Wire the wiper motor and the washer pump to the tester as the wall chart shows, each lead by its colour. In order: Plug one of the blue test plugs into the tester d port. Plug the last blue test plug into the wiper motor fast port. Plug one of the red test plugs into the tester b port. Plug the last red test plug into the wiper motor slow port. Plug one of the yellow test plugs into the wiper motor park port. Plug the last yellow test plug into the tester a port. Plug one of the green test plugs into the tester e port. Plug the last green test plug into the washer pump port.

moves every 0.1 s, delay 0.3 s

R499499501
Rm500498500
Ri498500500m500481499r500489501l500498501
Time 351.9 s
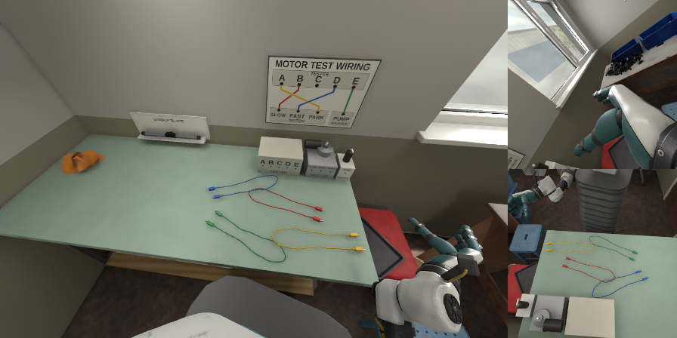C547 R617613306523521595597498477096t515488623i521606624m504606625r487607622l472604602e554631198 E521547

Ri496500500m500456485r500458494l502476507
Ri495500500m502445462r502437467l506446496
Rm502459456r503449447l507439468
Ri498500500m502483469r502477457l505461455
Rl501489465
Rm500499494r500500496l500500486
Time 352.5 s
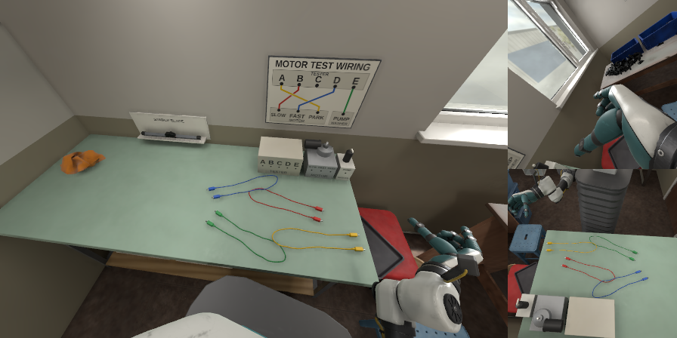C547 R617613306523521595597498477073t515488623i516605624m505548591r489543590l477550597e554631198 E521547

Rm500500496r500500498l501500496
Rr500500498l501500498 B500502502
Rr500500498l501500498 B499508506
Rr500500498 B497517512
Rr500500498l500500499 B495526518
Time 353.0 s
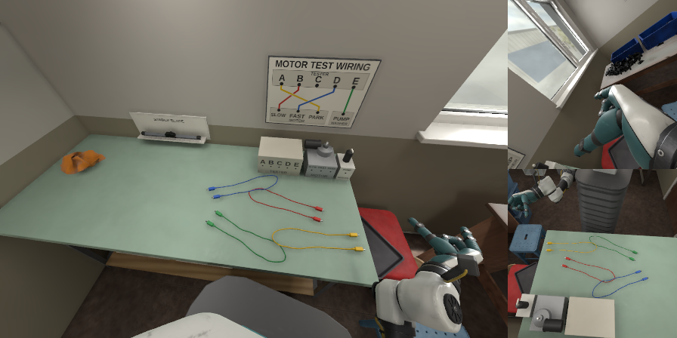C546 R617613306523521595597498477072t515488623i515605624m506544575r490539570l479538563e554631198 E521547

Rl500501499 B493533524
Rr500501499 B492540529
Rr500501499l500501499 B491547534
B490552537
B489554540
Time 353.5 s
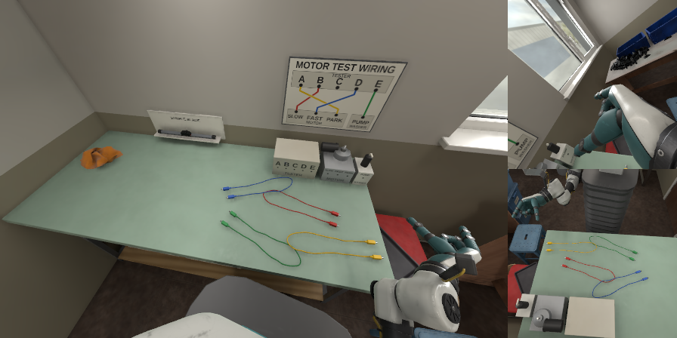C546 R616613306523521595597498477072t515488623i515606624m506544575r490539567l479539560e552631198 E521547

B488557542
B488559543
B488558542
B488556541
B489554539
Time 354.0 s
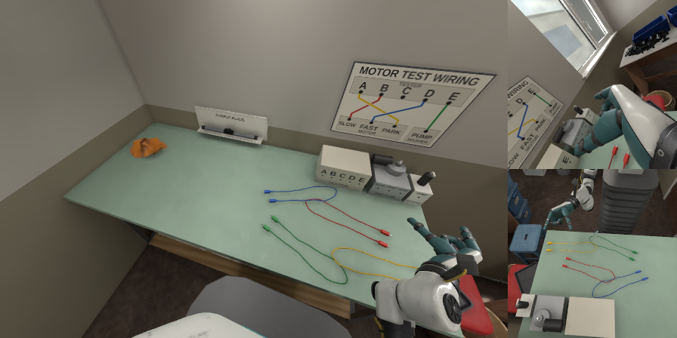C547 R617613306523521595597498477072t515488623i515606624m506544575r490540566l479539559e553631198 E521547

B490550536
B491545533
B492539529
B494532523
B496524517
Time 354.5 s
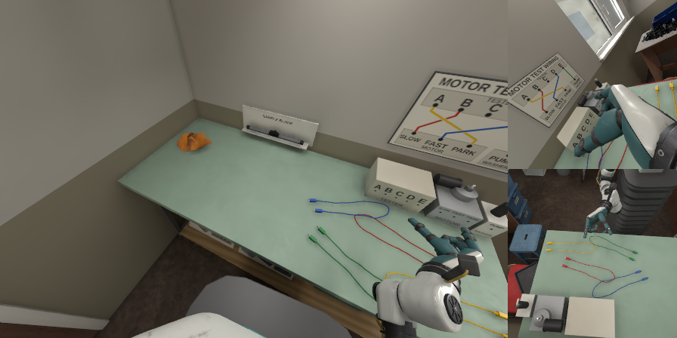C547 R618613306523521595597498477072t515488623i515606624m506544575r490540566l479539559e555631197 E521547

B497515511
B499507505
hold
hold
hold
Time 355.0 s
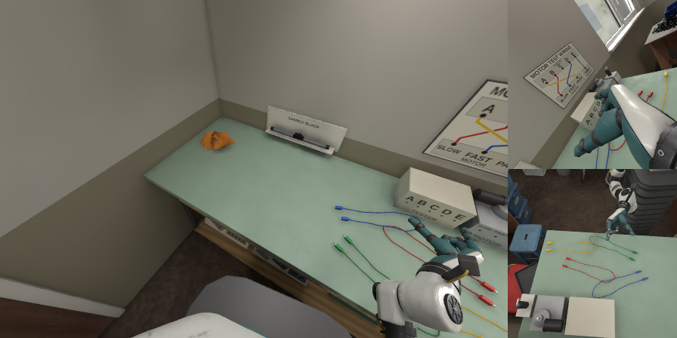C547 R618612306523521595597498477072t515488623i515606624m506544575r490540566l479539559e556631197 E521547

hold
hold
R498498501 E494500
E474498
E442497
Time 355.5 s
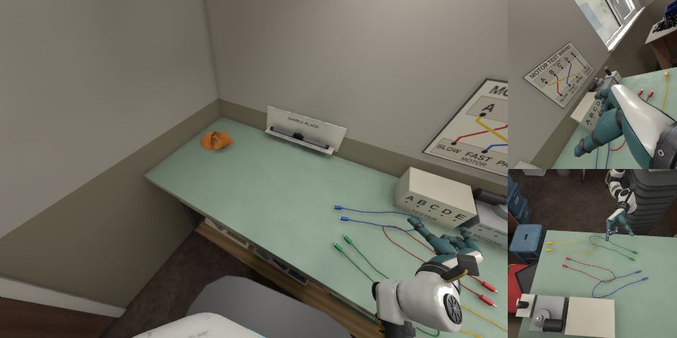C546 R617613306523521595597498477072t515488623i515606624m506544575r490540566l479539559e553631198 E521547

E408494
E380493
E363492
E360492
E372492
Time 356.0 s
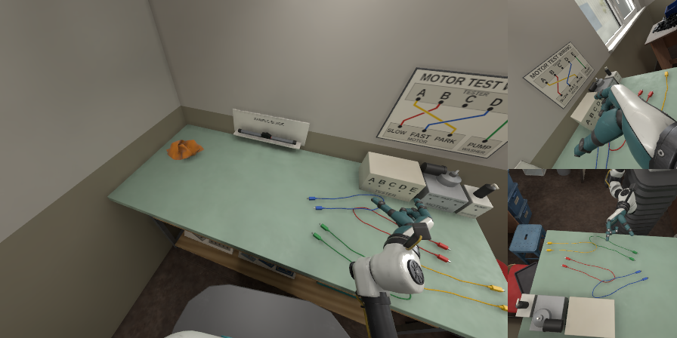C545 R587613340491521597600498509072t515488623i515606624m506544575r490540566l479539559e562631217 E503546

E397494
E432496
hold
hold
hold
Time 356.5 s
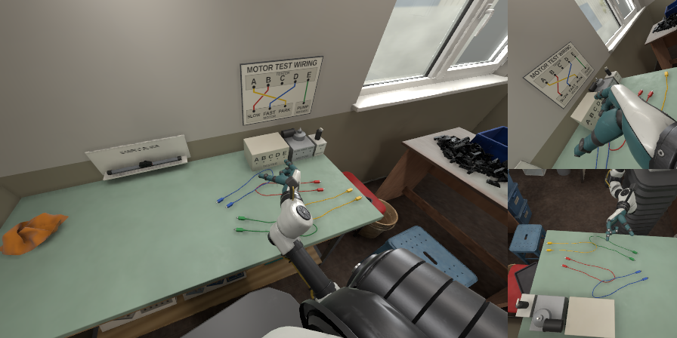C543 R511614371438521576577498564072t515488623i515606624m506544575r490540566l479539559e559632255 E468544

hold
hold
hold
R493504501499496497500t500502501i500498501
R487510503497492494500t500512501i500489501
R483516505496488492500i500488501
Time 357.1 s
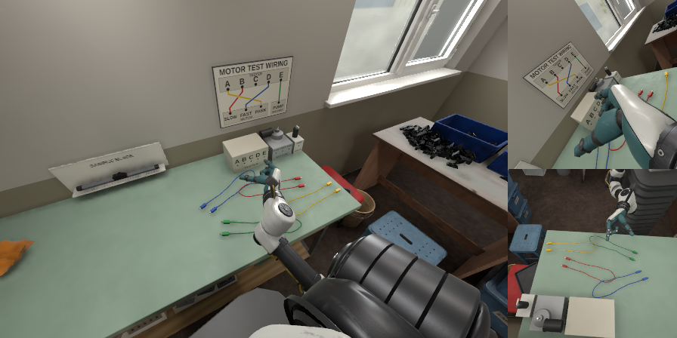C543 R500614371432521570572498570072t515488623i515606624m506544575r490540566l479539559e557632260 E464543

R481519507495485491500t500513501i500487500
R481521508495484490500i500488500
R480521509495483490500t500506498i500486500
R480520509496483490500t500509499i500487500
R480520508497483491500t500511500i500488500
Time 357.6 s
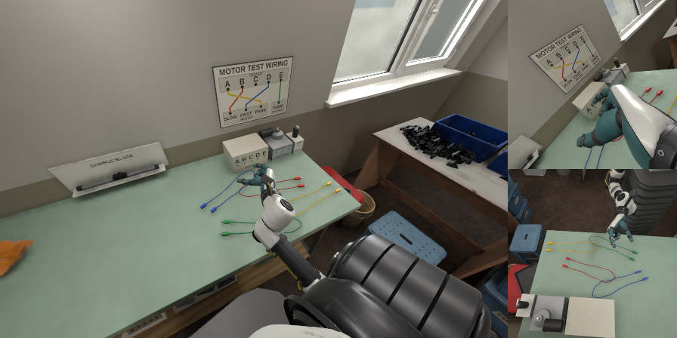C543 R492623373423534553555495583048t515503625i516588625m506544575r490540566l479539559e557632264 E464543

R480520508497483491500t500512500i500495500
R480519508497483491500t500511500i500496500
R481518508498482491500t500505500i500499500
R481518507498482492500t500504500i500491499m500500499r500500499l500500499
R482518507498482493500i499498500l500499500
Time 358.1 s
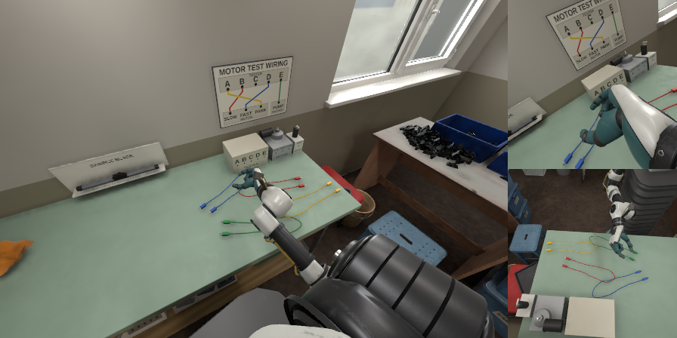C543 R483633377417548530530493595028t515516624i516574625m506544575r490540566l479539559e556632271 E464543

R482518507499482493500t500507499i500493499l501500500
R482518507499482493500t501519496i502484496m500500497r500500497l501500498
R482517506499481493500t500503500i500497500m500500501r500500501l501500500
R483517506499481494500t500495501i499507501r500500501l500500501
R485517505500481494500m500500502
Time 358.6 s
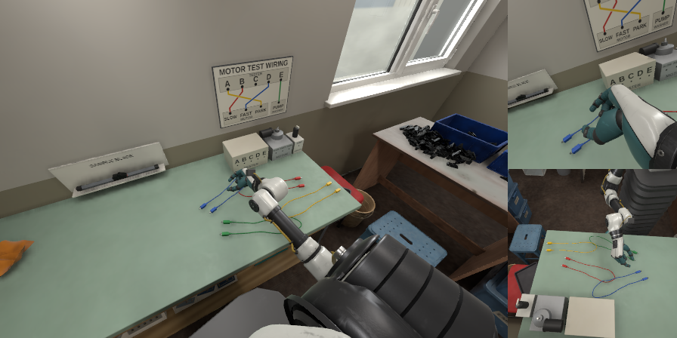C543 R473644380420560500495494600011t515528623i516563624m506544573r490540565l479539559e552630285 E464543

R486517504500481495500
R486517504500481495500
R487517503500481496500
R487517502500481496500
R489517500501481496500
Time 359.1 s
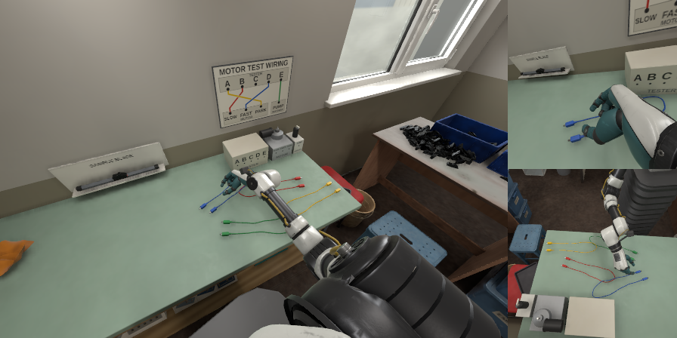C543 R466653381429566476465497594018t515523624i515570625m506544574r490540566l479539560e546627296 E464543

R490516499501482496500
R492513498501485497500
R494507497500489499500
R497503497500494499500
hold
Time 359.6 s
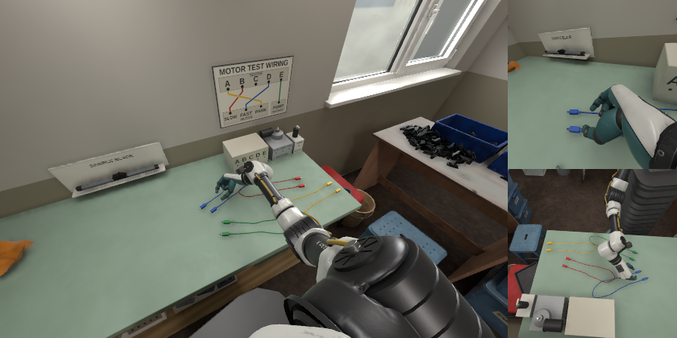C543 R461663381445570455437500578019t515523624i515570625m506544574r490540566l479539560e533620309 E464543

hold
hold
hold
hold
R499497498
hold
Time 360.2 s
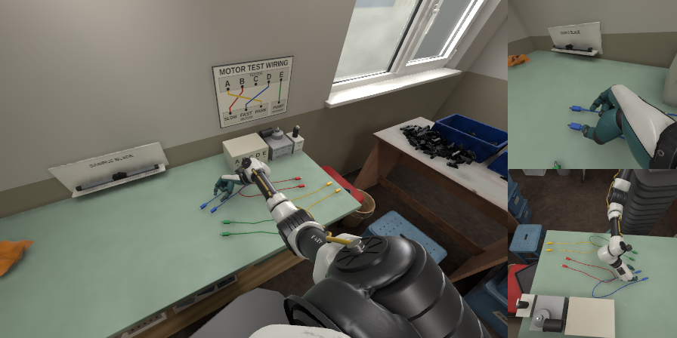C543 R460665381449571451431500573019t515523624i515570625m506544574r490540566l479539560e528617313 E464543

R500497498
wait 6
R495503492501498500500
R491509486501497500500
R488513482500496500500
R489513484500496500500
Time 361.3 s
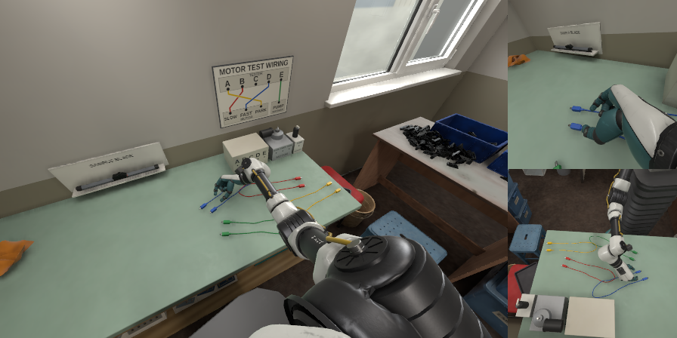C543 R460664381449571451431500573019t515523624i515570625m506544574r490540566l479539560e529618313 E464543

R492514488
R495515492
R498511496
R499506498
hold
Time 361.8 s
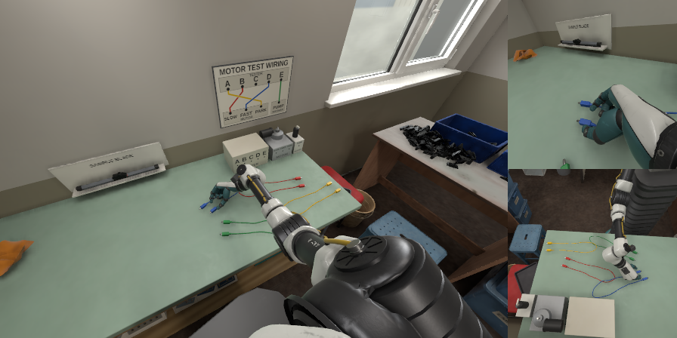C543 R455671374452571449427500569019t515523624i515570625m506544574r490540566l479539560e525619310 E464543

hold
hold
R500499498t500505500i500497500
hold
Rt500505500i500496500
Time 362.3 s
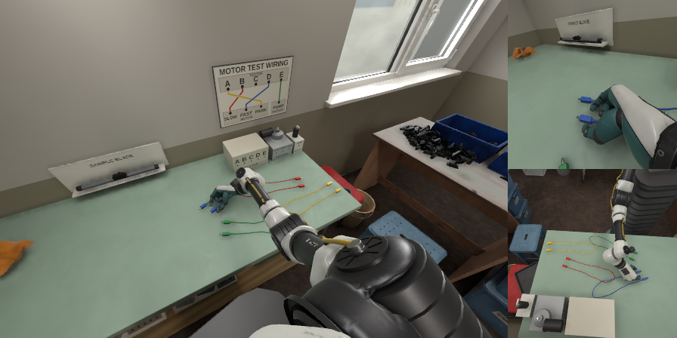C543 R455675373452571449427500569019t515523624i515570625m506544574r490540566l479539560e524619310 E464543

Rt500504500i500496500
Rt500504500
Rt500504500i500496500
Rt500504500i500496500
Rt499504500i500496500
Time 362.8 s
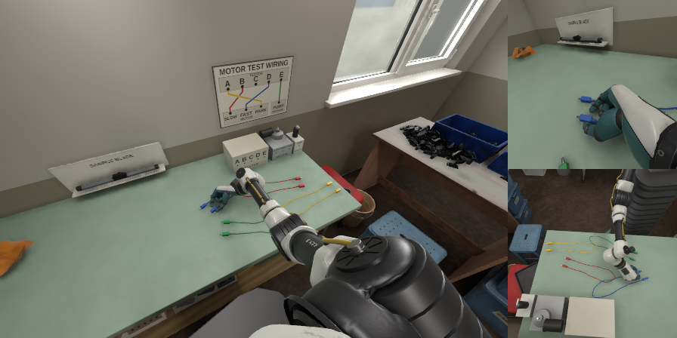C543 R455675373452571449427500569010t515529624i515566625m506544574r490540566l479539560e524619310 E464543

Rt499504500i500496500
Rt499504500i500496500
Rt499505500i500496500
Rt500506498i501495498
Rt502516494i503485494m500500497r500500497l500500498
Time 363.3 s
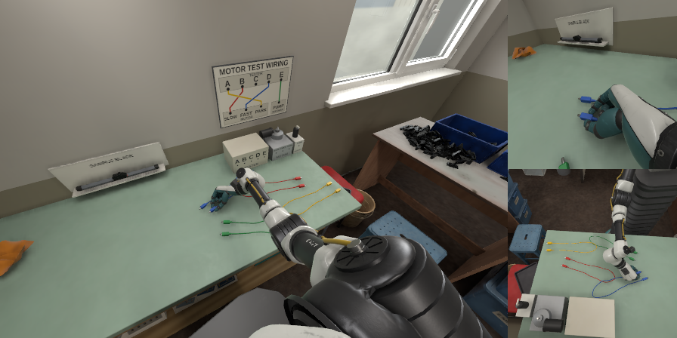C543 R455675373452571449427500569003t515534625i515560626m506544574r490540566l479539560e524619310 E464543

Rt502524490i504477490
Rt501515494i502485494m500500497r500500497l501500497
Rt501510496i499489496m500500497r500500497l501501497
Rt502511496i497488495m500500497r500500497
Ri501488496m500500497r500500497l500500498
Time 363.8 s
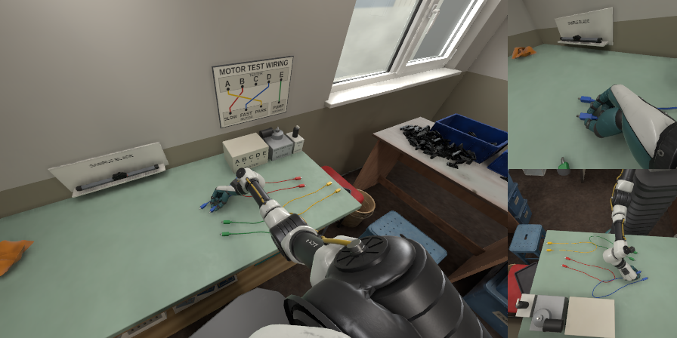C543 R455675373452571449427500569000t515537624i521559625m506544572r490540564l478539558e524619310 E464543

Rm500500497r500500497l500500498
hold
Rm500500497r500501497l500501498
hold
Rm500500497l500501498
hold
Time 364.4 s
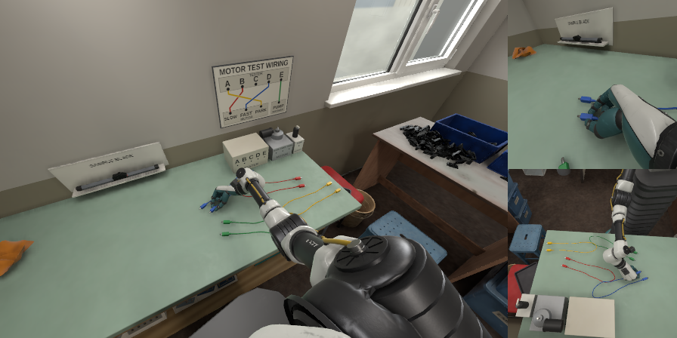C543 R455675373452571449427500569000t515536624i516559625m506544566r490540558l478540553e524619310 E464543

Rm500501498r500501499l500501499
R500497499
R500489499
R500478499500501500500r499502499
R502467503499505501500
R506462508498510502500
R511466515497514502500
R514473519497517501500t502513496i502486495
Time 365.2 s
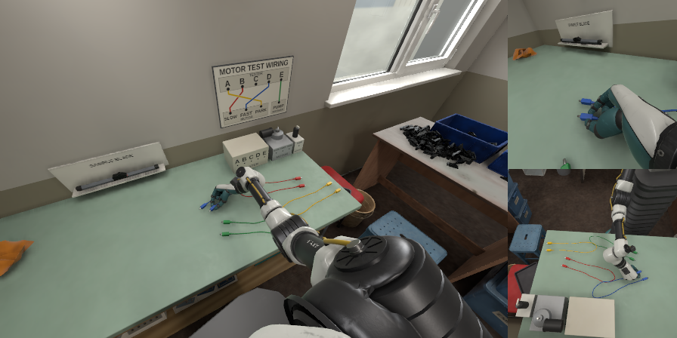C543 R455671373451571449428500569001t515536624i516559625m506545563r490542556l478542551e525620309 E464543

R516479523499519500500t502512497i502488496
R516481523500518498500t502512496
R514485518501515498500
R509488512501511498500
R505494505t502513496i501486495
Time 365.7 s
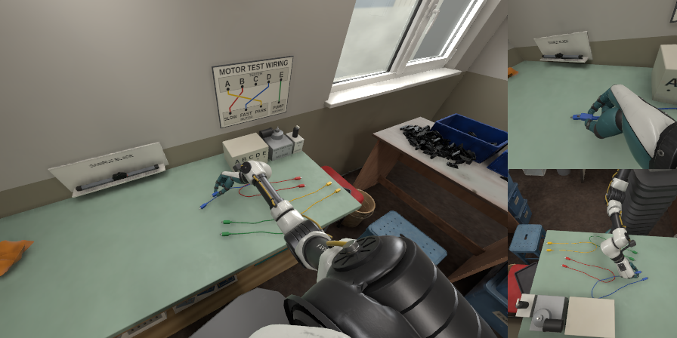C543 R461656384438569462450502586001t515536624i517559625m506545563r490543556l478542551e536622307 E464543

Rt502512496i501488495
hold
Ri502488496
hold
R500497499
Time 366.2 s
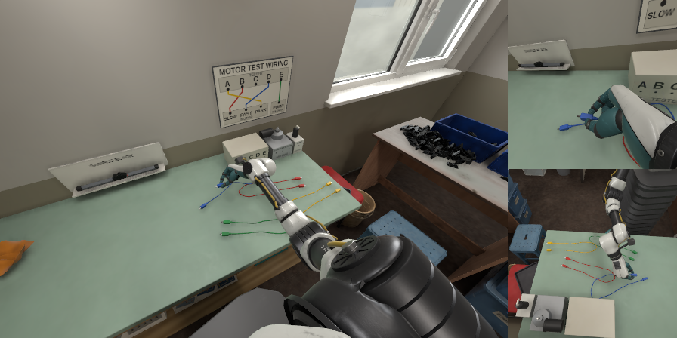C543 R464653389435570471461502592001t515536624i516559625m506545563r490543556l478542551e537622306 E464543

hold
Re502505501
Re502509502
Re503512502
Re504512503
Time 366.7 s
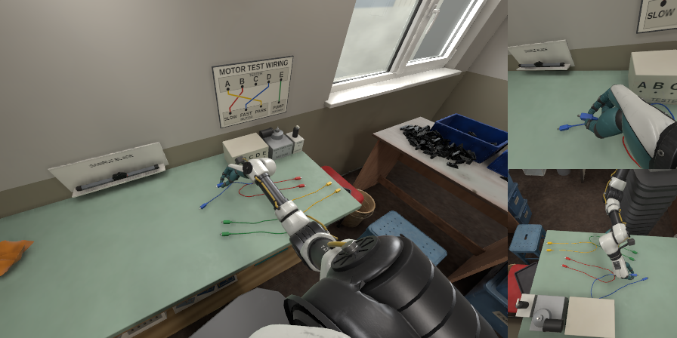C543 R464653389435570471461502592001t515536624i516559625m506545563r490543556l478542551e537622306 E464543

Re504514503
R499497499e504516504
R499496499e504518505
Re505519506
Re506519507
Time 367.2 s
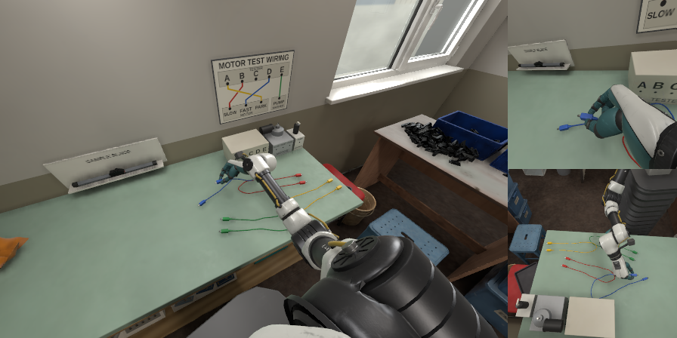C544 R465647388435570471461502592001t515536624i516559625m506545563r490543556l478542551e539622306 E464543

Re505519507
Re505519508
Re505519508
Re505518509
Re505517509
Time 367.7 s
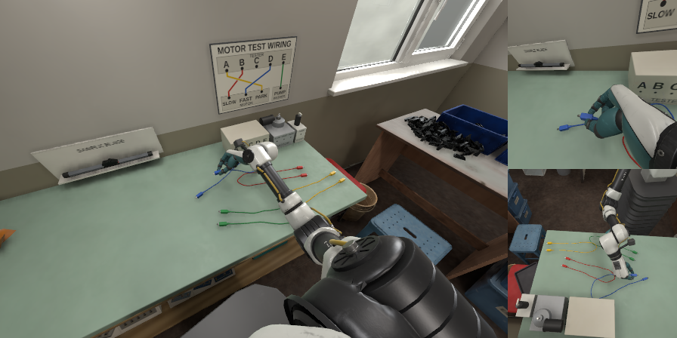C544 R466635386435570471461502592001t515536624i516559625m506545563r490543556l478542551e542620307 E464543

Re505517509
Re505516509
R500499498e504514508
Re504512508
Re503510507
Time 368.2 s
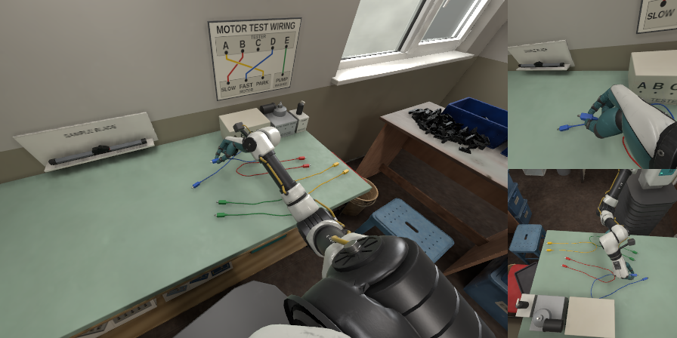C546 R468621383435570471461502592001t515536624i516559625m506545563r490543556l478542551e547618309 E464543

Re503508506
R500498499
R500499499e502504503
hold
Rt501512496
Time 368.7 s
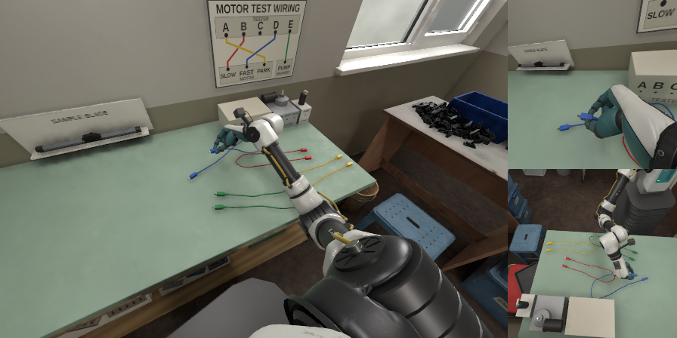C547 R470614381435570471461502592001t515536624i516559625m506545563r490543556l478542551e550614309 E464543

hold
hold
hold
hold
R507498507499505499500
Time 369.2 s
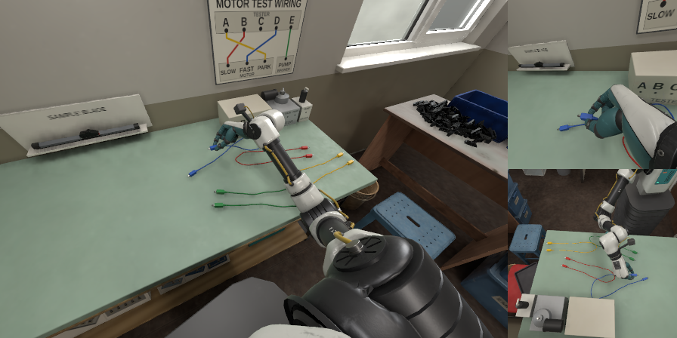C547 R471612380435570471461502592001t514536624i516559625m506545563r490543556l478542551e551614310 E464543

R515497515498511499500
R522496522498516499500
R524498525498518499500
R524499526498519499500
R524499525498520499500
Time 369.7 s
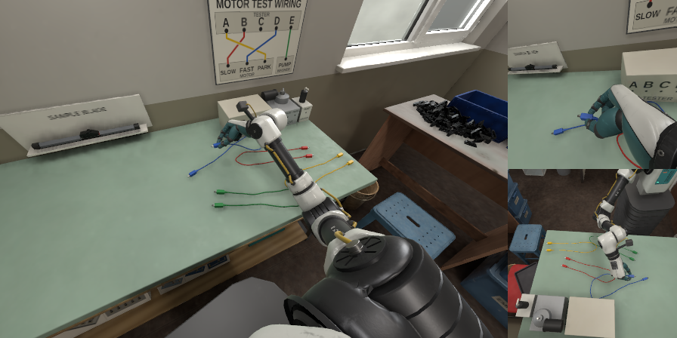C547 R476611386433570478473505596001t514536624i516559625m506545563r490543556l478542551e553612310 E464543

R523500523498520499500t501515495i502485495
R523501523499520499500t501518493i503482493
R523501522499520499500t502520492i504479491
R523501521499520499500t503523491i504477490
R523501520499520498500t504525489i505475488
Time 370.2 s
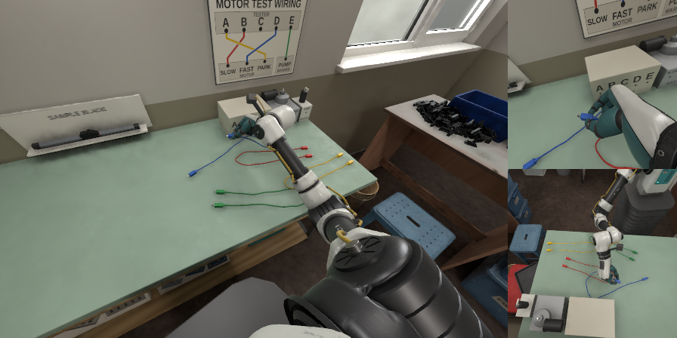C547 R488612400430571499507509599000t514536624i516559625m506545563r490543556l478542551e556611311 E464543

R522502519499520498500t505526488i503474487
R522502518499520498500
R522503518499520498500
R522503517500520498500
R521504515500520498500
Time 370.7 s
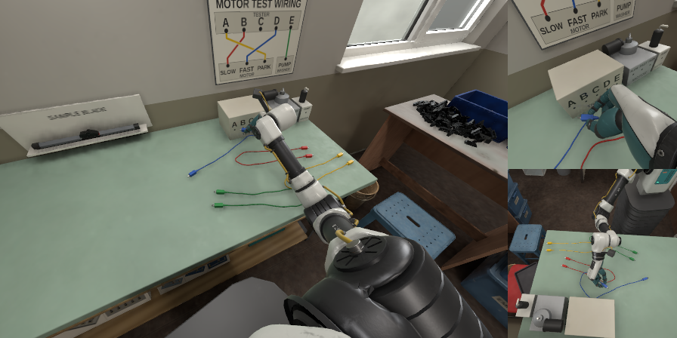C547 R500614412435573521541510591000t512537623i516558625m506545563r490543556l478542551e552612312 E464543

R520504513500520498500
R518505512500520497500
R516507509501520497500t508526489i505475488
R513508507503519497500
R510510504505519497500
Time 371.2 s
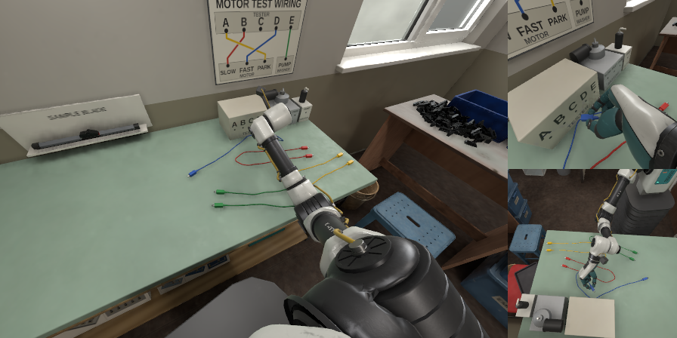C547 R511616421448575541570509571000t512537623i516558625m506545563r490543556l478542551e544612313 E464543

R506510502506519497500
R502509499505515498500
R500506499504510498500t504524490i504478490
Rt504521492i504480492
R500499499501502499500t503513496i502488496
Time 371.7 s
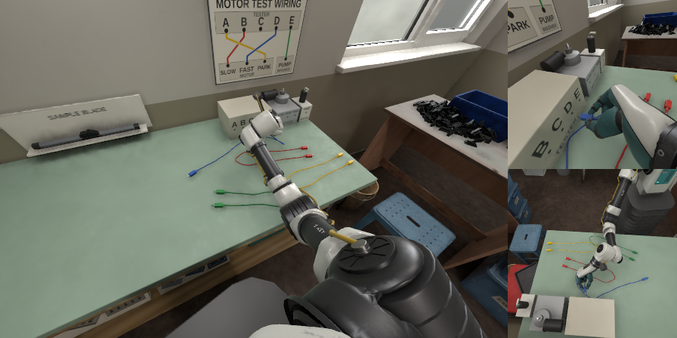C547 R517622424467573560589502546000t515537624i516558625m506545563r490543556l478542551e535614311 E464543

Rt503512497i499488496
hold
hold
hold
hold
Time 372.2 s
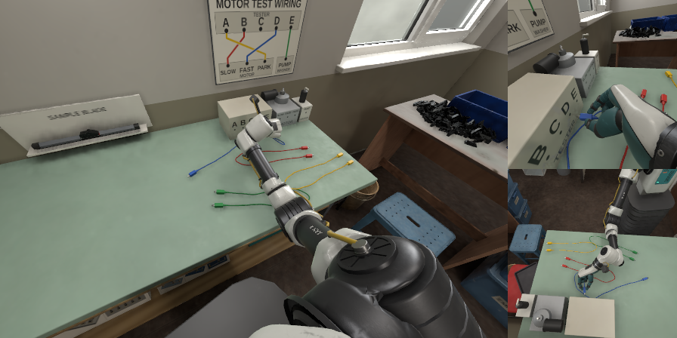C547 R517623424471573562591499542001t515536624i517559626m506545563r490543556l478542551e533615311 E464543

hold
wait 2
R496498503501501501500
R493498507
R493497507501501501500
R496498505
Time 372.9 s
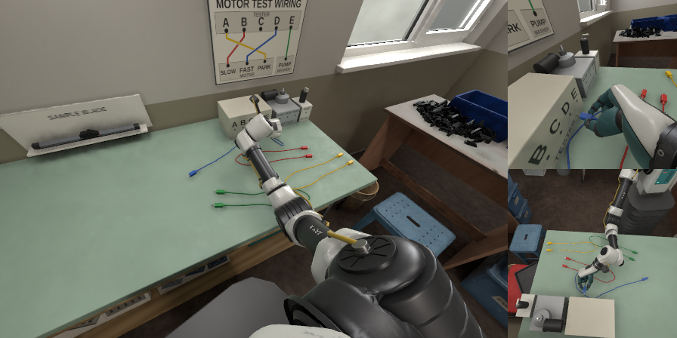C547 R517623425471572563591500542001t516536625i516559626m506545563r490543556l478542551e532615311 E464543

R497498503
R498498503
Rt502514495i502487495
Rt501513495i501488495
R499498500t502515494i502485494
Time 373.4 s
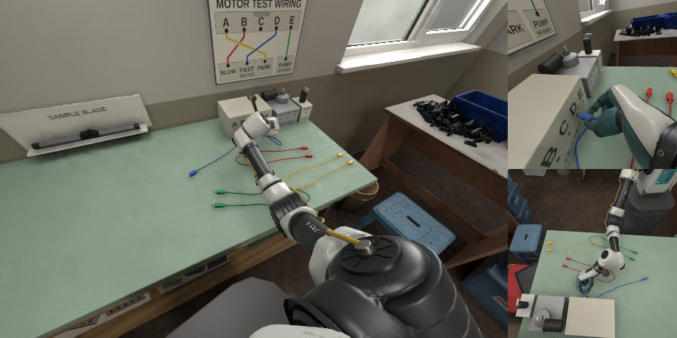C547 R514623428471572564591500541001t516536625i516559626m506545563r490543556l478542551e529612313 E464543

Rt502513495i502487495
hold
Rt503516494i503484494
Rt503519493i503481493
R498498500t504523490i504477490
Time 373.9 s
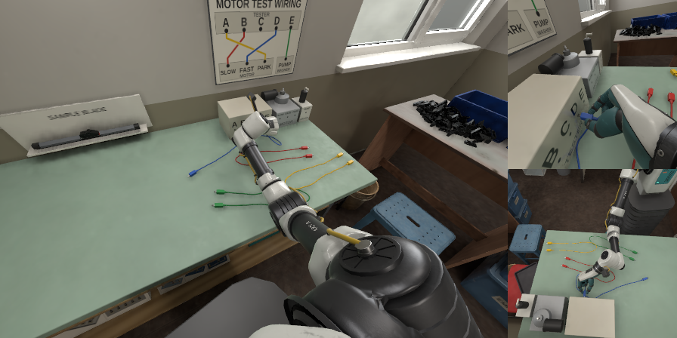C547 R514623428471572564591500541001t515536624i516559625m506545563r490543556l478542551e528612314 E464543

R496498502t504525489i505475489
R495498504t504527488i505474488
R494498505t504526489
R493498504
R493499503
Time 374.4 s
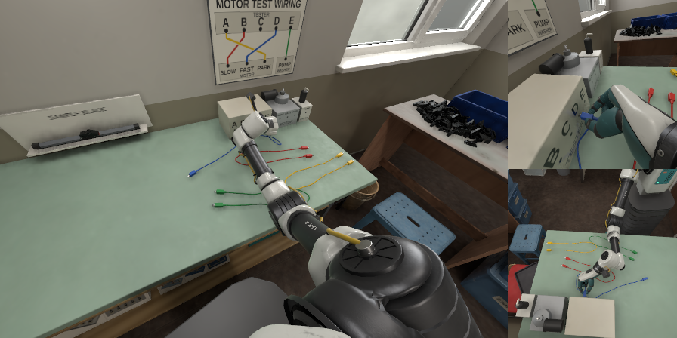C547 R514623429472572564591500541000t515537624i516559625m506545563r490543556l478542551e528612314 E464543

R494499503
R496499504
R497499504
hold
hold
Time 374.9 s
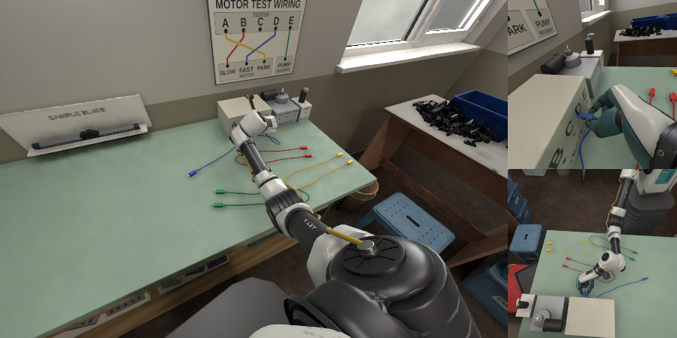C547 R512622431472572564591500540000t514538624i516559625m506545563r490543556l478542551e525610316 E464543

hold
R499499500
R500499498
R501499498
R500498498
R500498498
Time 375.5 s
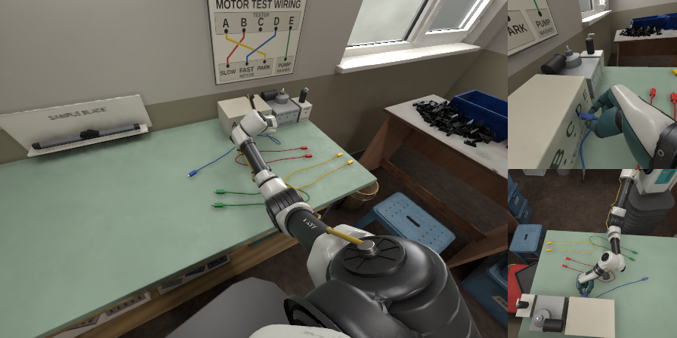C547 R513622431472572564591500541000t514538624i516559625m506545563r490543556l478542551e526610316 E464543

hold
Rt503519493i503480492
Rt503511496i502488496
hold
Rt502512496
hold
Rt501506498i501494498
Rt500501500i499500500
Rt500498500i499502500
Rt500496500i499504500
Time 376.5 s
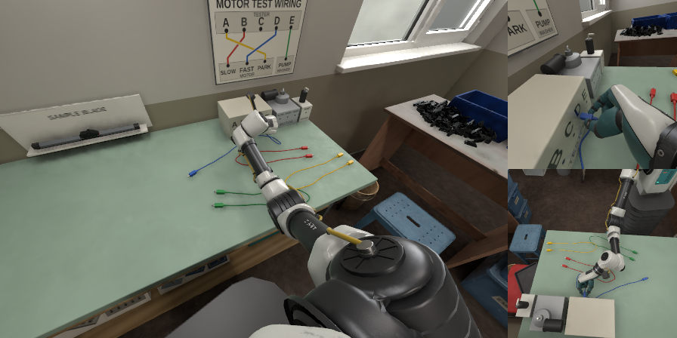C547 R513622430471572564591500541002t515535624i516560626m506545563r490543556l478542551e527611315 E464543

Rt500491500i500508500m500500502r500499502l500499501
Rm500497504r501496503l500500503
Ri500503500m500500505r500499505l500499503
Rm500498506r500499504l501498506
R501494495m500500503r500500507
R504487491m500500502l500500503
R505480487500498500500m500500502l500500502
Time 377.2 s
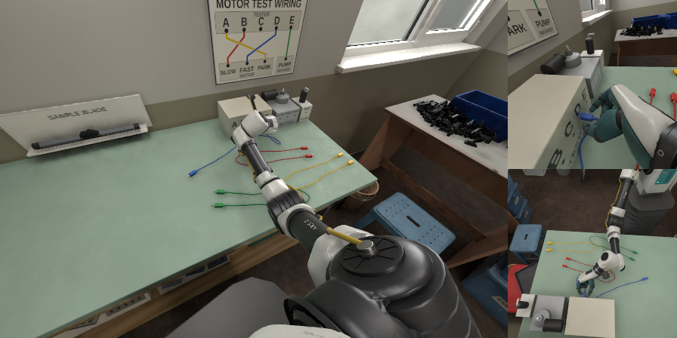C547 R513623430471572564591500541014t515527624i515568626m506543566r490540559l478541553e527611315 E464543

R505476485499494500500
R501477486498489501500m500500502
R497482489497484501500m500500502
R491486491497481501500m500500502l501500501
R487490491497480501500
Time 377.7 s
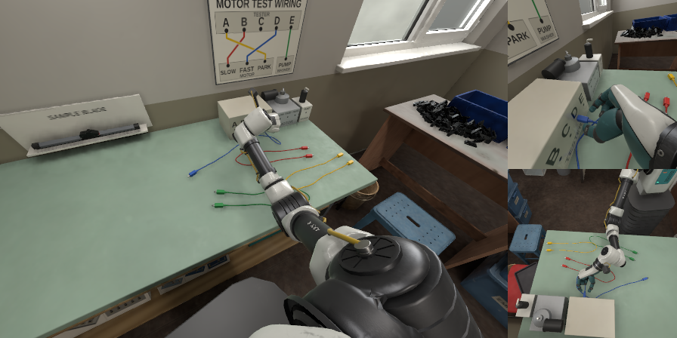C547 R515615425468572561589501546014t515526624i515567625m506543571r490540566l478539559e534613313 E464543

R484492489497480501500m500501502
R482494487498480501500
R481496487499480501500
R479497486499480502500
R478499486499481502500
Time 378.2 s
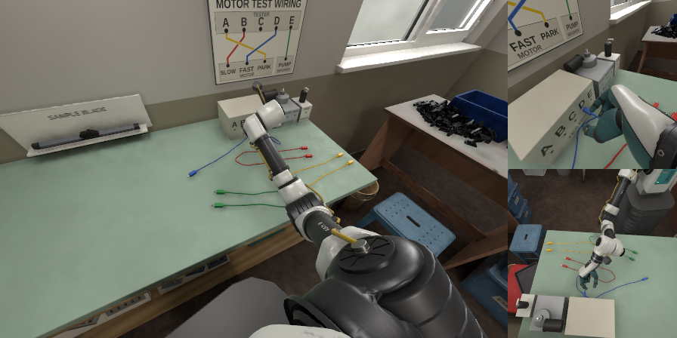C547 R509611420449574544570505572014t515526624i515567625m507543574r490540566l479539560e543612313 E464543

R476499485499480502500
R476500485499480501500
R476500484500480501500
R475502484500480501500
R475502483500481501500
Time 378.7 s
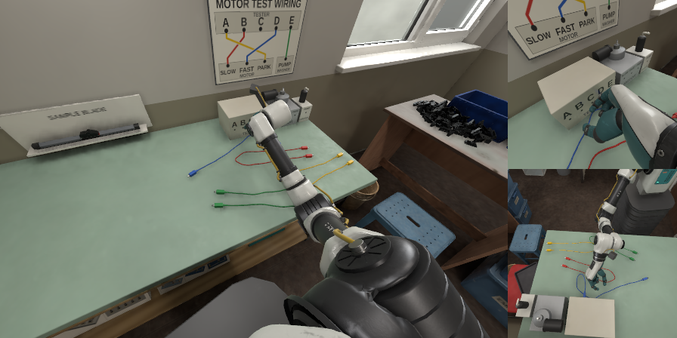C547 R498611413437573525544508589014t515526624i515567625m507543574r490540566l479539560e547612313 E464543

R475502483500481501500
R475502482500480501500
R475503482500480502500
R475503481501480502500
R476504481501481501500
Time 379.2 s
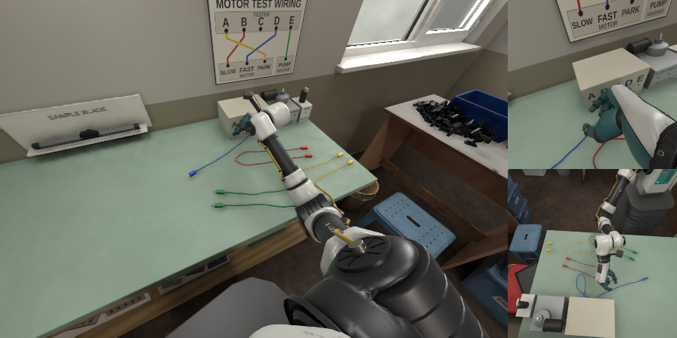C547 R485612405431573502512508599014t515526624i515567625m507543574r490540566l479539560e547612313 E464543

R476504480501481501500
R476506480501480501500
R476506480501480502500
R477507479502480502500
R478508478502481501500
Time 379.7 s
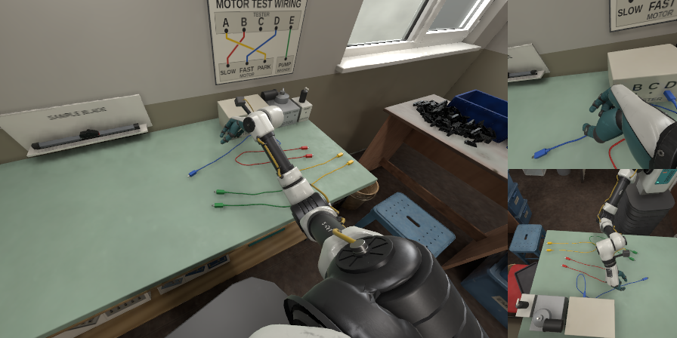C547 R472616394434571477474507596014t515526624i515567625m507543574r490540566l479539560e542612314 E464543

R479510478502481501500
R479512479502481502500
R483512482503483502500
R488509486503487501500
R493504491502492501500
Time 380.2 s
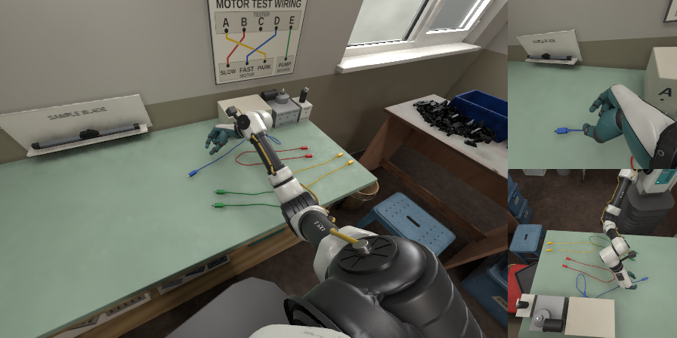C547 R461621383443571458443503582014t515526624i515567625m507543574r490540566l479539560e534612314 E464543

R497501495
R500499498500499500500
hold
R500498499
hold
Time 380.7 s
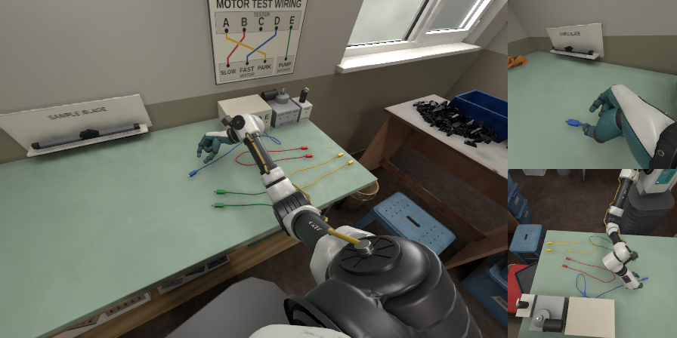C547 R457625378449571451430500571014t515526624i515567625m507543574r490540566l479539560e531612314 E464543

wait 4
R493504492500498500500
R486509485500496500500
R482512480500495500500
R483511481500496500500
R488513486
R493514492500499500500
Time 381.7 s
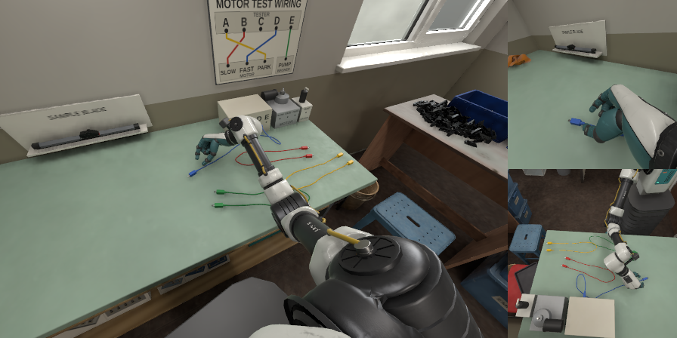C547 R453627374451571449427500569014t515526624i515567625m507543574r490540566l479539560e528614312 E464543

R498512497
R499508498
hold
hold
hold
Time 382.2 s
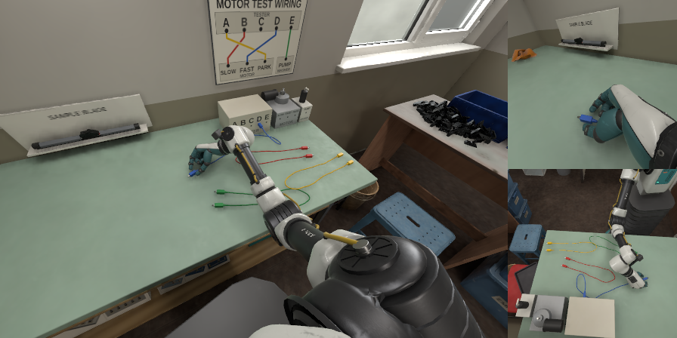C547 R449634370453571447425500567014t515526624i515567625m507543574r490540566l479539560e525616309 E464543

Rt499505500i500495500
hold
Ri500495500
Rt499504500i500494500
Rt499504500i500494500
Rt499504500i500494500
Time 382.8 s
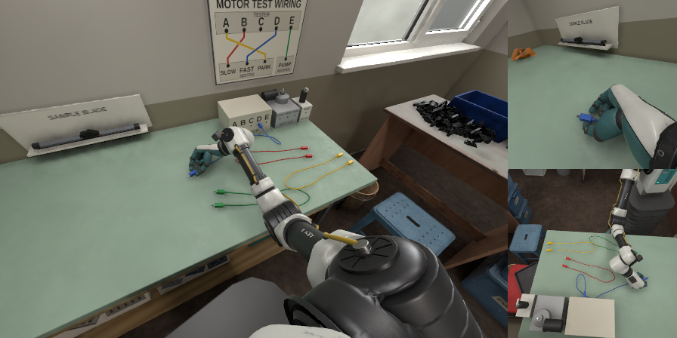C547 R449635370453571447425500567009t516530624i516564626m507543574r490540566l479539560e525616309 E464543

Rt499505500i501493500
Rt499505498i501494498
Rt501515494i503484493m500500497r500500498l500500498
Rt502525489i505476487r500500497
Rt502529488i505474487m500500497l501500497
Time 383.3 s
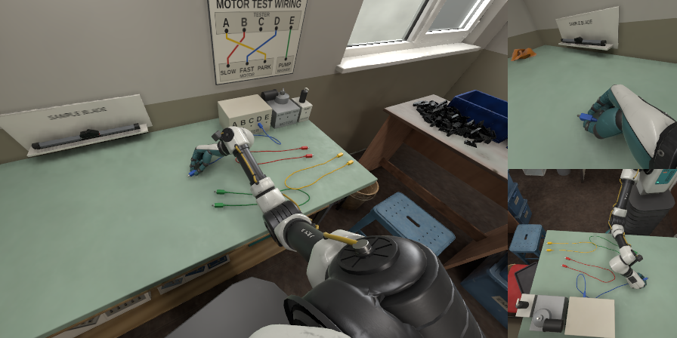C547 R449635370453571447425500567003t516533625i516558627m507543574r490540566l479539560e525616309 E464543

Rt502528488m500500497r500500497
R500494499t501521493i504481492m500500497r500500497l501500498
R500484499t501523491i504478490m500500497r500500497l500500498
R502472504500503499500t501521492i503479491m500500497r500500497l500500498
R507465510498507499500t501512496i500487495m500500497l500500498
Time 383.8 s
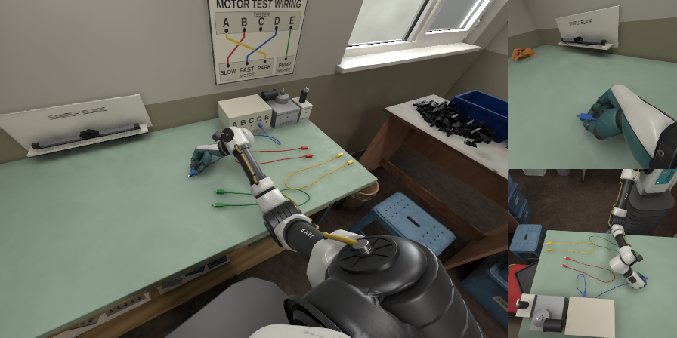C547 R449635370453571447425500567000t517534624i516556625m507544571r490540563l479539557e525616309 E464543

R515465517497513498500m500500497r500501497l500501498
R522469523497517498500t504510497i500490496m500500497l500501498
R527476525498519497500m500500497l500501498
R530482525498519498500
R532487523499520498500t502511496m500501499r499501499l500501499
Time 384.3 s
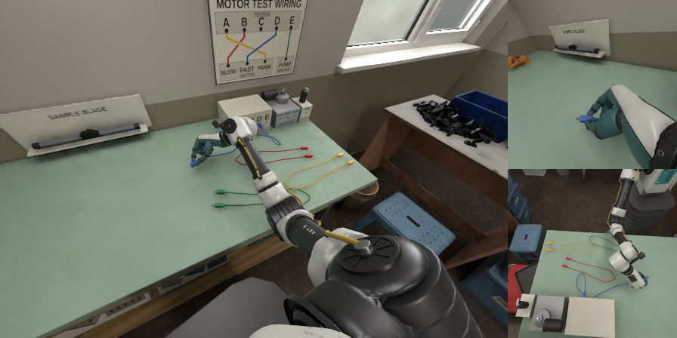C547 R452623374449570450432503573000t514536624i516555625m507544566r490540559l479540554e528614312 E464543

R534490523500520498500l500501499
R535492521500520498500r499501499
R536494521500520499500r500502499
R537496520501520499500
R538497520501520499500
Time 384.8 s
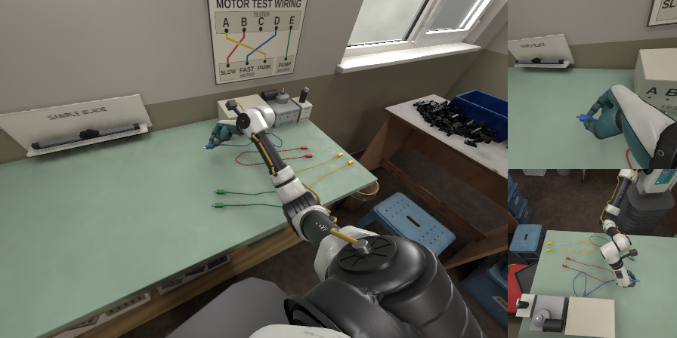C547 R467615388438571468461507592000t517535624i516555625m507545563r490542557l478542551e540612314 E464543

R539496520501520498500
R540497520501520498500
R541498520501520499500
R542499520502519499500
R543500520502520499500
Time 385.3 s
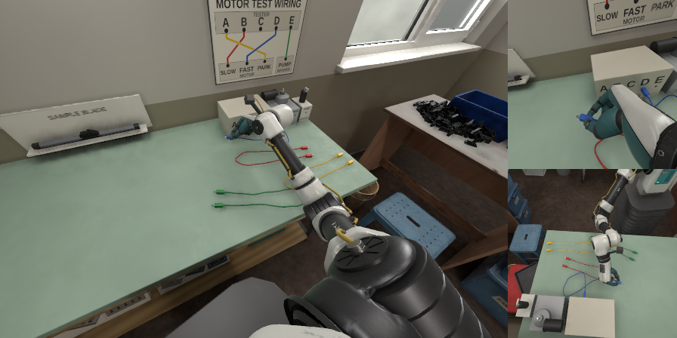C547 R486613400432573491495507600000t517536623i516555625m507545563r490543556l478542551e554610313 E464543

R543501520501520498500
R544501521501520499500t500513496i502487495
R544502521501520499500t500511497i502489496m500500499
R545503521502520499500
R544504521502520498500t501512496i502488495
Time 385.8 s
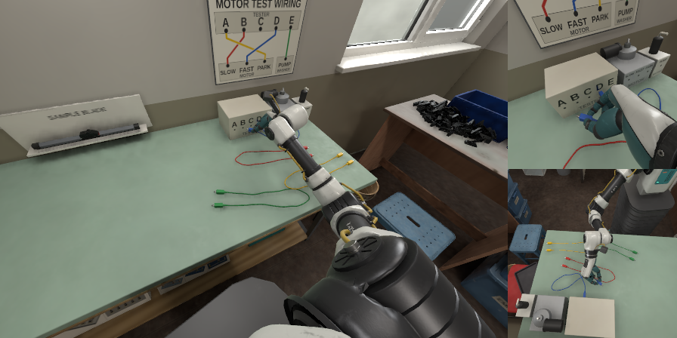C547 R508614412435574516530505595000t517536623i516555625m507545563r490543556l478542551e565607311 E464543

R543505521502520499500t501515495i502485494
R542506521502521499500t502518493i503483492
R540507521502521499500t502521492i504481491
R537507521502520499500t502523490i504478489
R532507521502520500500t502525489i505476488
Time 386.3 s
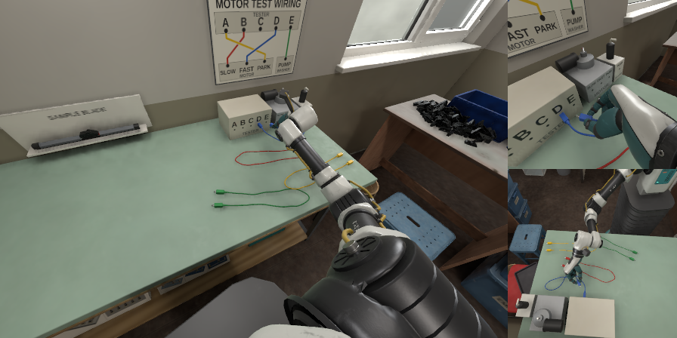C547 R530616424446574539560502580000t517536624i516555625m507545562r490543556l478542551e569604312 E464543

R527507522502521500500
R519506519502519500500
R509504515501514500500
R502502508501508500500
R500499503501504500500
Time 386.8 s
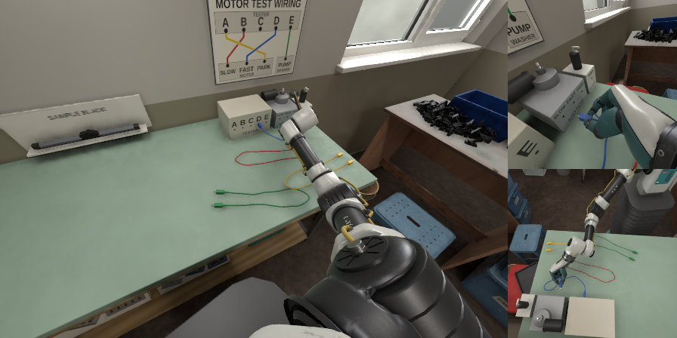C547 R550621436463573557584500554000t517536624i516555625m507545562r490543556l478542551e559604317 E464543

Rt500522491i504478490
Rt499514495i503485494
Rt499509497i502490496
Ri501489496
hold
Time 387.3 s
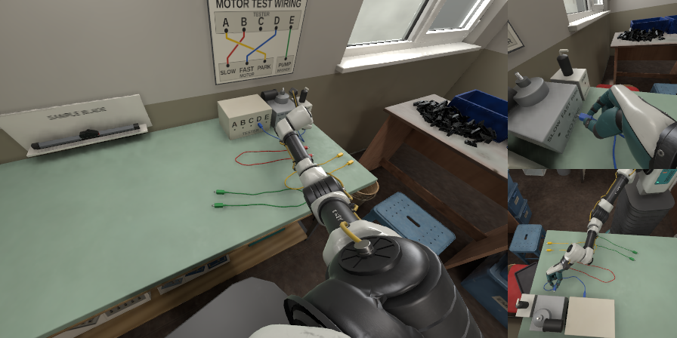C547 R553623441471572563591500541000t518537623i517555625m507545562r490543556l478542551e551602320 E464543

hold
hold
hold
R500497498
hold
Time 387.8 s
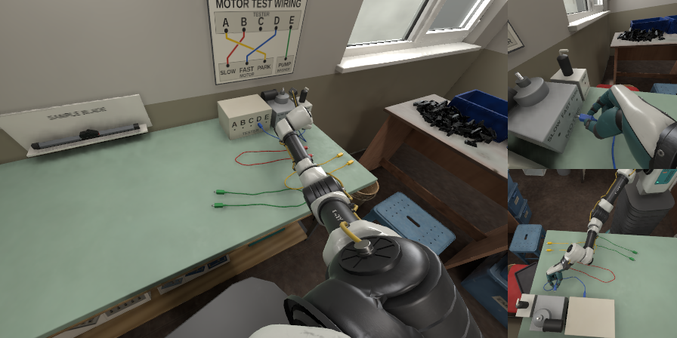C547 R553623441471572563591500541000t516536624i516555625m507545562r490543556l478542551e551602320 E464543

hold
hold
hold
hold
hold
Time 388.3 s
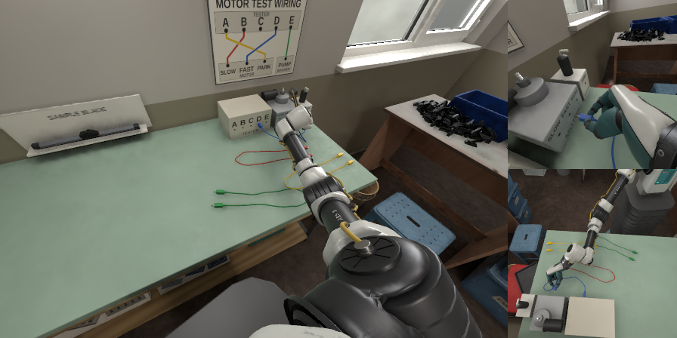C547 R553622441471572563591500541000t517536624i516555625m507545562r490543556l478542551e551602320 E464543

hold
hold
R498500504
R496501509501499500500
R496501509
R497499506
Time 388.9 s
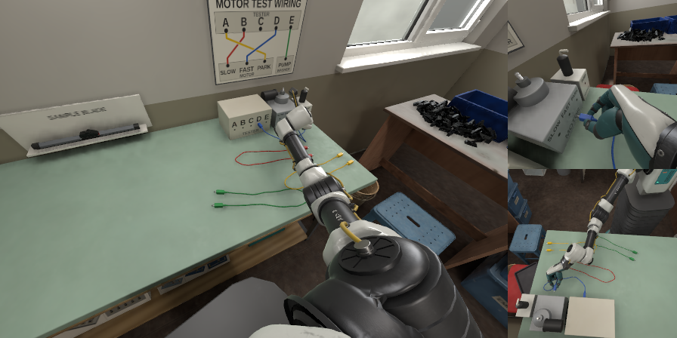C547 R553622441472572563591500541001t516534624i516556625m507545562r490543556l478542551e550602321 E464543

R498498503
R499498501
R500499500
R500500500
R500501501
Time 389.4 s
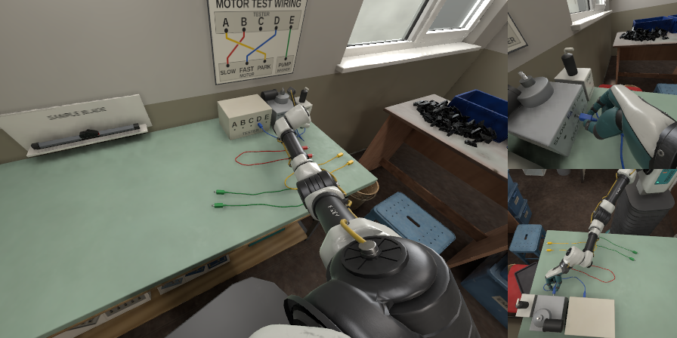C547 R551624445471572563591500542002t516534624i516556626m507545562r490543556l478542551e546600323 E464543

R500501501
Rt502516495i502485494
Rt503519494i503483493
R498496499t504521492i504480491
R497494499t504524491i504478490
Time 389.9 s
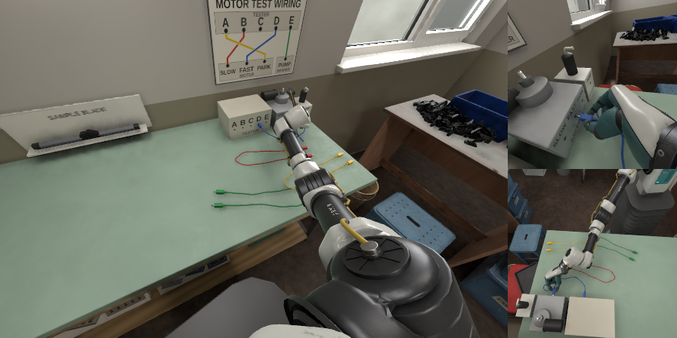C547 R552625446471572563591500542002t515534624i516556625m507545562r490543556l478542551e545599324 E464543

R496492499t505526489i505475488
R496492499t505527488i505474487
hold
hold
hold
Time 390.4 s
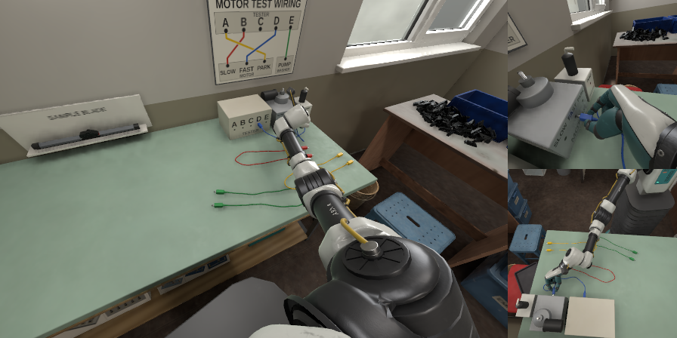C547 R551624446471572563591499542001t515535624i517556625m507545562r490543556l478542551e545599325 E464543

R498496497
R500496494
R503497491
R505498489t503519493i504480491
R504497491t502511497i502488496
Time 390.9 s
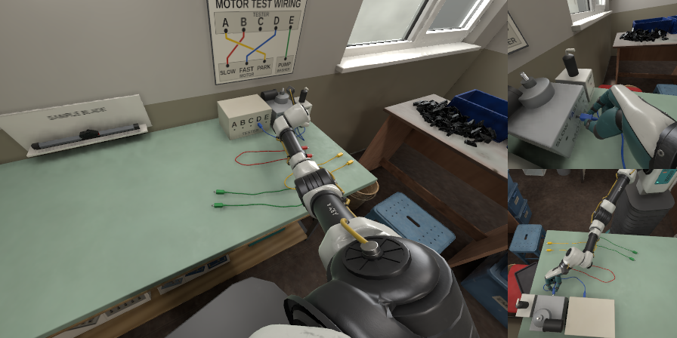C547 R551623446471572563591499542001t516535624i516557626m507545562r490543556l478542551e545599324 E464543

hold
Rt500512496
hold
hold
hold
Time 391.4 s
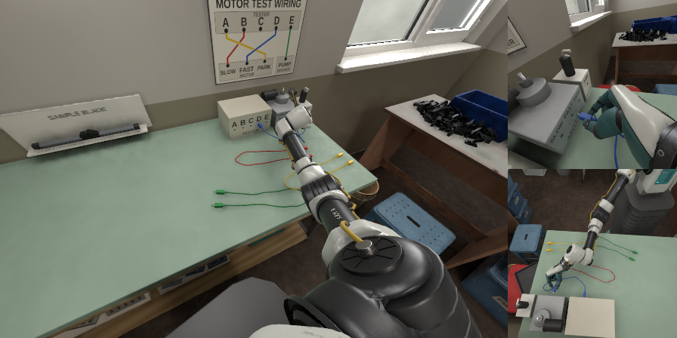C547 R552623443471572563591500542002t518534624i517557626m507545562r490543556l478542551e549602321 E464543

hold
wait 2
R498495499500499500500
R496492500499498500500
R495492501499498500500
R496495502
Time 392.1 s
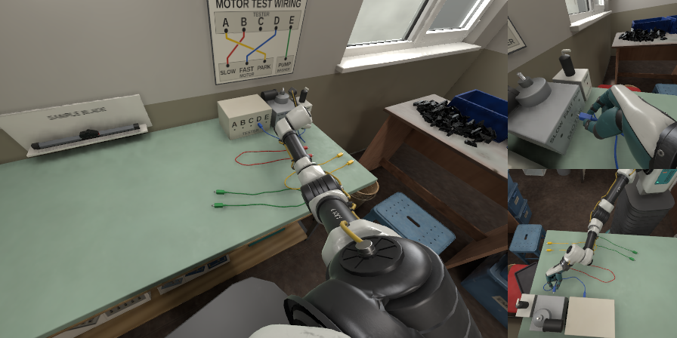C547 R552623443471572563591500542002t517534624i517557626m507545562r490543556l478542551e549602321 E464543

R498499502
R499499502
R500500501
R500499500
R500499500
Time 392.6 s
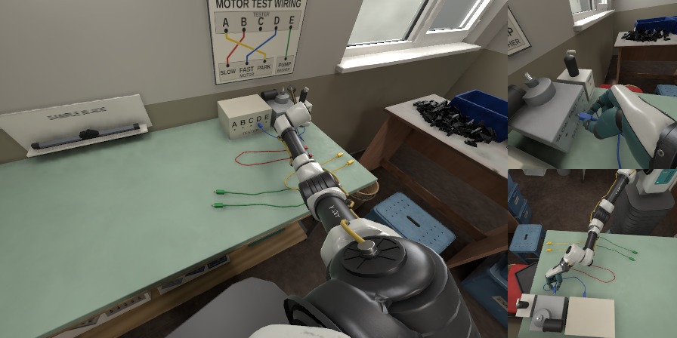C547 R551621444469573562590500544002t517534624i517557626m507545562r490543556l478542551e547600323 E464543

R500499500
R500500500
hold
R500499500
R499498500
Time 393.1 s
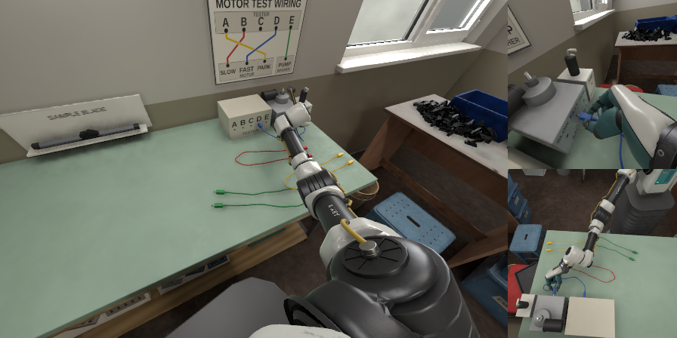C547 R551622445470573562590500544002t517534624i517557626m507545562r490543556l478542551e546599324 E464543

hold
Rt502513496i502485494
Rt502516495i502482493
Rt502518493i503480491
Rt503522492i504478490
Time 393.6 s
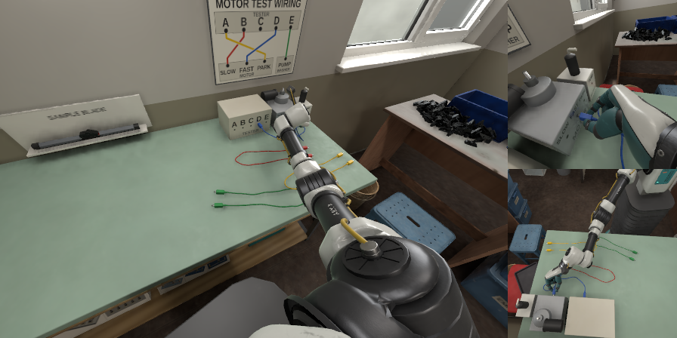C547 R551623446470573562590500544001t517534624i517557626m507545562r490543556l478542551e545599324 E464543

Rt502519493i503481491
Rt502521492i502478490
Rt501513496i500486495
Rt502516494i500483493
Rt502513496i502488495
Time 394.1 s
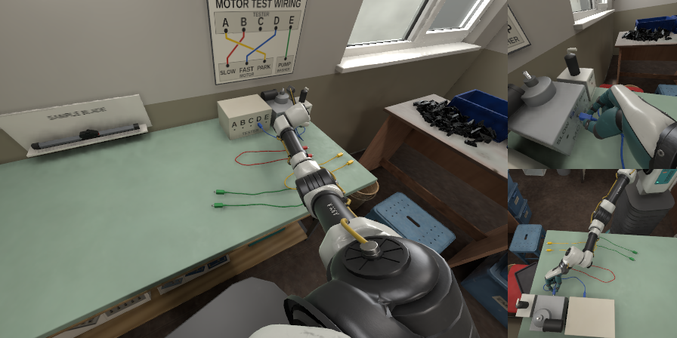C547 R550623446470573562590500544001t517534624i518556625m507545562r490543556l478542551e545599324 E464543

R499498500t502514495i503486494
R497498502t501512496i502488495
R495497503t501513496
R494498504t502516495i502485494
R494498504t503519494i503482493
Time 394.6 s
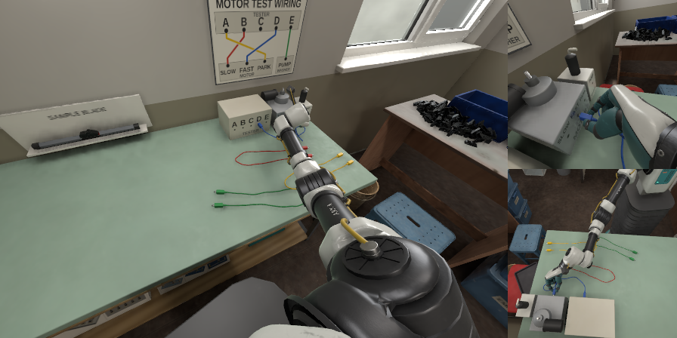C547 R550623446470573562590500544002t517534624i516557625m507545562r490543556l478542551e545598325 E464543

R493498503t504521492i504479491
R494498503t505523490i505476489
R496499503t506526489i506473487
R498499503
R498498502
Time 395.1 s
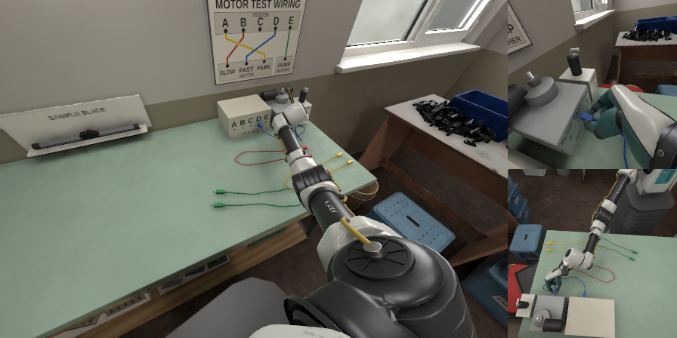C547 R549623448470573561590500544001t515535624i516557625m507545562r490543556l478542551e542597327 E464543

hold
hold
R499498499
R500498498
R500498498
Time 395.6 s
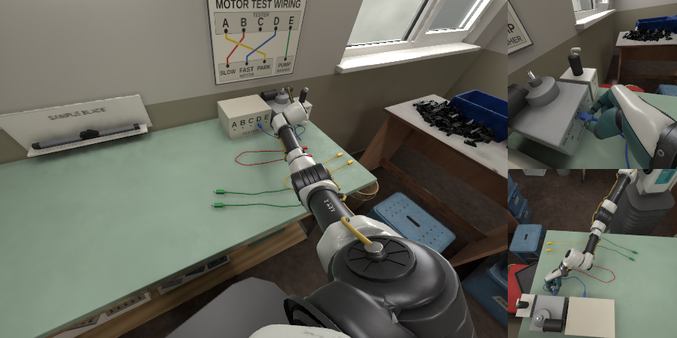C547 R549623448470573561590500544001t516535624i516557625m507545562r490543556l478542551e542596327 E464543

R500498497
hold
hold
Rt503519493i504480492
Rt502511497i502488496
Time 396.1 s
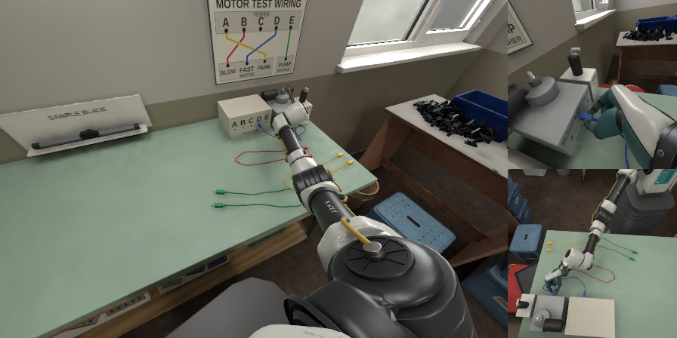C547 R550623448470573562590500544001t517535624i516557625m507545562r490543556l478542551e543597326 E464543

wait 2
Rt501506498i501493498
Rt500501500i500499500
Rt500498500i500502500
Rt500496500i500504500
Rt499492499i499509499m500500502r500499502l500499501
Rt499492500i499509500m500499507r500496504l501497503
Rt498496500i499506500m500499505r500499505l500499504
Ri500501500m499499507r500499503l500499503
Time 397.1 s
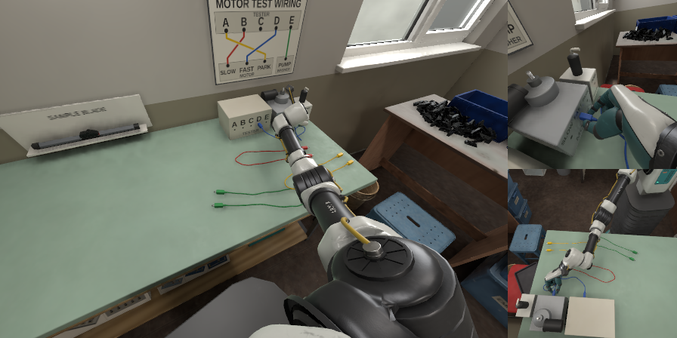C547 R550623447470573562590500544006t517531624i516560626m507545562r490543556l478542551e543597326 E464543

R502493495m499500505r500501505l500501504
R504485490t500501500m500500505
R507478486500498499500
R509475484498493499500m500500502r500500502l500500501
R509476485497488498500
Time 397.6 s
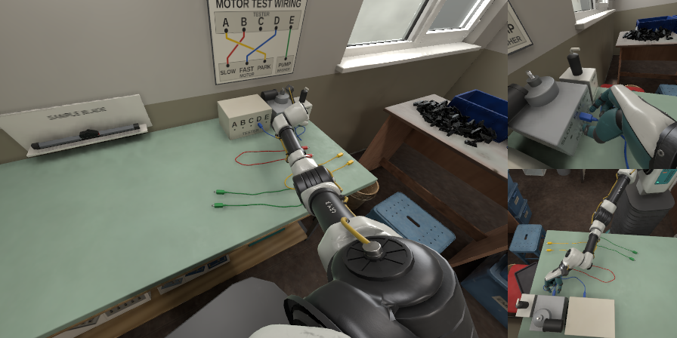C547 R550623447469573562590500544015t515526624i515568625m506543571r490541561l478540556e544598325 E464543

R507479487496483497500r500499501l500499501
R504483489495481497500r500499501
R503484490495480497500
R503486489495480497500l501500501
R503488487496481497500
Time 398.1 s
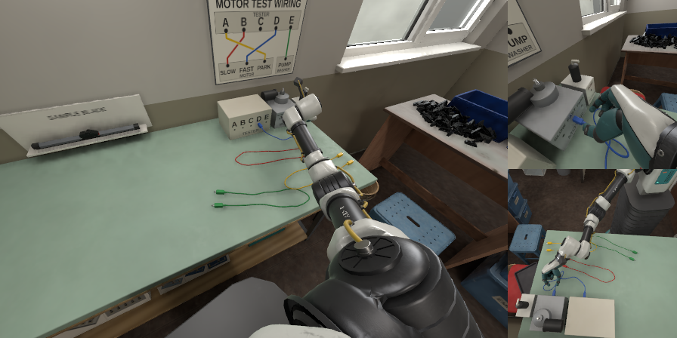C547 R553612440462576552580499560014t515526624i515567625m506543574r490541565l478540558e561597321 E464543

R504489486496481497500
R505489485495480497500
R505490484495480497500
R504490483496480497500
R504492481496481497500
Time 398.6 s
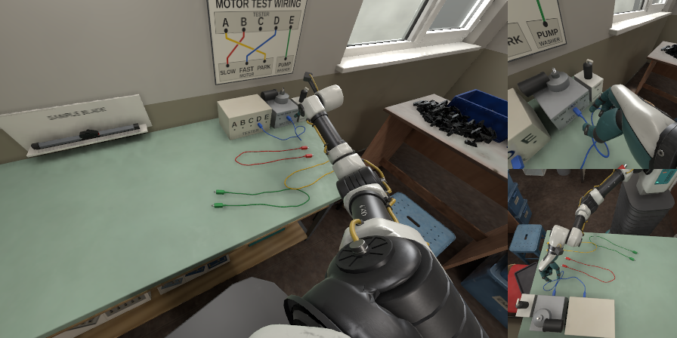C547 R554607434453582533559501581014t515526624i515567625m506543574r490540566l479540559e572591319 E464543

R504492480496481497500
R504492478496480497500
R503492478497480497500
R503493477497481498500
R504494475497481498500
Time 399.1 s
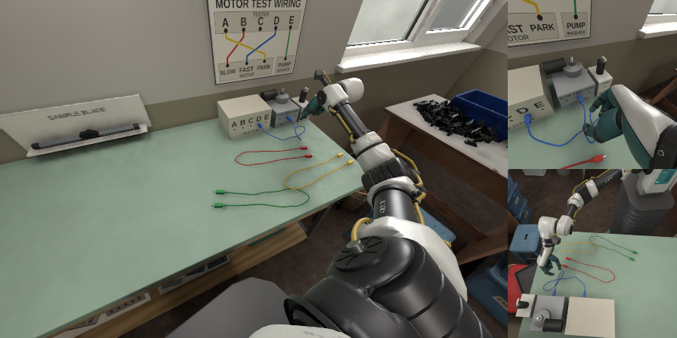C547 R556604425450586508525506597014t515526624i515567625m506543574r490540566l479540559e585578317 E464543

R504494474497480497500
R504494474497480497500
R504494473497480497500
R504494473497480497500
R504495472498480497500
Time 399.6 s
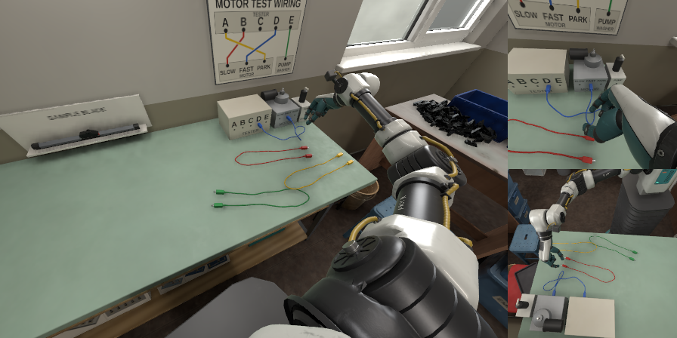C547 R558602414455589489495510599014t515526624i515567625m506543574r490540566l479540559e591568314 E464543

R504495472498480498500
R504495474498483498500
R503496479498487499500
R502496486499491499500
hold
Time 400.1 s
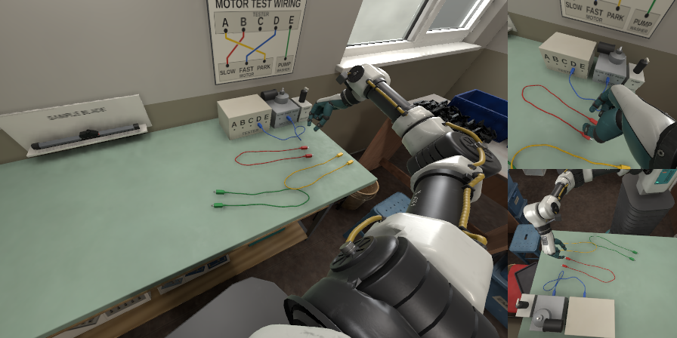C547 R561600401467590471462515591014t515526624i515567625m506543574r490540566l479540559e595558313 E464543

hold
hold
hold
R499499496
R500499494500499499500
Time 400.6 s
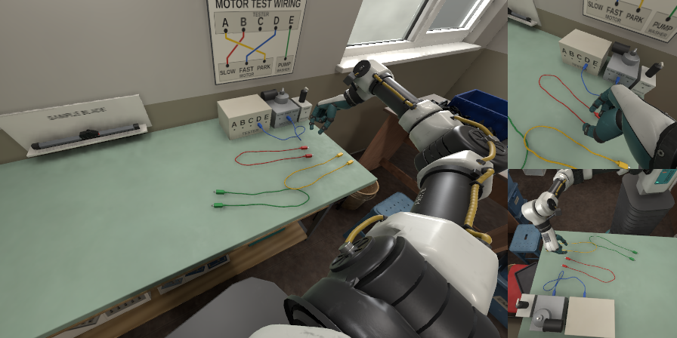C547 R562600396472590465450517585014t515526624i515567625m506543574r490540566l479540559e595555312 E464543

R504499489499495498500
R507500483499489497500
R510500476498483496500
R510499471497479495500e500479499
R508496467497476496500e496473502
R506494468497474497500e494471503
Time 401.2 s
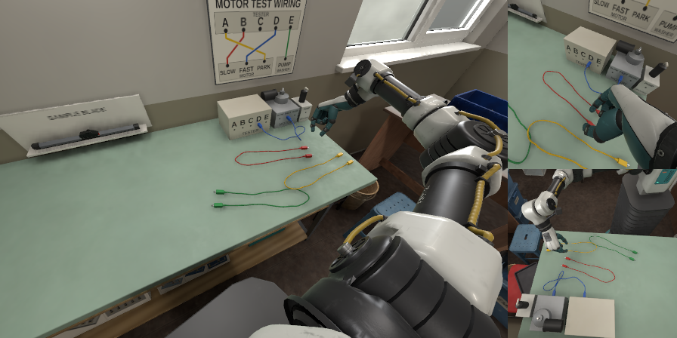C547 R564600392478590462442520579014t515526624i515567625m506543574r490540566l479540559e596550312 E464543

R503492470497474499500e491474504
R499493474497477500500e489477506
R497492479497481501500e489480506
R497494484498487502500e490487505
R498496490499493502500e494493503
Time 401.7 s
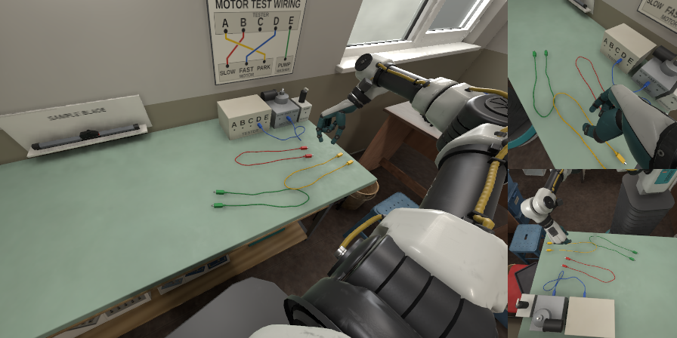C547 R568599378502588453416527547014t515526624i515567625m506543574r490540566l479540559e593536313 E464543

Re497497502
R500498496
hold
hold
hold
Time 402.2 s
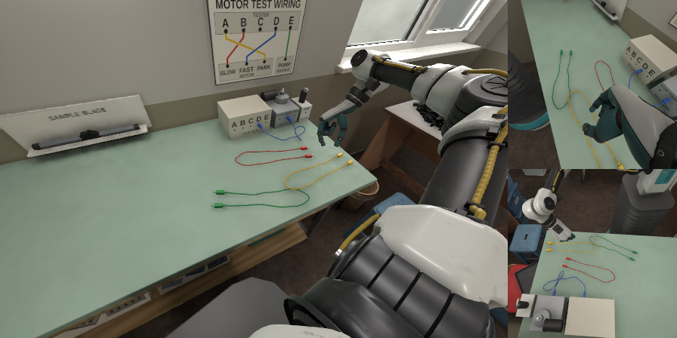C547 R568598374507587452409525532014t515526624i515567625m506543574r490540566l479540559e591533314 E464543

hold
R499498496
hold
hold
R500498496
hold
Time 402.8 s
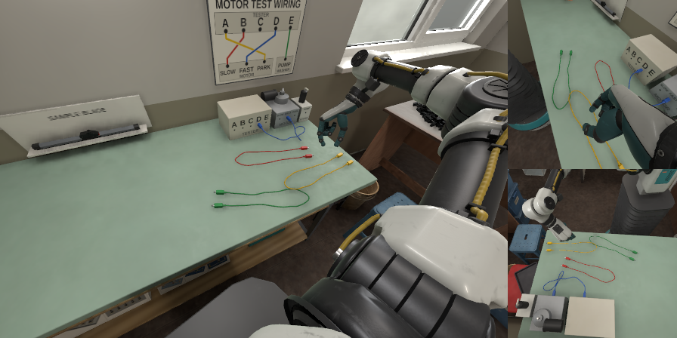C547 R567598373507587452409525532014t515526624i515567625m506543574r490540566l479540559e592534313 E464543

hold
R500498492499495499500
R502498487497489499500
R503497483496484498500
R503497482495482498500
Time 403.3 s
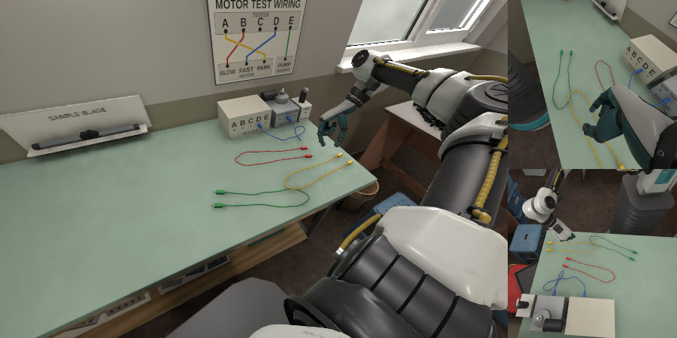C547 R567598373509587451408526530014t515526624i515567625m506543574r490540566l479540559e592534313 E464543

R503497482495481499500
R504497483495481499500
R503497484495481499500
R503497486495480499500
R503497488494480499500
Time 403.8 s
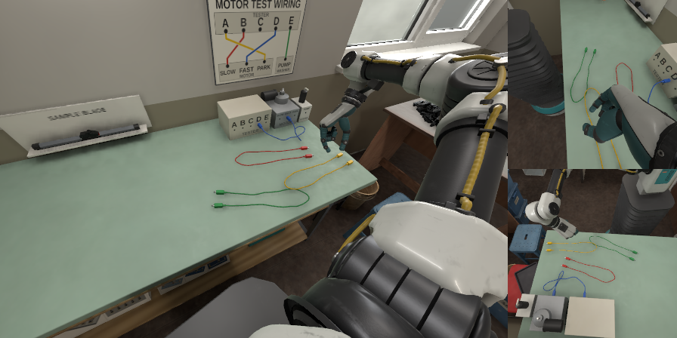C547 R570597365526583450404529499014t515526624i515567625m506543574r490540566l479540559e585527317 E464543

R503497490494481499500
R503498492495481499500
R503498493495481500500
R503498493495481500500
R502498495495481501500
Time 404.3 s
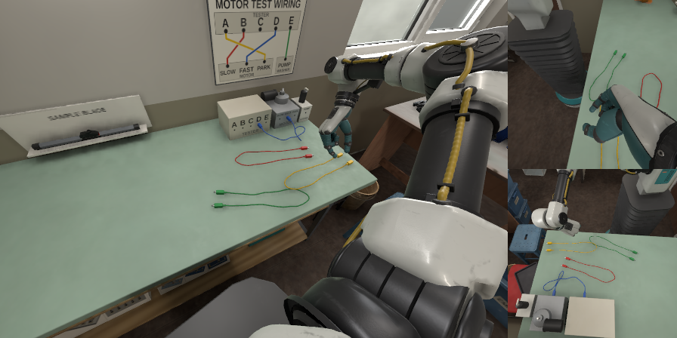C547 R572596361542578453410529468014t515526624i515567625m506543574r490540566l479540559e578523321 E464543

R502498496495480501500
R502498497495480501500
R502498498494481500500
R502498499494481501500
R502498501495481501500
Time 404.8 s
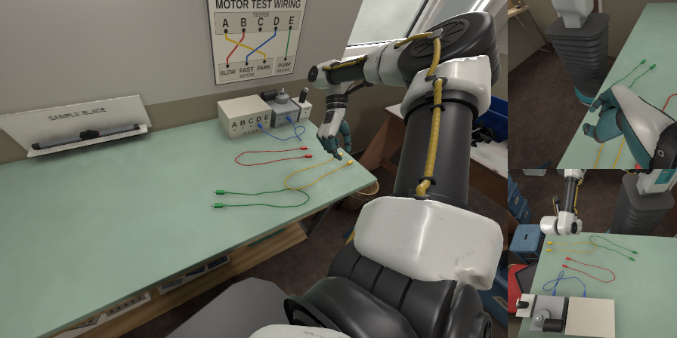C547 R574596360557574465429523434014t515526624i515567625m506543574r490540566l479540559e568520326 E464543

R503498501495481502500
R503498502495481502500
R502499502494481502500
R501499503494481502500
R502499503495482502500
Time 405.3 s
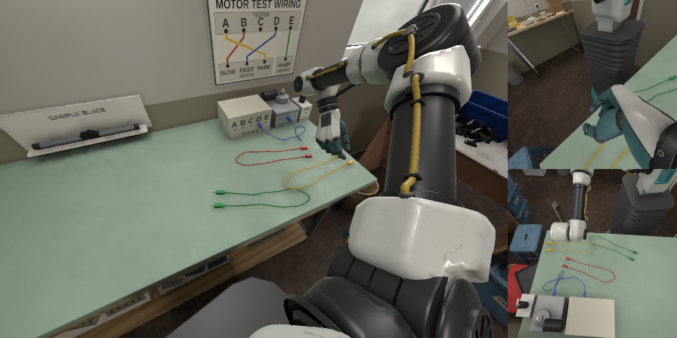C547 R576596361564573477452515414014t515526624i515567625m506543574r490540566l479540559e562519328 E464543

R502498503496485502500
R501498502497489502500
hold
hold
hold
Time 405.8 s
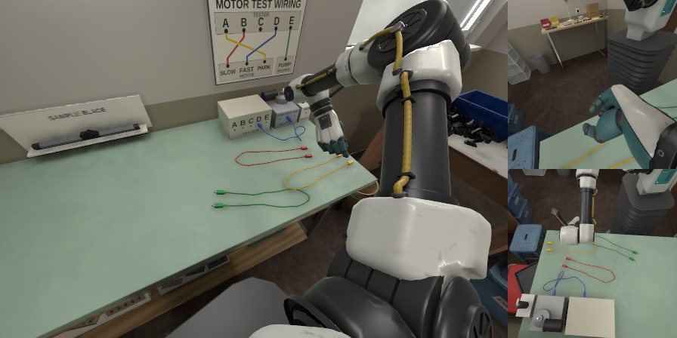C547 R577596364566574491480505402014t515526624i515567625m506543574r490540566l479540559e558518329 E464543

hold
hold
R500498499
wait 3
B499498504
B497492514
B494483529
R502500500 B491474543
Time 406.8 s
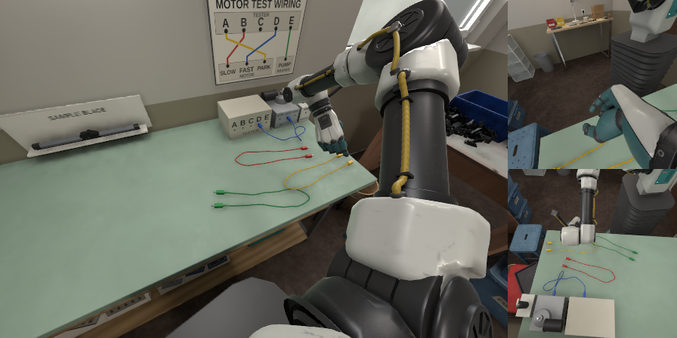C547 R577596365566574491482505402014t515526624i515567625m506543574r490540566l479540559e558518329 E464543

B489468554
B488464561
B487463563
B488465560
B489469553
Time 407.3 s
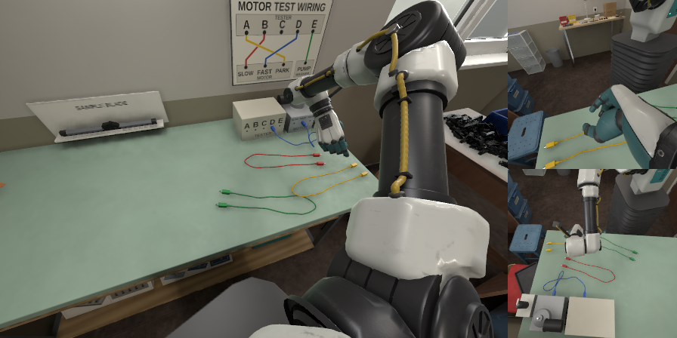C547 R578597365566574491482505402014t515526624i515567625m506543574r490540566l479540559e557519330 E464543

B491475543
B494483529
B498493513
hold
hold
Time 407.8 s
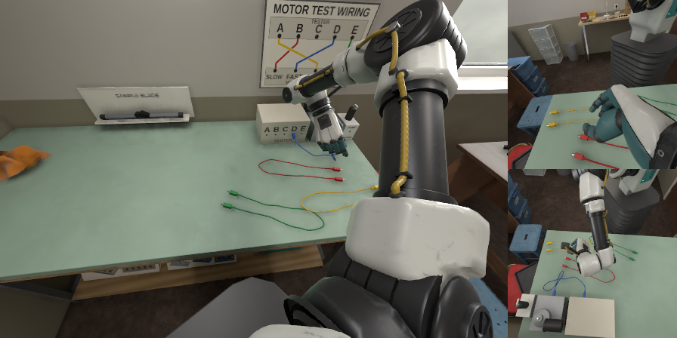C547 R577597365566574491482504402014t515526624i515567625m506543574r490540566l479540559e556518329 E464543

hold
hold
hold
hold
hold
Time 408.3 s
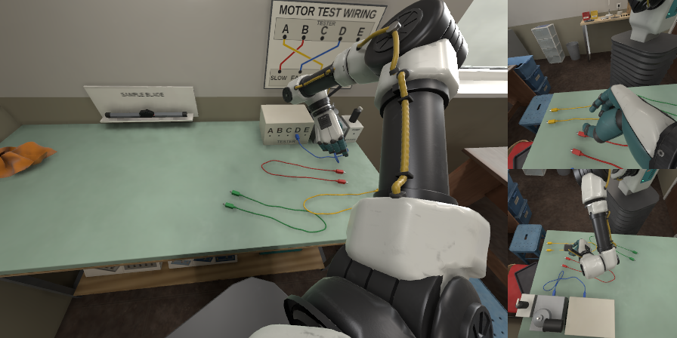C547 R577597365566574491482505402014t515526624i515567625m506543574r490540566l479540559e558518329 E464543

hold
R500500498
R500507499e500511503
R500516499e501520503
R500524499499500499500e502527504
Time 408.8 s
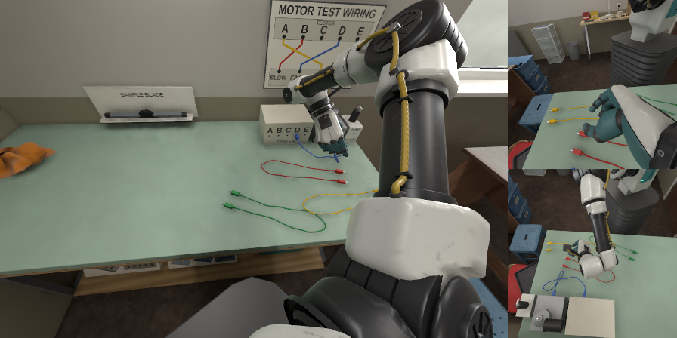C547 R577597365566574491482505402014t515526624i515567625m506543574r490540566l479540559e557518329 E464543

R500526499e504528504
R500525498500500500500e506528503
R500521498e509525501
R500514497e511523499
R500505497501500500500e511516498
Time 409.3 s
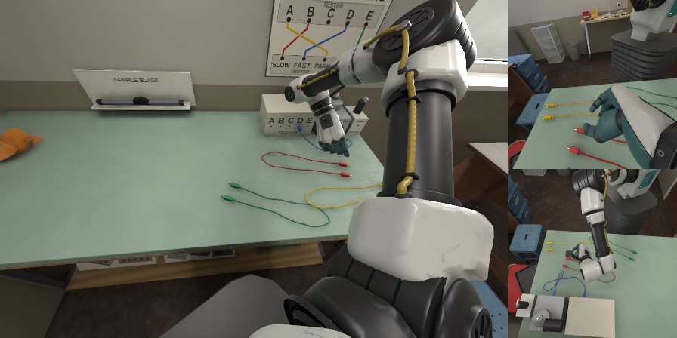C549 R581598361567574490482504402014t515526624i515567625m506543574r490540566l479540559e562518326 E464543

hold
hold
hold
hold
hold
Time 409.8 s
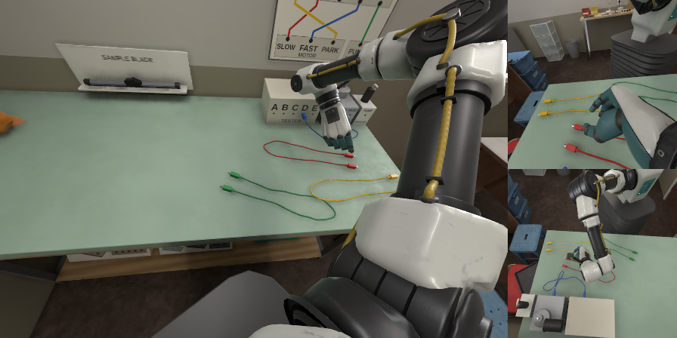C551 R583594357566574491481505402014t515526624i515567625m506543574r490540566l479540559e569517322 E464543

R496509501498500496500
R492519503496499494500
R492528503496499496500
R495528503497499500500
R499518500
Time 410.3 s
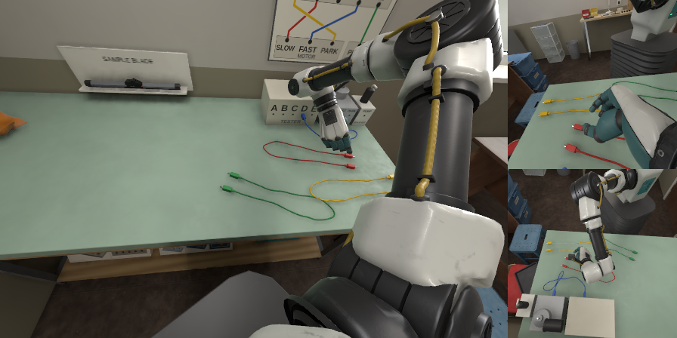C551 R582597358569572490482504402014t515526624i515567625m506543574r490540566l479540559e566517324 E464543

R501506499
hold
R500498498
hold
hold
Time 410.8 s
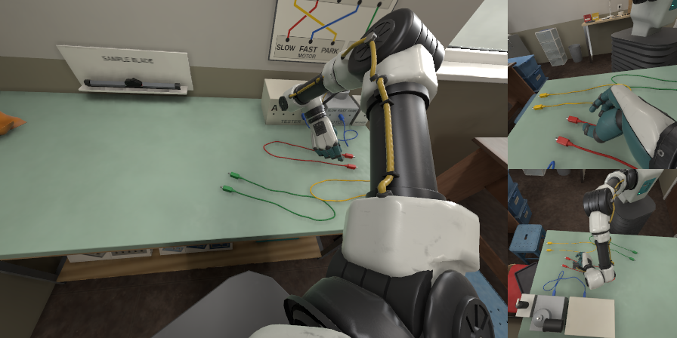C551 R581606359570570488483500401014t515526624i515567625m506543574r490540566l479540559e554524330 E464543

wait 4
R510503495500500501500
R520508492500499501500
R527512490
R526512491
R518513494
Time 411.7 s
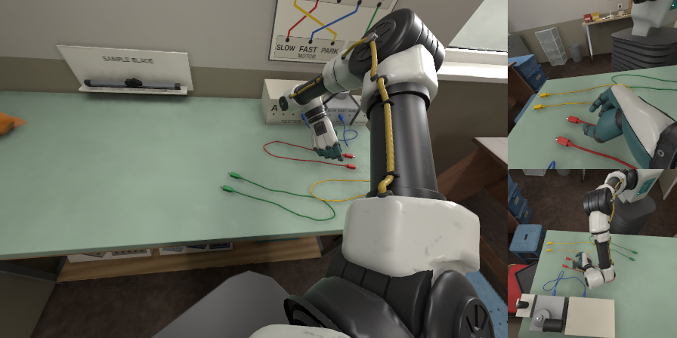C551 R582607359570571488483500401014t515526624i515567625m506543574r490540566l479540559e556524330 E464543

R509514496
R503511498
R501507498
R500502498
R500500498
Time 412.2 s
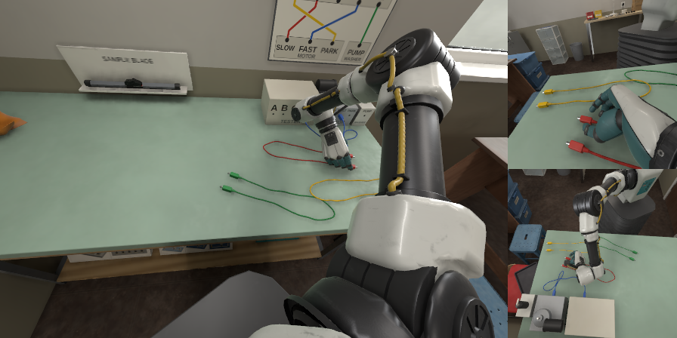C551 R592615356569571488484500401014t515526624i515567625m506543574r490540566l479540559e563529329 E464543

hold
Rt498500500
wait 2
Rt498504500i499496500
hold
Rt499505500i500495500
Rt499505500i500494500
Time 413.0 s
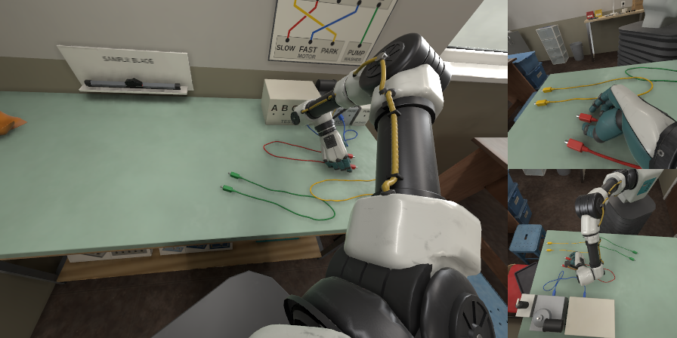C551 R592616356570571488484500401014t516526624i516567625m506543574r490540566l479540559e563530330 E464543

Ri500494500
Rt499505500i501493500
Rt499505500i501492500
Rt499505500i501492500
Rt499506498i501492497
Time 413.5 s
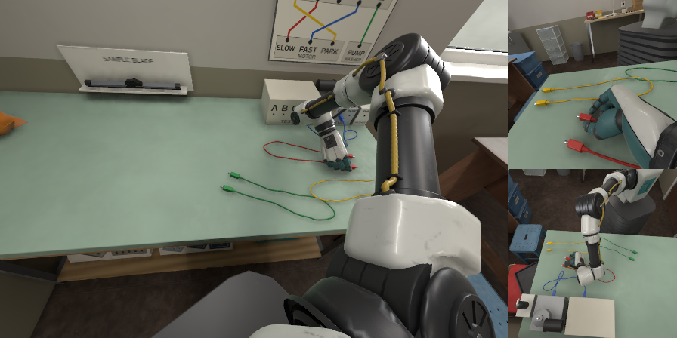C551 R592616356570571488484499401005t516532625i516562626m506543574r490540566l479540559e563530330 E464543

Rt500516494i502482492m500500498r500500497l500500498
Rt502526488i505473486m500500497
Rt502529487i505473486m500500497r500500497l501500497
R500498498t502529487i506472486m500500497r500500497
R500489499m500500497r500500497l501501498
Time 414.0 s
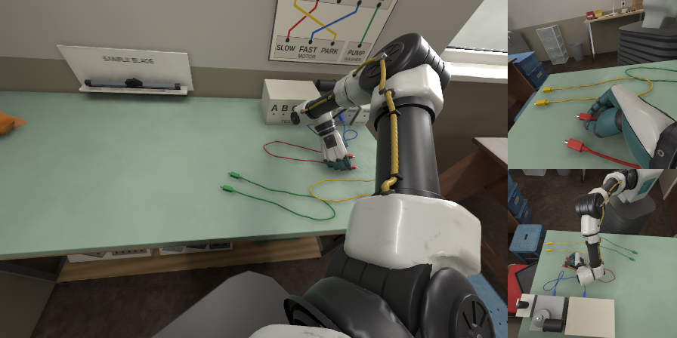C551 R593616356570571488484500401001t517534625i516557626m506543573r490540565l479540558e563530330 E464543

R499479500500499500500m500500497r500500497l500500498
R495473501500494499500t501520493i504480492m500500497r500500497l500500498
R492474502500488499500t500513496i502486495m500500497l500500498
R489480504500484498500m500500497r500501497l500501498
R487487507499482498500t502513496m500500497l500501498
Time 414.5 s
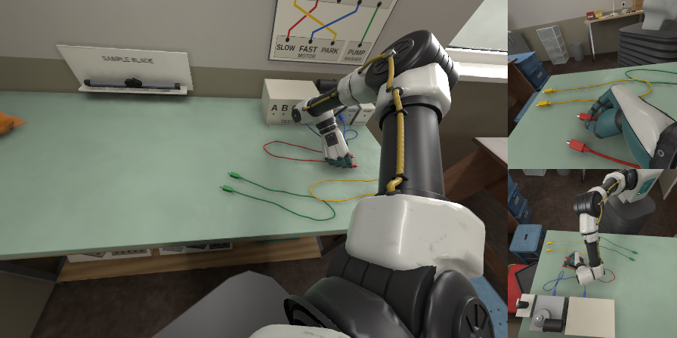C551 R592613357569571489484500401000t516535624i516557626m506544569r490540561l479540555e565528328 E464543

R485492508499481499500t503514495i502486495l500501498
R483493509500480499500
R482494509501480499500m500501499r499501499l500501499
R482495510501480500500
R481496510500481500500
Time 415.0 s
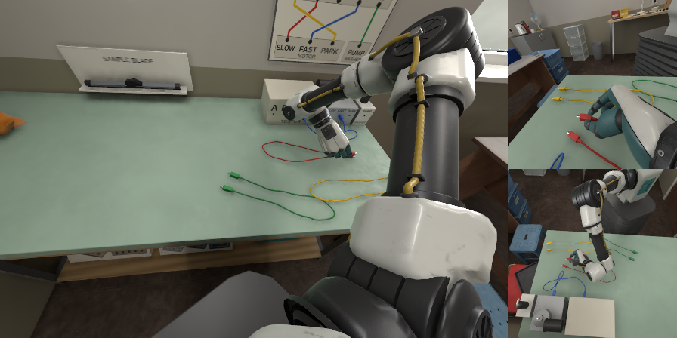C551 R587605361572570507511499401001t515535624i516557626m506544564r490541557l479541552e565521326 E464543

R481496510500481500500r500502499
R480496511500480500500
R480497512500480500500
R479497512500480500500
R479498511500481501500
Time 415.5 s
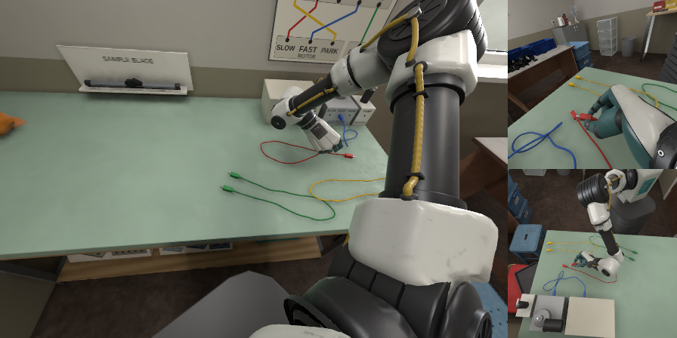C551 R577603367566569531544499410001t516535624i516557626m506545563r490542556l478542551e560516325 E464543

R478498512500481501500
R478498512500480501500
R478498512500480501500
R478498512500480501500
R478498513500480500500
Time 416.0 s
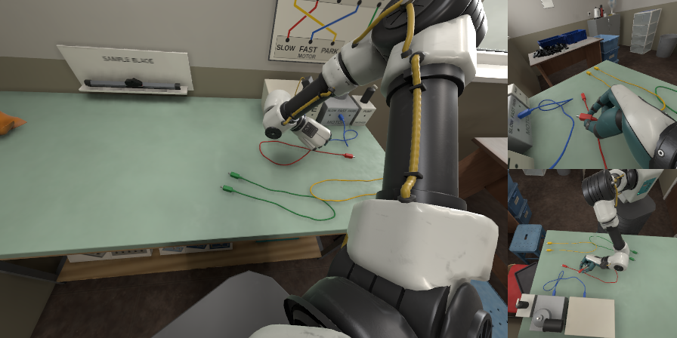C551 R565603376549569553574499433001t516535624i516557626m506545563r490543556l478542551e554512325 E464543

R477498513499480501500
R478498514499480501500
R478499514499480501500
R479499514500481501500t503515495i503485494
R480500514499481501500t503518494i503482493
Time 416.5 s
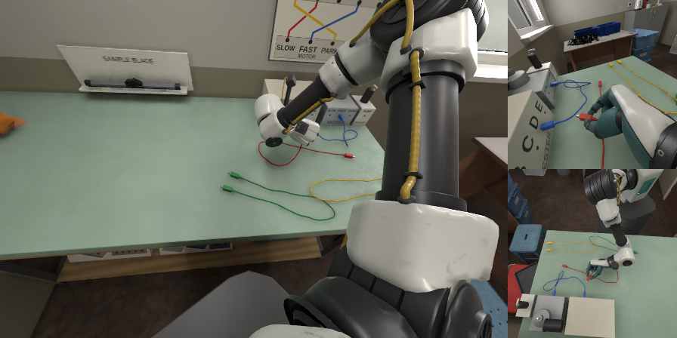C551 R553603383527571565593499462001t516535624i516557626m506545563r490543556l478542551e555511324 E464543

R482500515499480500500t503521492i504479491
R484500515499481500500t502518494i503482493
R489500513500485501500t503521492i504480491
R493499509500489501500t502518494i503482493m500501499
R497499504t502515495i502485494
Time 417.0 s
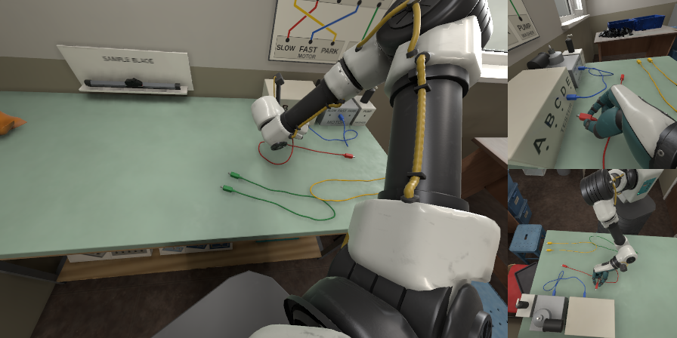C551 R542604392504572569600499495001t516535624i516557626m506545563r490543556l478542551e560514325 E464543

Rt501514495i501487495
hold
hold
Rt502514496
hold
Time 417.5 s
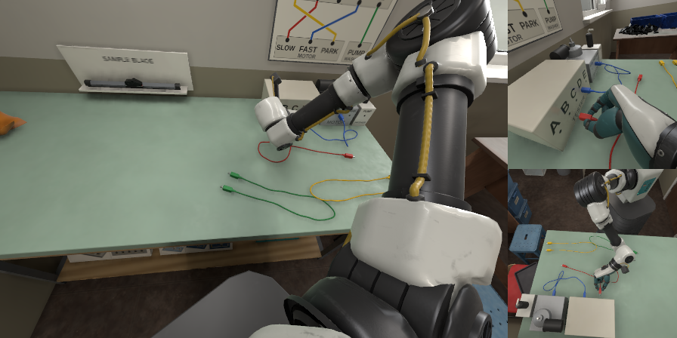C551 R539604395494573569600500508002t516535624i516557626m506546562r490543556l478542551e563516324 E464543

hold
R499498504501501500500
R499498510501502500500
R498498511
R499498507
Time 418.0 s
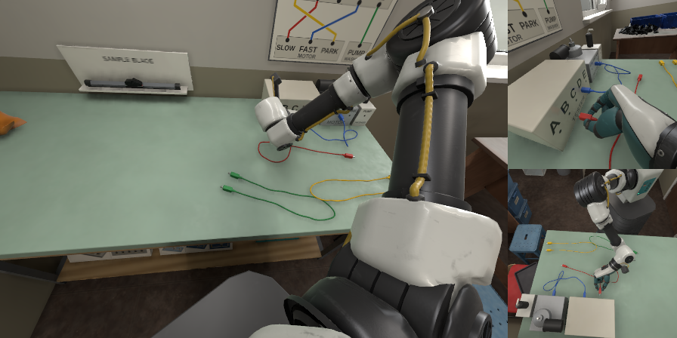C551 R539604395494572569600500508002t516535624i516558626m506546562r490543556l478542551e562516325 E464543

R499497504
R500497503
hold
hold
R499499500t502517494i503483494
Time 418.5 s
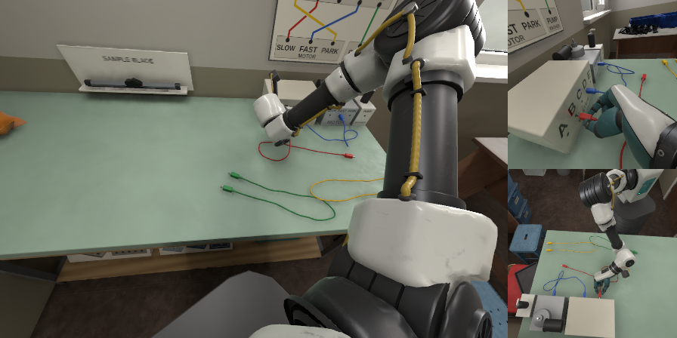C551 R539604400495572569600500506002t516535624i516558626m506546562r490543556l478542551e558515326 E464543

Rt503520493i504480492
Rt503522491i504478490
Rt503524490i503474488
Rt503526489i501471486
Rt504527488i503470486
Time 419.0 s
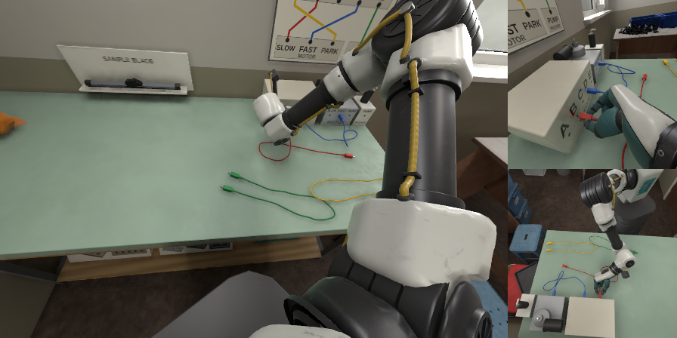C551 R539604400496572569600500506001t516536624i519558626m506546562r490543556l478542551e558515326 E464543

Ri504471486
R500498499
R500498500t504521492i504478491
R499498502t503513496i502486495m500500499l500500499
R497498505t503514495i502485494
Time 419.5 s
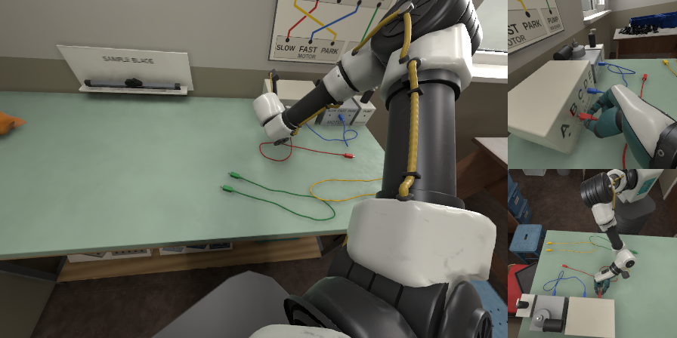C551 R539604400496572569600500506001t516536624i516557626m506546562r490543556l478542551e557515326 E464543

R497498507t504517494i504481493m500499500
R497498507t504520492i504478491
R497498506t505522491i505475489l500500501
R496498506t505524490i503472487
R498498505t505526488i505470485
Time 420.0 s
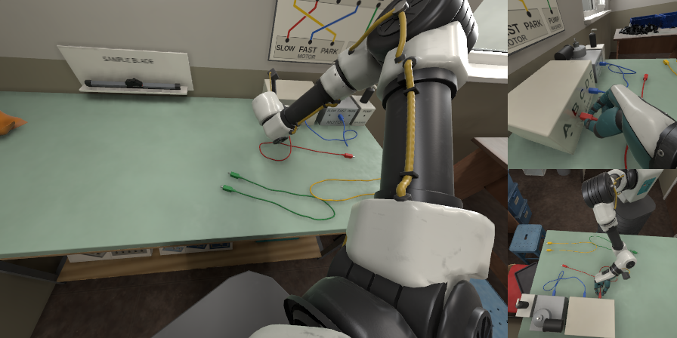C550 R538604402496572569600500506001t516536624i517558626m506545562r490543555l478542550e555515327 E464543

R500498504l501500500
Ri506470486
hold
R499499503
hold
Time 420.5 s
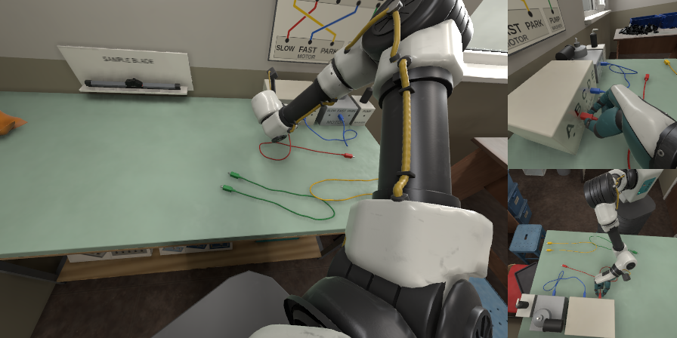C550 R538604403496572569600500506000t516537624i516558626m506545562r490543556l478542551e554515327 E464543

hold
R500498501
R501498499
R501498498
R501498498
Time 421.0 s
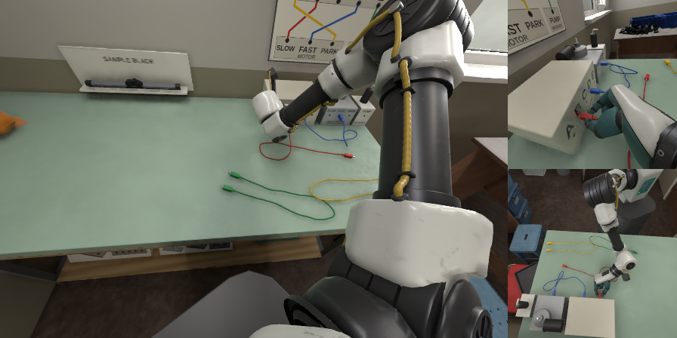C550 R538604403496572569600500506000t515537624i516558626m506545562r490543556l478542551e554515327 E464543

R500498498
R500498498
Rt504523491i505473488
Rt503515495i503481493m500501500
Rt503512496i502485494
hold
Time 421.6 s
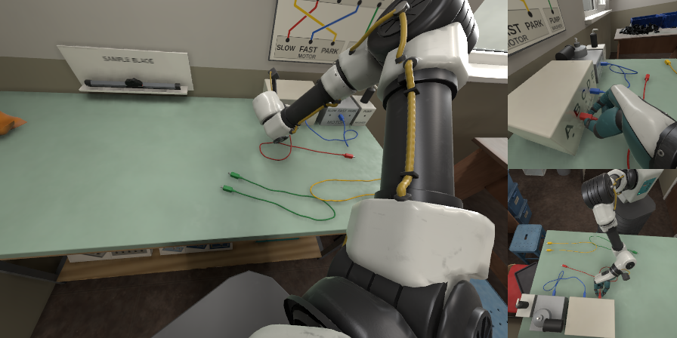C551 R538604402495572569600500506000t516536624i516558626m506545562r490543556l478542551e556515326 E464543

hold
Rt501507498i501492498
Rt499500500i500500501
Rt500498500i500502500
Rt500496500i499503499
Rt500490500i499511499m500499503r500499502l500499501
Ri499510499m500500504r500496504l501497503
Rt499496500i500506499m500499505r500499505l500499504
Ri500500499m500499507r500499503l500499503
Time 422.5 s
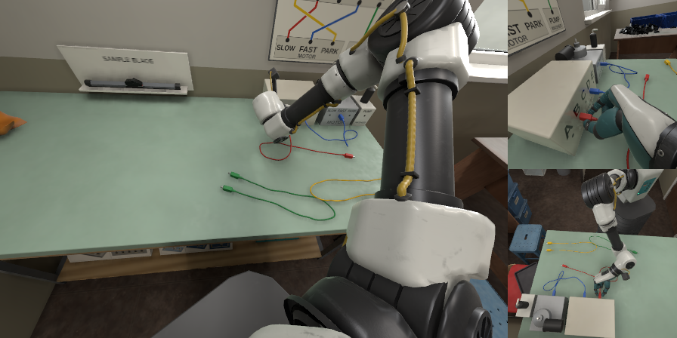C551 R538604402495572569600500506006t516532624i515561626m507546562r490543556l478542551e556515326 E464543

R500494496i500498500m500499504r500501505l501499506
R501488491
R503482485500502500500m500500502
R505478481501506500500r500500502
R508481480501511500500
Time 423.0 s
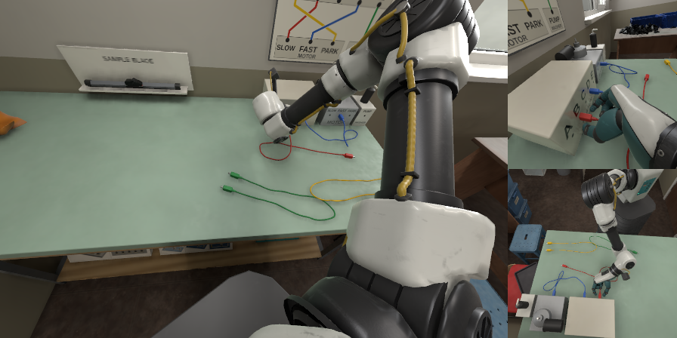C551 R539603401496572569600500506015t515526624i515568625m507544570r490541563l479539557e558514325 E464543

R511487482502516500500m500500502r500499501
R515493484502519499500r500499501
R517497486501519499500m499500502
R520499485501519499500
R521500485501520499500
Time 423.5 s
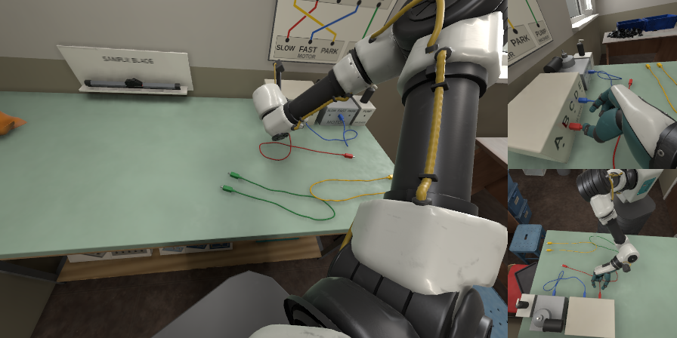C551 R543596393507571570599501490014t515526624i515568625m507544572r490541565l479539559e558509323 E464543

R521501485501520499500m500500501
R521501486501519499500
R521503485501519500500
R522503485500520500500
R522503485500520500500
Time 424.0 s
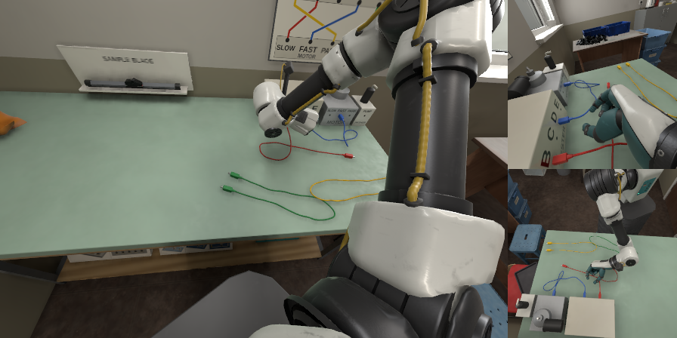C551 R553596387529569566592500460014t515526624i515568625m506543574r490540566l479539559e554508323 E464543

R521502486500519499500
R521503486500519500500
R521504486500519500500
R521504486500520500500
R520504486500519500500
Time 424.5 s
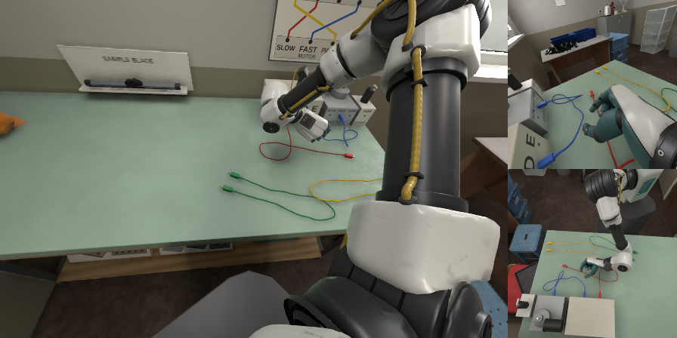C551 R566599379551569551571500430014t515526624i515568625m506543574r490540566l479539559e554511325 E464543

R519504487499519501500
R519505488499519501500
R519506489500520501500
R519507490500519501500
R516507491500517501500
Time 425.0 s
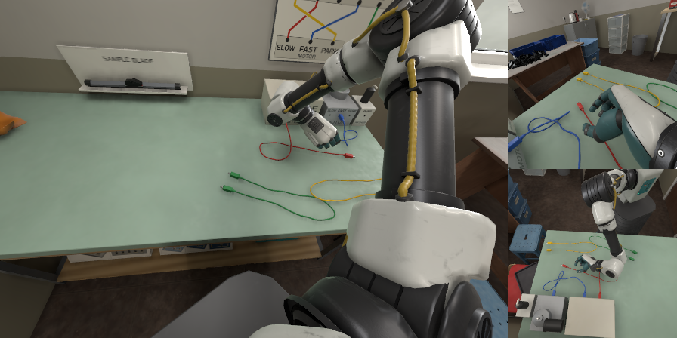C551 R576601372563570534547500412014t515526624i515568625m506543574r490540566l479539559e556515326 E464543

R512506493500513501500
R506503496500508500500
hold
hold
R500498498
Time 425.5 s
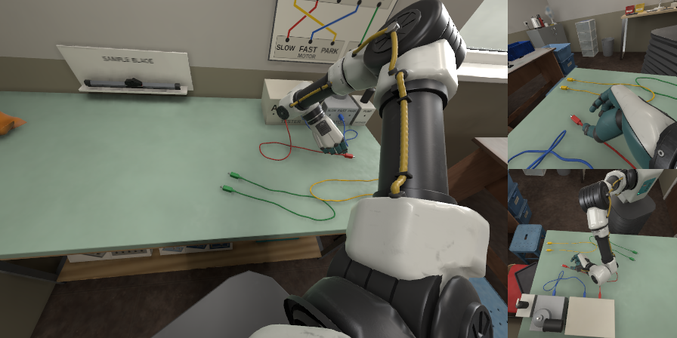C551 R584606367569571513518500402014t515526624i515568625m506543574r490540566l479539559e558521328 E464543

hold
hold
hold
hold
hold
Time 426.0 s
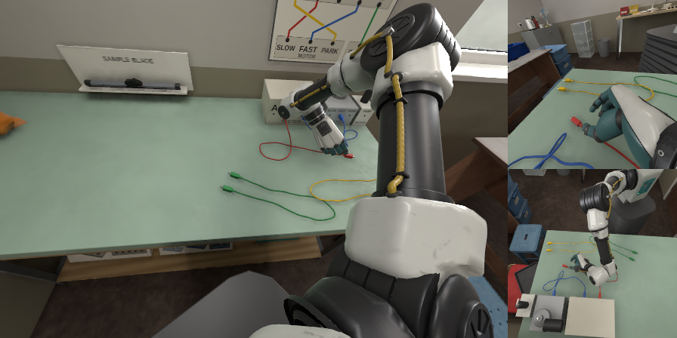C551 R585606367570571511516500401014t515526624i515568625m506543574r490540566l479539559e558522328 E464543

hold
R508503500
R517508501501499500500
R523511502
R522511501500499500500
R515513501500499500500
R508514500
R503511499
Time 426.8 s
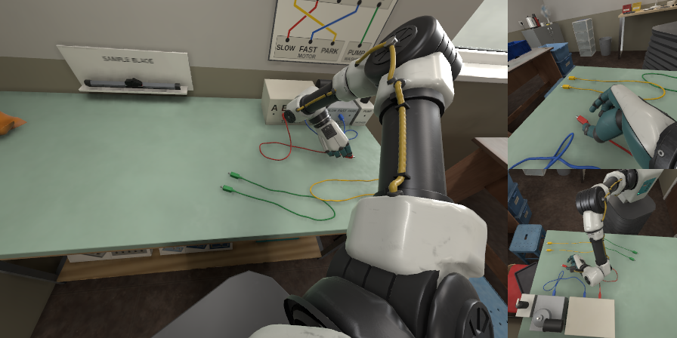C551 R593611368570571512516500401014t515526624i515568625m506543574r490540566l479539559e562526328 E464543

R501506498
R500502498
hold
Rt499500500
hold
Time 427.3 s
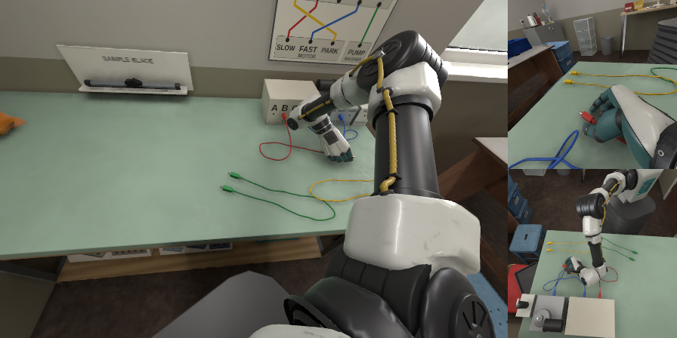C551 R595616369570571512517500401014t516526624i515568625m506543574r490540566l479539559e561529330 E464543

hold
Rt499505500i500496500
hold
Rt499505500i500495500
Rt499505500i500495500
Rt499505500i500495500
Rt499505500i500494500
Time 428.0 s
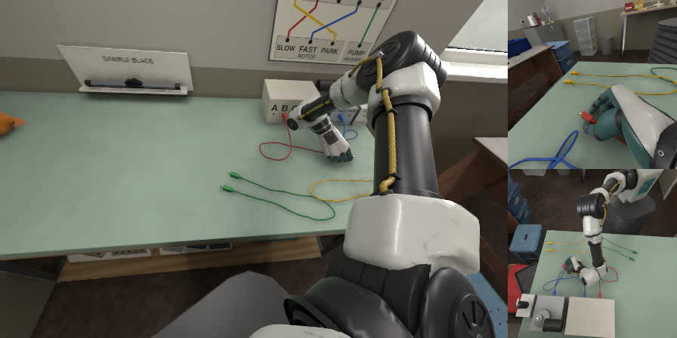C551 R595616369570571512517500401009t516530625i515565625m506543574r490540566l479539559e561529330 E464543

Rt499505500i501494500
Rt499505498i501494498
R500500499t500516494i502484494m500500497r500500498l500501498
Rt501525489i504476488r500500497l500500497
Rt502528487i505474487m500500497
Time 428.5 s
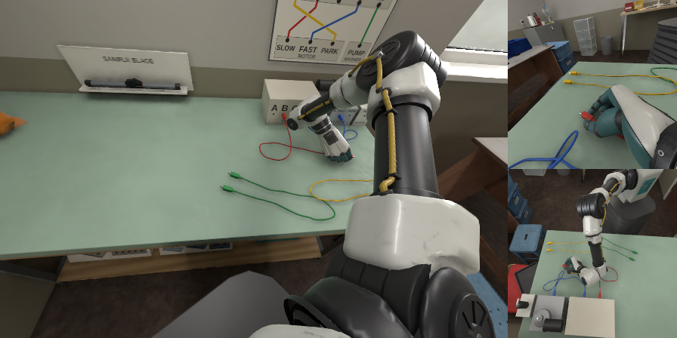C551 R595616369570571512517500401003t516534625i516560627m506543574r490540566l479539559e561529330 E464543

Rt502527488i505473487m500500497r500500497l501500497
Rm500500497r500500497
Rm500500497l501501498
Rm500500497r500500497l500500498
hold
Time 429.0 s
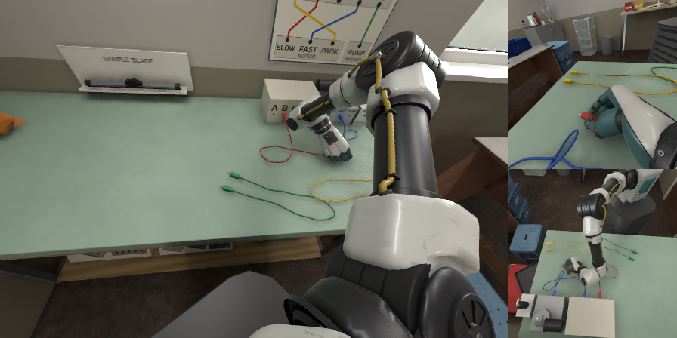C551 R595616369570571512517500401000t516537624i516558625m506544570r490540562l479539556e561530330 E464543

Rm500500497r500501497l500500498
R500495498
R500488498t502526489m500500497l500501499
R500481499t503524490i504475489r499501498l500501499
R500478499t504515495i502483494m500501498
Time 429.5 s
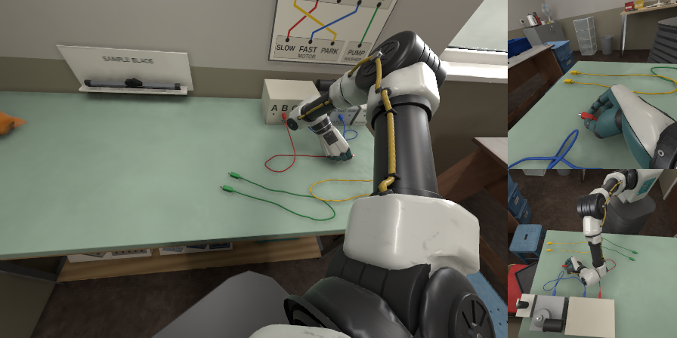C551 R595616369569571512517500401000t516537624i517558625m506544566r490541558l479540552e561529330 E464543

R500482498t504511497i501487496m500501498l500501499
R500489498i502487495r500502499
hold
Rl500501500
hold
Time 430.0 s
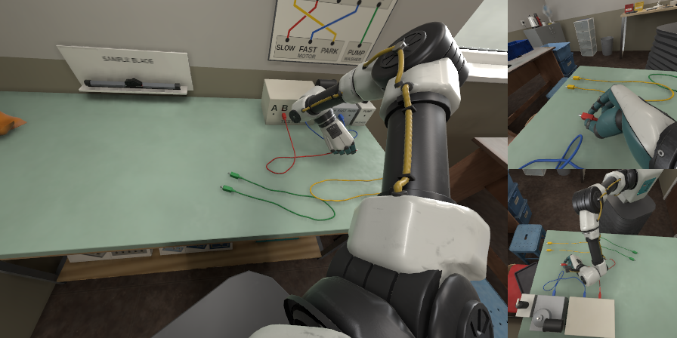C551 R595609369569571513517500402001t515536624i516559626m506545563r490542556l478541551e565526328 E464543

hold
B498497500
B494491500
B490484500
B486477500
B483472500
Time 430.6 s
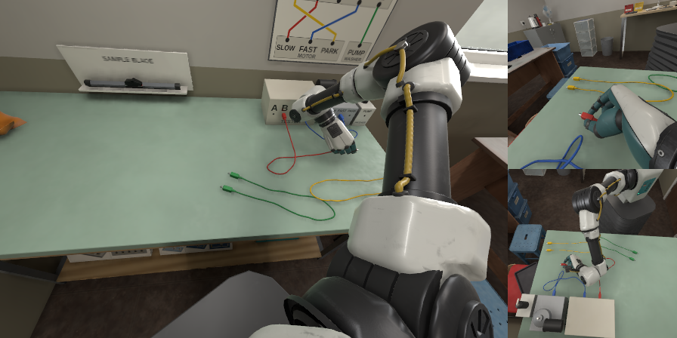C551 R595608369570571512517500401001t516535624i516558625m506545562r490543556l478542551e566526327 E464543

B480468500
B478465500
B478464500
B478463499
B478465499
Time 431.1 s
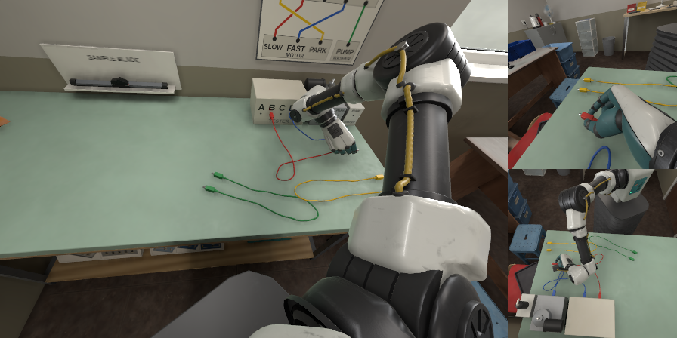C551 R596609369569571512517500401001t516535624i516558625m506545562r490543556l478542551e568526327 E464543

B480468500
B483473500
B486477500
B490483500
B495491500
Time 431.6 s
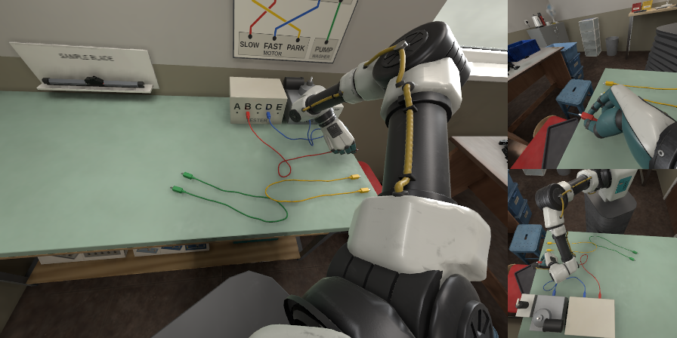C551 R595609369569571512517500401001t516535624i516558625m506545562r490543556l478542551e564526327 E464543

hold
hold
hold
hold
hold
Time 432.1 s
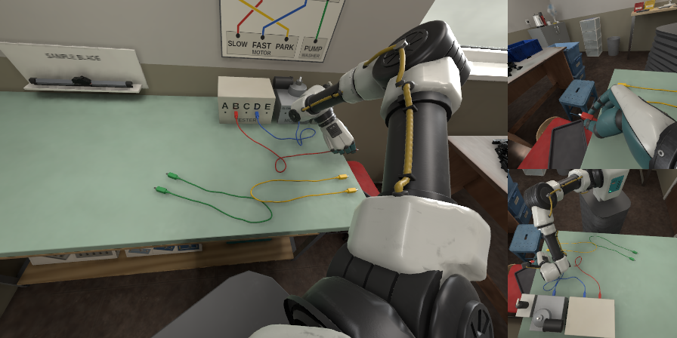C551 R594609369569571512517500401001t516535624i516558625m506545562r490543556l478542551e564526327 E464543

R494494501500495500500
R486490504500489499500t503513495i502489496
R479487506500484498500
R476487507501482499500
R475488508501481499500
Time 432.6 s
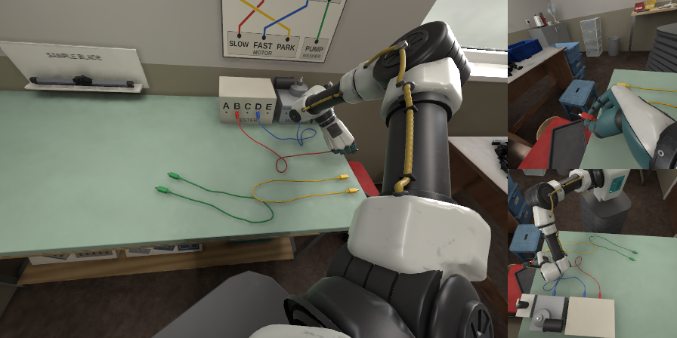C551 R593608370569571515521500402001t516535624i516558625m506545562r490543556l478542551e565524327 E464543

R476489508500481499500
R476491507500480499500
R475491507500480499500t501511497i502487496
R475491506500480500500
R476491507500480500500
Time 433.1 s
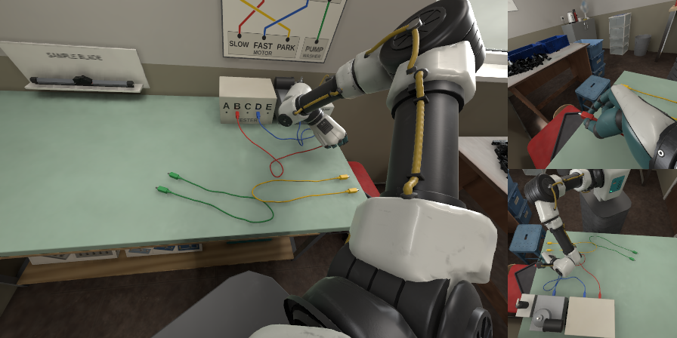C551 R583603375564569534548500412001t517536624i516559625m506545562r490543556l478542551e563519326 E464543

R476492507500480500500
R476493507500481500500
R475494506500481500500
R475494507500480500500
R476494507499480500500
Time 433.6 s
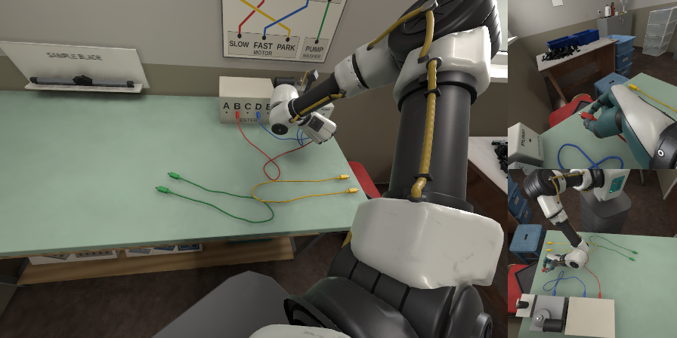C551 R570600380548569554575499434001t517536624i516559626m506545562r490543556l478542551e562514324 E464543

R477495508499480501500
R477496509499480501500i502487495
R477498509499480501500
R479501510499480500500
R480503513499480501500t501514495i502486495
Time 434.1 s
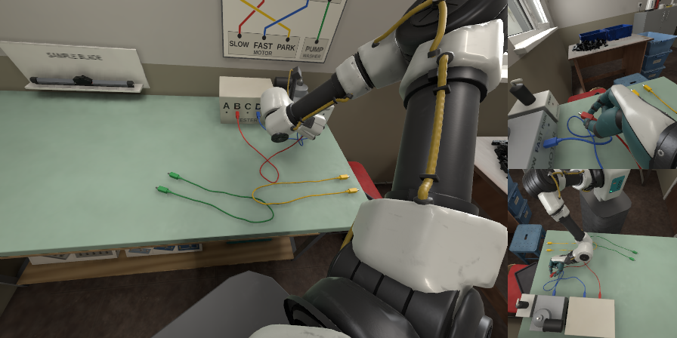C551 R557598385527570566593498463001t517536624i516559626m506545562r490543556l478542551e563512322 E464543

R484508516499480501500t501517494i503483494
R488511518499481501500t501519492i503481492
R494512516499485501500t502522491i504478490
R498509512499489501500t502524490i505475489
R500505505t502526489i505473487
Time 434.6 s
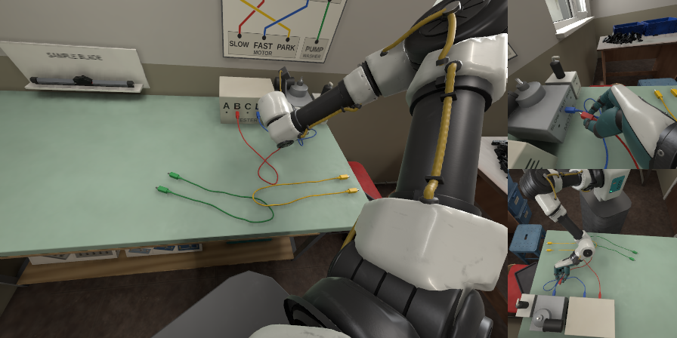C551 R545600392500572570600499500001t517536624i516559625m506545562r490543556l478542551e570518322 E464543

Rt502523491i503476489
Rt502515495i503484494
Rt501511496i501487495
R500498499
Rt502512496
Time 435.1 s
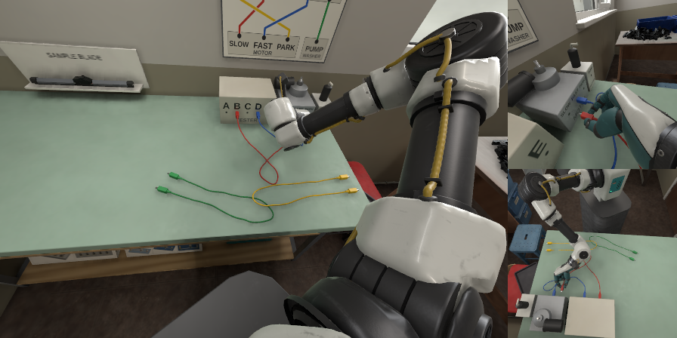C551 R543604397491573568599500513000t516537624i518558626m506545562r490543556l478542551e573522322 E464543

Ri501488496
hold
hold
hold
hold
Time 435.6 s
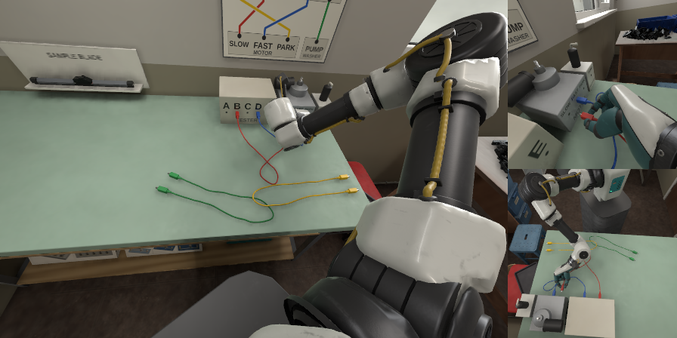C551 R543604397491573568599500513001t516536624i516558625m506545562r490543556l478542551e573522322 E464543

hold
R497498506501496500500
R495498513501492500500
R496498512
R498497508
R499497505
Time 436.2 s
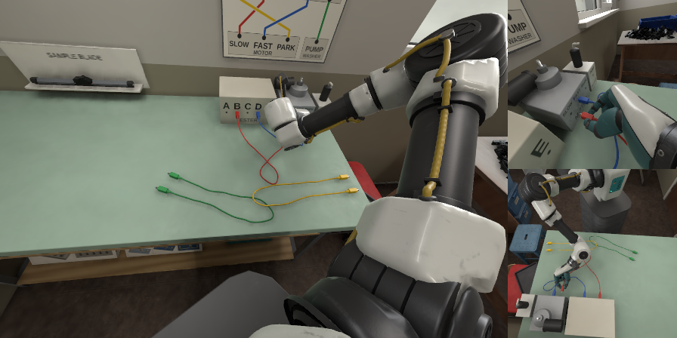C551 R542604400487572568598500518001t517536624i516559625m506545562r490543556l478542551e573522323 E464543

R499498504
hold
hold
Rt502515495i503484494
Rt502517494i503481493
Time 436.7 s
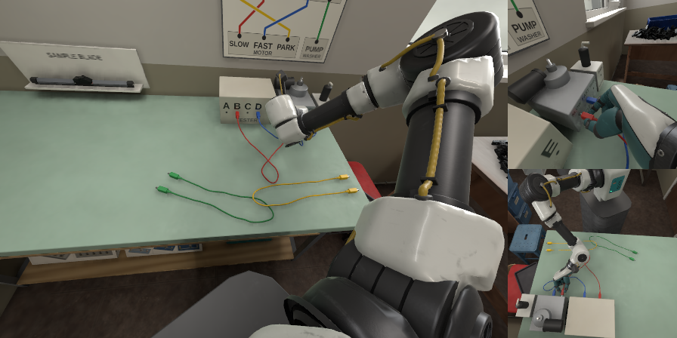C551 R542604403486572568598500520001t516536624i516559625m506545562r490543556l478542551e571522323 E464543

Rt503520492i504479491
Rt503523491i504477490
Rt503525490i505474488
Rt503526489i503472486
hold
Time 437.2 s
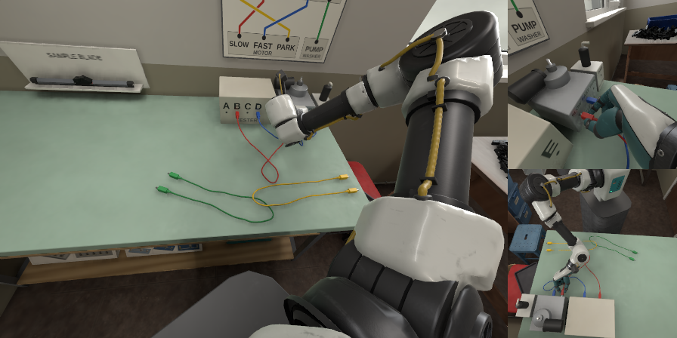C551 R542604403486572568598500520000t517536624i518559626m506545562r490543556l478542551e571522323 E464543

R499497500t503523491i504476489
R498497502t504525489i505473487
R497498505t504526489i505473487
R496499506
R496498507
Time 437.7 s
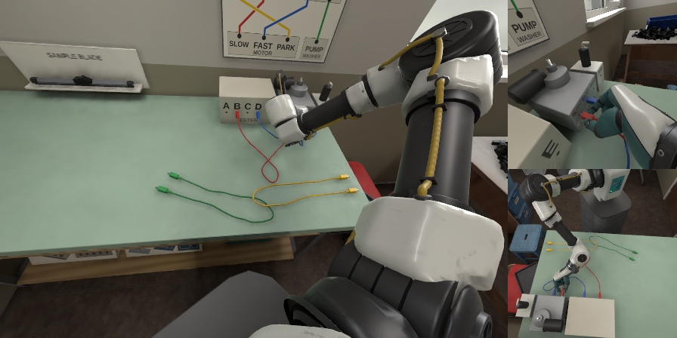C551 R542604403486572568598500520000t516536624i516558625m506545562r490543556l478542551e571522323 E464543

R496498506
R497498506
R498499505
R499498504
hold
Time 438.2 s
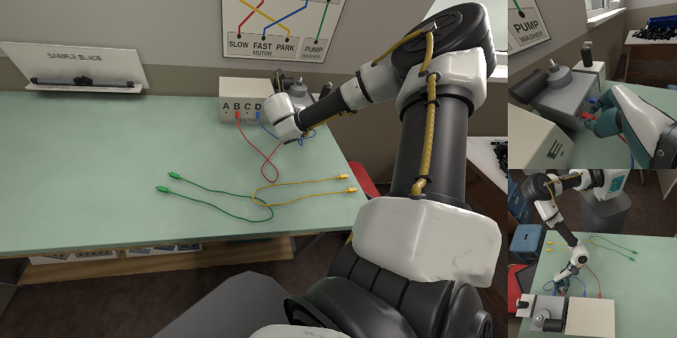C550 R541604405486572568598500520000t516537624i516559625m506545562r490543556l478542551e567520325 E464543

hold
hold
R499498501
R500498499
R500498498
R500498498
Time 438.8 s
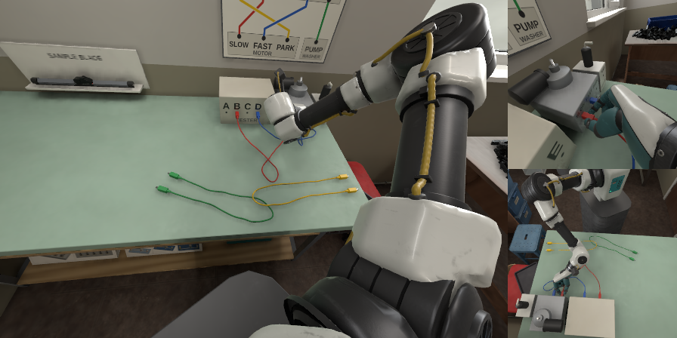C550 R541604406486572568598500520000t516537624i516559625m506545562r490543556l478542551e567520325 E464543

R500498498
hold
Rt503523491i504476489
Rt502515495i503484494
Rt501511496i501487495
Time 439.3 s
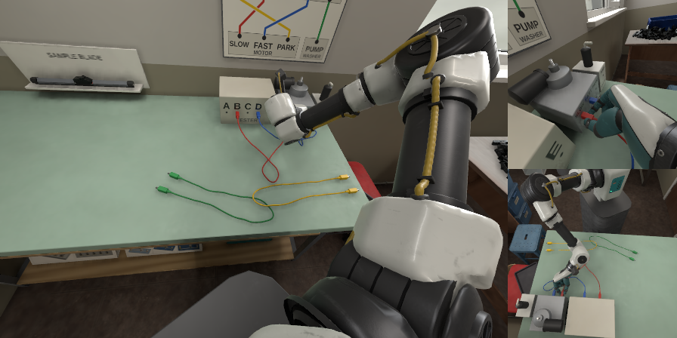C551 R541604404486572568598500520000t517537624i516558625m506545562r490543556l478542551e570521324 E464543

Rt501514495i501484494
Rt501512496i501487495
hold
Rt501506498i501494498
Rt500501500i500499500
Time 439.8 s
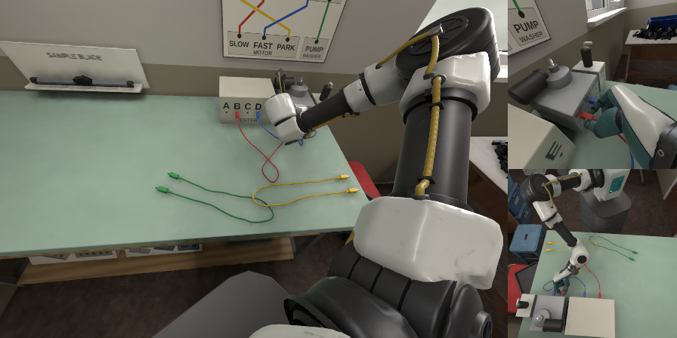C551 R541604404486572568598500520001t517536624i516558625m506545562r490543556l478542551e570521324 E464543

Rt500498500i500502500
Rt500496500i500504500
Rt500492500i500508500m500500502r500499502l500499501
Rt499492500i499507500m500499507r500496504l501498505
Rt498495500i499504500m500499505r500499505l500499503
Rm500499507r500499503l501498506
Rt499500500m500500505r500501504
Rm500500505
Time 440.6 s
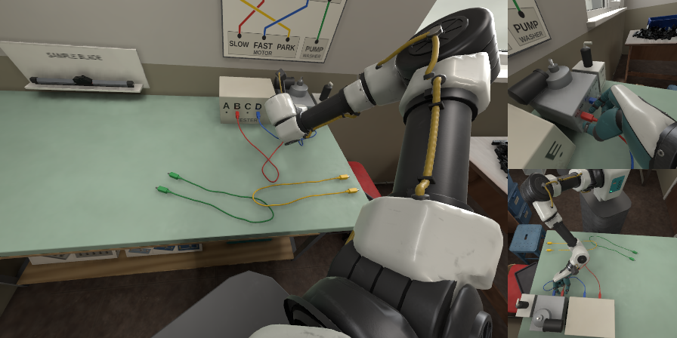C551 R542604404486572568598500520014t516527624i515567626m506544566r490541559l478540554e570521324 E464543

R500494495r500500503l500500502
R500486489m500500502r500500502
R502480482500502500500
R504477477501507500500r500499501
R506480475501513500500r500499501
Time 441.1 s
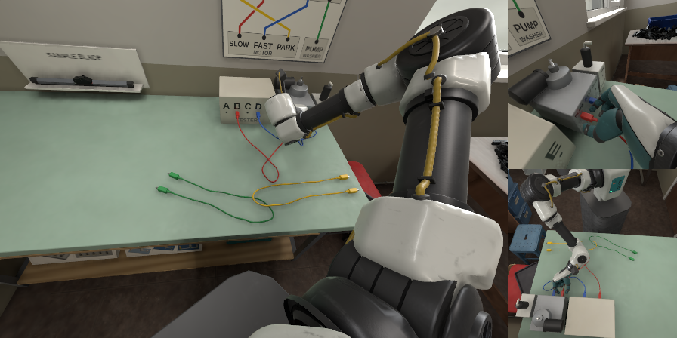C551 R542604404486572568598500520014t515526624i515568626m506543573r490541563l479539559e571521323 E464543

R507487474502518500500
R509493474502521500500r500500501
R511497473501521500500
R513498472501521500500
R514500471501521500500
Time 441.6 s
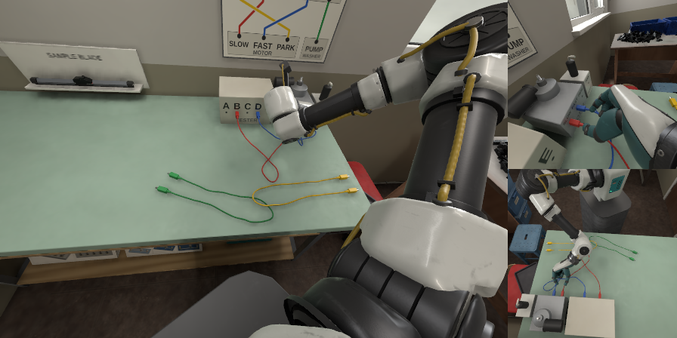C551 R544595394496571570600500505014t515526624i515568626m507543574r490540565l478539559e574517320 E464543

R515501470501522500500
R514502470500522500500
R514502469500521499500
R514502469500521499500
R514503469500521500500
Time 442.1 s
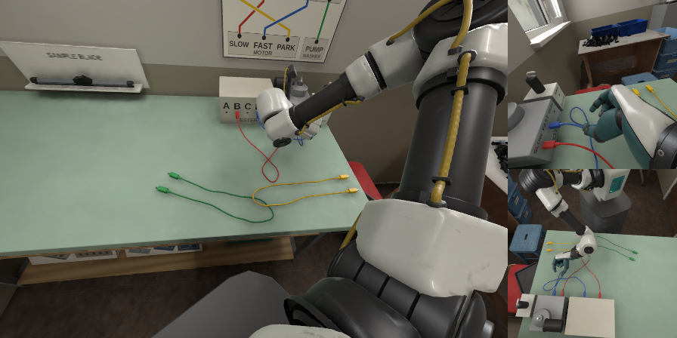C551 R552595380521570569595501469014t515526624i515568626m507543574r490540566l478539559e565510320 E464543

R514503470500522500500
R513504471500522500500
R512504471500521500500
R512504472500521500500
R511504473500521500500
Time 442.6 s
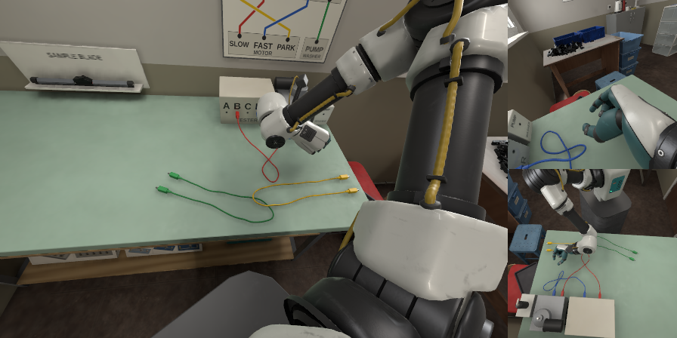C551 R561598363547569555575501434014t515526624i515568626m507543574r490540566l478539559e559507320 E464543

R510505474499521500500
R510506475499521501500
R510508479499521501500
R510509482499521501500
R508509486499518500500
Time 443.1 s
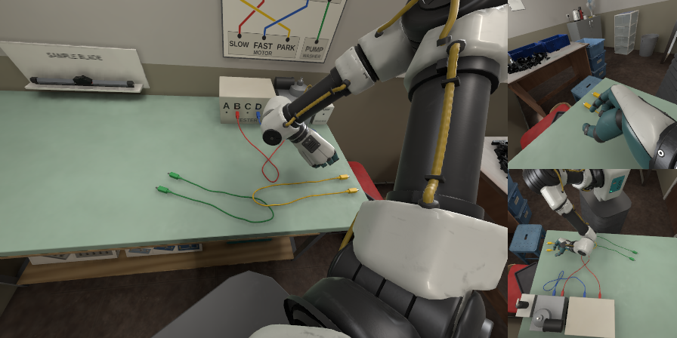C551 R567601349563570534547501412014t515526624i515568626m507543574r490540566l478539559e562509321 E464543

R506507490500514500500
R504504495500509500500
R502501497
hold
hold
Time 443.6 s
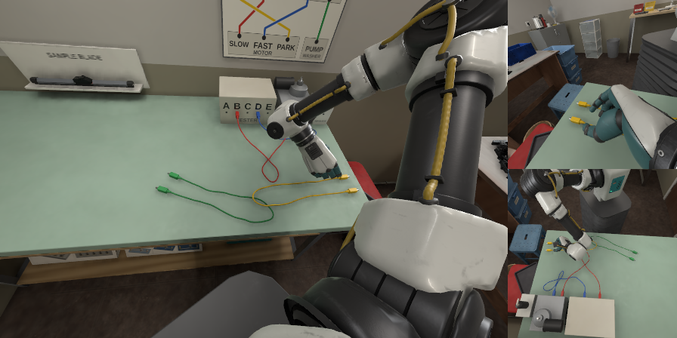C551 R571606341570571513518500402014t515526624i515568626m507543574r490540566l478539559e566514322 E464543

hold
hold
hold
R500498500
hold
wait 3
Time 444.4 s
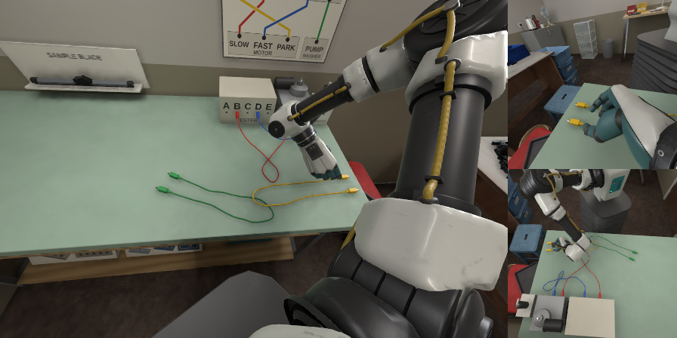C551 R572606341570571512516500401014t515526624i515568626m507543574r490540566l478539559e567514322 E464543

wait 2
R508504500500499500500
R517509501500498500500
R522512501500498500500
R521512501501498500500
R515513500
R508515500
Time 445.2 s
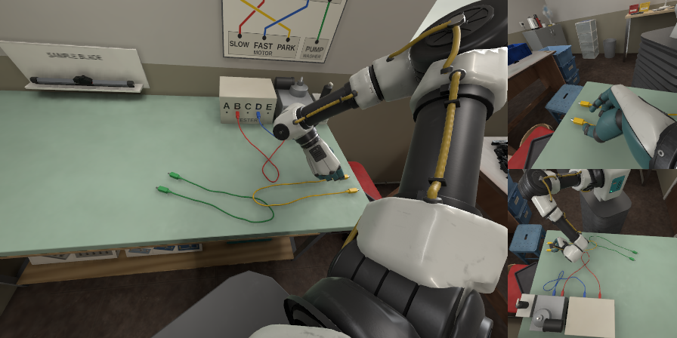C551 R577610342569571513518500402014t515526624i515568626m507543574r490540566l478539559e575521321 E464543

R503511500
R500506499
R500502498
hold
R500500499
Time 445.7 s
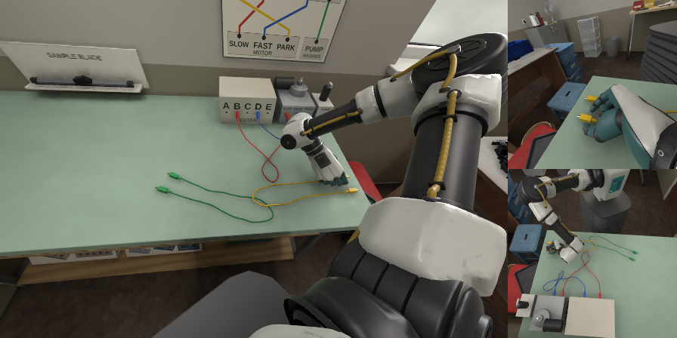C551 R582616343570571514519500402014t515526624i515568626m507543574r490540566l478539559e578526321 E464543

R500500499
hold
Rt499500500
hold
Rt499505500i500495500
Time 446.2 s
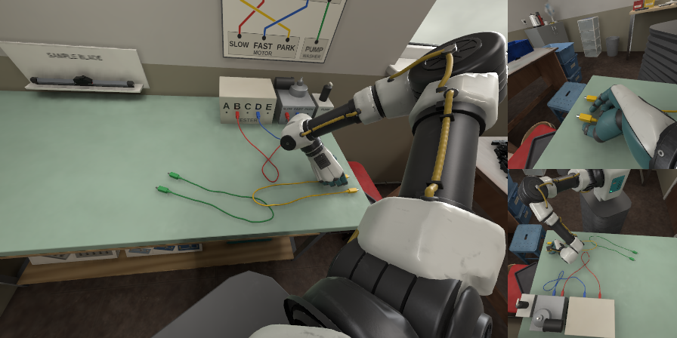C551 R582616343570570514519500402014t516526624i515567626m507543574r490540566l478539559e578526322 E464543

hold
Rt499505500i500494500
Rt499505500i500493500
Rt499505500i500493500
Rt499505500i501493500
Rt499506499i501492499
Rt499506498i501492497
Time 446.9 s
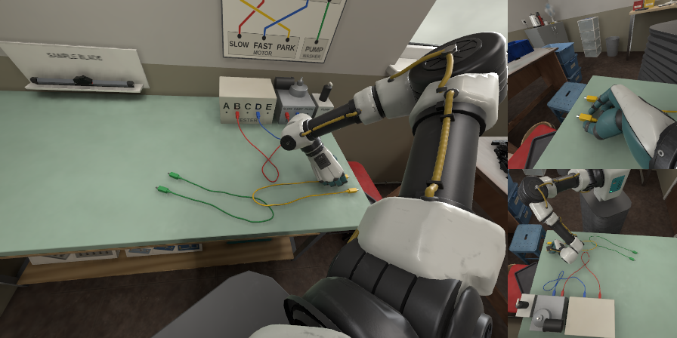C550 R582616343570570514519500402005t516532625i516561626m507543574r490540566l478539559e578526322 E464543

Rt501517494i503482493m500500498r500500497l501500498
Rt502526489i505473487m500500497
Rt502529487i505472486m500500497r500500497l501501497
R500498498i505471486m500500497r500500497
R500490499m500500497r500500497l501500498
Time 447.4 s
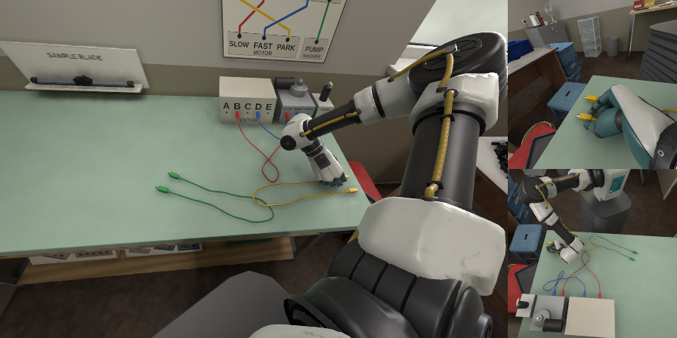C551 R582616343570570514519500402000t517535624i516557626m507543572r490540564l479539558e578526322 E464543

R500481501500499500500m500500497r500500497l500500498
R498472505500495498500t502520492i504478490m500500497r500500497l500500498
R495468509500491496500t501512496i503485495m500500497l500500498
R494475515500487496500m500500497r500501497l500501498
R495486520501484497500m500500497l500501498
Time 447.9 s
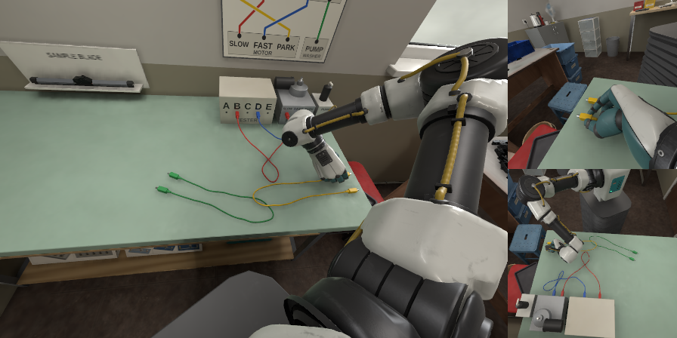C551 R581610344569570516522500402000t516536624i516557626m507544568r490540560l479540554e582526319 E464543

R497495523500482498500i501485494
R498499523500482499500t501514496m500501498r499501499l500501499
R498502523500482500500
R498502523499482501500t502516495i503485494m500501499r500501499l500501499
R498503519499485502500t502519493i503482493r500502499
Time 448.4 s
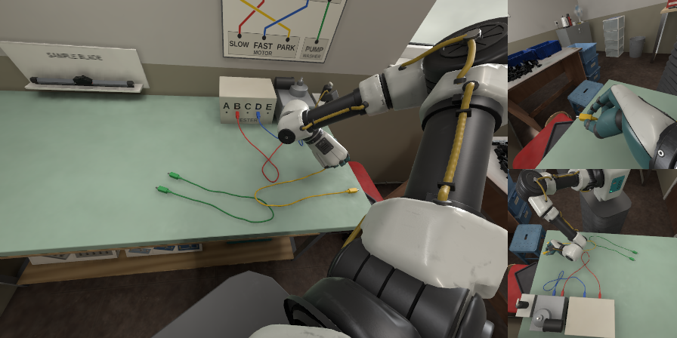C551 R580604355566567534547499412001t516534624i516557626m507544564r490541557l478541552e577522320 E464543

R498503512499490502500t502517494i503484494
R499502505500495501500t502514495i502486495
R499499501500498500500
hold
hold
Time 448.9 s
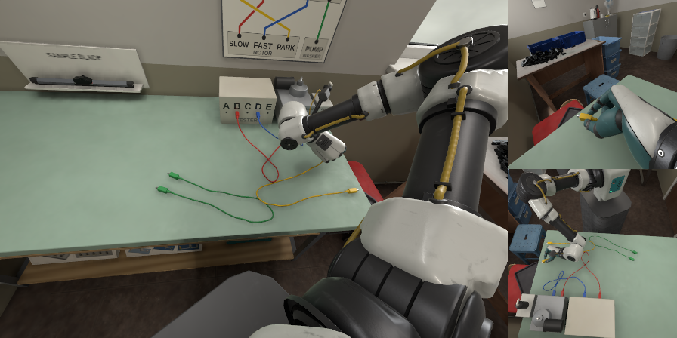C551 R578606364556569546565498424001t516535624i516557626m507545563r490543556l478542551e578524320 E464543

hold
R500499499
Re495496503
R500499499e488489505
Re482482507
R500499498e478480508
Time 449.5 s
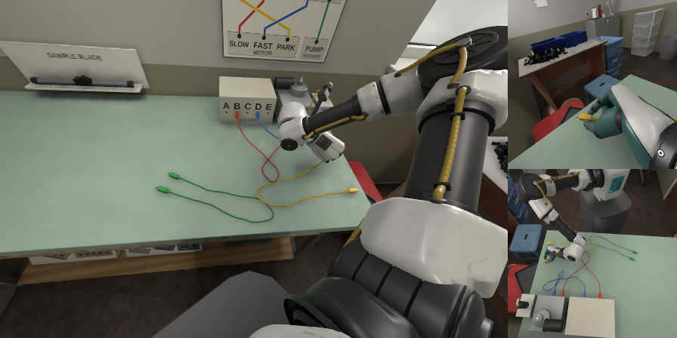C551 R578607364555569546565498424001t516535624i516557626m507545563r490543556l478542551e578524320 E464543

Rt502516495i503485494e477480509
Rt502518494i503482493e476482508
Rt502521492i503479491e477484508
Rt503524491i503477490e480487506
R500498498t503526489i502474487e484490505
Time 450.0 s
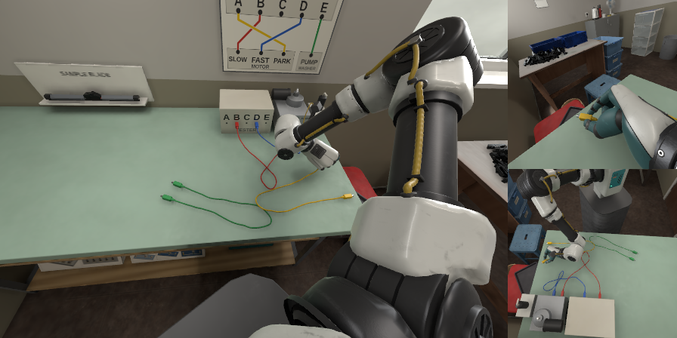C549 R575616368555569547566498424001t516535624i517557626m507545563r490543556l478542551e567525327 E464543

R500497498t506523491i498475488e489493503
Rt507515495i499483493e494496502
Rt508513496i501486495
Ri502487495
Rt502514495
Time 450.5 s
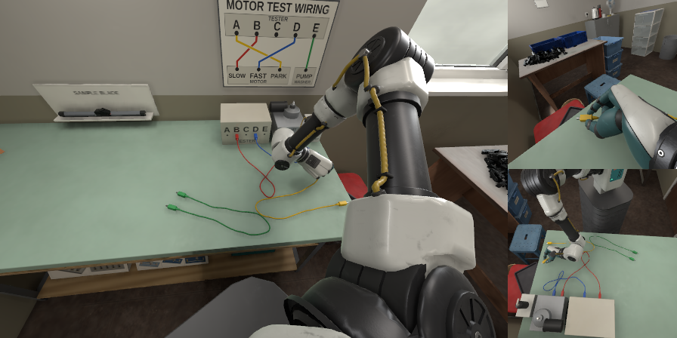C547 R573625372555569547566498425001t515535624i516557626m507545563r490543556l478542551e553527334 E464543

Rt499514495
hold
hold
hold
R498496506501495500500
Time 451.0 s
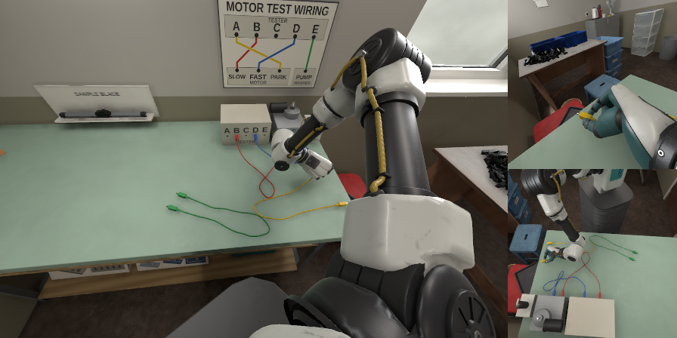C547 R573625372555569547566498425001t519535624i516558626m507545563r490543556l478542551e554527334 E464543

R498494513501490500500
R497493520501486499500
R497493523501483499500
R496493525501481499500
R496493525501481500500t499515495i503484494
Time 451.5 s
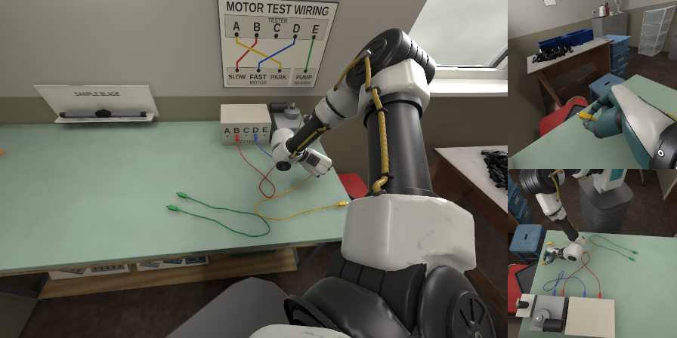C547 R572624376551569552572499431001t518535624i516558626m507545563r490543556l478542551e555527333 E464543

R495493525500481500500t499517494i503481493
R495494524500481500500t499520492i504478491
R494494523500481500500t500523491i504476489
R494495523500481501500t501525490i505473488
R492495522499481501500t502523491i504475489
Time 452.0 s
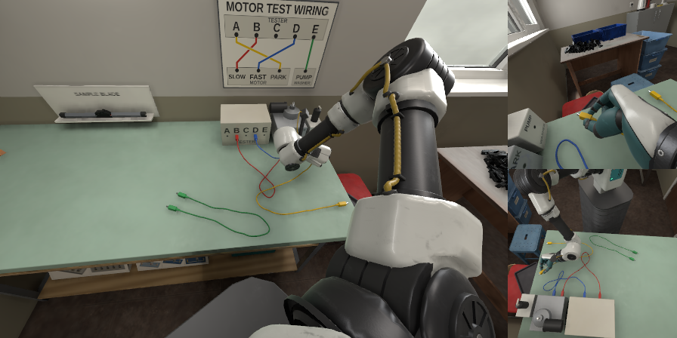C547 R569622389532569565590498457001t518535624i516558626m507545563r490543556l478542551e563529331 E464543

R491497520498481501500t503525489i503473487
R487499518498481501500t504528488i505471486
R485502517498482501500
R486503512499485501500
R489502507499489500500
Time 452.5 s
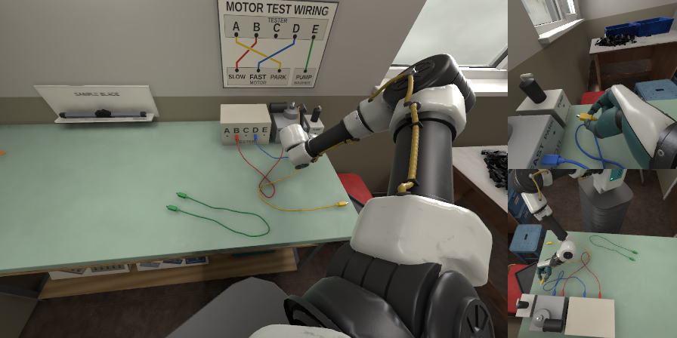C547 R564621402507571570600499492000t516536624i516557626m507545563r490543556l478542551e574534327 E464543

R494500502499494500500
R497499500t503521492i504478491
Rt502513496i502486495
R500498499t503513496
hold
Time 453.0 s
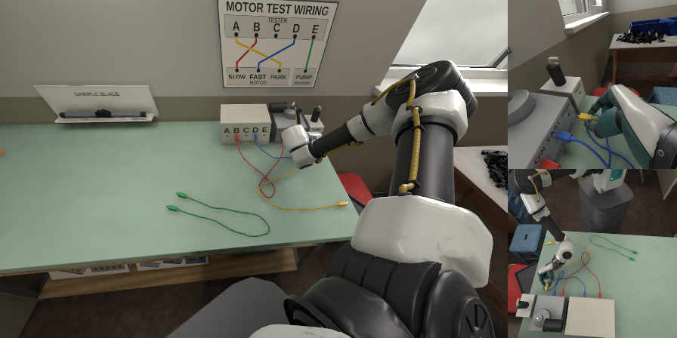C547 R559623406495573569600499508001t516535624i516557626m507545563r490543556l478542551e575535327 E464543

hold
hold
hold
hold
hold
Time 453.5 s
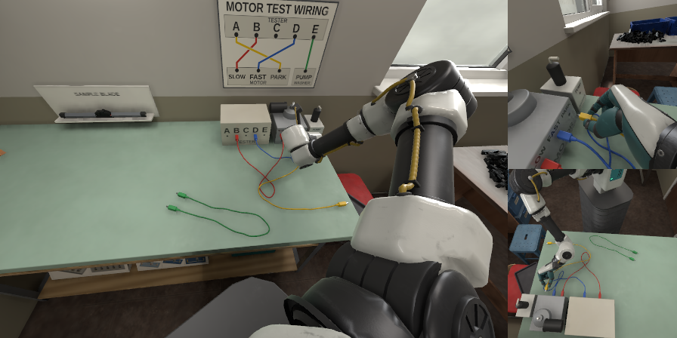C547 R559623406495573569600500508001t517535625i516557626m507545563r490543556l478542551e575535327 E464543

R499498504501499501500
R498498510502497501500
R498498510
R499498507t500514496
R500498504
R500497503
R499497502
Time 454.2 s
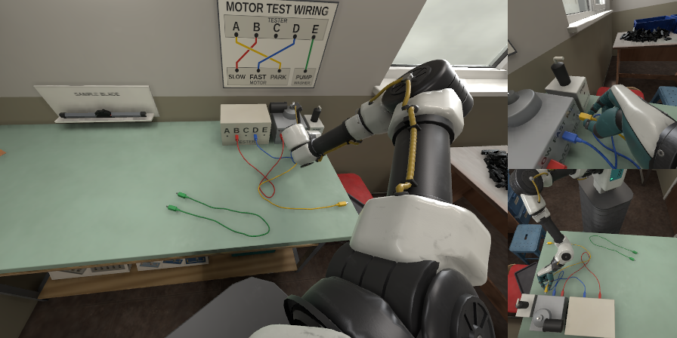C547 R558623410492571570599500510001t517535625i516557626m507545563r490543556l478542551e573535328 E464543

hold
Rt502516495i503484494
Rt502518493i503481492
Rt503521492i504479491
Rt503524490i505476489
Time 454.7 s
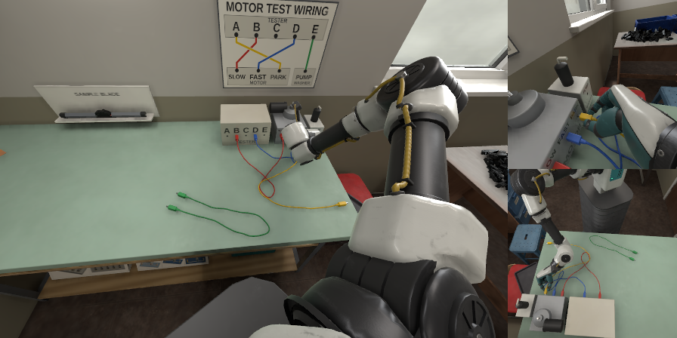C547 R558623412492571570599500510001t516535625i516557626m507545563r490543556l478542551e571534329 E464543

R500498499t503526489i505474488
R499498500t504528487i506471486
R498498503
R497498505
R497498506
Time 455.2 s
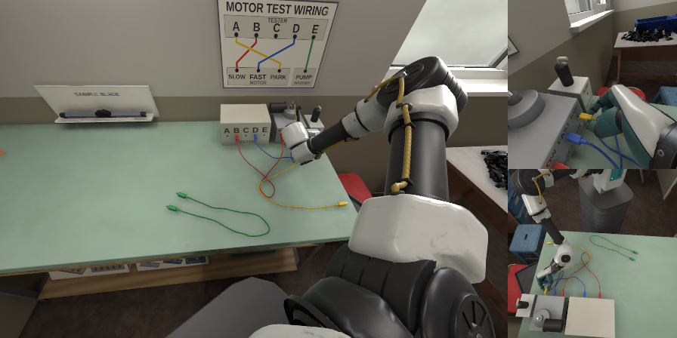C547 R558623412492571570599500510000t516536624i516557626m507545563r490543556l478542551e571534329 E464543

R496498507
R496498506
R497498506
R499499505
R499498504
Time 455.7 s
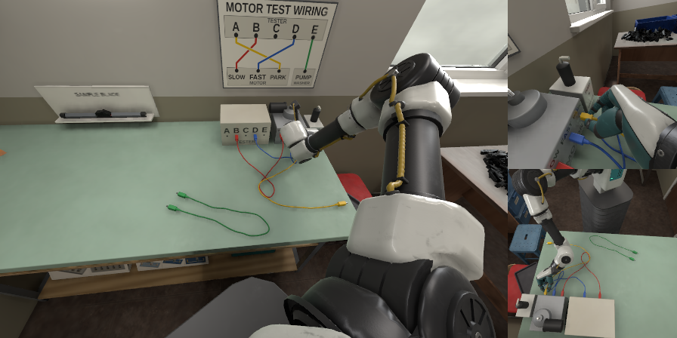C547 R557623414493571570599500510000t516536624i516558626m507545563r490543556l478542551e568534331 E464543

hold
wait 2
R499498501
R500498499
R500498498
R500498498
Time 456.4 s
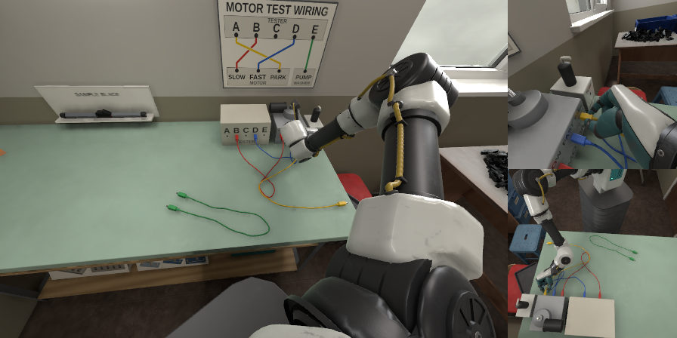C547 R557623414493572569599500510000t516536624i516558626m507545563r490543556l478542551e568534331 E464543

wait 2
Rt502520493i504477490
Rt502512496i503485494
R500497498
Rt501516495i502482493
Rt501513496i502485495
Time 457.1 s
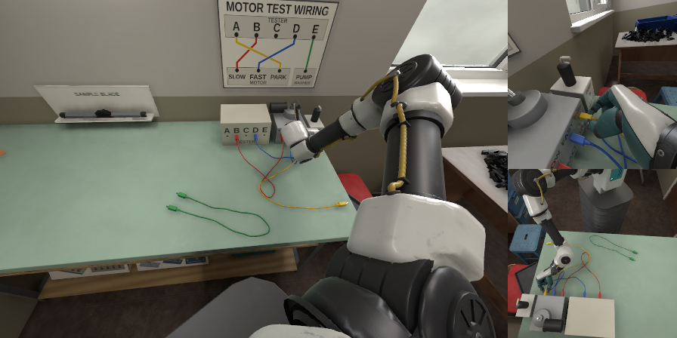C547 R558623413493571570599500510001t517535624i517557626m507545563r490543556l478542551e569534330 E464543

Rt500507498i500493498
Rt500500499i499500500
Rt500498500i500502500
Rt500496500i500504500
Rt500491500i500510499m500500502r500499502l500499501
Rt499493500i499509499m500497504r500498505l501497503
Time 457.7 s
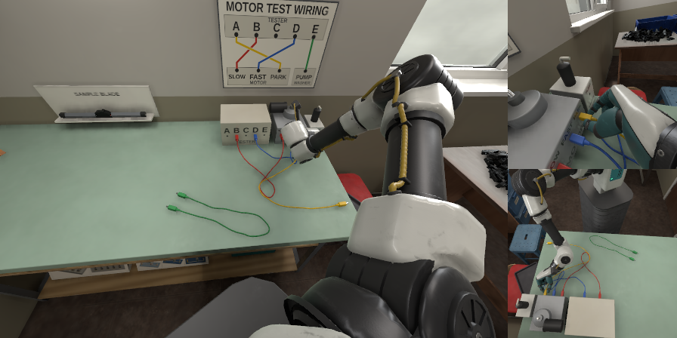C547 R558623413492571570599500510003t517534624i516558626m507545563r490543556l478542551e570534329 E464543

Rt499496500i499505499m500500505r500499504l500499504
Rm500500506r500498506l500499503
R500494495m500500506r500499505l501499505
R501487489m500500503r500499504
R501480482500503500500m499500502r500500502l501500504
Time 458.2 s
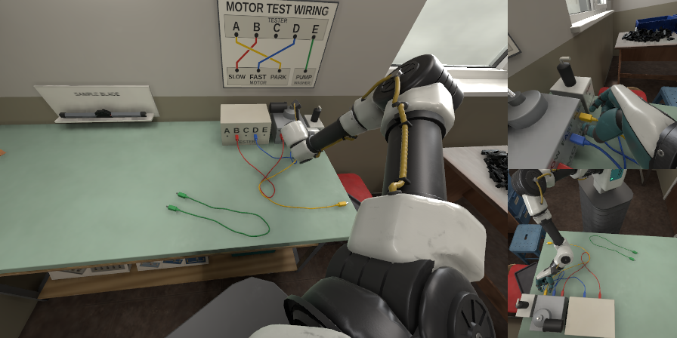C547 R558623413492571570599500511015t516526624i516568625m507544567r490542560l478540554e570534330 E464543

R501477476501507500500m499500502r500500502l500500502
R500480472501513500500
R501487469501517500500m500500502
R501493467501520499500
R502497465502521499500
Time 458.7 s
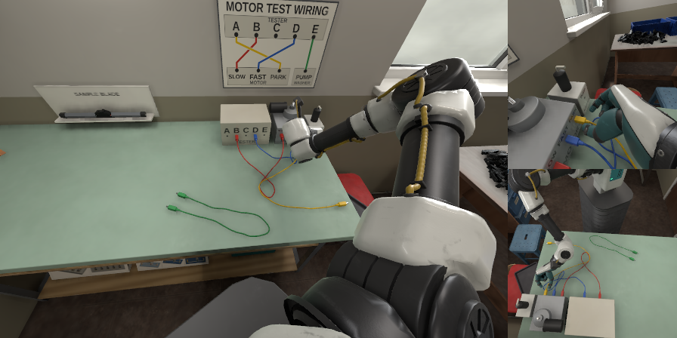C547 R558615406497571570600500504015t516526624i516568625m506543573r490540566l479539559e578533325 E464543

R502499463501521499500
R503501460501521500500
R504502459500521500500
R505503458500521500500
R504503457500521500500
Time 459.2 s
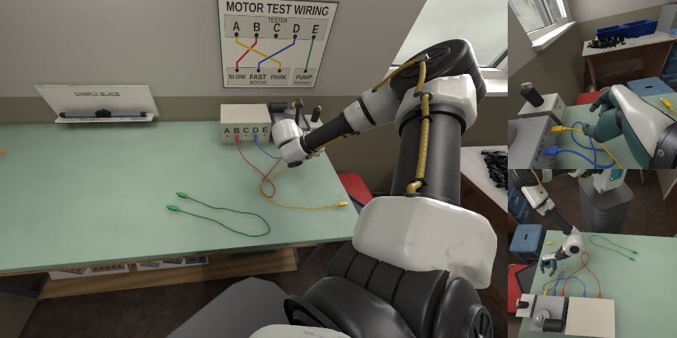C547 R560613389521570569596500471015t516526624i516568625m506543574r490540566l479539560e570526327 E464543

R504503456500522500500
R504504457500522500500
R504504457500521500500
R504504457500521500500
R504505458499522500500
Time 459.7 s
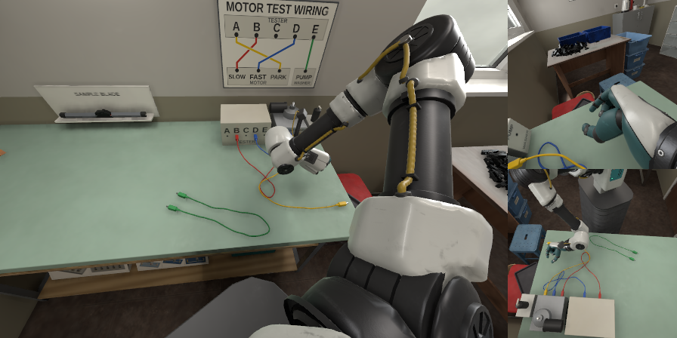C547 R563615368543569557579501439015t516526624i516568625m506543574r490540566l479539560e561521329 E464543

R504506460499521500500
R504507462499521500500
R505509466499521501500
R505511471500522501500
R505511477500519501500
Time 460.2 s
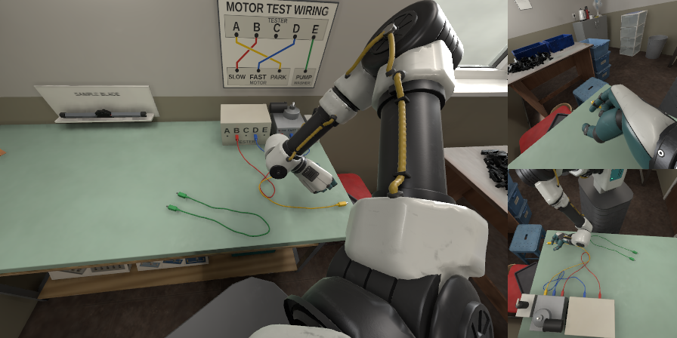C547 R566619347561570538553500415015t516526624i516568625m506543574r490540566l479539560e556519330 E464543

R504509485500514500500
R503506492500509500500
hold
R500499498
hold
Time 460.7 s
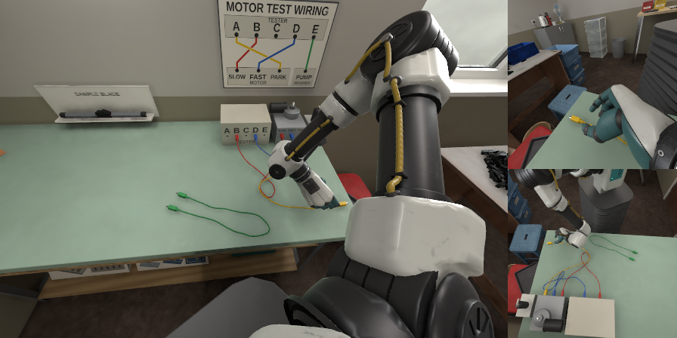C547 R569624335569570518525500403015t516526624i516568625m506543574r490540566l479539560e558522331 E464543

hold
hold
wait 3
R509504501500501500500
R518509504
R524513505499502500500
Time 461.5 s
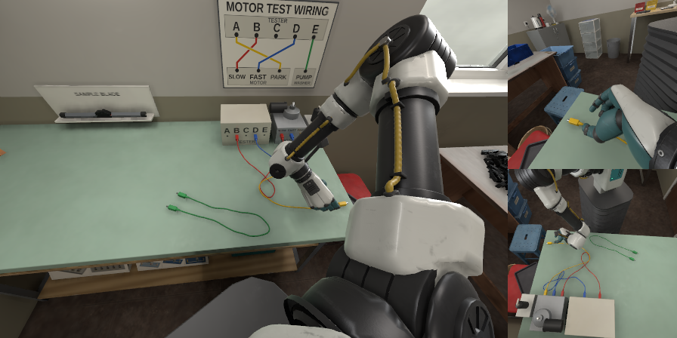C547 R569625334569570517523500403015t516526624i516568625m506543574r490540566l479539560e558523331 E464543

R523512505499502500500
R516514503
R508515500
R502511500
R500506499
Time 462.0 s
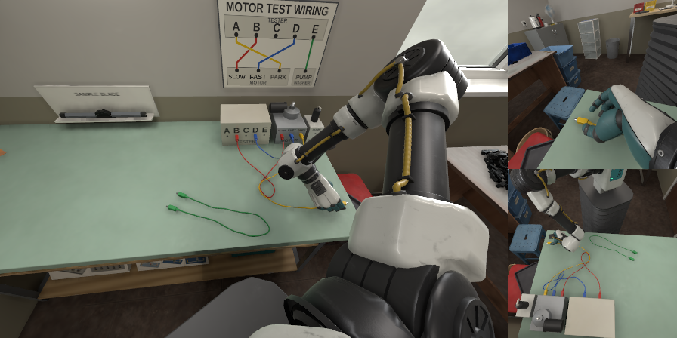C547 R578630337569571514520499402015t516526624i516568625m506543574r490540566l479539560e569531329 E464543

R500502499
Rt499500500
R500500499t498501500
Rt499506499i500495499m500500499r500500499l500500499
Rt499510498i501491498m500500497r500500497l501500497
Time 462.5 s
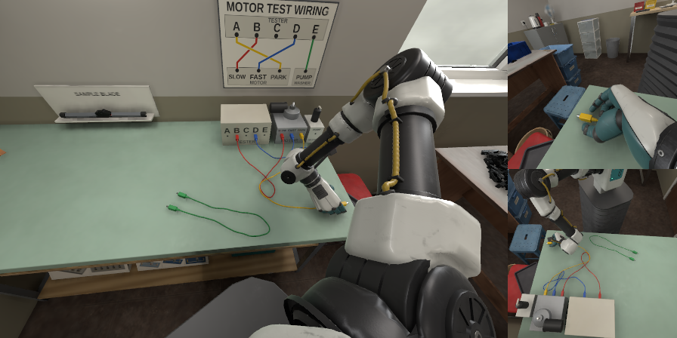C547 R580635337570570514520499402015t517526624i516568625m506543574r490540566l479539560e565532331 E464543

Rt499512497i501489497
Rt498507498i500494499m500500497r500500497l501501497
Rt499510497i501492498m500500497r500500497l500500497
Rt500517494i502484494m500500497
Rt501521492i503480492m500500497r500500497l500500498
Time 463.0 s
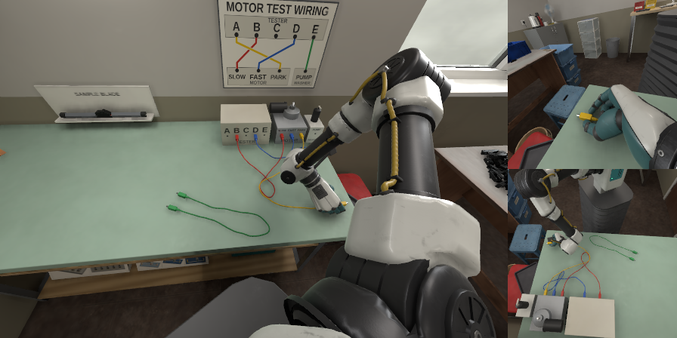C547 R580635337569571514520499402003t517534623i516560623m506543571r490540564l479539557e565532332 E464543

Rt500513495i502488495m500500497r500500497l501501498
Rt500509497i502491497m500500497l501501498
Rt500511496i502489496m500500497r500501497l500501498
Rt500514495i502486495m500501498
Rt499507498i501493498m500501498
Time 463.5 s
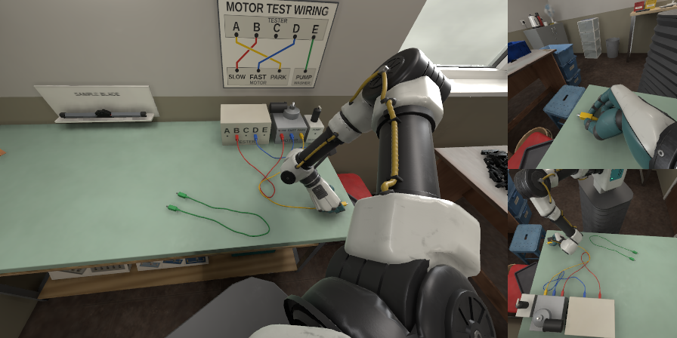C547 R580635337569571514520499402000t517536623i516558623m506543567r490540559l479540554e565532332 E464543

Rt499506498i501494498r499501499l500501499
Rt500509497i502491497m500501499
Rt500512495i502488495r500501499
R500498499t501516494i503484493r500501499
R500491499t500508497i501491497
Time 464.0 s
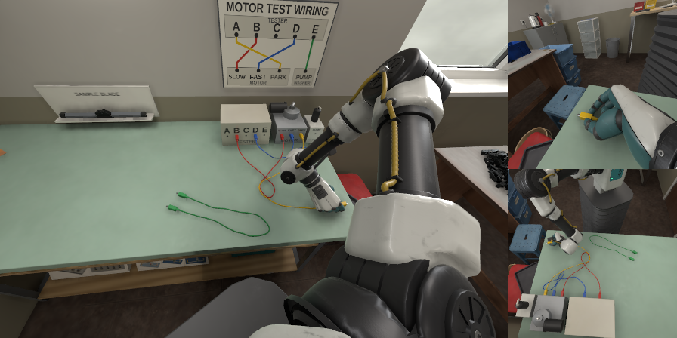C547 R580635337569571514520499402001t517536623i516559624m506544563r490542557l478541551e565532332 E464543

R500483498t499504499i500495499r500501499
R500478498
R500479498t500509498i501491497r500501500
R500486499t501512497i502488496
Rt502515495i503485494
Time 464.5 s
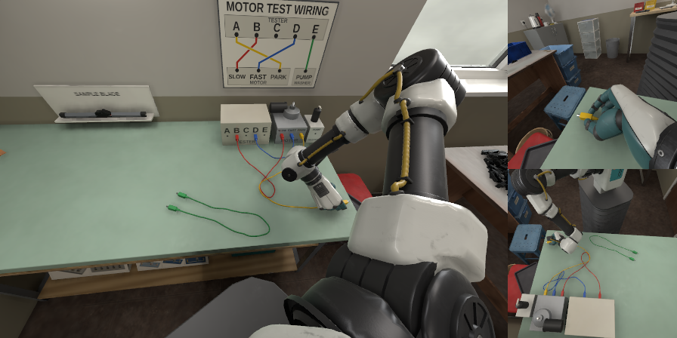C547 R580630337569571514520499402002t516535623i516559624m506545563r490543556l478541551e573532328 E464543

R499498499t501508498i501492498
Rt501507498
Ri500492497
Rt501509497i501489496
B498499505
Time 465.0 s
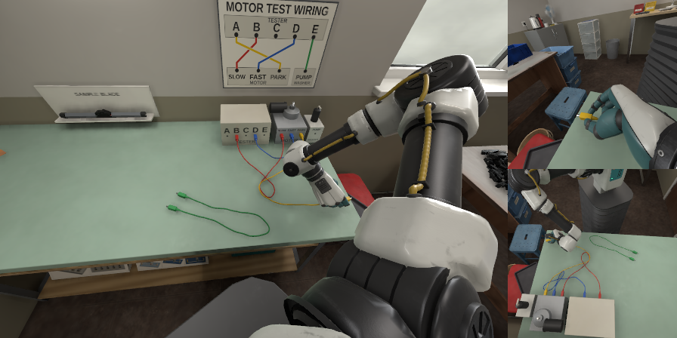C547 R579627337569571514520499402001t516536623i516559624m506545562r490543556l478541551e577533326 E464543

B495497513
B492495522
B489493532
B486491541
B483489549
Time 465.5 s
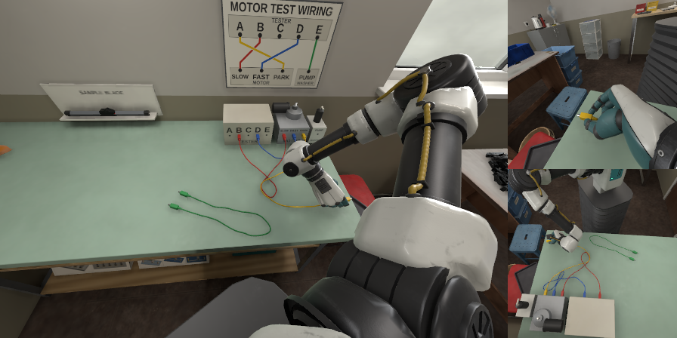C547 R580627337569571514520499402001t517536623i516559624m506545562r490543556l478541551e577533326 E464543

B481487557
B478485563
B476484569
B475482574
B474481578
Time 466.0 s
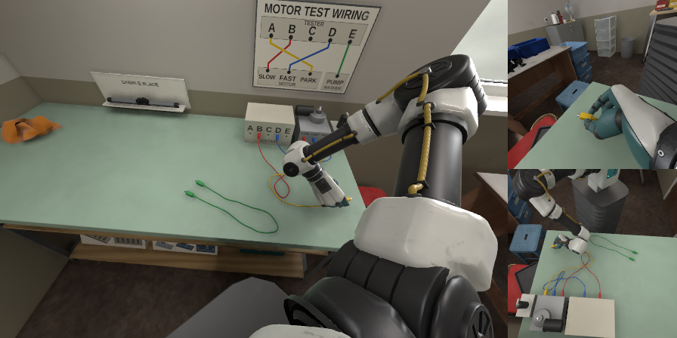C547 R580627337569571514520499402001t517536623i516559624m506545562r490543556l478541551e578533325 E464543

B473481581
B472481583
B472480584
B472480583
B472480582
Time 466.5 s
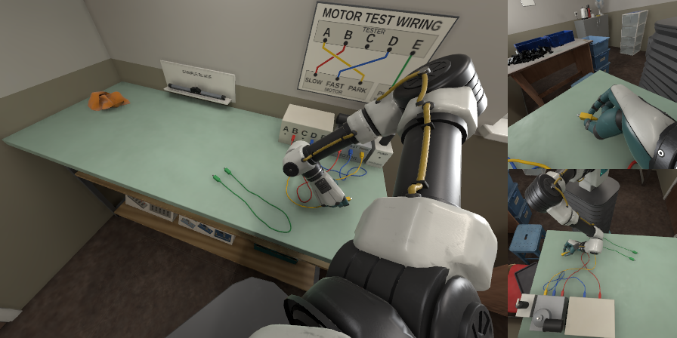C547 R579627337569571514520499402001t516536623i516559624m506545562r490543556l478541551e576532326 E464543

B473481579
B475482575
B476484571
B478485565
B480487557
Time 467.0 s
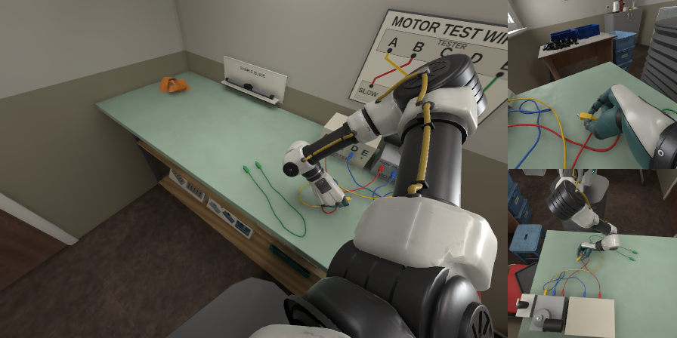C547 R579627337569571514520499402001t516536623i516559624m506545562r490543556l478541551e577532325 E464543

B483488550
B485490542
B488493534
B492495524
B495497515
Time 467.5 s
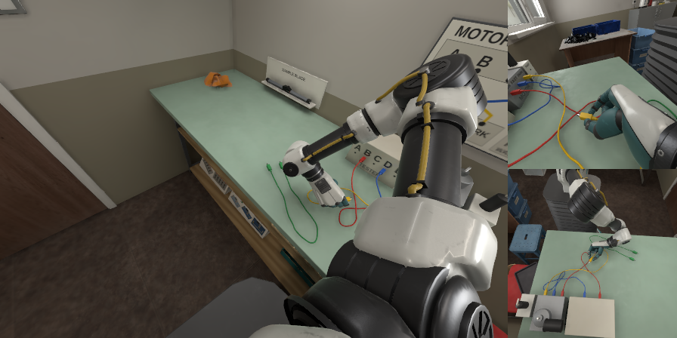C547 R579627337569571514520499402001t516536623i516559624m506545562r490543556l478541551e576532326 E464543

hold
hold
R500497501 B500500500
R502492510500497499500
R504486521500494498500
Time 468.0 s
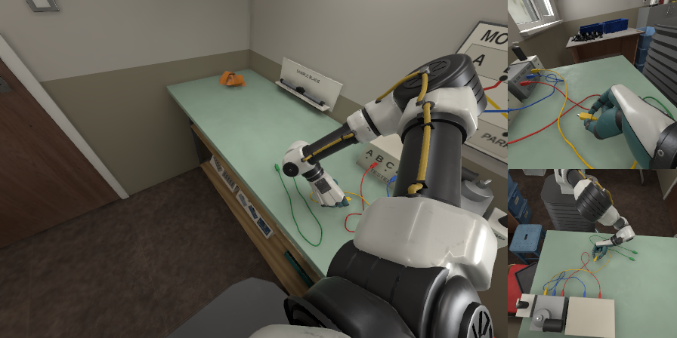C547 R579627337569571514520499402001t517536623i516559624m506545562r490543556l478541551e576532326 E464543

R507482533501491498500
R510482542501489498500
R514485546500488498500
R515488546500487499500t502513496i502487496
R517490546500486501500t502515495i502485495
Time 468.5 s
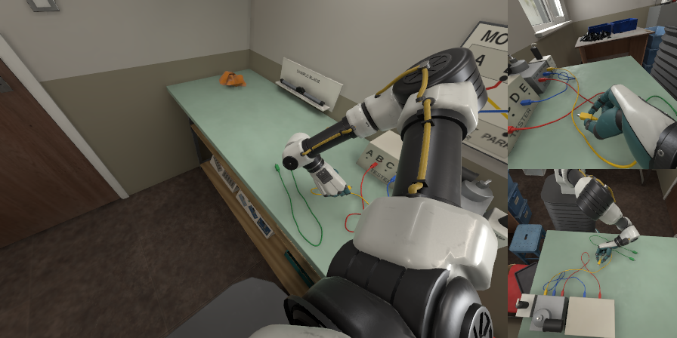C547 R582622348569569520529499404001t516536623i516559624m506545562r490543556l478541551e575531326 E464543

R520493545500486502500t502518494i503482493
R526501541500487502500t503520492i504479491
R530507535499488503500t501524490i504477490
R527510524499491503500t502525489i505476489
R521509513500494502500t501525489
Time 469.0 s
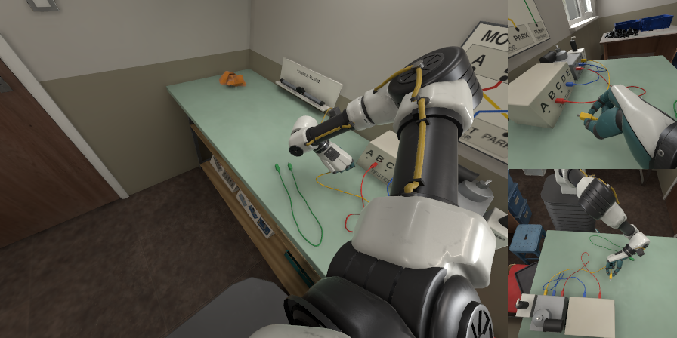C547 R590618372562570535549499413001t517536624i516559625m506545562r490543556l478541551e573530327 E464543

R512505504501496501500i503476489
Rt502522491i504479491
Rt501514495i502486495l500501500
Rt501511497i502489497
hold
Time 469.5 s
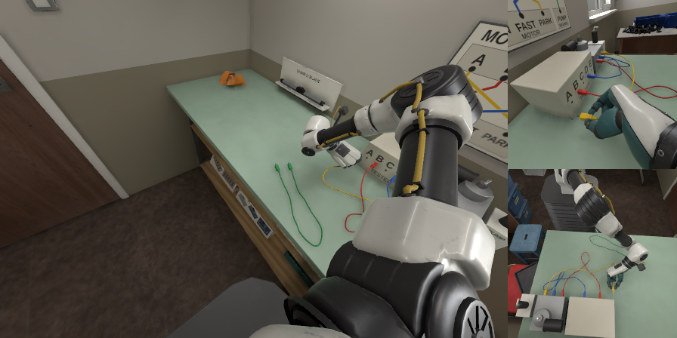C547 R601623382555572541560500420000t516537623i516558625m506545562r490543556l478541551e577536326 E464543

hold
Rt501512496i502488496
hold
hold
hold
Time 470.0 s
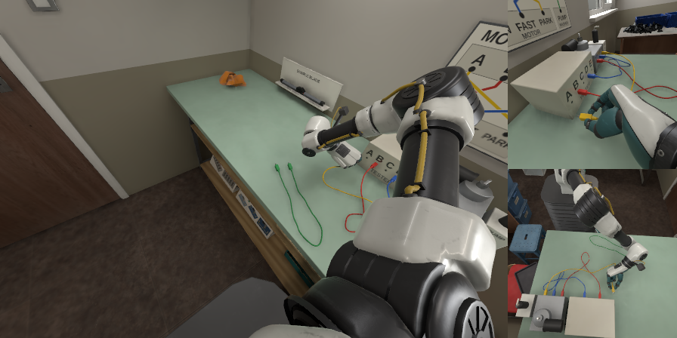C547 R601623381555572541560500420001t515536624i516559625m506545562r490543556l478542551e578537325 E464543

hold
R504498497500503500500
R508498495500506499500
R510498493501507499500
R510498492501507499500
R511498492500508500500
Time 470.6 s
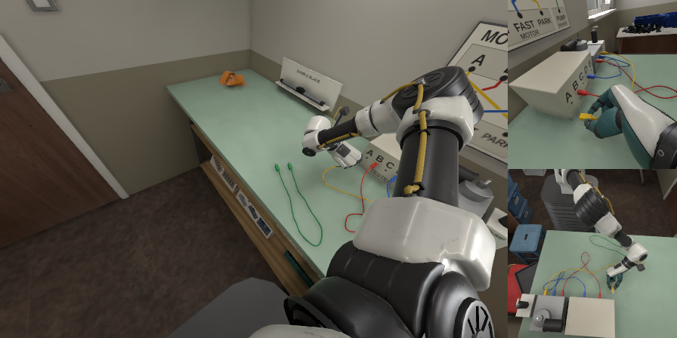C547 R602623381557572539557500418001t515536624i517559625m506545562r490543556l478542551e577537326 E464543

R510497493500507499500
R506497495
R502498497500502500500
R500498498
hold
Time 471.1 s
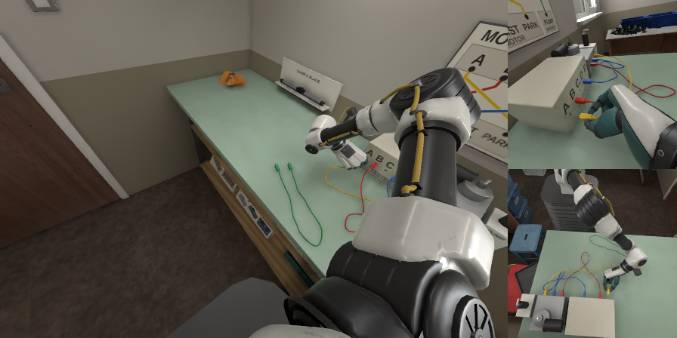C547 R607623378562571533547500412001t515536624i517559625m506545562r490543556l478542551e578537326 E464543

hold
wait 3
R500497497
hold
R500498498
hold
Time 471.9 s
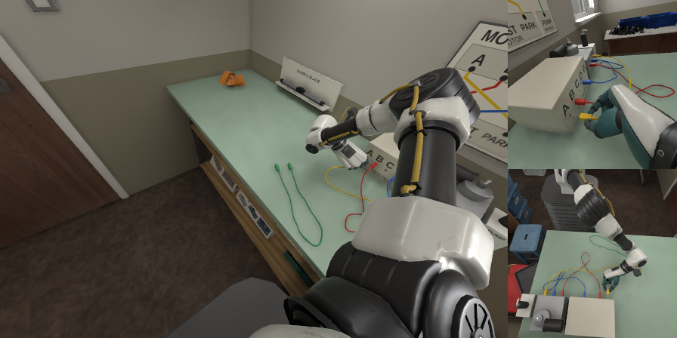C547 R607623378562572532547500412001t515536624i517559625m506545562r490543556l478542551e577537326 E464543

hold
hold
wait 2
R504497501501500499500
R508497504
R509497505
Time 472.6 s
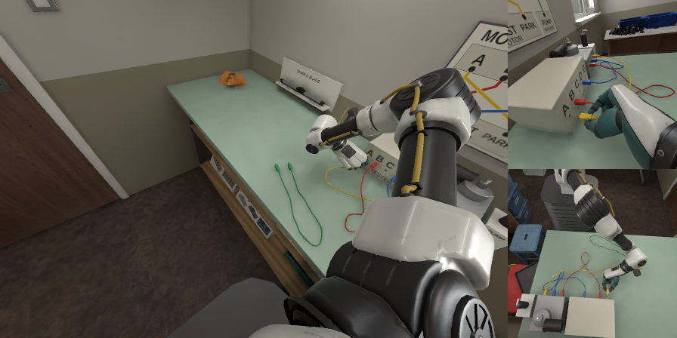C547 R607623378562572532547500412001t515536624i517559625m506545562r490543556l478542551e578537326 E464543

R506498503
R505498501
R504498500
R503498500
hold
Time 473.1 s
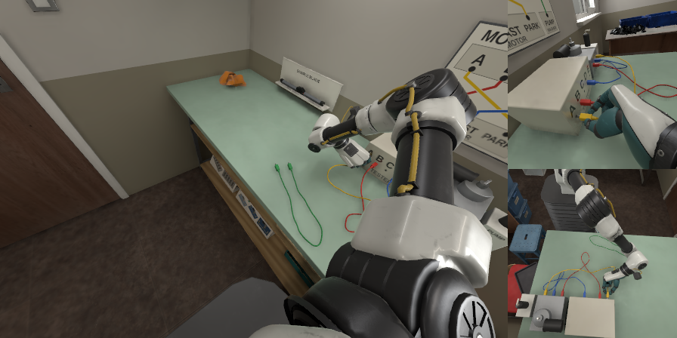C547 R611623380563571533547500412001t515536624i517559625m506545562r490543556l478542551e576538327 E464543

Rt502515495i502484494
Rt502518494i502482493
Rt503521492i503479491
Rt504523491i504477490
Rt504525489i504474488
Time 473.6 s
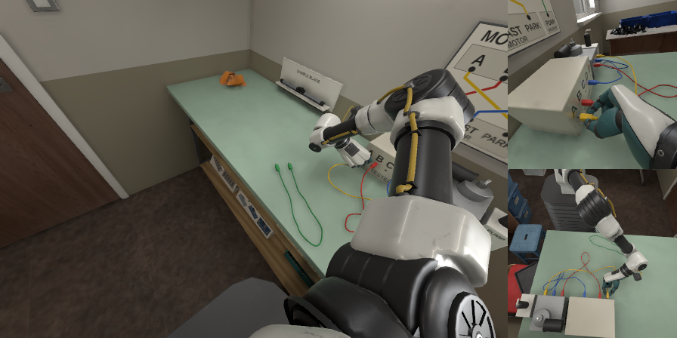C547 R611623381563571533546500411000t514537624i517559625m506545562r490543556l478542551e576538327 E464543

Rt504527488i504473487
hold
Ri504473487
R502498501
R503498503
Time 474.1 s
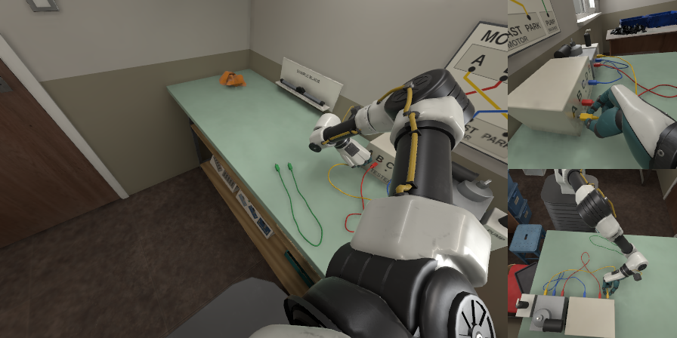C547 R611623381563571533546500411000t514538624i517559625m506545563r490543556l478542551e576538327 E464543

R504498505
R505498505
R505498505
R504499505501500500500
R504499503
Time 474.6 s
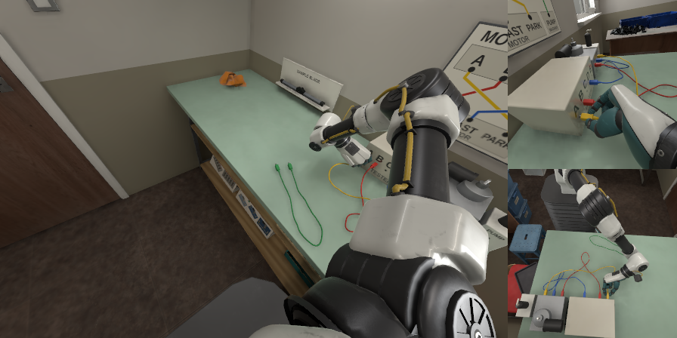C547 R613622382563571532546500411000t513538623i516559625m506545563r490543556l478542551e575538329 E464543

R504498501
hold
hold
hold
R501498499
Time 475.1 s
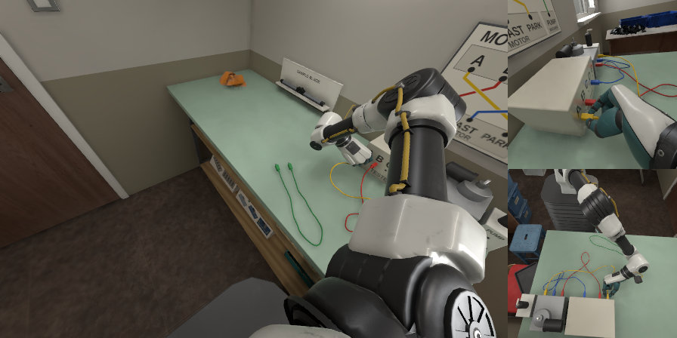C547 R614622383563571532546500411000t512538623i516559625m506545563r490543556l478542551e575538329 E464543

R500498498
R500498497
R499498497
hold
hold
Rt504519493i504479492
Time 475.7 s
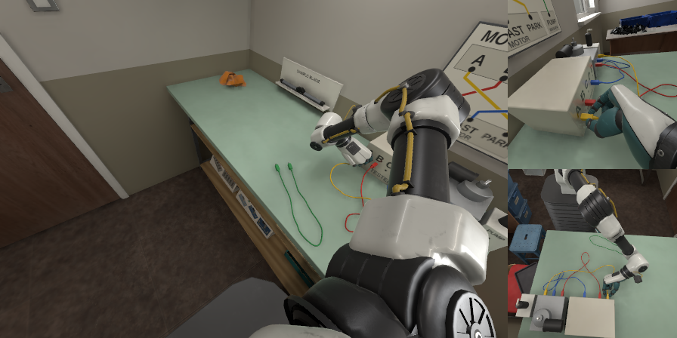C547 R613622382563571533546500411000t513538624i516559625m506545563r490543556l478542551e575538328 E464543

Rt503512497i502487496
hold
Rt502516495i500483494
Rt502514495i502485495
hold
Rt502512496i502487496m500500501r500499501l501499501
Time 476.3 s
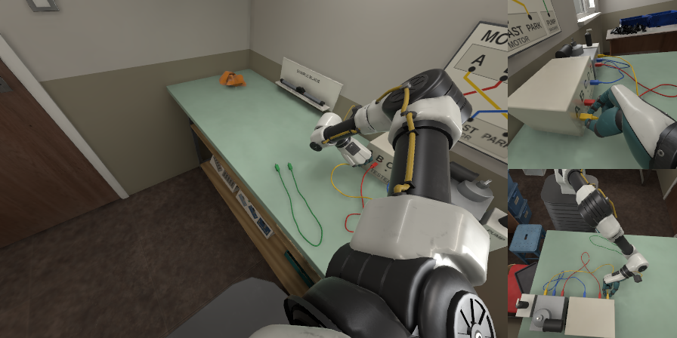C547 R613622382563571533546500411001t514537625i516559626m506545563r490543556l478542551e576538327 E464543

Rt502503498i501496498m500500502r500498504
Rt502493500i500505500m500499506r500498507l501497505
Rt501490500i499508500m500499510r500498508l501498507
Rt501490500i499508500
Rt500494500r500499503l500500504
Rt500498500i500501500m500500502
Rr500500501
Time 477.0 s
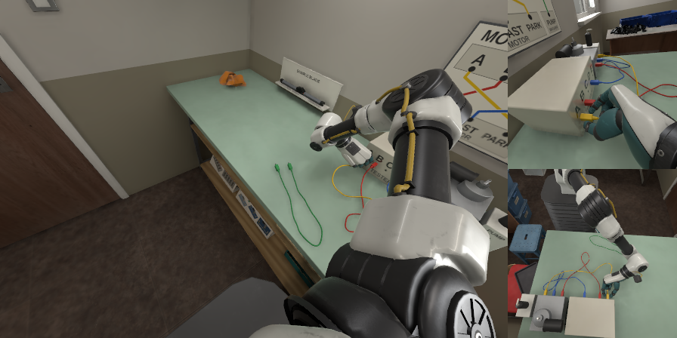C547 R613623382563571533546500411010t515529624i515565626m507544571r490541564l479539557e575538327 E464543

R497493496t500501500
R492486493
R484480490500498499500
R474478488499494498500
R465482489499488497500
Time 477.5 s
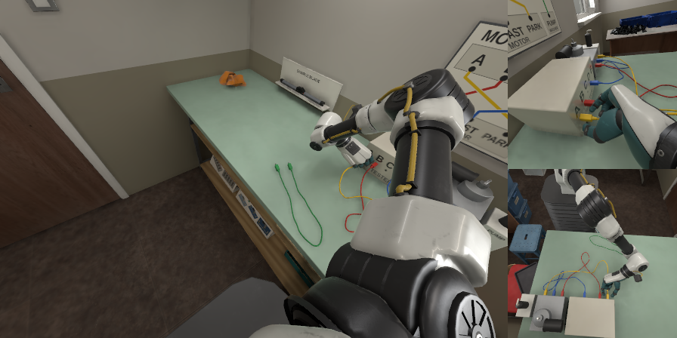C547 R612621381563571533546500411015t515526624i515568626m507544574r490540566l479539559e576538327 E464543

R459490491500484497500
R456497493500481497500
R456501493500480497500
R456503492500480499500
R455504491501480500500
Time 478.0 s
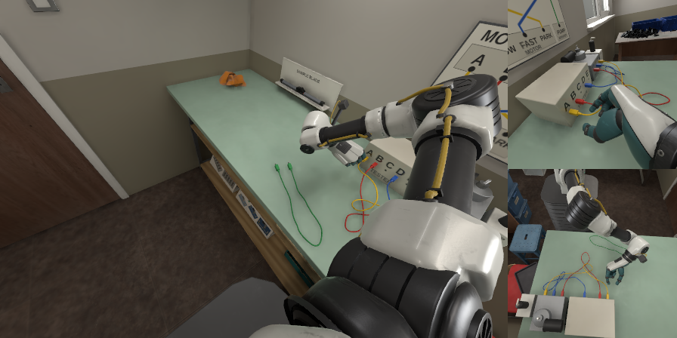C547 R593614378557568545564497423014t515526624i515568626m507544574r490540566l479539560e584537322 E464543

R456504491500480500500
R457504490500480500500
R458504490500480501500
R459504490500480501500
R459504490499480501500
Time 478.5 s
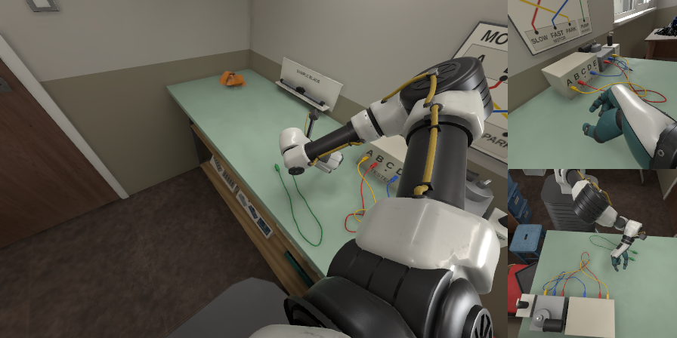C547 R573616375541567561585496447014t515526624i515568626m507544574r490540566l479539560e578533325 E464543

R459505489499480502500
R459505489499480502500
R461505489499480502500
R463505489498480501500
R465507489498479501500
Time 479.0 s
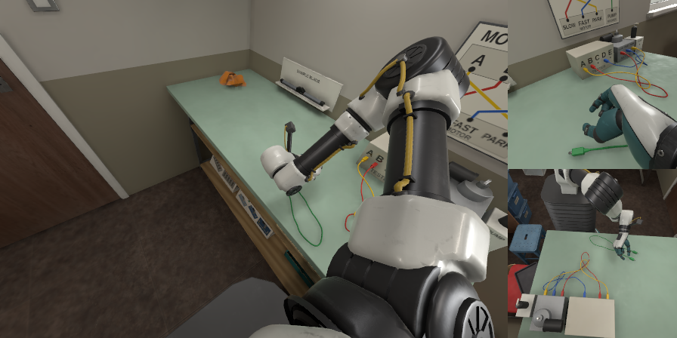C547 R552620370517569571598498479014t515526624i515568626m507544574r490540566l479539560e567528329 E464543

R472507490499482501500
R480507492499486501500
R488504495499491501500
R495501497
hold
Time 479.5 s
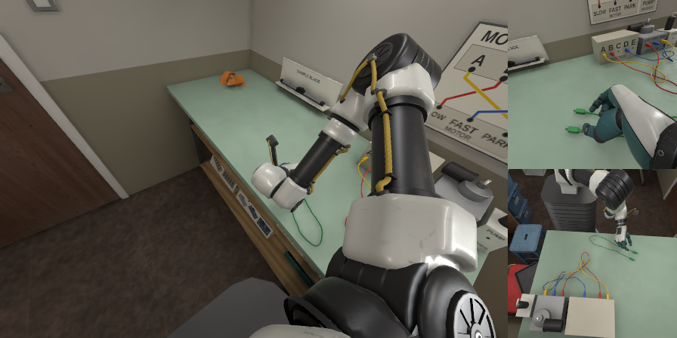C547 R534623366492570571599499512014t515526624i515568626m507544574r490540566l479539560e558528333 E464543

hold
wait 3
R499499500
hold
hold
hold
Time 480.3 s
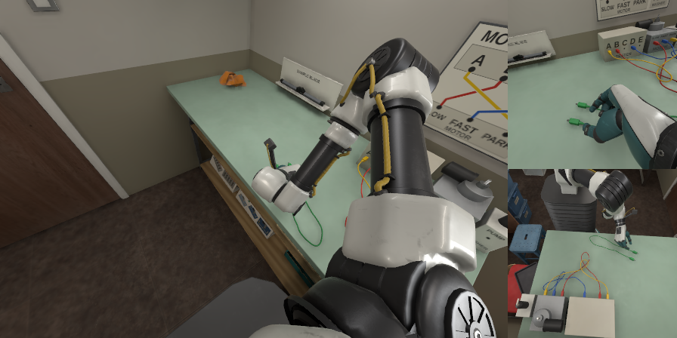C547 R532625365488571569598500517014t515526624i515568626m507544574r490540566l479539560e558530333 E464543

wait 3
R499503508501498500500
R498508517501496500500
R497512522500495500500
R497512521500496500500
R497513515500497500500
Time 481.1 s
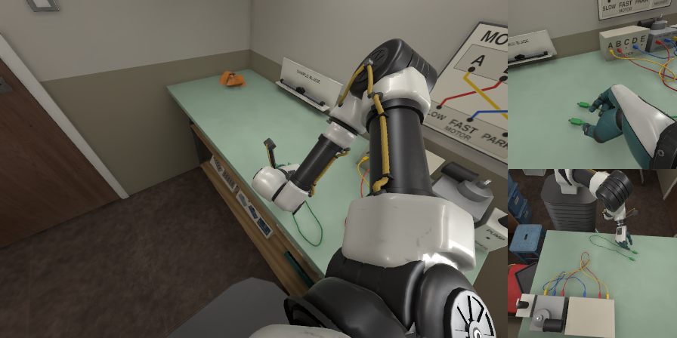C547 R531626368487570570598500519014t515526624i515568626m507544574r490540566l479539560e558530334 E464543

R498514508
R499512502
R500507499
hold
hold
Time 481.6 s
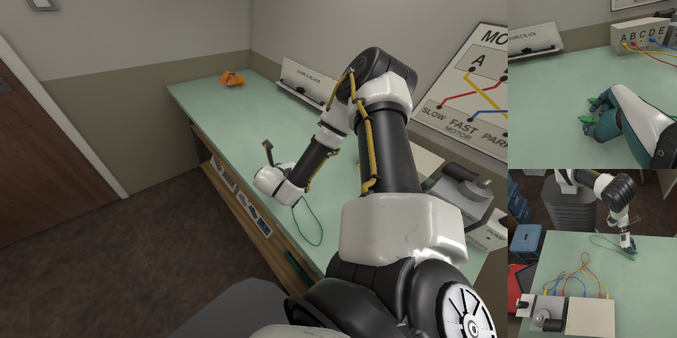C547 R530634376483571569597500524014t515526624i515568626m507544574r490540566l479539560e552534336 E464543

hold
R499499499
hold
Rt499504501i500494500
hold
Rt499505500i500493500
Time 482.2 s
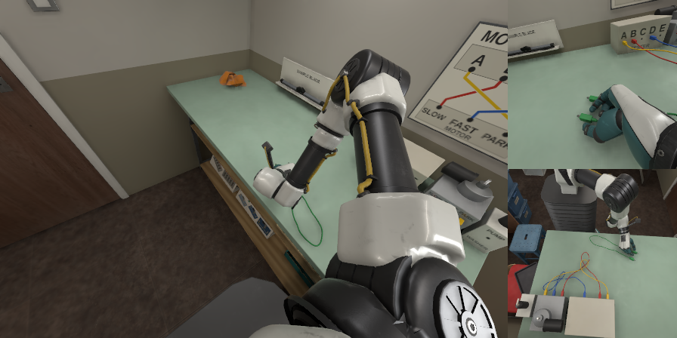C547 R530635376483571569597500524014t516527624i515568626m507544574r490540566l479539560e552534336 E464543

Rt499507499i500493499
Rt499507499i501494500
Ri501494500
Rt499505498i501495498
Rt500515494i502485493m500500498r500500498l500500498
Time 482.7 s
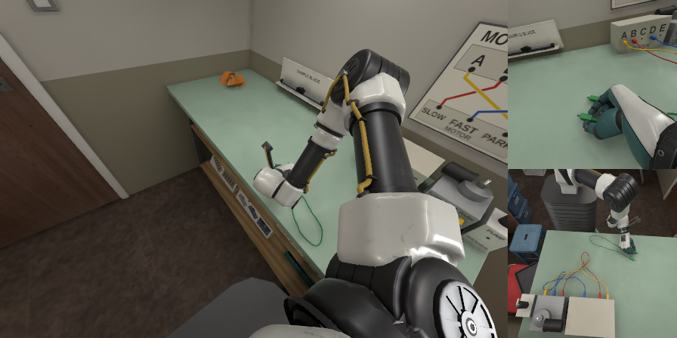C547 R530635376483571569597500524003t516533625i516558626m507544574r490540566l479539560e551534336 E464543

R500499499t501525489i504476488m500500497r500500497
Rt501520492i504481492m500500497l501500497
Rt500512496i502489496m500500497r500500497
Rt500511497m500500497r500500497l501501498
Rm500500497r500500497l500500498
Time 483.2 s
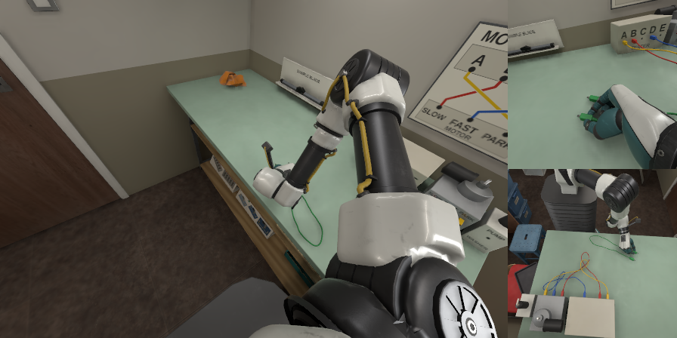C547 R530635376483571569597500524000t516535624i519557625m507544571r490540563l479539557e551534336 E464543

Rm500500497r500500497l500500498
Rt501515495i502485494m500500497r500500497l500500498
R499497499t501517494i503482493m500500497l500501498
R499490499t501520492i503480491m500500497r500501498l500501498
R499483500t500512497i501488496m500500497l500501498
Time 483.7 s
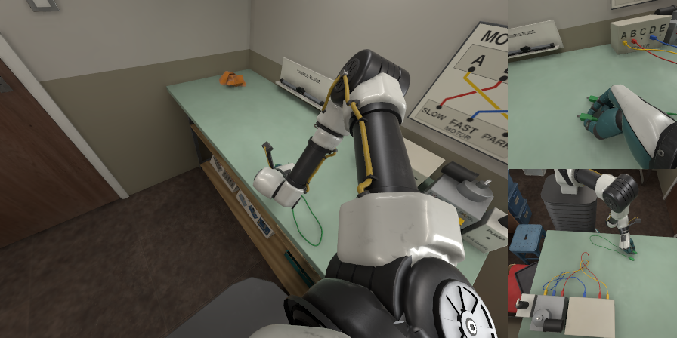C547 R530635376483571569597500524001t516535624i516557625m507544567r491540559l479540554e551534336 E464543

R499478500t501512497m500501498r499501498
R499480499r499501499l500501499
R499487498t502512496
hold
Ri502487495r500502499
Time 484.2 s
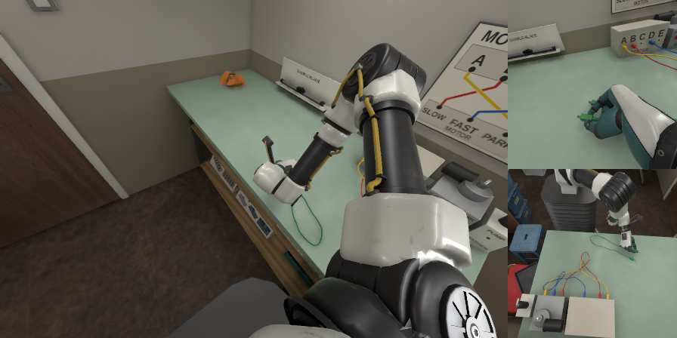C547 R530629376483571569597500524001t515535624i516558626m507545563r490541557l479541551e556532335 E464543

hold
R500498499
B500500495
B500500482
B500500465
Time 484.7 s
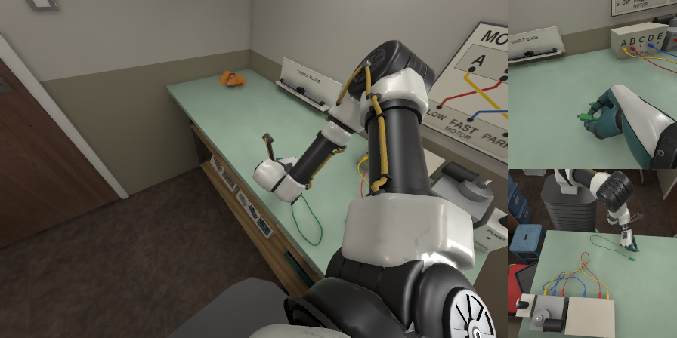C547 R530627376483571569597500524002t515534624i516557625m507545563r490543556l478542551e558530334 E464543

B500500450
B500500439
B500500434
B500500433
B500500438
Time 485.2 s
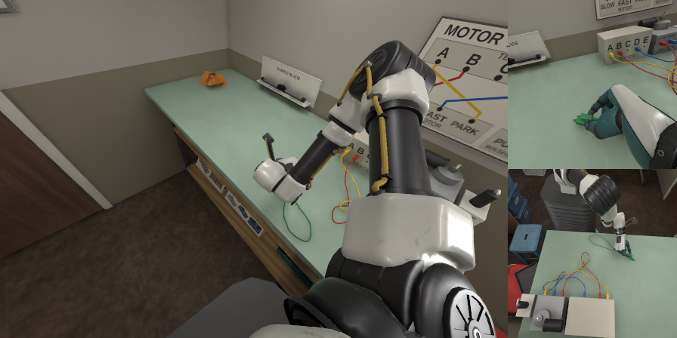C547 R530627376483571569597500524002t515534624i516557625m507545563r490543556l478542551e556531335 E464543

R499498499 B500500448
B500500464
B500500481
hold
hold
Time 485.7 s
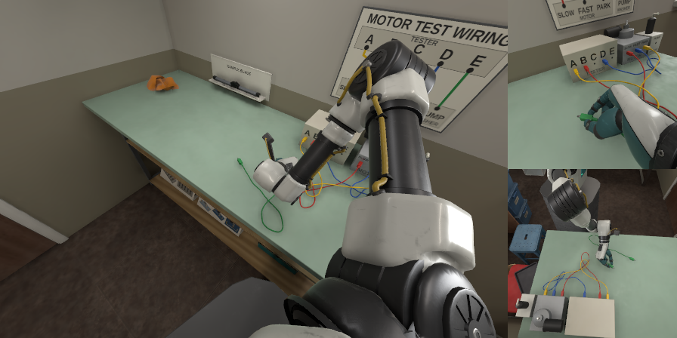C547 R530627376483571569597500524002t515534624i516557625m507545563r490543556l478542551e558531334 E464543

R507493499501505500500 B500500500
R517487499501510500500
R526483499502515500500
R530483499502517500500
R532484499502519499500t502514495i502487495
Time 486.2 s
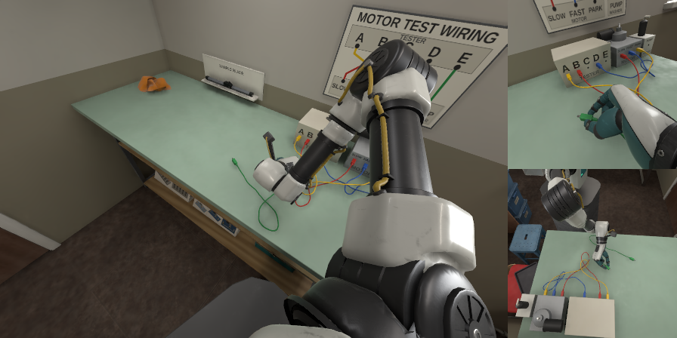C547 R533625376487570570598500518002t515534624i516557625m507545563r490543556l478542551e561530332 E464543

R532486499501520499500t502513496i502488496
R532487499501520499500t502515495i503485495
R532489499501519500500t502518494i503483493
R532490499500519500500t502512496i502488495
R533491500500519499500
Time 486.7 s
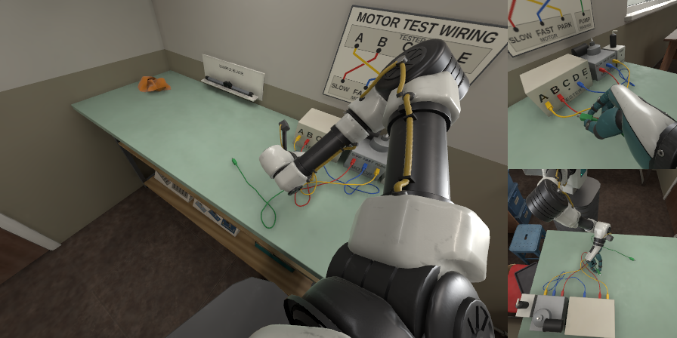C547 R550618376511569572599499486001t516535624i516557626m507545563r490543556l478542551e569529329 E464543

R533493501499519499500t502514495i502487495
R533497503498519500500t501512496i502488496
R534505506498519502500
R535513509498518502500
R529516510498514502500
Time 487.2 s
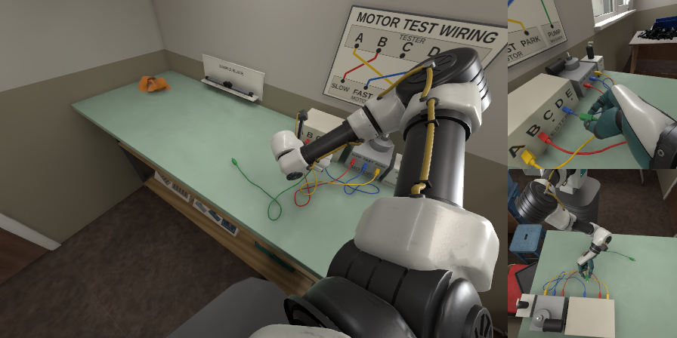C547 R566615377531569565591499458001t516535624i516557625m507545563r490543556l478542551e576530326 E464543

R519514510499509502500t501515495i502485494
R508508505t502517494i503482493
R502502501t502520492i503479491
Rt502518493i503481492
Rt502512496i497488495
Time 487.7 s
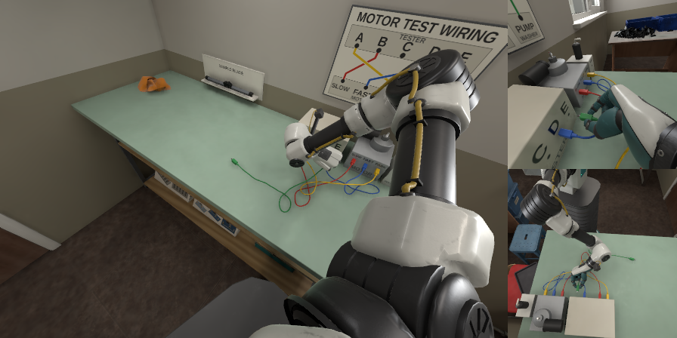C547 R580622381543572554578500438001t516535624i516557625m507545563r490543556l478542551e573531327 E464543

Rt506510497i493488495
Rt508511497i499488495
Ri501488496
Rt502513496
hold
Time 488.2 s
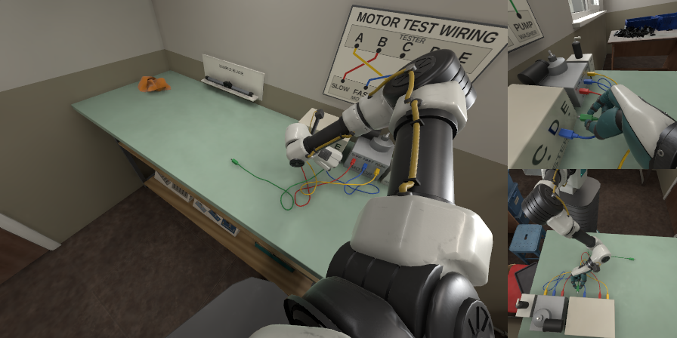C547 R580623381543572554578500438002t517534624i516557625m507545563r490543556l478542551e572532328 E464543

R500498497
Rt499512496
hold
hold
hold
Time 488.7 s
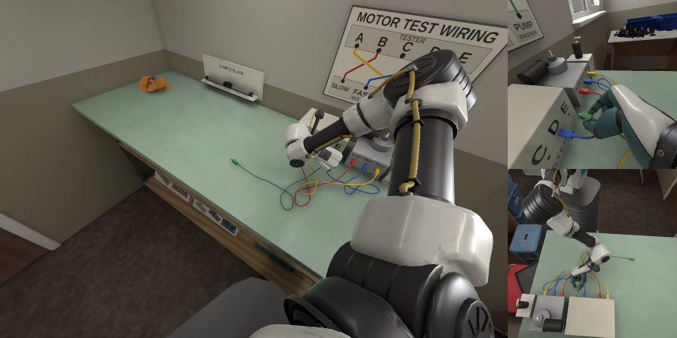C547 R580623381543572554578500438001t518535624i516558626m507545563r490543556l478542551e572532328 E464543

hold
hold
R503497501500496500500
R505496504500492499500
R506497505501490499500
R506497505501491499500t499511496i502487495
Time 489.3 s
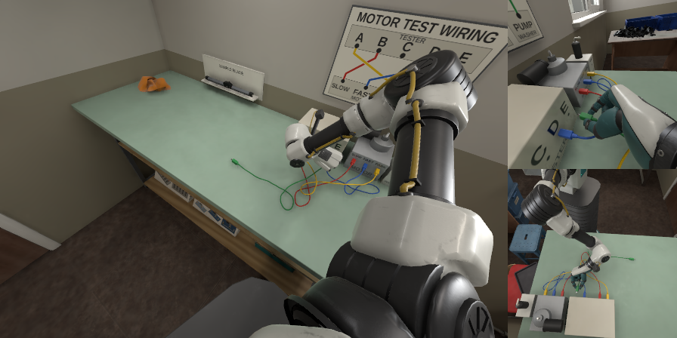C547 R580623381543572554578500438001t517535624i516558626m507545563r490543556l478542551e574532327 E464543

R505497504501494500500
R503497504
R502498502
R501499501
R501500499
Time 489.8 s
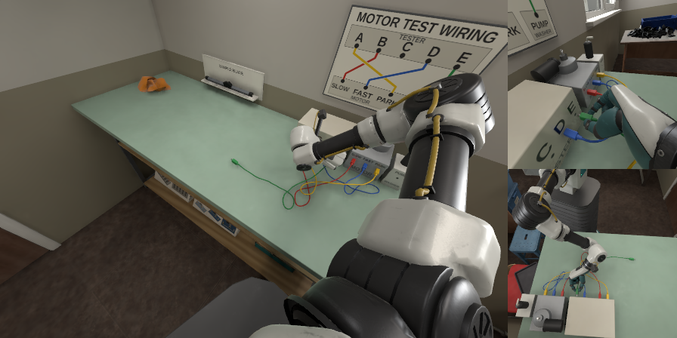C547 R583622384536572560586500449002t516534624i516557625m507545563r490543556l478542551e583539322 E464543

R501500499
R502501499
R502501500
hold
R500498499
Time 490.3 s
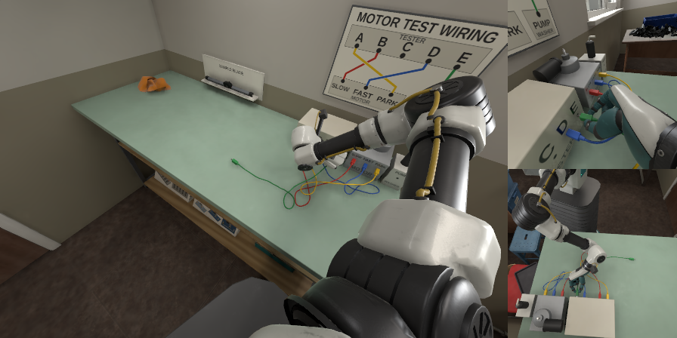C547 R583623385536572560586500449002t516534624i516557625m507545563r490543556l478542551e583539322 E464543

R500497500
R500496501
hold
Rt502515495i503485494
Rt502518494i503482493
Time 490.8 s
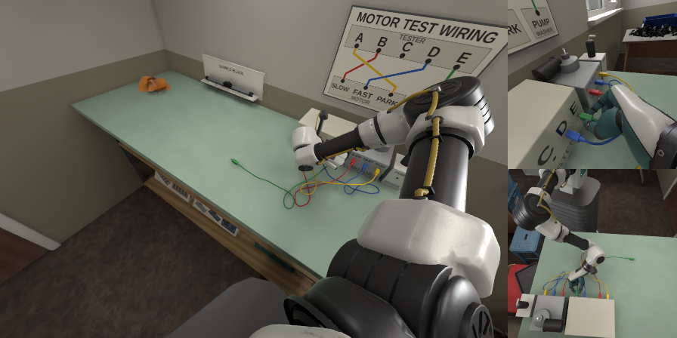C547 R584623386536572560586500449002t516534624i516557625m507545563r490543556l478542551e583539323 E464543

Rt502520492i504480491
Rt502523491i504477490
Rt503525490i505475488
Rt503526489i505473487
hold
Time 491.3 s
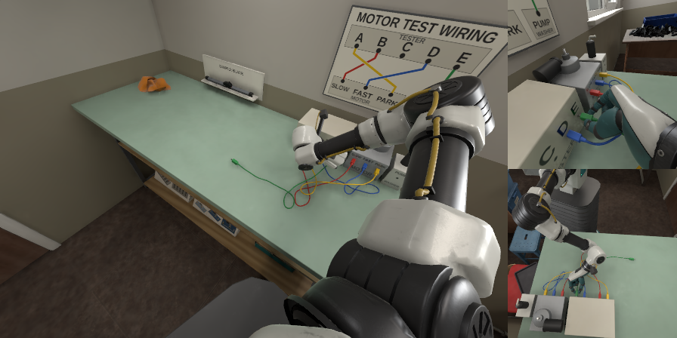C547 R584623386536572560586500449001t516535624i516557625m507545563r490543556l478542551e583539323 E464543

R500498501
R501498503
R501498506
R502498507
R501498508
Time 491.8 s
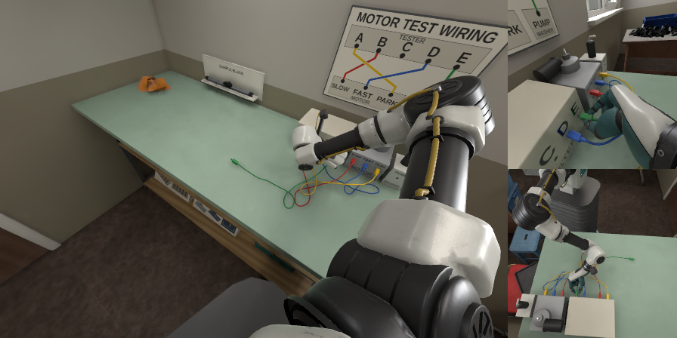C547 R584623386536572560586500449001t516535624i516557625m507545563r490543556l478542551e583539323 E464543

R501499508
hold
R502498505
R503498503
hold
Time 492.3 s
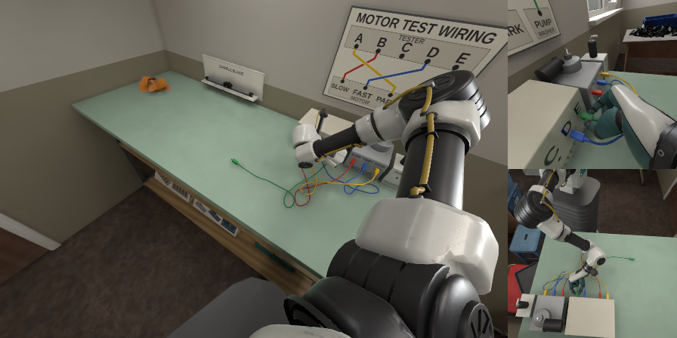C547 R585623388536572560586500448000t515536624i516557625m507545563r490543556l478542551e580537325 E464543

hold
hold
R501498501
R500498499
R500498498
R499498498
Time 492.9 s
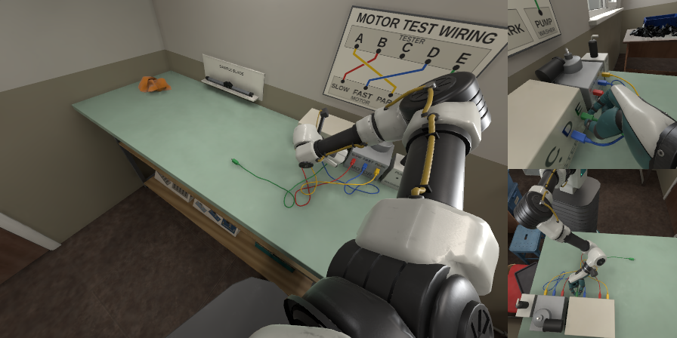C547 R585623388536572560586500449001t515536624i516557625m507545563r490543556l478542551e581538324 E464543

hold
hold
Rt502519493i504480491
Rt501511497i502488496
hold
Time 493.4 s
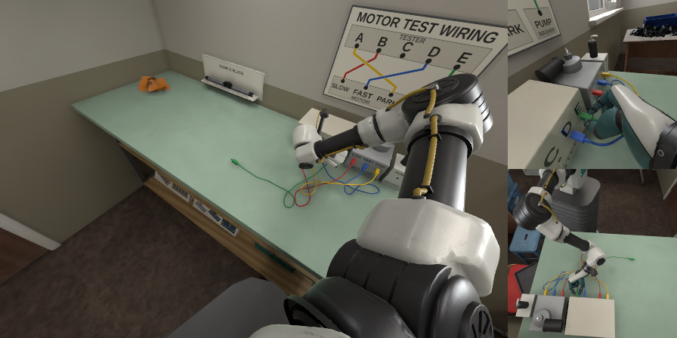C547 R585623387536572560586500449001t516535624i516557625m507545563r490543556l478542551e582538323 E464543

hold
Rt500506498i501493498
Rt500500499i500499500
Rt500498500i500502500
Rt500496500i500504500
Rt500492500i499509499m500500502r500499502l500499501
R500498498t499494500i499509499m500497504r500497503l500500503
Ri499505500m500500505r500499505l500499504
Rm500498505r500499503
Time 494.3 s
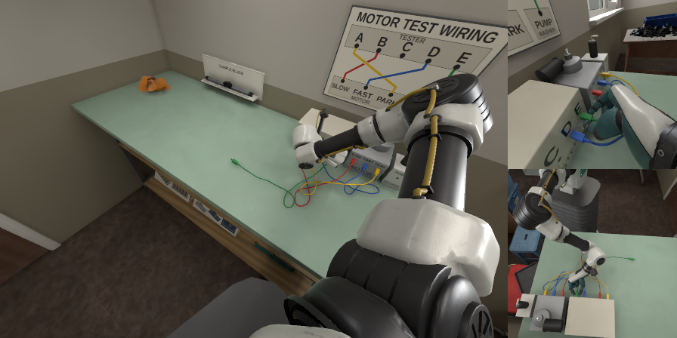C547 R585623387536572560586500449009t516530624i516562625m507545563r490543556l478542551e582538323 E464543

R498494496m499500507r500501505l501498505
R495487491r500499505
R489481487500498499500m500501504
R481478485501494498500r500500502l500500502
R474481488501489498500r500500501l500500501
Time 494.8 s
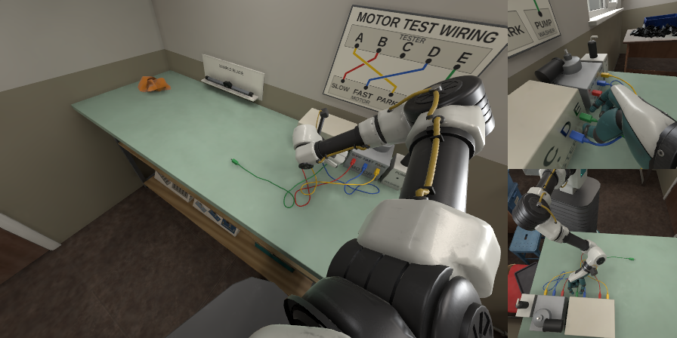C547 R584622386536572560586500449014t515526624i515568626m506542571r490541562l478540557e583539322 E464543

R470487492501484498500
R467494495502481498500
R466498497502480499500
R465499498502480499500
R464499498501480500500
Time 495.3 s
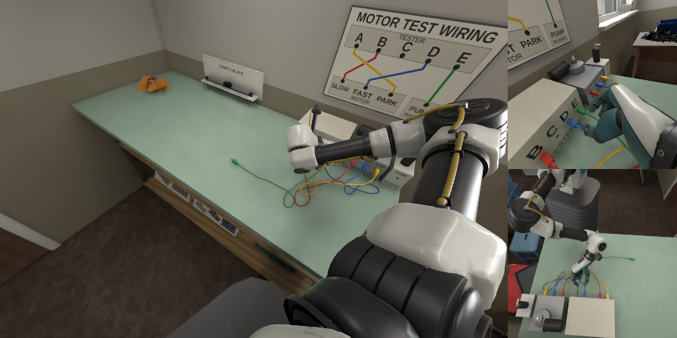C547 R571614382524570567595498468014t515526624i515568626m507543574r490540566l478539560e591545317 E464543

R464501498501480500500
R464501498501480501500
R464502498501480500500
R464502498500480501500
R464502498500480501500
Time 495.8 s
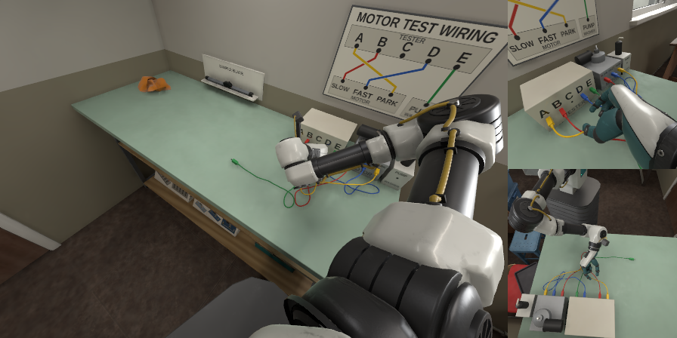C547 R552615381500568573600498502014t515526624i515568626m507543574r490540566l478539560e588543319 E464543

R465502498500480501500
R465502498500480500500
R465502497500480500500
R464502497500480500500
R465503498500480501500
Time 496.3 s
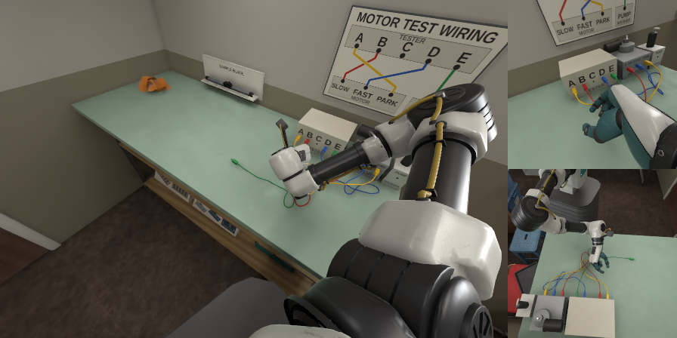C547 R534617381475568569593499536014t515526624i515568626m507543574r490540566l478539560e584540322 E464543

R466503498500480501500
R467504498499480500500
R467504498499480500500
R468505498499480500500
R470506499499480499500
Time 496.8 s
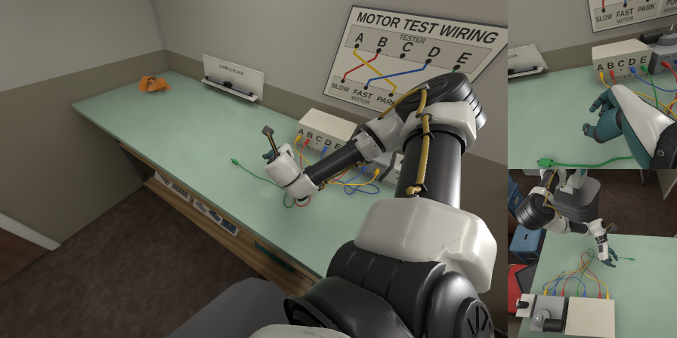C547 R517619379455568557578499563014t515526624i515568626m507543574r490540566l478539560e580538325 E464543

R473507500499480499500
R478508501499483499500
R485507500499487499500
R492504500500492499500
R496500499500496500500
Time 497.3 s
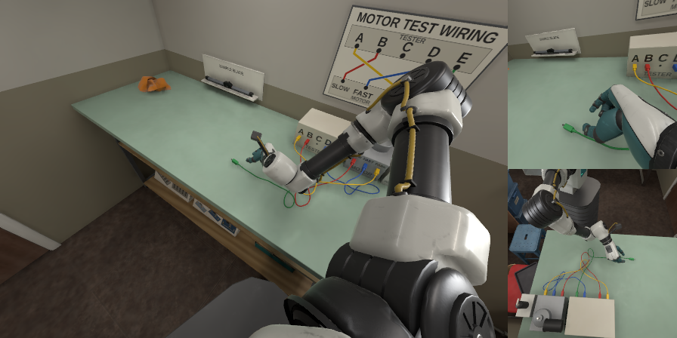C547 R501623379438570536550500587014t515526624i515568626m507543574r490540566l478539560e573535329 E464543

R499498499
hold
hold
hold
hold
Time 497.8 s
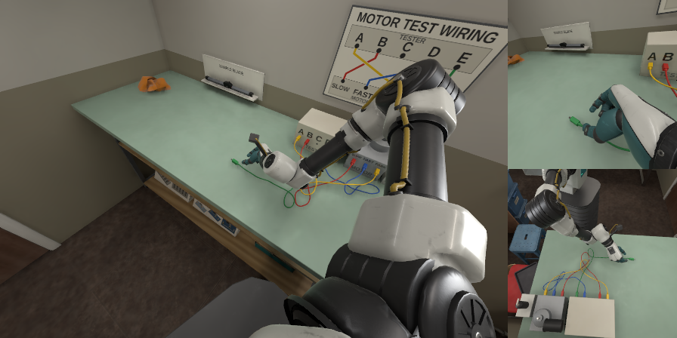C547 R499625379436571531543500590014t515526624i515568626m507543574r490540566l478539560e572535329 E464543

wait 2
R491504503500498500500
R482509508500496500500
R477512511500495500500
R479512510500495500500
R485513506
R492514502
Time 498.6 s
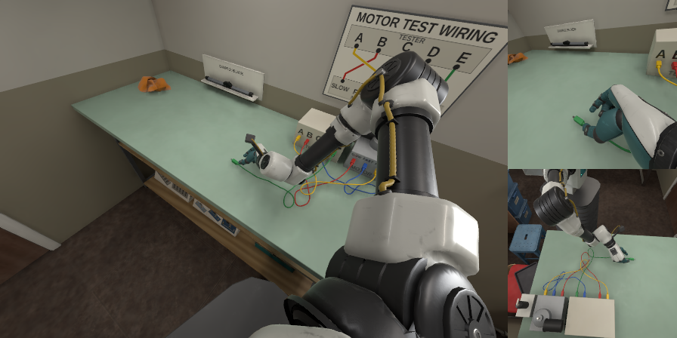C547 R494627381435571528540500592014t515526624i515568626m507543574r490540566l478539560e564534332 E464543

R497511500
R499507499
hold
hold
R499500499
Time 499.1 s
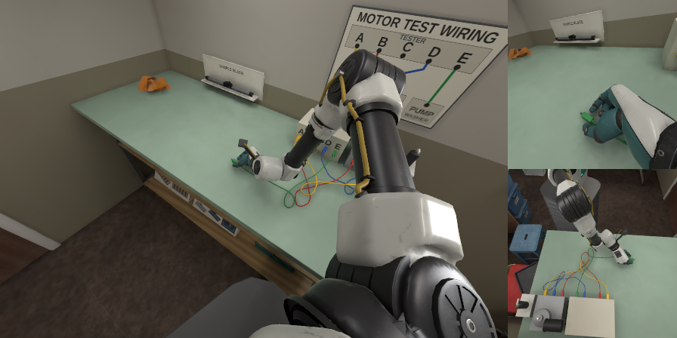C547 R489635384434570526537500593014t515526624i515567625m507543574r490540566l478539560e549535337 E464543

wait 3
Rt499504500i500495500
hold
Rt499504500i500494500
Rt499504500i500494500
Rt499504500i501494500
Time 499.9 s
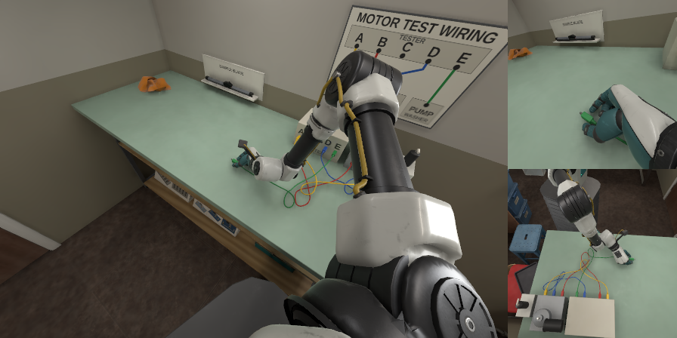C547 R489635384434570526537500593011t516528624i515564626m507543574r490540566l478539560e549535337 E464543

Rt499504500i501493500
Rt499505500i501493500
Rt499505499i501494498
R500500498t500515495i502484493m500500498r500500498l500500498
Rt502525489i505475487m500500497r500500497l501500497
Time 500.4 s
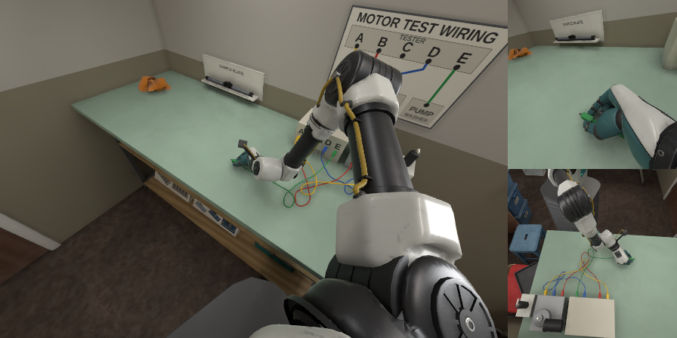C547 R489635384434570526537500593004t516532625i516558627m507543574r490540566l478539560e549535337 E464543

Rt502528488i505473487m500500497
Rt502528488m500500497r500500497l501501497
Ri505473487m500500497r500500497
Rm500500497l500500498
Ri505472486m500500497r500500497l500500498
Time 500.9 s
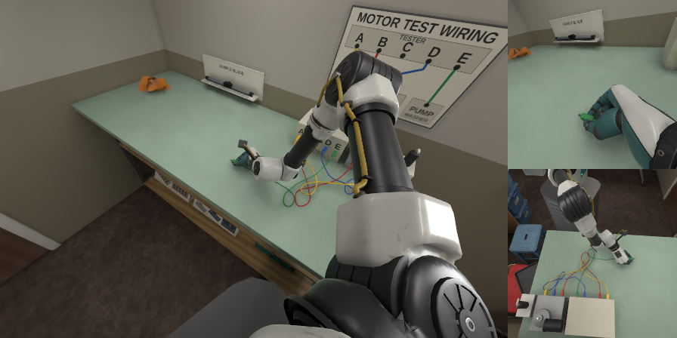C547 R489635384434570526537500593001t517534624i516556625m507544571r490540563l479539557e549535337 E464543

R500498498
R500491498m500500497r500501497l500501498
R500483498
R500477499t502520493i504479491m500500497l500501498
R500479498t501512497i502487495m500501498r499501498
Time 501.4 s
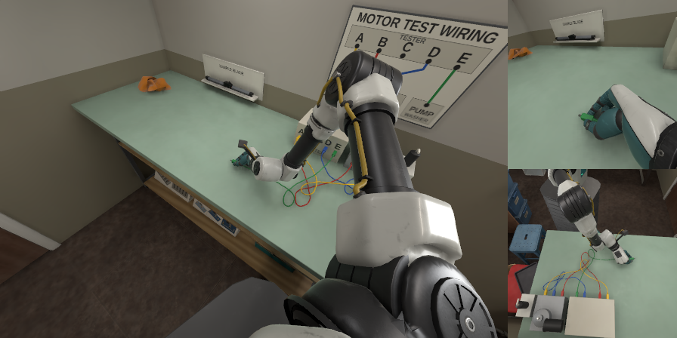C547 R489634384434571526537500593001t516534624i516556626m507544566r490540558l479540553e550534337 E464543

R499486498m500501498
Rr500501499l500501499
Rt502513496r500502499
R500498499
hold
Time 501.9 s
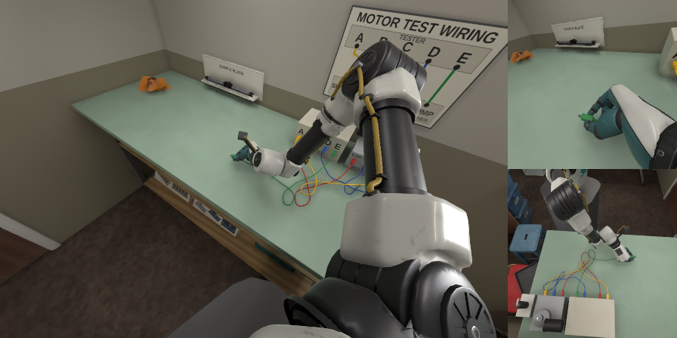C547 R489627384434571526537500593002t515533624i516556626m507545563r490542556l478541551e555531335 E464543

B500500499
B501501492
B503503480
B506504465
B508506451
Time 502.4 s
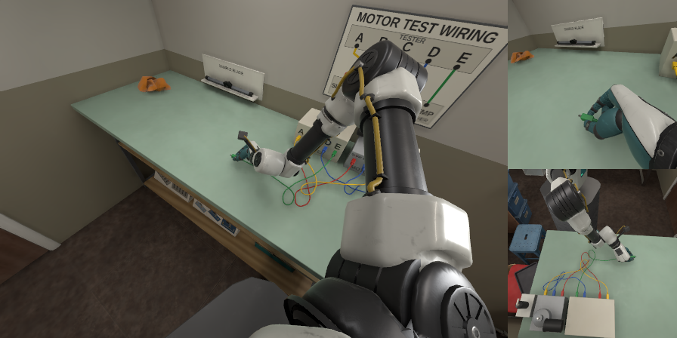C547 R489627384434571526537500593002t515533624i516556626m507545563r490543555l478542550e555531334 E464543

B510507440
B512508432
R500498499 B513508427
B513508425
B512508428
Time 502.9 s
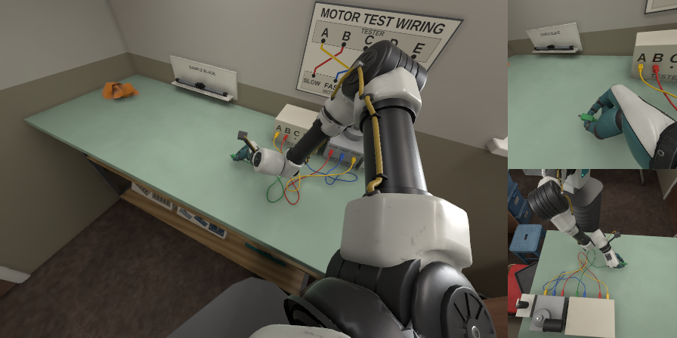C547 R489627384434571526537500593002t515533624i516556626m507545563r490543555l478542550e555531335 E464543

B511508433
Rt503513495 B509507442
B508505452
Rt501513496i503486495 B506504465
B503502480
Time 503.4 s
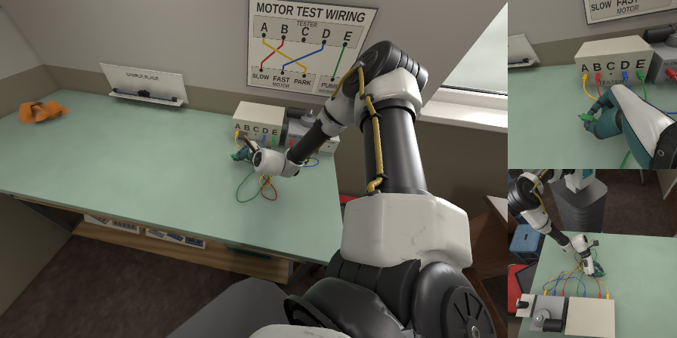C547 R489627384434571526537500593002t515534624i516556626m507545563r490543555l478542550e556531334 E464543

hold
hold
hold
hold
hold
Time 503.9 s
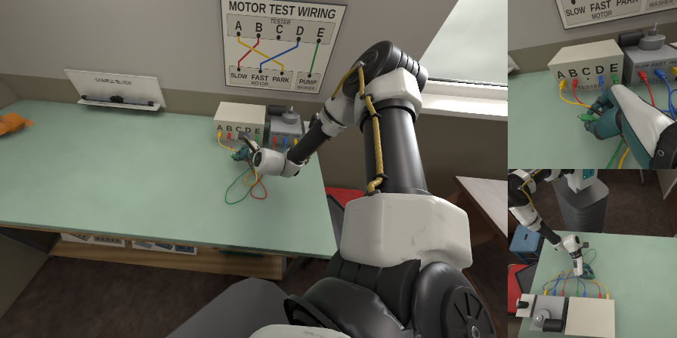C547 R489627384434571526537500593002t514534624i518556626m507545563r490543555l478542550e556531334 E464543

hold
R510494497501505501500
R520490495502510501500
R530488493502515501500
R535488494502518501500
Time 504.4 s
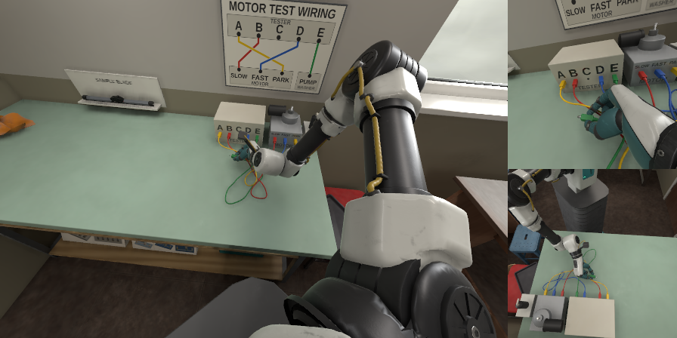C547 R490627384434570527538500592002t514534624i518556626m507545563r490543555l478542550e557531334 E464543

R539490495502520501500t502514496i501484494
R540492496502520501500t503517494i502481492
R540494496502520500500t503520493i502479491
R541494497502520500500t503518494i501481492
R544495497502522499500t504519493i498480491
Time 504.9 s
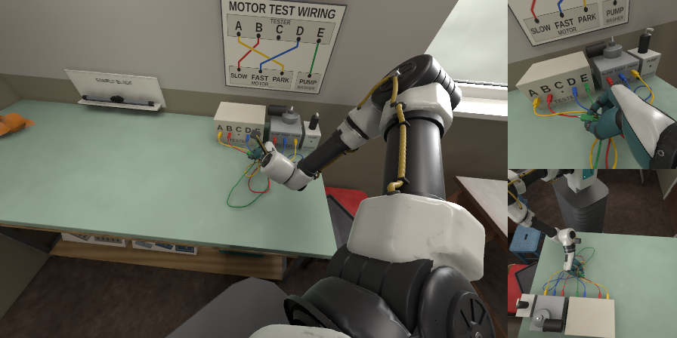C547 R508622382445568548564498577002t514534624i519556626m507545563r490543555l478542550e573536329 E464543

R558490500505528497500t503512497i496488495
R562484506509529494500t504513496i496486494
R542496499501520499500t505512497i500487495
R541497500501520498500t504514496
R541497501501520498500
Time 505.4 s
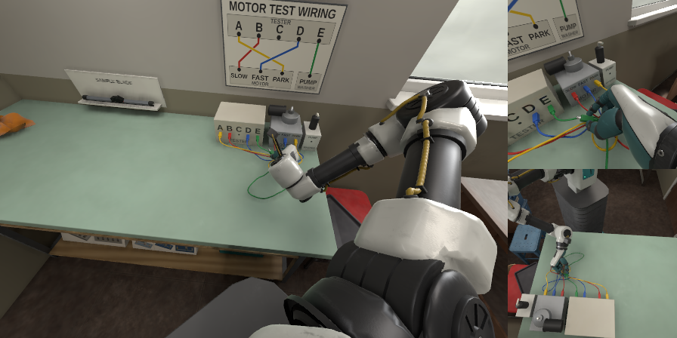C547 R527620382463567564585497553001t511534624i518555626m507545563r490543555l478542550e582541324 E464543

R541498503500520499500
R541499507499520500500
R541502515497519501500
R539504522496518502500
R529504524496513502500t500515496
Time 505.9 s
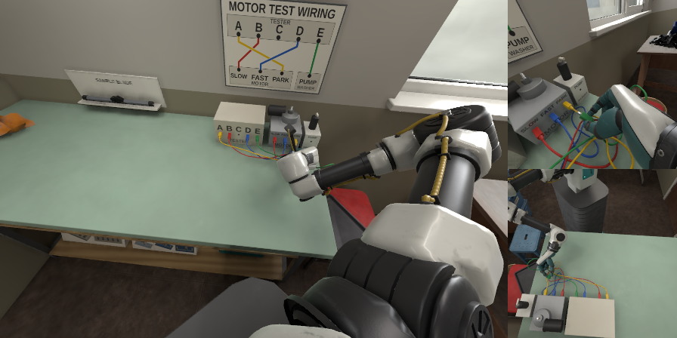C547 R551620384490568573598495518003t515532625i516555626m507545563r490543555l478542550e592549317 E464543

R517502521496508503500t500517494i503483493
R507501512t501520493i504480491
Rt503523492i504478490
R500498499t504520493i504480491
Rt504514496i502486495
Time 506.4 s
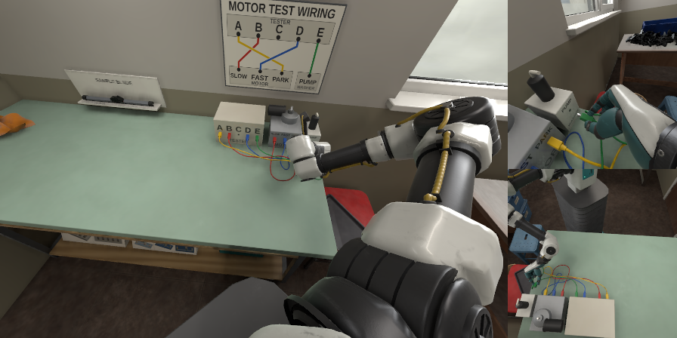C547 R564623393501572569600500498002t513533624i516555626m507545563r490543555l478542550e589545318 E464543

hold
Rt505514496
hold
hold
hold
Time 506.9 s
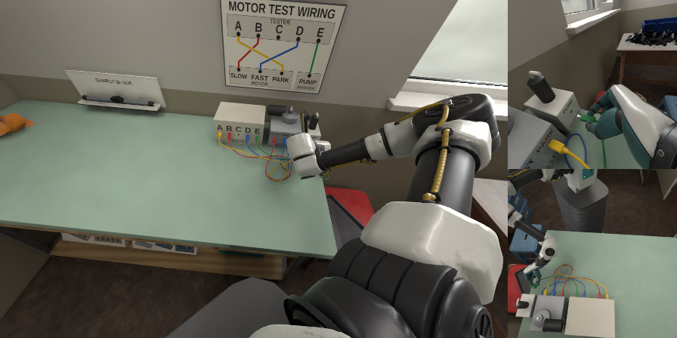C547 R565623394501572569600500498002t512533624i516555626m507545563r490543555l478542550e588544319 E464543

hold
hold
R502497506500502500500
R504497512500504500500
R503496513t504515495i503484493
R501497508500502500500t504514496i503486494
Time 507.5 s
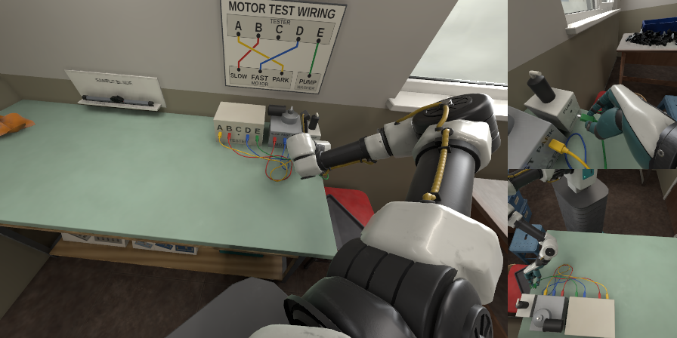C547 R565623395502573569600500497002t512533624i516555626m507545563r490543555l478542550e587543320 E464543

R501498505
R501498503
hold
R500497500
hold
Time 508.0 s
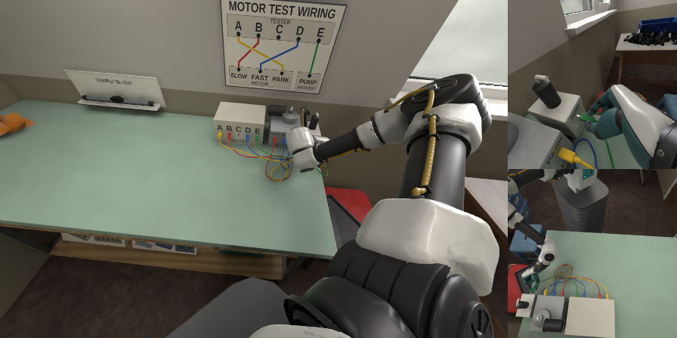C547 R566622400504572569600500494002t512533624i518555625m507545563r490543555l478542550e581538324 E464543

hold
R499498502t505516495i501485494
R498499504t506514496i501487495
R498498506t506516495i502485494
R498497507t507518494i503483493
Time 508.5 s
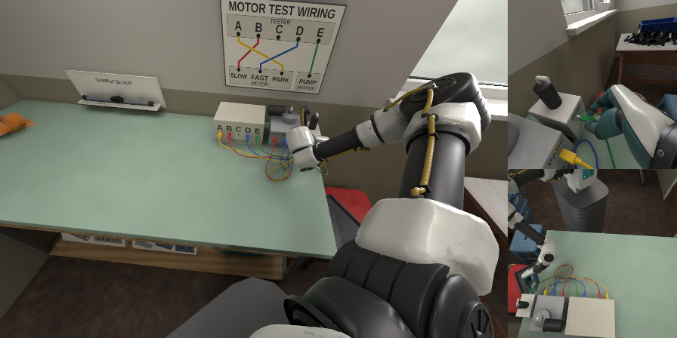C547 R566622400504573569600500494002t512533624i518555625m507545563r490543555l478542550e581538324 E464543

R498497506t507521493i503480491
R498498503t507523491i504479490
R499498502t507524490i504478489
R501498501t507526489i502475487
R502498500i505476487
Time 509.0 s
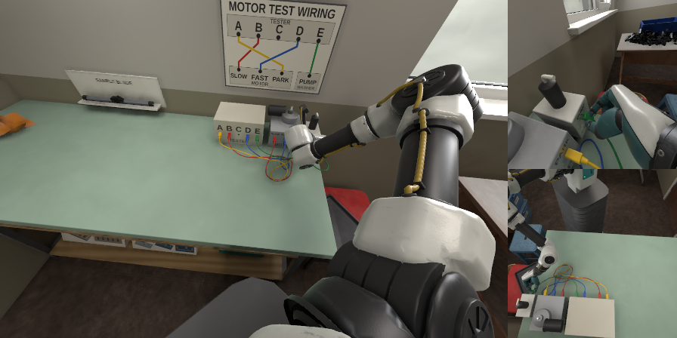C547 R565622403504573569600500494000t512536624i519552625m507545563r490543555l478542550e577536326 E464543

Rt510527488i505476487
hold
hold
R499498497
R499498494
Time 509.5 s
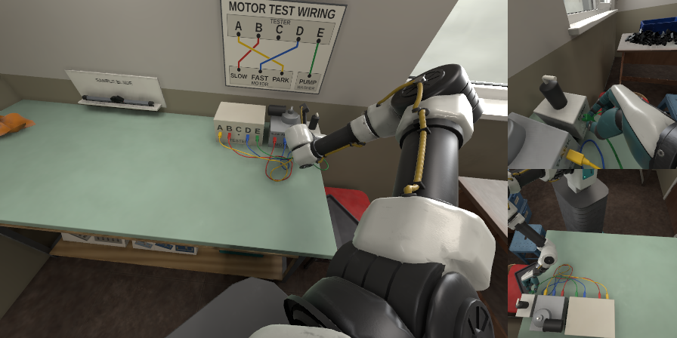C547 R566622403504572569600500494000t510534624i517552625m507545563r490543555l478542550e577536326 E464543

R499498492
R499498490t510522492i503482492
R499498488t510514496i502490496
R498498489t509514496i501489496
R499498493i500487495
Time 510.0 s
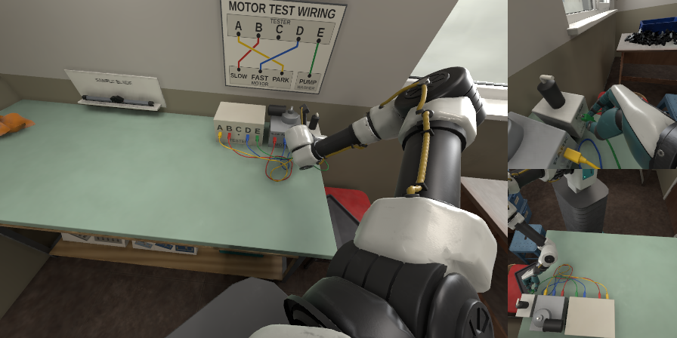C547 R566622401504573569600500494001t512534624i517554625m507545563r490543555l478542550e580537324 E464543

Rt504514496i501486495
Rt501513496
hold
hold
hold
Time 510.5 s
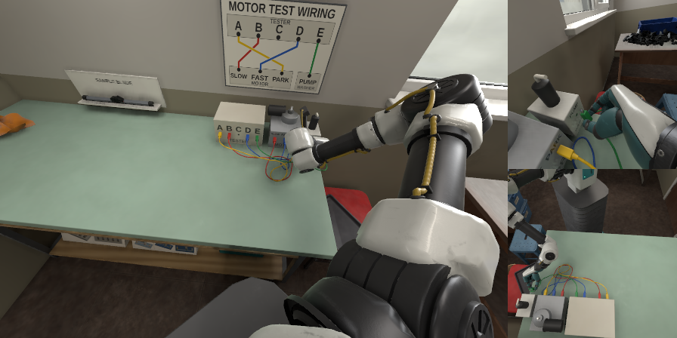C547 R565622398504573569600500494002t517533624i517556626m507545563r490543555l478542550e582538323 E464543

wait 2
R499499487501501499500
R497499476503502499500t500513496
R492499466503503499500t500515496i502484494
R487499463503503499500t500518494i503481492
R483504463t502521493i504479491
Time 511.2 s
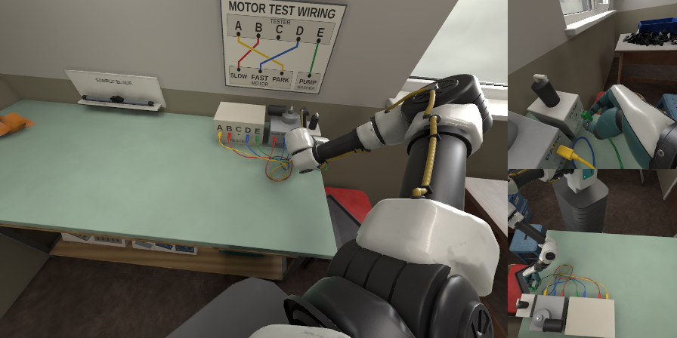C547 R565622395505572569600499493002t516533624i516556626m507545563r490543555l478542550e584540322 E464543

R483510469500500500500t503523491i504476489
R489515480499499501500t504526490i505474487
R495517489t504524491i504476489
R499511495t504515495i501484493
Rt505513496i501487495
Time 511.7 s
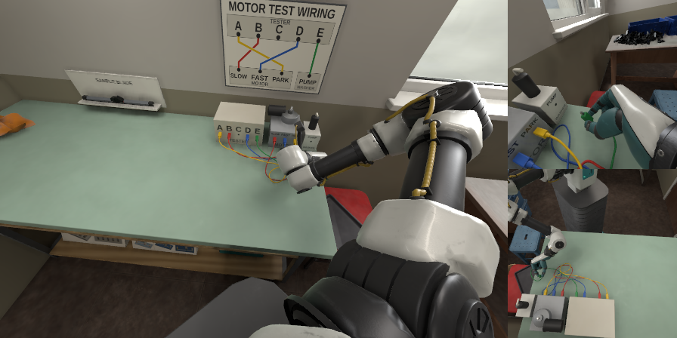C547 R559625379507570571600499491001t513534624i517555626m507545563r490543555l478542550e582540324 E464543

Rt504514496i502486495
Rt504515496
hold
hold
R500505499
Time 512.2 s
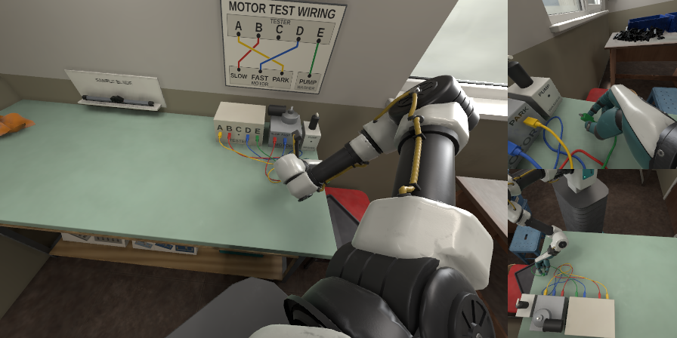C547 R558629377507570571600500491002t512533624i516555626m507545563r490543555l478542550e579540326 E464543

R500511499
R499513499
R499511499t504517495i503484494
Rt503515496i502487495
hold
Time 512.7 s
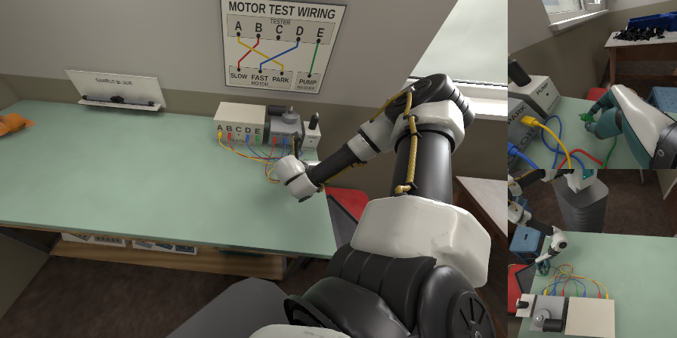C547 R558632378507570571600500491002t513533625i516555626m507545563r490543555l478542550e577540327 E464543

Rt502515495i503485494
Rt502519493i503481492
Rt502522492i503478490
Rt503524490i501475488
Rt503527488i501472485
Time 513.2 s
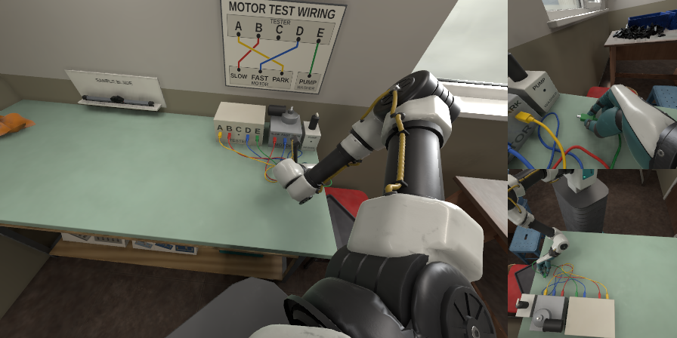C547 R558635378507570571600500491000t515536624i517554626m507545562r490543555l478542550e573540329 E464543

Rt504528487i504470484
Rt503525489i504473486m500500501r500499501l501499501
Rt502512495i501488494m500499505r500498504l500500503
Rt501497499i499507499m500499506r500497508l501498506
Rt500491500i498511499m500499506r500499505
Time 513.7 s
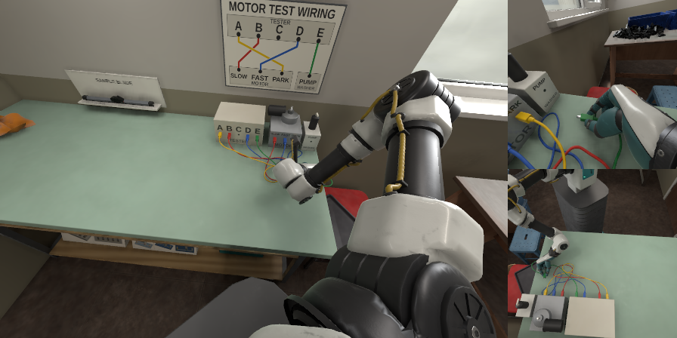C547 R558635378507570571600500491000t514536624i517555626m507545562r490543555l478542550e573540329 E464543

Rt500490501i499511500m499500504l500499503
Rt499490501i499508500m499500504r500500502l500500502
Rt500493501m499500505
Rm500500506r500500502l500500502
R500494499t499497500m500501506r500500502
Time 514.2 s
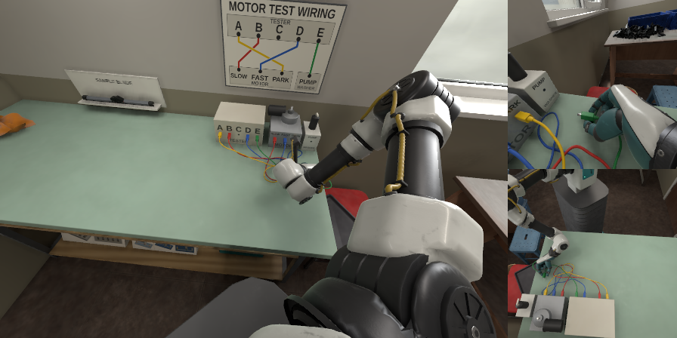C547 R558635377507570571600500491010t516529624i515565625m507544569r490541562l479540556e573540329 E464543

R499486499t499501500m500501503r500500502l501499502
R498480495t500510498i501493498m500500498r500500501l501499500
R498478486t501518496i502485496r500500497l501500498
R498479479t500504500i500497500r500499500l500499500
R498479477t501507498i501493499m500500497r500500499l500500499
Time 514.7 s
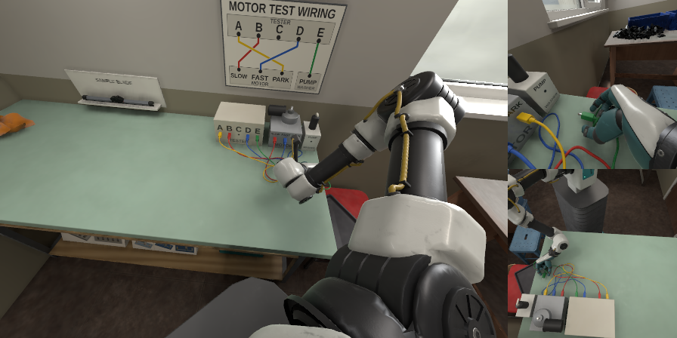C547 R558633377507571571600500491019t515523624i515570625m506544577r490541565l478540559e576540328 E464543

R497483482t499491502i499508502m500500501r500500502l500500502
R498490490m500500501
hold
hold
hold
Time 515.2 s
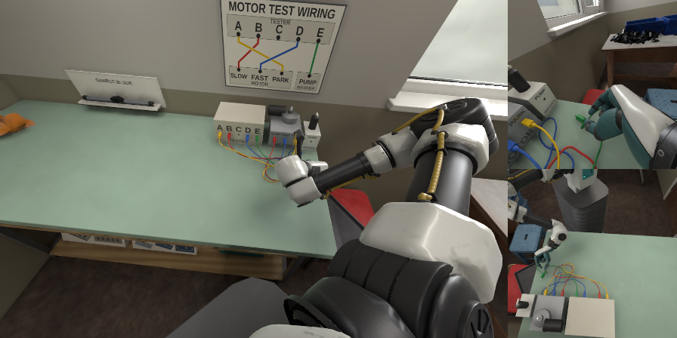C547 R557623369506571570600500491002t516535622i516560624m506543573r490540564l479539558e589546319 E464543

hold
hold
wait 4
R500502496
R500505493
R500505493
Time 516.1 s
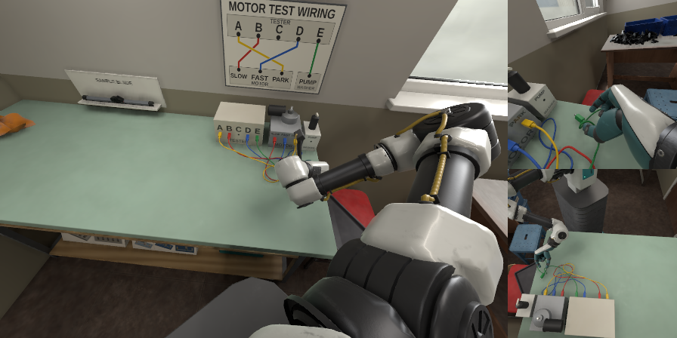C547 R557623369507570571600500491014t515527624i515567625m506544574r490540566l479539560e590547318 E464543

hold
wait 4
R499499500
hold
hold
hold
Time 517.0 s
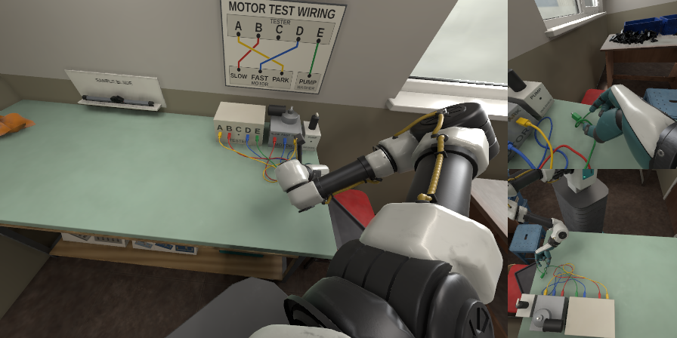C547 R557625367507570571600500491014t515527624i515567625m506544574r490540566l479539560e590547318 E464543

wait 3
R500501504499505500500
R501503510499510500500
R501503514500513500500
R501503513500514500500
R502503512500514500500
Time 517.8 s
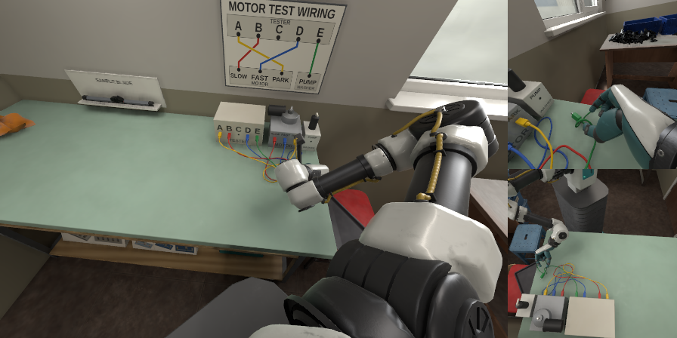C547 R557626368509571570599500487014t515527624i515567625m506544574r490540566l479539560e582541324 E464543

R503503512499513500500
R503503512499513501500
R502504511500513501500
R501507507500508500500
R500510503
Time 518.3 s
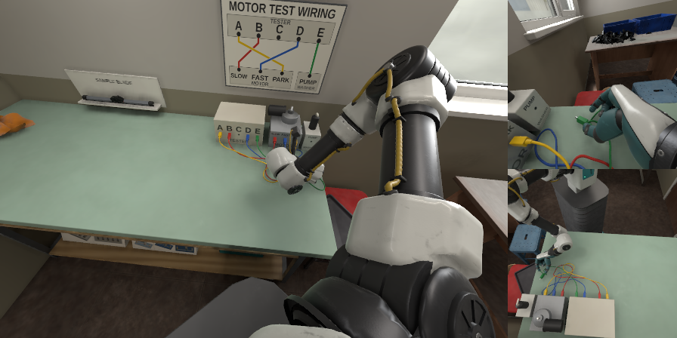C547 R560628375525571566593500464014t515527624i515567625m506544574r490540566l479539560e560529333 E464543

R500511499
R500510498
R500506497
R499504497
hold
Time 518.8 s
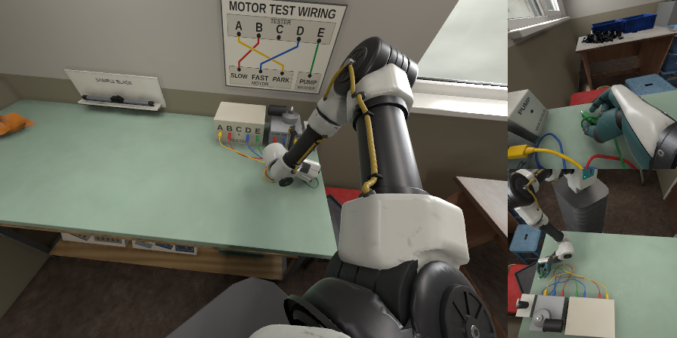C547 R560633378531571563590500456014t515527624i515567625m506544574r490540566l479539560e550531336 E464543

hold
Rt498499500
hold
Ri499500501
Rt497499501
hold
Rt497499500
R500501498t497498500
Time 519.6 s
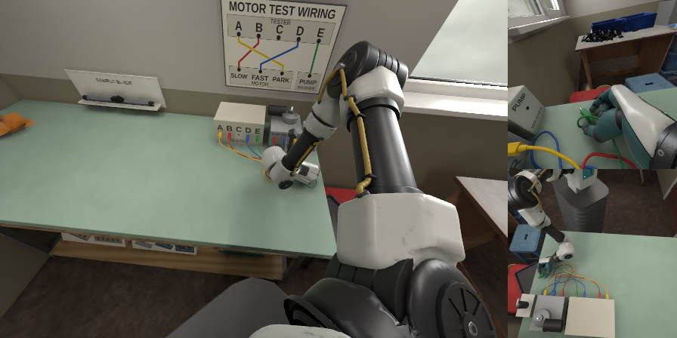C547 R560635378531571563590500456013t516527624i516567625m506543574r490540566l479539560e549531336 E464543

R500501495499501501500i499500500
R498500492
R496500488i498501500
R493500486t496499500
R491501485
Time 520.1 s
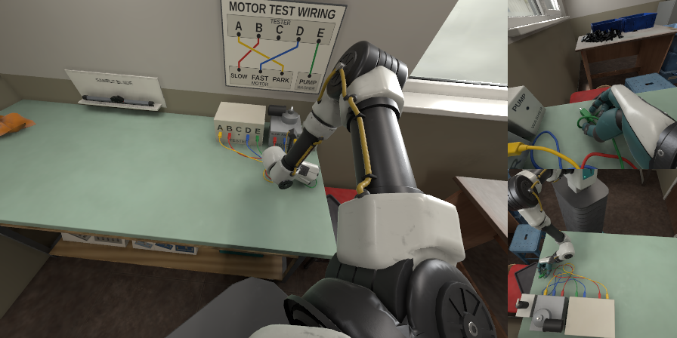C547 R560635377531571563589500455014t516526625i516566626m506543574r490540566l479539560e549531336 E464543

R490501485
R491501485i499502499
R492501486
R493501488
R495500491t496499499
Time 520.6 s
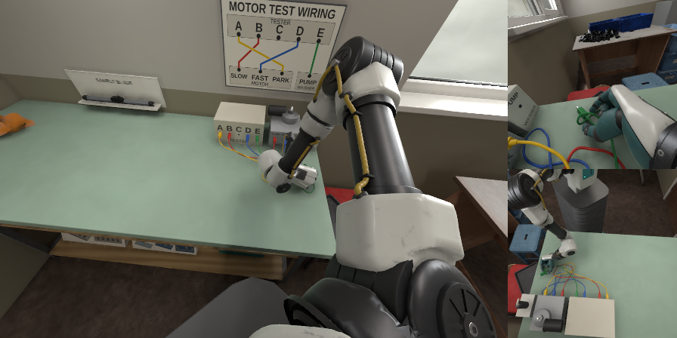C547 R556635371531571563589500455014t515526625i515567626m506543574r490540566l479539560e544529337 E464543

hold
hold
Ri499501501
Rt496500500
hold
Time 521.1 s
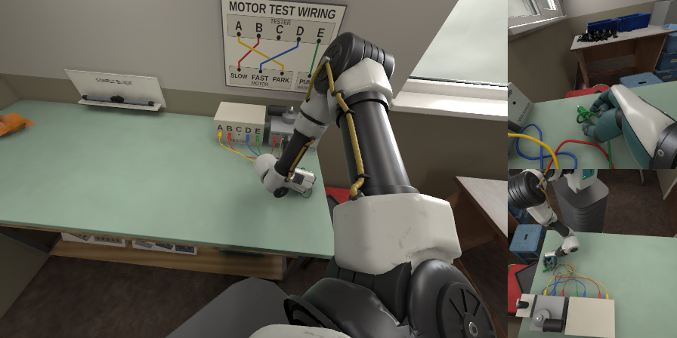C547 R554635368531571563589500455015t515526624i515568625m506544574r490540566l479539560e541529337 E464543

hold
hold
R499496499i500501500
R499490499500500500500
R499483500t497500501
R499478499t502500501i500499500
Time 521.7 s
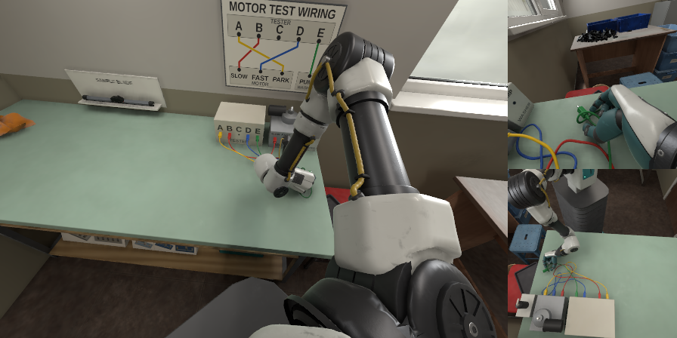C547 R554635367531571563589500455015t514526624i515568626m506543574r490540566l479539560e542528336 E464543

R498477498501503500500t503500500
R498479498501505499500
R497480498501506499500t502500500
R496481498500506499500
R497487498
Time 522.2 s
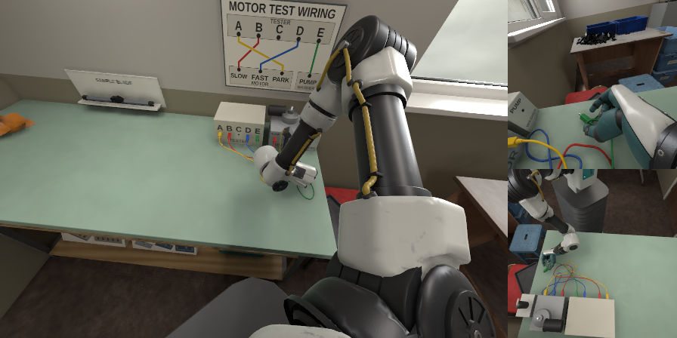C547 R553626367533571562588501452014t514526624i515568626m506543574r490540566l479539560e545522334 E464543

R499494499500502500500
hold
hold
hold
R501498498
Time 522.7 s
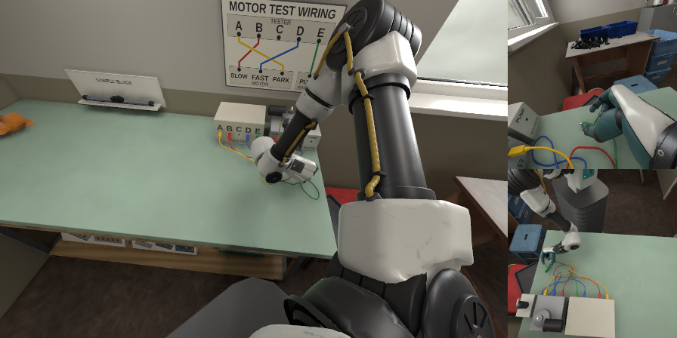C547 R552621367537571560585500447015t515526625i515568626m506543574r490540566l479539560e543518332 E464543

R503498498 B502502500
R505498498 B504504500
R507498498 B505506500
R509499498 B506508500
R512499498 B508509500
R513498498 B509510500
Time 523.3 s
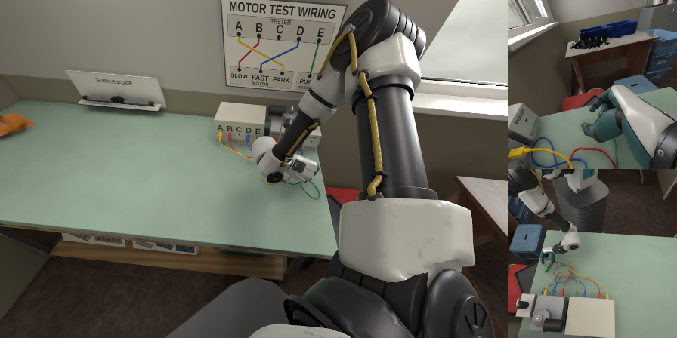C547 R554621367537571560585500447015t515526625i515568626m506543574r490540566l479539560e546519332 E464543

R515498498 B510511500
R516498497 B510512500
R516498497 B510512500
R515498497 B510511500
R514499497 B509510500
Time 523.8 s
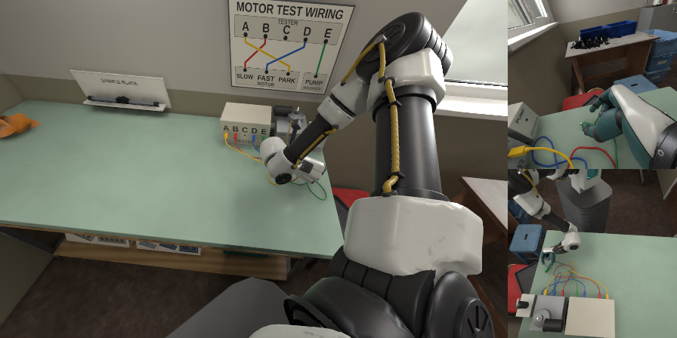C547 R561621366537571560585500447015t515526625i515568626m506543574r490540566l479539560e561524330 E464543

R512499498 B508509500
R510499498 B507508500
R508498498 B506507500
R506498498 B504505500
R503498498
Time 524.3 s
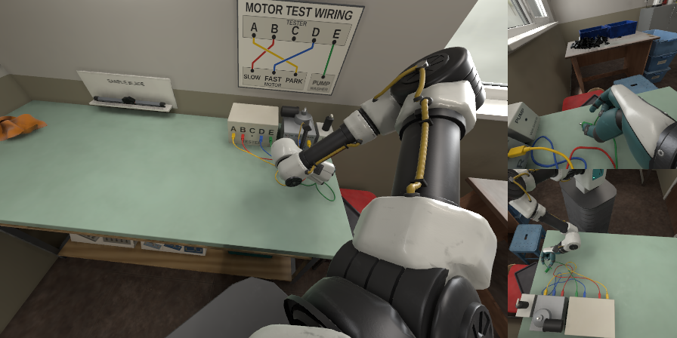C547 R568621366537571560585500447015t515526625i515568626m506543574r490540566l479539560e577533325 E464543

hold
hold
hold
hold
R498498499500501500500
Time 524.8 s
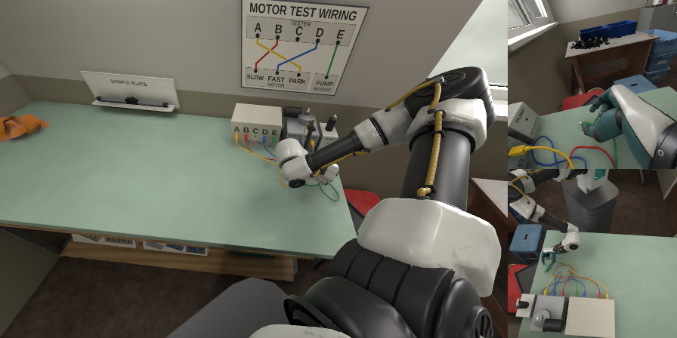C547 R570621366537571560585500447015t515526625i515568626m506543574r490540566l479539560e582536323 E464543

R497498499500507500500
R495498498500513500500
R492498498500517500500
R491498498500518500500
R491498498500518500500
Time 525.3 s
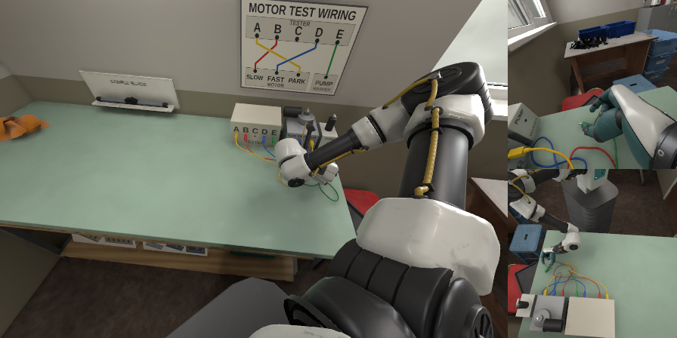C547 R569621366539571559583500444014t515526625i515568626m506543574r490540566l479539560e577533325 E464543

R492498498500518500500
R493498497500518500500
R493497498500517500500
R495498498499511501500
R498498498499505501500
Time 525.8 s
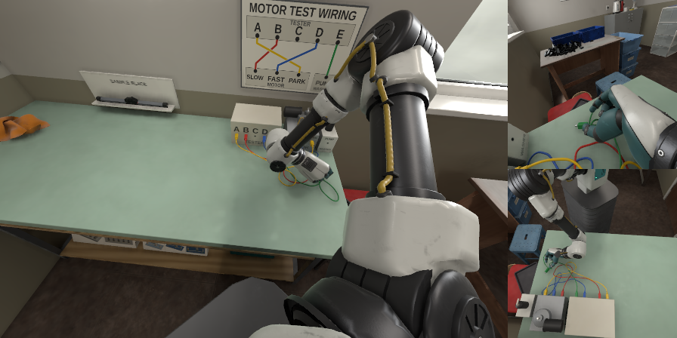C547 R566621364557570543560500420014t515526625i515568626m506543574r490540566l479539560e547521333 E464543

R500498498
hold
hold
hold
hold
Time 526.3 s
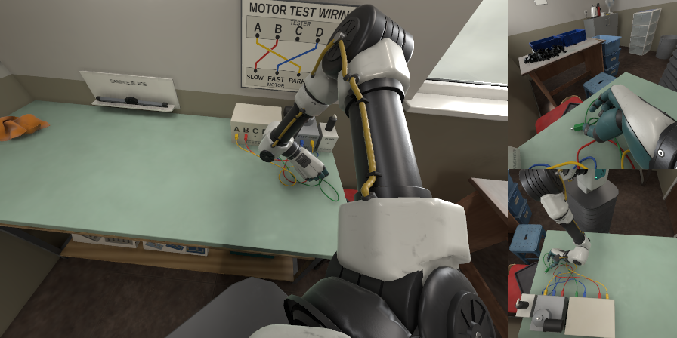C547 R565621364562571534549500413014t515526625i515568626m506543574r490540566l479539560e542520333 E464543

hold
R504499501500495501500t500498500i500502500
R508499503499489502500
R510500503498486502500
R509500503497486502500
R508500504498487502500
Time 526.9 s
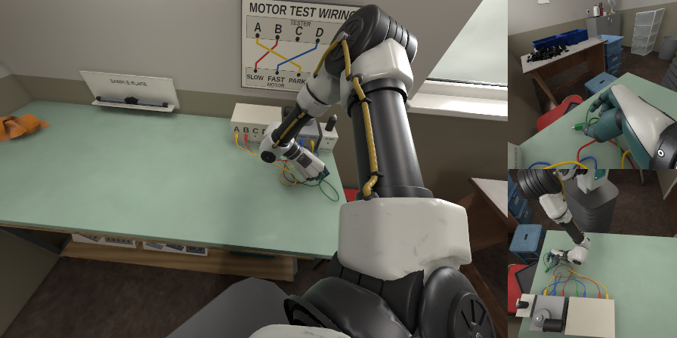C547 R566621365558572538555500416016t515525625i515569626m506543574r490540566l479539560e547521333 E464543

R508499504498487503500
R509500504498487503500
R509500504498486502500
R509500504498486502500
R508501503499487502500
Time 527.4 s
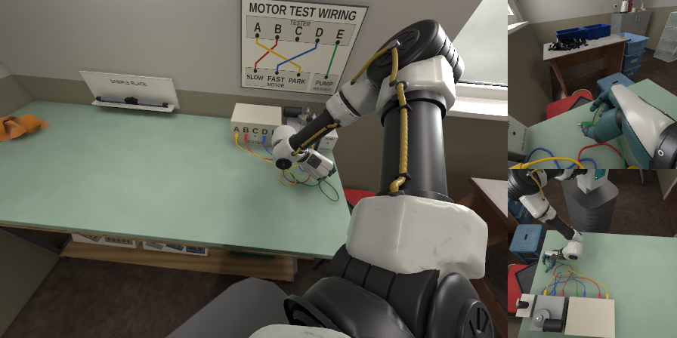C547 R570622367546576546571499430017t515524625i515569626m506543574r490540566l479539560e562524330 E464543

R505508501500492501500
R501515499500497500500
R497518498
R496517497
R497515496
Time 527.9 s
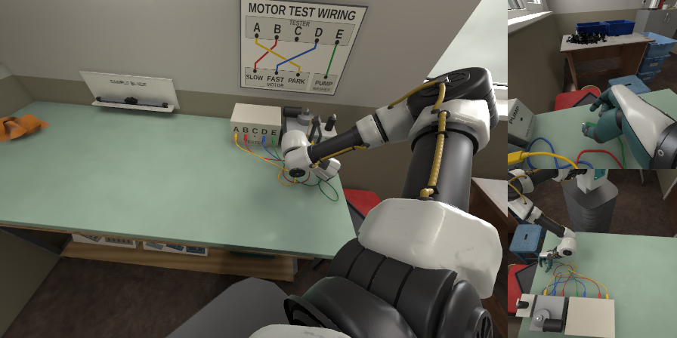C547 R573626370534579552583500445017t515524625i515569626m506543574r490540566l479539560e580535324 E464543

R498513495
R498509494
R498506495
hold
R499500498
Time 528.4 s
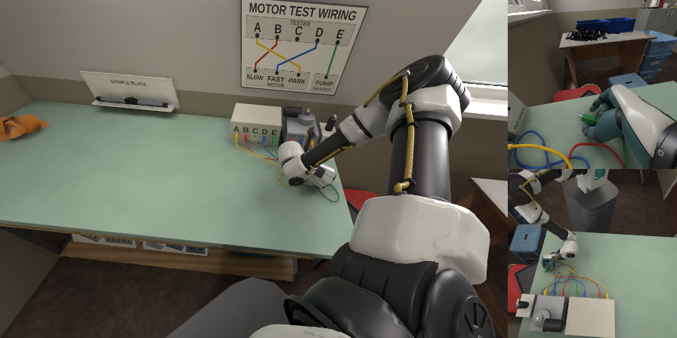C547 R572633368535578551583500445017t515524625i515569626m506543574r490540566l479539560e572534328 E464543

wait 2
R499499499t498500500
R498499498
hold
R498499498
hold
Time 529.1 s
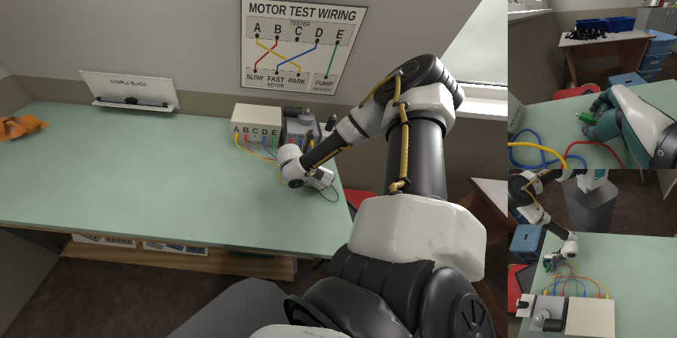C547 R571635367534579551583500445017t516524625i515569626m506543574r490540566l479539560e570534330 E464543

Rt497499499
hold
hold
hold
Rt499503501i500495500
Rt500503501
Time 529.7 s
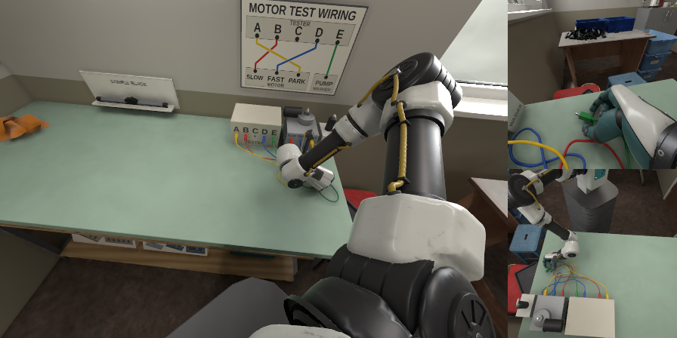C547 R571635367534579552583500445017t515524624i515570626m506543574r490540566l479539560e569533330 E464543

Rt500504501i500494500
Rt500505500i500494500
Rt499506500i500494500
Rt499506500i501494500
Rt499506500i501493500
Rt499506500i501493500
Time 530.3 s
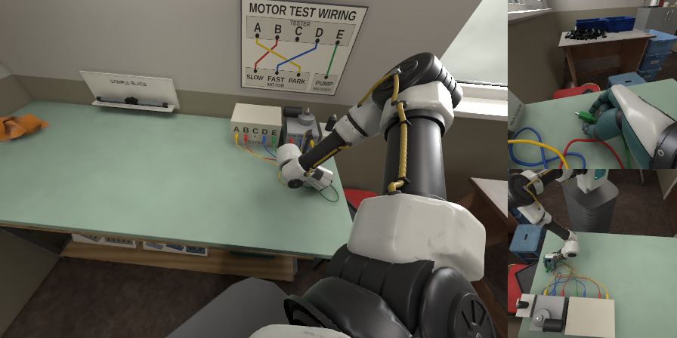C547 R571635367534579552583500445011t516527625i515564626m506543574r490540566l479539560e569533330 E464543

Rt499507498i501493498
Rt500519494i503481493m500500498r500500498l500500498
Rt501530488i505472487m500500497r500500497
Rt502533486i506469485m500500497l501500497
Ri506470485m500500497r500500497
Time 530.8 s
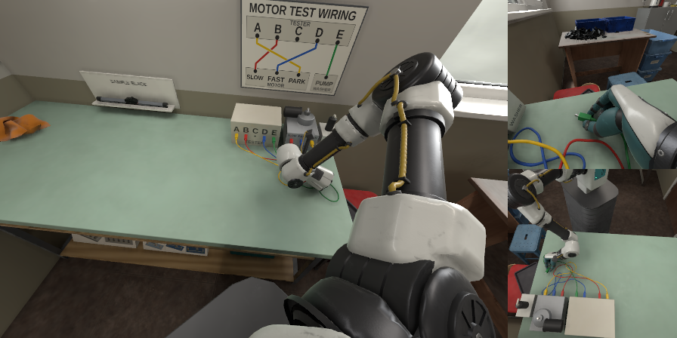C547 R571635367534579552583500445003t516532626i516557627m506543574r490540566l479539560e569533330 E464543

Rm500500497r500500497l501501498
R501498499m500500497l500500498
R501496501m500500497r500500497l500500498
R502494504
R503492507t502525491i505477490m500500497r500501497l500501498
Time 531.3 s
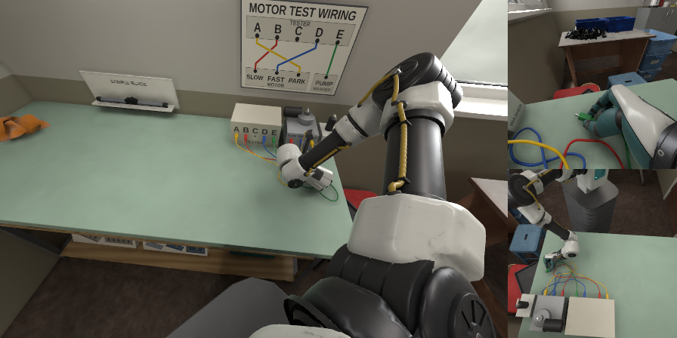C547 R571635367534579552583500445001t516533625i516555626m506544569r490540561l479540556e569533330 E464543

R505491510500498500500t501517494i503485494m500500497l500501498
R506489512500495500500m500500497r500501498l500501498
R506489513501493500500m500501498l500501498
R505489514501491500500r499501499
R505488514500491499500
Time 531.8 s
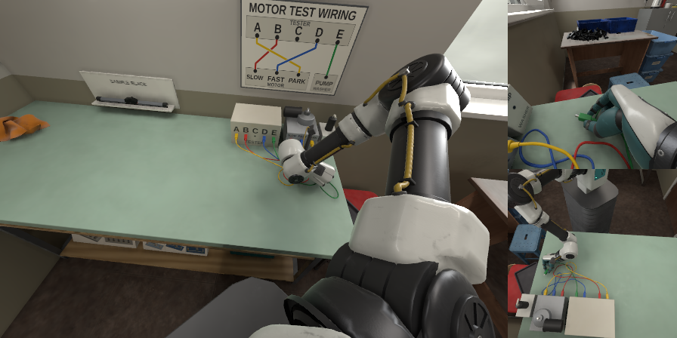C547 R573632372533579552585500447001t515533625i517556626m506544564r490541557l479541552e574534327 E464543

R505488514500491499500
R505488514501491500500r500502499
R505489514501491500500t503519494i502483493
R505491511500493500500
R502494505t502517495i501484494m500500499
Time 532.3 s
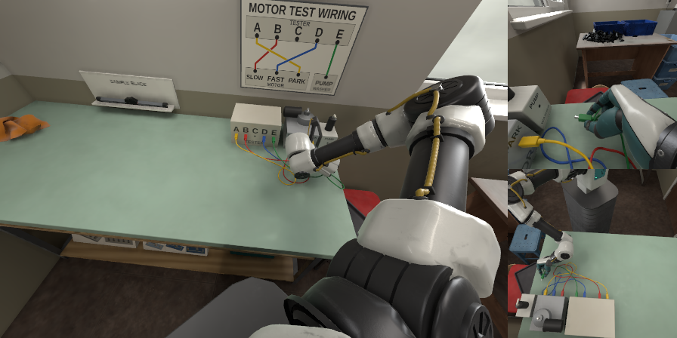C547 R575627380524579556592500461002t514533625i517556626m506545563r490542556l478542551e586540321 E464543

hold
R499498499
hold
R500498499501500500500
R500499499
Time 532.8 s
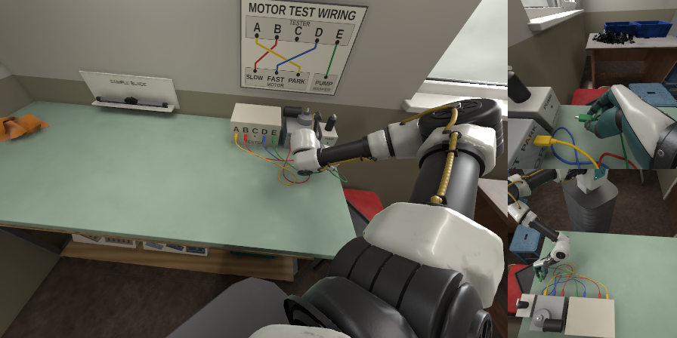C547 R576625383521579558594500466002t513533625i516556626m506545562r490543556l478542551e590545317 E464543

Re494490505
Re487479510
R499498499e481471513
Rt503519494i503483493e477470515
Re475470515
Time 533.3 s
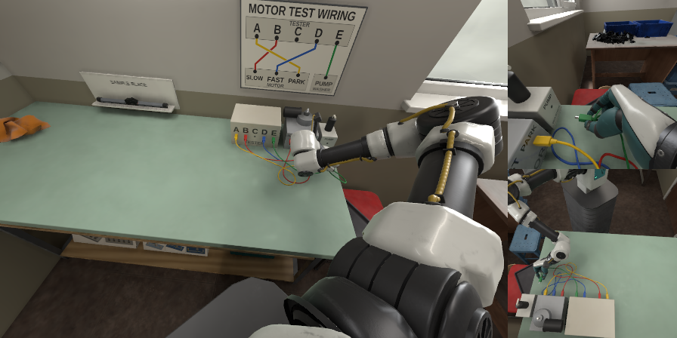C547 R576626383521579558594500466002t513533625i516556626m506545562r490543556l478542551e589545318 E464544

Rt504522493i504480492e474473514
Rt504525491i504477490e475476513
Rt504527490i505475489e477481511
R499497499t505529488i506472487e480485509
Rt505532486i506470485e485489507
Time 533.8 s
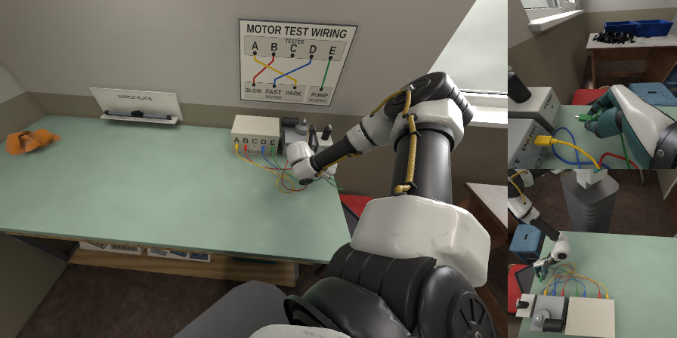C546 R573637387521578559594500467001t513534625i516556626m506545562r490543556l478542551e573539330 E464543

Rt505529488i505473487e490493504
R500498498t504521493i504481492m500501500
Rt504517495i503484494
Ri501484494
hold
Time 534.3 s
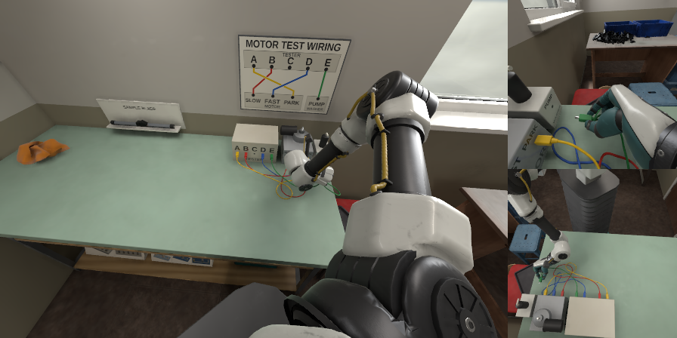C545 R572643388521578558594500467001t513534625i518555626m506545562r490543556l478542551e565540335 E464543

hold
hold
R504497504498496500500
R509496510497493501500
R513496513497491501500
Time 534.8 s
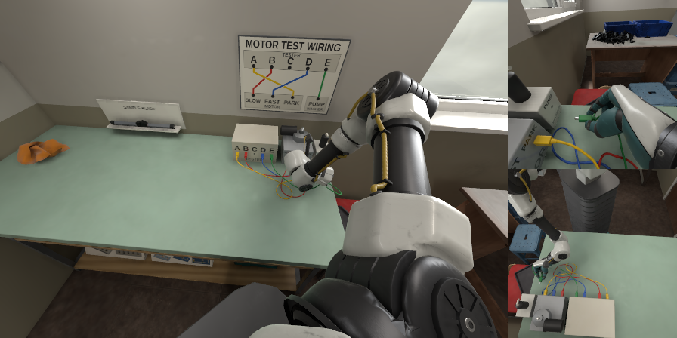C545 R572643388521579558594500467002t512534625i517556626m506546562r490543556l478542551e565540334 E464543

R513496513497490501500
R512496512497490501500
R511496512497491501500
R506497507499494500500
hold
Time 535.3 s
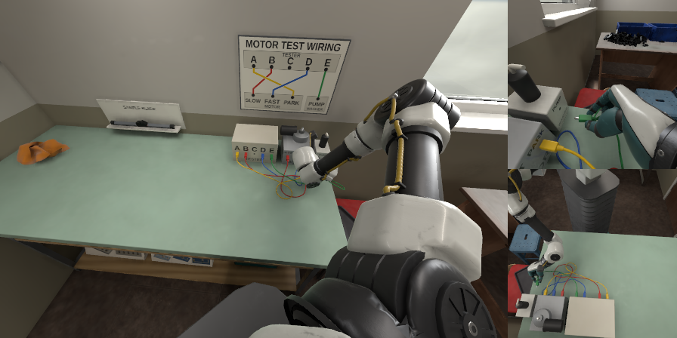C545 R577642394511582556598500481002t512534625i517556626m506546562r490543556l478542551e576542329 E464543

R499498499
hold
R500498499
hold
hold
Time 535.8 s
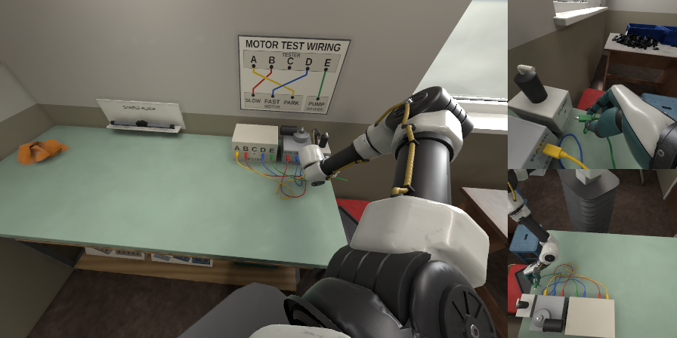C545 R579642396508583555599500486002t512534625i517556626m506546562r490543556l478542551e578544327 E464543

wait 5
R499497499
hold
hold
hold
R499497500500505500500
R499496500500509500500
R498496501500512500500t504519494i502482493
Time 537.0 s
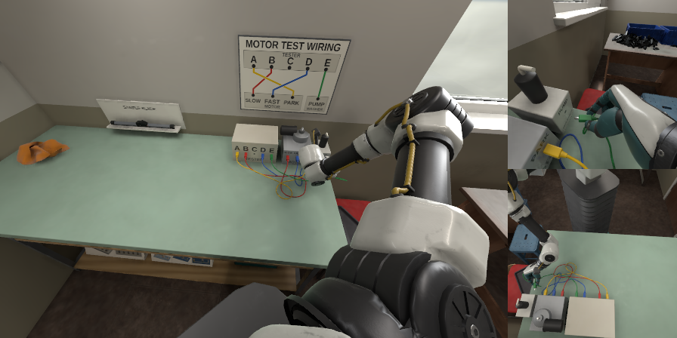C545 R579642396508583555599500486002t512534625i517556626m506546562r490543556l478542551e578544327 E464543

R498497501500512500500t504517495i502483494
R498497501500512500500t504519494i501482493
R499497500500511499500t504517495i500484494
R500497499500507500500
R500497499500503500500
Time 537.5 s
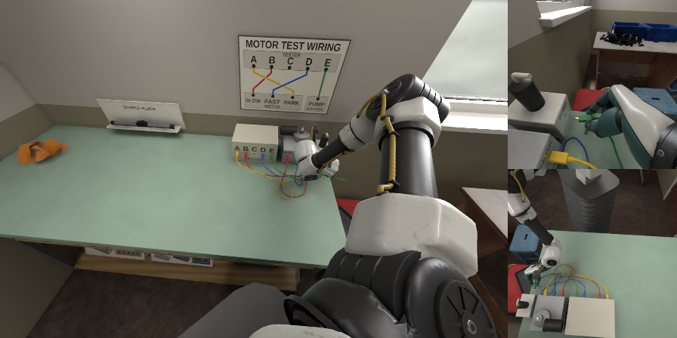C545 R579641397517583554595500470002t512534625i519556627m506546562r490543556l478542551e569540332 E464543

hold
hold
hold
hold
R499497499
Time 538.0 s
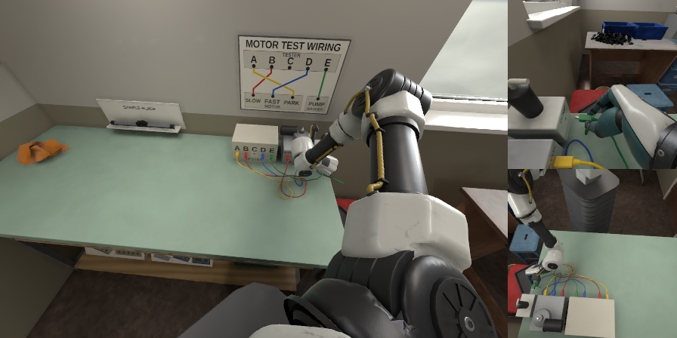C545 R579641397521583552592500462002t512533625i516556626m506546562r490543556l478542551e562539335 E464543

Re505503498
R500497498e511507496
Re516512494
Re517513493
R500498499t503518494e515514493
R499498499e511512495
Re506507498
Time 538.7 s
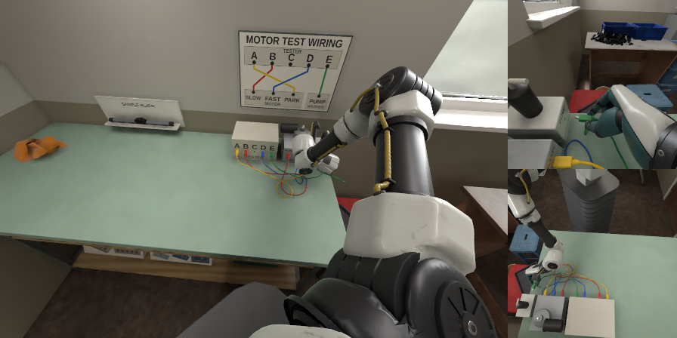C545 R580638396522583552592500462002t512533625i516556626m506546562r490543556l478542551e566538333 E464543

hold
hold
hold
hold
hold
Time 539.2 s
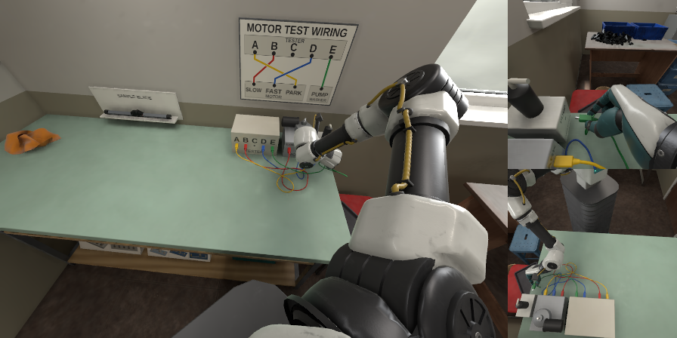C546 R580632395521583552592500462002t512534625i516556626m506546562r490543556l478542551e573536329 E464544

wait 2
R499497504
R498496509t502517495i503483494
R498496510
R499496508
R500497505
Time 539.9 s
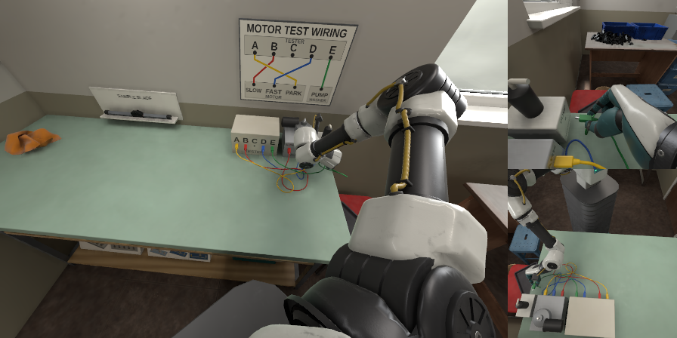C546 R580632396522583552592500462002t512534625i516556626m506546562r490543556l478542551e571536330 E464543

R501498502
R501500500
R501500500
R501500500
R501500500
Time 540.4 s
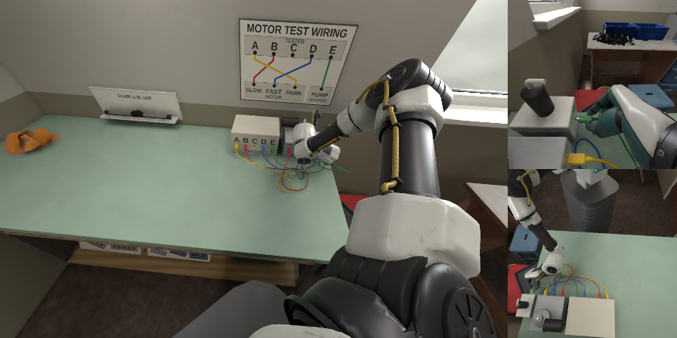C546 R580632400522583552592500462002t511533625i516555626m506546562r490543556l478542551e567535332 E464543

R501501500
hold
R500499500t505519494i503482493
R500498500t506522492i504479491
R500496500t507524491i504477489
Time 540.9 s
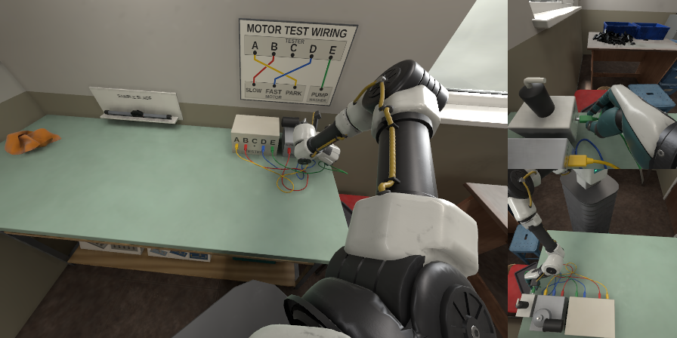C546 R581633401522583552592500462002t510534625i516555627m506546562r490543556l478542551e566536333 E464543

R499495500t507527490i505474488
Rt508529488i506472486
Rt507526490i505474488
R499497499t507529488i505472486
Rt507531486i506469484
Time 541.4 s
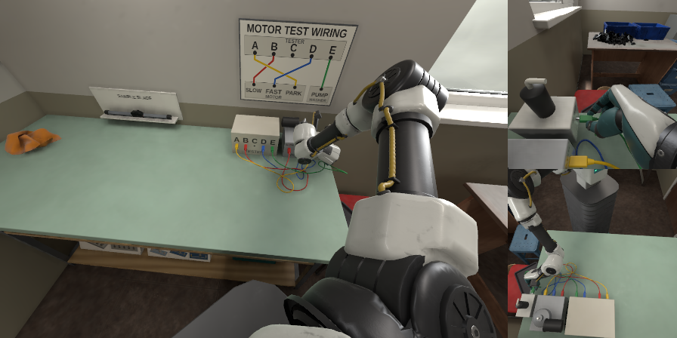C546 R581633401522583552592500462001t510534625i516555626m506546562r490543556l478542551e566536333 E464543

hold
Rt507531487
hold
R499498501
R498498503
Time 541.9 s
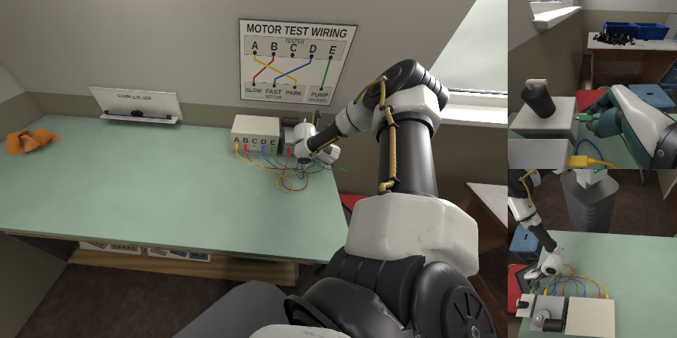C546 R581632401522583552592500462000t510535624i517555626m506546562r490543556l478542551e566535333 E464543

R497498506
R497498507
R497498507
R496498507
R497497507t509529488
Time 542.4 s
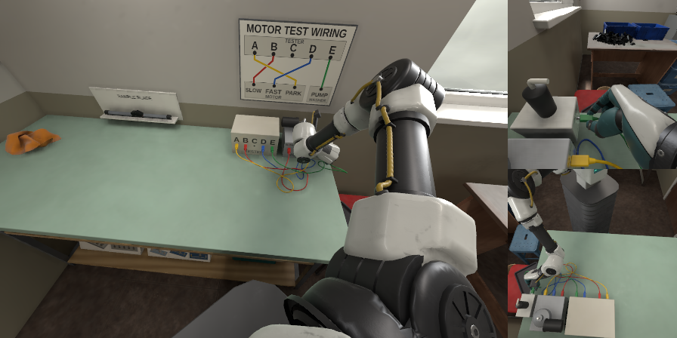C546 R581632402522583552592500461000t510535624i516556626m506546562r490543556l478542551e564535334 E464543

R499497506
R500498506
R500498505
hold
hold
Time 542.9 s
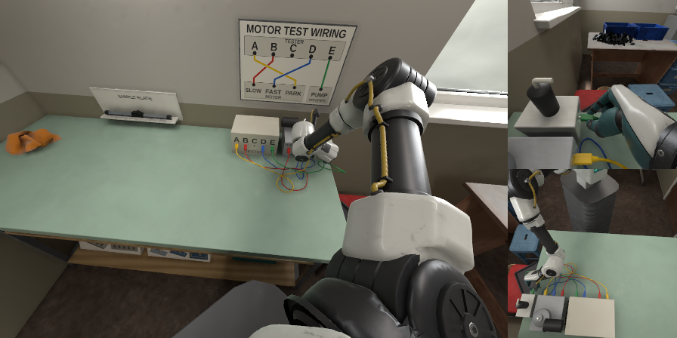C546 R580632404522583551592500461000t510537624i516557627m506546562r490543556l478542551e562536335 E464543

hold
hold
R499498500
R500498498
R500499497
hold
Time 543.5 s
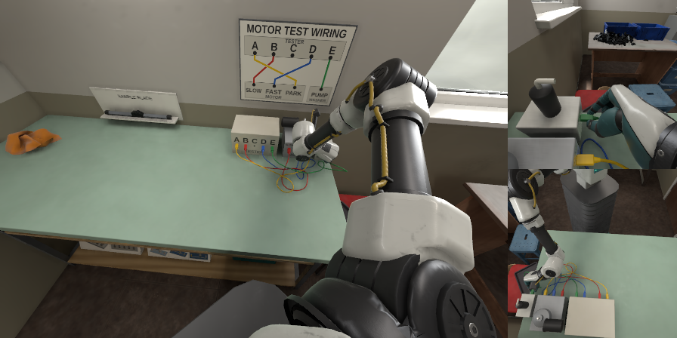C546 R581632404522583551592500461000t510537624i516557627m506546562r490543556l478542551e562536335 E464543

R500498498
hold
Rt509526489i505471486
Rt508518494i503479492
Rt507514496i502483494
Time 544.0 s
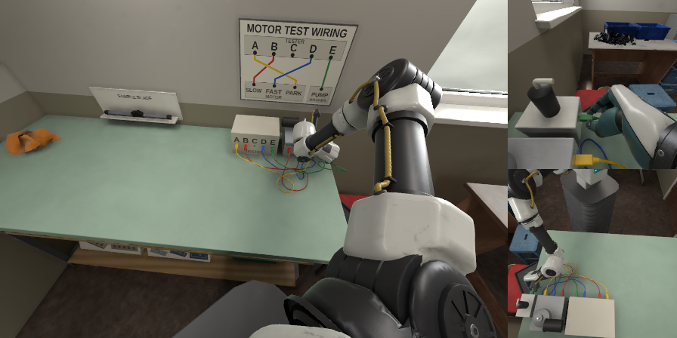C546 R581632403522583552592500462000t511536624i517556627m506546562r490543556l478542551e564535333 E464543

Ri503482493
hold
Rt507517495
Rt502509498i499490497
Rt499500500i498500500
Rt499498500i498502500
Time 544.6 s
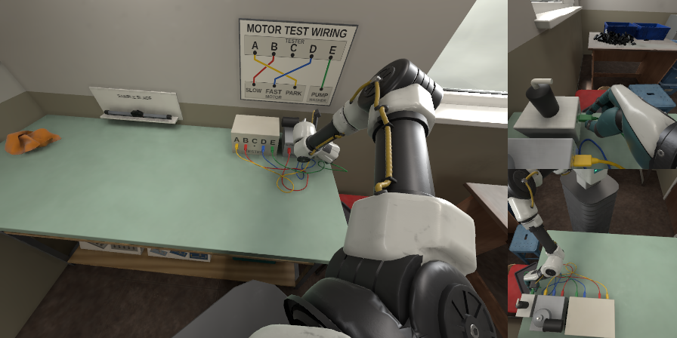C546 R581632402522583552592500462001t513534625i520556627m506546562r490543556l478542551e564536333 E464543

Rt500496500i499504500
Rt501491499i498511499m500499503r500499502l500499501
Rt502489499i497516498m500498507r500498505l501497503
Rt503494499i498509498m500499505r500499504l501498505
Rt502499500i499502499m500498505r500498506
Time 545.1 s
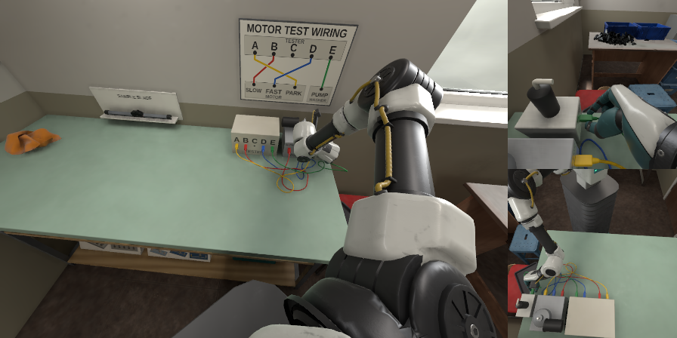C546 R581632403521583552592500462008t512530625i517561627m506545563r490543556l478541551e564535333 E464543

Rm500500506r500499505l500500502
Rt501501500m500500502r500499504l500500502
R500493498m500500502
R500484498m500500502r500500502l500500502
R497476490501502499500
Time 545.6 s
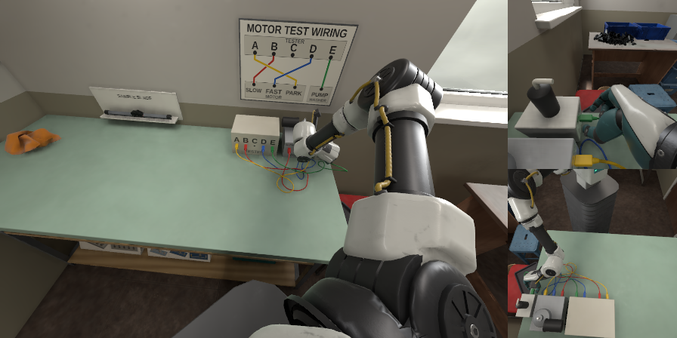C546 R581632403522583552592500462017t514524624i515570625m507543572r490541564l478539556e564535333 E464543

R492472477503506497500l501500502
R486473465504510496500
R481476462506514496500
R479479462504517498500
R479481466500517501500
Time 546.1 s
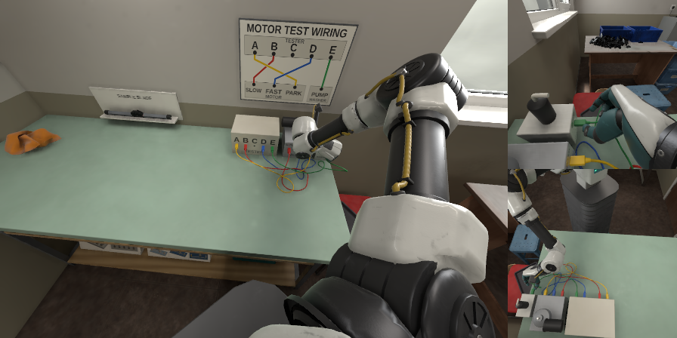C546 R578622395528580553590498455017t515525624i515569625m507543574r490541566l479539559e571532329 E464543

R481484472496515504500
R487488479495511505500
R493493487496507504500
R497496493
hold
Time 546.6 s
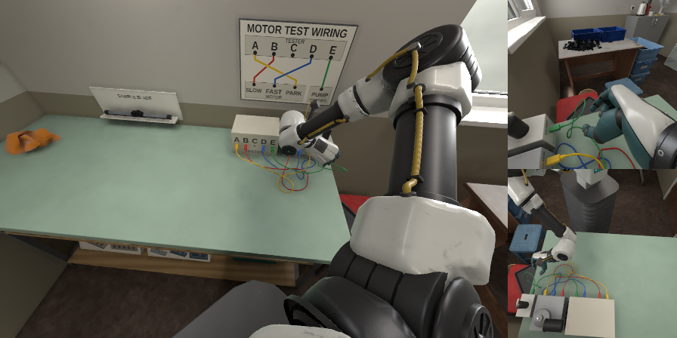C546 R570615381538581545577500436017t515525624i515569625m507543574r490541566l479539559e567524328 E464543

hold
hold
hold
hold
hold
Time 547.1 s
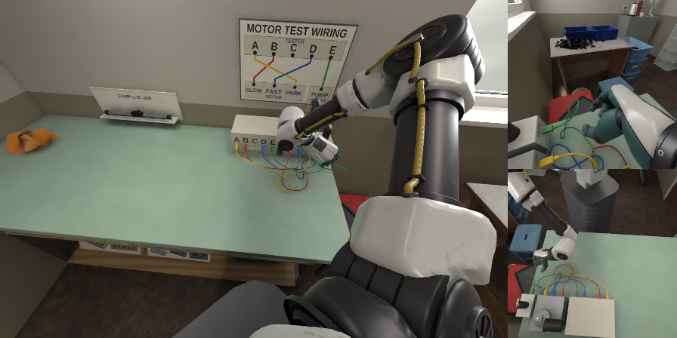C546 R569614379538583541574500433017t515525624i515569625m507543574r490541566l479539559e565521328 E464543

hold
hold
hold
hold
hold
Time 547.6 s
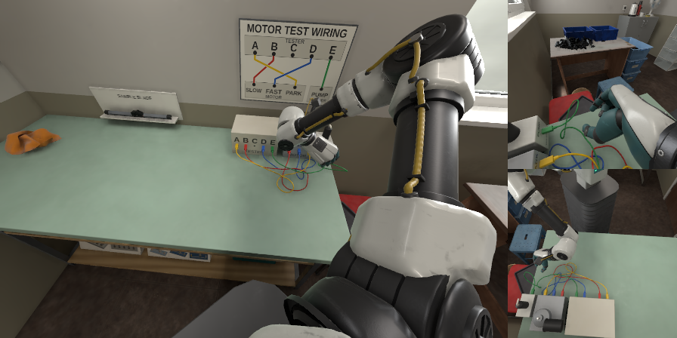C546 R569614379538583541574500433017t515525624i515569625m507543574r490541566l479539559e565521328 E464543

done
